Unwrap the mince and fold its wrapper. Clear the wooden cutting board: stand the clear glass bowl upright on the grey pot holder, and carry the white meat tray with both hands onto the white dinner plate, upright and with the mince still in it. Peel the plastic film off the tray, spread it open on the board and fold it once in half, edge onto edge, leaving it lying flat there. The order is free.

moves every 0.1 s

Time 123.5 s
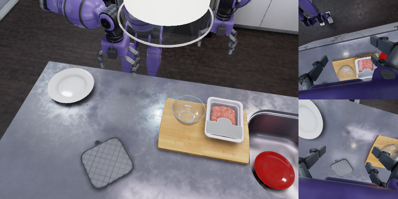C554 R469684424500600500598500482128e402634473 L576687462500600500598500482128e618648532

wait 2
R501500500500501500500
R502500500500503500500
R503501499500505500500
R505502499500508500500
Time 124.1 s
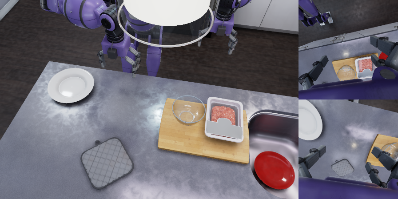C554 R469684424500600500598500478128e403634473 L576687463500600500598500482128e618648532

R506502499499510500500
R507501499499512499500
R508502498499514499500
R509503498500515499500
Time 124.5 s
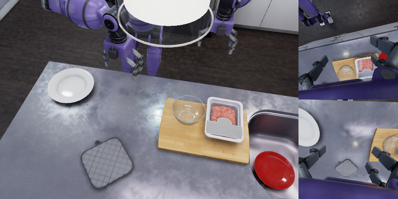C554 R472685423500600499593499463128e405634473 L576687463500600500598500482128e618648532

R510503498500517499500
R512503498499520499500
R513503498499521499500
R513504498499522499500
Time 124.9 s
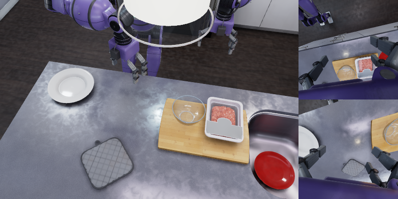C554 R478686422501600498577498436128e408633472 L576687463500600500598500482128e618648532

R514504498500524499500
R515504497500526498500
R516504497499528498500
R517505498499529498500e510502497
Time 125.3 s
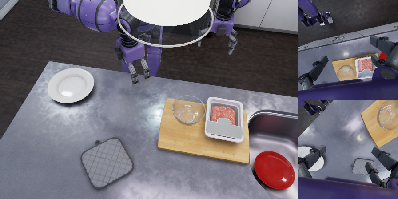C554 R484688421502600497546496411128e413633470 L576687462500600500598500482128e618648532

R518505499499529498500e511504496
R518506499500530498500e512502497
R518505498500532497500
R519506498499532497500
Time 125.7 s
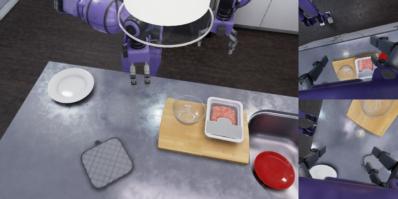C554 R491690421503600495507495400128e419634469 L576687463500600500598500482128e618648532

R519506498499533497500
R519506499500533496500
R519506499500534496500
R519506499500534496500
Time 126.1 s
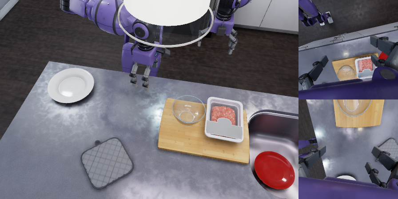C554 R500693420505600492452495413128e425633468 L576687463500600500598500482128e618648532

R519506500500534496500e513502498
R519507500500533496500e513503498
R519507500500533495500e514502498
R519506499500533495500
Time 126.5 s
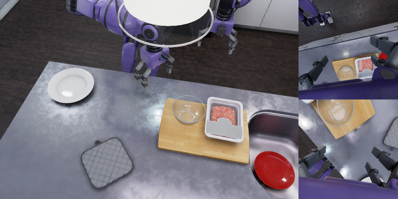C554 R509696420506599489415500448128e431633468 L576687463500600500598500482128e618649532

R518506500501532495500
R518505501501532495500
R518506501500531495500
R516506501500530495500
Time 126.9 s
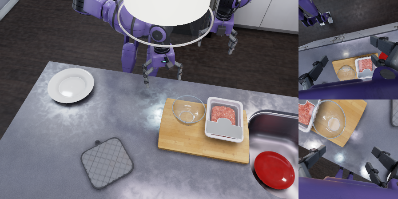C554 R516699420507599487400507494128e438633468 L576687463500600500598500482128e618649532

R516505501501529495500e511504499
R515505501501527495500e512503499
R515506501501526495500e511502500
R514505501501525495500
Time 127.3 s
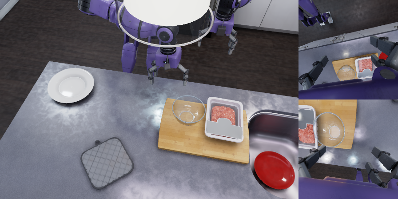C554 R523701420509598485407514535128e443634468 L576687462500600500598500482128e618648532

R512505501501523496500
R511504501500521496500
R511504501500520496500
R510504501501518496500
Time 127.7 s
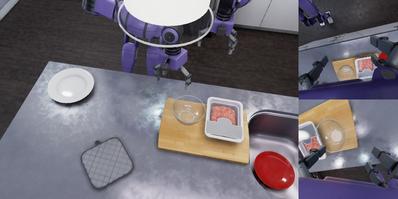C554 R528703421509598483425518564128e447634469 L576687463500600500598500482128e618648532

R509503501501516496500
R508502501500514497500
R507502501500512497500
R506502501501510498500
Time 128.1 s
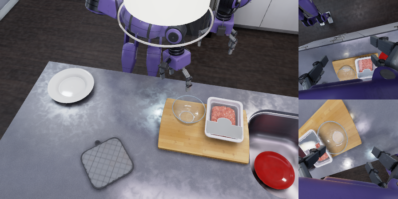C554 R532704421510598481442521579128e450634469 L576687463500600500598500482128e618648532

R504502500501508498500
R503502500500506498500
R502501500500504499500e500503499
R501500501500502500500
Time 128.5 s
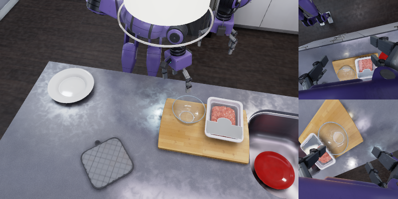C554 R534705421511598481451522584128e451634469 L576687463500600500598500482128e618648532

hold
R501500500500500500500
hold
hold
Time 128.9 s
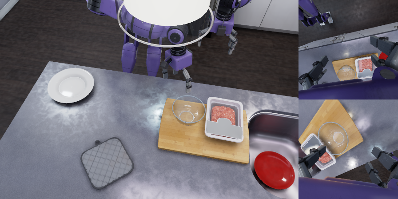C554 R534705421511598481452522585128e452635469 L576687463500600500598500482128e618648532

R500507499500500500460
R501513498500500500460
R502515497500500500460
R502514496
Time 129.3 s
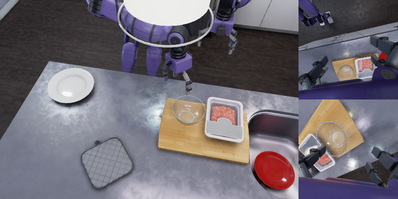C554 R534709421511598481452522585125e452637468 L576687463500600500598500482128e618648532

R501514497500500500460
R501514497500500500460
R501514497500500500460
R502514497500500500460
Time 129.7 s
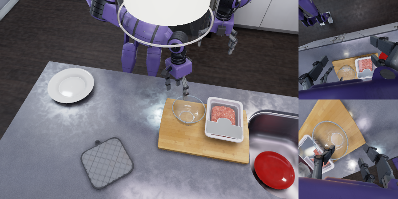C554 R535715419511598481452522585079e454641467 L576687463500600500598500482128e618648532

R502514497500500500460
R502513497500500500468
R501512497
R501511498
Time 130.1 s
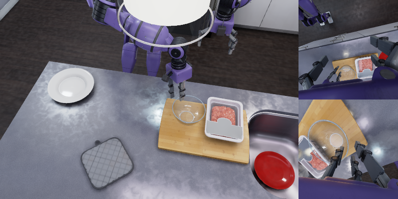C554 R536721418510598481452521585030e455644467 L576687463500600500598500482128e618648532

R501510498
R501510498
R501510498
R501509498
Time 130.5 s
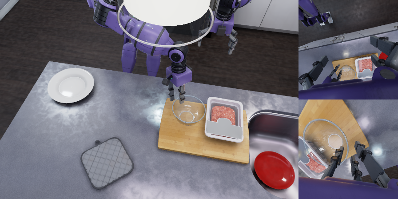C554 R536726417510598481452521585030e456647466 L576687463500600500598500482128e618648532

R501506499
hold
hold
R500500500500500500470
R500499500
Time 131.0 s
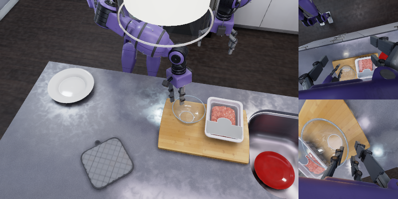C554 R536727417510598481452521585030e457648466 L576687463500600500598500482128e618648532

hold
hold
hold
hold
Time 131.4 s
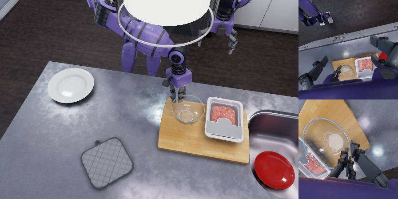C554 R536727417510598481452521585001e457648466 L576687463500600500598500482128e618648532

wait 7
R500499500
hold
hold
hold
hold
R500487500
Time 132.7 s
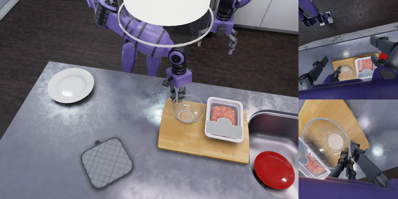C554 R536727417510598482452521585001e457648466 L576687463500600500598500482128e618648532

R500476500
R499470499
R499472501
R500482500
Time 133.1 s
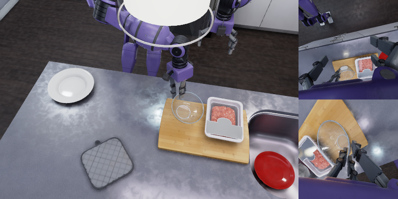C554 R536716417510598481452521585008e456643467 L576687463500600500598500482128e618648532

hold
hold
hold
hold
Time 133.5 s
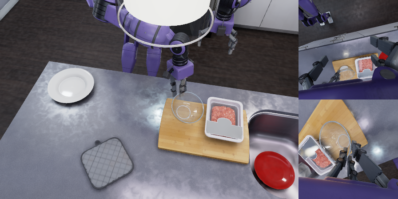C554 R536714417510598481452521585008e456642468 L576687463500600500598500482128e618648532

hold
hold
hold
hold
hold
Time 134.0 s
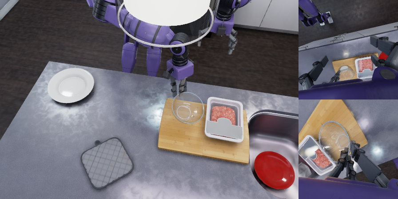C554 R536714417510598481452521585002e456642468 L576687463500600500598500482128e618648532

R498504503
R496507507
R495509508
R496509507
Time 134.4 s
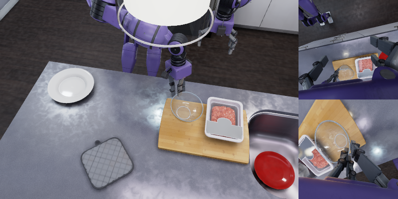C554 R534718420511598481452522585002e454642467 L576687463500600500598500482128e618648532

R496508506
R497508505
R497508504
R497508504500500500520
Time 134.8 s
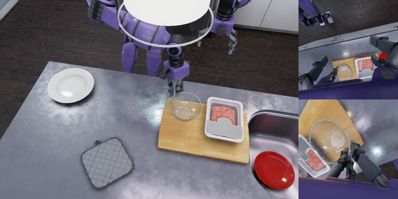C554 R533721422511598481452522585001e451642467 L576687463500600500598500482128e618648532

R498505502
R499503501
R500503500
hold
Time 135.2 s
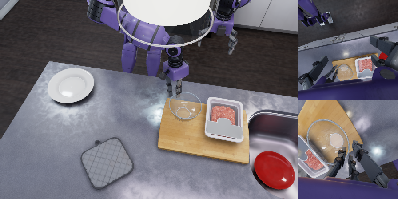C554 R533722422511598481452522585024e451642466 L576687463500600500598500482128e618648532

hold
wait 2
R500500500
R500501500
R500502500
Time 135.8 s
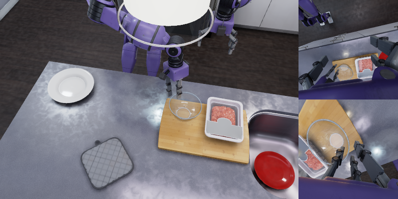C554 R533722422511598481452522585026e451642466 L576687463500600500598500482128e618648532

R500505500499500499500
R499509499498500499500
R499511499498500499500
R500511499498500499500
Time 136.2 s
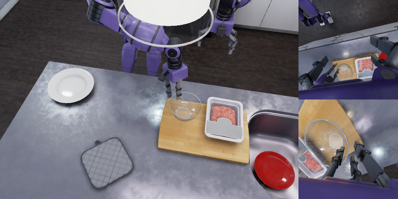C554 R533725422512597479452524584026e450644466 L576687463500600500598500482128e618648532

R499510499498500499500
R499509499
R499506500499500499500
hold
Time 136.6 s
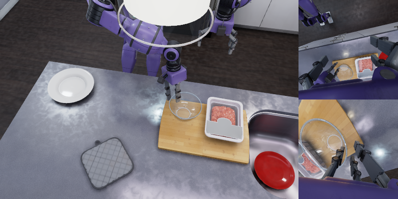C554 R532730422513596477452526584026e449645465 L576687463500600500598500482128e618648532

hold
R500499500500500500474
hold
hold
hold
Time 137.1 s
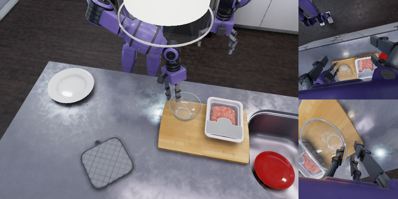C554 R532729422513596477452527584022e449645465 L576687463500600500598500482128e618648532

hold
hold
hold
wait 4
R501499500
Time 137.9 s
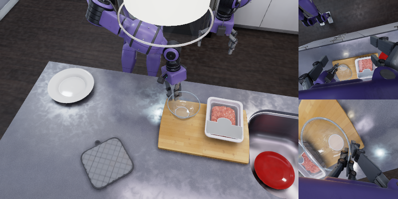C554 R532730422513596477452526584002e449645465 L576687463500600500598500482128e618648532

hold
hold
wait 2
R500498500
hold
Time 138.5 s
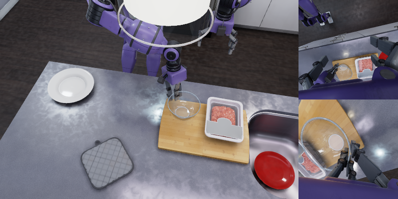C554 R533729422513596477452526584002e449645465 L576687462500600500598500482128e618648532

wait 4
R500498500
hold
hold
hold
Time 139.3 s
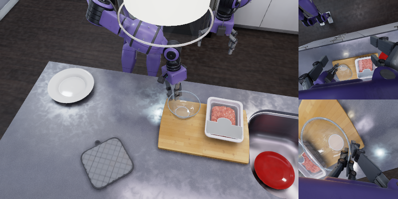C554 R533729422513596477452526584002e449645465 L576687463500600500598500482128e618648532

R500493500
R500488500
R500485500
R499485500
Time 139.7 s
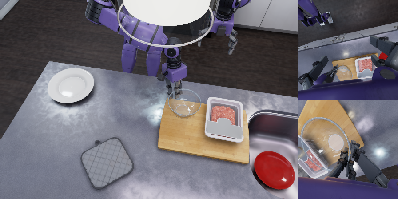C554 R533724422513596477452526584002e449643466 L576687463500600500598500482128e618648532

R499485500
R500487500
R501491500
hold
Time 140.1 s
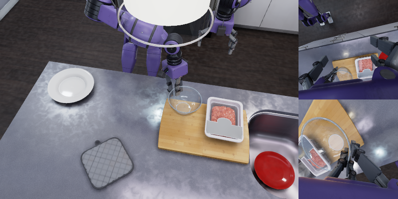C554 R532720422513596477452526584002e448640467 L576687463500600500598500482128e618648532

R500499500
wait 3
R500500500
hold
hold
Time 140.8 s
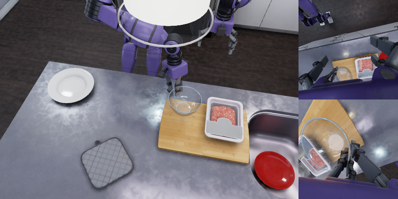C554 R533720422513596477452526584002e448640466 L576687462500600500598500482128e618648532

hold
R484500489499502500500
R469500479499504500500
R461500474499505499500
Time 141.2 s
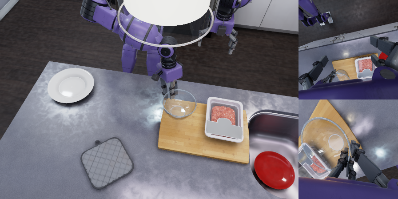C554 R526720417512596476455526585002e444641466 L576687463500600500598500482128e618648532

R462501475499504499500
R464501475500504500500
R465500475500505500500
R464500475499505500500
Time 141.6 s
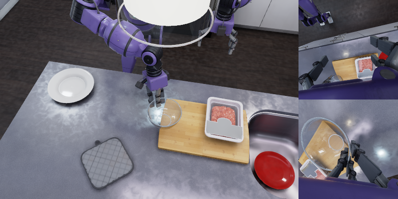C554 R508721405511596476462526589002e433643465 L576687463500600500598500482128e618648532

R463500475498505500500
R463500475499505500500
R464500475499505500500e487503499
R465500475499504500500e487503500
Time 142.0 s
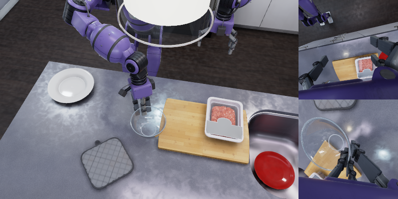C554 R492722394509596475468527591002e426645464 L576687462500600500598500482128e618648532

R464500475499504500500
R463501475499505500500
R464500475499505500500
R465499475499504500500
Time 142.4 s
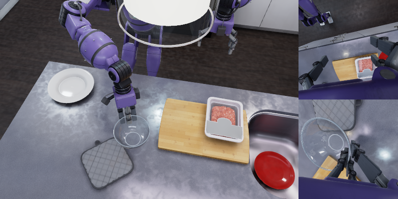C554 R476722383508596475474526593002e421648464 L576687462500600500598500482128e618649532

R465500476499504500500
R464500475499505500500
R464501475498505501500
R465501476498505501500
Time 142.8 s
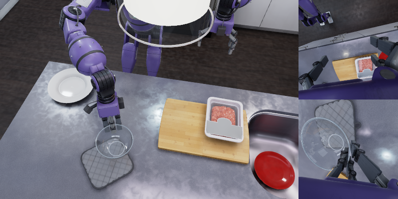C554 R461723372505596474480527594002e420653463 L576687462500600500598500482128e618649532

R469502479499504500500
R478506484499503500500
R487510490
R495512495
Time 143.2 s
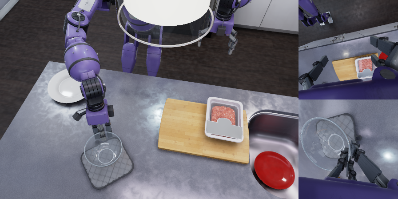C554 R452727366505596474484527595002e422659462 L576687462500600500598500482128e618649532

R498511498
R500509500
R500507500
hold
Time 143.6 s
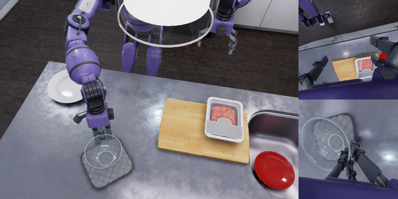C554 R452731366504596474484527595002e422662462 L576687462500600500598500482128e618649532

hold
hold
hold
R500500500
R500502500500500500524
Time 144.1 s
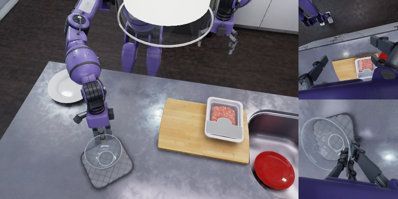C554 R452731366504596474484527595002e423662462 L576687462500600500598500482128e618649532

hold
hold
hold
R500500500
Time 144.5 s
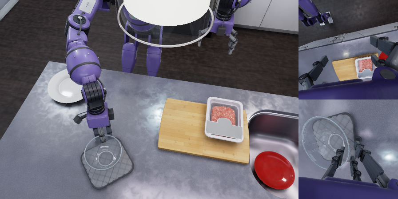C554 R452731366504596474484527595030e423662462 L576687463500600500598500482128e618649532

hold
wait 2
R500499500
hold
R500497501
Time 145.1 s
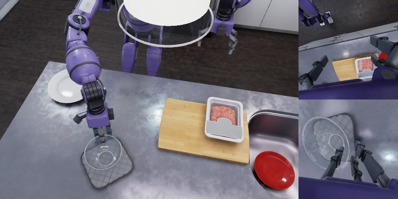C554 R452731366504596473484527595030e423662462 L576687463500600500598500482128e618649532

R500487504
R499475507
R499469508
R502471509
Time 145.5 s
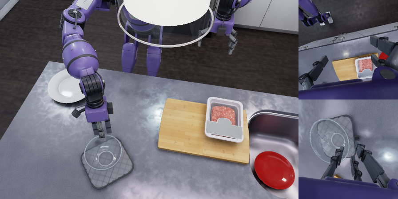C554 R452722368504596473484527595030e418655463 L576687463500600500598500482128e618649532

R508476509499497498500
R514480509496494496500
R523485509493491495500
R531489510491488493500
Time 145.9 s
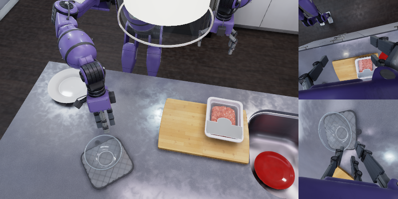C554 R458713372511594468477534591030e411648466 L576687462500600500598500482128e618649532

R536492511491486492500
R537493510490486492500e484496505
R537493510490486492500e488498505
R537492510490485492500
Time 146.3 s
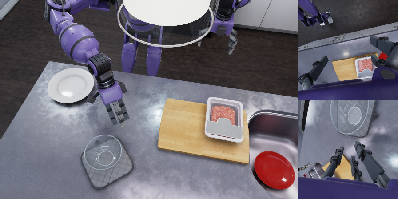C554 R474709377529586458464550579030e404646469 L576687462500600500598500482128e618648532

R536493511490485492500
R536493510490486492500 L501500498500499501460
R536493510490486492500 L507500492499495504460
R537493511490486492500 L514500485498492508460
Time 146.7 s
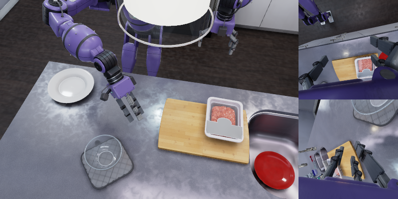C554 R488706381546577455456564564030e401650469 L576687462499600500599501483128e618649533

R537493511490486493500 L517500482498490510500
R537493511490486493500 L517500481498489510500e502507501
R537493510490486492500 L517500481497489510460e502508501
R536492510490486492500 L517500481497489510460
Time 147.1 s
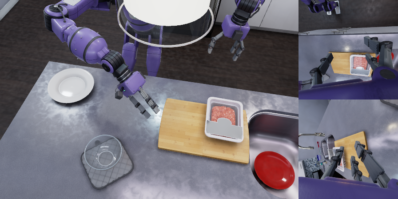C554 R504703386563564456452577543030e402656467 L584687454484599496599516498103e618651533

R536493511490486492500 L517500481498489510460
R534493511491487492500 L515500482498490509460
R521496506495492495500 L510500489498494506460
L503500496499497502460
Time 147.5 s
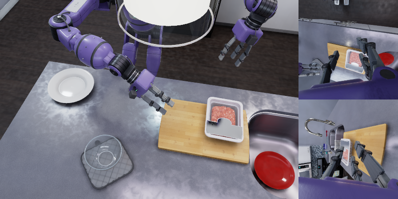C554 R519700390578550462455586522030e405665466 L591687446470595490594531512054e619652533

L500499500499499499471
R499501501 L499500501500500499500
hold
hold
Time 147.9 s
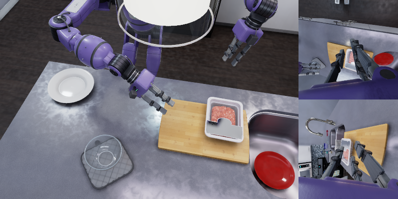C554 R519700390578550462455587522030e405666465 L591687446471595489594531513025e619652533

hold
hold
hold
hold
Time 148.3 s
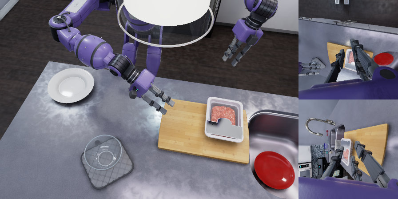C554 R519700390578550462455587522030e405666466 L591687446471595489594531513025e619652533

R500504500 L500503500e501508498
R500512500e499513498 L499510499e502527493
R500521500e498525496 L499519499e503545488
R500526500e497531496 L500524499501500500500e502551488
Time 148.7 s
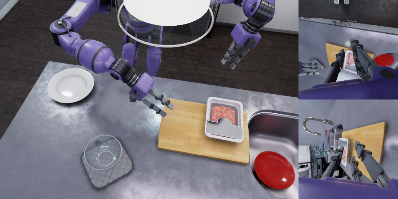C554 R519707390578550462455587523030e404671465 L591693446471595489594531513025e619663531

R501523499e497530496 L501525500e501548489
R500521500e498531496 L500523500e500546490
R500519500e497531497 L500520501e500545489
R500513500e498530497 L500514500499500500500e499541488
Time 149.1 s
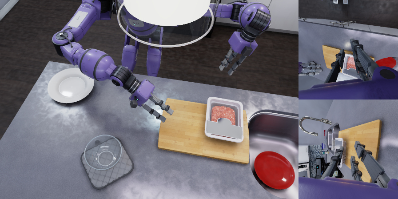C554 R519716390578550462455587522030e403685463 L591702446471595490594530513025e620683526

Re499524498 L500507500e498531488
Le498515491
hold
hold
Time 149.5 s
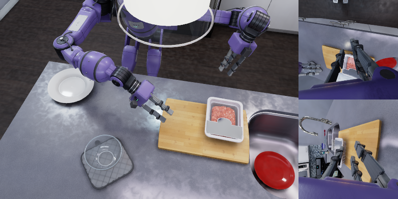C554 R519716390578550462455587522030e403691463 L591704446471595489594531513025e619692522

hold
R514506499498496497500 L509507489499497504500e501495504
R528509499497492494500 L518512479498493507500e501488507
R535512499497491492500 L523515475498491509500e501487506
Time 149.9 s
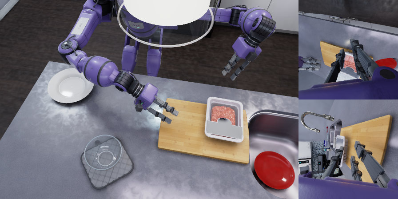C554 R527719390583544467459590517030e407696462 L596707440465593486591537519025e619689524

R534511499497492492500 L523515474498491509500e500492500
R533509499497492492500 L522513474498491508500
R533511499498492493500 L522514475498491508500
R531511498498493494500 L522514475498491508500
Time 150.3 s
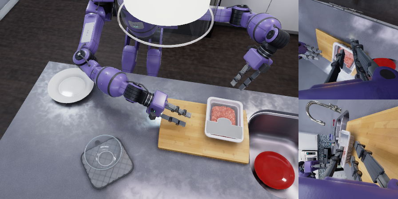C554 R542723390591534477467594509030e422710461 L605713430455587479582549529025e619687522

R527510497497494495500 L522514474498490508500
R521510498498497497500 L522514474497490508500
R517509498 L522514475497491508500
R515508497500500499500 L522514475498491509500
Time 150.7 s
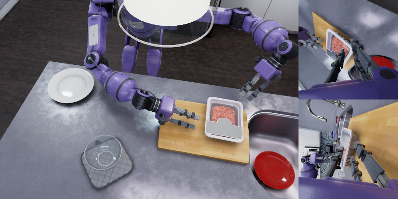C554 R551728389593530480471595506030e434715462 L615719419448580470570560538025e618686516

R514508497 L521513476498491508500
R508505498 L514508484498494504500
R503501499
hold
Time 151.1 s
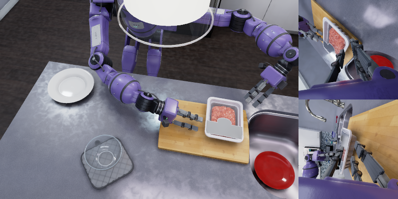C554 R554729388594529480471596506030e439716462 L619722413445576465564565541025e616685510

hold
R505502499
R510503498
R512503498
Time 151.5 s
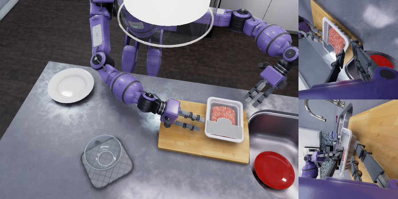C554 R556730388594529481471596506030e442715463 L619722413446576465564565541025e616685510

R511503498
R511504498
R510504497
hold
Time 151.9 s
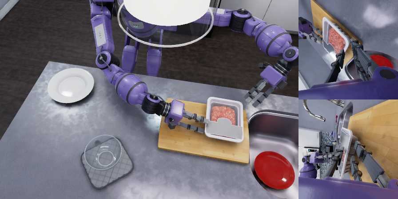C554 R561732387594529481471596506030e448714463 L619722413446576465564565541025e616685510

R502500499
R500500500
R500500501500501500470
hold
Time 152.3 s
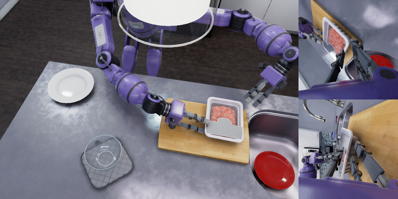C554 R561731387593529480471596506030e449714463 L619722413446576465564565541025e616685510

hold
hold
hold
hold
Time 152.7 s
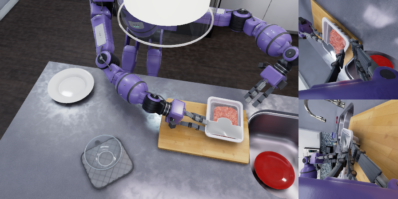C554 R561730387594528479472596506004e448714463 L619722414446576465564565541025e616685510

R500504500
hold
hold
hold
R500506499
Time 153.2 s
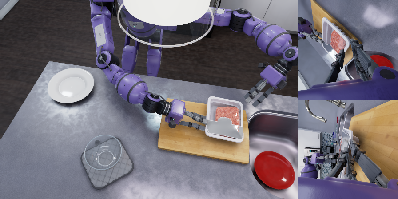C554 R561730387594528479473596506004e448715463 L619722414446576465564565541025e616685510

hold
hold
hold
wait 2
L495498489502498498500
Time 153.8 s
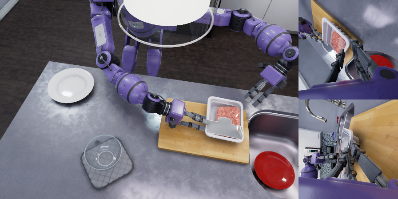C554 R561730387594528479473596505004e449714463 L619722414446576465564565541025e616685510

L488496479504496495500
L484495474505495494500
L486497476504495494500
L490498480503496495500e490479486
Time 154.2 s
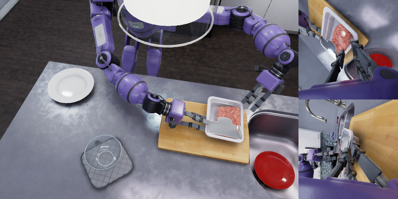C554 R561730387594528479473596505004e449714463 L613720404454582466566557549025e612676504

L494499486503497496500e492486488
L496500488503497496500e495497489
L494501487502497496500e497504490
L492503486504497495500
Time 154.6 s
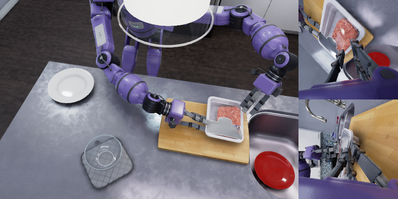C554 R561730387594528479473596505004e449715463 L611720399461586468567550554025e610674499

L491504484506496494500
L490504481506495493500
L490505482506495493500
L492504487504496494500
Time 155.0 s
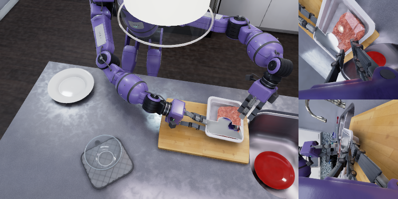C554 R561730387594528479473596505004e449715463 L607722392472592474568538563025e606682488

L495505492502498496500
L498505497
L499505499
L499505499
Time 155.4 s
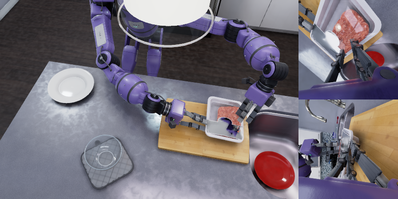C554 R561730387594528479473596505004e449715463 L605724390475594476568534565025e605683486

L499506499
L498506500
L498506500
hold
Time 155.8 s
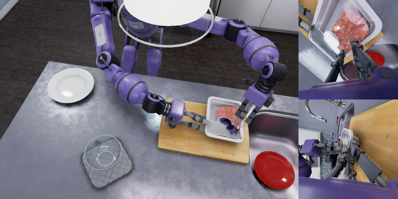C554 R561730387594528479473596505004e449715463 L605725390476594476568534565025e606683487

L499504499
hold
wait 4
L497504500
L496504500
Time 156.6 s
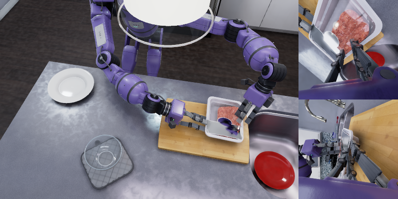C554 R561730387594528479473596505004e449715463 L604726390476594476568534565025e606683487

L495504500
L494504500
L494504500
L493504500
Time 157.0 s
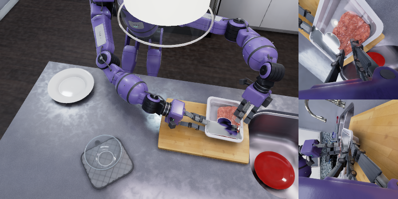C554 R561730387594528480473596505004e449715463 L603726391476594476568534565025e606683488

L494504500
L494505500
L494506499
L495506499
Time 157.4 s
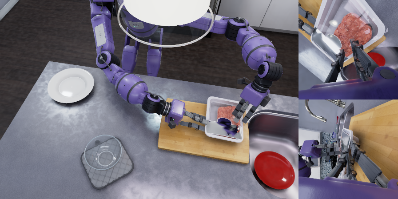C554 R561730387594528480472596505004e449715463 L602726391476594475568534565026e606682489

L495506499
hold
L496505499
hold
hold
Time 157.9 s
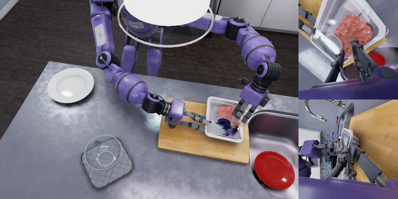C554 R561730387594528480472596505003e449715463 L601726391477594475568534565026e607682489

L500499501500500503515
L504493504498500504500
L508489507497500504500
L511489510497501505500
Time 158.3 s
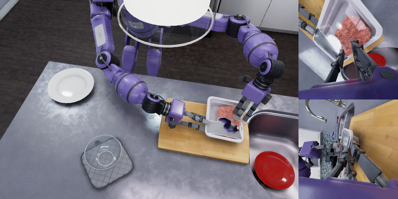C554 R561730387594528480473596505003e449715463 L603723393473592473567538564031e608680492

L514494514496504506500e505475520
L516498518494506508500e501458522
L517499521494507508500e494451517
L518499521494507508500e491460510
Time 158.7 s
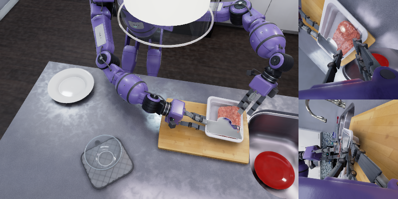C554 R561730387594528480473596505004e448715463 L609722401461587469567549555041e608664500

L516498516494505507500
L512500512496504505500
L509500510497504504500
L508500509497503504500
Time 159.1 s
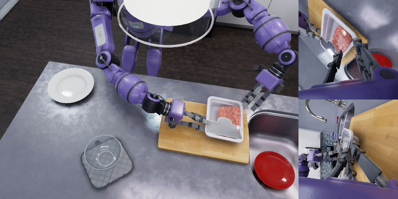C554 R561730387594528480473596505004e449714463 L614721407452581466566559547041e606658502

L507501509498503504500
L506504508498503504500
L505508506498503503500
L500511502
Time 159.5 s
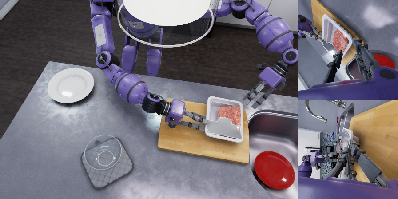C554 R561730387594528480473596505004e449715463 L617722411446576465564565541041e609661505

L498513499
L498509498
hold
hold
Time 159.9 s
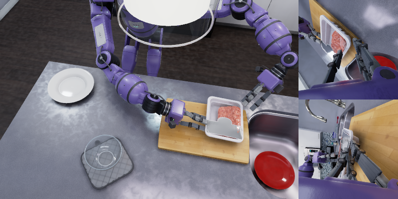C554 R561730387594528480473596505004e449715463 L616725411446576465565565541041e609663504

hold
hold
L501501499
hold
L501502499
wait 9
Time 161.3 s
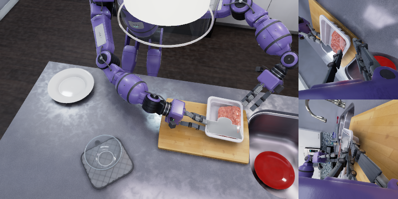C554 R561730387594528480473596505004e449714463 L617726411446576465565564541041e609663504

L498500498
L496500496
L496501495
L496501495
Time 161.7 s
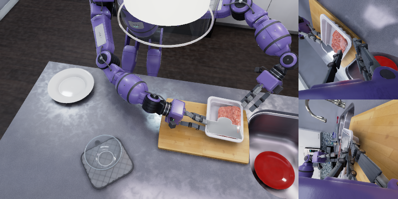C554 R561730387594528480473596505004e449714463 L615725409446577465565564541041e609663504

L497500496501500499500
L498499498502500497500
L499499499502500496500
L500499499502500496500
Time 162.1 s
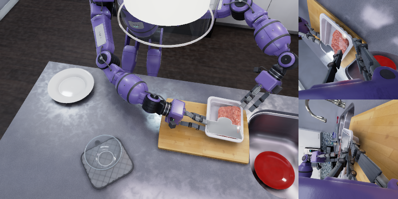C554 R561730387594528480473596505004e449714463 L614725409449580467567560542041e609663504

L500499499503500497500
L499500499503500497500
L499501498503500496500
L498501498503500495500
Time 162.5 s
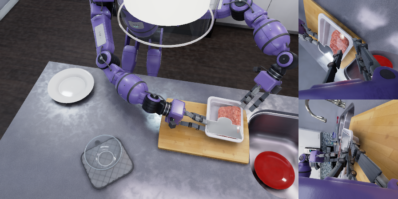C554 R561730387594528480473596505004e449714463 L614724408454584471571555545041e609663503

L498501498503500495500
L499500498503500495500
L499501499504500494500
L499502499504500494500
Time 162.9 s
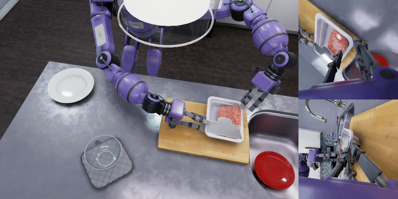C554 R561730387594528479473596505004e449714463 L613725408462589475575546548041e609663503

L499502498504500495500
L499501498503500495500
L499501498503500495500
L499500498503500495500
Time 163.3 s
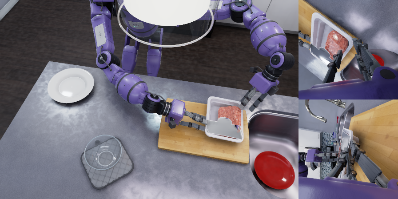C554 R561730387594528479473596505004e449715463 L612725408468592479578539550041e609664501

L498501498502500497500
L497501498501500499500
L498501498
L498502497500500499500
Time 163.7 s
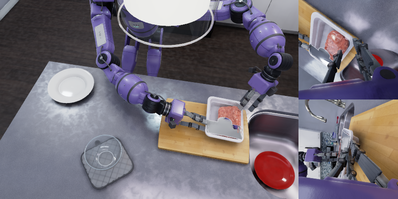C554 R561730387594528480473596505004e449715463 L612725407471594481579535550041e608664500

L496502497
L495501497
L495501496500500501500
L495502496
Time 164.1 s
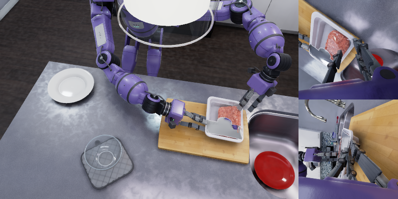C554 R561730387594528480473596505004e449714463 L611725407472594481580534550041e608665500

L495502496
hold
hold
hold
hold
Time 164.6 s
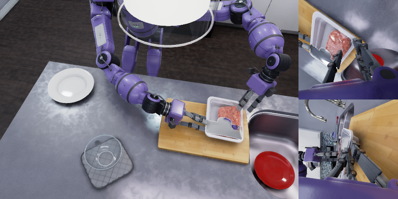C554 R561730387594528480473596505004e449714463 L610725406471594482579534550041e608665499

hold
L497503497
L496503496
L495502495
L494502495
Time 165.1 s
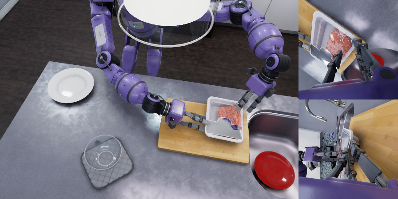C554 R561730387594528480473596505003e449714463 L609725405472594482580534550041e608665499

L494502495
L494502495
hold
hold
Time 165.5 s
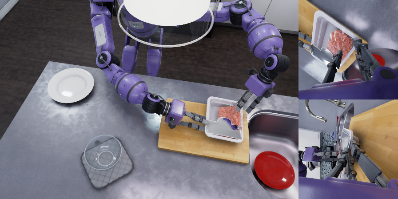C554 R561730386594528479473596505004e449714463 L608725405472594482580534550041e608666498

hold
hold
hold
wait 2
L499501498497500505500
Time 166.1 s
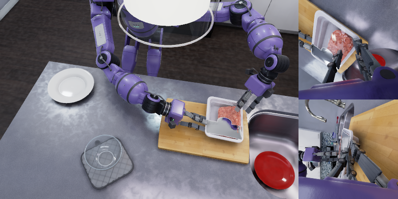C554 R561730386594528479473596505004e449714463 L607725405471594482579534550041e608666498

L499500498494500509500
L500499499493499511500
L500499499493499511500
L500499498493499511500
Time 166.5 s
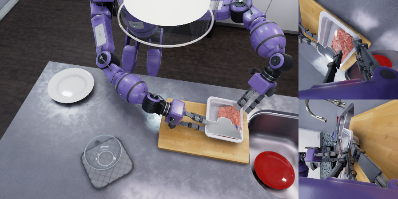C554 R561730386594528479473596505003e448714463 L608724405459587474574548547041e609664501

L500499498493500511500
L500499498493500511500
L500499498493499510500
L500500498494499508500
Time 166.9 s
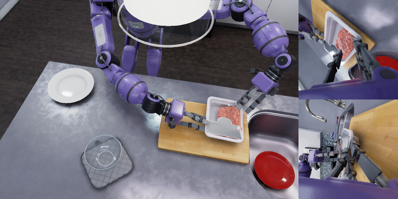C554 R561730386594528479473596505004e448714463 L608723405447578466566563542041e609663503

L500500498496499506500
L499501498497500504500
L500500498497500504500
L501500498498499504500
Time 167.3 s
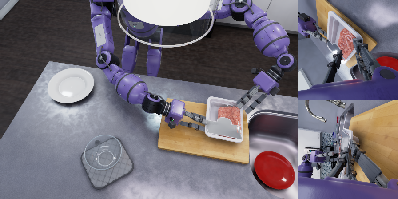C554 R561730386594528479473596505004e448714463 L609722405443573463562568539041e609663503

L499500498498499504500
hold
L498502498499500501500
hold
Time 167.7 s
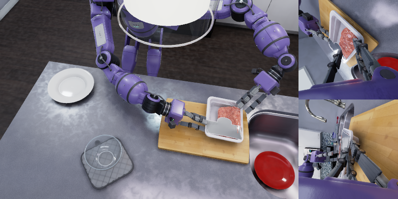C554 R561730386594528479473596505004e448714463 L609722405440570461559571538041e610664504

L499502498
hold
hold
L500500499502500497500
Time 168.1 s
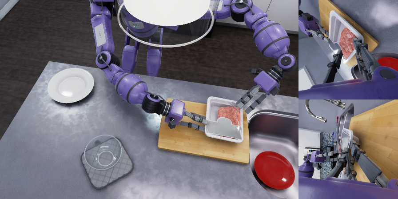C554 R561730386594528479473596505004e448714463 L609722405440571462560571538041e610665504

L501497500505500492500
L504497502507500488500
L508499504508500487500
L511502506508500487500
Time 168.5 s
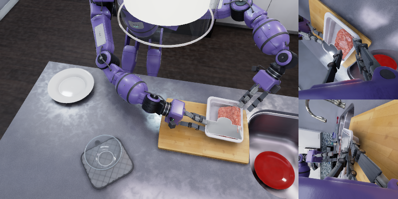C554 R561730386594528479473596505004e448715463 L611721407454583470571555544041e609664504

L511503506508500488500
L509502504506499491500
hold
L501501500501500499500
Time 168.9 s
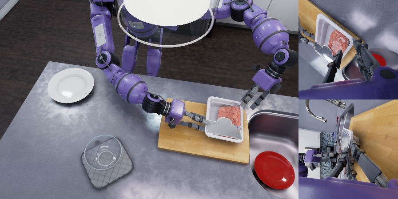C554 R561730386594528479473596505004e448715463 L613722408463590476576544549041e609663503

hold
L501501499500500500492
L498501500502499497500
L493502502505498493500
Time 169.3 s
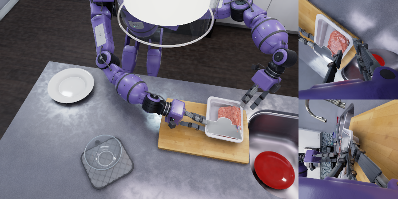C554 R561730386594528479473596505004e448715463 L613722409467592478577540550041e609663503

L489503503507497490500
L488503504508497489500
L489503504508497489500
L489503503508497489500
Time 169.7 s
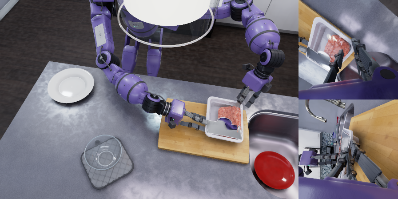C554 R561730386594528479473596505004e449714463 L608723411483598488579521558033e609663502

L492504502507498491500
R501506500 L495505501504499495500
L497505500
L500505499
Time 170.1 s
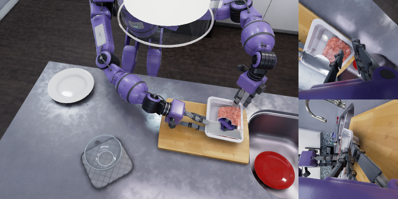C554 R561730386594528479473596505004e449715463 L605724411490599492579513560033e608664500

L500506499
L500507499
L500505499
hold
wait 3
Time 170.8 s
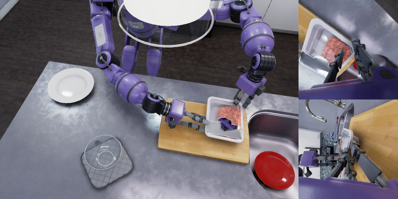C554 R561730386594528479473596505004e449715463 L605726411490599492579513560033e608664500

L500502499501500499500
L499503499
L499503498501500499500
L499503498501500499490
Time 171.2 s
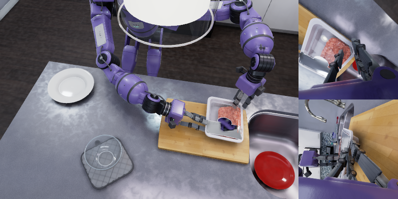C554 R561730386594528479473596505004e449715463 L605726411492599494579510560033e608664499

L498503498
L497503498500500499500
L497503497
L496504496500500500500
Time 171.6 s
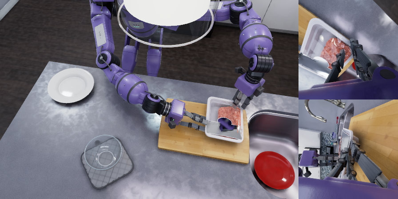C554 R561730386594528479473596505003e449715463 L605726411494600495580508560023e608665498

L497504497500500500497
hold
hold
hold
L499504499501500499490
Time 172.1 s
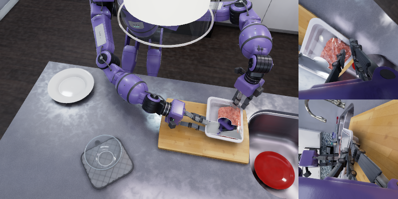C554 R561730386594528479472596505003e449715463 L604727411494600495580508560021e607665497

L500504499502500498490
L499504499501500499493
L499504499500500500494
L499503499499500501495
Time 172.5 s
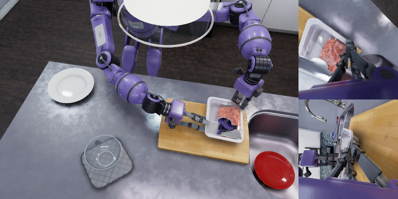C554 R561730386594528479473596505003e449715463 L605727411496600497580504560001e607665497

hold
hold
hold
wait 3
L498500499
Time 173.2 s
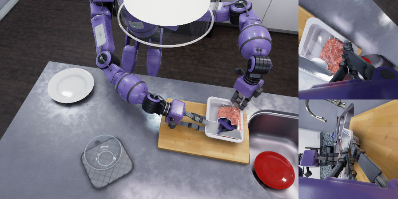C554 R561730386594528479473596505004e449714463 L605728411496600496580505560000e607665497

L498499499499500502500
L497497498
L497497499499500502500
L497497499499500502500
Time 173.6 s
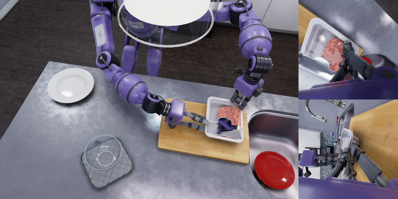C554 R561730386594528479473596505004e449714463 L603726410494600495580508560000e607665497

L499497499499499502500
L499496497498500503500
L498495497498500503500
L497495497498500503500
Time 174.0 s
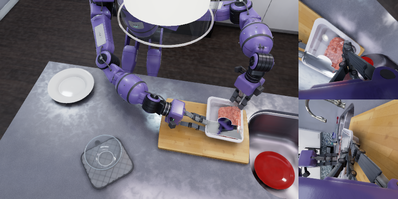C554 R561730386594528479473596505004e449715463 L603724410490599493579512560000e608664498

L496496497498500503500
L497496497498500503500
L497496497498500502500
L497496497498500502500
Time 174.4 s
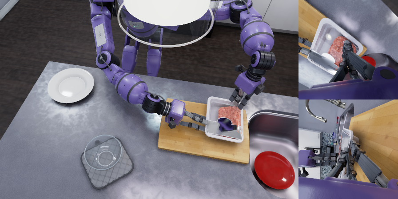C554 R561730386594528479473596505004e449715463 L601722409487599489579517559000e608664499

L497496498498500503500
L498498498
L500500499
hold
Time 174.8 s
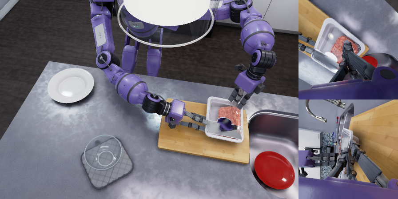C554 R561730386594528479473596505004e449715463 L600721408484598488578520559000e608664500

hold
hold
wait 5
L505500494500502500540
L510500490500504500540
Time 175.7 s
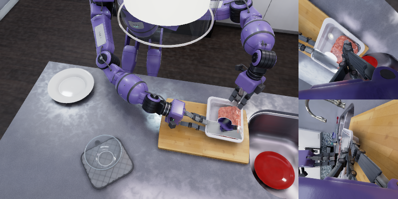C554 R561730386594528479473596505004e449715463 L601721407484598488579520558000e608664499

L511500488500505500540
L511501490500505500540
L510502494500503500540
L509504499500501500540
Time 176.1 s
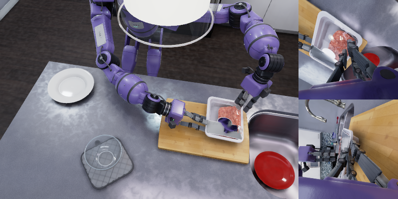C554 R561730386594528479473596505004e449715463 L605721404483598489582521553018e606666494

L508506502500500500532
L507506503
L504506503
L502506501
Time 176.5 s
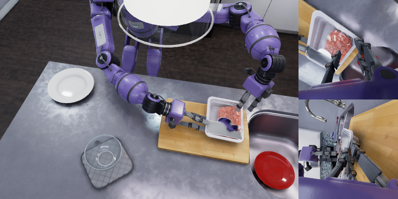C554 R561730386594528479473596505004e449715463 L608723405483598489582521553050e607666495

L502506500
L501506499
L499504498
L497502497
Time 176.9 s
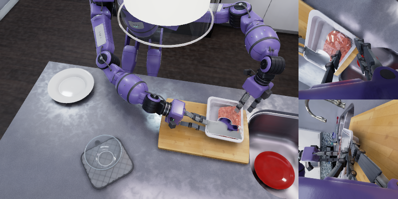C554 R561730386594528479473596505004e449715463 L608725405483598489582520553050e607666495

L495502496
L494502496
L495502496
L495502496
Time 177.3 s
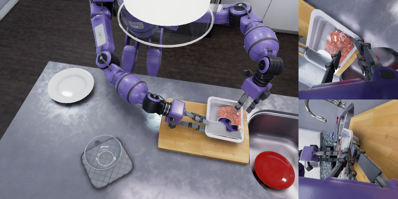C554 R561730386594528479473596505004e449715463 L607725404483598490583520553050e606667494

L495502495
L495502495
L495502495499500500500
L495502496
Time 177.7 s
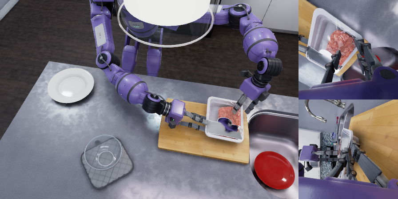C554 R561730386594528479473596505004e449715463 L605725403483598490582520553050e606667493

hold
hold
L500502498
hold
hold
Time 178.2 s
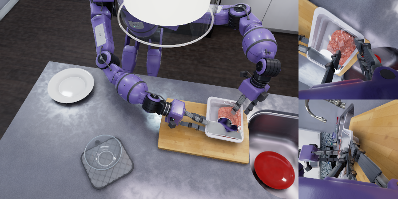C554 R561730386594528479472596505003e448715463 L604725402483598489583520553050e606667492

L500501499
L499501498499500501500
L498501498499500502500
L497501498499500502500
L497501497499500502500
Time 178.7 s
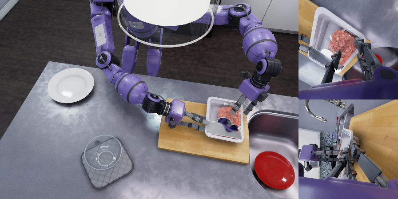C554 R561730386594528479472596505003e448715463 L603725402482598488582522552050e606667493

L496501497498500502500
L496501497498500502500
hold
hold
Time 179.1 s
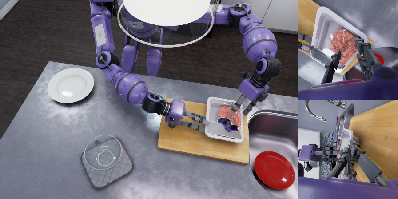C554 R561730386594528479472596505003e448715463 L602725401480597487582524552051e606667493

L498502498500500501500
hold
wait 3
L498501498499500503500
L497500497498500505500
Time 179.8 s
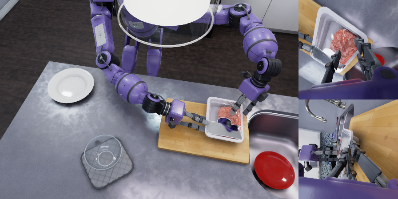C554 R561730386594528479472596505003e448715463 L602725401478596486581526552051e606667493

L496500497497500505500
L497500497496500505500
L499499498496500506500
L500498499497500506500
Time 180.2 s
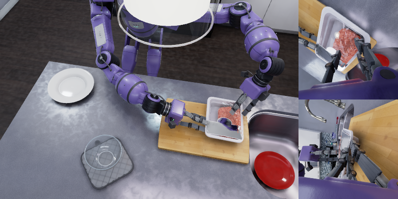C554 R561730386594528479472596505003e448715463 L601724401471594481579535550050e607667495

L500498499497499506500
L500499499496499505500
L500500499497500503500
L500500499
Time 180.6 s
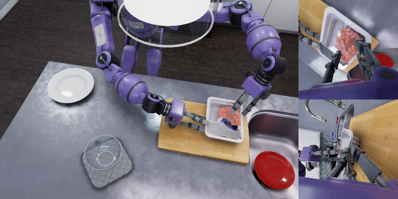C554 R561730386594528479472596505003e448715463 L601723401466591478577541549050e608666497

hold
hold
L499497501502500498500
L498494502504500495500
L500495505505499493500
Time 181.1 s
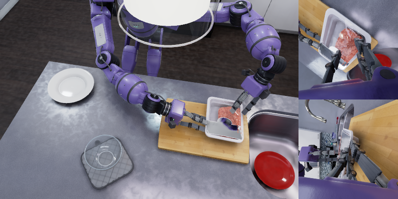C554 R561730386594528479472596505003e448715463 L601722401468592480578538550050e607666496

L503498509505497492500
L505500512506496491500
L506502513507496490500
L506503513507496490500
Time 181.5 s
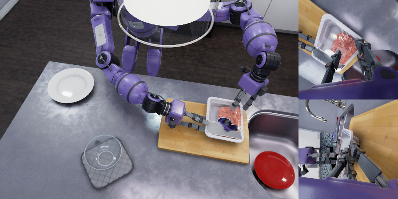C554 R561730386594528479472596505003e448715463 L602721406483598488580521557050e607665498

L506503512507497491500
L504502508504498495500
hold
hold
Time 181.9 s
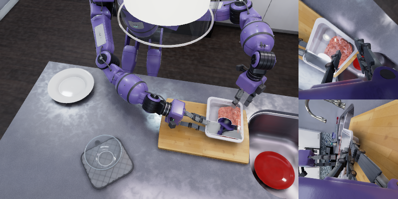C554 R561730386594528479472596505003e448715463 L604722410492599493579511560050e608664498

hold
L501504499501499499482
L501507499502498498500
L500508499
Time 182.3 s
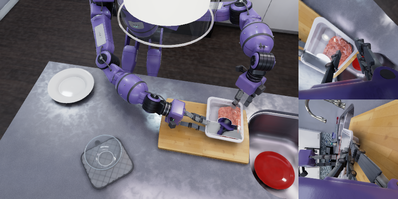C554 R561730386594528479472596505003e448715463 L604724410493600494578509562050e607665497

L500507499500499500500
L500506499500499500500
L500505499
L500505499
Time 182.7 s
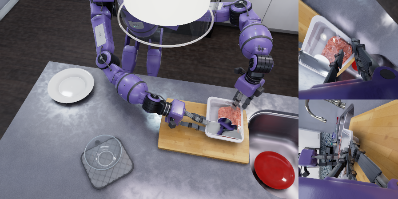C554 R561730386594528479472596505003e448715463 L604726409494600495578508563032e607665497

L500504499
L498504498
R501504501502499501500 L497503497
L496503496
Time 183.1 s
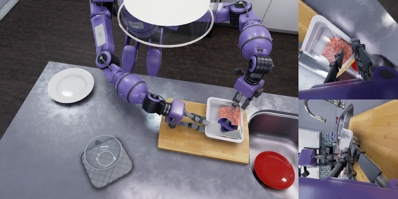C554 R561731386593529479472596505003e448715463 L604726409494600495578508563032e607666496

L495503496500500500500
L495503496
L495503496500500500500
L494503495
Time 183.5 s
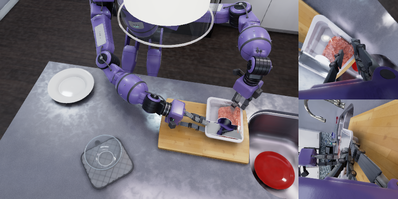C554 R561731386593529479472596505003e449714463 L603726408495600497578506563033e607666495

L493503495499500500500
L494503495
L494503494
L495503495
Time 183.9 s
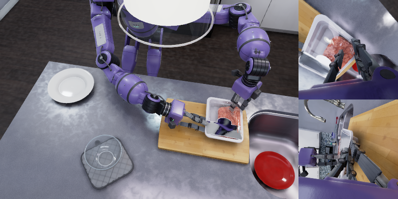C554 R561731386593529479471596505003e448714463 L601727408496600498578505563033e606667493

hold
hold
L497503497499500500490
L499504498499500500490
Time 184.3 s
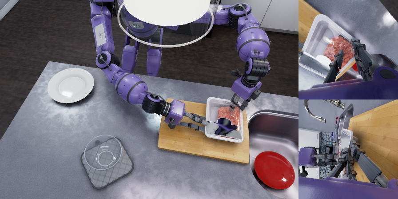C554 R561731386593529479472596505003e448714463 L601727407496600498578504563033e606667493

L500504499499500500490
L501504500
L500503500499500500490
L501504500
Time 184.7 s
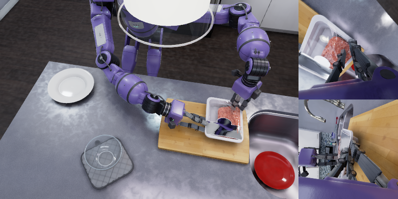C554 R561731386593529479471596505003e448714463 L602727409497600498578503563016e606667493

L499503498499500501497
L499503498499500501492
L499504499499500500492
L499504499499500500491
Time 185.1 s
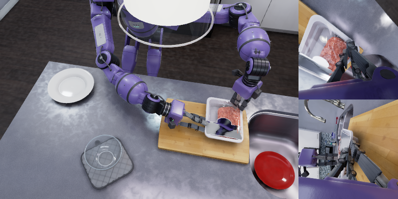C554 R561731386593529478471596505003e448714463 L603727409498600499577503563004e606667494

L500504499
L500504499
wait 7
L499502498
L499501498
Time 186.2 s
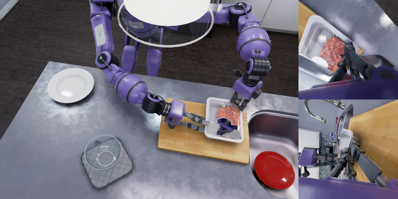C554 R561731386593529478472596505003e448714463 L603728409497600498578503563000e607667495

L498500498498500501500
L498498498
L498497498
L498497498499500502500
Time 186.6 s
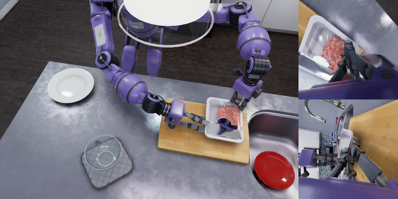C554 R561731386593529478472596505003e448714463 L603727409497600497578505563000e607666495

L498497498
L499496499498500502500
L498496499498500502500
L498496499498500503500
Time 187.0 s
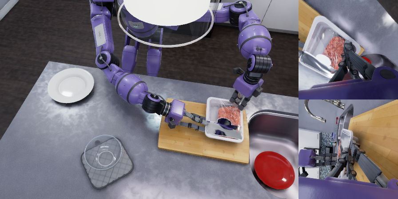C554 R561731386593529478472596505003e448715463 L602725409494600495577508563000e607665496

L498496498498500503500
L499496498497500503500
L498496498497500503500
L499496499498500503500
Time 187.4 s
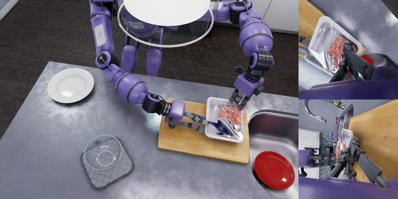C554 R561731386593528478472596505003e448715463 L601723408489599491577514562000e608665498

hold
L500500499
hold
hold
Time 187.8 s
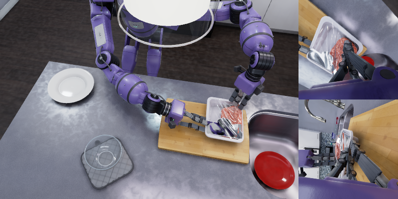C554 R561731386593528478472596505003e448715463 L601722408488599490577515562000e608664498

hold
L501501499
hold
hold
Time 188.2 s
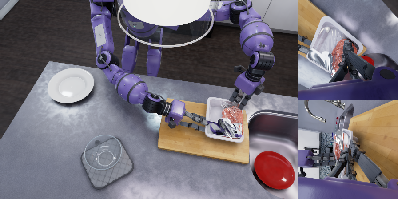C554 R561731386593528478472596505003e448715463 L601722408488599490577515562000e608664498

hold
hold
R501503501502499501512
hold
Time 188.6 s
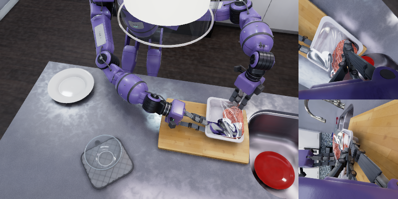C554 R561731386593529478472596505003e448715463 L601722408488599490577515562000e608664498

hold
hold
hold
hold
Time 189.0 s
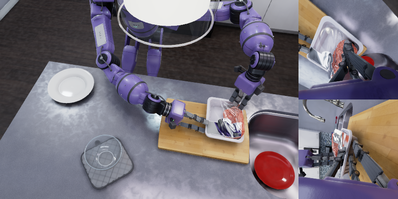C554 R561732386593529479471596506018e449714463 L601722408488599490577515562000e608664498

hold
L500501500
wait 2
R500499500
hold
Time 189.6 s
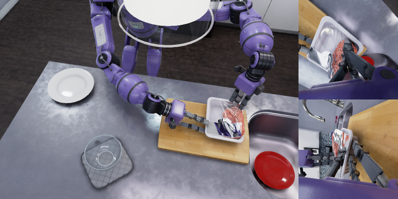C554 R561731387593530480471596506018e449714463 L601722408488599490577515562000e608664498

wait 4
R500500499
hold
hold
hold
R500500500
hold
hold
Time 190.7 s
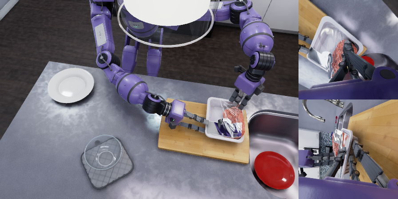C554 R561731386593530480471596506018e449714463 L601723408488599490577515562000e608664498

R499499500
hold
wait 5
R500500500500500500495
R500501500 L500500500
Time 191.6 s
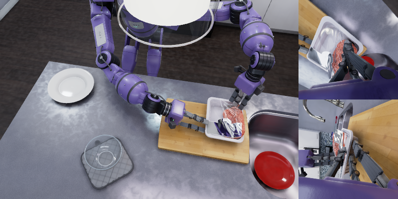C554 R561731386593530480471596506018e449714463 L601723408488599490577515562000e608664498

L498498500500500501500
R500502500 L497495500499500501500
L496494500499500501500
R500501500 L496493500499501502500
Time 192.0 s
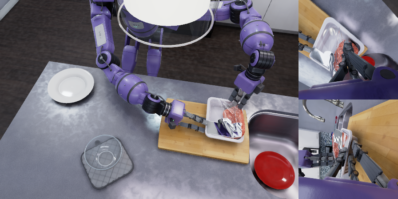C554 R561732386593530480471595506013e449714463 L600721408487599489577517562000e608664499

R500501500 L496493500
L496494500499500501500
L495494501499500501500
L495494501499500502500
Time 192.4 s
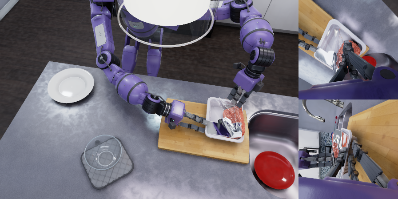C554 R561732386593530480471596506013e449714463 L598718408485598488577519561000e608663500

L496494500
L496494500
L495493500
L494493500
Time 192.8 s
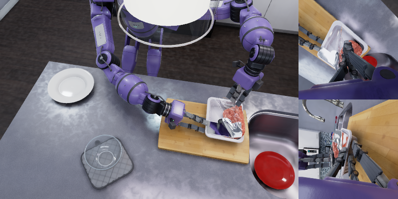C554 R561732386593530480471596506013e449714463 L596715408484598487576520561000e608663500

L494493500
L494494500
L494494500
L494494500
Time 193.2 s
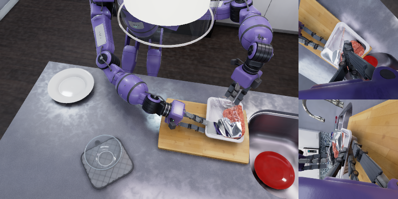C554 R561732386593530480471595506013e449714463 L593712408484598487576520561000e608663499

L494493500
L495493500
L495494500
L495494500
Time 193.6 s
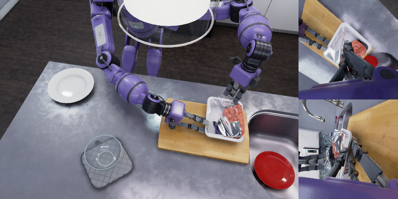C554 R561732386593530480471596506013e449714463 L591710408484598487576520561000e607663499

hold
L499498501
hold
L500500500
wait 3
L499499501
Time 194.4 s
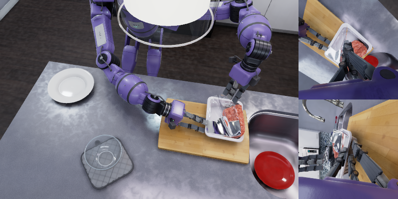C554 R561732386593530480471596506013e449714463 L591709408484598487576520561000e607663498

hold
hold
hold
L498498498
L496495496
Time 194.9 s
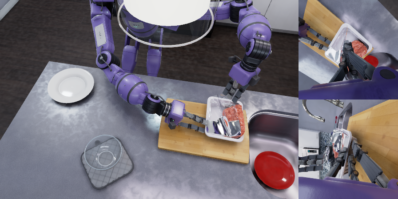C554 R561732386593530480471596506013e449714463 L590708408484598487576520561000e607663498

L495493494
L495494494
L495495495
L495494495
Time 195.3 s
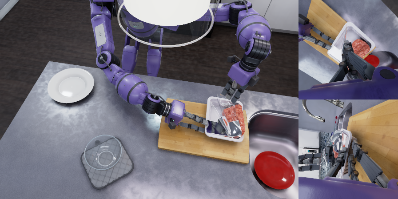C554 R561732386593530479471595506013e449714463 L588706405484598488576520561000e606664495

L495493494
L495494494
L496495494e496498494
L496494494
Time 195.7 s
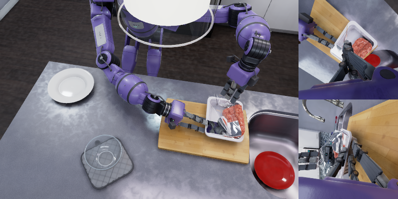C554 R561732386593530479471596506013e449714463 L586703403484598488576520561000e605664491

L495493494
L495495494
L496495494
L496494494
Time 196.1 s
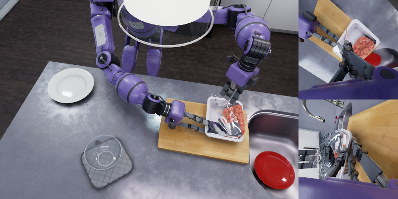C554 R561732386593530479471595506013e449714463 L584701400484598488576520561000e603665488

L496494494
L497494494
L498495494
L498495494
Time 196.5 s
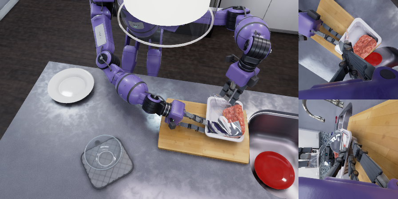C554 R561732386593530479471595506013e449714463 L582698398484598488576520561000e601665485

L498495494
L497494494
L497494494
L497495494
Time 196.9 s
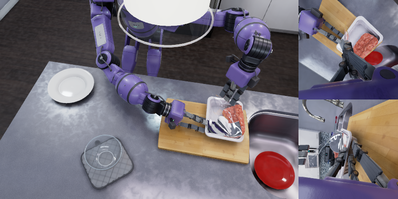C554 R561732386593530479471596506013e449714463 L581696395484598488576520561000e599665481

L498495494
L498495495
L498497497
hold
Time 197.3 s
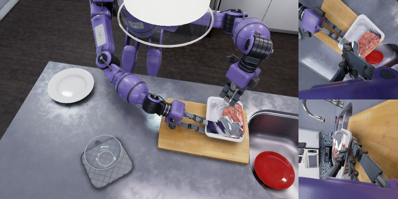C554 R561732386593530479471596506013e449714463 L580694393484598488576520561000e597665479

hold
L501500500
hold
hold
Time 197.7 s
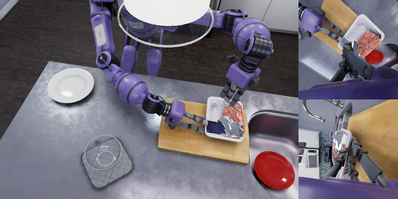C554 R561732386593530479471596506013e449714463 L581694393484598488576520561000e597665479

hold
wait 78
Le500504498
Le500510497
Le499511494
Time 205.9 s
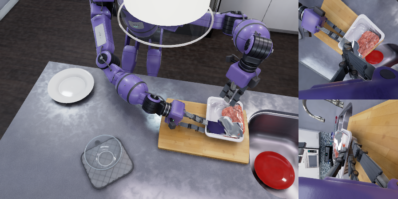C554 R561732386593530480471596506013e449714463 L581694393484598487576520561000e597667478

L500500499e498511494
Le498511495
Le498512494
Le497515493
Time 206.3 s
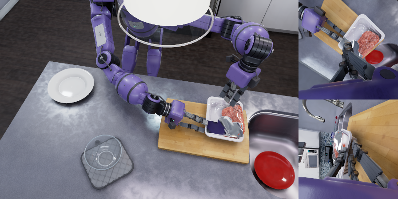C554 R561732386593530479471596506013e449714463 L581693393484598487576521561000e596672475

Le497514494
Le496514493
L501500501499499500540e498515494
L505504507497497502540
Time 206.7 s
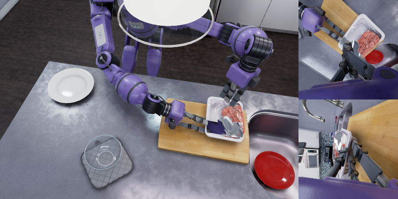C554 R561732386593530480471596506013e449714463 L581694393483598486575522562000e595678472

R500500500 L510506514494494505540
L512505517492493506540
L509504514494495505540
L505503509496497504540
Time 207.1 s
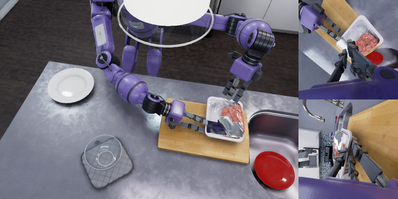C554 R561732387593530480471596506013e448714463 L585696399478594475568533565018e605677488

L505503507497497504540e511493523
L505502507497497504522e509497520
L504503507497497503500e508506516
L504504508496497503500e509517513
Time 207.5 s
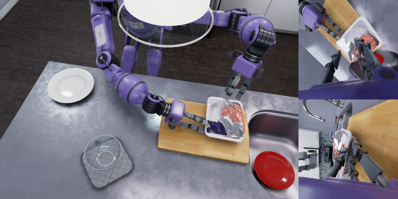C554 R561732386593530479471596506013e449714463 L587697402475592469563540566050e609676496

L507505511494495505500e510541510
L513507517492493507500
L517509522490491509500
L518508524489490509500
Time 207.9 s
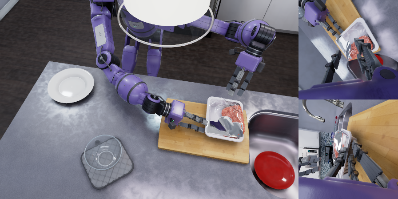C554 R561732386593530480471596506013e448714463 L593700410470583453550555566050e613698503

R500500500 L517509524489490509500
L515510523489490510500
L514513520489490509500
L512514517488491508500
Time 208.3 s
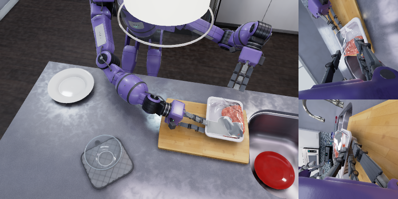C554 R561732386593530480471596506013e449714463 L600705420469569435532572561050e612722515

L509515514486492507500
L508517512485492506500
L507518511485491505500
L507518510486491505500
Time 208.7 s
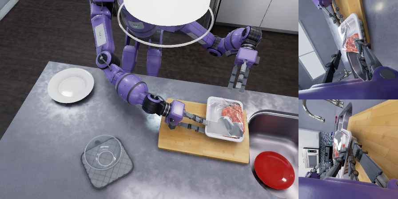C554 R561732386593530480471596506013e449714463 L603711425472552419519585548050e603743527

L507518510486492506500
L507519510485492506500
L506515508488493504500
L502507504
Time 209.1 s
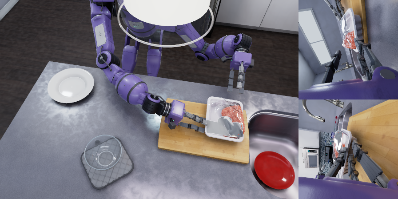C554 R561732386593530480471596506013e449714463 L606719429480531407507595530050e588761535

hold
hold
hold
L495502495503500500500
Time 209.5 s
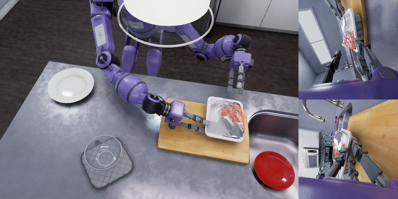C554 R561732386593530479471596506013e449714463 L606719429480532407507595531050e587761535

L489504491506500499500
L486505489508500498500
L487505489508500498500e508492489
L489504489506500499500
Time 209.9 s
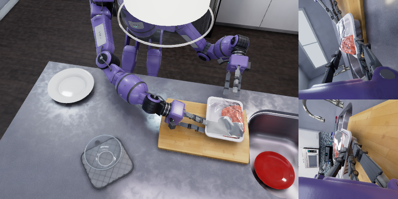C554 R561732386593530479471596506013e449714463 L600721424481542411509591541050e591758532

L492503490504500499500
L495501491
L497500491501500500500
L498500491
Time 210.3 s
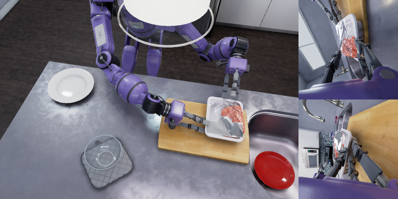C554 R561732386593530479471596506013e449714463 L598722420481545413510589544050e592757528

L498500491
L498500491
L498500491
L498501491
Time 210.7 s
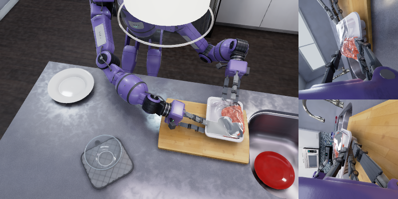C554 R561732386593530479471596506013e449714463 L597722417481545413510589544050e592756525

L498500492
L499500495
hold
hold
hold
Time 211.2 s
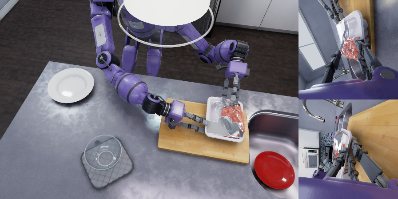C554 R561732386593530479471596506013e449714463 L597722414481545413510589544050e592756524

L497499500
L494498500499500500500
L493498499498501500500
L493498498498501501500
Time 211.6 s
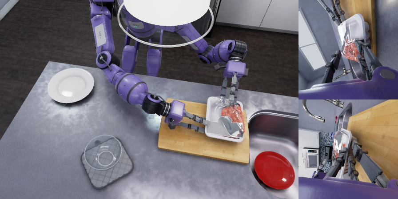C554 R561732386593530479471596506013e449714463 L594721414481543412510590542050e592756524

L494497498497500501500
L494497498497500501500
L494497498497500501500
L494497498497500500500
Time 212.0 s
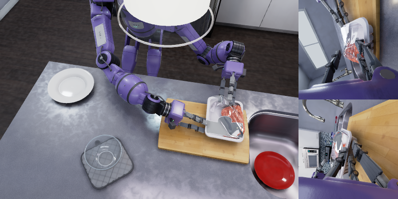C554 R561732386593530479471596506013e449714463 L592720413480539410508592538050e590758523

L496498499498500500500
hold
hold
L498500497497500501500
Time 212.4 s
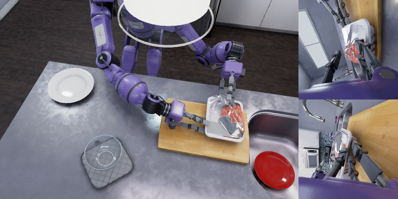C554 R561732386593530479471596506013e449714463 L591719413480538409508593537050e589759523

L496499495495500501500
L495499494495500501500
L495498494494500501500
L495497493494500502500
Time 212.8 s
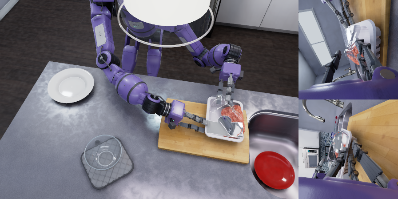C554 R561732386593530479471596506013e449714463 L589719410480529407507596529050e585762522

L495497494494500502500
L498498496496500501500
hold
hold
hold
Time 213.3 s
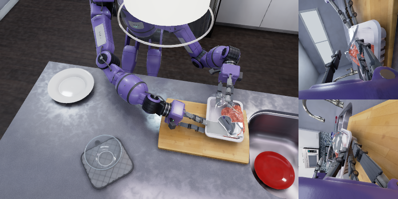C554 R561732386593530479471596506013e449714463 L588718409479525405505597524050e582764522

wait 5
L499500500500500500460
L499500500500500500460
L500499499500500500460
L500499499
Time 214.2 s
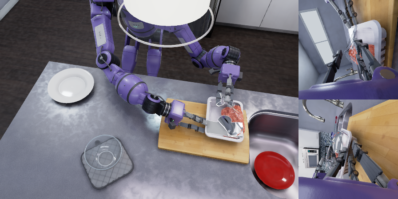C554 R561732386593530479471596506013e449714463 L588718409479525405505597524035e582764522

L500500499500500500460
L500503499500500500490
L500505499500500500495
L499506499
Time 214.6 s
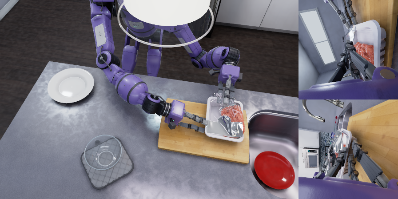C554 R561732386593530480471596506013e449714463 L588719408479525405506597524004e581764522

L500506500
L500506500500500500491
L500506499
hold
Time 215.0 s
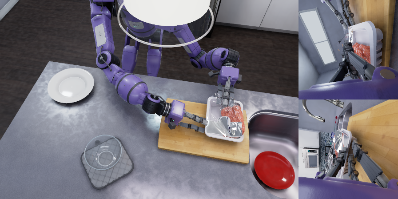C554 R561732386593530480471596506013e449714463 L588722408479525405506597524000e580766523

L500501500
hold
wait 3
L498496497
L497492493
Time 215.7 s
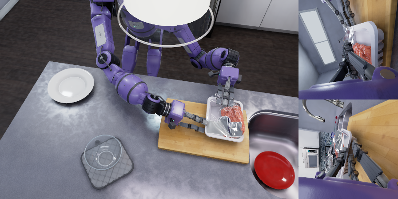C554 R561732386593530479471596506013e449714463 L587720407479525405506597524000e580765522

L497490491
L498490491
L498489491
L497490492e500496487
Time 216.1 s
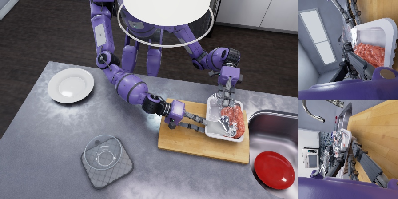C554 R561732386593530479471596506013e449714463 L586716403479525405506597524000e582763517

L497490492
L497491492
L498495495
hold
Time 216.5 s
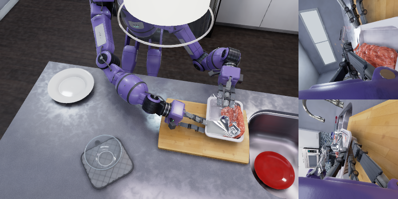C554 R561732386593530479471596506013e449714463 L585713401479525405506597524000e582761513

hold
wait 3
R497500502 L501502497
R495499504 L502504495
R496499509
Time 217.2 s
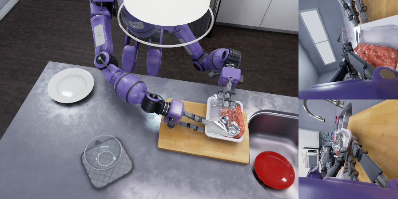C554 R559731387593530479471596506013e446715463 L585714400479525405505597524000e582761512

R500500514 L501502499
R503500518
R504501519
R504500517500499500500 L500500500
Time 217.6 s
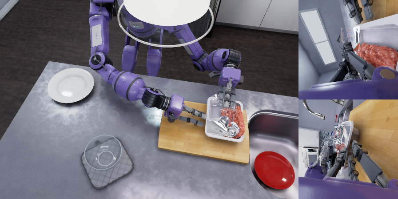C554 R561732395593530479471595506013e440716463 L586714400479525405506597524000e582761512

R504500515
R505500511
R506500508
R507500504
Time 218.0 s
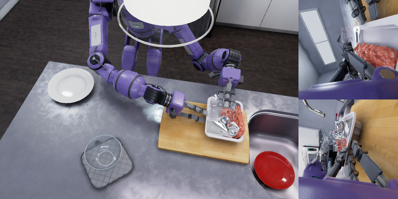C554 R563732400593530480471595506013e437716463 L586714400479525405505597524000e582761512

R508501500
hold
hold
hold
hold
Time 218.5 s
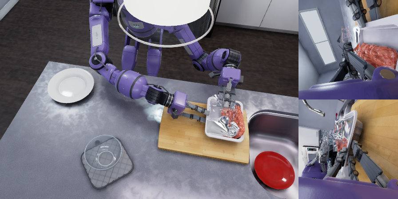C554 R564732399593530480471595506013e440716463 L586714400479525405506597524000e582761512

L500499498
L498495493
L495490488
L494488485
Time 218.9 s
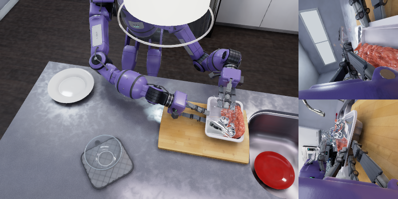C554 R564732399593530480471595506013e440716463 L585712397479525405506597524000e583760509

L494487485
L494488486
L494488486
L493489486
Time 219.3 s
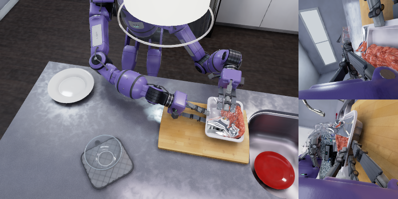C554 R564732399593530480471595506013e440716463 L582707390479525405505597524000e583756502

L493490486
L494490487
L493490487
L493490487
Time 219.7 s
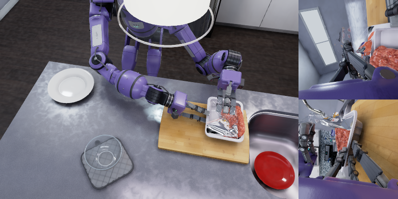C554 R564732399593530480471595506013e440716463 L579703385479525405505597524000e583752496

L493491487
L493491488
L493493490
L493494491
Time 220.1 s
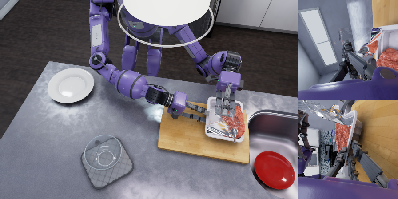C554 R564732399593530480471595506013e440716463 L576699379479525405505597524000e583749490

L492494490
L492494490
L493495491
L496496495
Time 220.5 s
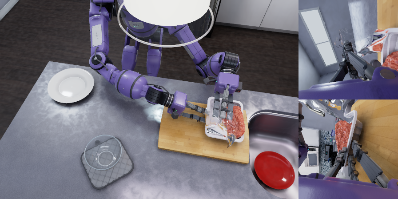C554 R564732399593530480471595506013e440716463 L573696375479525405505597524000e582747486

L498498499499500500500
hold
hold
hold
hold
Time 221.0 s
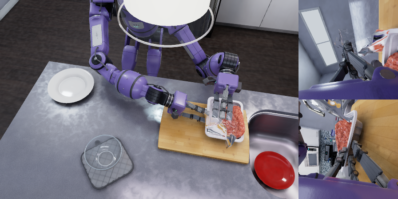C554 R564732399593530480471595506013e440716463 L572696375479524405506597524000e581747486

L497496498
L494491496
L492489496
L492490496
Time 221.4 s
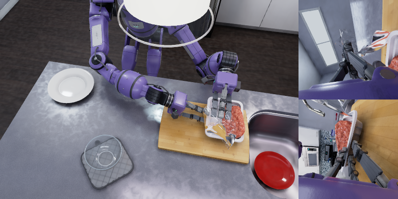C554 R564732399593530480471595506013e440716463 L570692373479524405505597524000e581745483

L493489497
L494488497
L494486498
L494485499
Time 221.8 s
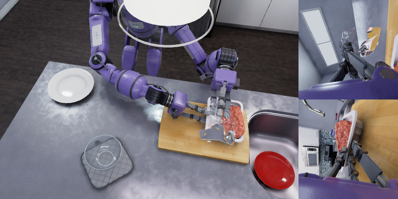C554 R564732399593530480471595506013e440716463 L567687372479524405505597524000e581741480

L495485500
L495486499
L497492499
hold
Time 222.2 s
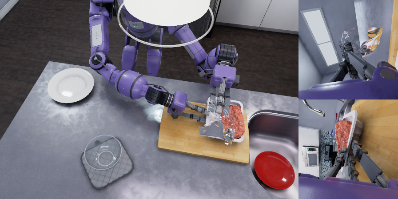C554 R564732399593530480471595506013e440716463 L565682372479524405505597524000e581737477

hold
hold
hold
hold
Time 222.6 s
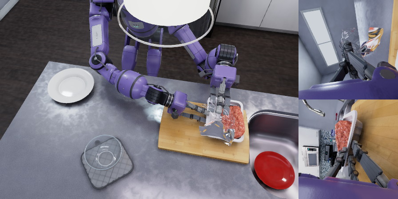C554 R564732399593530480471595506013e440716463 L565682372479524405505597524000e581738477

hold
hold
R492499502 L490502502501501500500
R483498504 L479504504501502500500
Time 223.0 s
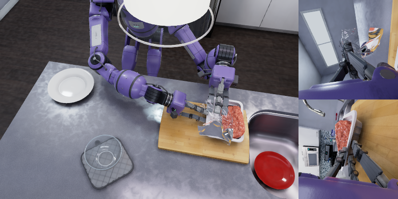C554 R562732400593530480471595506013e438716463 L563683372478525406506597524000e581738476

R476497504 L474505505500502500500
R475497505500501500500 L474506504500502499500
R468495506501502502500 L475506504501503500500
R460492507501502504500 L475505505501503500500
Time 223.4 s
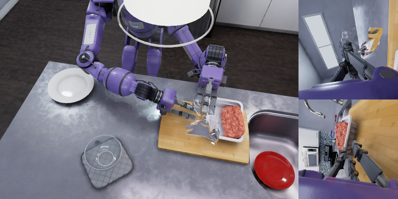C554 R549730402592532478469595507013e424714462 L552685374475526407507597525000e577740476

R455490507501503504500 L475504505
R455490508502503504500 L475505505500502500500
R455490508502503504500 L476506504501503500500
R456491508501503505500 L478506504501503500500
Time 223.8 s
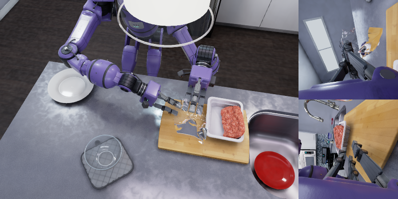C554 R530726405589537473464593511013e404704464 L541688376472526408508596525000e574743475

R456491508501503505500 L486503503
R456491508502503504500 L494501501
R455490507502503504500
R459491506501502504500
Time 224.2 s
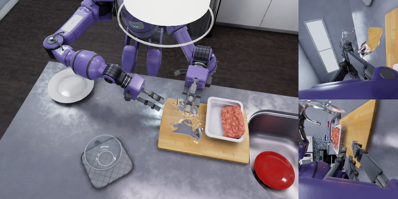C554 R510722409585543469459590514013e387696470 L538688377471526408508596525000e573743475

R474494504501501503500
hold
hold
hold
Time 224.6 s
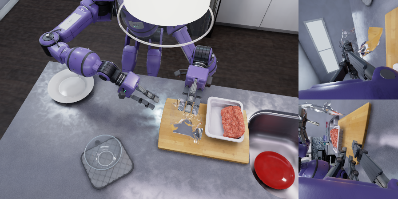C554 R506721410584545469457589515013e382694473 L538688376471526408508596525000e573743475

hold
hold
R500500500
hold
R500501500e500499501 L500501500e499499503
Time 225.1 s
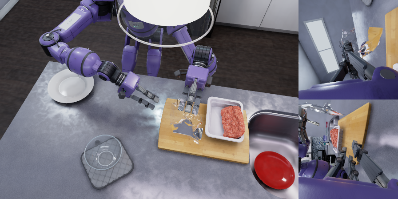C554 R506721409584545470457589515013e383694473 L538688376471526408508596525000e573743475

Re501497502 Le498498505
Re501496502 L500501500e498497507
R500502500e502495502 Le498496509
Re502493503 Le498495510
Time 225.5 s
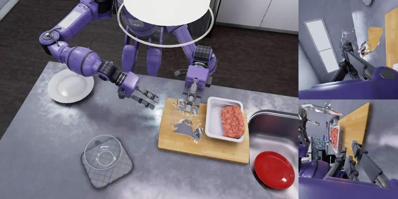C554 R506721409584545470457589515013e383693474 L538688376471526408508596525000e572742478

R500502500e502493504 Le497493512
Re503492504 L500502500e496493513
Re503491505 Le496492514
Re504492505 Le496491515
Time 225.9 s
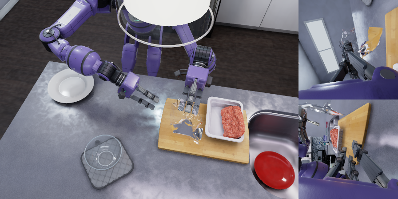C554 R506721409584545470457589515013e384689475 L538688376471526408508596525000e571739483

Re505492506 Le496489515
Re505492506 L500502500e496489515
Re506492507 Le496489515
Re506492508 Le495487515
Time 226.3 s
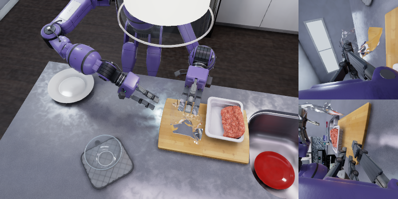C554 R506721409584545470458589515013e386686478 L538689376471526408508596525000e569734490

Re507492509 L500500500e495486515
Re508493510 Le494485515
Re508494509 L500500500e495486513
R500499500e507495508 Le496488511
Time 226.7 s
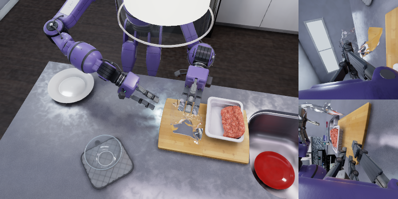C554 R506721409584545470458589515013e390683482 L538688376471526408508597525000e566728496

Re506496507 Le497490508
Re505496506 L500499500e497492506
R499499499 L500497501e498494504
R500498500 Le499496502
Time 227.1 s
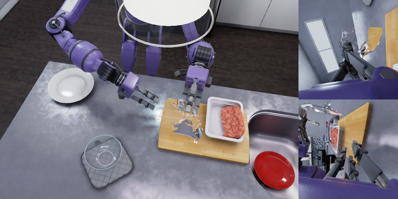C554 R506721409584545470458589515013e392682485 L538688377471526408508596525000e565724499

R500499500 L500499500
hold
hold
hold
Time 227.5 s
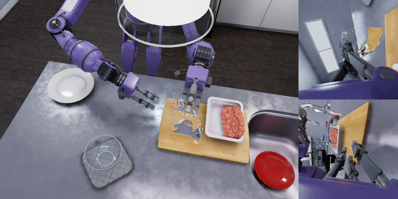C554 R506721409584545470458589515013e393681485 L538689376471527408508596525000e565724499

R500498500
hold
L500504501
L498516503500501500500
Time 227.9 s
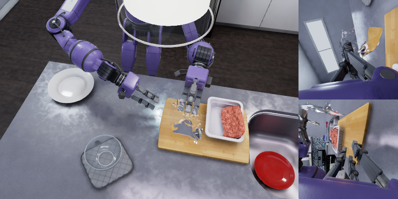C554 R506721409584545470457589515013e393681485 L538690377471527408508596525000e565724500

L497526506500502500500
L498529508500502500500
L500527510500502500500
L501523513
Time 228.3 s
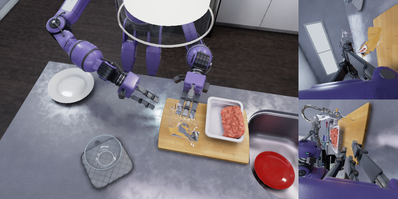C554 R506721409584545470457589515013e393681485 L538701380469527409509596525000e565729507

L502519515501501500500
L503516516502500499500
L503516517
L503517518501500500500
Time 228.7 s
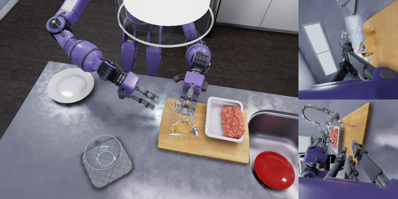C554 R506721409584545470457589515013e393681485 L539710388469529409510596527000e566732516

L504517517501500500500
L505516517502500499500
L505517517502500499500
L505517517502500500500
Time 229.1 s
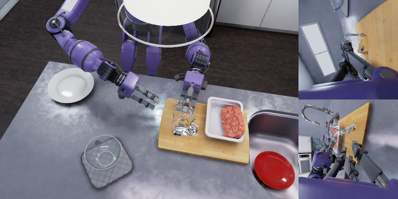C554 R506721409584545470457589515013e393681485 L541717396469531410510595530000e567735525

L505516517502500500500
L505516517502500499500
L504514515502500499500
L502508508
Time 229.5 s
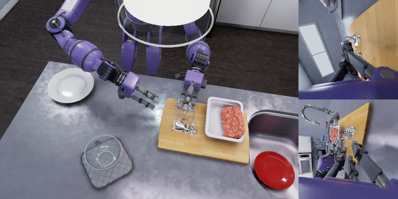C554 R506721410584545470457589515013e393681485 L543723403469534411511594532000e568736534

hold
hold
hold
L502504506
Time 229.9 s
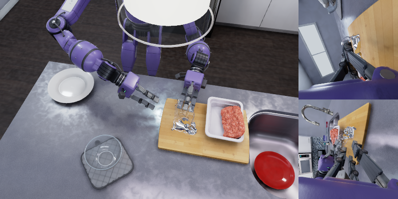C554 R506721409584545470457589515013e393681485 L543724403469534411511594532000e568736534

L505508512500499500500
L506510514
L505509514500499500500
L505510513500498500500
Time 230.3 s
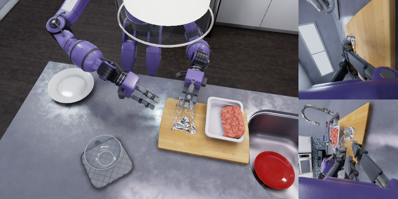C554 R506721409584545470457589515013e393681485 L545728409471534411511594533000e568737542

L506510512500498500500
L506510511
L507511510501499500500
L507511509501498500500
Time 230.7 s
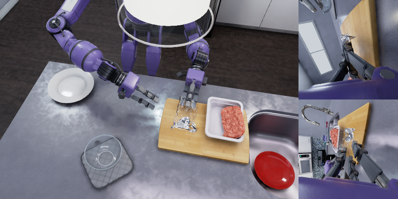C554 R506721410584545470457589515013e393681485 L548733414473535410510594533000e568737548

L507510509501498499500
L507510509501498499500
L507510509
L504507505
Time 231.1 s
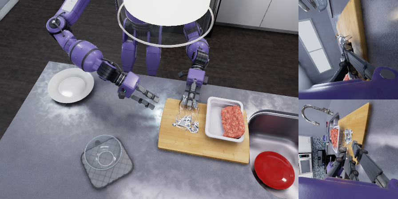C554 R506721410584545470457589515013e393681485 L551737417475536410510593534000e567737554

hold
L500500500501500500500
hold
hold
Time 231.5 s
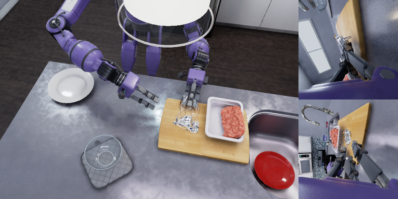C554 R506721410584545470457589515013e393681485 L551737418475536410510593535000e567737554

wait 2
L500500500500500500526
L499497499
L499494499
L500492499
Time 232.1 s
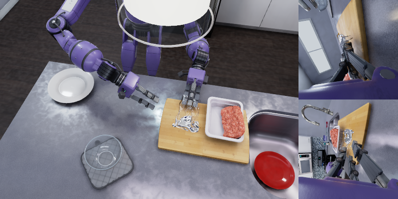C554 R506721409584545470457589515013e393681485 L551735417475536410510593535000e567737554

L500492499
hold
L500498499
hold
L500500501
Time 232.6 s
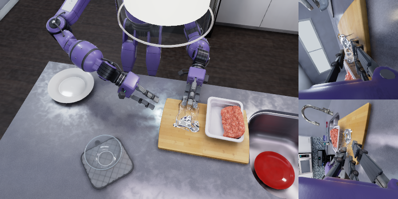C554 R506721409584545470457589515013e393681485 L551734417475536410510593535026e568737553

L502500507
L504501514
L505502517
L505501517
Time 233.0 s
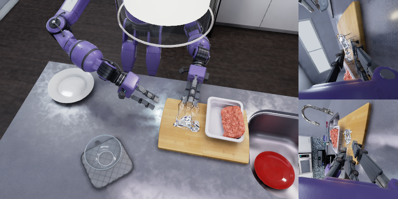C554 R506721409584545470457589515013e393681485 L552734422475536410510593535026e568736558

L505501517
L505501517
L506501519501500500500
L507500521502500500500
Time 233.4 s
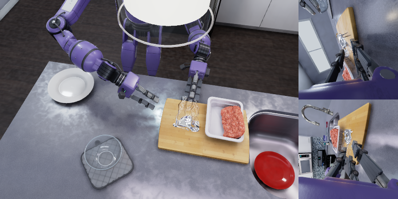C554 R506721409584545470457589515013e393681485 L554734430476537410510593536026e570734566

L508499523503500499500
L509499522503500499500
L506499514
L502499504501500500500
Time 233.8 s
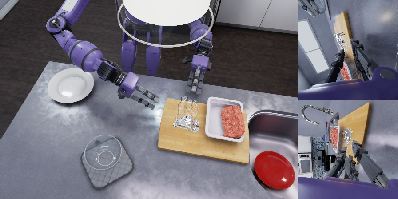C554 R506721410584545470457589515013e393681485 L557734438476540412511592539026e572731574

hold
hold
L511483501501500500500
R503500500500500500509 L522466501503500499500
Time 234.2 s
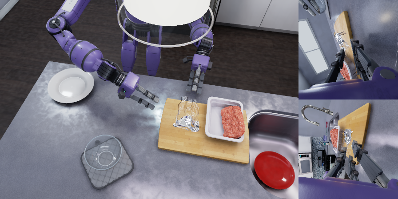C554 R506721409584545470458589515013e393681485 L559731438476541412511591540026e575730573

R522502500499498498500 L529463497504501499500
R542504500499495496500 L532469491504501499500
R552506500499493496500 L537477483504501499500
R551505499498494496500 L540481478504502499500
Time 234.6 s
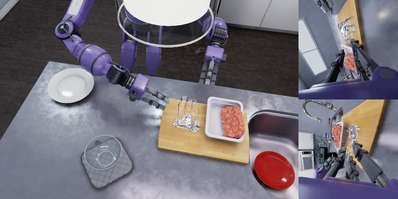C554 R521722409588541475461591511020e405687482 L573717435476547415513588545026e590721565

R548506499498495495500 L542485475504503498500
R544507498498496495500 L543486474504503498500
R539509496499498497500 L544487473504503498500
R534509494499500497500 L544488473504502498500
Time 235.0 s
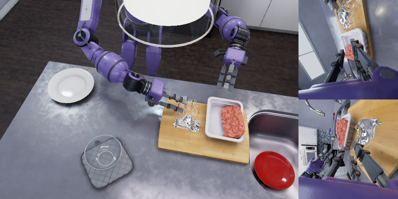C554 R540725409592535480466594507022e425694481 L592711424473553420517585550026e603709551

R531509493499501497500 L542489472504502499500
R530511493499501497500 L539491470504502499500
R529509493 L535496466505501498500
R527509494500500498500 L530503462506500497500
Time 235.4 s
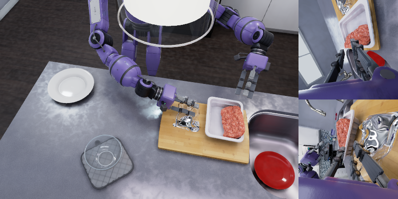C554 R554729406593531479470595506022e442697482 L609707410470559425520581555026e609699534

R522505495 L525508457506500496500
R518504496 L520512455507500496500
R516502495 L515514457507499496500
R515502496500501500491 L511516461506498497500
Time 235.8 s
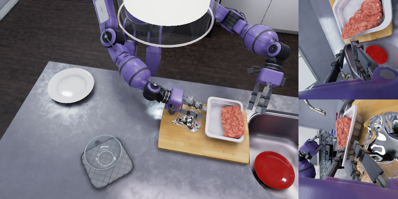C554 R562731404593529480471596506022e457694483 L619711392472567431524574562026e607689511

R510501498 L505519470
R505500499 L499520478
L495521482
R501499500 L494520484500500499500
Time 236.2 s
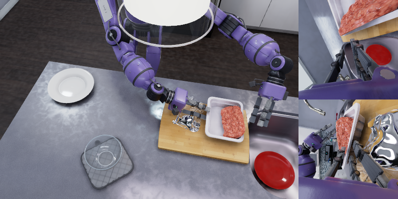C554 R565731403593529479471596506015e462691484 L620719381474569433524572565026e601687498

L495513490
L498505497
hold
hold
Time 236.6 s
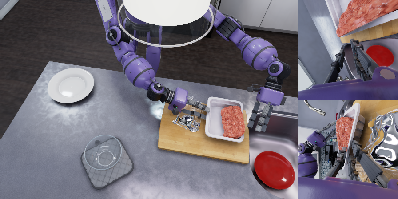C554 R566731403593529479471596506013e462691484 L618723378474569433525572565026e599687496

hold
hold
R500502500 L496501501
R500503500 L491501502
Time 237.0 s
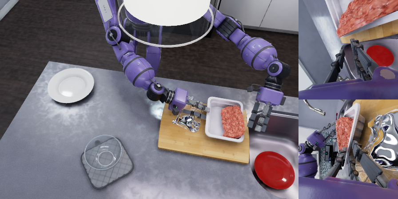C554 R565731403593529479471596506013e462691484 L618723378474569433525572565026e599688496

L490501502
L492501502
L493501501
L494501501
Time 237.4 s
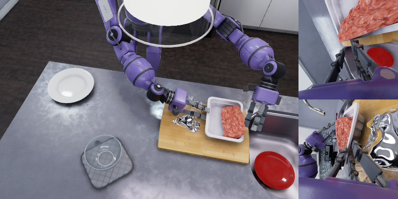C554 R566732403593529479471596506013e463691484 L614723379474569433525572565026e599690499

L494500502
L493500502
L493500502
L493500501
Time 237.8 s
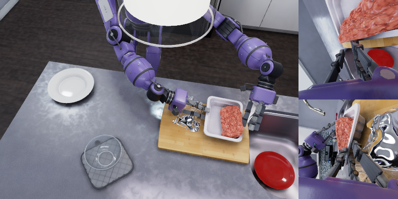C554 R566732403593529479471596506013e463691484 L611723380474569433525572565026e600691500

hold
hold
hold
L497500502
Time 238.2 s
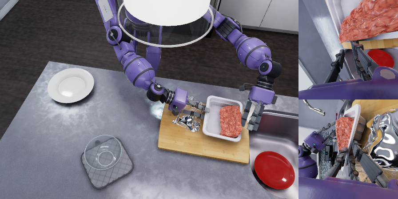C554 R566732403593529479471596506013e463691484 L610723380474569433525572565026e600692501

L495500504
L494501504
L494501504
L494501504
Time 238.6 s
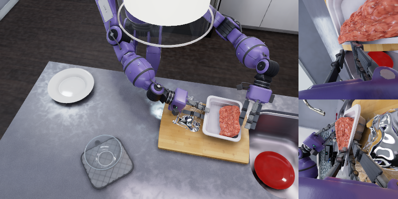C554 R565732403593529479471596506013e463691484 L608723382474569433525572565026e601693503

L494501504
L494501504
L494501504
hold
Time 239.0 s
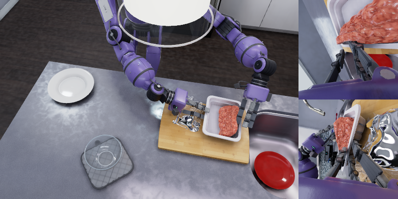C554 R565732403593529479471596506013e463691484 L606723383474569433525572565025e601694505

hold
hold
L505500499
L510499498
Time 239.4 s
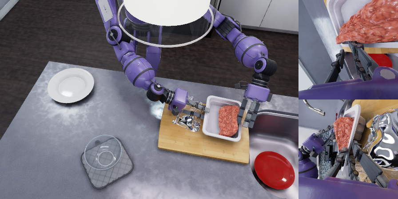C554 R565732403593529479471596506013e463691484 L607723383474569433525572565025e601694505

R501500500 L512497497
L512497496
L511496496
L509494497
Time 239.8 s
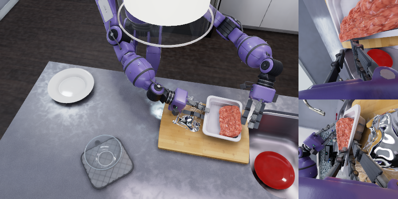C554 R566732403593529479471596506013e463691484 L612722381474569433525572565026e601692502

L505489497
L502486497
L500484496
L500485497
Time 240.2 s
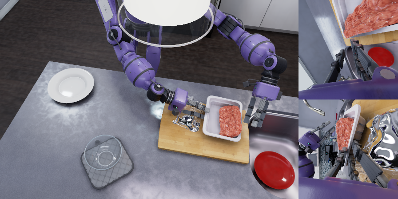C554 R566732403593529479471596506013e463691484 L612716380474569433525572565026e601688500

L500491499
hold
hold
hold
L493500503498498493500
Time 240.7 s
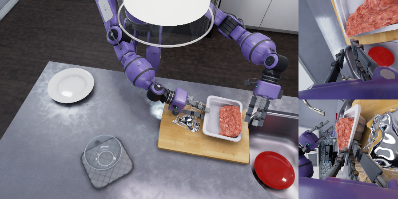C554 R566732403593529479471596506013e463691484 L612714380474569433525572565026e602687500

L485499507496496486500
L481499510495496483500e513506529
L482499510494496483500
L482501509494496484500
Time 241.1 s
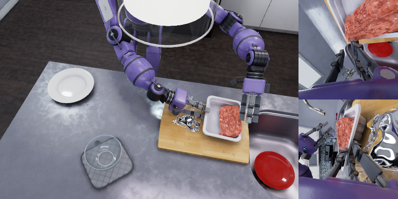C554 R566732403593529479471596506013e463691484 L605714384495568427538569562026e606690511

L483503507495497486500
L486506505497498491500
L490511504
L492514503
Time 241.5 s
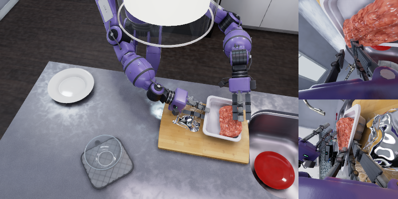C554 R566732403593529479471596506013e463691484 L599716386508564424545566560026e606694515

L493515502
L494512502
L494508501
L494506502
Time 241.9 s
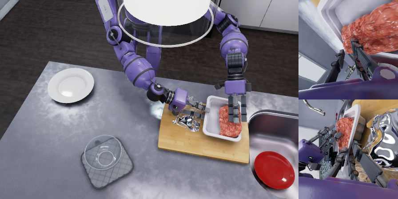C554 R566732403593529479471596506013e463691484 L597721387507564424545566560026e605697516

L495505502
L495505501
L494504501
L493504501
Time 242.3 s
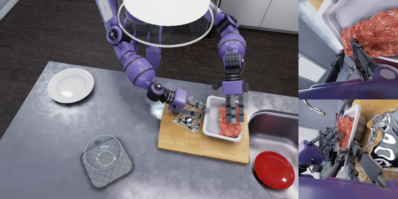C554 R566732403593529479471596506013e463691484 L594723388507564424545566560026e604699516

L493505502
L494505502
L494506502
L493506501
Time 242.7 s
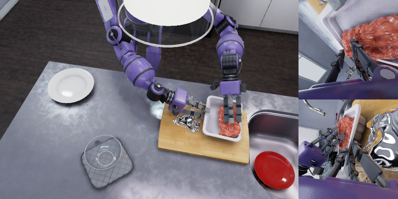C554 R566732403593529479471596506013e463691484 L592724388508564423546566560026e603700517

L493506501
L495504501
hold
hold
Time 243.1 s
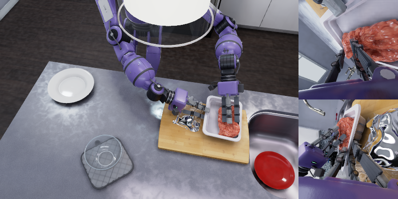C554 R566732403593529479471596506013e463691484 L591725389508564423546566560025e603701517

hold
L498504500502500506500
L498505500503500511500
L498505500504501513500e502496498
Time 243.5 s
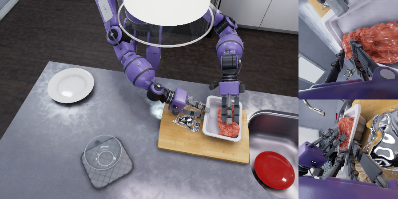C554 R566732403593529479471596506013e463691484 L591725389503566425541568561025e603701517

L498505500504501513500e502495497
L498504499504500513500
L497505500504500513500
L496505500504500513500
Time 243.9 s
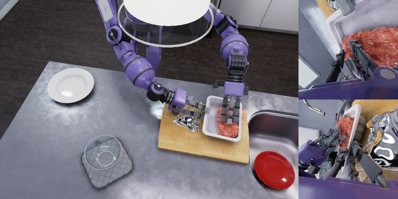C554 R565732403593529479471596506013e463691484 L591726389492568427530571564024e603699516

L495505501504501512500
L493505501503501511500
L491505501503500510500
L491505501503500509500
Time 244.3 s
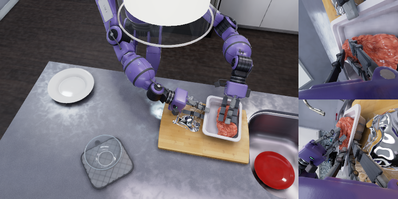C554 R565732403593529479471596506013e463691484 L589727389480569431517572567022e602700515

L492505501503501509500
L494504500
hold
hold
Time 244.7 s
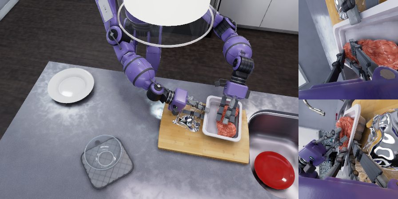C554 R565732403593529479471596506013e463691484 L587728390475569432512572569021e602701514

hold
L497502500501500502500
L496501500
L495500499501500502500
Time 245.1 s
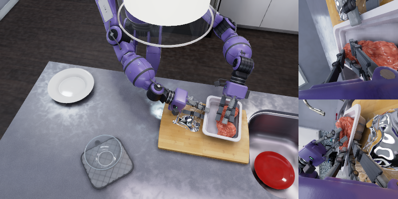C554 R565732403593529479471596506013e463691484 L586728390474569433511572569021e601701514

L495500499501500502500
L495499499501500502500
L495499499500501502500
L495499499500501502500
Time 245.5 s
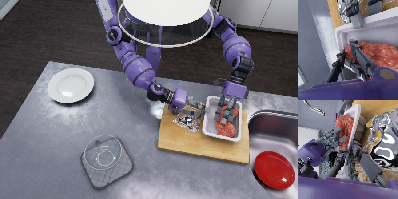C554 R565732403593529479471596506013e463691484 L584727390472569433510571569021e601701514

L495499500501500502500
hold
L499500499500500501500
hold
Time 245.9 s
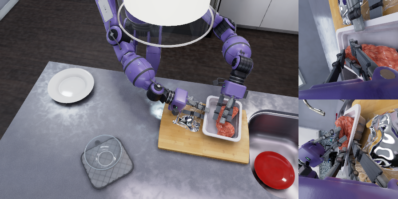C554 R565732403593529479471596506013e463691484 L583726390471569433508571570021e601701513

hold
L505499498500500498500
L510498497499500496500
L512497497498500495500
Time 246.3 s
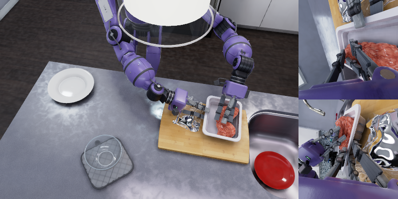C554 R565732403593529479471596506013e463691484 L585726389473569433510571569021e601701513

L512496498498500495500
L512493500499500495500
L512491501499500496500
L511487504499500497500
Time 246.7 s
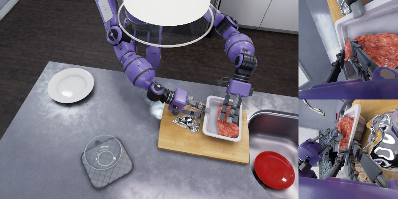C554 R566732403593529479471596506013e463691484 L590723389478569431515572568024e603698514

L510483506500500497500
L510481508500500497500
L510480509499500498500
L512480512
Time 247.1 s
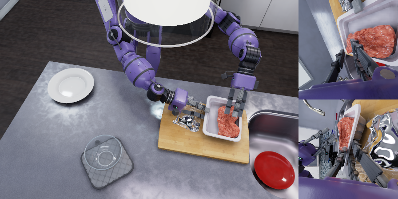C554 R566732403593529479471596506013e463691484 L594716392481570431518572567026e607694517

L512479513
L507487508
hold
hold
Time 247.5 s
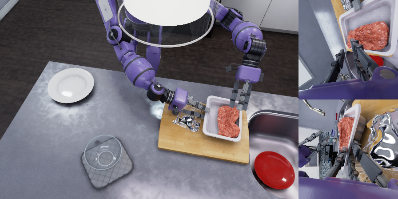C554 R566732403593529479471596506013e463691484 L598709396481569431518572567026e609692519

hold
R499500500500501500500 L503506520495500501496
R499500501500502500500 L506512540490500503500
R498500503500502500500 L509514550488500504500
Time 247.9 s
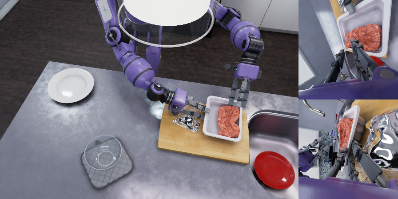C554 R565732403593529478471596507013e461692484 L599712404480564426517577562026e609697530

R499499503500502500500 L509513548487500504500
R498500500500502500500 L508515546488500503500
R498501500500502500500 L507517543488500503500
L504520534487500503500
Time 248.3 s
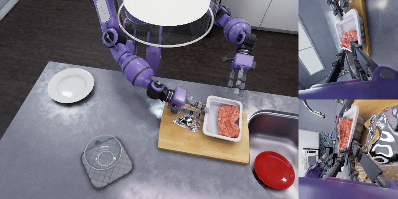C554 R565732404592529475472596508013e457695484 L602718424477548415513588547022e602710556

L501524523488500504500
L498526512488500504500
L497526505489500503500
L496518498494500502500
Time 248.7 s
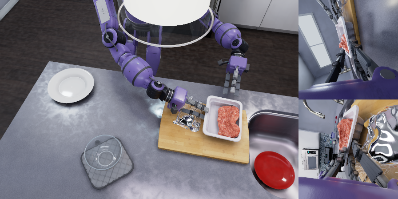C554 R565732404592530475471596508013e456695484 L602729431475531408508595530022e589722566

R500500501 L495508491
L495504486
L495503485
L496503485
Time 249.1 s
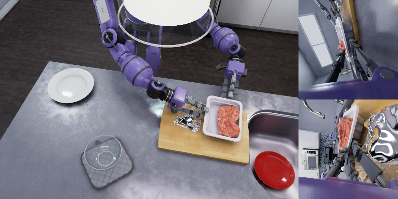C554 R565732404592529475472596507013e456695484 L600731426475530408508596529022e587724561

L496502485500500500500
L498501491
hold
hold
R500499500500500500496 L500500500500500500487
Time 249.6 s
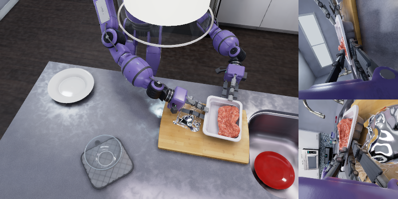C554 R565732404592529475472596507013e456695484 L599732422475530408508596529022e588725558

L499500498
hold
L500500498
R501500500
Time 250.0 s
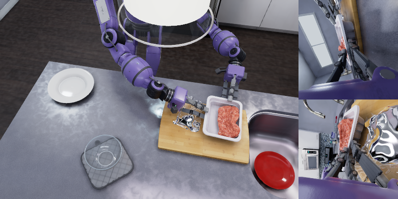C554 R565732404592529475472596507008e456695484 L599732421475530408507596529010e588725557

hold
L499500499500500499497
hold
hold
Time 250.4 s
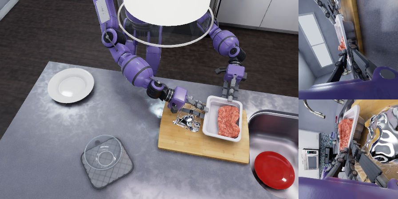C554 R565731404592529474472596507008e456695484 L599732421475530408508595529009e588725557

hold
R500499500 L500498500
R500496500 L500496500
R500492500 L500491500
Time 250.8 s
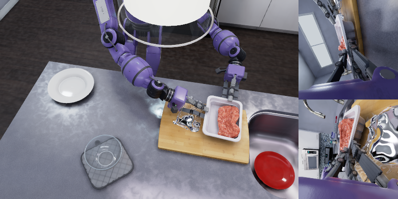C554 R565731404592530475471596508008e455695484 L599731421475530408508595529008e588724557

R500487500 L499486500
R500481500 L500481500
R500477500 L500477500
R500475501 L500474500
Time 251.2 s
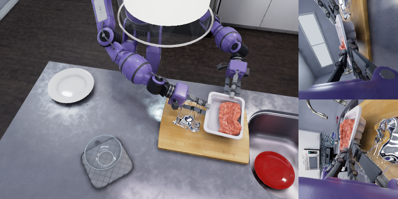C554 R565723404592530474471595508008e452692481 L599722421475531408508595530008e591722557

R500474501 L499474501498501499500
R500476501 L499476501
R500480500 L499480500
R500488500 L499489500
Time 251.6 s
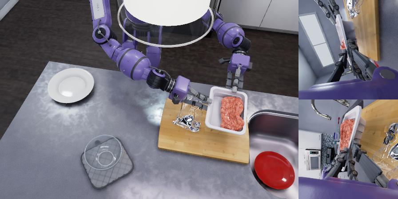C554 R565713404592530474471595508008e447687478 L599713421475530408508595529008e595718557

hold
hold
hold
hold
hold
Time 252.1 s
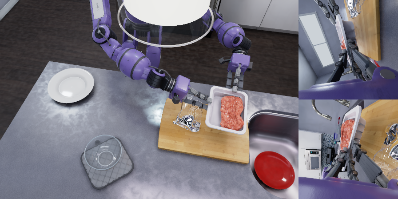C554 R565713404592530474471595508008e447686477 L599713421475530408508595529008e595718556

R495499500499501500500 L495499500
R489499500 L490499499498502500500
R481499500498502500500 L483500497498504500500
R475499500498504500500 L477500496498504500500
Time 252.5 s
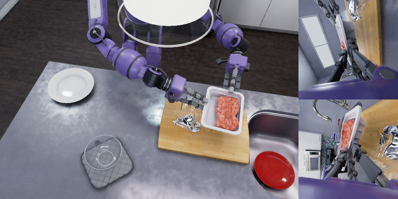C554 R559713404591530471471596507008e441686477 L593713420472529408508596527008e594719556

R469499501499505500500 L471499495498505499500
R463499502499505500500e457493498 L465499495498507499500
R458499503499505501500e454487499 L461500495498507500500
R456499504499506501500e454475498 L458501496498507500500
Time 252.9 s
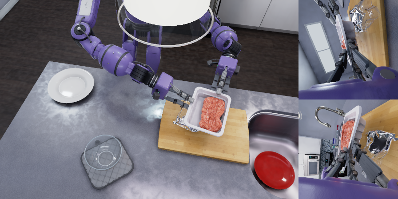C554 R542713404588530463471595509008e422682475 L578714417465527410510596525008e592722553

R457497505498506500500e459454494 L458499496498508500500
R457499507498506500500e469436492 L458499497498508500500
R456499507499507501500e476437496 L457499498498508500500
R456498507500506500500e477453502 L458499499499508500500
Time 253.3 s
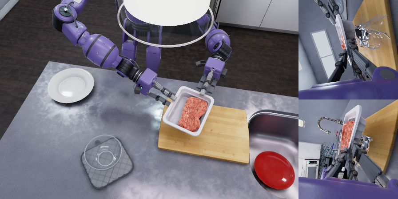C554 R523713407583529453472596510008e408658473 L560714416455526414512597522008e589724549

R456500508500506500500e476468506 L458500500500508500500
R456500508500507501500e475476509 L458499500499508500500
R457498509500507501500e474480512 L458498501499508500500
R458499510500506500500e473484513 L458499503499508500500
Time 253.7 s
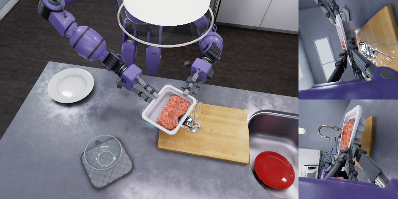C554 R504713411578530445473595514008e397646477 L541714416446526420515597521008e586726544

R458500511500506500500 L458499504499508500500
R458500512500507501500 L458500504499508500500
R459498512499507501500 L458498505499508500500
R459499513499506500500e474492519 L459499506499508500500
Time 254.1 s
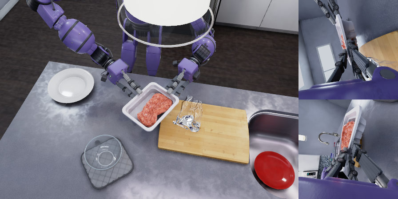C554 R485713417572530437475595517008e385640483 L523714417438526426517597520008e582729539

R459500515499506500500 L458500507499508500500
R459499515499507500500 L458499507499508500500
R460501516500507500500e473495523 L459500509499508500500
R460500517499506501500e475494524 L459498509499508500500
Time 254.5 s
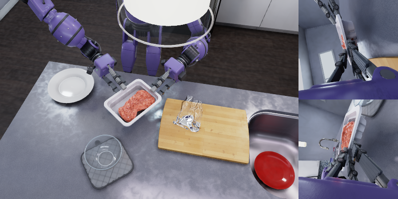C554 R467713424565530430477595519008e373638493 L505714420430526433519597518008e577731534

R460499518499506501500e476495526 L459499511499508500500
R460499519499507500500e476496528 L459499511499508500500
R460500520500507500500e476497530 L458499513499508500500
R461500520500507500500e476496532 L459499513499508500500
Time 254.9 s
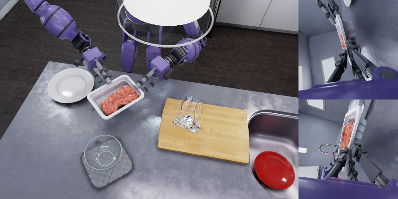C554 R450713432557530423479595522008e362635505 L487714425424526441521597515008e571734529

R461500521499506501500 L459500514499508500500
R461499522499506501500e476504541 L459498515499508500500
R461501524500507501500e478506543 L459500517500508500500
R461502525499507500500e481503542 L459501517499508501500
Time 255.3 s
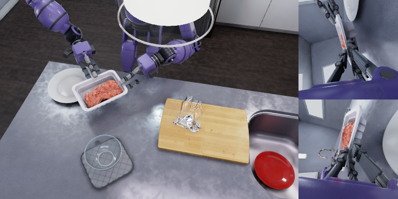C554 R433713442548530418481595524008e352636522 L469714431418526449522597514008e563736525

R462503525499507500500e485498539 L459502518499508501500
R462506526500507501500e487498540 L460505519499508500500
R463506526499506501500e488502544 L460505519499508500500
R463509528500506500500e491502541 L459508520499508500500
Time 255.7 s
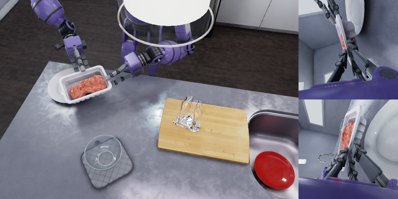C554 R416716454540530413484595525008e346636541 L451717439413526458524597511007e554739523

R464510528500507500500 L460509521499508500500
R466510526499507501500 L463509521499507500500
R470511524499505501500 L468511519500507500500
R474510522500505500500 L472510517500506501500
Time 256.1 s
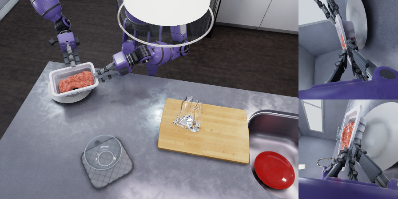C554 R402720465532530410486595526008e344635554 L435721447410526466525596509007e546741522

R478509518500504500500 L476508515499505501500
R482508515500503501500 L481507513499504500500
R487506510500503501500 L487505509499504500500
R492504507 L491504506
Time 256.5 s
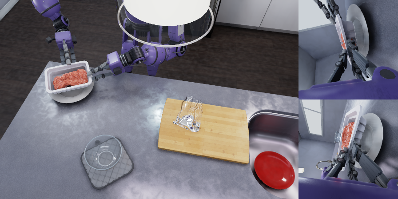C554 R396723471528530409487595527008e344634560 L428724452408526470525597507007e541741523

R496502503
hold
hold
R500505499 L501504500
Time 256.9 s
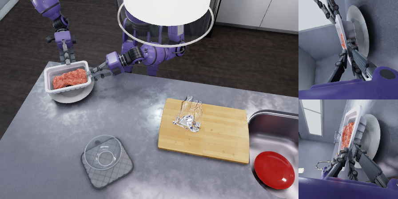C554 R395724472527530409487595527008e344634560 L427725452408526471525597507007e541741523

R500510500 L501510501
R500511500 L500512501
R500509500 L500509500
R500507500 L501506501
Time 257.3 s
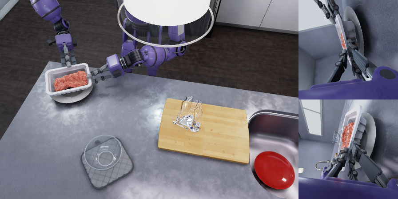C554 R394728472527530409487595527008e343637556 L427729452408526471525597507007e542742524

R500506500 L501506501
R499504500 L500505501
R500503500 L500504501
R500502500500500500497
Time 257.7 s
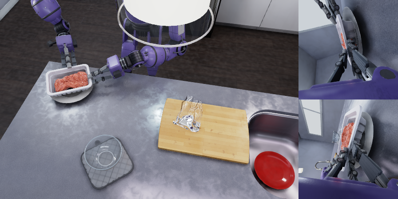C554 R394730472527530408487595527008e343639554 L427730453408525471524597506007e542742525

L500503500501501500500
hold
hold
hold
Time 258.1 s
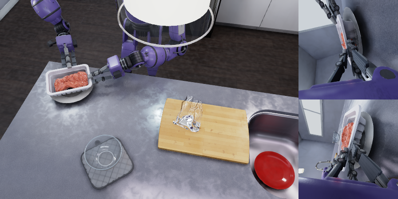C554 R394730472527529408489596527006e343639554 L427730453407524471524597507006e543742525

hold
R500502500500500502517 L500504500501500499517
hold
hold
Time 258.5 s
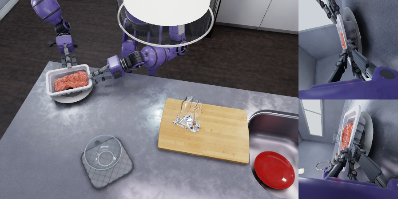C554 R394730472527529408489596527006e343640554 L427731453407524471523597507006e543742525

hold
hold
hold
hold
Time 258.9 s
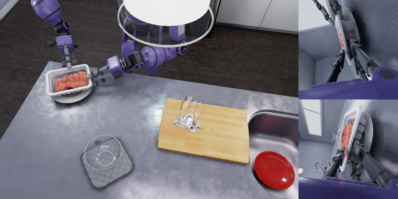C554 R394730472527530408487595527023e343639554 L427731453408525471524597507023e543742525

hold
hold
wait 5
R499499503 L503499501
R498499507 L507499502
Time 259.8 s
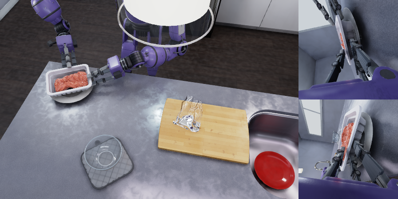C554 R394730473527530408487595527023e343639554 L428731453408525471524597507023e543742525

R497499512 L512499504
R495498516 L516499505
R493495521 L521495506
R493491524 L524490507
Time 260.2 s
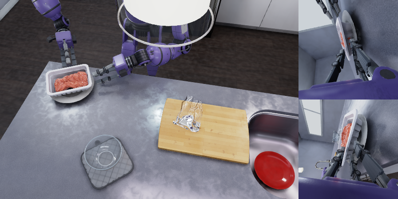C554 R392728480527530408487595527023e343637560 L435729455408525471524597507023e549741528

R495490520 L519490506
R498495510 L509495504
L502499500
R499501498
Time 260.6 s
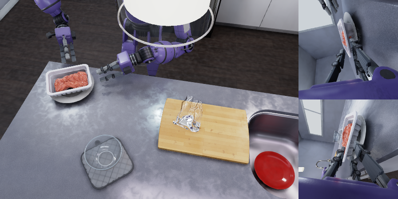C554 R391727484527530408487595527023e344633566 L439727456408526471524597507023e553741529

hold
hold
R509481496502496499477 L520494492501501495477
R518464490505493499500 L540489483502503491500
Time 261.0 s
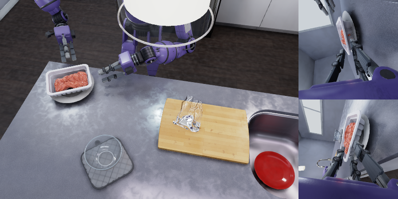C554 R392724484529530409487595528023e345631568 L442727455408528472527596508023e556740527

R525460486505493500500 L549485480502505490500
R529467483505492500500 L549487480502505490500
R533478478504491500500 L547486479502504489500
R537489473503491501500 L547486479503504489500
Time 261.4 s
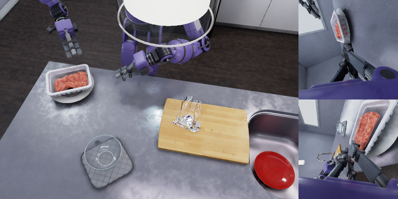C554 R404709476539537416483593533003e348625576 L463720447412543479542590509000e572728514

R542497469502490501500 L548488479503505489500
R545500467502490501500 L548488479502505489500
R545501467502490502500 L548490479502504489500
R544501468502490502500 L548492479502504489500e519472485
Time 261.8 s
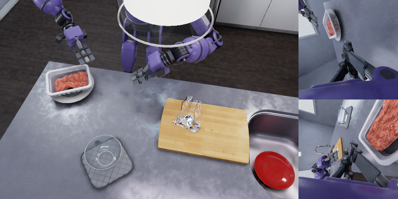C554 R423709462551541424476591533000e345632556 L484715438419557486557582509000e585714505

R544501469502490502500 L548496479501506489500
R544502468502491502500 L549499479500507489500
R544502468503491502500 L549503478500507489500
R544501468503490502500 L549505478499507488500
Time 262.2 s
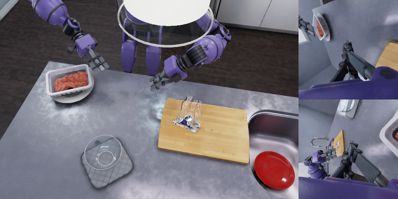C554 R445709447561546435468589532000e349634530 L508715428430571495571570502000e591703499

R544502469502490502500 L548507479499507488500
R545503471502491502500e531494445 L548508479499507488500
R546505473502491502500e534492448 L549509479499507488500
R547506474502491503500e538494451 L549508478499507488500
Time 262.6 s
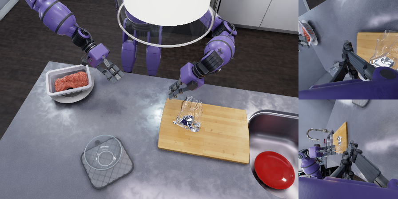C554 R463711436568549445461587530000e362632506 L527718420441581500581559494000e595692494

R548508478503492504500 L549509478499507488500
R548508479502493504500 L548507478499507488500
R549511482502493505500 L549508479499507487500
R550512483502493505500 L548508479499508487500
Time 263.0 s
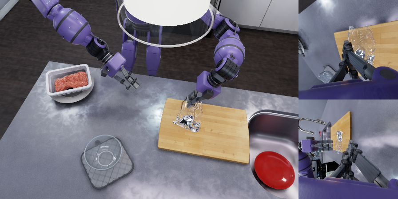C554 R484715427571555456452583528000e382630487 L548721411456590506588544484000e594684487

R550511483502493504500 L549508478499507488500
R550512484503492504500 L545508480499506488500
R550513484502492504500 L528505487499504492500
R550512484502493504500
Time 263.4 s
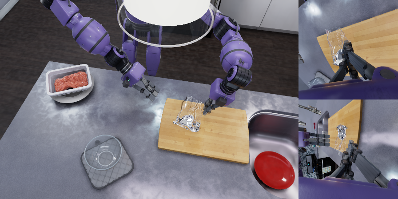C554 R509721418572562468443579524000e404632475 L566724403471595509592531475000e591677481

R550512484502493505500
R546510485502494504500
R528507491501496502500 L500501500
R508503497500499501500
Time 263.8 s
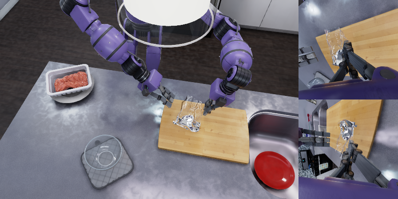C554 R526725413571566475437575521000e424637470 L566725403471595508592530475000e591677481

R498500499
R498499500
hold
hold
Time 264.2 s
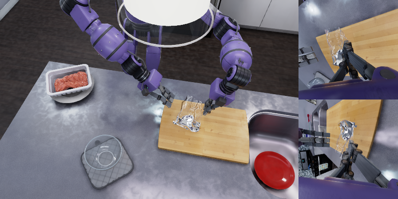C554 R525725413571566475437575521000e425636470 L566724403471595508592530475000e591677481

L500501499
R499500499
hold
hold
hold
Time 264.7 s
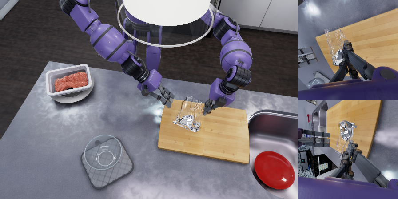C554 R525725413571566475437575521000e425636470 L566725403471595508592530475000e591677481

hold
hold
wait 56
R514504503500503500500
R529507505500506500500
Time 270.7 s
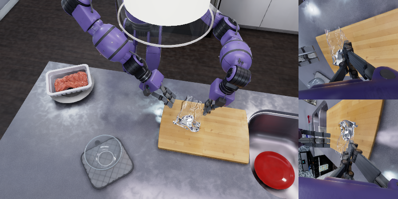C554 R529726414570566473438575523000e427636469 L566724403471595508592530475000e591677481

R536508507500507500500
R534507506500506500500
R524509505500505500500
R514511503 L499500500
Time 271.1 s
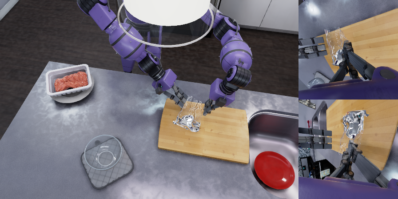C554 R541730416568566467440575528000e442635470 L566725403471595508592530475000e591677481

R506513501
R503513500500501500500
R504510499
R506506498
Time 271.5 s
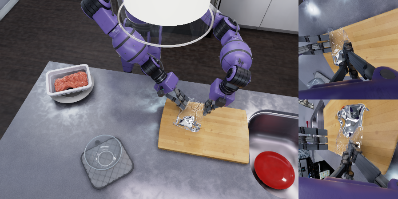C554 R543734416567566466441575529000e446639470 L566725403471595508592530475000e591678481

R507504497
R507504497
R507505496
R506505497
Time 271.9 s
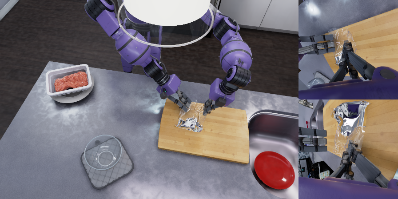C554 R546736414567566466441575529000e449642470 L566725403471595508592530475000e591678481

R506506498
R505505497
R503504498
hold
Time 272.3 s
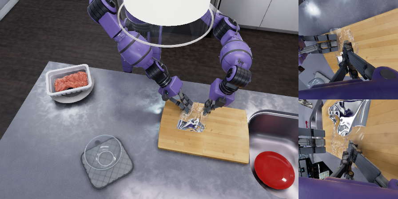C554 R548738413567566467441575529000e451645470 L566725403471595508592530475000e591678481

hold
hold
hold
hold
R500499501
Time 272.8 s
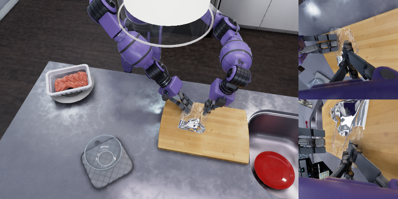C554 R548738413567566466441575529000e451645470 L566725403471595508592530475000e591678481

hold
hold
hold
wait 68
R499491498500498500500 L496502492499502499500
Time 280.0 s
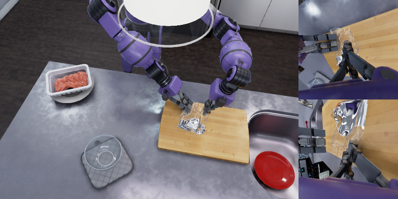C554 R548738414567566466441575529000e451645470 L566725403471595508592530475000e591678481

R499482495500496500500 L492504485499503498500
R497482486500496500500 L489505482499503498500
R496489477 L489506482499503498500
R495495471500499500500 L490506483499503498500
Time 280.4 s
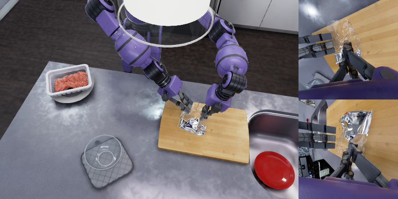C554 R547731408569566470439575526000e449644470 L562727396474596508592527471000e583677474

R496499468 L492506485499502498500
R496504473 L495508489499501498500
R497507483 L496510493
R498510491 L499510497
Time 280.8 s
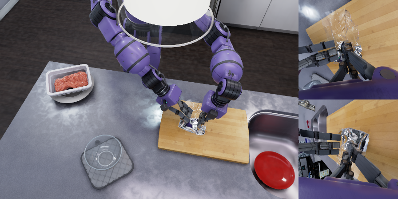C554 R545733397569566470439575526000e452653470 L559730391476597508592525468000e577677470

R500511497 L500511500
R501513500 L500513500
R500513499 L500513500
R500509500 L500512500
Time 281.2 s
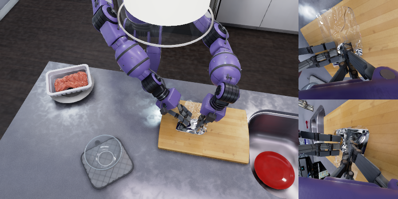C554 R545738396569566470439575526000e453659471 L559735390476597508592525468000e576679470

L500512500
L500508500
L500503500
hold
hold
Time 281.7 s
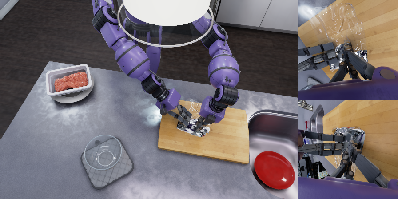C554 R545739396569566470439575526000e453659471 L559739390476597508592525468000e576680470

hold
hold
L500500501
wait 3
R500501499 L500501500
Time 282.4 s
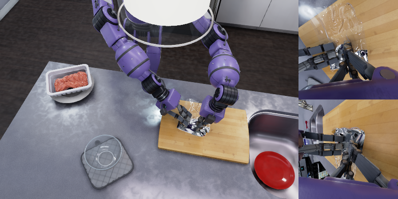C554 R545739396569566470439575526000e453659471 L559739391476597508592525468000e576680470

R500503499 L500502500
R498503501 L502502499
R496501502 L504502498
L503501499
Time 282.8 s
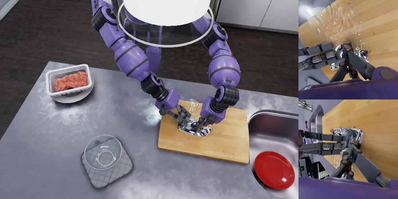C554 R544739397569566470439575526000e452659471 L560739390476597508592525469000e575680470

hold
L501501500
hold
hold
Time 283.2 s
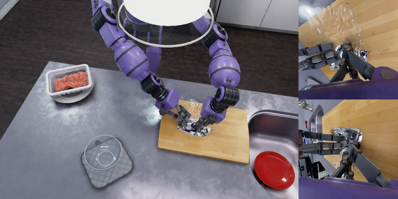C554 R544739397569566470439575526000e452659471 L560739390476597508592525469000e576680470

hold
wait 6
R498501501
R496502501
R493502502
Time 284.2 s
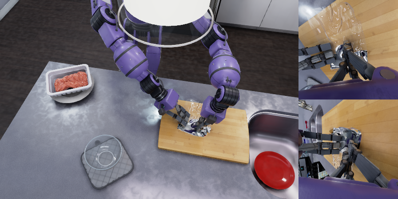C554 R543740397569566470439575526000e451659471 L560739390476597508592525469000e576680470

R492501503
R491501504
R492501504
R492500504
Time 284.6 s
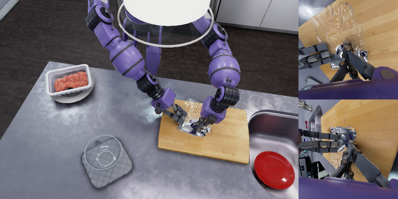C554 R540740399569566470439575526000e447657470 L560739390476597508592525469000e576680470

R492500503
hold
hold
R500501500
hold
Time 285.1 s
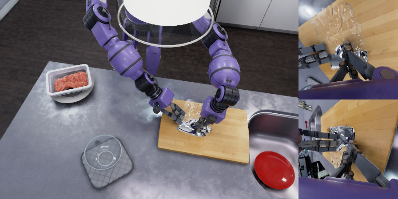C554 R538740399569566470439575526000e444656469 L560739390476597508592525469000e576680470

hold
R500501500 L501500499
R500502500 L502500499
L506500498
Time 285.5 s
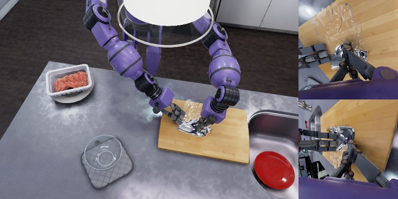C554 R538740399569566470439575526000e444656469 L561739390476597508592525468000e575680470

L511500496
L514500495
L514500494
L513501494
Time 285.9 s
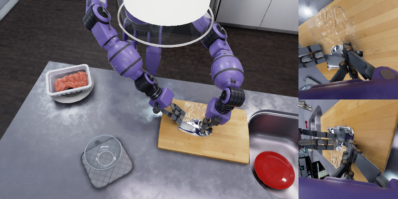C554 R538740399569566470439575526000e444656469 L566739389476597508592525469000e573677468

L513500494
L513500495
L513500495
L513501495
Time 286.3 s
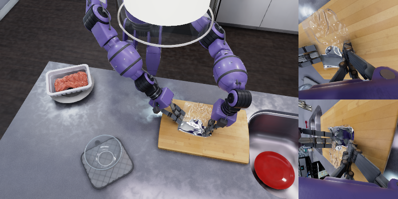C554 R538740399569566470439575526000e444656469 L571739387476597508591525469000e569673464

L512499496
L511493502
L511486508
L511480514
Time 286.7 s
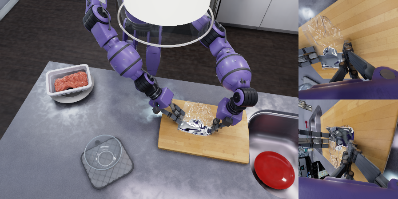C554 R538740399569566470440575526000e444656469 L576736388477597508592525468000e571671465

L508479516
L504486511
hold
hold
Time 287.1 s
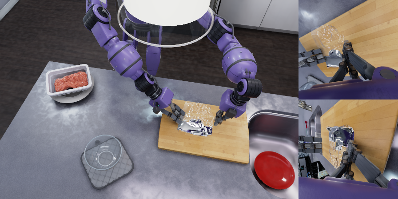C554 R538740399569566470439575526000e444656469 L578730392477597507592524468000e580673471

L500501500501501500500
hold
L500500500500500500500
hold
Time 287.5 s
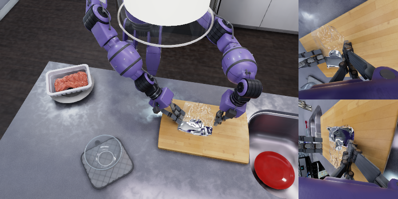C554 R538740399569566470439575526000e444656469 L578730392477597508591525468000e580673470

hold
hold
hold
hold
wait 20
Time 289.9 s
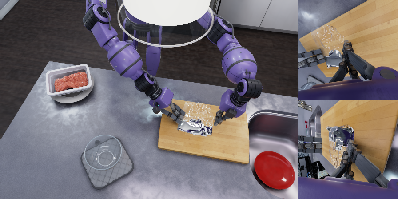C554 R538740399569566470439575526000e444656469 L578730392477597508591525468000e580673470

hold
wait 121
R501490501 L492500510
R502479503 L483500521e526512524
R509478509 L481499528
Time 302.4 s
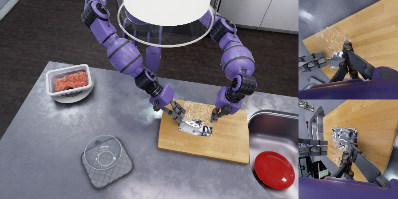C554 R538734400569566469439575526000e443652469 L574730398477597508592524468000e586676476

R516487519 L481498529
R521495525 L480500527
R523498526 L481501525
R522502524 L486506519
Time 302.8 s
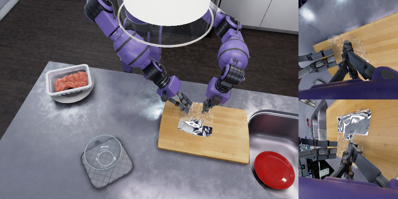C554 R548732411569566470439575526000e448644470 L566730409478597508592524468000e595679486

R517506520 L491512511
R510512512 L496517505
R504516504 L499519501
R501516501 L500517499
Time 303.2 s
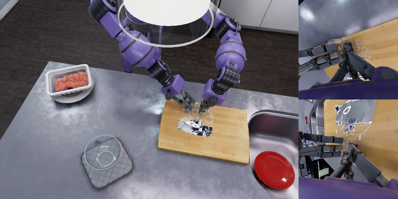C554 R551738415569566470439575526000e452645470 L564737411477597508592525468000e595683488

R499512500 L500513500
R495506501 L500506501
R492502504
R489501504
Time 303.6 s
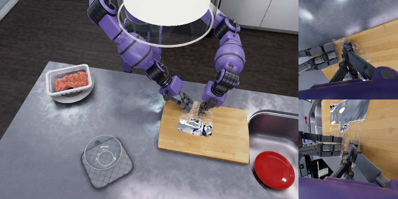C554 R549740416569566470439575526000e450648470 L564739411477597508591525468000e595684489

R490501504 L501501499
R492502504 L505501498
R493502503 L510500496
L514500495
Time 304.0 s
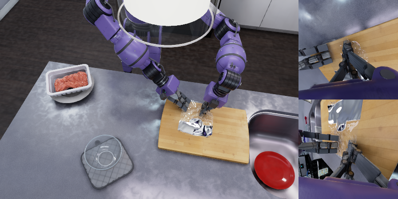C554 R546740417569566470440575526000e447647469 L567739410477597508591525468000e595684488

L515500494
L516500494
L516500494
L516501494
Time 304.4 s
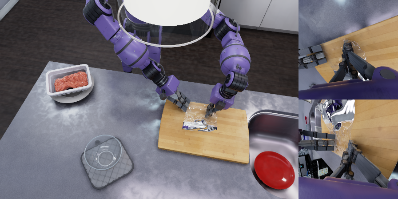C554 R546740417569566470440575526000e446647469 L573739408476597508591525468000e594682487

L516501494
R500501500 L516501495
L515500495
L513494495
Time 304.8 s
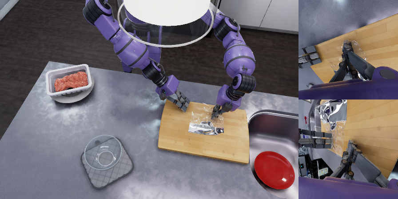C554 R545740418569566470439575526000e446647469 L580739406476597508591525468000e593681485

L510487496
L508480497
L505477499
L503485500
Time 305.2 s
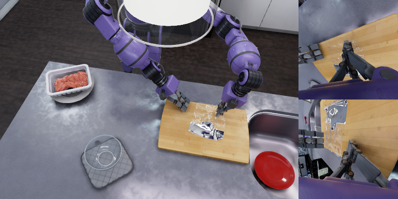C554 R545740418569566470439575526000e446647469 L583730405477597508591525468000e594677484

L501495499
hold
hold
hold
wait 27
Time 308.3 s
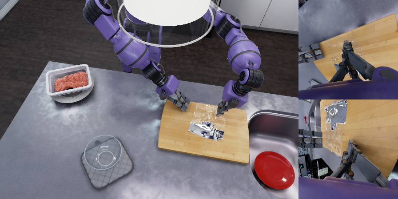C554 R545740418569566470439575526000e446647469 L583730405477597508592525468000e594676484

R501490500 L496500502
R503481499 L491500504
R510480495 L490500506
R519489493 L490501506
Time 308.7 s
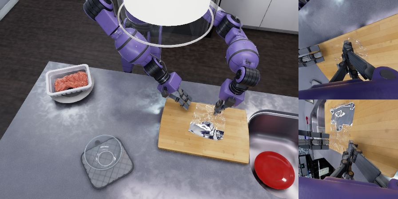C554 R548734417569566470439575526000e448642470 L580730407477597508592524468000e595677485

R527495489 L492504504
R530498487 L494506502
R528502488 L497510501
R522506490 L498512501
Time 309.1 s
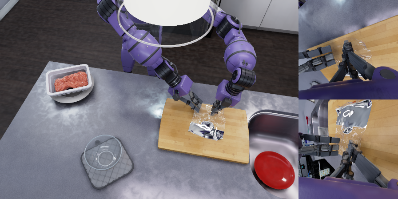C554 R560734411569566470439575526000e460646472 L577733407477597508592525468000e595679486

R513512495 L499513501
R505516498 L500513500
R500516500 L500512500
R499511500 L500509500
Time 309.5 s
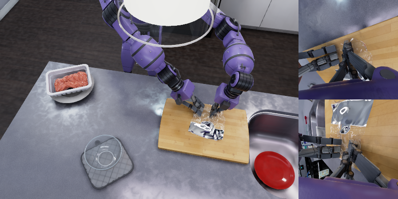C554 R563740411569566470439575526000e464654474 L577738407477597508591525468000e595681487

R500506500 L504504499
R500503500 L508502498
L511501497
L513501496
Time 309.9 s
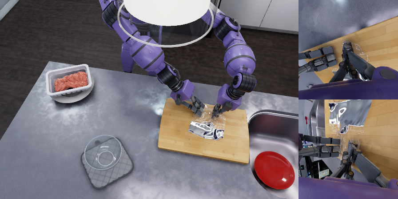C554 R563740410569566470440575526000e464655474 L581739407477597508591525468000e594681486

R500503500 L515500496
L515500496
L516500496
L517500496
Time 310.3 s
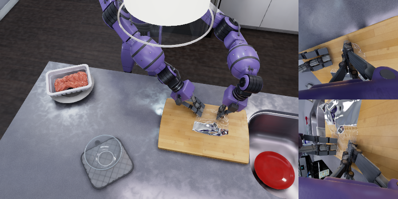C554 R563740410569565470440576526000e464655474 L586739405476597508591526468000e593680484

L517500496
L517500496
L517501495
L516501495
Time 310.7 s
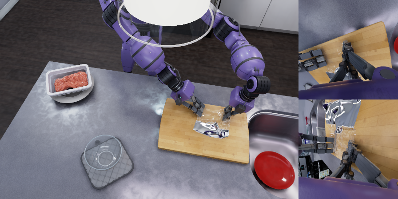C554 R563740410569565469440576526000e464655474 L594739404476597508591525468000e591677481

L514500496
L514498496
L512491495
L509483495
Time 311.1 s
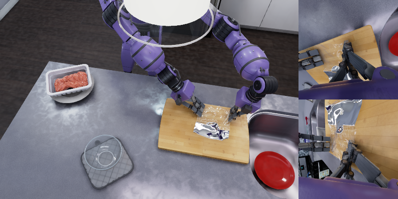C554 R563740410569565469440576526000e464655474 L599736402476597508591525468000e589674478

L507477495
L506478496
L504486498
hold
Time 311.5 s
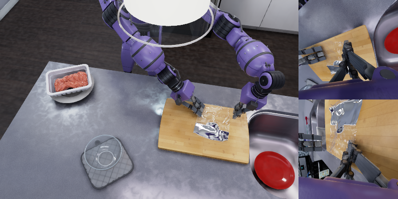C554 R563740410569566470440576526000e464655474 L601729401477597508591525468000e588669475

hold
hold
hold
hold
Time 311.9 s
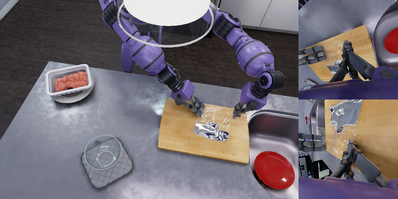C554 R563740410569566470440576526000e464655474 L601729401477597508592525468000e588669476

hold
hold
hold
hold
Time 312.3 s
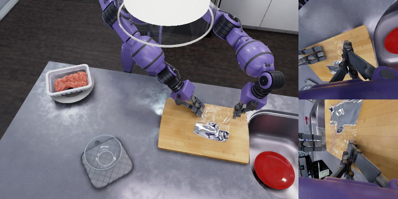C554 R563740410569566470440576526000e464655474 L601729401477597508592525468000e588669476

hold
hold
L500500499
hold
hold
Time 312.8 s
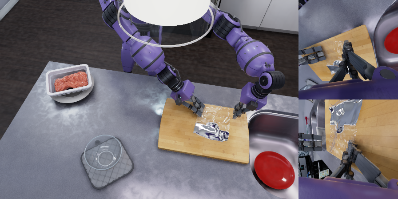C554 R563740410569566470440576526000e464655474 L601729401477597508591525468000e588669475

hold
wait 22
L489501503
L477503507
L474505510e516511518
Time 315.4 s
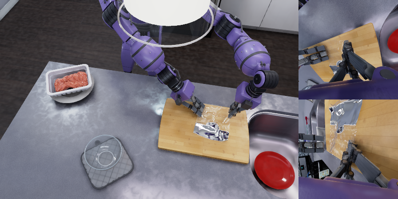C554 R563740410569566470440576526000e464655474 L595729403477597508592524468000e591672479

L477506508
L485511505
L492516503
L498516500
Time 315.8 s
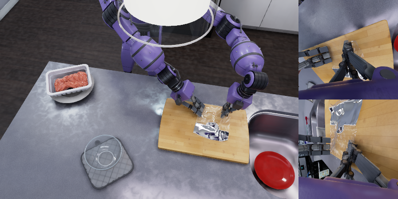C554 R563740410569566470440576526000e464655474 L589734405477597508592524468000e594676483

L503513499
L507508497
L510504496
L511503496
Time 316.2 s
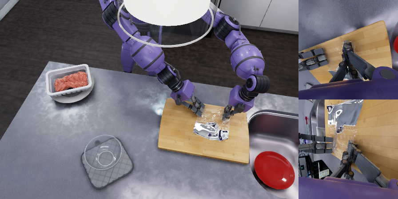C554 R563740410569566470440576526000e464655474 L592738404476597508591525468000e592677482

L511503496
L508504497
L504505499
hold
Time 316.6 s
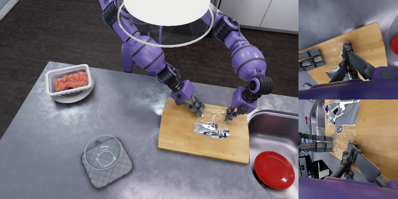C554 R563740410569566470440576526000e464655474 L595739403476597508591525468000e590676480

hold
hold
hold
hold
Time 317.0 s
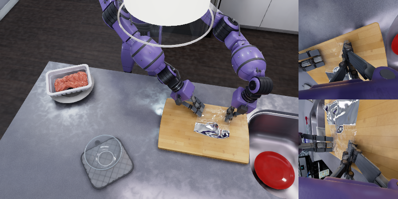C554 R563740410569566470440576526000e464655474 L595739403477597508591525468000e590676480

hold
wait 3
L501489499
L500478498
L497477495499503499500
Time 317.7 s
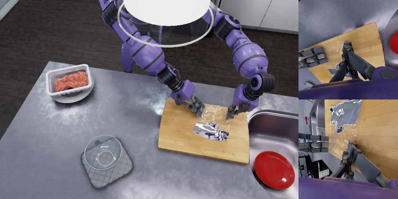C554 R563740410569566470440575526000e464655474 L595733402477597508591524468000e591674480

L495485492498507498500
L493491488497511496500
L491495486496514495500
L490498485495516495500
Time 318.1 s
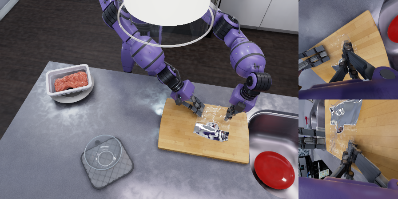C554 R563740410569566470440576526000e464655474 L592729397484599506585517450000e588672477

L491499485495516494500
L490498484495515494500
L490499484495515495500
L490499483495515495500
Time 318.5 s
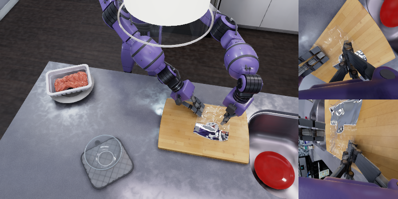C554 R563740410569566470440575526000e464655474 L588729391493600502572506431000e585671474

L491499484495515494500
L491498484495515494500
L490499484495515495500
L490499484495515495500
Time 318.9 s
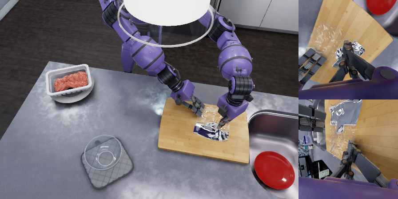C554 R563740410569566470440575526000e464655474 L583728384501600495554495416000e582671471

L491499485496515495500
L494499490497509497500
hold
hold
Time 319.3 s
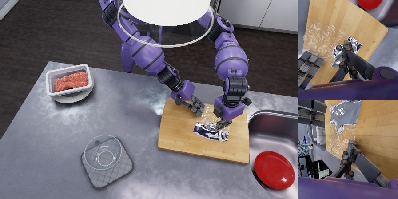C554 R563740410569566470440576526000e464655474 L581728380505600491545490411000e580671470

L501500500500500500500
hold
hold
L500501500
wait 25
L499511498499501499500
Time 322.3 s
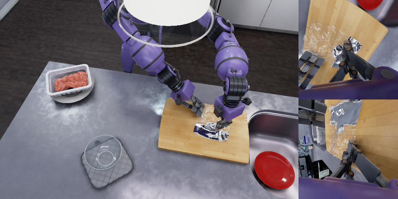C554 R563740410569566470440576526000e464655474 L581728381505600491545490411000e580671470

L499521496497502499500
L499524494496502499500
L501518491496502498500
L502511490496501498500
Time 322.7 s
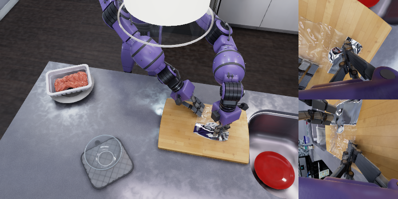C554 R563740410569566470440575526000e464655474 L581736378507599487542485410000e579675471

L503504487496500498500
L505502486496500498500
L506501486495500498500
L506501486495500498500
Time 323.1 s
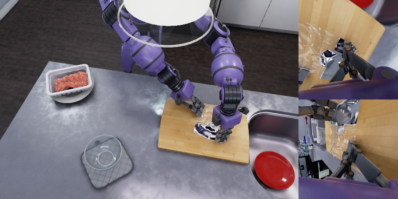C554 R563740410569566470440575526000e464655474 L583738373509598481541479411000e576675469

L505501486496500498500
L504503488497500498500
L503503491497500499500
L502502495
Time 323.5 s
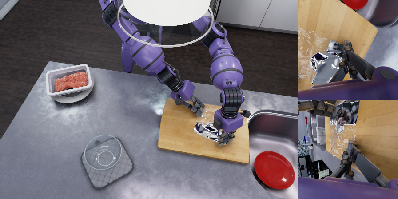C554 R563740410569566470440576526000e464655474 L585738368511596476541473413000e573675467

hold
hold
hold
hold
L500498500
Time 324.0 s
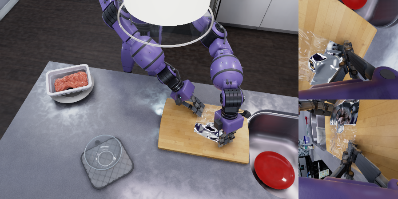C554 R563740410569566470440575526000e464655474 L585739367511596475540472413000e573675467

L499489500500503500500
L498480500500506500540
L495480501501509500500
L491486503502511500500
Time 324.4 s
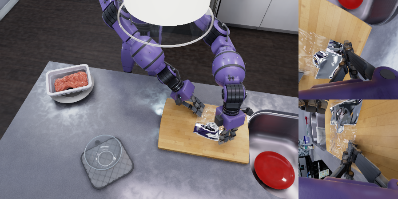C554 R563740410569566470440575526000e464655474 L584732368510596474533473410000e575672467

L489492503503514500500
L490495503504516500500
L488497503504516500500
R499502500 L487498503504516500500
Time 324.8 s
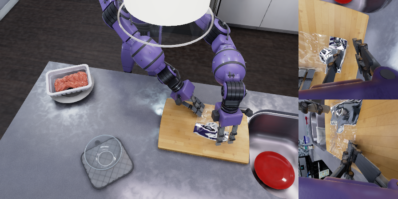C554 R563740410569566470440575526000e464655474 L579729369504597478512477403040e575671467

R499497500 L486498503504516500500
R500491500 L487497503504516500500
R500486500 L487497504504516500500
R500485500 L486497505503516501500
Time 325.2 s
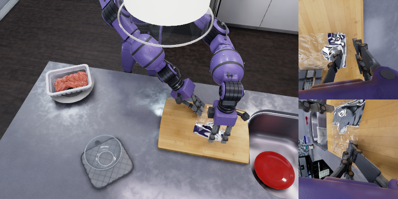C554 R563737410569566470439575526000e464651474 L573728370500599483488483402040e573670465

L486498504503516501500
R500498500 L488498503504514500500
L492499502503509500500
hold
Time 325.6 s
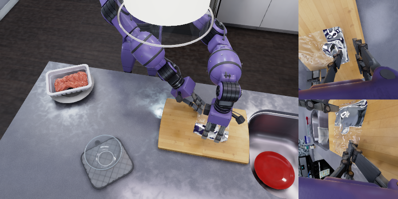C554 R563735410569566470439575526000e464649473 L568727372496599488468487406040e570669464

hold
L501500500
R500500500
hold
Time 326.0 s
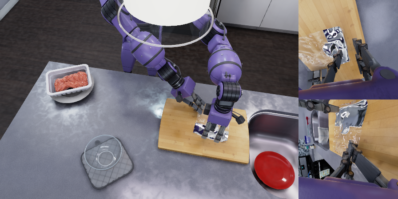C554 R563734410569566470439575526000e464649473 L568727372496599488468487406040e570669464

hold
hold
hold
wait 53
R500505500 L501510500500500500492
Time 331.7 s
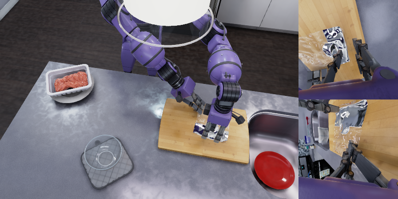C554 R563735410569566470439575526000e464649473 L568727372496599488468487406040e570669464

R500510500 L501519499
R500512500 L501522499
R500509499 L501516498
R500508500 L501513499
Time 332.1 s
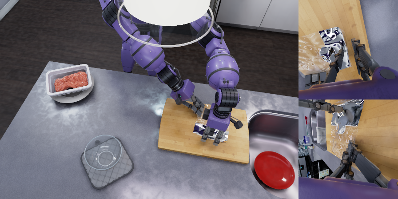C554 R563739410569566470439575526000e464653474 L569735371496599488468487406032e568671463

R500506501 L500510499499500500493
R500503500 L501506501
R500503500 L501502503500500500492
L502502504
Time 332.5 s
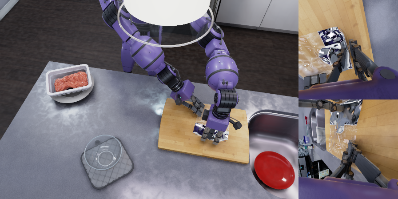C554 R563740410569566470439575526000e464655474 L569738372496599488468487406017e568673464

L502502503500500500492e509500504
R500502500 L502502504
L502501504500500500495
L502502504500500500495
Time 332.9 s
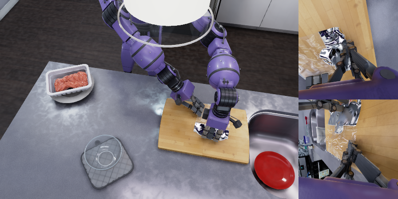C554 R563740410569566470439575526000e464655474 L570738374496599488468487406000e572674466

L501502503
L501502502
hold
hold
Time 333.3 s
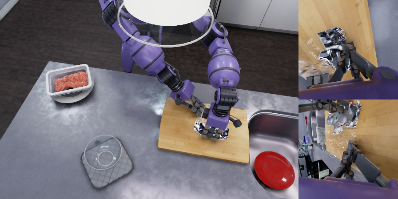C554 R563740410569566470439575526000e464655474 L570738375496599487468487406000e574674467

L501501501
L501497501
L501492502
L501488502499500500500
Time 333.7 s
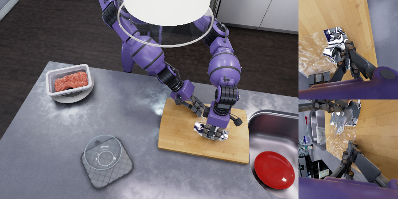C554 R563740410569566470439575526000e464655474 L570736375496599487468487406000e575674467

L501488502
L501489502499500501500
L500489501
L500494501
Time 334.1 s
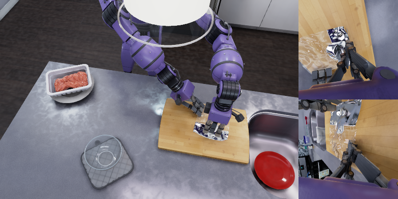C554 R563740410569566470439575526000e464655474 L570731376495599486468485406000e578672469

L500498500
hold
hold
R500492500 L512502502501500499500
R500482500 L523503503503500499500
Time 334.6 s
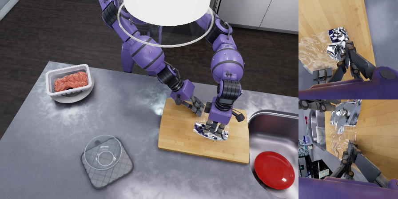C554 R563739411569566470439575526000e464653473 L572732377496599487468486406000e579672469

R497480497 L525505504504500499500
R493486497500499500500 L518508503504499499500
R489492494 L510512501504499498500
R486496491500499500500 L503514499504500498500
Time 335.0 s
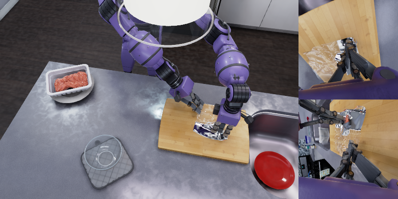C554 R560732409569566470439575525000e461647472 L581735378497600493469492405000e575671466

R484499492 L499513499
R484499491500499500500 L499510501501500499500
R485499492500498500500 L497505504500498499500
R484499492 L493502508500497500500
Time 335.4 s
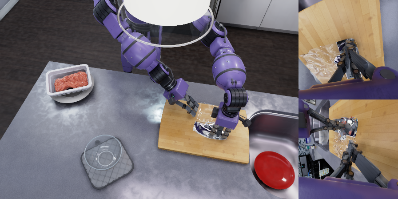C554 R554732406569566471439575524000e455648471 L580739378499600495469495405000e572672465

R484499491500499500500 L491502510500497500500
R485499491500499500500 L490502511501497500500
R485499491500498500500 L489502511501496500500
R485499491 L490502511500496501500
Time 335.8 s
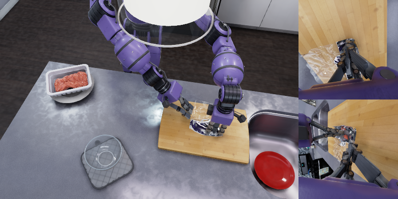C554 R546731401570566473438575523000e450650470 L576739383500600495475495403000e579675470

R490500495 L490502511500497501500
L490502511501497501500
L490502511501497500500
L490502510500497500500
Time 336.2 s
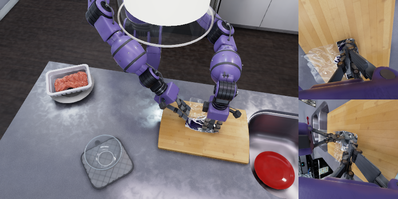C554 R544731400570566473438575522000e448650469 L572739387500600495479495402000e583676474

L493502506
L497502503501499501500
hold
hold
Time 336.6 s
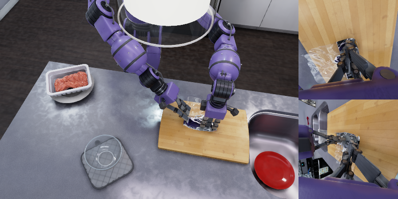C554 R544731400570566473438575522000e448650469 L570739389499600495481495402000e584677475

hold
hold
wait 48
R503508499
R505515498
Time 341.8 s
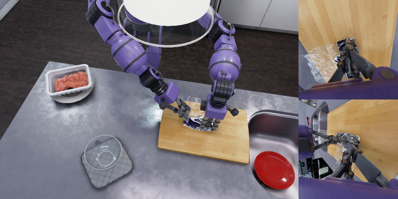C554 R544732400570566473438575522000e449651470 L570739389499600495481495402000e584677475

R506518498 L500502500
R504516496
R501511493
R498505490
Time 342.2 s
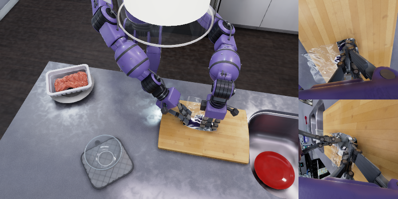C554 R546738399570566473438575523000e453660471 L570739389499600495481495402000e584677475

R497501488
R497502488
R497501487
R497502488
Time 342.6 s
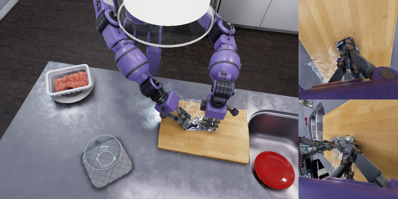C554 R544739393570566474438575522000e456664472 L570739389499600495481495402000e584677475

R497504491 L499501497
R499506495 L499500495
L498500491
R500503499 L498500488
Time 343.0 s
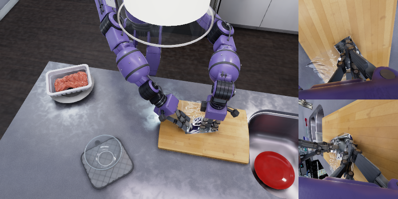C554 R544740391570566473438575522000e459668474 L570738387499600495481495402000e582677473

R500503500 L498500487
L498500487
L498501487
L498500488
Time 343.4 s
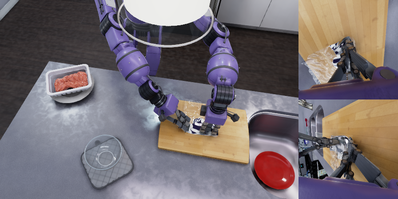C554 R544740391570566473438575522000e459668474 L569739381499600496481496402000e575675468

L498501490
L499503493
hold
hold
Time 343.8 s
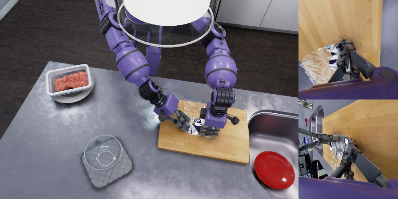C554 R544740391570566473438575522000e459669474 L568739379499600496481496402000e571674465

hold
hold
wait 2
R503503505501502500500 L501502502500502500500
R504503511501504500500 L501502506500504500500
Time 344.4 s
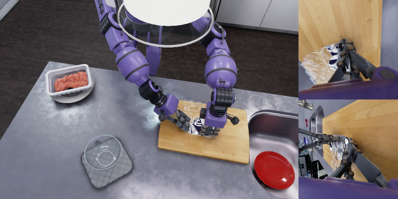C554 R544740391570565472439576523000e458667473 L568739379499600495480495402000e572675466

R505502515500504501500 L502502509500505500500
R504503516500504501500 L502502510500505500500
R503503513501503500500 L502502509500503500500
R502503510501502500500 L501502506500502500500
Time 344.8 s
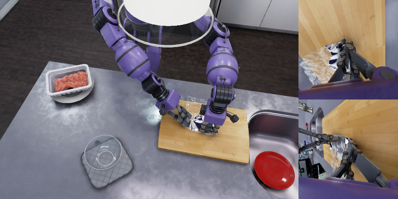C554 R545740396568565467440576527000e453659471 L569739383499600495474495404000e577676469

hold
L501500501
L501489501
L500477502
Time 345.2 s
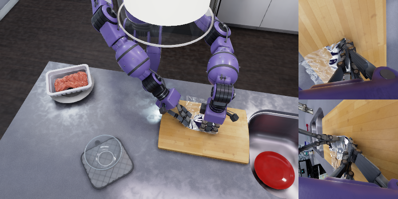C554 R545740397568565466441576528000e453658471 L569737383499600495473495404000e578675470

L500473506497500501500e518488510
L500480513494499502500
L500487522490498503500
R501503502 L498493528486497503500
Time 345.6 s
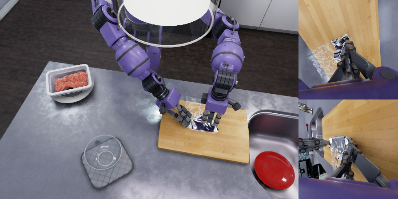C554 R545740397568565467441576528000e453658471 L569728389497599486474486404000e590673479

L498495531483497504500
L497495532483497505500
L497495533484497505500
L498496533484497504500
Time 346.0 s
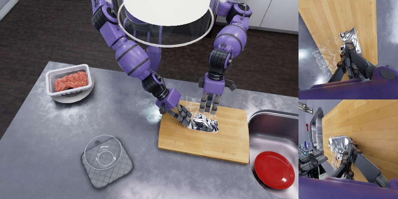C554 R545740397568565467441576528000e453658471 L567725402494592461480460410000e609669502

L498496533483497504500
L498496532483497504500e522466546
L496497531485498504500e516476541
L495499529486498504535e512503542
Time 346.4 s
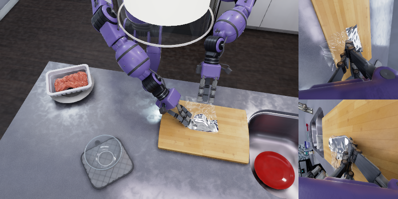C554 R545740397568565467441576528000e452658471 L567723415492580441486440421000e618657522

L498502527486498504500e509529548
L501506528485498503500
L502511527485498503500
L503516526485499502500
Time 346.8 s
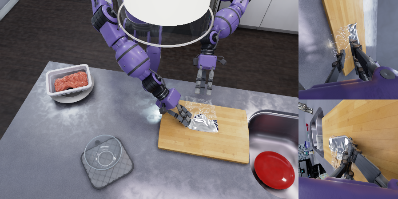C554 R545740397568565467441576528000e453658471 L565725429490562423492422438031e620673544

L504521524485499502500
L504524523486499502500
L502519516490499501500
L501509507496500500500
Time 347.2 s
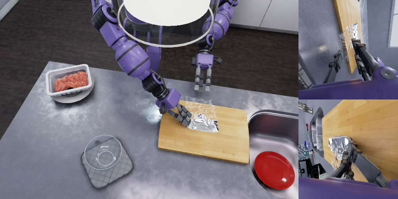C554 R545740397568565467441576528000e453658471 L566733438489546412494411455035e611694567

hold
hold
hold
hold
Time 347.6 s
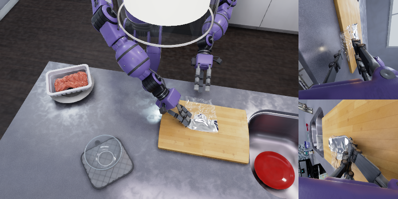C554 R545740397568565467441576528000e453658471 L566733439489545412494411455035e611694568

L491507499500499500500
L482512498
L481512496500499500500
L485509493500499500500
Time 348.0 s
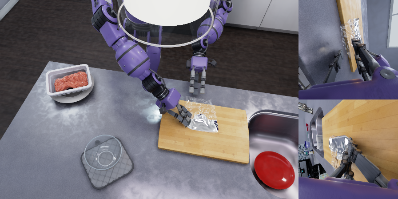C554 R545740397568565467441576528000e453658471 L560737437491545411495411455035e607701566

L492506489
L499503487
L503501487
L505500488
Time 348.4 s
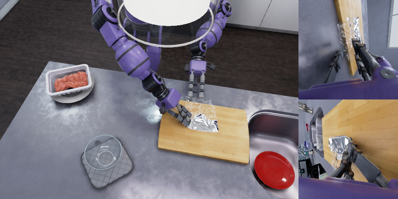C554 R545740397568565467441576528000e453658471 L559738432491545411495411455035e606705561

L508499489
L510499491
L510499492
L509500492
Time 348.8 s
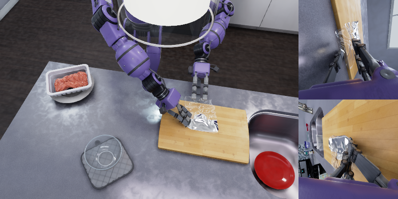C554 R545740397568565467441576528000e453658471 L563738428491545411495411455035e608702557

L506500495
hold
hold
hold
L500502500500499500491
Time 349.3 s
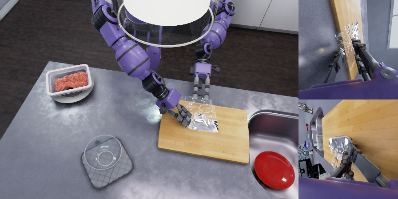C554 R545740397568565467441576528000e453658471 L564738427491545411495411455035e609701557

L500503501500500500482
L500504502
L501504502500500500474
L500504501
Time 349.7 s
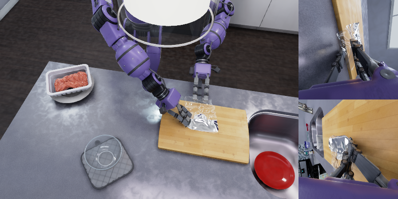C554 R545740397568565467441576528000e453658471 L564739428491545411495411455016e608702558

L500504501501500500484
L500504500
L500504500500500500500
hold
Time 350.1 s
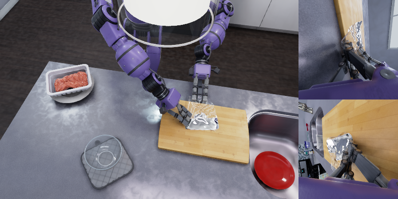C554 R545740398568565467441576528000e453658471 L564740428491545411495411455000e607703558

L501502501
hold
L501500501
L501495500
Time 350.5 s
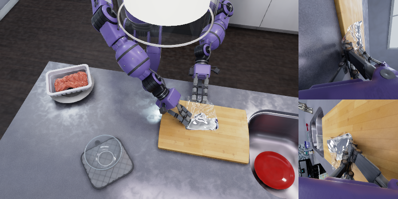C554 R545740398568565467441576528000e453658471 L564740428491545411495411455000e607703558

L501489498
L500485497501499500500
L500484496502499500500
L500486494508500499500
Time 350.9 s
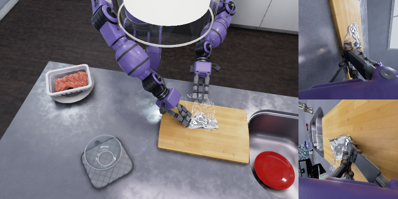C554 R545740398568565467441576528000e453658471 L564735427492546412496411454000e610699555

L500488493514500499500
L500488492516500498500
L499488492516500498500e513456459
L499489491517500498500e508458459
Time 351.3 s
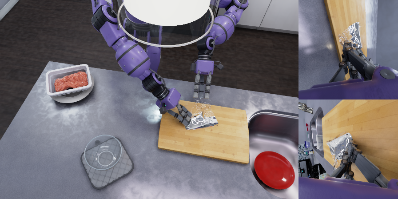C554 R545740398568565467441576528000e453658471 L564729424493565424494424436000e618681539

L500490491517500498500e504459461
L500490490516500499500e499462462
L499492491517499499500
L499492491517499498500
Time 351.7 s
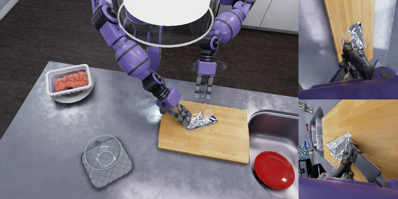C554 R545740398568565467441576528000e453658471 L564725421495582442493442419000e618665522

L500492491515500498500
L500495494509500500500
hold
L500501500501500500500
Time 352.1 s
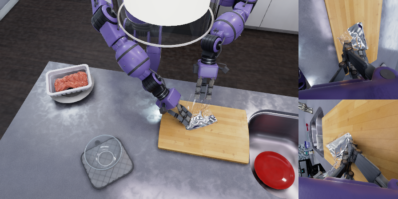C554 R545740397568565467441576528000e453658471 L564723418496589455492455411000e615662514

hold
hold
hold
hold
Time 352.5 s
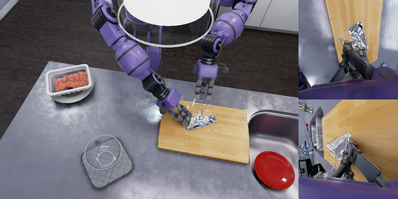C554 R545740397568565467441576528000e453658471 L563723418496589455492455411000e615662514

hold
hold
L499499492507498500500
L498497484515497499500
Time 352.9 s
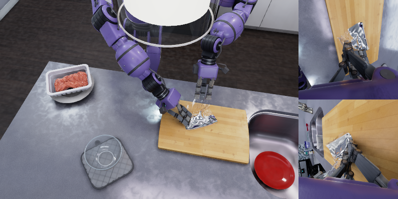C554 R545740398568565467441576528000e453658471 L564723417497591459493458409000e614664511

L496496480519497499500
L496497482519496499500
L497497483518496499500
L498497482517496499500
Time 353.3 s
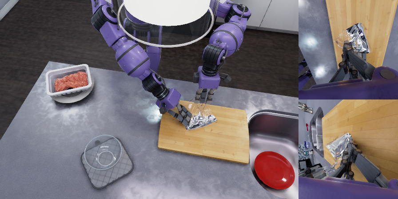C554 R545740398568565467441576528000e453658471 L562721409499599486498486401000e603669492

L498499482516497499500
L499502482515497500500
L500504483514497500500
L501505483511497500500
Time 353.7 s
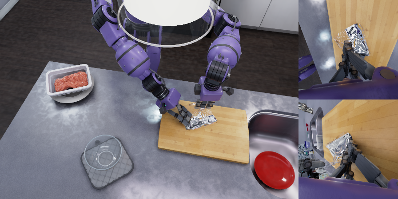C554 R545740397568565467441576528000e453658471 L562721402499600510503510401000e587670476

L501507483508498499500
L502508485507498499500
L501506490
hold
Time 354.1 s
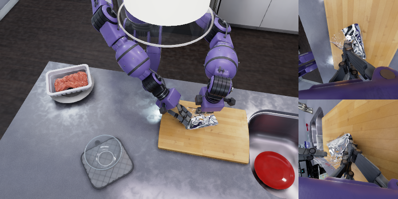C554 R545740397568565467441576528000e453658471 L562724396499598521505521402000e575669467

hold
hold
hold
hold
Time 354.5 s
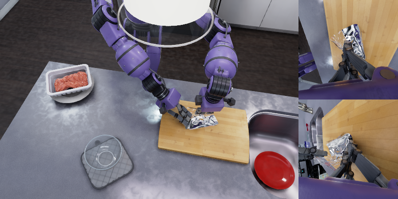C554 R545740397568565467441576528000e453658471 L562724396499598520505520402000e576669467

L501502499
hold
hold
hold
R500504501 L501504494500499500500
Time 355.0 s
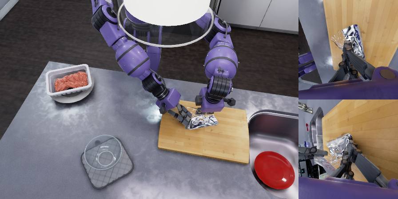C554 R545740397568565467441576528000e453658471 L562724396499598520506520402000e576669467

L502507490
R500505501 L501508488500498500500
L502508489
L502508490500498500500
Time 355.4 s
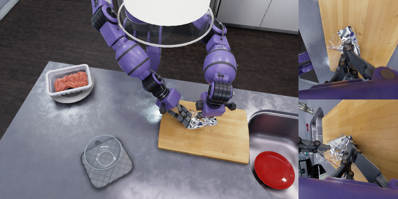C554 R545740397568565467441576528000e453658471 L563727392498598520508520402000e570669463

L503509491499498500500
L502510492
L502510494499499499500
L501510494499498499500
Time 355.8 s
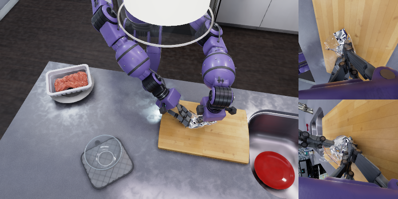C554 R545740397568565466441576528000e453658471 L563731389498598520510520403000e565669461

L502510495
L502507497
hold
hold
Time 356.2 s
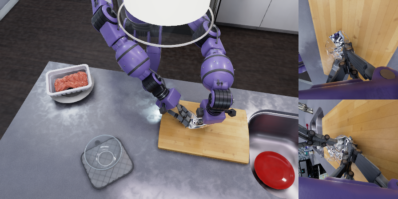C554 R545740397568565467441576528000e453658471 L564733388498598519511519403000e563669460

hold
hold
L500495501
L500489504
L500487506500501500500
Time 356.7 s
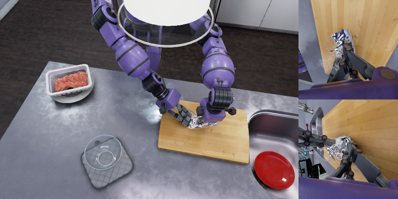C554 R545740397568565467441576528000e453658471 L564731389498598519511519402000e566669461

L499488507
R500505501501500501500 L498489508499501501500
L499489511497500500500
L499491514495500500500
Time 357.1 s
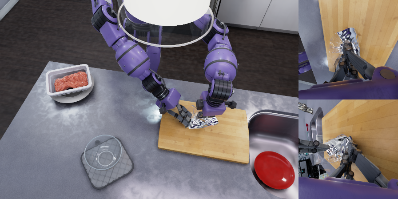C554 R545740397568565467441576528000e453658471 L563726393499599516510516402000e575670466

R501505501 L498491516494500500500
L498492516493500500500
L498492516493501500500
L499492516494501500500
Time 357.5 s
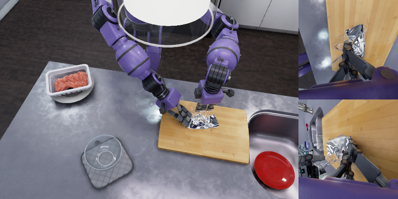C554 R545740397568565467441576528000e453658471 L562722399500600507510507401000e588671476

L498492515495500500500
L499496509
L500500502499500501500
hold
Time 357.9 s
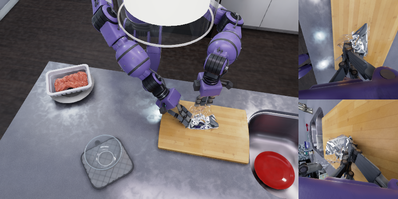C554 R545740397568565467441576528000e453658471 L562719405500600500509500400000e594671482

hold
L500500499501500500500
hold
L500501499
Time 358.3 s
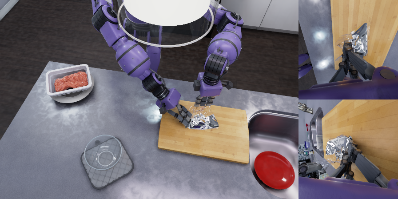C554 R545740397568565467441576528000e453658471 L561719405500600500509500400000e593671481

hold
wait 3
L501500499500500500540
L501499499500500500540
L500497499500500500540
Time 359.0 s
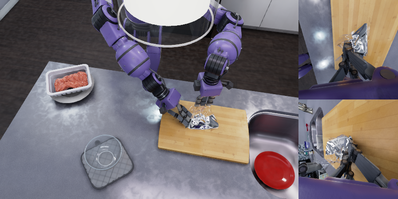C554 R545740397568565467441576528000e453658471 L562719405500600500509500400000e593671481

L500497499500500500540
L500495499500500500540
L500492499500500500540
L500485499500500500536e501490499
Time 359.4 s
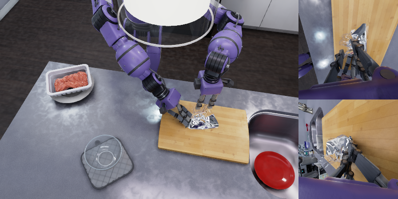C554 R545740397568565467441576528000e453658471 L561715405500600500509500400039e593670481

L500480500
L501477500
L501478499e501486497
L501486499e501488498
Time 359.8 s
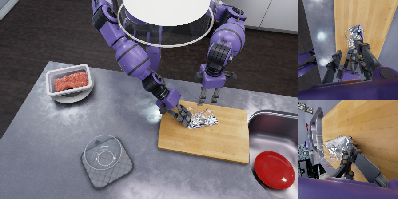C554 R545740397568565467441576528000e453658471 L562706405500600500509500400045e594664480

hold
hold
L500501499
hold
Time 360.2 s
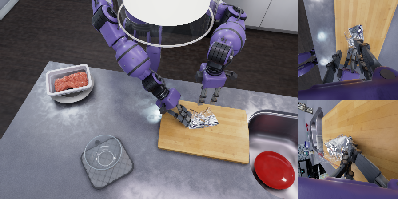C554 R545740397568565467441576528000e453658471 L562705405500600500509500400045e594663480

hold
hold
hold
hold
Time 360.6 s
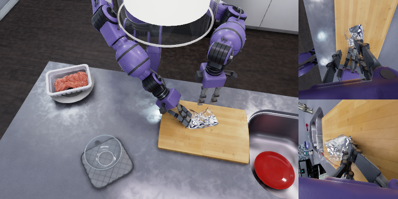C554 R545740397568565467441576528000e453658471 L562705405500600500509500400045e594663480

hold
hold
hold
hold
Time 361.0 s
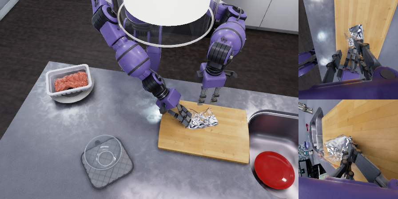C554 R545740397568565467441576528000e453658471 L562705405500600500509500400045e594663480

hold
hold
hold
hold
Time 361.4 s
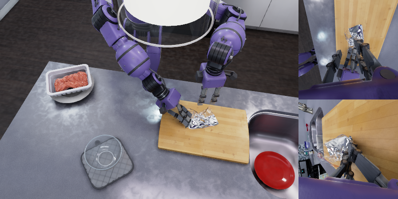C554 R545740397568565467441576528000e453658471 L562705405500600500509500400045e594663480

hold
hold
hold
L502504513501499500460e511491510
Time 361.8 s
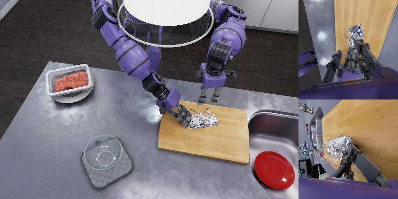C554 R545740397568565467441576528000e453658471 L561706405500600500510500400045e594663480

L503507528503499500460e520487520
L504509534503499501460
L503512530503499501500
L503516522504499501500
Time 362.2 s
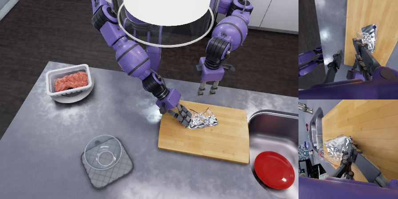C554 R545740397568565467441576528000e453658471 L563710419500600504511504401033e602659489

L502521513504500500460
R500505501 L501527506504500500500
L500529501503500501500
L501526495503500501500
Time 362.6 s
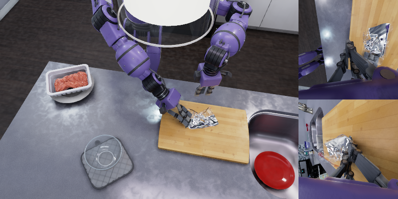C554 R545740397568565467441576528000e453658471 L563721421499600509511509401000e603663490

L501521491503500500500
L501514487502500500500
L501508484502500500500
L502504482502500500500
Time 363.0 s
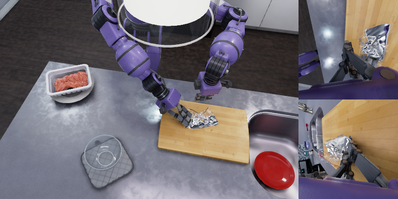C554 R545740397568565467441576528000e453658471 L564726416498599512511512401000e598667486

L503504481502500500500
L503504482502500500500
L502506484
L503507485
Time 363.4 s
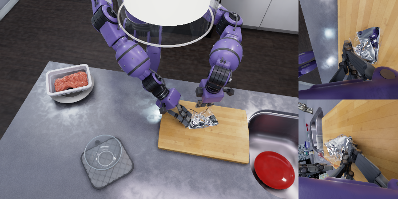C554 R545740397568565467441576528000e453658471 L565728408498599516511516402000e592669479

L503508486
L503509487
L503510489
L503511491
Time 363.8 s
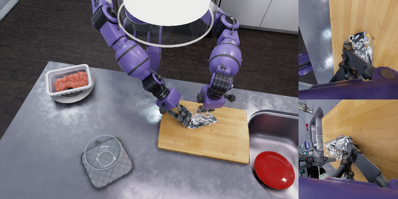C554 R545740397568565467441576528000e453658471 L566732403498599515511515402000e587671476

L503511492
L503511492
L503511493
L502509496
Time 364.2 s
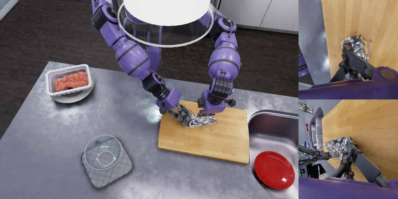C554 R545740397568565467441576528000e453658471 L567736400498599515511515402000e584673474

hold
hold
hold
hold
hold
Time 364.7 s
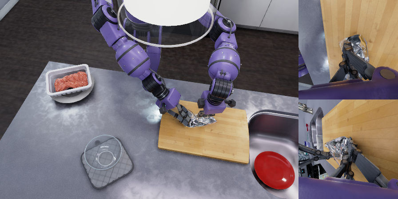C554 R545740397568565467441576528000e453658471 L567736400498599515511515402000e584673473

L501504500496500499500
L501506501492500499500
L502507502490500499500
R500504501 L501508502491500499500
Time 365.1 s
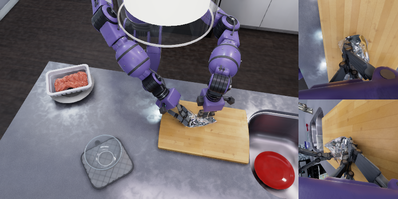C554 R545740397568565467441576528000e453658471 L567737400499600503511503401000e589674478

R499500502 L501507501495500499500
R495496503
R488492506
R482490508
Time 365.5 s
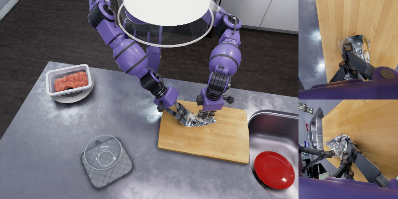C554 R542738399567566467440575528000e449654470 L567738400499600500511500401000e592674481

R481490510
R482490509 L500503501
R486485507
R489481505
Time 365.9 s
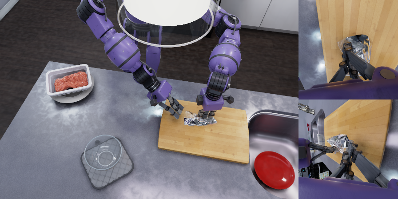C554 R535732403568566467440575528000e440645469 L567738400500600500511500401000e592674481

R493476503
R496476501
R499484500
hold
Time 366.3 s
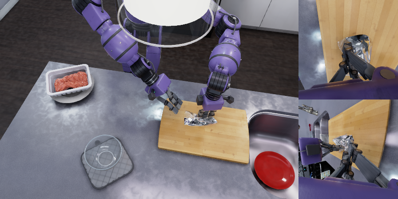C554 R533723404567566467440575528000e438636469 L567738400500600500511500401000e592674481

hold
hold
hold
hold
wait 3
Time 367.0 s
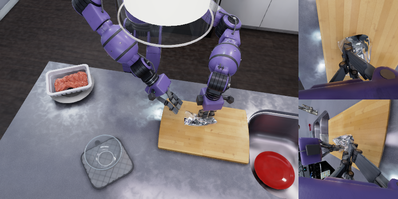C554 R533724404568566467440575528000e438636469 L567738400500600500511500401000e592674481

hold
hold
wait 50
R505491496500494500500
R510482492500489500500
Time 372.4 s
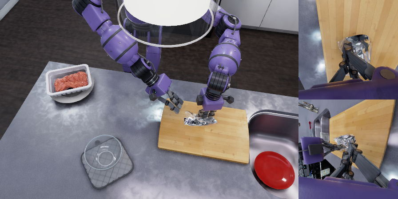C554 R534721403569566471439575524000e438637469 L567738400500600500511500401000e592674481

R513482491500489500500
R517487492500492500500
R521494493500495500500
R523500493
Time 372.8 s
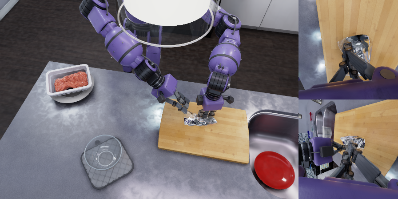C554 R542716399572566479436575518000e444641469 L567738400500600500511500401000e592674481

R520508495
R515512496
R510515497
R506516498
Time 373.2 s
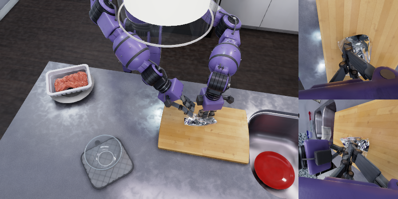C554 R548722398572566479436575518000e452649470 L567738400500600500511500401000e592674481

R502517499
R499518499
R498518499
R498518499
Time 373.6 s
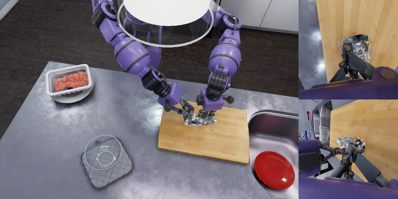C554 R548729398572566479436575518000e453655471 L567738400500600500511500401000e592674481

R499517499
R499516499
R498515499
R498514499
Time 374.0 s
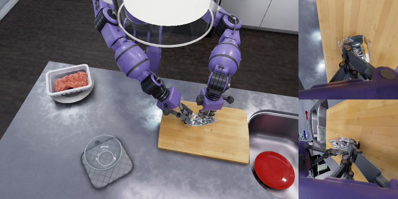C554 R547735397572566478437575518000e455661472 L567738400500600500511500401000e592674481

R498511497
R498509495
R498506492
R498505490
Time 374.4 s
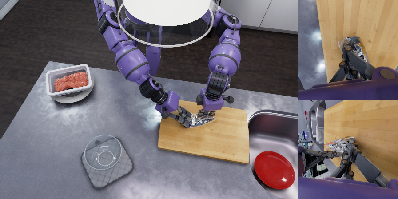C554 R546738395572566479437575518000e457666473 L567738401500600500511500401000e592674481

R498505491
R498506494
R498504496
hold
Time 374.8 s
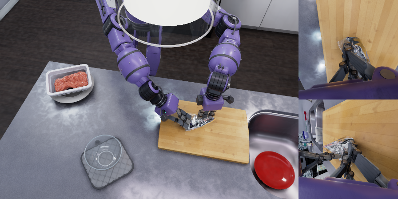C554 R545740393572566479437575518000e462671475 L567738401500600500511500401000e592674481

R500501498
hold
hold
hold
R500502498 L501501499
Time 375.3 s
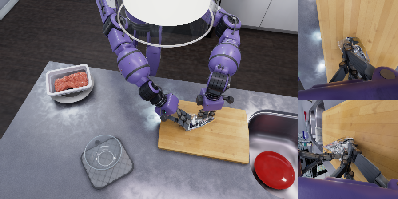C554 R545740393572566479437575518000e462671476 L567738400500600500511500401000e592674481

R500504499 L503499497
L504500494
L505500490
L505501488
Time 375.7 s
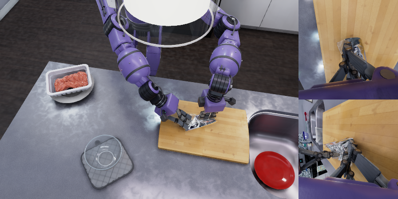C554 R545740393572566478437575518000e462672476 L569738398500600501511501401000e590674479

L506501488
L506501487
L505501487
L504501487
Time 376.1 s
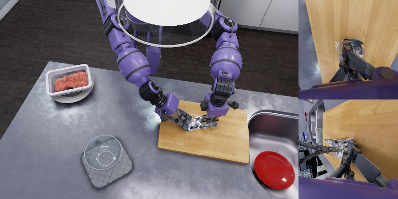C554 R545740392572566478437575518000e462671476 L571738393500600501511501401000e586674475

L504501487
L504501487
L504501487
L504503490499500499500
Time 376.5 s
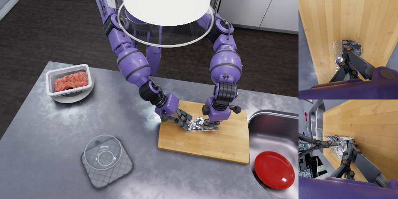C554 R545740392572566478437576518000e462672476 L572738388499600501511501401000e581673471

L503504493
L502503496
hold
hold
hold
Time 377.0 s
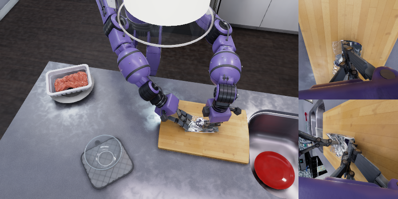C554 R545740392572566478437576518000e462672476 L572739386500600500511500401000e579673470

L502492499
L502482499
L500478497500501500500
L497480495500504500500
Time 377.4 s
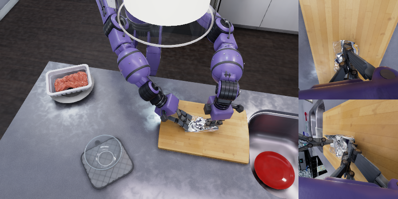C554 R545740392572566478437575518000e462672476 L573733386500600500511500401000e580671470

L496481490499509500500
L496483487498514500500
L495485485498516500500
L495487485499515500500
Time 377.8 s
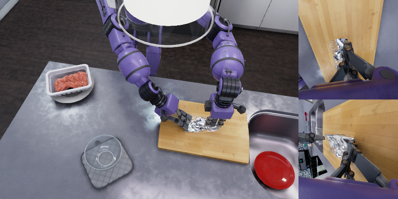C554 R545740392572566478437575518000e462672476 L571725381500600498492498400000e576666466

L497492490499509500500
L499497497
hold
hold
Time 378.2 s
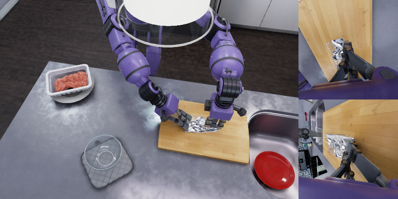C554 R545740392572566478437575518000e462672476 L570723379500600497484497401000e574665464

hold
hold
hold
hold
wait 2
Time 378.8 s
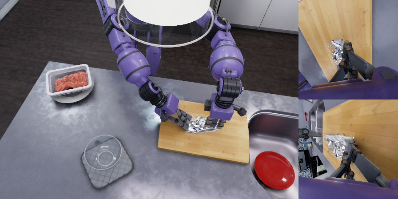C554 R545740392572566478437575518000e462672476 L570723379500600497485497401000e574665465

hold
hold
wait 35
R500497501 L495502505500500500540
R498491502 L490503510500500500540
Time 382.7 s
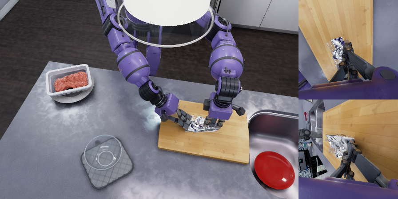C554 R545739393572566478437575518000e461671475 L568723380500600497484497401000e575666465

R494486505 L488502513500500500540e515502510
R489486509 L488501514500500500540
R485487512 L488503514501500500540
R484489513 L488504514501500500540
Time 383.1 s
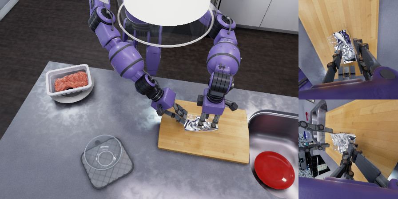C554 R540733397572566478436575518000e449659470 L563724386500600497484497401050e581667469

R485488513 L488503513501500501540
R486489513 L489502512500500501532
R491493509 L493502508
hold
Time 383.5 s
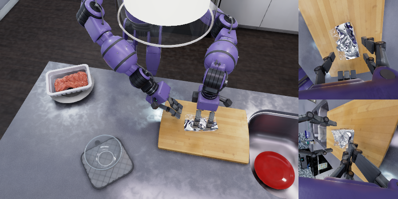C554 R535729401572566478437575518000e438650469 L559725390500600497485497401090e584668472

hold
hold
hold
hold
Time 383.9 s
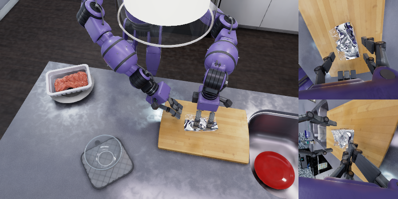C554 R535729401572566478436575518000e438650469 L559725390500600497485497401090e584668472

L500499501
L500499501
hold
hold
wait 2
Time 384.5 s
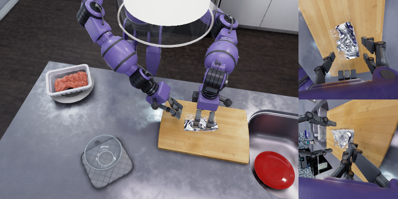C554 R535729401572566479436575518000e438651469 L559724390500600497485497401090e584668473

hold
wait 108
L500501506493500501500
L499501512485499502500
L499500516482499503500
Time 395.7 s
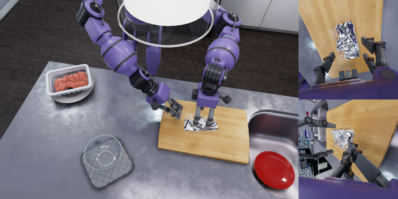C554 R535730401572566479436575518000e438651469 L559725392499599486485486402090e592669479

L498500516482500503500
L497501516482500503500
L497501515482499503500
L498500515482499503500
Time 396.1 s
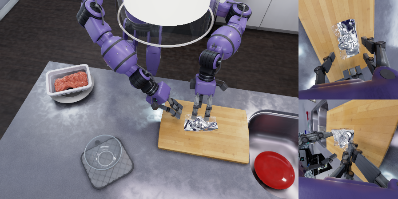C554 R535730401572566479436575518000e438651469 L558725398496593462487462408090e606666496

L499501515482500504500
L498503514483500503500
L498506513485500503500
L498511512487500502500
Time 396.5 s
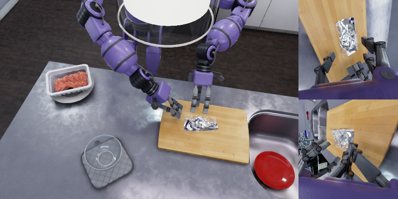C554 R535729401572566479436575518000e438651469 L557726406492577437490437423090e613663509

L499515512490500502500
L499517512491501502500
L499517510492501501500
L499511506495500500500
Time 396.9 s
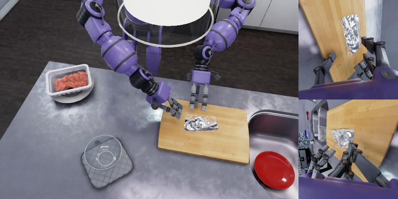C554 R535729401572566479436575518000e438651469 L557732411490567427490426433089e616669518

hold
hold
hold
L501501500
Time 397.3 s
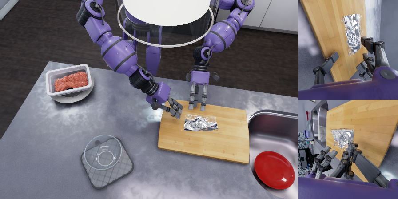C554 R535730401572566479436575518000e438651469 L556733411490566426491425434088e616671519

hold
hold
hold
hold
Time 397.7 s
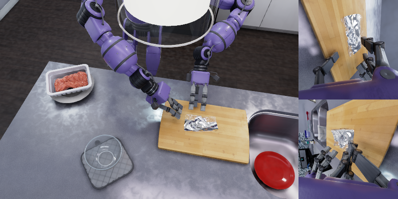C554 R535729401572566479436575518000e438651469 L557734411490566426491425434088e616671519

hold
hold
hold
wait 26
L500490496500500500460
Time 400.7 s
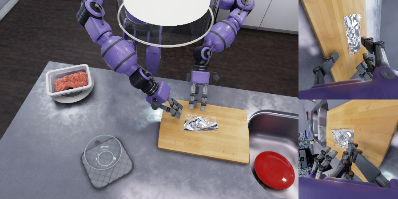C554 R535729401572566479436575518000e438651469 L557733411490566426491425434088e616671519

L500481493500499501460
L500483492502494503460
L501492494505489505460
L502496493506487506463
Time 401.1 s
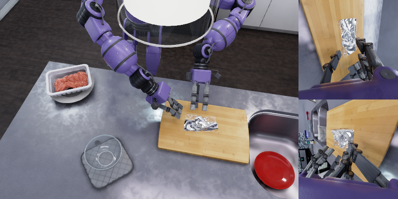C554 R535729401572566479436575518000e438651469 L557727408495569428502428431050e615668515

L502497493507486506500
L502498493507485507500
L502497493507485507500
L502498493507485507500
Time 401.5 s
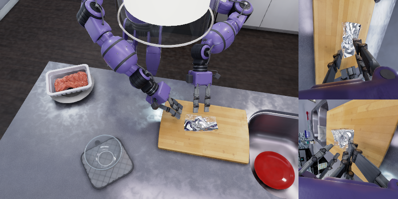C554 R535729401572566478436575518000e438651469 L558726405502576436526437426040e612672509

L502498492507485507500
L502498492507485507500
L502498492506485506500
L503498493506485506500
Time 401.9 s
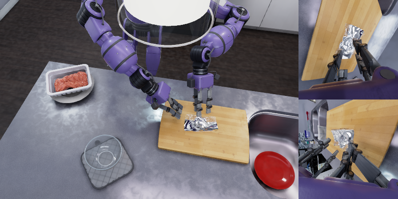C554 R535729401572566478436575518000e439650469 L559725401508583445548448429040e607677502

L502498493507485507500
L502498492507485507500
L502498492507486507500
L502498493507486507500
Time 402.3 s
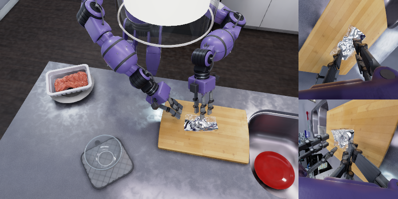C554 R535730401572566478436575518000e439651469 L560724398509589456568462438040e602679495

L502497493507485506500
L502498493507485506500
L502498492506485507500
L502498492506485507500
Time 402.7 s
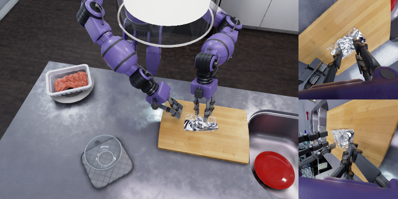C554 R535730401572566478436575518000e439650469 L561724395508594468584476452040e596681488

L502498493507485507500
L501498493507485506500
L501498493506485506500
L501499493506485507500
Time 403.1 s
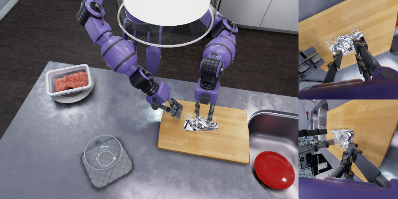C554 R535730401572566478436575518000e439650469 L562723392505598479595489471040e590681482

L502499493507486507500
L502501493507487506500
L502503491508488504500
L500510488510493502500
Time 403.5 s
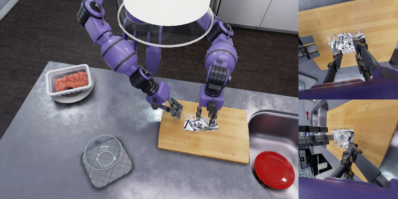C554 R535729401572566478436575518000e438651469 L562724388499600492599500489040e583680475

L500515487511498499500
L500511492507500498500
hold
hold
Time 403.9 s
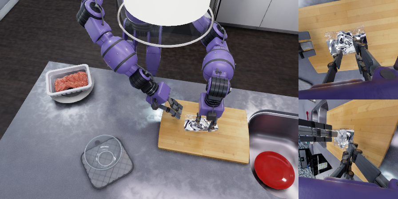C554 R535730401572566479436575518000e439651469 L562727385500600501599500489040e574677468

L501500501499500500500
hold
hold
L500500499
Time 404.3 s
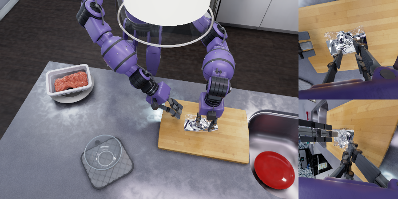C554 R535730401572566479436575518000e438651469 L562728385500600500599500489040e574677468

L500499500
hold
hold
hold
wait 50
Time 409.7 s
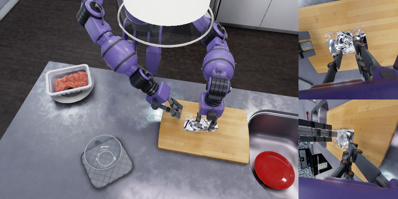C554 R535729401572566479436575518000e438651469 L562727385500600500599500489040e574677468

hold
hold
L507498503500500500460
L514496505
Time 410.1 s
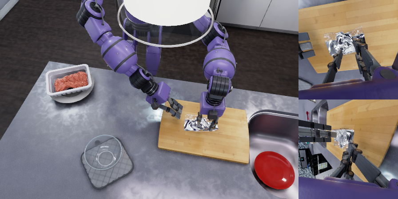C554 R535730401572566479436575518000e439651469 L564727386500600500599500490040e575677469

L517495506
L516497506
L514499505
L512502505
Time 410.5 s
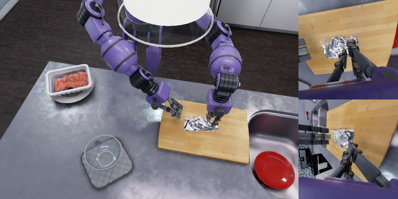C554 R535729401572566479436575518000e438651469 L571726389500600500599500489000e579676471

L511504504
L510506503
L507508502
L504510500
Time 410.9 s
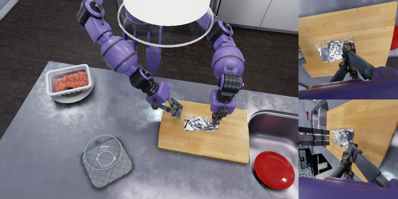C554 R535729401572566479436575518000e438651469 L574728390500600500599500489000e582677473

L501512498
L500513497
L499513497
L500512497
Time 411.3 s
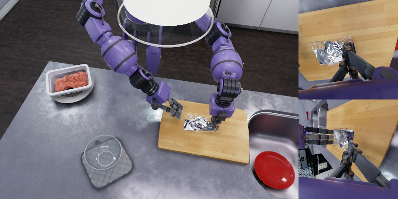C554 R535730401572566479436575518000e438651469 L575734389500600500599500489000e580679473

L500510498
L499508498
L499507499
L500506499
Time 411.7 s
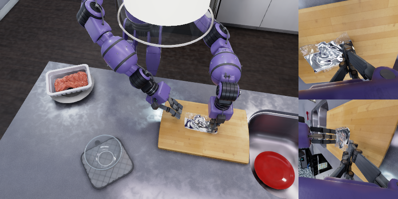C554 R535729401572566479436575518000e438651469 L574738388500600500599500489000e578680472

L501504499
hold
L500500500
hold
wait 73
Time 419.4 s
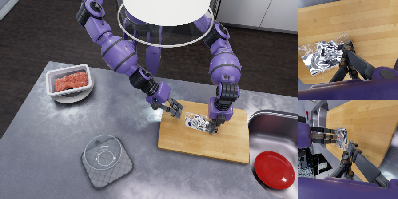C554 R535729401572566479436575518000e438651469 L574738388500600500599500489000e578681472

R489496503499499497540 L495501499500508500500
R479492507498499494540 L490501499500515500500
R474490510498498493540 L486500499500518500500
R478491512499497492540 L486500499500518500500
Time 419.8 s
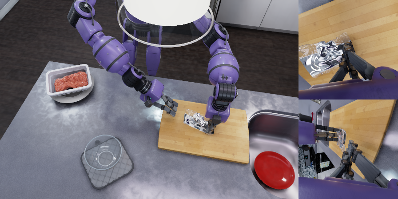C554 R528727404576561478441579515000e426651469 L571738387500600500596500472000e577681471

R487492512498496489540 L488500499500518500500
R495494512497494486540 L489501499500518500500
R497494513497493484540 L488501499500518500500
R496494513497494485500 L488500499500518500500
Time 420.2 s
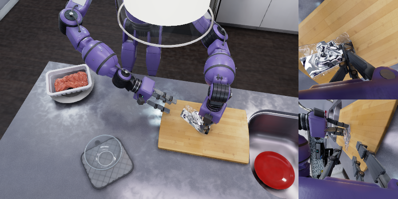C554 R524724408586547482454588509041e412665473 L567739387500600500586500450000e576681470

R497496508498496490500 L488500499500518500500
L489500499500518500500
L489500499500518500500
L489501499500518501500
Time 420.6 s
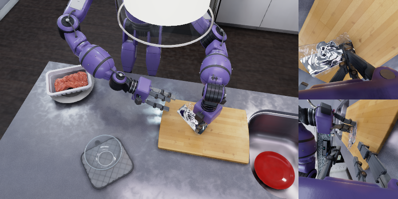C554 R523722411592536485464593505051e409672475 L561738387501600500567500426000e574681470

L488501499500518501500e499497498
L488500499500518500500
L489500499500518500500
L488500499500518500500
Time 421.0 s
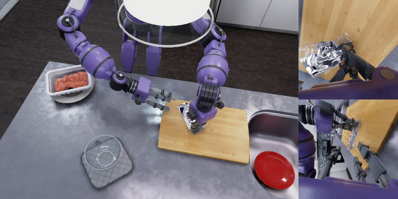C554 R523722411592536485464593505051e409672475 L556739386500600500547500412000e573680468

L488500500500518500500
L488500500500518500500
L488500499500517500500
L488500499500517500500
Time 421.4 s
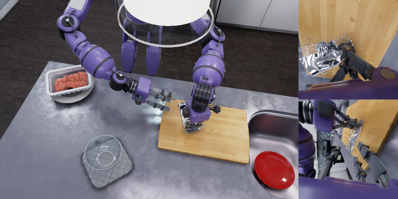C554 R523722411592536485464593505051e409672475 L550738386500600500518500402000e571680467

L488501499500518500500
L488500499500518500500
L488500499500518501500
L489500499500518500500
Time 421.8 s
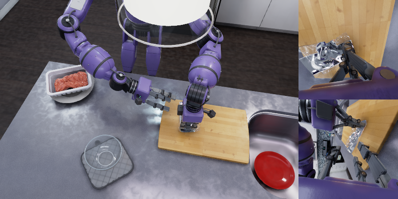C554 R523722411592536485464593505051e409672475 L545738386500600500491500400000e569679466

L489501499500518500500
L489500499500517500500
L493500499500510500500
hold
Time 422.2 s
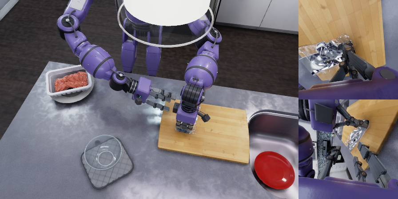C554 R523722411592536485464593505051e409672475 L541738385501600500468500405000e567679465

hold
hold
hold
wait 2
R508498499500505500500
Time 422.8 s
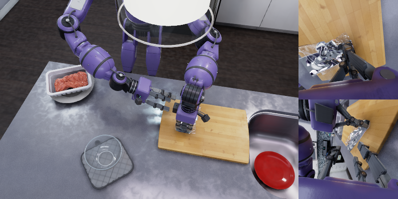C554 R523722411592536485464593505051e409672475 L541739385501600500468500405000e567679465

R515496498500510500500
R518494498500512500500
R518495497500513500500
R517495497500513500500
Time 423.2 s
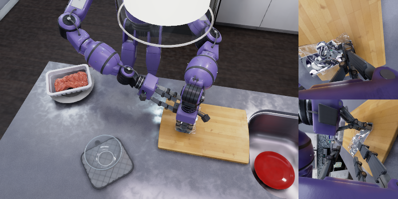C554 R531720410588536470466593511051e411669474 L541739385501600500468500405000e567679465

R516497498500511500500
R514499498500508500500
R512503499500504500500
R508505499500502500500
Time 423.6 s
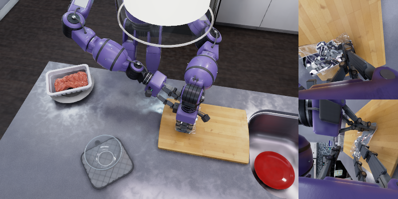C554 R537720409584536459467593515051e416666472 L541739385501600500468500405000e567679465

R505508500
R502509501
R500510501
R500511502
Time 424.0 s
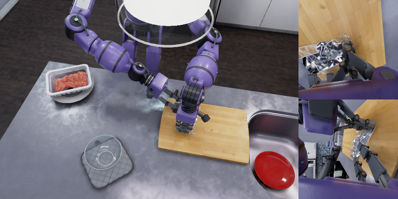C554 R538724410584536459468593515051e418670472 L541739385501600500468500405000e567679465

R501511502
R501510501
R501510501
R500510501
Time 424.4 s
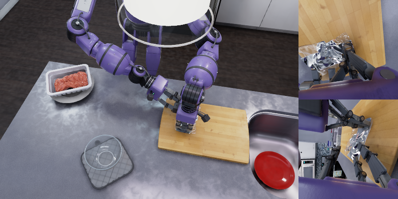C554 R538728410584536459467593515051e418674473 L541739385501600500468500405000e567679465

R500510501
hold
R500502500
hold
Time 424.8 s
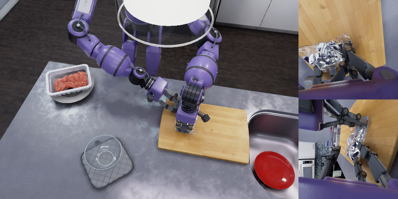C554 R539731410584536459468593515051e419677474 L541738385501600500468500405000e567679465

hold
hold
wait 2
R504500498500497500500
R507500495500492500500
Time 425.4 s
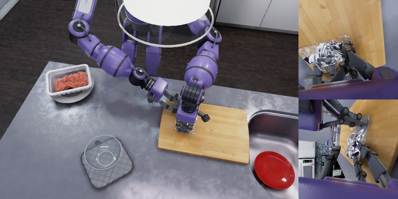C554 R540731410585536462467593514051e419677474 L541738385501600500468500405000e567679465

R509500495500489500500
R509500496500488500500
R510501499500486500500
R509501499500487500500
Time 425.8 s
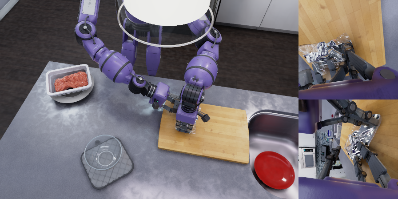C554 R543731409591536479465593508051e427680474 L541738385501600500468500405000e567679465

R506500499500492500500
hold
R500500500
hold
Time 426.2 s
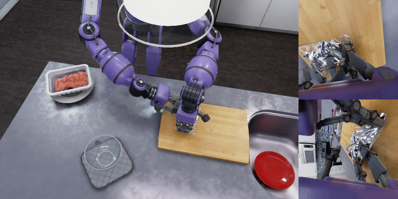C554 R544731409592536483465593506051e431680474 L541738385501600500468500405000e567679465

hold
hold
R500500500
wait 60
R501496500500499500500
R501492501
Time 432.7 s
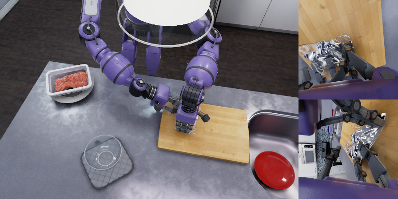C554 R545731409592536484464593506051e431680474 L541739385501600500468500405000e567679465

R501490502500499500500
R501491503500498500500
R502492503500497500500
R502494504500497500500
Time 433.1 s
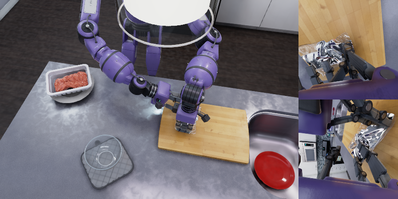C554 R545727410592536486464593505051e430677473 L541739385501600500468500405000e567679465

R502497506500498500500
R502498507500498500500
R502499508
R502500508500499500500
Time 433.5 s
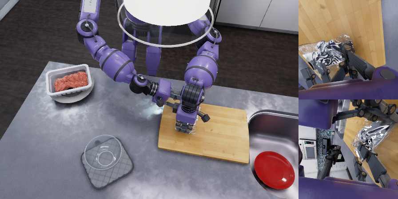C554 R546725413593536489464593504051e429676473 L541739385501600500468500405000e567679465

R501501508500498500500
R501500508
R501500505
hold
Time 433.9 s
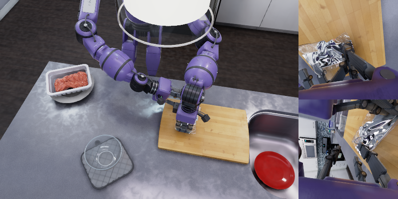C554 R546726416593536490464593503051e428676473 L541739385501600500468500405000e567679465

hold
hold
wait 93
R494499500
R488498501
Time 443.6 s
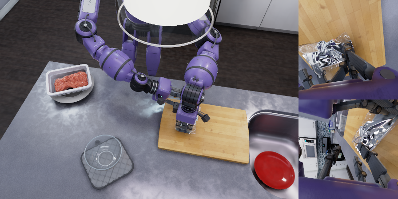C554 R546725416593536490464593503051e427676473 L541739385500600500468500405000e567679465

R485498501
R485498501500500500485
R486498500501500500500
R488497499504501500500
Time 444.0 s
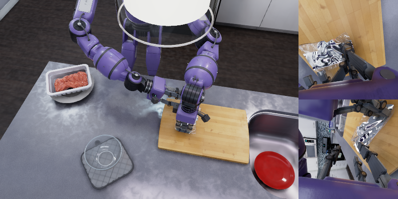C554 R539724416593536490464593504051e421675473 L541739385501600500468500405000e567679465

R491497494509503499500
R494497491513505498500
R495498489515506499500
R495498489516506499500
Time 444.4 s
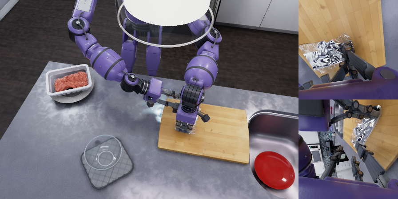C554 R536723413593536491466591523036e420673473 L541739385501600500468500405000e567679465

R495497489516506498500
R495498491515506498500
R496498493509504499500
hold
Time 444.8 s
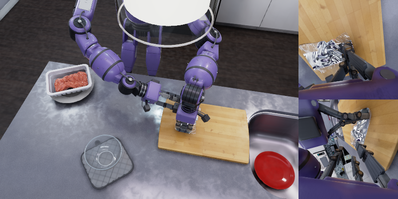C554 R534722409593536491471586542036e422671472 L541739385501600500468500405000e567679465

hold
hold
hold
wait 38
R504503499
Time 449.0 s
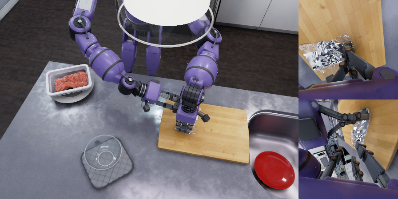C554 R534722409593536491471585543036e422671472 L541739385501600500468500405000e567679465

R508505498
R511505498
R510504498
R509503498
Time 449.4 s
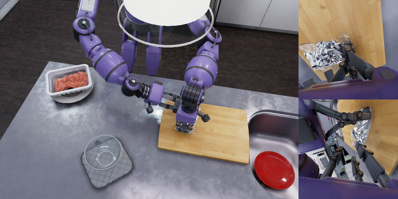C554 R538724408593536491471585543036e427673472 L541739385501600500468500405000e567679465

R509502499500499500500
R509502499
R509502499
R509502499500499500500
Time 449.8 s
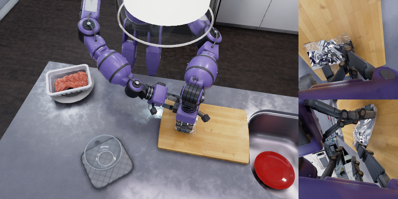C554 R542725407593536492471585543036e432674472 L541739385501600500468500405000e567679465

R508501499
R506501500
hold
R500500500
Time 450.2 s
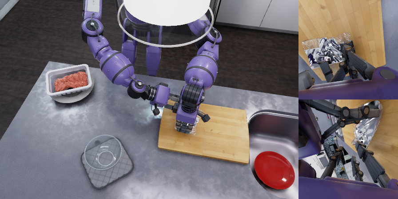C554 R544726407593536493470585543036e435675472 L541739385501600500468500405000e567679465

hold
hold
R494499500
R487499500500501500500
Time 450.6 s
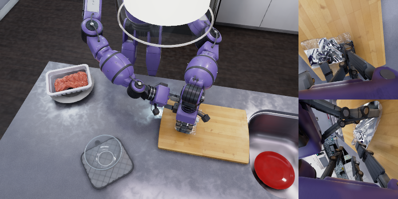C554 R543725407593536492470585543036e434674472 L541739385500600500468500405000e567679465

R484499500 L499500500
R485499501500501500500
R487502499498501501500
R490506497495500501500
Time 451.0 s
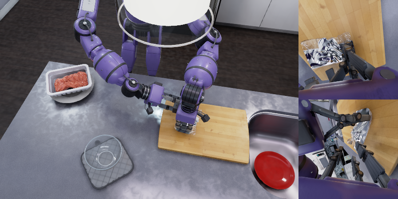C554 R537725407592537490470586542036e427673472 L541739385501600500468500405000e567679465

R492509496493500501500
R493509495493500501500
R495505497495500500500
hold
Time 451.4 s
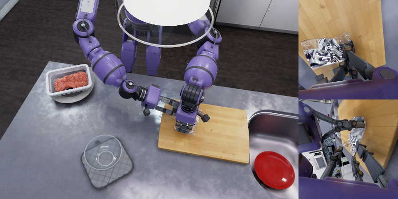C554 R534728405592537487469589534036e425677473 L541739385501600500468500405000e567679465

R500501500
hold
hold
hold
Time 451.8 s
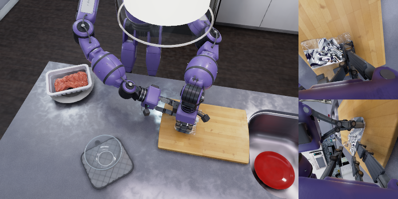C554 R534729405592536487470589534036e425677473 L541739385501600500468500405000e567679465

R501493500493500499494
R501486501485501498500
R501483501482502498500
R502485500483502498500
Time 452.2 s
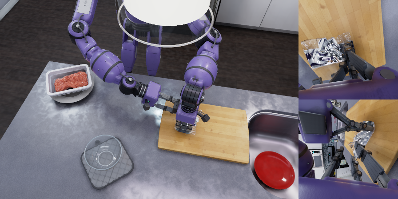C554 R534724406593531479472594518030e419678474 L541739385500600500468500405000e567679465

R507488498488501498500
R513493498494501499500
R517496497
R518498496
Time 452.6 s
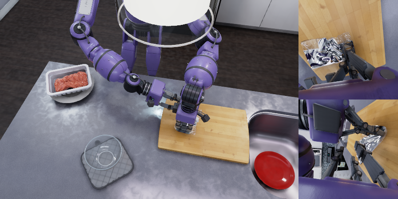C554 R540720404593527474474596507030e421680475 L541739385501600500468500405000e567679465

R519499495500501499500
R519500495
R515503496500501500500
R510506497
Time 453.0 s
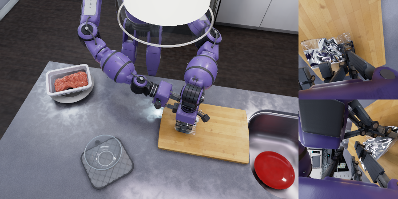C554 R547721403593527474474596507030e430681474 L541739385501600500468500405000e567679465

R504510499
R501512500
R499510502
R498507504
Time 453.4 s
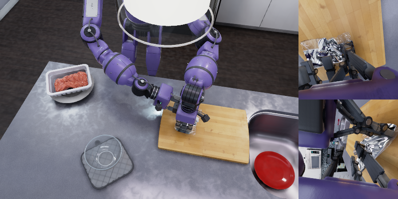C554 R548725403593527473474596507030e432684475 L541739385501600500468500405000e567679465

R497504507
R496502509500499500500
R496500510
R496500510500499500500
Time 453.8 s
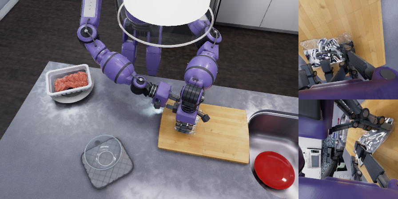C554 R546726406593527474474596507030e428685476 L541739385500600500468500405000e567679465

R496501511
R496501509500499500500
R496501508
R496502508500498500500
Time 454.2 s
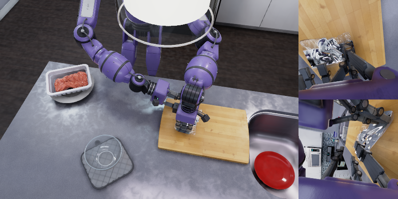C554 R544726411593527475474596506030e424685476 L541739385500600500468500405000e567679465

R496503507
R497502507
R498502505500499500500
hold
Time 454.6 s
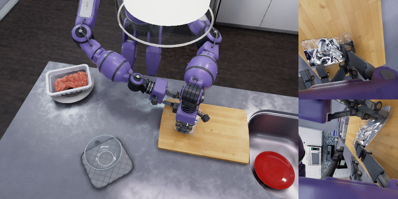C554 R543727413594527477474596506030e421686477 L541739385501600500468500405000e567679465

hold
hold
R492500499500500500515
R485500498
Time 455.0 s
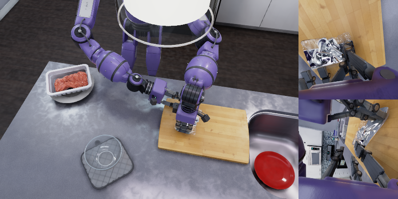C554 R541727413594527477474596506030e420686477 L541739385500600500468500405000e567679465

R482501496
R485501496501500500500
R488502493503501500500
R492502491505502500500
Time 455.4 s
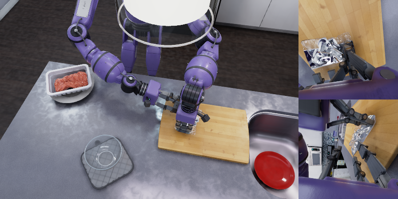C554 R535728411593527477474596509045e416686478 L541739385501600500468500405000e567679465

R494503489506503501500
R495503488507503501500
R495504488507503501500
R495503489506502501500
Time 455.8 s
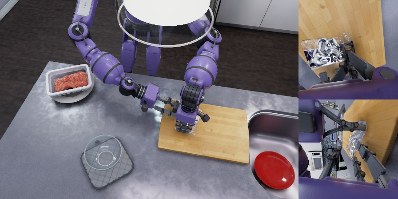C554 R532729406592531476473594520045e418683476 L541739385501600500468500405000e567679465

R497502493504502500500
hold
R500501500500500500500
hold
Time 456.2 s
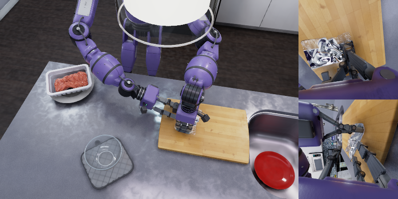C554 R532730404592531475474594522045e419682476 L541739385501600500468500405000e567679465

hold
R501502504498503505460 L500501500
R502504509495505510460
R503504511494506511460 L500501500
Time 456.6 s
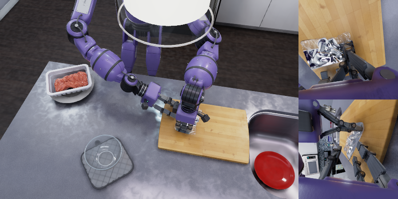C554 R532731407587538469466592519045e417678474 L541739385501600500468500405000e567679465

R502505510495506510500
R501503506497503507460
R500501501499501503469
hold
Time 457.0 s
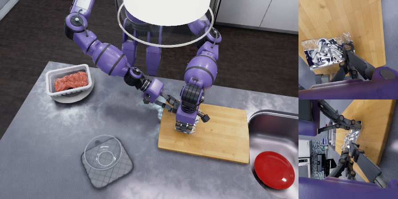C554 R533732409582544464460590517000e418669472 L541739385501600500468500405000e567679465

hold
R504500500500501500500
R509500500500502500500
R511501501500502500500
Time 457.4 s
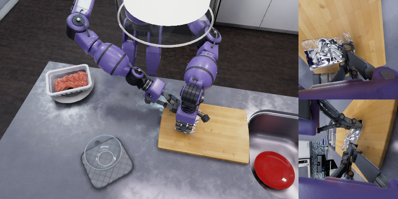C554 R535732409582544462460590518000e419668472 L541739385501600500468500405000e567679465

R511501500500502500500
R509502499500502500500
R507504500500502500500
R504507501
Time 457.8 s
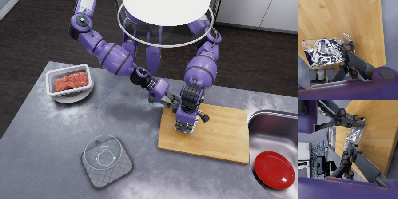C554 R539733409581544460461590519000e423668471 L541739385501600500468500405000e567679465

R502509502
R502510502
R503510502
R505508501500498500500
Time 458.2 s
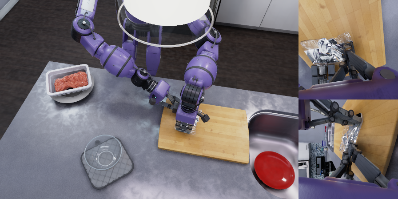C554 R540737410581543460461590519000e424672472 L541739385501600500468500405000e567679465

R506506500500497500500
R509505500500496500500
R511504500500494500500
R513502499500494501500
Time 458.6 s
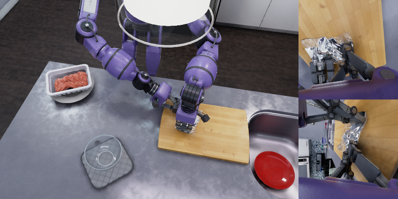C554 R543738409583543466460590516000e428676473 L541739385501600500468500405000e567679465

R512501499500494501500
R512501499500494500500
R510501498500495500500
R507501499
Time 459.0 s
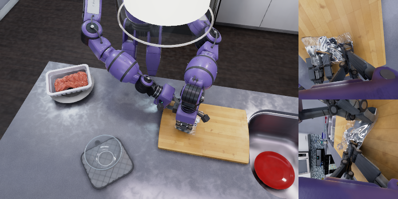C554 R548738409586543472459590513000e433678473 L541739385501600500468500405000e567679465

hold
hold
hold
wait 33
R500498496
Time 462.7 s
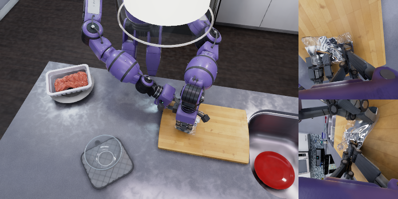C554 R548739409586543472458590512000e434678473 L541739385501600500468500405000e567679465

R499497492
R499497490500501500500
R500499490
R500500489500502500500
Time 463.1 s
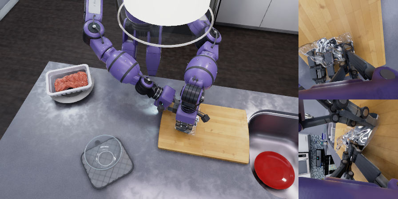C554 R548738405585544472458590513000e436678473 L541739385501600500468500405000e567679465

R499501490
R500503493501501502500
R500506495502501505500
R501508497502501508500
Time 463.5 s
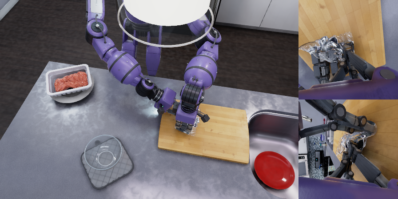C554 R548738402584547471456588515000e440676473 L541739385501600500468500405000e567679465

R502509498503501508500
R502506499502500505500
hold
R500503500500500501500
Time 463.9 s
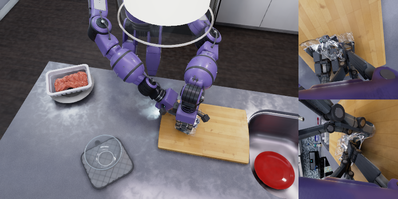C554 R548740401580553472450585517000e444672472 L541739385501600500468500405000e567679465

hold
hold
L501491499
L501482497
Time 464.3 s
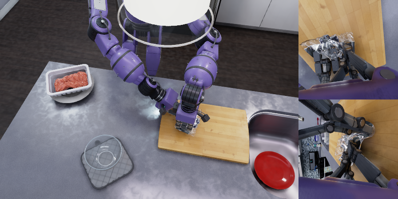C554 R548740401580553471449585517000e444671472 L541738385501600500468500405000e567679465

L501477496
L502477496500499501500
L506475493500493502500
L512474491501486503500
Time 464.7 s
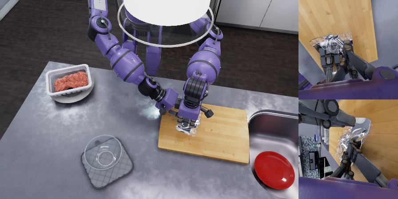C554 R548740401580553471449584517000e444671472 L542727383499600500473500404000e568674463

L515473491501483504500
L516473491501482505500
L516475491500482505500
L516478492500482504500
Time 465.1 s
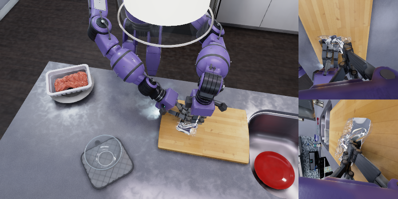C554 R548740401580553471449584517000e444671472 L549715380492600500499500400000e567667462

L514485494500481502500
L510493496500481501500
L507498498500482501500
L507498499499482501500
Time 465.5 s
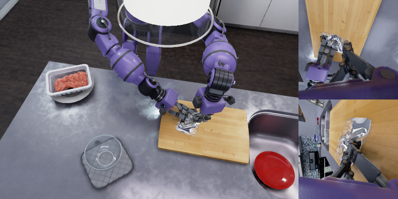C554 R548740401580553472449584517000e444671472 L554711378490599497527500404000e569665462

L508498499499481500500
L509499500500481500500
L509499500500481501500e509499505
L509499499499481501500
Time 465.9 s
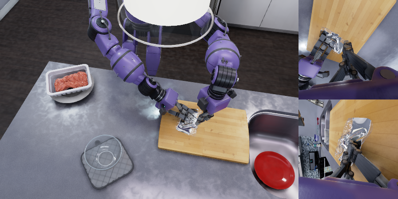C554 R548740401580553472449584517000e444671472 L557710378490599493554500416000e572666464

L509499499499482501500
L508500500500482501500
L508499500500481500500
L509500500500481500500
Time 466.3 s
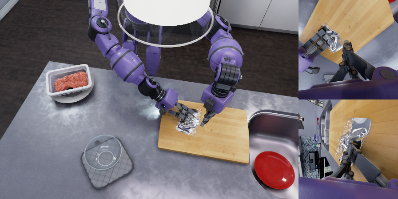C554 R548740401580553472449584517000e444671472 L561709378492599490575499434000e575667466

L509499500500481501500
L508499499499481501500
L508499499499482501500
L508500500500483501500
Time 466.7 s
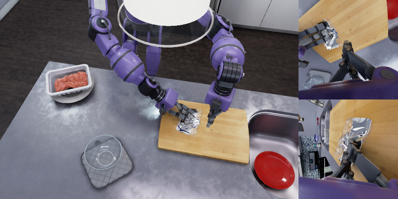C554 R548740401580553471449584517000e444671472 L565709378494599487591500458000e578668468

L506499500500489500500
hold
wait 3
L500501499
hold
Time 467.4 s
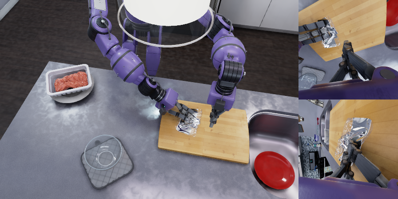C554 R548740401580554471449584517000e444671472 L566709378495599486594500467000e578668468

L500501498
L500501499
hold
hold
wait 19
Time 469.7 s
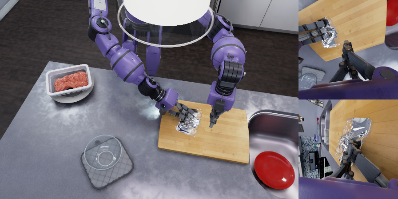C554 R548740401580554471449584517000e444671472 L566709378495599486594500467000e578668468

hold
hold
hold
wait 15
R500503500500500501514
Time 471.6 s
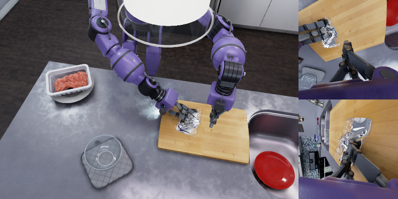C554 R548740401579554471449584517000e444671472 L566709378495599486594500467000e578668468

hold
hold
hold
hold
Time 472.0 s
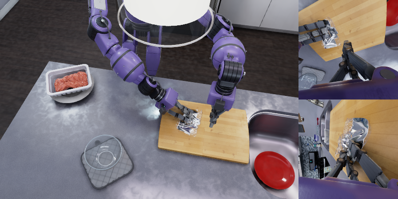C554 R548740401579554471449584517011e444671472 L566709378495599486594500467000e578668468

hold
R503501500501499501509
R507494500502499504500 L500500499
R508492499502500505511
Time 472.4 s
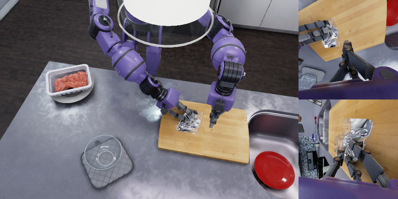C554 R549738401577557473446582518023e446668471 L566709378495599486594500467000e578668468

R507492499501500505500
R504496499501500505510
R504496499502500504500
R503498499502500504509
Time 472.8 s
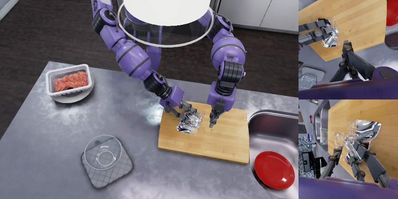C554 R551736400574563474441578520042e452662471 L566709378495599486594500467000e578668468

R504497499501500504500
R504498499501500504508
R505497499502500504500
R504498499502500504500
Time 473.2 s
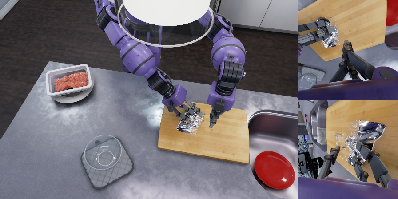C554 R553734400570567475436574522055e458659472 L566709378495599486594500467000e578668468

R505497499501500504500
R504498499
hold
hold
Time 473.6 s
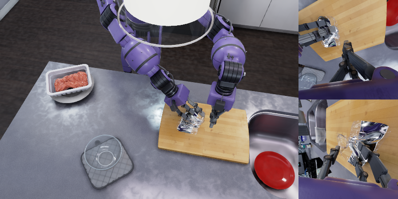C554 R554733399568570476434572522056e461658473 L566709378495599486594500467000e578668468

hold
hold
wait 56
L494504502505500506500
L488509505510499512500
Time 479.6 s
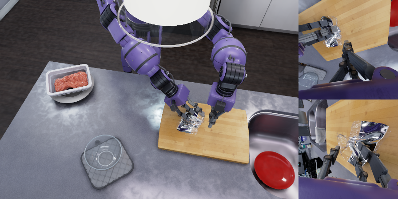C554 R554733400568569476434572522056e461658473 L564710379489599491594507467000e577668467

L486511505511499514500
L486510505511499514500
L487509505511499514500
L487509505510499513500
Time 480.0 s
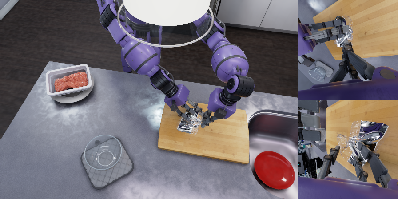C554 R554734400568570476434572522056e461658473 L559714381470595505591530472000e566664461

L488512504507500509500
L490515504
L492517503501500500500
L493518503
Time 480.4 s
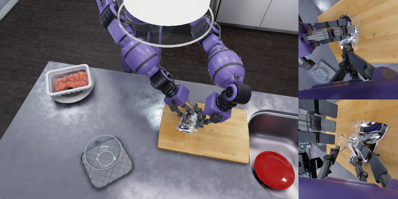C554 R554734399568569476434572522056e461658473 L554721383463592511588539474000e560663458

L492517501
L492519502
L492518502
L494517502
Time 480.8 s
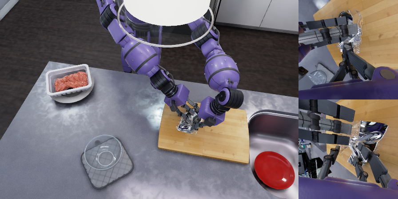C554 R554734399568569476434572522056e461658473 L550728383463592511588539474000e561670460

L499512500499499499500
L506507499499500498500
L512502499499500497500
L513501498499500496500
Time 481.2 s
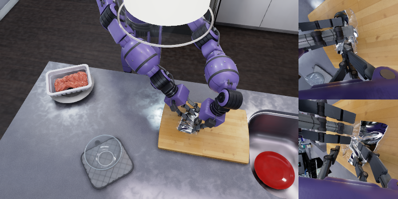C554 R554733399568569476434572522056e461658473 L553731383466594510590535474000e562672461

L514501498499500496500
L513500498499500496500
L513500498499500496500
L513501498499500496500
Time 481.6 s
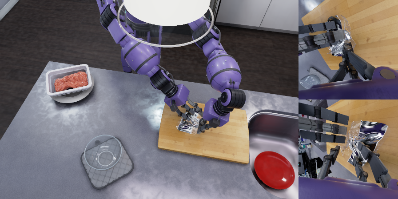C554 R554734399568569476434572522056e461658473 L558731383471595509591530473000e563670460

L513501498499500496500
L514501498499500496500
L513501499498500496500
L513502500498500495500
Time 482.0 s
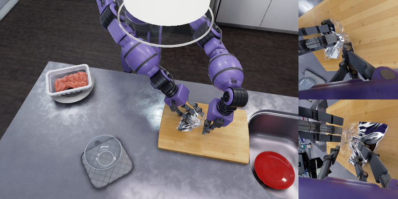C554 R554734399568569476434572522056e461658473 L565732382478597507593523472000e564670461

L514504501499500494500
L513503502499500494500
L512504502498500495500
L513503502498500495500
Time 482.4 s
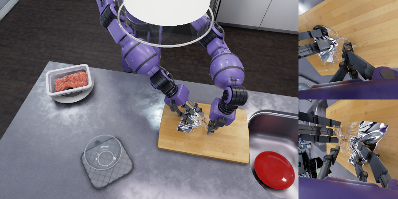C554 R554734399568569476434572522056e461658473 L570733383486599504595515472000e569672464

L510502501499500496500
hold
hold
hold
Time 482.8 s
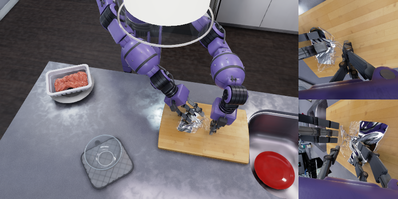C554 R554734399568569476434572522056e461658473 L572733383489599504595512472000e570673465

hold
hold
hold
hold
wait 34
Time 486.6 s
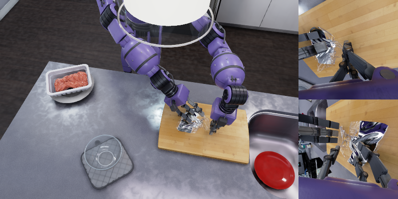C554 R554734399568569476434572522056e461658473 L572733383489599504595512472000e570673465

R500501500500500500491 L501486499
R500502500500500500482 L501471497
R498503501499500498500 L500464496
R495504501498500495473 L498468497
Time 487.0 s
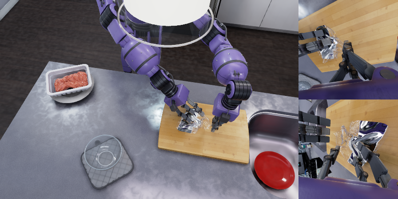C554 R554734400568569475435573522055e460658473 L572723382488599504595512472000e570668463

R494505501498500494500 L489477497500500501500
R495504501498500494473 L479485498501500502500e497493497
R495504502498500494500 L471492498501500503500
R495504502498500494493 L468495499501500503500
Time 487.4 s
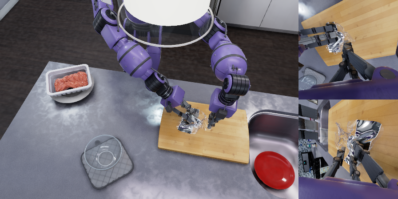C554 R551736400574562473442579520021e452662471 L565716381486599504595514472000e569665462

R496504501498500494500 L464498499501500504500
R496504501498500494500 L465498499501500504500
R497505501499500495500 L465498499501500503500
R497505501499500496500 L467499499501500503500
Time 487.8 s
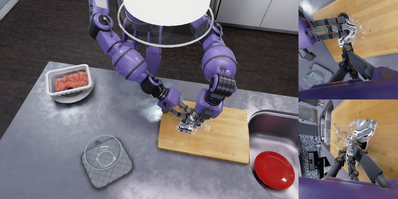C554 R550737401579554472448584518013e446668471 L549715381481598505594519472000e564668460

L472503500
L478509501
R501502500500500500500 L483513502500500501500
L486515502
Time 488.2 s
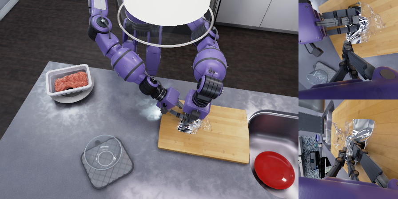C554 R549738401580552471450585517013e444670472 L539718381480598506594521472000e561671460

R500501500 L492510501
R500501500
hold
hold
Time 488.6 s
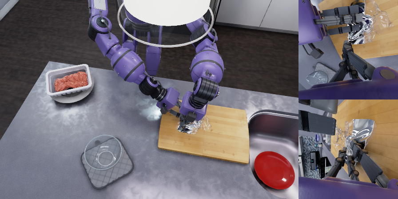C554 R549738401580552471450585517013e444671472 L537720381479598506594522472000e561673460

hold
hold
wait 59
L502513500
L504525500
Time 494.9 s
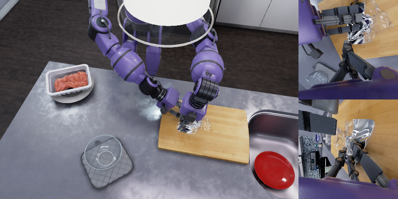C554 R549738401580552471450585517013e444671472 L537722381479598506594522472000e561673460

L506530500
L508524499
L511516500
L514509501500500500500
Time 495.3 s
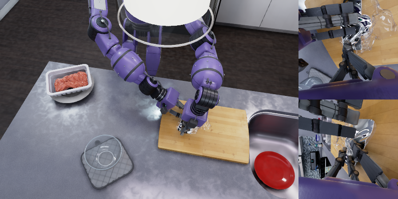C554 R549738401580552471450585517013e444671472 L540733381479598506594522472000e561677461

L516504501
L517503501
L516501500
L515501499500500499500
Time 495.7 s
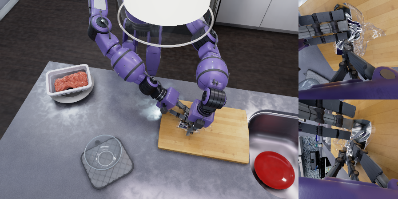C554 R549738401580552471450585517013e444671472 L547734382479598506594522472000e563677462

L515501498
L515500498
L515500498499500499500
L514500499
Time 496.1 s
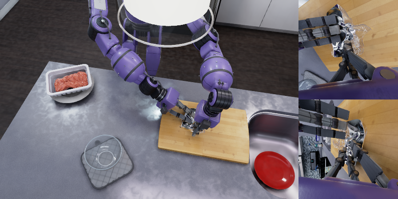C554 R549738401580552471450585517013e444671472 L554734381480598506594521472000e563675462

L509501500500500499500
hold
hold
hold
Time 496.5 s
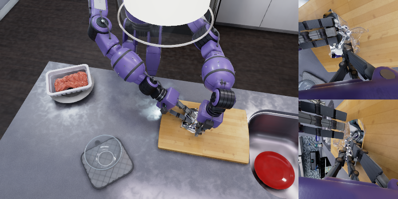C554 R549738401580552471450585517013e444671472 L556734381481598506594520472000e564674462

L501500500
hold
hold
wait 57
L498502502499498496514
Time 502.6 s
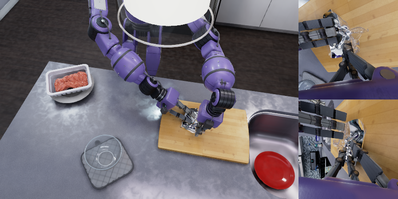C554 R549738401580553471450585517013e444671472 L556734381481598506594520472000e564674462

L496503504498497492500
L496504506498497490500
L496504505497497491500
L496505503497498491500e507505506
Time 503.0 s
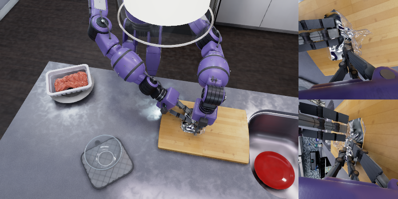C554 R549738401580553471450585517013e444671472 L554735383494600501597506476000e568679466

L498506502498499491500e503502503
L498507502498500491500
L498508502498500491510
L499504500
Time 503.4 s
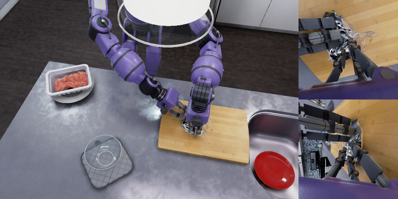C554 R549738401580552471450585517013e445671472 L553738384508600498597492477021e569681467

L500503500500500498500
hold
L502503500501500500511
L504503499
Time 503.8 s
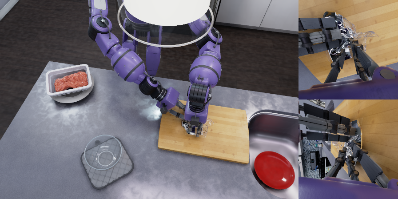C554 R549738401580552471450585517013e445671472 L553738384510599498597490477029e569681467

L506502498500500501514
L508501498
L508501498501500502512
L507501498501500503500
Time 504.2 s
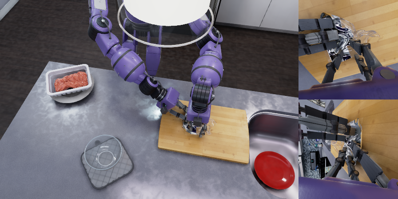C554 R549738401580552471450585517013e445671472 L555738384508600498597492477049e569680466

L507501498500501502510
L508501498500501501500
L508502498500500501510
L507502497500500502500
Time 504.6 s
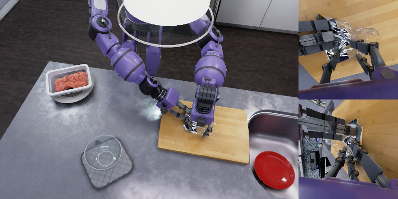C554 R549738401580552471450585517013e445671472 L558738383506600499597494476062e570680467

L507503498500500501510
L506503498500500501500
L506502498
L506502498
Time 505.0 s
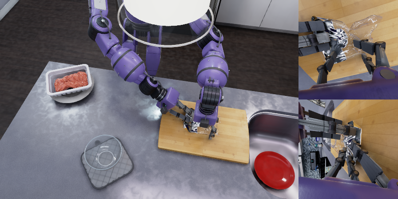C554 R549738401580552471450585517013e445671472 L560738382504600499597496477080e570679466

L506503498500500500500
L505503499
L503503499
hold
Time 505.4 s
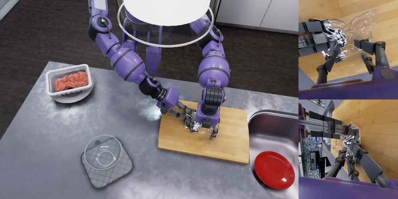C554 R549738401580552471450585517012e445671472 L562738382503600499597497477081e570679466

hold
L502503499500500500508
L502503499500500500517
L504504499500500500500
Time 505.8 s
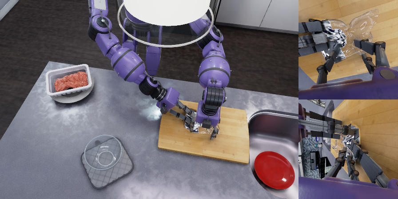C554 R549738401580552471450585517012e445671472 L562739382502600500597498477081e569679466

L506505498500500500526
L507505498
L505504498500500500517
L505503498
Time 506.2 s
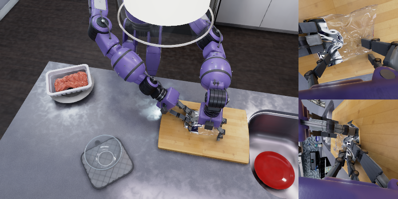C554 R549738401580553471450585517012e444671472 L564740382502600500597498477116e569679466

L505504498
L505504498
L504504499
L503503499
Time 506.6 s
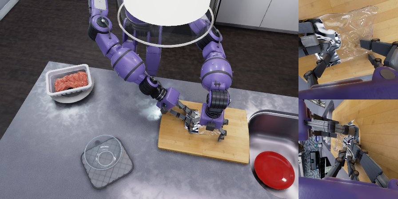C554 R549738401580552471450585517012e445671472 L566741381501600500597499477117e568678465

hold
hold
L502493499
L502484500500499499490
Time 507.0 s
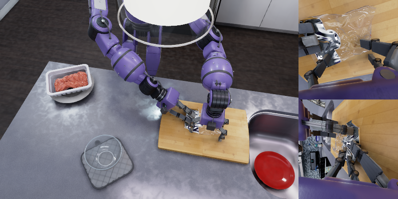C554 R549738401580553471450585517012e445671472 L567739381501600500597499477116e568678465

L502481501500495500490
L502486503500489500460
L503490503500485500460
L503491503500483501460
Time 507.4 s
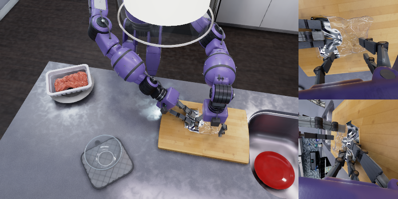C554 R549738401580553471450585517012e444671472 L568733382501600500600499495081e571676466

L503491503500482501460
L504492504500482500460
L503494503500486500460
L501498502500493501477
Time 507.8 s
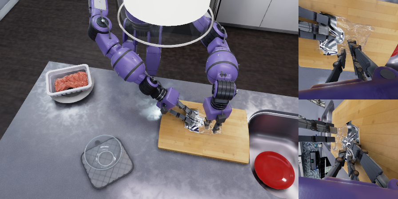C554 R549738401580553471450585517013e444671472 L569730383501600500598499518014e573676467

L500500500
hold
hold
hold
R500500500
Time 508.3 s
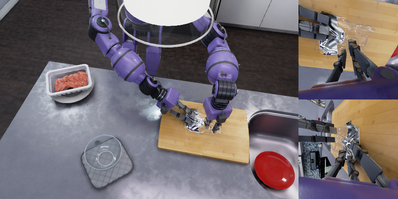C554 R549738401580553471450585517013e444671472 L569730383500600500598500518014e573676467

hold
hold
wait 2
L502500501500492500500
L504500503500484500500
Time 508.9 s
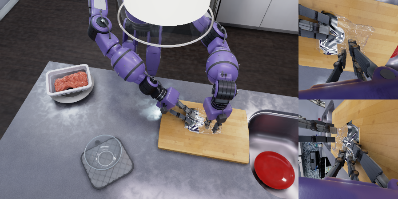C554 R549738401580553471450585517013e444670472 L569730384500600500597500523014e574676467

L505500504500481500500
L505500504500481500500
L504501504500481500500
L504501504500482500500
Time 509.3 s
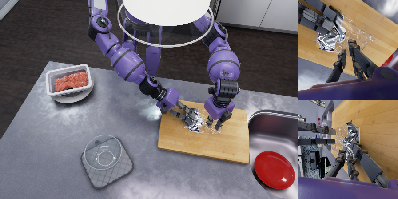C554 R549738401580553471450585517013e444670472 L571730385500600500589500546014e575678469

L504501503500482500500
L504500503500482500500
L504501504501481500500
L505500504500481500500
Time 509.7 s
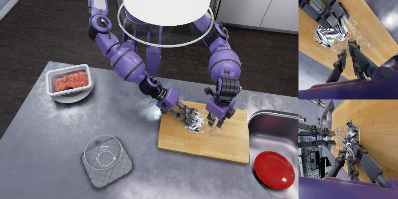C554 R549738401580553471450585517013e444670472 L573730387500600500570500572014e577679470

L504500504500482500500
L504500504500482500500
L504501503500482500500
L504502503500482500500
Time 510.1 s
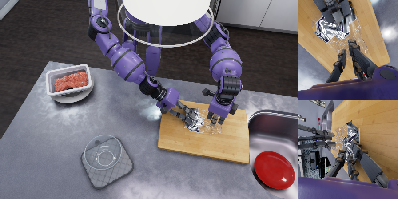C554 R549738401580553471450585517013e444670472 L575730389500600500547500588014e578681472

L503503503501483500500
L503505502502485500500
L502510501504488499500
L500513500505490499500
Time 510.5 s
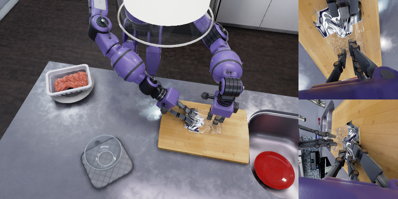C554 R549738401580553471450585517013e444670472 L576732390500600502528498596014e576682471

L499515498505491498500
L499515498505492498500
L500509499
L499506500501499500500
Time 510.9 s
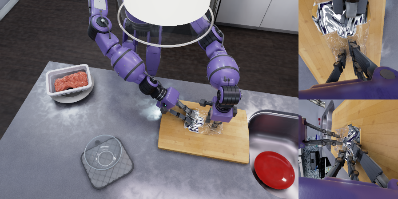C554 R549738401580552471450585517013e444670472 L576737389502600510515490598014e570680467

hold
hold
hold
L501501500500500500510
hold
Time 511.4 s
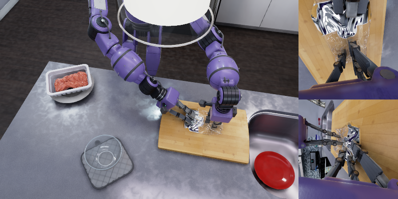C554 R549738401580553471450585517013e444670472 L576738389502600510515490598015e570680467

hold
hold
L500502500
hold
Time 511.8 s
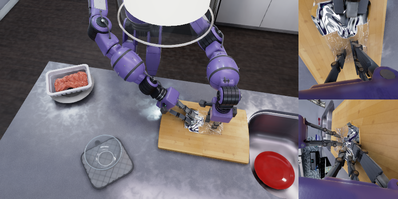C554 R549738401580553471450585517013e444670472 L576738389502600510515490598023e570680467

L501501501500500500510
L501501503
L501500505500500500513
L501500506
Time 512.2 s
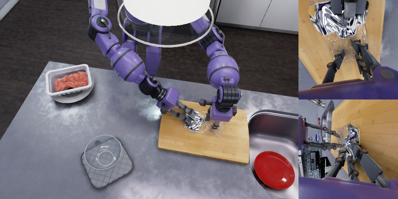C554 R549738401580553471450585517013e444670472 L576738390502600510514490598039e572682468

L501500506500501500512
L501500506499501500500
L501500506498500501510
L502500506
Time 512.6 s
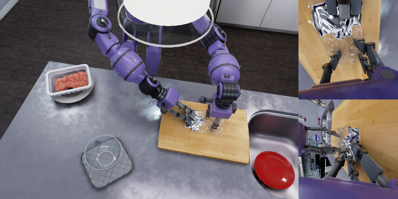C554 R549738401580553471450585517013e444670472 L576737393501600507515492599061e576684472

L501501506499500500509
L500502505499500500500
L501503506499500501507e510503508
L501503506499500501500
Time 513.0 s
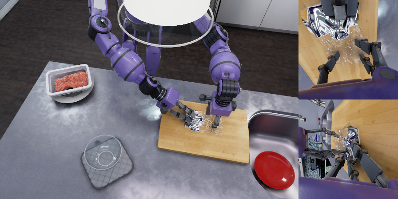C554 R549738401580553472450585517013e444670472 L577738396501600506515494599074e579686475

L501503506
L501502504
L501502503
hold
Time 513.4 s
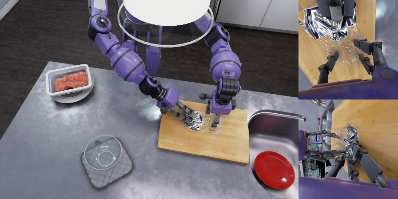C554 R549738401580553472450585517013e444670472 L577738397501600505515495599074e581687477

hold
hold
R498495500
R495489501
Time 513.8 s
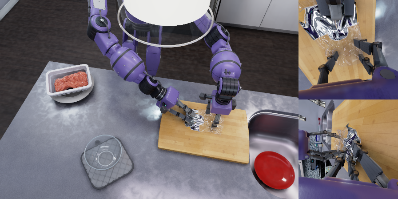C554 R549736401580553471450585517014e444670471 L577738397501600505515495599075e582687477

R490486502
R486487504 L500501500498500500500
R481488505 L500500499493500501500
R478488507 L500499499489500502510
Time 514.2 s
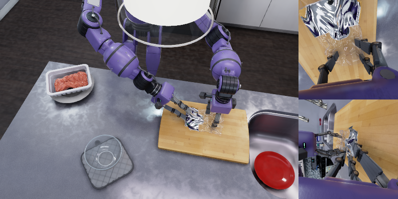C554 R542731403580553471450585517014e435663470 L577738397500600499515501599075e583688480

R477488507 L500499500492500502500
R479490507 L500500500497500501520
R486495503 L500502497
L499503494500500500530
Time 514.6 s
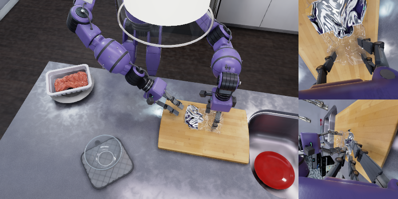C554 R534727406580553471450585517014e425657469 L577738397499600494515506599091e586690483

R501501500 L499503493
L500503494500500500517
L499503494
R499500500 L498503494501500500510
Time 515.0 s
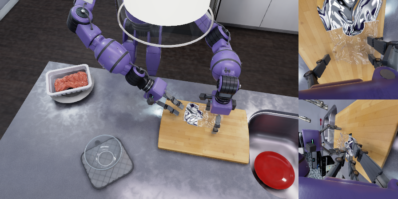C554 R535727406580553471450585517014e425657469 L576739394499600495515505599119e584690480

L499504494
L499504494
L500504495
L500504496
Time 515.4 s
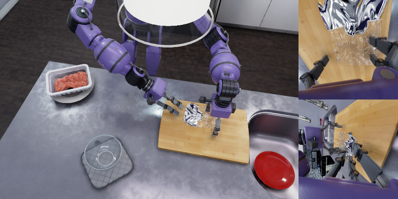C554 R534727406580553471450585517014e425657469 L576741392499600496515504599125e581689478

hold
hold
hold
hold
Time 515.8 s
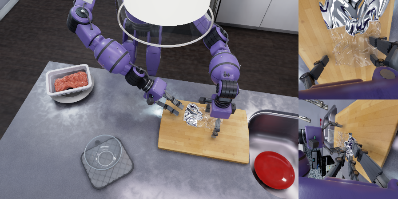C554 R534727406580553471450585517014e425657469 L576741391499600496515504599125e580689477

hold
hold
R492500503 L500491499
R484500506 L499482500
R480500507 L495478502
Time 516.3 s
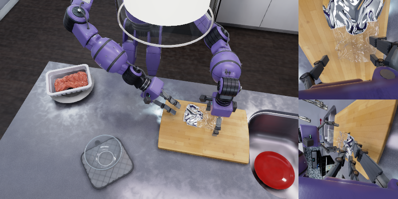C554 R530727407580553471450585517014e421657470 L576736391499600496515504599125e581687477

R482500507 L490481505501500500500
R489500504 L483484506502500500500
L478485507
L475486509502500499500e500498499
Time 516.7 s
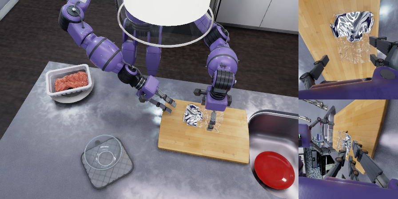C554 R526727409580553471450585517014e416656471 L568729394500600497515503599125e581687477

L475486510e504490498
L475485510502500500500e506485498
L477486509e505484497
L486492505502501501500e503490498
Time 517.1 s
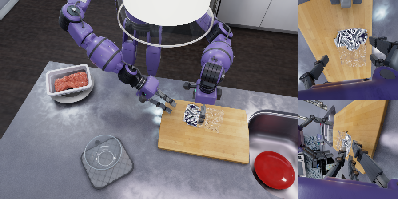C554 R526727409580553471450585517014e416656471 L557723398501600499515501599125e583682476

Le501496498
L500501500
hold
hold
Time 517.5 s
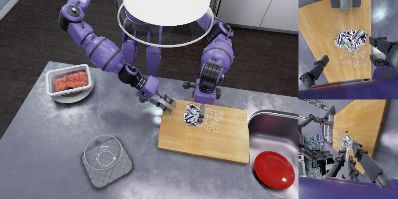C554 R526727409580553471450585517014e416656470 L557723398500600500515500599125e583681476

hold
hold
L500500500
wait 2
L502503502500500500460
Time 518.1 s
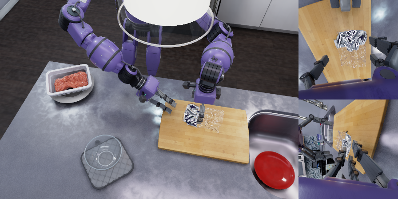C554 R526727409580553471450585517014e416656470 L557723398500600500515500599125e583681476

L503506504500500500460e507497505
L504507504500500500460e509495506
L505505504500500500460e508495505
L504507504500501500460
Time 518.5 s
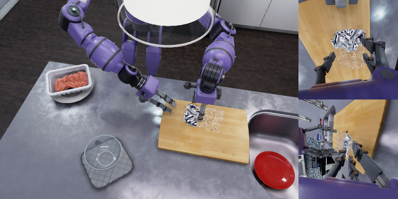C554 R526727409580553471450585517014e416656471 L559726400500600500516500599084e586680478

L504506503500501500460
L505507504500501500460
L505506504500500500460
L504506504500500500460
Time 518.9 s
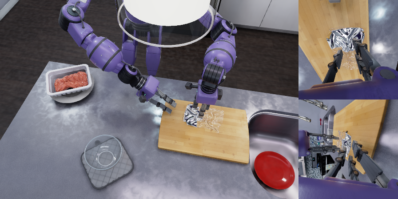C554 R526727409580553471450585517014e416656471 L561729402500600500516500599029e588680480

L504506504500501500475
L504506503
L504506503
L504507504
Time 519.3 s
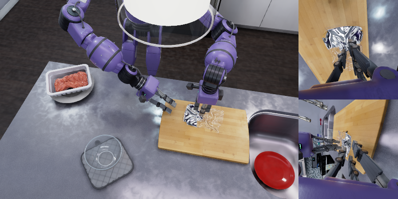C554 R526727409580553471450585517014e416656471 L563731403500600500517500598014e590681482

L504507504
L503509502503501500500
L501511501506501499500
L500512500506500498500
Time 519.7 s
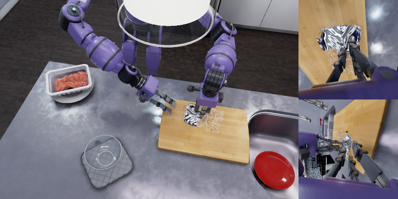C554 R526727409580553471450585517014e416656471 L564736404501600506518494598014e589683481

L500510499505500498509
L500506500504500499500
L500502500
hold
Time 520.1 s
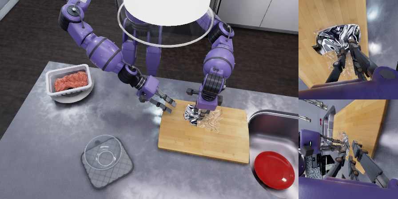C554 R526727409580553471450585517014e416656471 L564738404502599510518490598021e585683479

hold
hold
L500501500500500500510
L501500502
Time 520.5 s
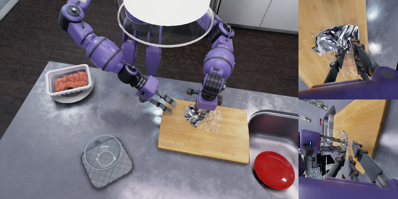C554 R526727409580553471450585517014e416656471 L564737404502599510518490598032e586683479

L501500504500500500511
L501500505
L501500505500500500510
L501500505
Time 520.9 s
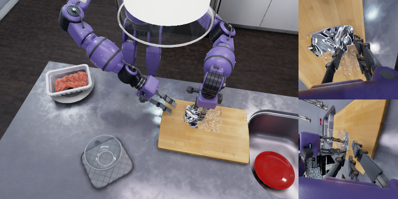C554 R526727409580553471450585517014e416656471 L564737406502600510518490598049e587683480

L501500505
L501500505
L501500504499500501500
L501501503495500501500
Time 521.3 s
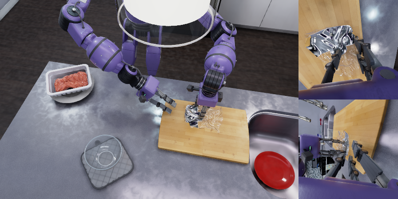C554 R526727409580553471450585517014e416656471 L565737408502600508518492598049e589683482

L501502503491500502500
L500502502493500502500
L500501501
hold
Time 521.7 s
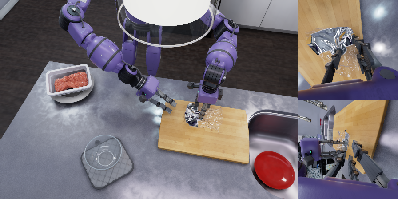C554 R526727409580553471450585517014e416656471 L565738409500600500518500598049e594685487

hold
hold
hold
hold
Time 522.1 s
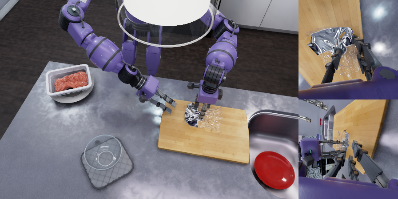C554 R526727409580553471450585517014e416656471 L565738409500600500518500598049e594684487

R491502501500500500486 L497500500
R481504503 L494500500
R476504503500499500500 L492500500
R477504503 L491500500
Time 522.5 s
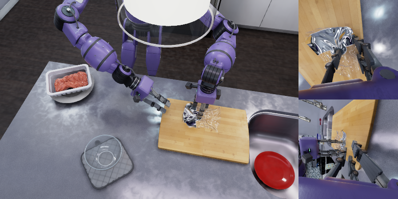C554 R518729410580553472450585517006e410657472 L562738409500600500518500598049e593685487

R478504502500499499500 L488500500
R479504503 L484500500500501500500
R478504503500499500500 L481500501
R478504503 L481500501500501500500
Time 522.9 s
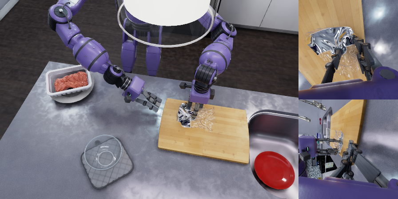C554 R509731411581552473450585516000e402660475 L555737409500600500519500598049e591686485

R479504503 L482501501
R479504503500499500500 L482500500500501500500
R478505503 L482500500
R479504503500499499500 L481500501500501500500
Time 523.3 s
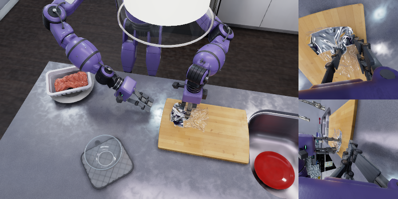C554 R499732412581552473450585515000e394661478 L547738409500600500520500598049e587688483

R487502502 L481501501500502500500e494500495
L482500500
R501500500 L482500500
L483501501500501501500
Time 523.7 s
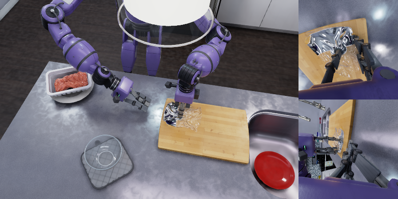C554 R497733413582552474451586515000e392663480 L539738409500600500522500597049e584689480

L489500500
hold
hold
hold
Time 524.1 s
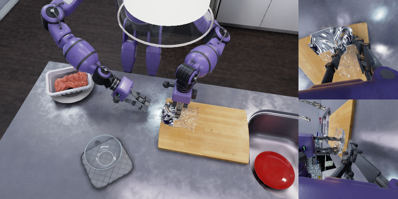C554 R497733413582552474451586515000e392663480 L537738409500600500523500597049e583689479

hold
hold
hold
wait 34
L500491500
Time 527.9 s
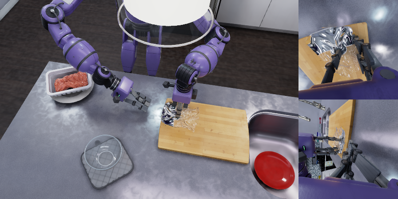C554 R497733413582552474451586515000e392663480 L537737410500600500523500597049e583689479

L500482500500501500500e504486496
L502482497500506500500e506480495
L503489496500511500500e504484495
R500501500 L504495494500515500500
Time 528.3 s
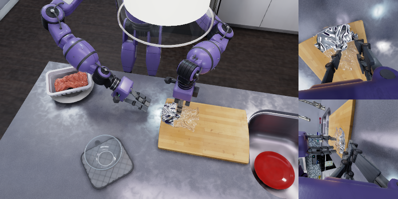C554 R497733413582552474451586515000e392663480 L538731408500600500534500594049e584683478

L505496492500517500500
L506496492500518500500
L505497493500518500500
L505497493500518500500
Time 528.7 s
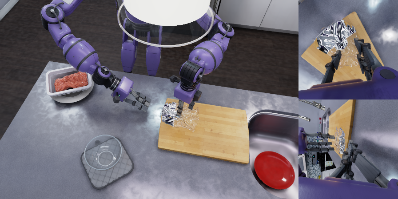C554 R497733413582552474451586515000e392663480 L541729405500600500558500581049e584680476

L505497492500519500500
L505497492500519500500
L505497492500518500500
L506497492500518500500
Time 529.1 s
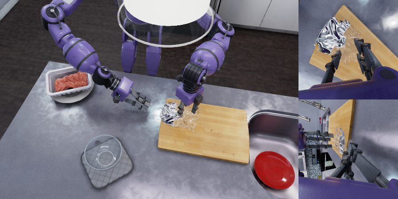C554 R497733413582552474451586515000e392663480 L543728401500600500579500562049e583678475

L505497493500518500500
L505496493499518500500
L505497492499518500500
L506497492500518500500
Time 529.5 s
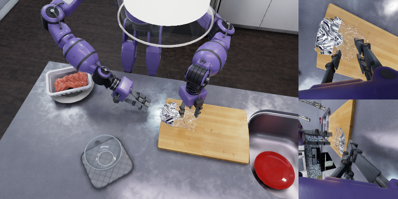C554 R497733413582552474451586515000e392663480 L545727398500600500593500538049e583676473

L505497492500518500500
L505497492500518500500
L505497493500517499500
L503498496499511499500
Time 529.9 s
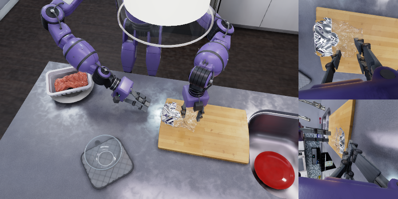C554 R497733413582552474451586515000e392663480 L547725395500600500599500513049e581674472

hold
L501500500500500500500
L500500500
hold
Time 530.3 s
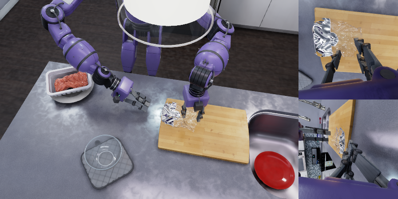C554 R497733413582552474451586515000e392663480 L548725395500600500599500512049e581673472

hold
hold
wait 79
L492504500500508500465
L483508500500515500500
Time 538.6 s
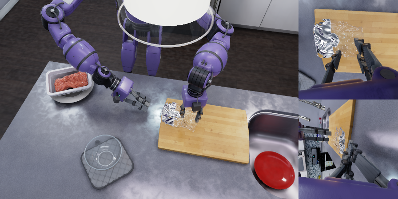C554 R497733413582552474451586515000e392663480 L545727395500600500600500504049e581674471

L479510500500518500500
L479510499500518500500
L481511499500518500500
L483511500500516499500
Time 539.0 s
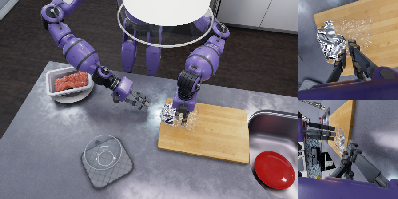C554 R497733413582552474451586515000e392663480 L537731395501600500597499477014e576676469

L488511500499509497500
L493512500498503496500e495501498
L497513500498500495500
L498511500498500495510
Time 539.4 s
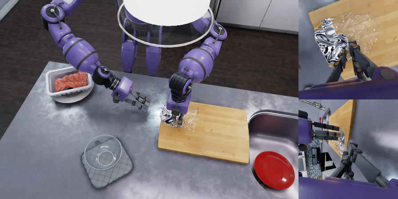C554 R497732412582551474451586515000e392663480 L534736395507600497596492472014e574677468

L498508501499500496500
hold
L500500500
hold
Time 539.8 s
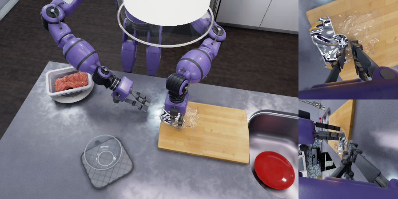C554 R497733413582552474451586515000e392663480 L533737395510599497596490472024e573678468

hold
L500501500500500500510
L502500499
L505500499500500500513
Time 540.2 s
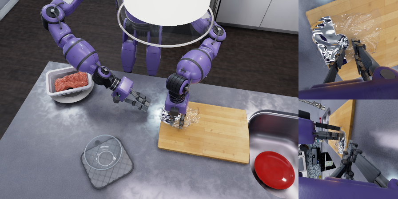C554 R497733413582552474451586515000e392663480 L534737395510599497596490472035e573678468

L506499498
L506500498500500500513
L506499498
L506499498500500500512
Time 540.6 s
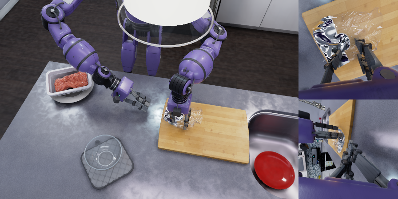C554 R497733413582552474451586515000e392663480 L536737394510599497596490472055e574677468

L506500498500500501500
L506500498501500502513
L506501498
L505501498500500501513
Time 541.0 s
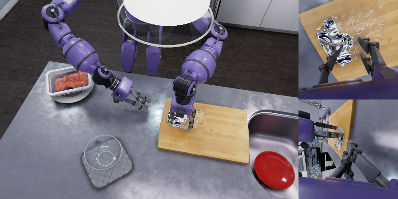C554 R497733413582552474451586515000e392663480 L539737393508600498596492472074e574677468

L505501499500500501500
L506501499500500501511
L506502498500500501500
L506502498
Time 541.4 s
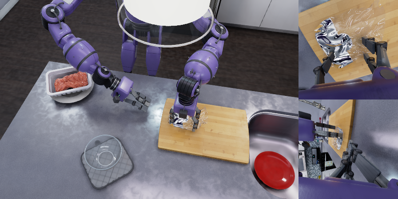C554 R497733413582552474451586515000e392663480 L541738392506600498596494472093e575677469

L505502498500500501500
L505503498501500501500
L504503499501500503500
L501502500501500505500
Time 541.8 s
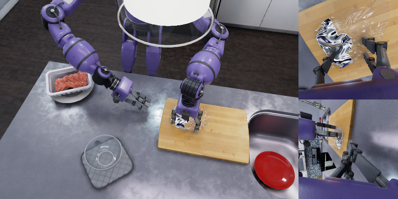C554 R497733413582552474451586515000e392663480 L543739392503600499596497472093e576677469

L501503500501500504500
hold
hold
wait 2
L500500500
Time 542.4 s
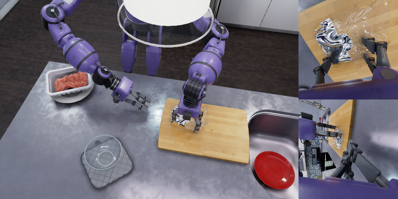C554 R497733413582552474451586515000e392663480 L543739392500600500596500472093e576678470

hold
hold
hold
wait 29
L500492500
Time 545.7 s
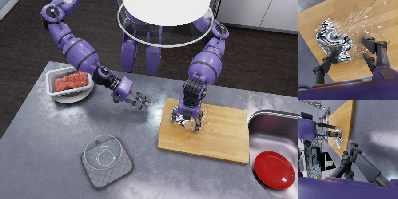C554 R497733413582552474451586515000e392663480 L543739392500600500596500472093e576678470

L500484500
L501480499
L504482497
L509482492
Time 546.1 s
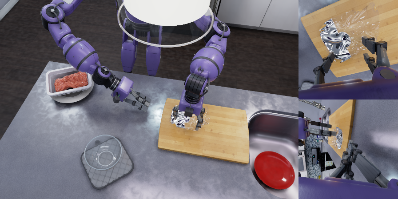C554 R497733413582552474451586515000e392663480 L544731391500600499596500472093e577675469

L513482489
L515483487
L515484487
L509490493
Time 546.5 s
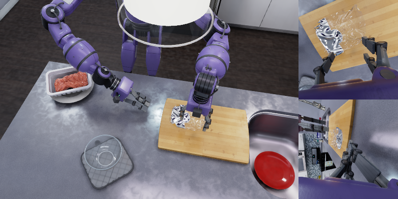C554 R497733413582552474451586515000e392663480 L551724386500600500596500472093e575670466

L503497498
L500500500
hold
hold
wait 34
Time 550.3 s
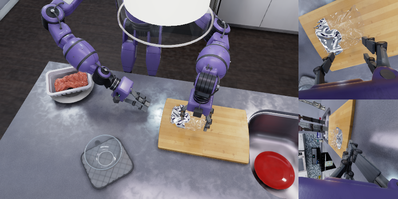C554 R497733413582552474451586515000e392663480 L551723386500600500596500472093e575669466

R515500494 L501501501501500501460
R530499488 L503502501501500502460
R538499485500499500500 L504503501500500502460
R537499485 L505504502500500502500
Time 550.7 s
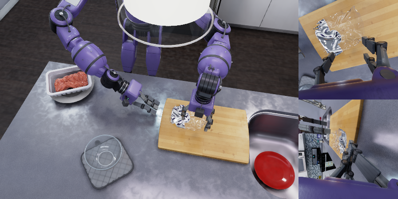C554 R510733408582551475451586515000e402664476 L552724386498600500596502472092e575669467

R535498486499500499500 L503503503
R534498486499500499500 L502502503501501502460
R535500487 L502502503501501502460
R535500487500500499500 L504503502501500502460
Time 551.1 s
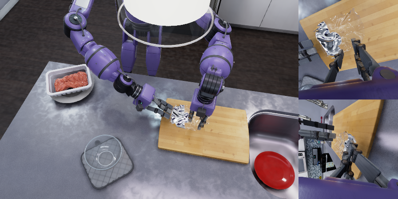C554 R525732402583550475452586514000e417667472 L553725387495600501596505471028e577670468

R531503489 L504503502501500502467
R526506491 L503503502
R522507492 L502502503500500501500
R520509493 L503503503500500502500
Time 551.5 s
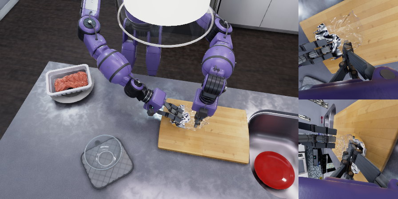C554 R536734398583550475452587514000e432671471 L554727388493600502595508471000e578671469

R513510496 L504503502501501502500
R506512499 L503503502501501502500
R500512499 L501506501
R499512500 L500510500500500501500
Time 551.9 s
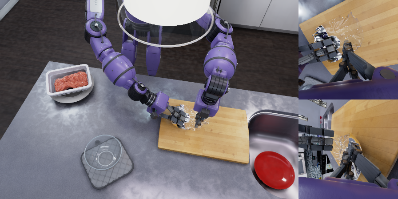C554 R539739397583550475452587514000e438676473 L556729389490599503595510470000e579672470

R500508500 L500513500
L501513500
L500513500501500501500
L500513499
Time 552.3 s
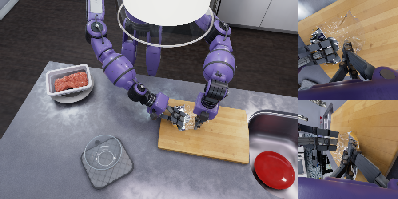C554 R539740397583549475452587514000e439678473 L556734389489599504595511471000e578674470

L503511498
L508507498
L511504497
L512503496
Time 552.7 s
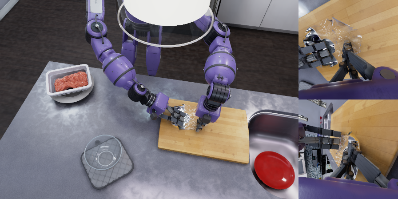C554 R539740397583549475453587514000e439678473 L559737388489599504595512471000e577675469

L512502495
L512501495
L512500495
L512500495
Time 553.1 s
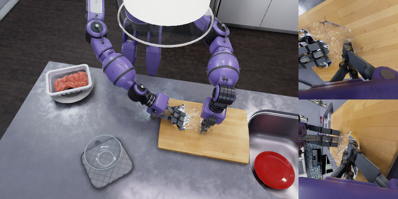C554 R539740397583549475453587514000e439678473 L564738386489599504595512471000e576674468

L513500495
L513501495
L513501494
L512501495
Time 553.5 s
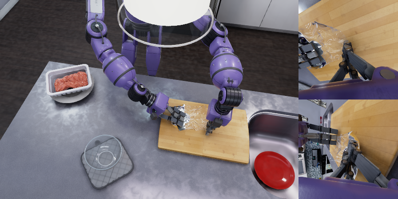C554 R539740397583549475453587514000e439678473 L570738384488599504595512471000e573672466

L507500497
hold
hold
hold
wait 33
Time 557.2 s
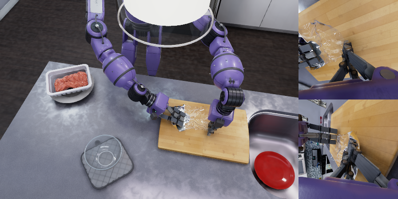C554 R539740397583549475453587514000e439678473 L571738384489599504595512471000e572672466

L498490502500499500500
L494482506500498500500
L489482512500495500500e524498515
L484490519500492501500e528501519
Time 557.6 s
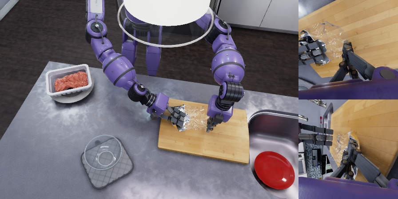C554 R539740397583549475453587514000e439678473 L568732387489599503596511474000e578671469

L482495524500490501500
L480497526500489501500
L479499527501488501500
R500502500 L480501526501488501500
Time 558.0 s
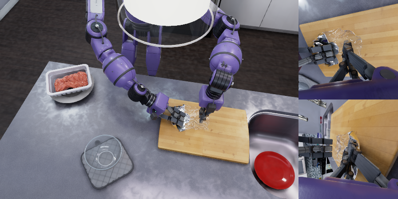C554 R539740397583549475453587514000e439678473 L560730398489599500599511490000e590673478

L487507519501491501500
L495512512501494501500
L501515507501496501500
L504515506501497500500
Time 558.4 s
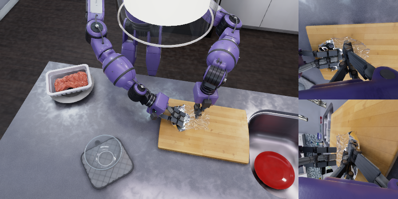C554 R539740397583549475453587514000e439678473 L557734404488599500599512501000e594675483

L506511503
L509507501
L511504500
L512502500
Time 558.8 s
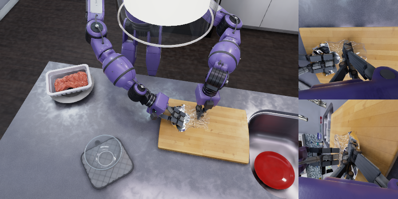C554 R539740397583549475453587514000e439678473 L560738405488599500599512502000e595676485

L513501500
L514501500
L513501500
L513501500
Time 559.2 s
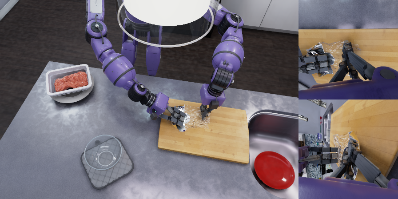C554 R539740397583549475453587514000e439678473 L566738405488599500599512502000e596675486

L513501500
L513501500
L513501500
L512500499
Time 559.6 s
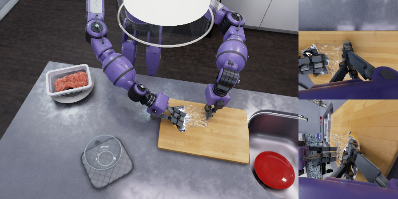C554 R539740397583549475453587514000e439678473 L571738406488599500599512502000e598675488

L508500499
hold
hold
hold
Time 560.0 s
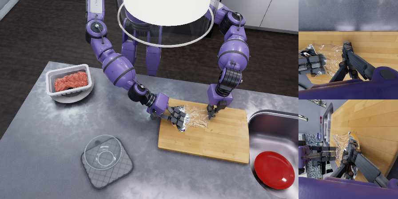C554 R539740397583549475453587514000e439678473 L573738406488599500599512502000e598674488

R498496500 L500502500
R496490501
R492486502 L500502500
R489487504 L500499500
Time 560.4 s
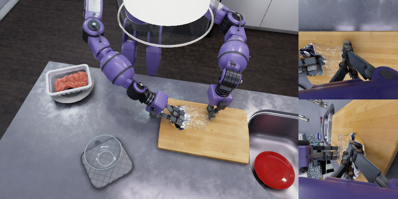C554 R538738397583550475452587514000e435674472 L573739405488599500599512502000e598675488

R483489505 L499492500
R478490506 L497484498
R476491507 L494481492500499500500
R476492507 L491483486500497499500
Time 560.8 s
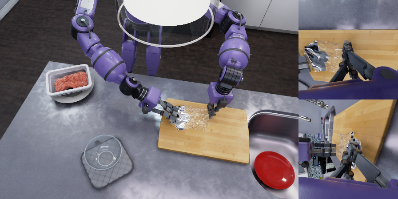C554 R530733400583550474452587514000e423669471 L573734405488599500599512502000e597673486

R476492507 L488485480500496498500
R478492506 L486486476500495497500
R486495504 L485486474500494497500
L485486474500494497500
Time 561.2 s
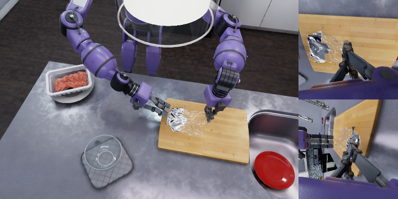C554 R519729402583550474452587514000e413665473 L566726394492600499599508510000e589671477

L486486474500495497500
L487487476500495498500
L491491485
L497497496499499499500
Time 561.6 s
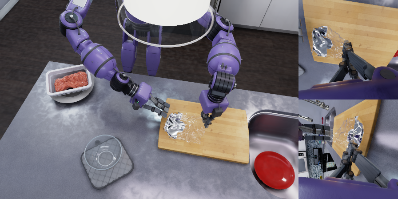C554 R519729402583550475452587514000e413665473 L561721385494600500598506517000e578668468

hold
hold
hold
L499500499
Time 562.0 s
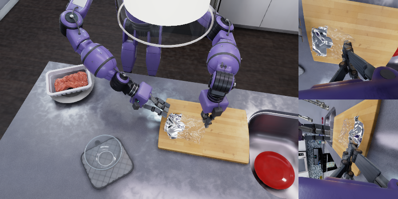C554 R520729403583550475452587514000e413665473 L561721385495600499598505517000e578668468

hold
hold
hold
hold
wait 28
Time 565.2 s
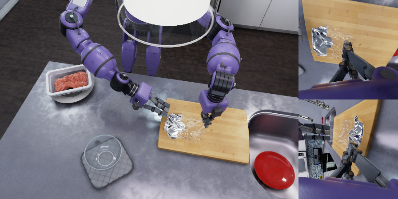C554 R520729403583550475452587514000e413665473 L561721385495600499598505517000e578668468

R495495500 L496506496500508500500
R491491500 L492512491500516500500
R492493499 L490514489500518500500
L490513489500518500500
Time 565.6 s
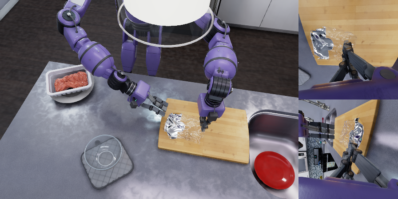C554 R517727402583550475452587514000e411663473 L558725382494600500600506498000e573669465

L491513489500519500500
L492514489500519500500
L491513490500517500500
L492513492499515500500
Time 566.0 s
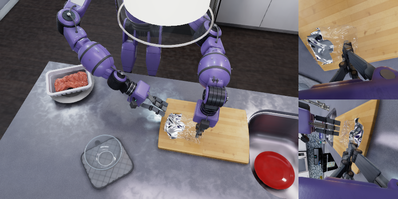C554 R517727402583550475452587514000e411663473 L555731377494600502596506471000e563669460

L495513495499510500500
L499513497
L500513499
L500512500
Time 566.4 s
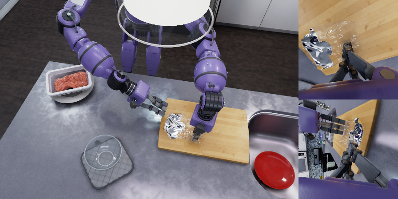C554 R517727402583550475452587514000e411663473 L553737376494600502593506463000e558670459

L500509500
L500503500
L499500502
L499501505
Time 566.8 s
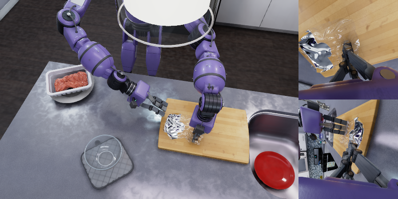C554 R517727402583550475452587514000e411663473 L553739376494600502593506463000e558671459

L498501510
L498500514e526506512
L498500516
L497500517
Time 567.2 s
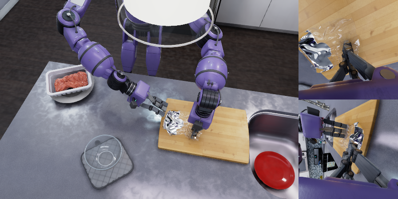C554 R517727403583550475452587514000e410663473 L552739381495600502593505463000e568674464

L496500516
L497501515
L497500515
L497500515
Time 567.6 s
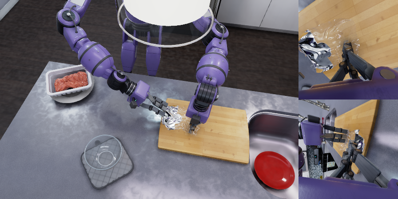C554 R517727402583550475452587514000e410663473 L551738388495600502593506463000e576676469

L498501509
L500500503
hold
hold
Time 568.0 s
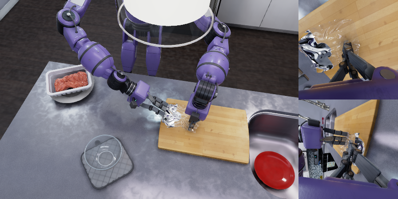C554 R517727402583550475452587514000e410663473 L550739391494600502593506463000e578676470

hold
hold
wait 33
R510505496500499500500
R519510491
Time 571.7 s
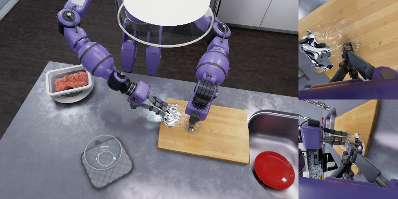C554 R518727402583550475452587514000e412664472 L550738391494600502593506463000e578676470

R524513489500498500500
R522512488
R519513491
R515513493500500500500
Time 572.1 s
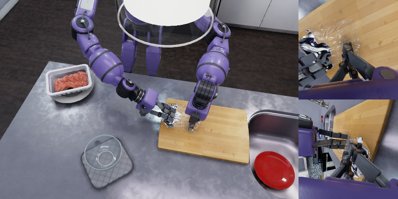C554 R528733397584550477452587513000e426671472 L550739391494600502593506463000e578676470

R509513496
R504513498
R501513499
R501513499
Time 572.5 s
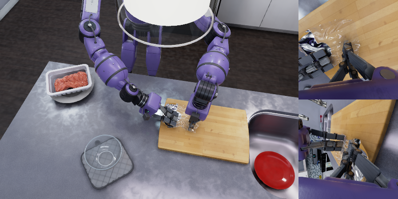C554 R530738396584550477452587513000e432676473 L550739391494600502593506463000e578676470

L502501500500498500500
R501503500 L505501499500496500500
L507500499500495500500
L508500499500495500500
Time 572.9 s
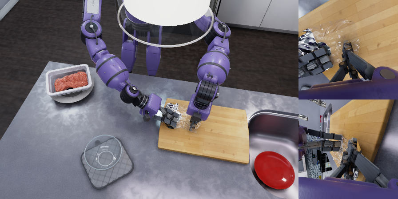C554 R531740396584549477452587513000e433678473 L552739391494600502594506468000e578676471

R500502500500499501500 L507501499500495500500
L507501499500495500500
L507500499500495500500
L507500499500495500500
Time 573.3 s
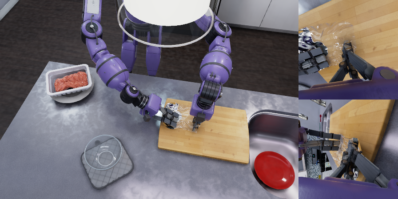C554 R531740396584550478452587512000e434678473 L555739390494600501597506475000e579676471

L504501499
L502501499
hold
hold
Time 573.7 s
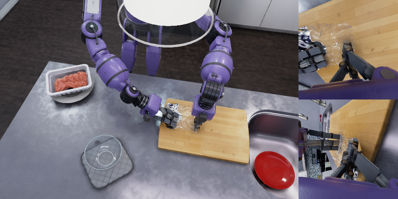C554 R531740396584550478452587512000e434678473 L556739390494600501597506477000e580676471

R499494500 L500493499
R499485500 L500484499500500501500
R498479500 L500479500
R495481502500500500500 L500481501501500502500
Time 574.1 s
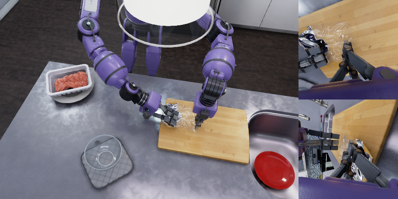C554 R530734396584550478451587512000e431673472 L556732390493600501597507477000e581674471

R487484505 L500483502502500507500
R478485507 L501484502503500512500
R472487509 L502485504504500514500
R472489511 L501485505504500516500
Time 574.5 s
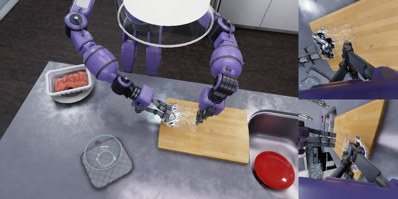C554 R522729399583550477451586512000e418667472 L556726391478597505595523478000e581672471

R472494512 L501485505504500517500
R472500513e471494507 L502486505504500516500
R472506514500499500500e472498509 L501492503502500510500
R472507514500498500500
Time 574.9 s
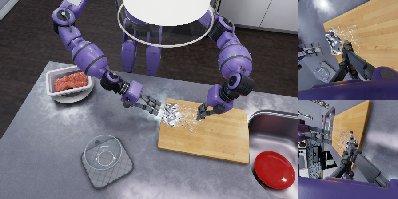C554 R508728405583550477451586512000e405664475 L557720393457590509588544479000e582671471

R472508515
R473506513
R484504508 L500499500
hold
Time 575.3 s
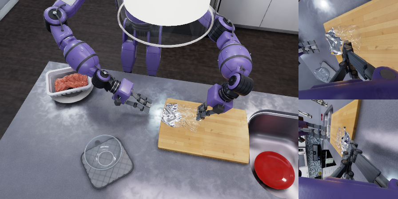C554 R499730410584550478451587511000e395665479 L557720393458590509588543479000e582671471

R501500499
L501501500
hold
hold
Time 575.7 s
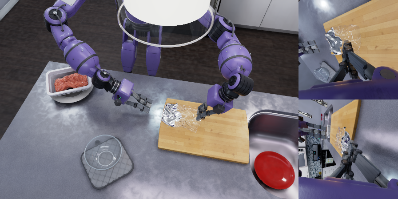C554 R499730409584550479451587511000e395665479 L557720393458590509588543479000e582671471

L500500500
R500500500
hold
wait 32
R501505500 L493507504502500504500
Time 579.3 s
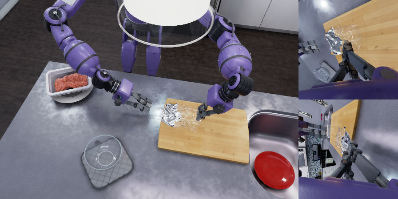C554 R499731409584550479451586511000e395665479 L557720393457590510587544479000e582671471

R502511500 L487513508502500508500
R503514500 L484518510502500510500
R503512500500499501500 L484515509502499510500
R502512500 L484515510503499510500
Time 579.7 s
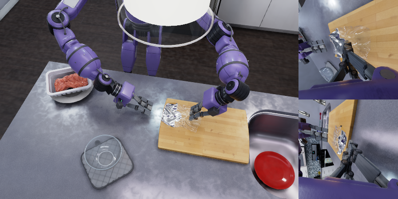C554 R500736409584551479450586511000e397669479 L550727397445582512580557482000e582678474

R502512500 L485515510503500509500
R503513500501501500500 L488516507502500507500
R502512500501501501500 L492513504501500505500
R501507500 L496513502
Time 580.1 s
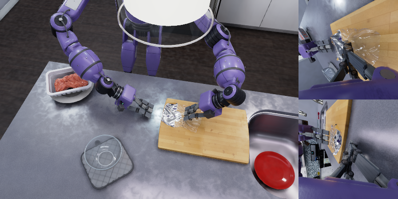C554 R501741409583552479450586512000e399672479 L545733400437577514575564483000e581684475

L497512501
L498512501
L499512501
L499508500
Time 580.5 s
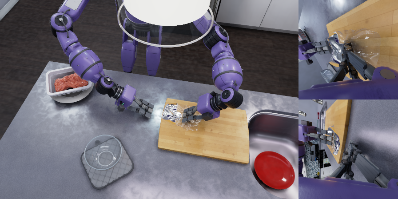C554 R501741409583552479450585512000e399672479 L544739400437576514574565483000e580686476

hold
L500501500
hold
hold
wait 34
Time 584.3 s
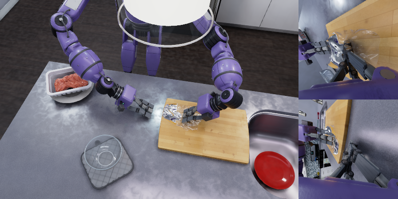C554 R501741409583552479450585512000e399672479 L544739400437576514574565483000e580686475

R503489503 L500502500
R507477505
R510473505 L500502500
R514479504
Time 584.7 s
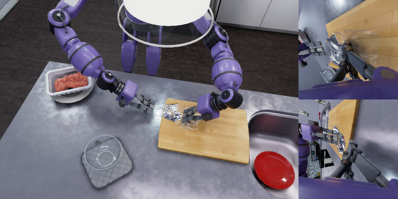C554 R504734411583552479449585512000e398666478 L544739400437576514574565483000e579686475

R521487501
R528494497
R531498495
R531499494
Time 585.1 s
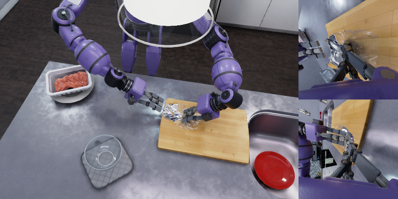C554 R515730410583552480449585512000e406663474 L544739400437576514574565483000e579686475

R527502495
R523505495
R518507494
R514507492
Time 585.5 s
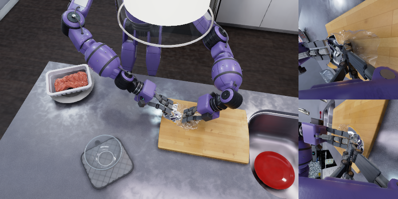C554 R525732408583552480449585512000e416665472 L544739400437576514574565483000e579686475

R506506489
R499504486
R496502484
R495502484
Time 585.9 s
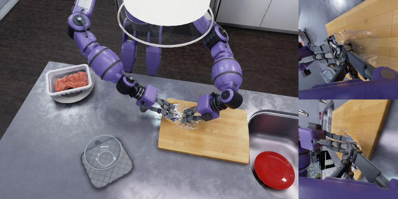C554 R526733402583552479449585512000e421668472 L544739400437576514574565483000e579686475

R495504485
R494505486
R494506490
R494507494
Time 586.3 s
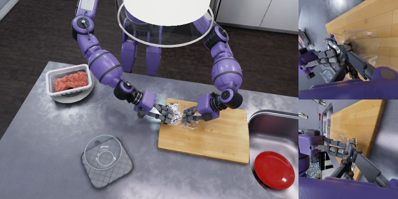C554 R524735397583552480449585512000e425672472 L544739400437576514574565483000e579686475

R493509498
R492510499
R491508500
R492504500
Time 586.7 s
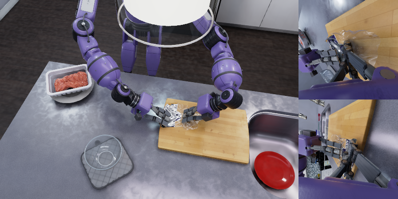C554 R520739396583552479450585512000e424675473 L544739400437576514574565483000e579686475

R492502500
R492502501
R491502501
R492502501
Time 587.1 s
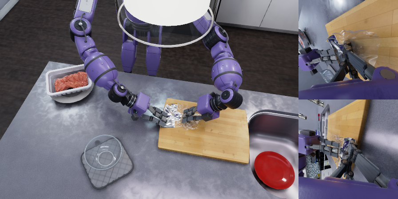C554 R517740397583552479450585512000e421675473 L544739400437576514574565483000e579686475

R495501500
R498501500
R496501500
R493501501
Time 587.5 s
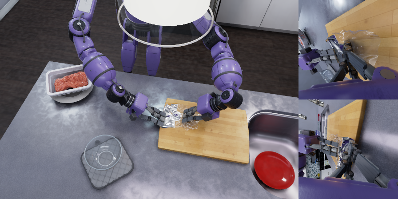C554 R515740397583552479450585512000e419675474 L544739400437576514574565483000e579686475

R491502501
R491502501
R491502501
R491502501
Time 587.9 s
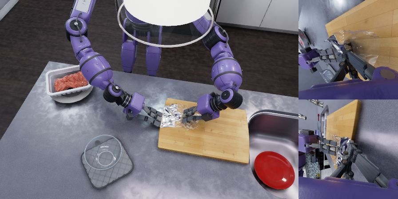C554 R511741398583552479449585512000e416675474 L544739400437576514574565483000e579686475

R490501503
R488501505
R487502507
R488503510
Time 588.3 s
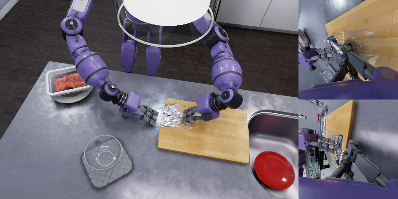C554 R506741400583552479449585512000e410675476 L544739400437576514574565483000e579686475

R491502514
R495501517
R498501519
R499502518
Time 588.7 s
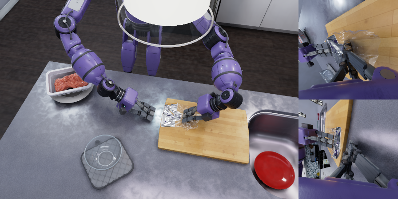C554 R503742407583552479449585512000e403674478 L544739400437576514574565483000e579686475

R499501511
hold
hold
hold
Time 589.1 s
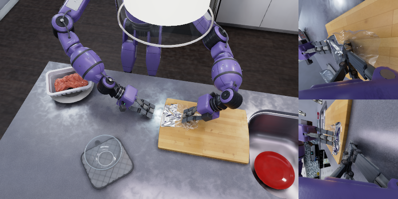C554 R503742410583552479449585512000e401673478 L544739400437576514574565483000e579686475

hold
hold
hold
hold
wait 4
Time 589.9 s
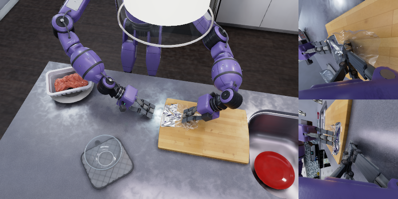C554 R503742410583552479450585512000e401673478 L544739400437576514574565483000e579686475

hold
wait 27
R507502499
R513503498 L500502500
R515503497
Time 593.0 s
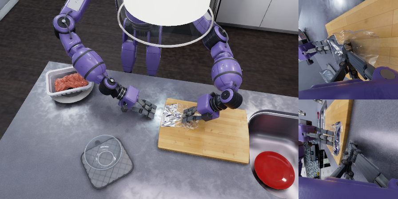C554 R506743409583552479450586512000e403674478 L544739400437576514574565483000e579686475

R514501497
R513499497
R512497498
R509494498
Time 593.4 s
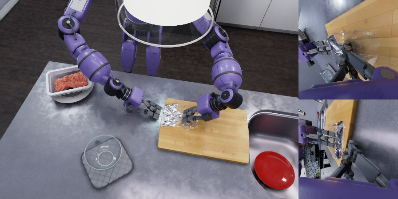C554 R511742408583552479450585512000e408674476 L544739400437576514574565483000e579686475

R507491498
R507488498
R509487498e505487495
R511487498e507487495 Le503498501
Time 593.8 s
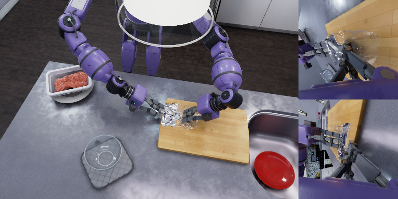C554 R515737407583552479450585512000e410670474 L544739400437576514574565483000e579686475

R512486498e508489495
R512486497e508489496
R513485496e509489496
R514487497e510490496
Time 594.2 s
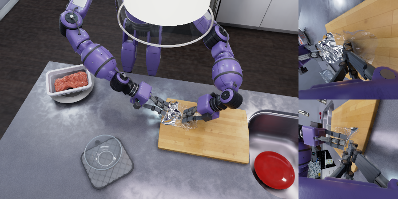C554 R520731406583552479449585512000e413665472 L544739400437576514574565483000e580686475

R515486496e511490496
R515488496e513491496
R516490496e514493496
R517492496e516496497
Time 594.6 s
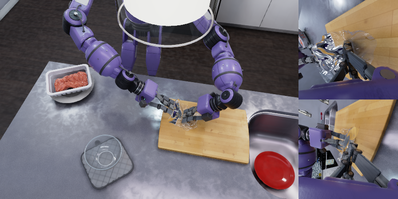C554 R527726405583552479449585512000e419661471 L544739400437576514574565483000e580686475

R518495496e517498497
R518496495e518499498
R517500496e518501498
R517499496
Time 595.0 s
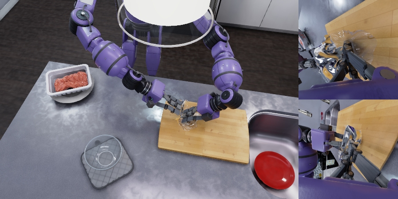C554 R535724403583552479449585512000e427661470 L544739400437576514574565483000e580685475

R515502497
R508501497
hold
hold
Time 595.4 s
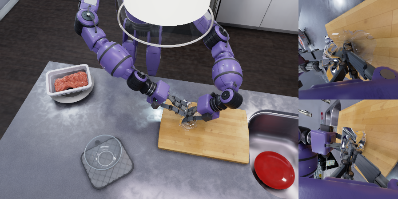C554 R539725402583552479449585512000e431662469 L544739400437576514574565483000e580686475

hold
R501501500
hold
hold
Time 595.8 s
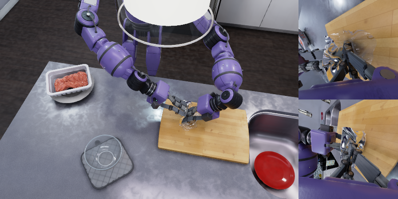C554 R539725402583552479449585512000e431662469 L544739400437576514574565483000e580686475

hold
hold
R500500500
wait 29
R502502499 L500501500500500502500
R504503499 L501501499501500505500
R505504499 L501501499502500507500
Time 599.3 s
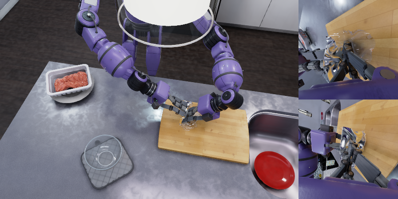C554 R539725402583552479449585512000e432662470 L544739400434574515572567483000e579686475

R505503498 L501501499502500507500
R505503499 L501501499502500506500
R505503499 L502500499501500505500
L504497499
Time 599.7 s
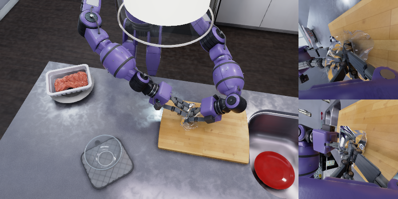C554 R541726402583552479449585512000e435664470 L545740400428568517566574485000e575685472

L507493499500500498500
L509490498499500496500
L510489498499500495500
L513489497499500494500
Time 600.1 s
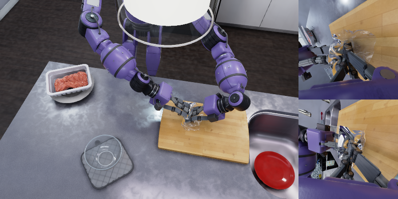C554 R542726401583552479449585512000e435664470 L548736399431570516569571485000e577683472

L515488496498500494500
L516488495498500493500
L516487495499500493500
L516486495499500493500
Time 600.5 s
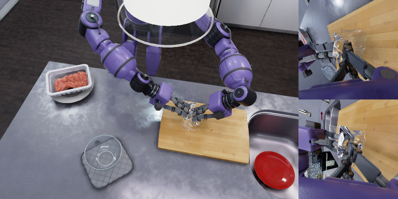C554 R542727401583552479449585512000e435664470 L555730397438577514575564483000e579678472

L515489496498500493500
L509493498
hold
hold
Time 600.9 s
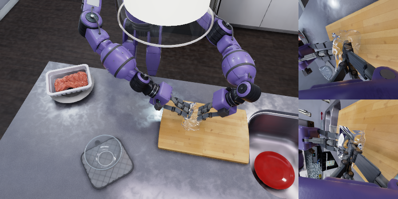C554 R542727401583552479449585512000e435664470 L559727397443581513579558482000e581675472

L500500499
hold
hold
L500501501500500499500
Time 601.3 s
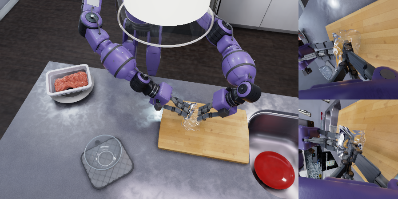C554 R542727401583552479449585512000e435664470 L560727396443581513579559482000e581675472

hold
L500500500
hold
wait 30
L508497498499500494500
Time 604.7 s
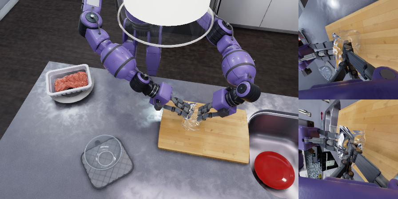C554 R542727401583552479449585512000e435664470 L559727396444582513580558482000e581675472

L516493495497500487500
L520490494496500484500
R501501500 L519492495496500484500
R504503500 L520492494496500484500
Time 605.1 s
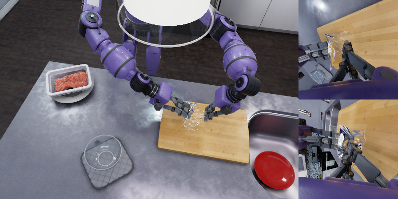C554 R542727401583552479449585512000e435664470 L567724394462592508590539480000e584671473

R507505499 L518492494497500485500
R508507498 L511494497498500491500
R508508498
R507508498 L501501500
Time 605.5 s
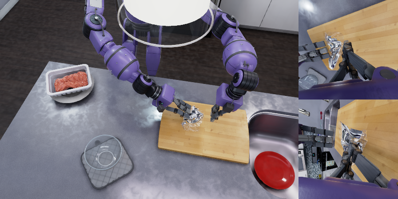C554 R545730401583552480449585512000e440667471 L572722393476597505594525479000e586668474

R506508499
R505510499
R504510499
R504510500
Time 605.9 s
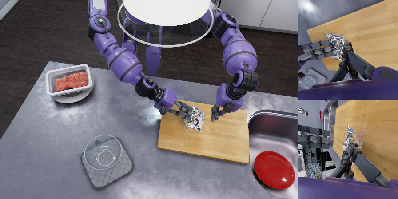C554 R547734400583552480449585512000e444671472 L572722393476597505594525479000e586668474

R504509499
R503506500
hold
hold
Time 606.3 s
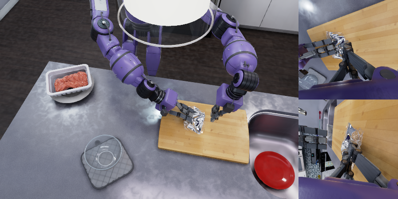C554 R548736400583552479449585512000e446673473 L572722393476597505594525479000e586668474

R499501500
hold
R500500500
hold
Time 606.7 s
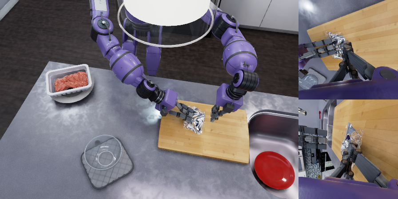C554 R548736400583552479449585512000e446673473 L572722393476597505594525479000e586668474

hold
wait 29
R500504500 L492507504499502497500
R499507500 L484513508499504495500e508505508
R499509500 L480516510499505494500
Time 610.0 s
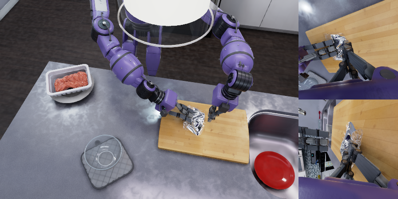C554 R548738400583552479449585512000e446674473 L569725395480598505595521475000e587670475

R499508499 L482514509498505494500
R499506500 L487514506499503496500
R499503500500500500500 L493512504500501498500
R500502500 L497511501
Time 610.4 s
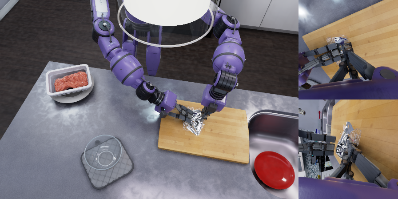C554 R548739400583552479450586512000e447676474 L563730398487599504595514471000e589672477

L498512500
L499512501500500499500
L499511501
L499511500499500499500
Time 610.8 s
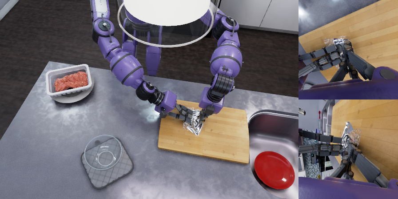C554 R548739400583551479450586512000e447676473 L562735398488599504595513471000e588675478

L499511500
L499507500
hold
hold
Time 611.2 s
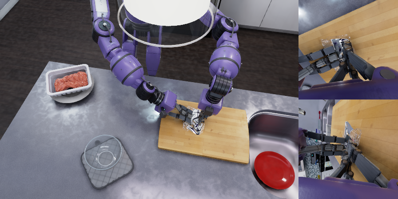C554 R548739400583551479450586512000e447676474 L562738398488599503595512471000e588676478

hold
hold
R500493500
R500484500
R500479499
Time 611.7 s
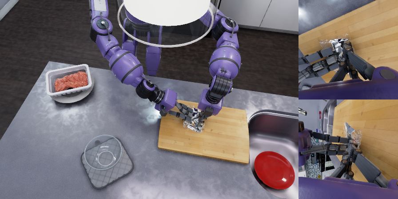C554 R548735400583552479450586512000e445673472 L562738398488599503595512471000e588676478

R499480498
R496486493
R492492488
R491499485
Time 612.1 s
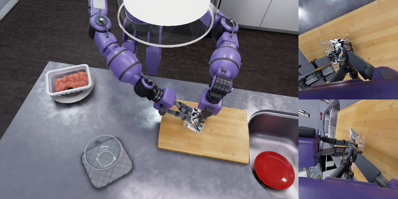C554 R545730396583552479449585512000e444669471 L562738398488599503595512471000e588676478

R492504486
R496511492
R498514496
R500513499
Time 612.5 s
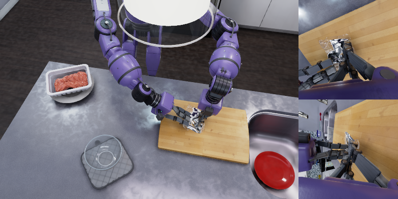C554 R544734393583552480450586512000e450674473 L562738398488599503595512471000e588676478

R500510499
R500509500
R500509500
R500509500
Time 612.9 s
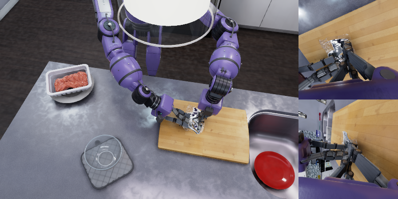C554 R544738393583552479450586512000e453677475 L562738398488599503595512471000e588676478

R500509500
R500507500
hold
hold
hold
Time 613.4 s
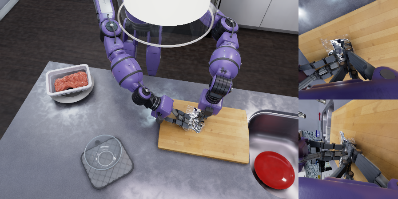C554 R544740393583551479450586512000e455679476 L562738398488599504595512471000e588676478

hold
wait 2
L500492500
L500483500
L500478498
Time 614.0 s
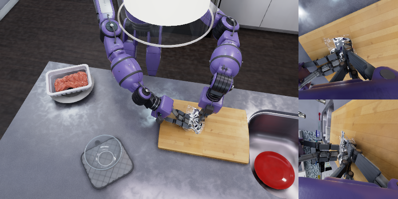C554 R544740393583552479450586512000e455679476 L562735398488599504595512471000e589674478

L499481496
L496487489
L494494480
L493499474
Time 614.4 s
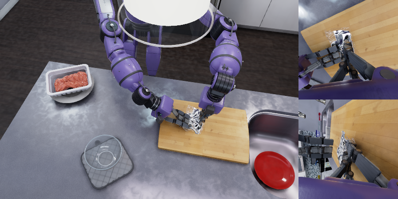C554 R544740393583552479450586512000e455679476 L560729392488599504595513471000e585672474

L492502474
L495507482
L498511491
L500514497
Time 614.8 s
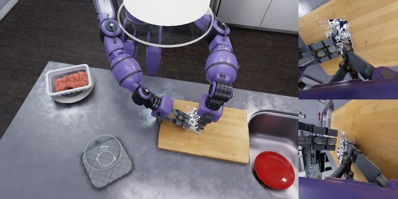C554 R544740393583552479450586512000e455679476 L558731386488599504595513471000e575672467

L500513499
L500511500
L500509500
L500509500
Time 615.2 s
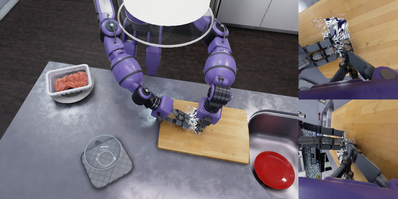C554 R544740393583552479450586512000e455679476 L558736385488599504595512471000e574674467

L500509500
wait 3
L500501500
hold
hold
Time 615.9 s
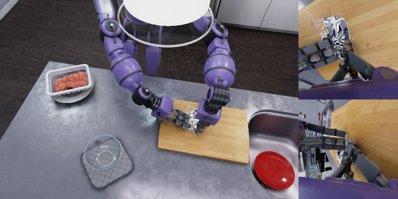C554 R544740393583552479450586512000e455679476 L558738386488599503595512471000e574675467

hold
R500492499
R500482499
R500477500
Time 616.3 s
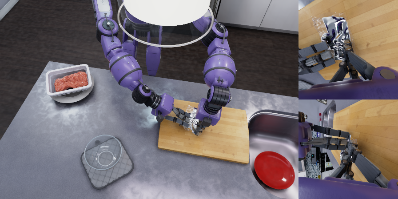C554 R544735393583552479450586512000e452676474 L558738385488599503595512471000e574675467

R501480504
R504486512
R507493521
R509499527
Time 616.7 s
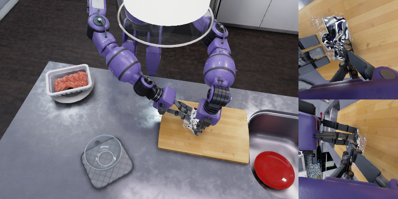C554 R546730398583552479449585512000e442669471 L558738385488599504595512471000e574675467

R509502526
R506507518
R503512508
R501515502
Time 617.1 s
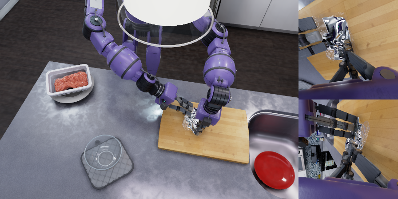C554 R548733406583552479450586512000e439668471 L558738386488599503595512471000e574675467

R500513500
R500511501
R500509500
R500509500
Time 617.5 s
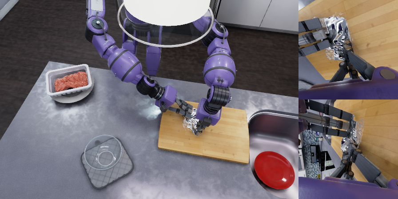C554 R548738406583552479450586512000e440673472 L558738386488599503595512471000e574675467

R500509500
hold
R500503500
hold
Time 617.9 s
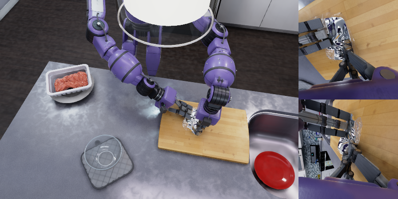C554 R548739406583552479450586512000e441674472 L558738386488599503595512471000e574675467

hold
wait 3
R500496500 L500495500
R500490500 L500489500
R500486500 L500486499
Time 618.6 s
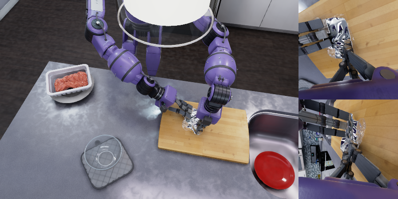C554 R548737406583552479450586512000e440673472 L558735385488599503595512471000e575674467

R500486500 L501486500
R498488500 L503485501
R495488500 L506483501
R488488500 L509480501
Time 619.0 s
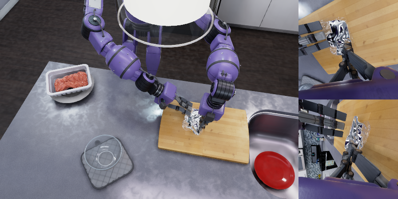C554 R547732406583552479450586512000e437668470 L560729386488599503595512471000e576671467

R480488499 L512478501
R476489499 L512477501
R477490499 L512479502
R486494500 L508488501
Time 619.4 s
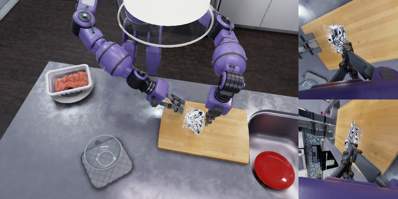C554 R537727406583552479450586512000e428663470 L565719386488599503595512471000e579666468

hold
hold
L500500500
hold
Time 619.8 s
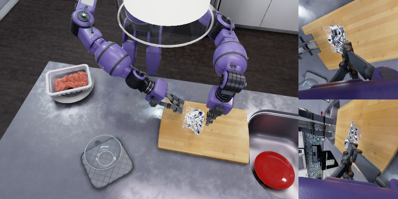C554 R537727406583552479450586512000e426662470 L566719386488599504595512471000e579666468

R500500500
hold
hold
hold
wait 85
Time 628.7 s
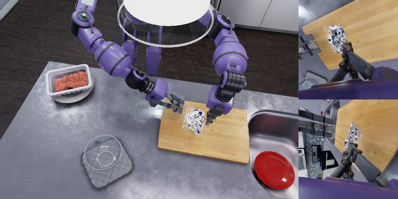C554 R537727406583552479450586512000e427662470 L566719386488599503595512471000e579666468

R500501498 L500501501e502497501
R502503492 L498507509
R505505485 L496513518
R508507481 L496518522
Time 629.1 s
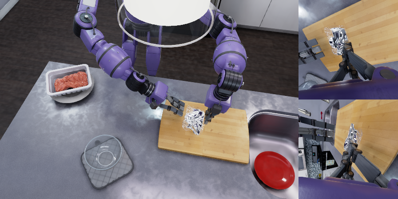C554 R538728402583552480450586512000e430665470 L564722390489599503595512471000e583667471

R508506480 L496516522
R506508482 L495516522
R504509485 L495516520
R503511491 L497517514
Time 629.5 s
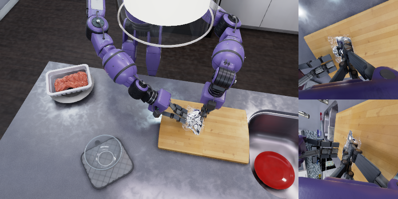C554 R540731395583552480450586512000e443672472 L562729400489599503595512471000e591672479

R501513496 L499516506
R500513499 L499513501
R500510499 L499510500
R500508500 L500509500
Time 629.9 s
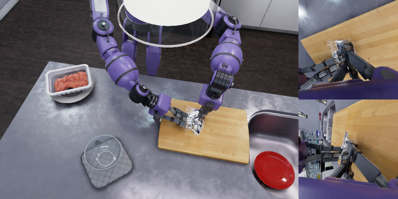C554 R541736394583552480450586512000e447676473 L562735401488599503595512471000e591674480

R500508501 L501509501
R500508500 L501508500
R500508500 L500507500
L500505500
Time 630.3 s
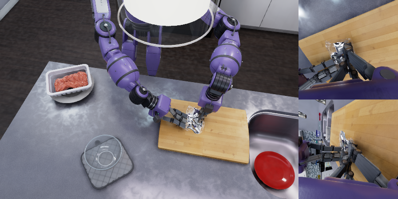C554 R541739394583551479450586512000e449678475 L562738401488599503595512471000e591676481

R500505500
hold
hold
hold
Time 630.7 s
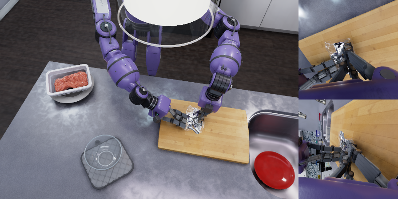C554 R541739394583551479450586512000e449678475 L562738401488599503595512471000e591676481

L500501499
hold
R500501500 L500500499
R500496500 L500495499
R500491500 L500490499
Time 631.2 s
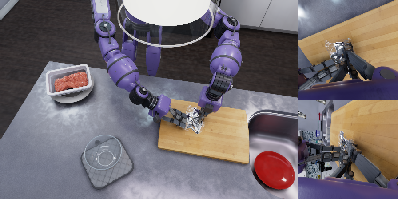C554 R541739394583552479450586512000e449678474 L562737401488599504595512471000e591676481

R500486500 L500486500
R500485501 L500485500
R498486501 L503483497
R496487503 L507482494
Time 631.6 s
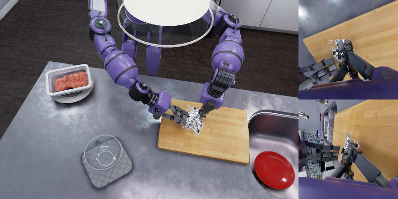C554 R540732394583552479450586512000e444673472 L563730400488599503595512471000e591673480

R490487508e473482494 L510480491
R485487514e465479494 L511479489
R481487516 L512478489
R483488515 L512480489
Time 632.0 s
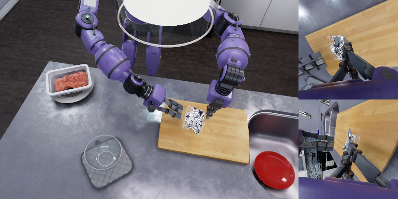C554 R534727400583552479450586512000e430665470 L568721396488599504595513471000e589668477

R490493509 L508488493
R498497504
hold
hold
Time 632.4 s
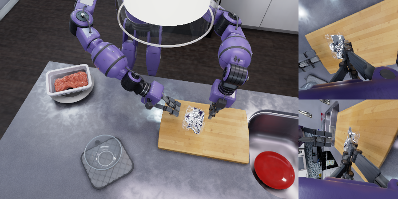C554 R532725402583552479450585512000e425662470 L570719395488599504595512471000e588667475

L500499500
hold
hold
L500499499
hold
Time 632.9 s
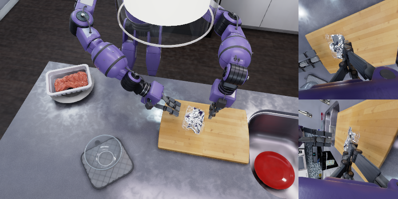C554 R532725402583552479450586512000e426662470 L570718394488599503595512471000e588667475

R499500500
hold
hold
hold
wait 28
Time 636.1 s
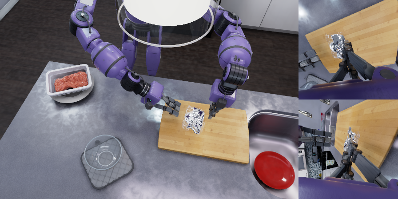C554 R532725402583552479450586512000e425662470 L570718394488599503595512471000e588666475

R499498501 L501498501
R493485505500500502500 L507487505
R487471510501500503500 L512474509500500500540
R484463513501500504500 L514467512500500500540
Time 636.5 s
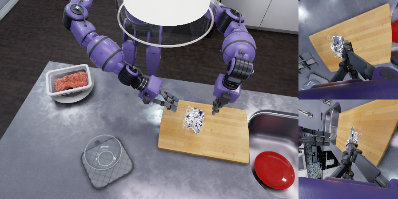C554 R528717404581554479447584513000e421654470 L573711397488599503595512471000e591664477

R484466515501500505540 L515469514500500500540e514482511
R484466515502501506540 L515470515500500500540
R484468517503502507540 L515471516500500500540
R484469520503503508540 L515472518500500500540
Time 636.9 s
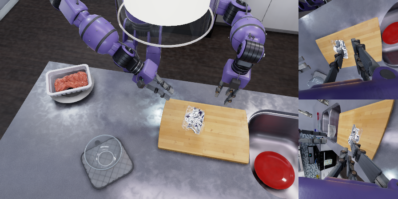C554 R522704410577561479441579516005e415631472 L579699403489599503595512471032e597657483

R484470522503504508540 L515472519501500500540
R484470523503505509540 L514472519501500500540e512481515
R483471523503505509540 L513474518501500500540e512477516
R483470523503505509540 L508483511500500500540e508483512
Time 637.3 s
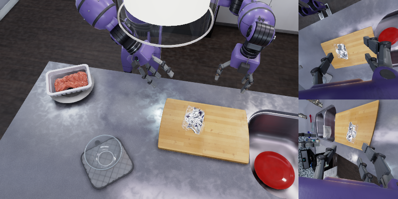C554 R513690421565571475433570524087e416605481 L585686412489599503595512471109e603648489

R484473522503505509540 L503495504500500500528
R491482513502503506532
hold
hold
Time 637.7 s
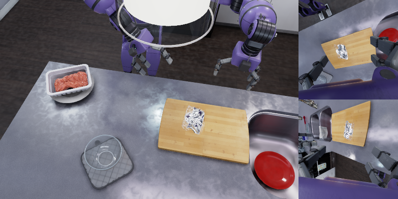C554 R510684426559576475429565529128e420592489 L586686412489599503595512471128e603647491

hold
R500499500
hold
hold
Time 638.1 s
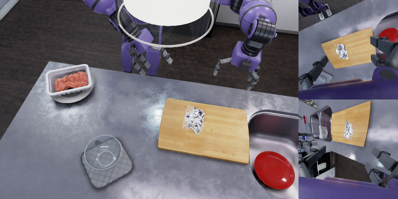C554 R510683426559576475429565528128e420592489 L586686412489599503595512471128e603647490

hold
hold
hold
hold
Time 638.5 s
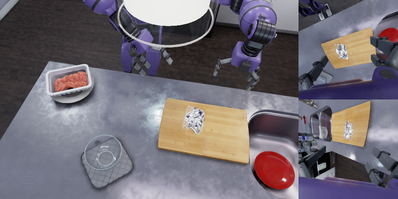C554 R510684426559576475429565528128e420592489 L586686412489599503595512471128e603647490

hold
hold
hold
hold
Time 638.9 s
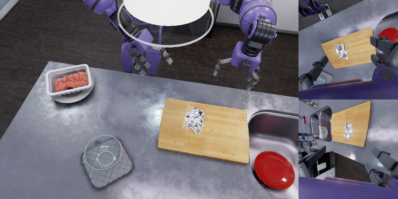C554 R510684426559576475429565528128e420592489 L586686412489599503595512471128e603647490

hold
hold
hold
hold
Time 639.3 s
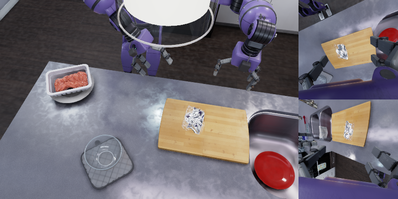C554 R510684426559576475429565528128e420592489 L586686412489599503595512471128e603647490

done
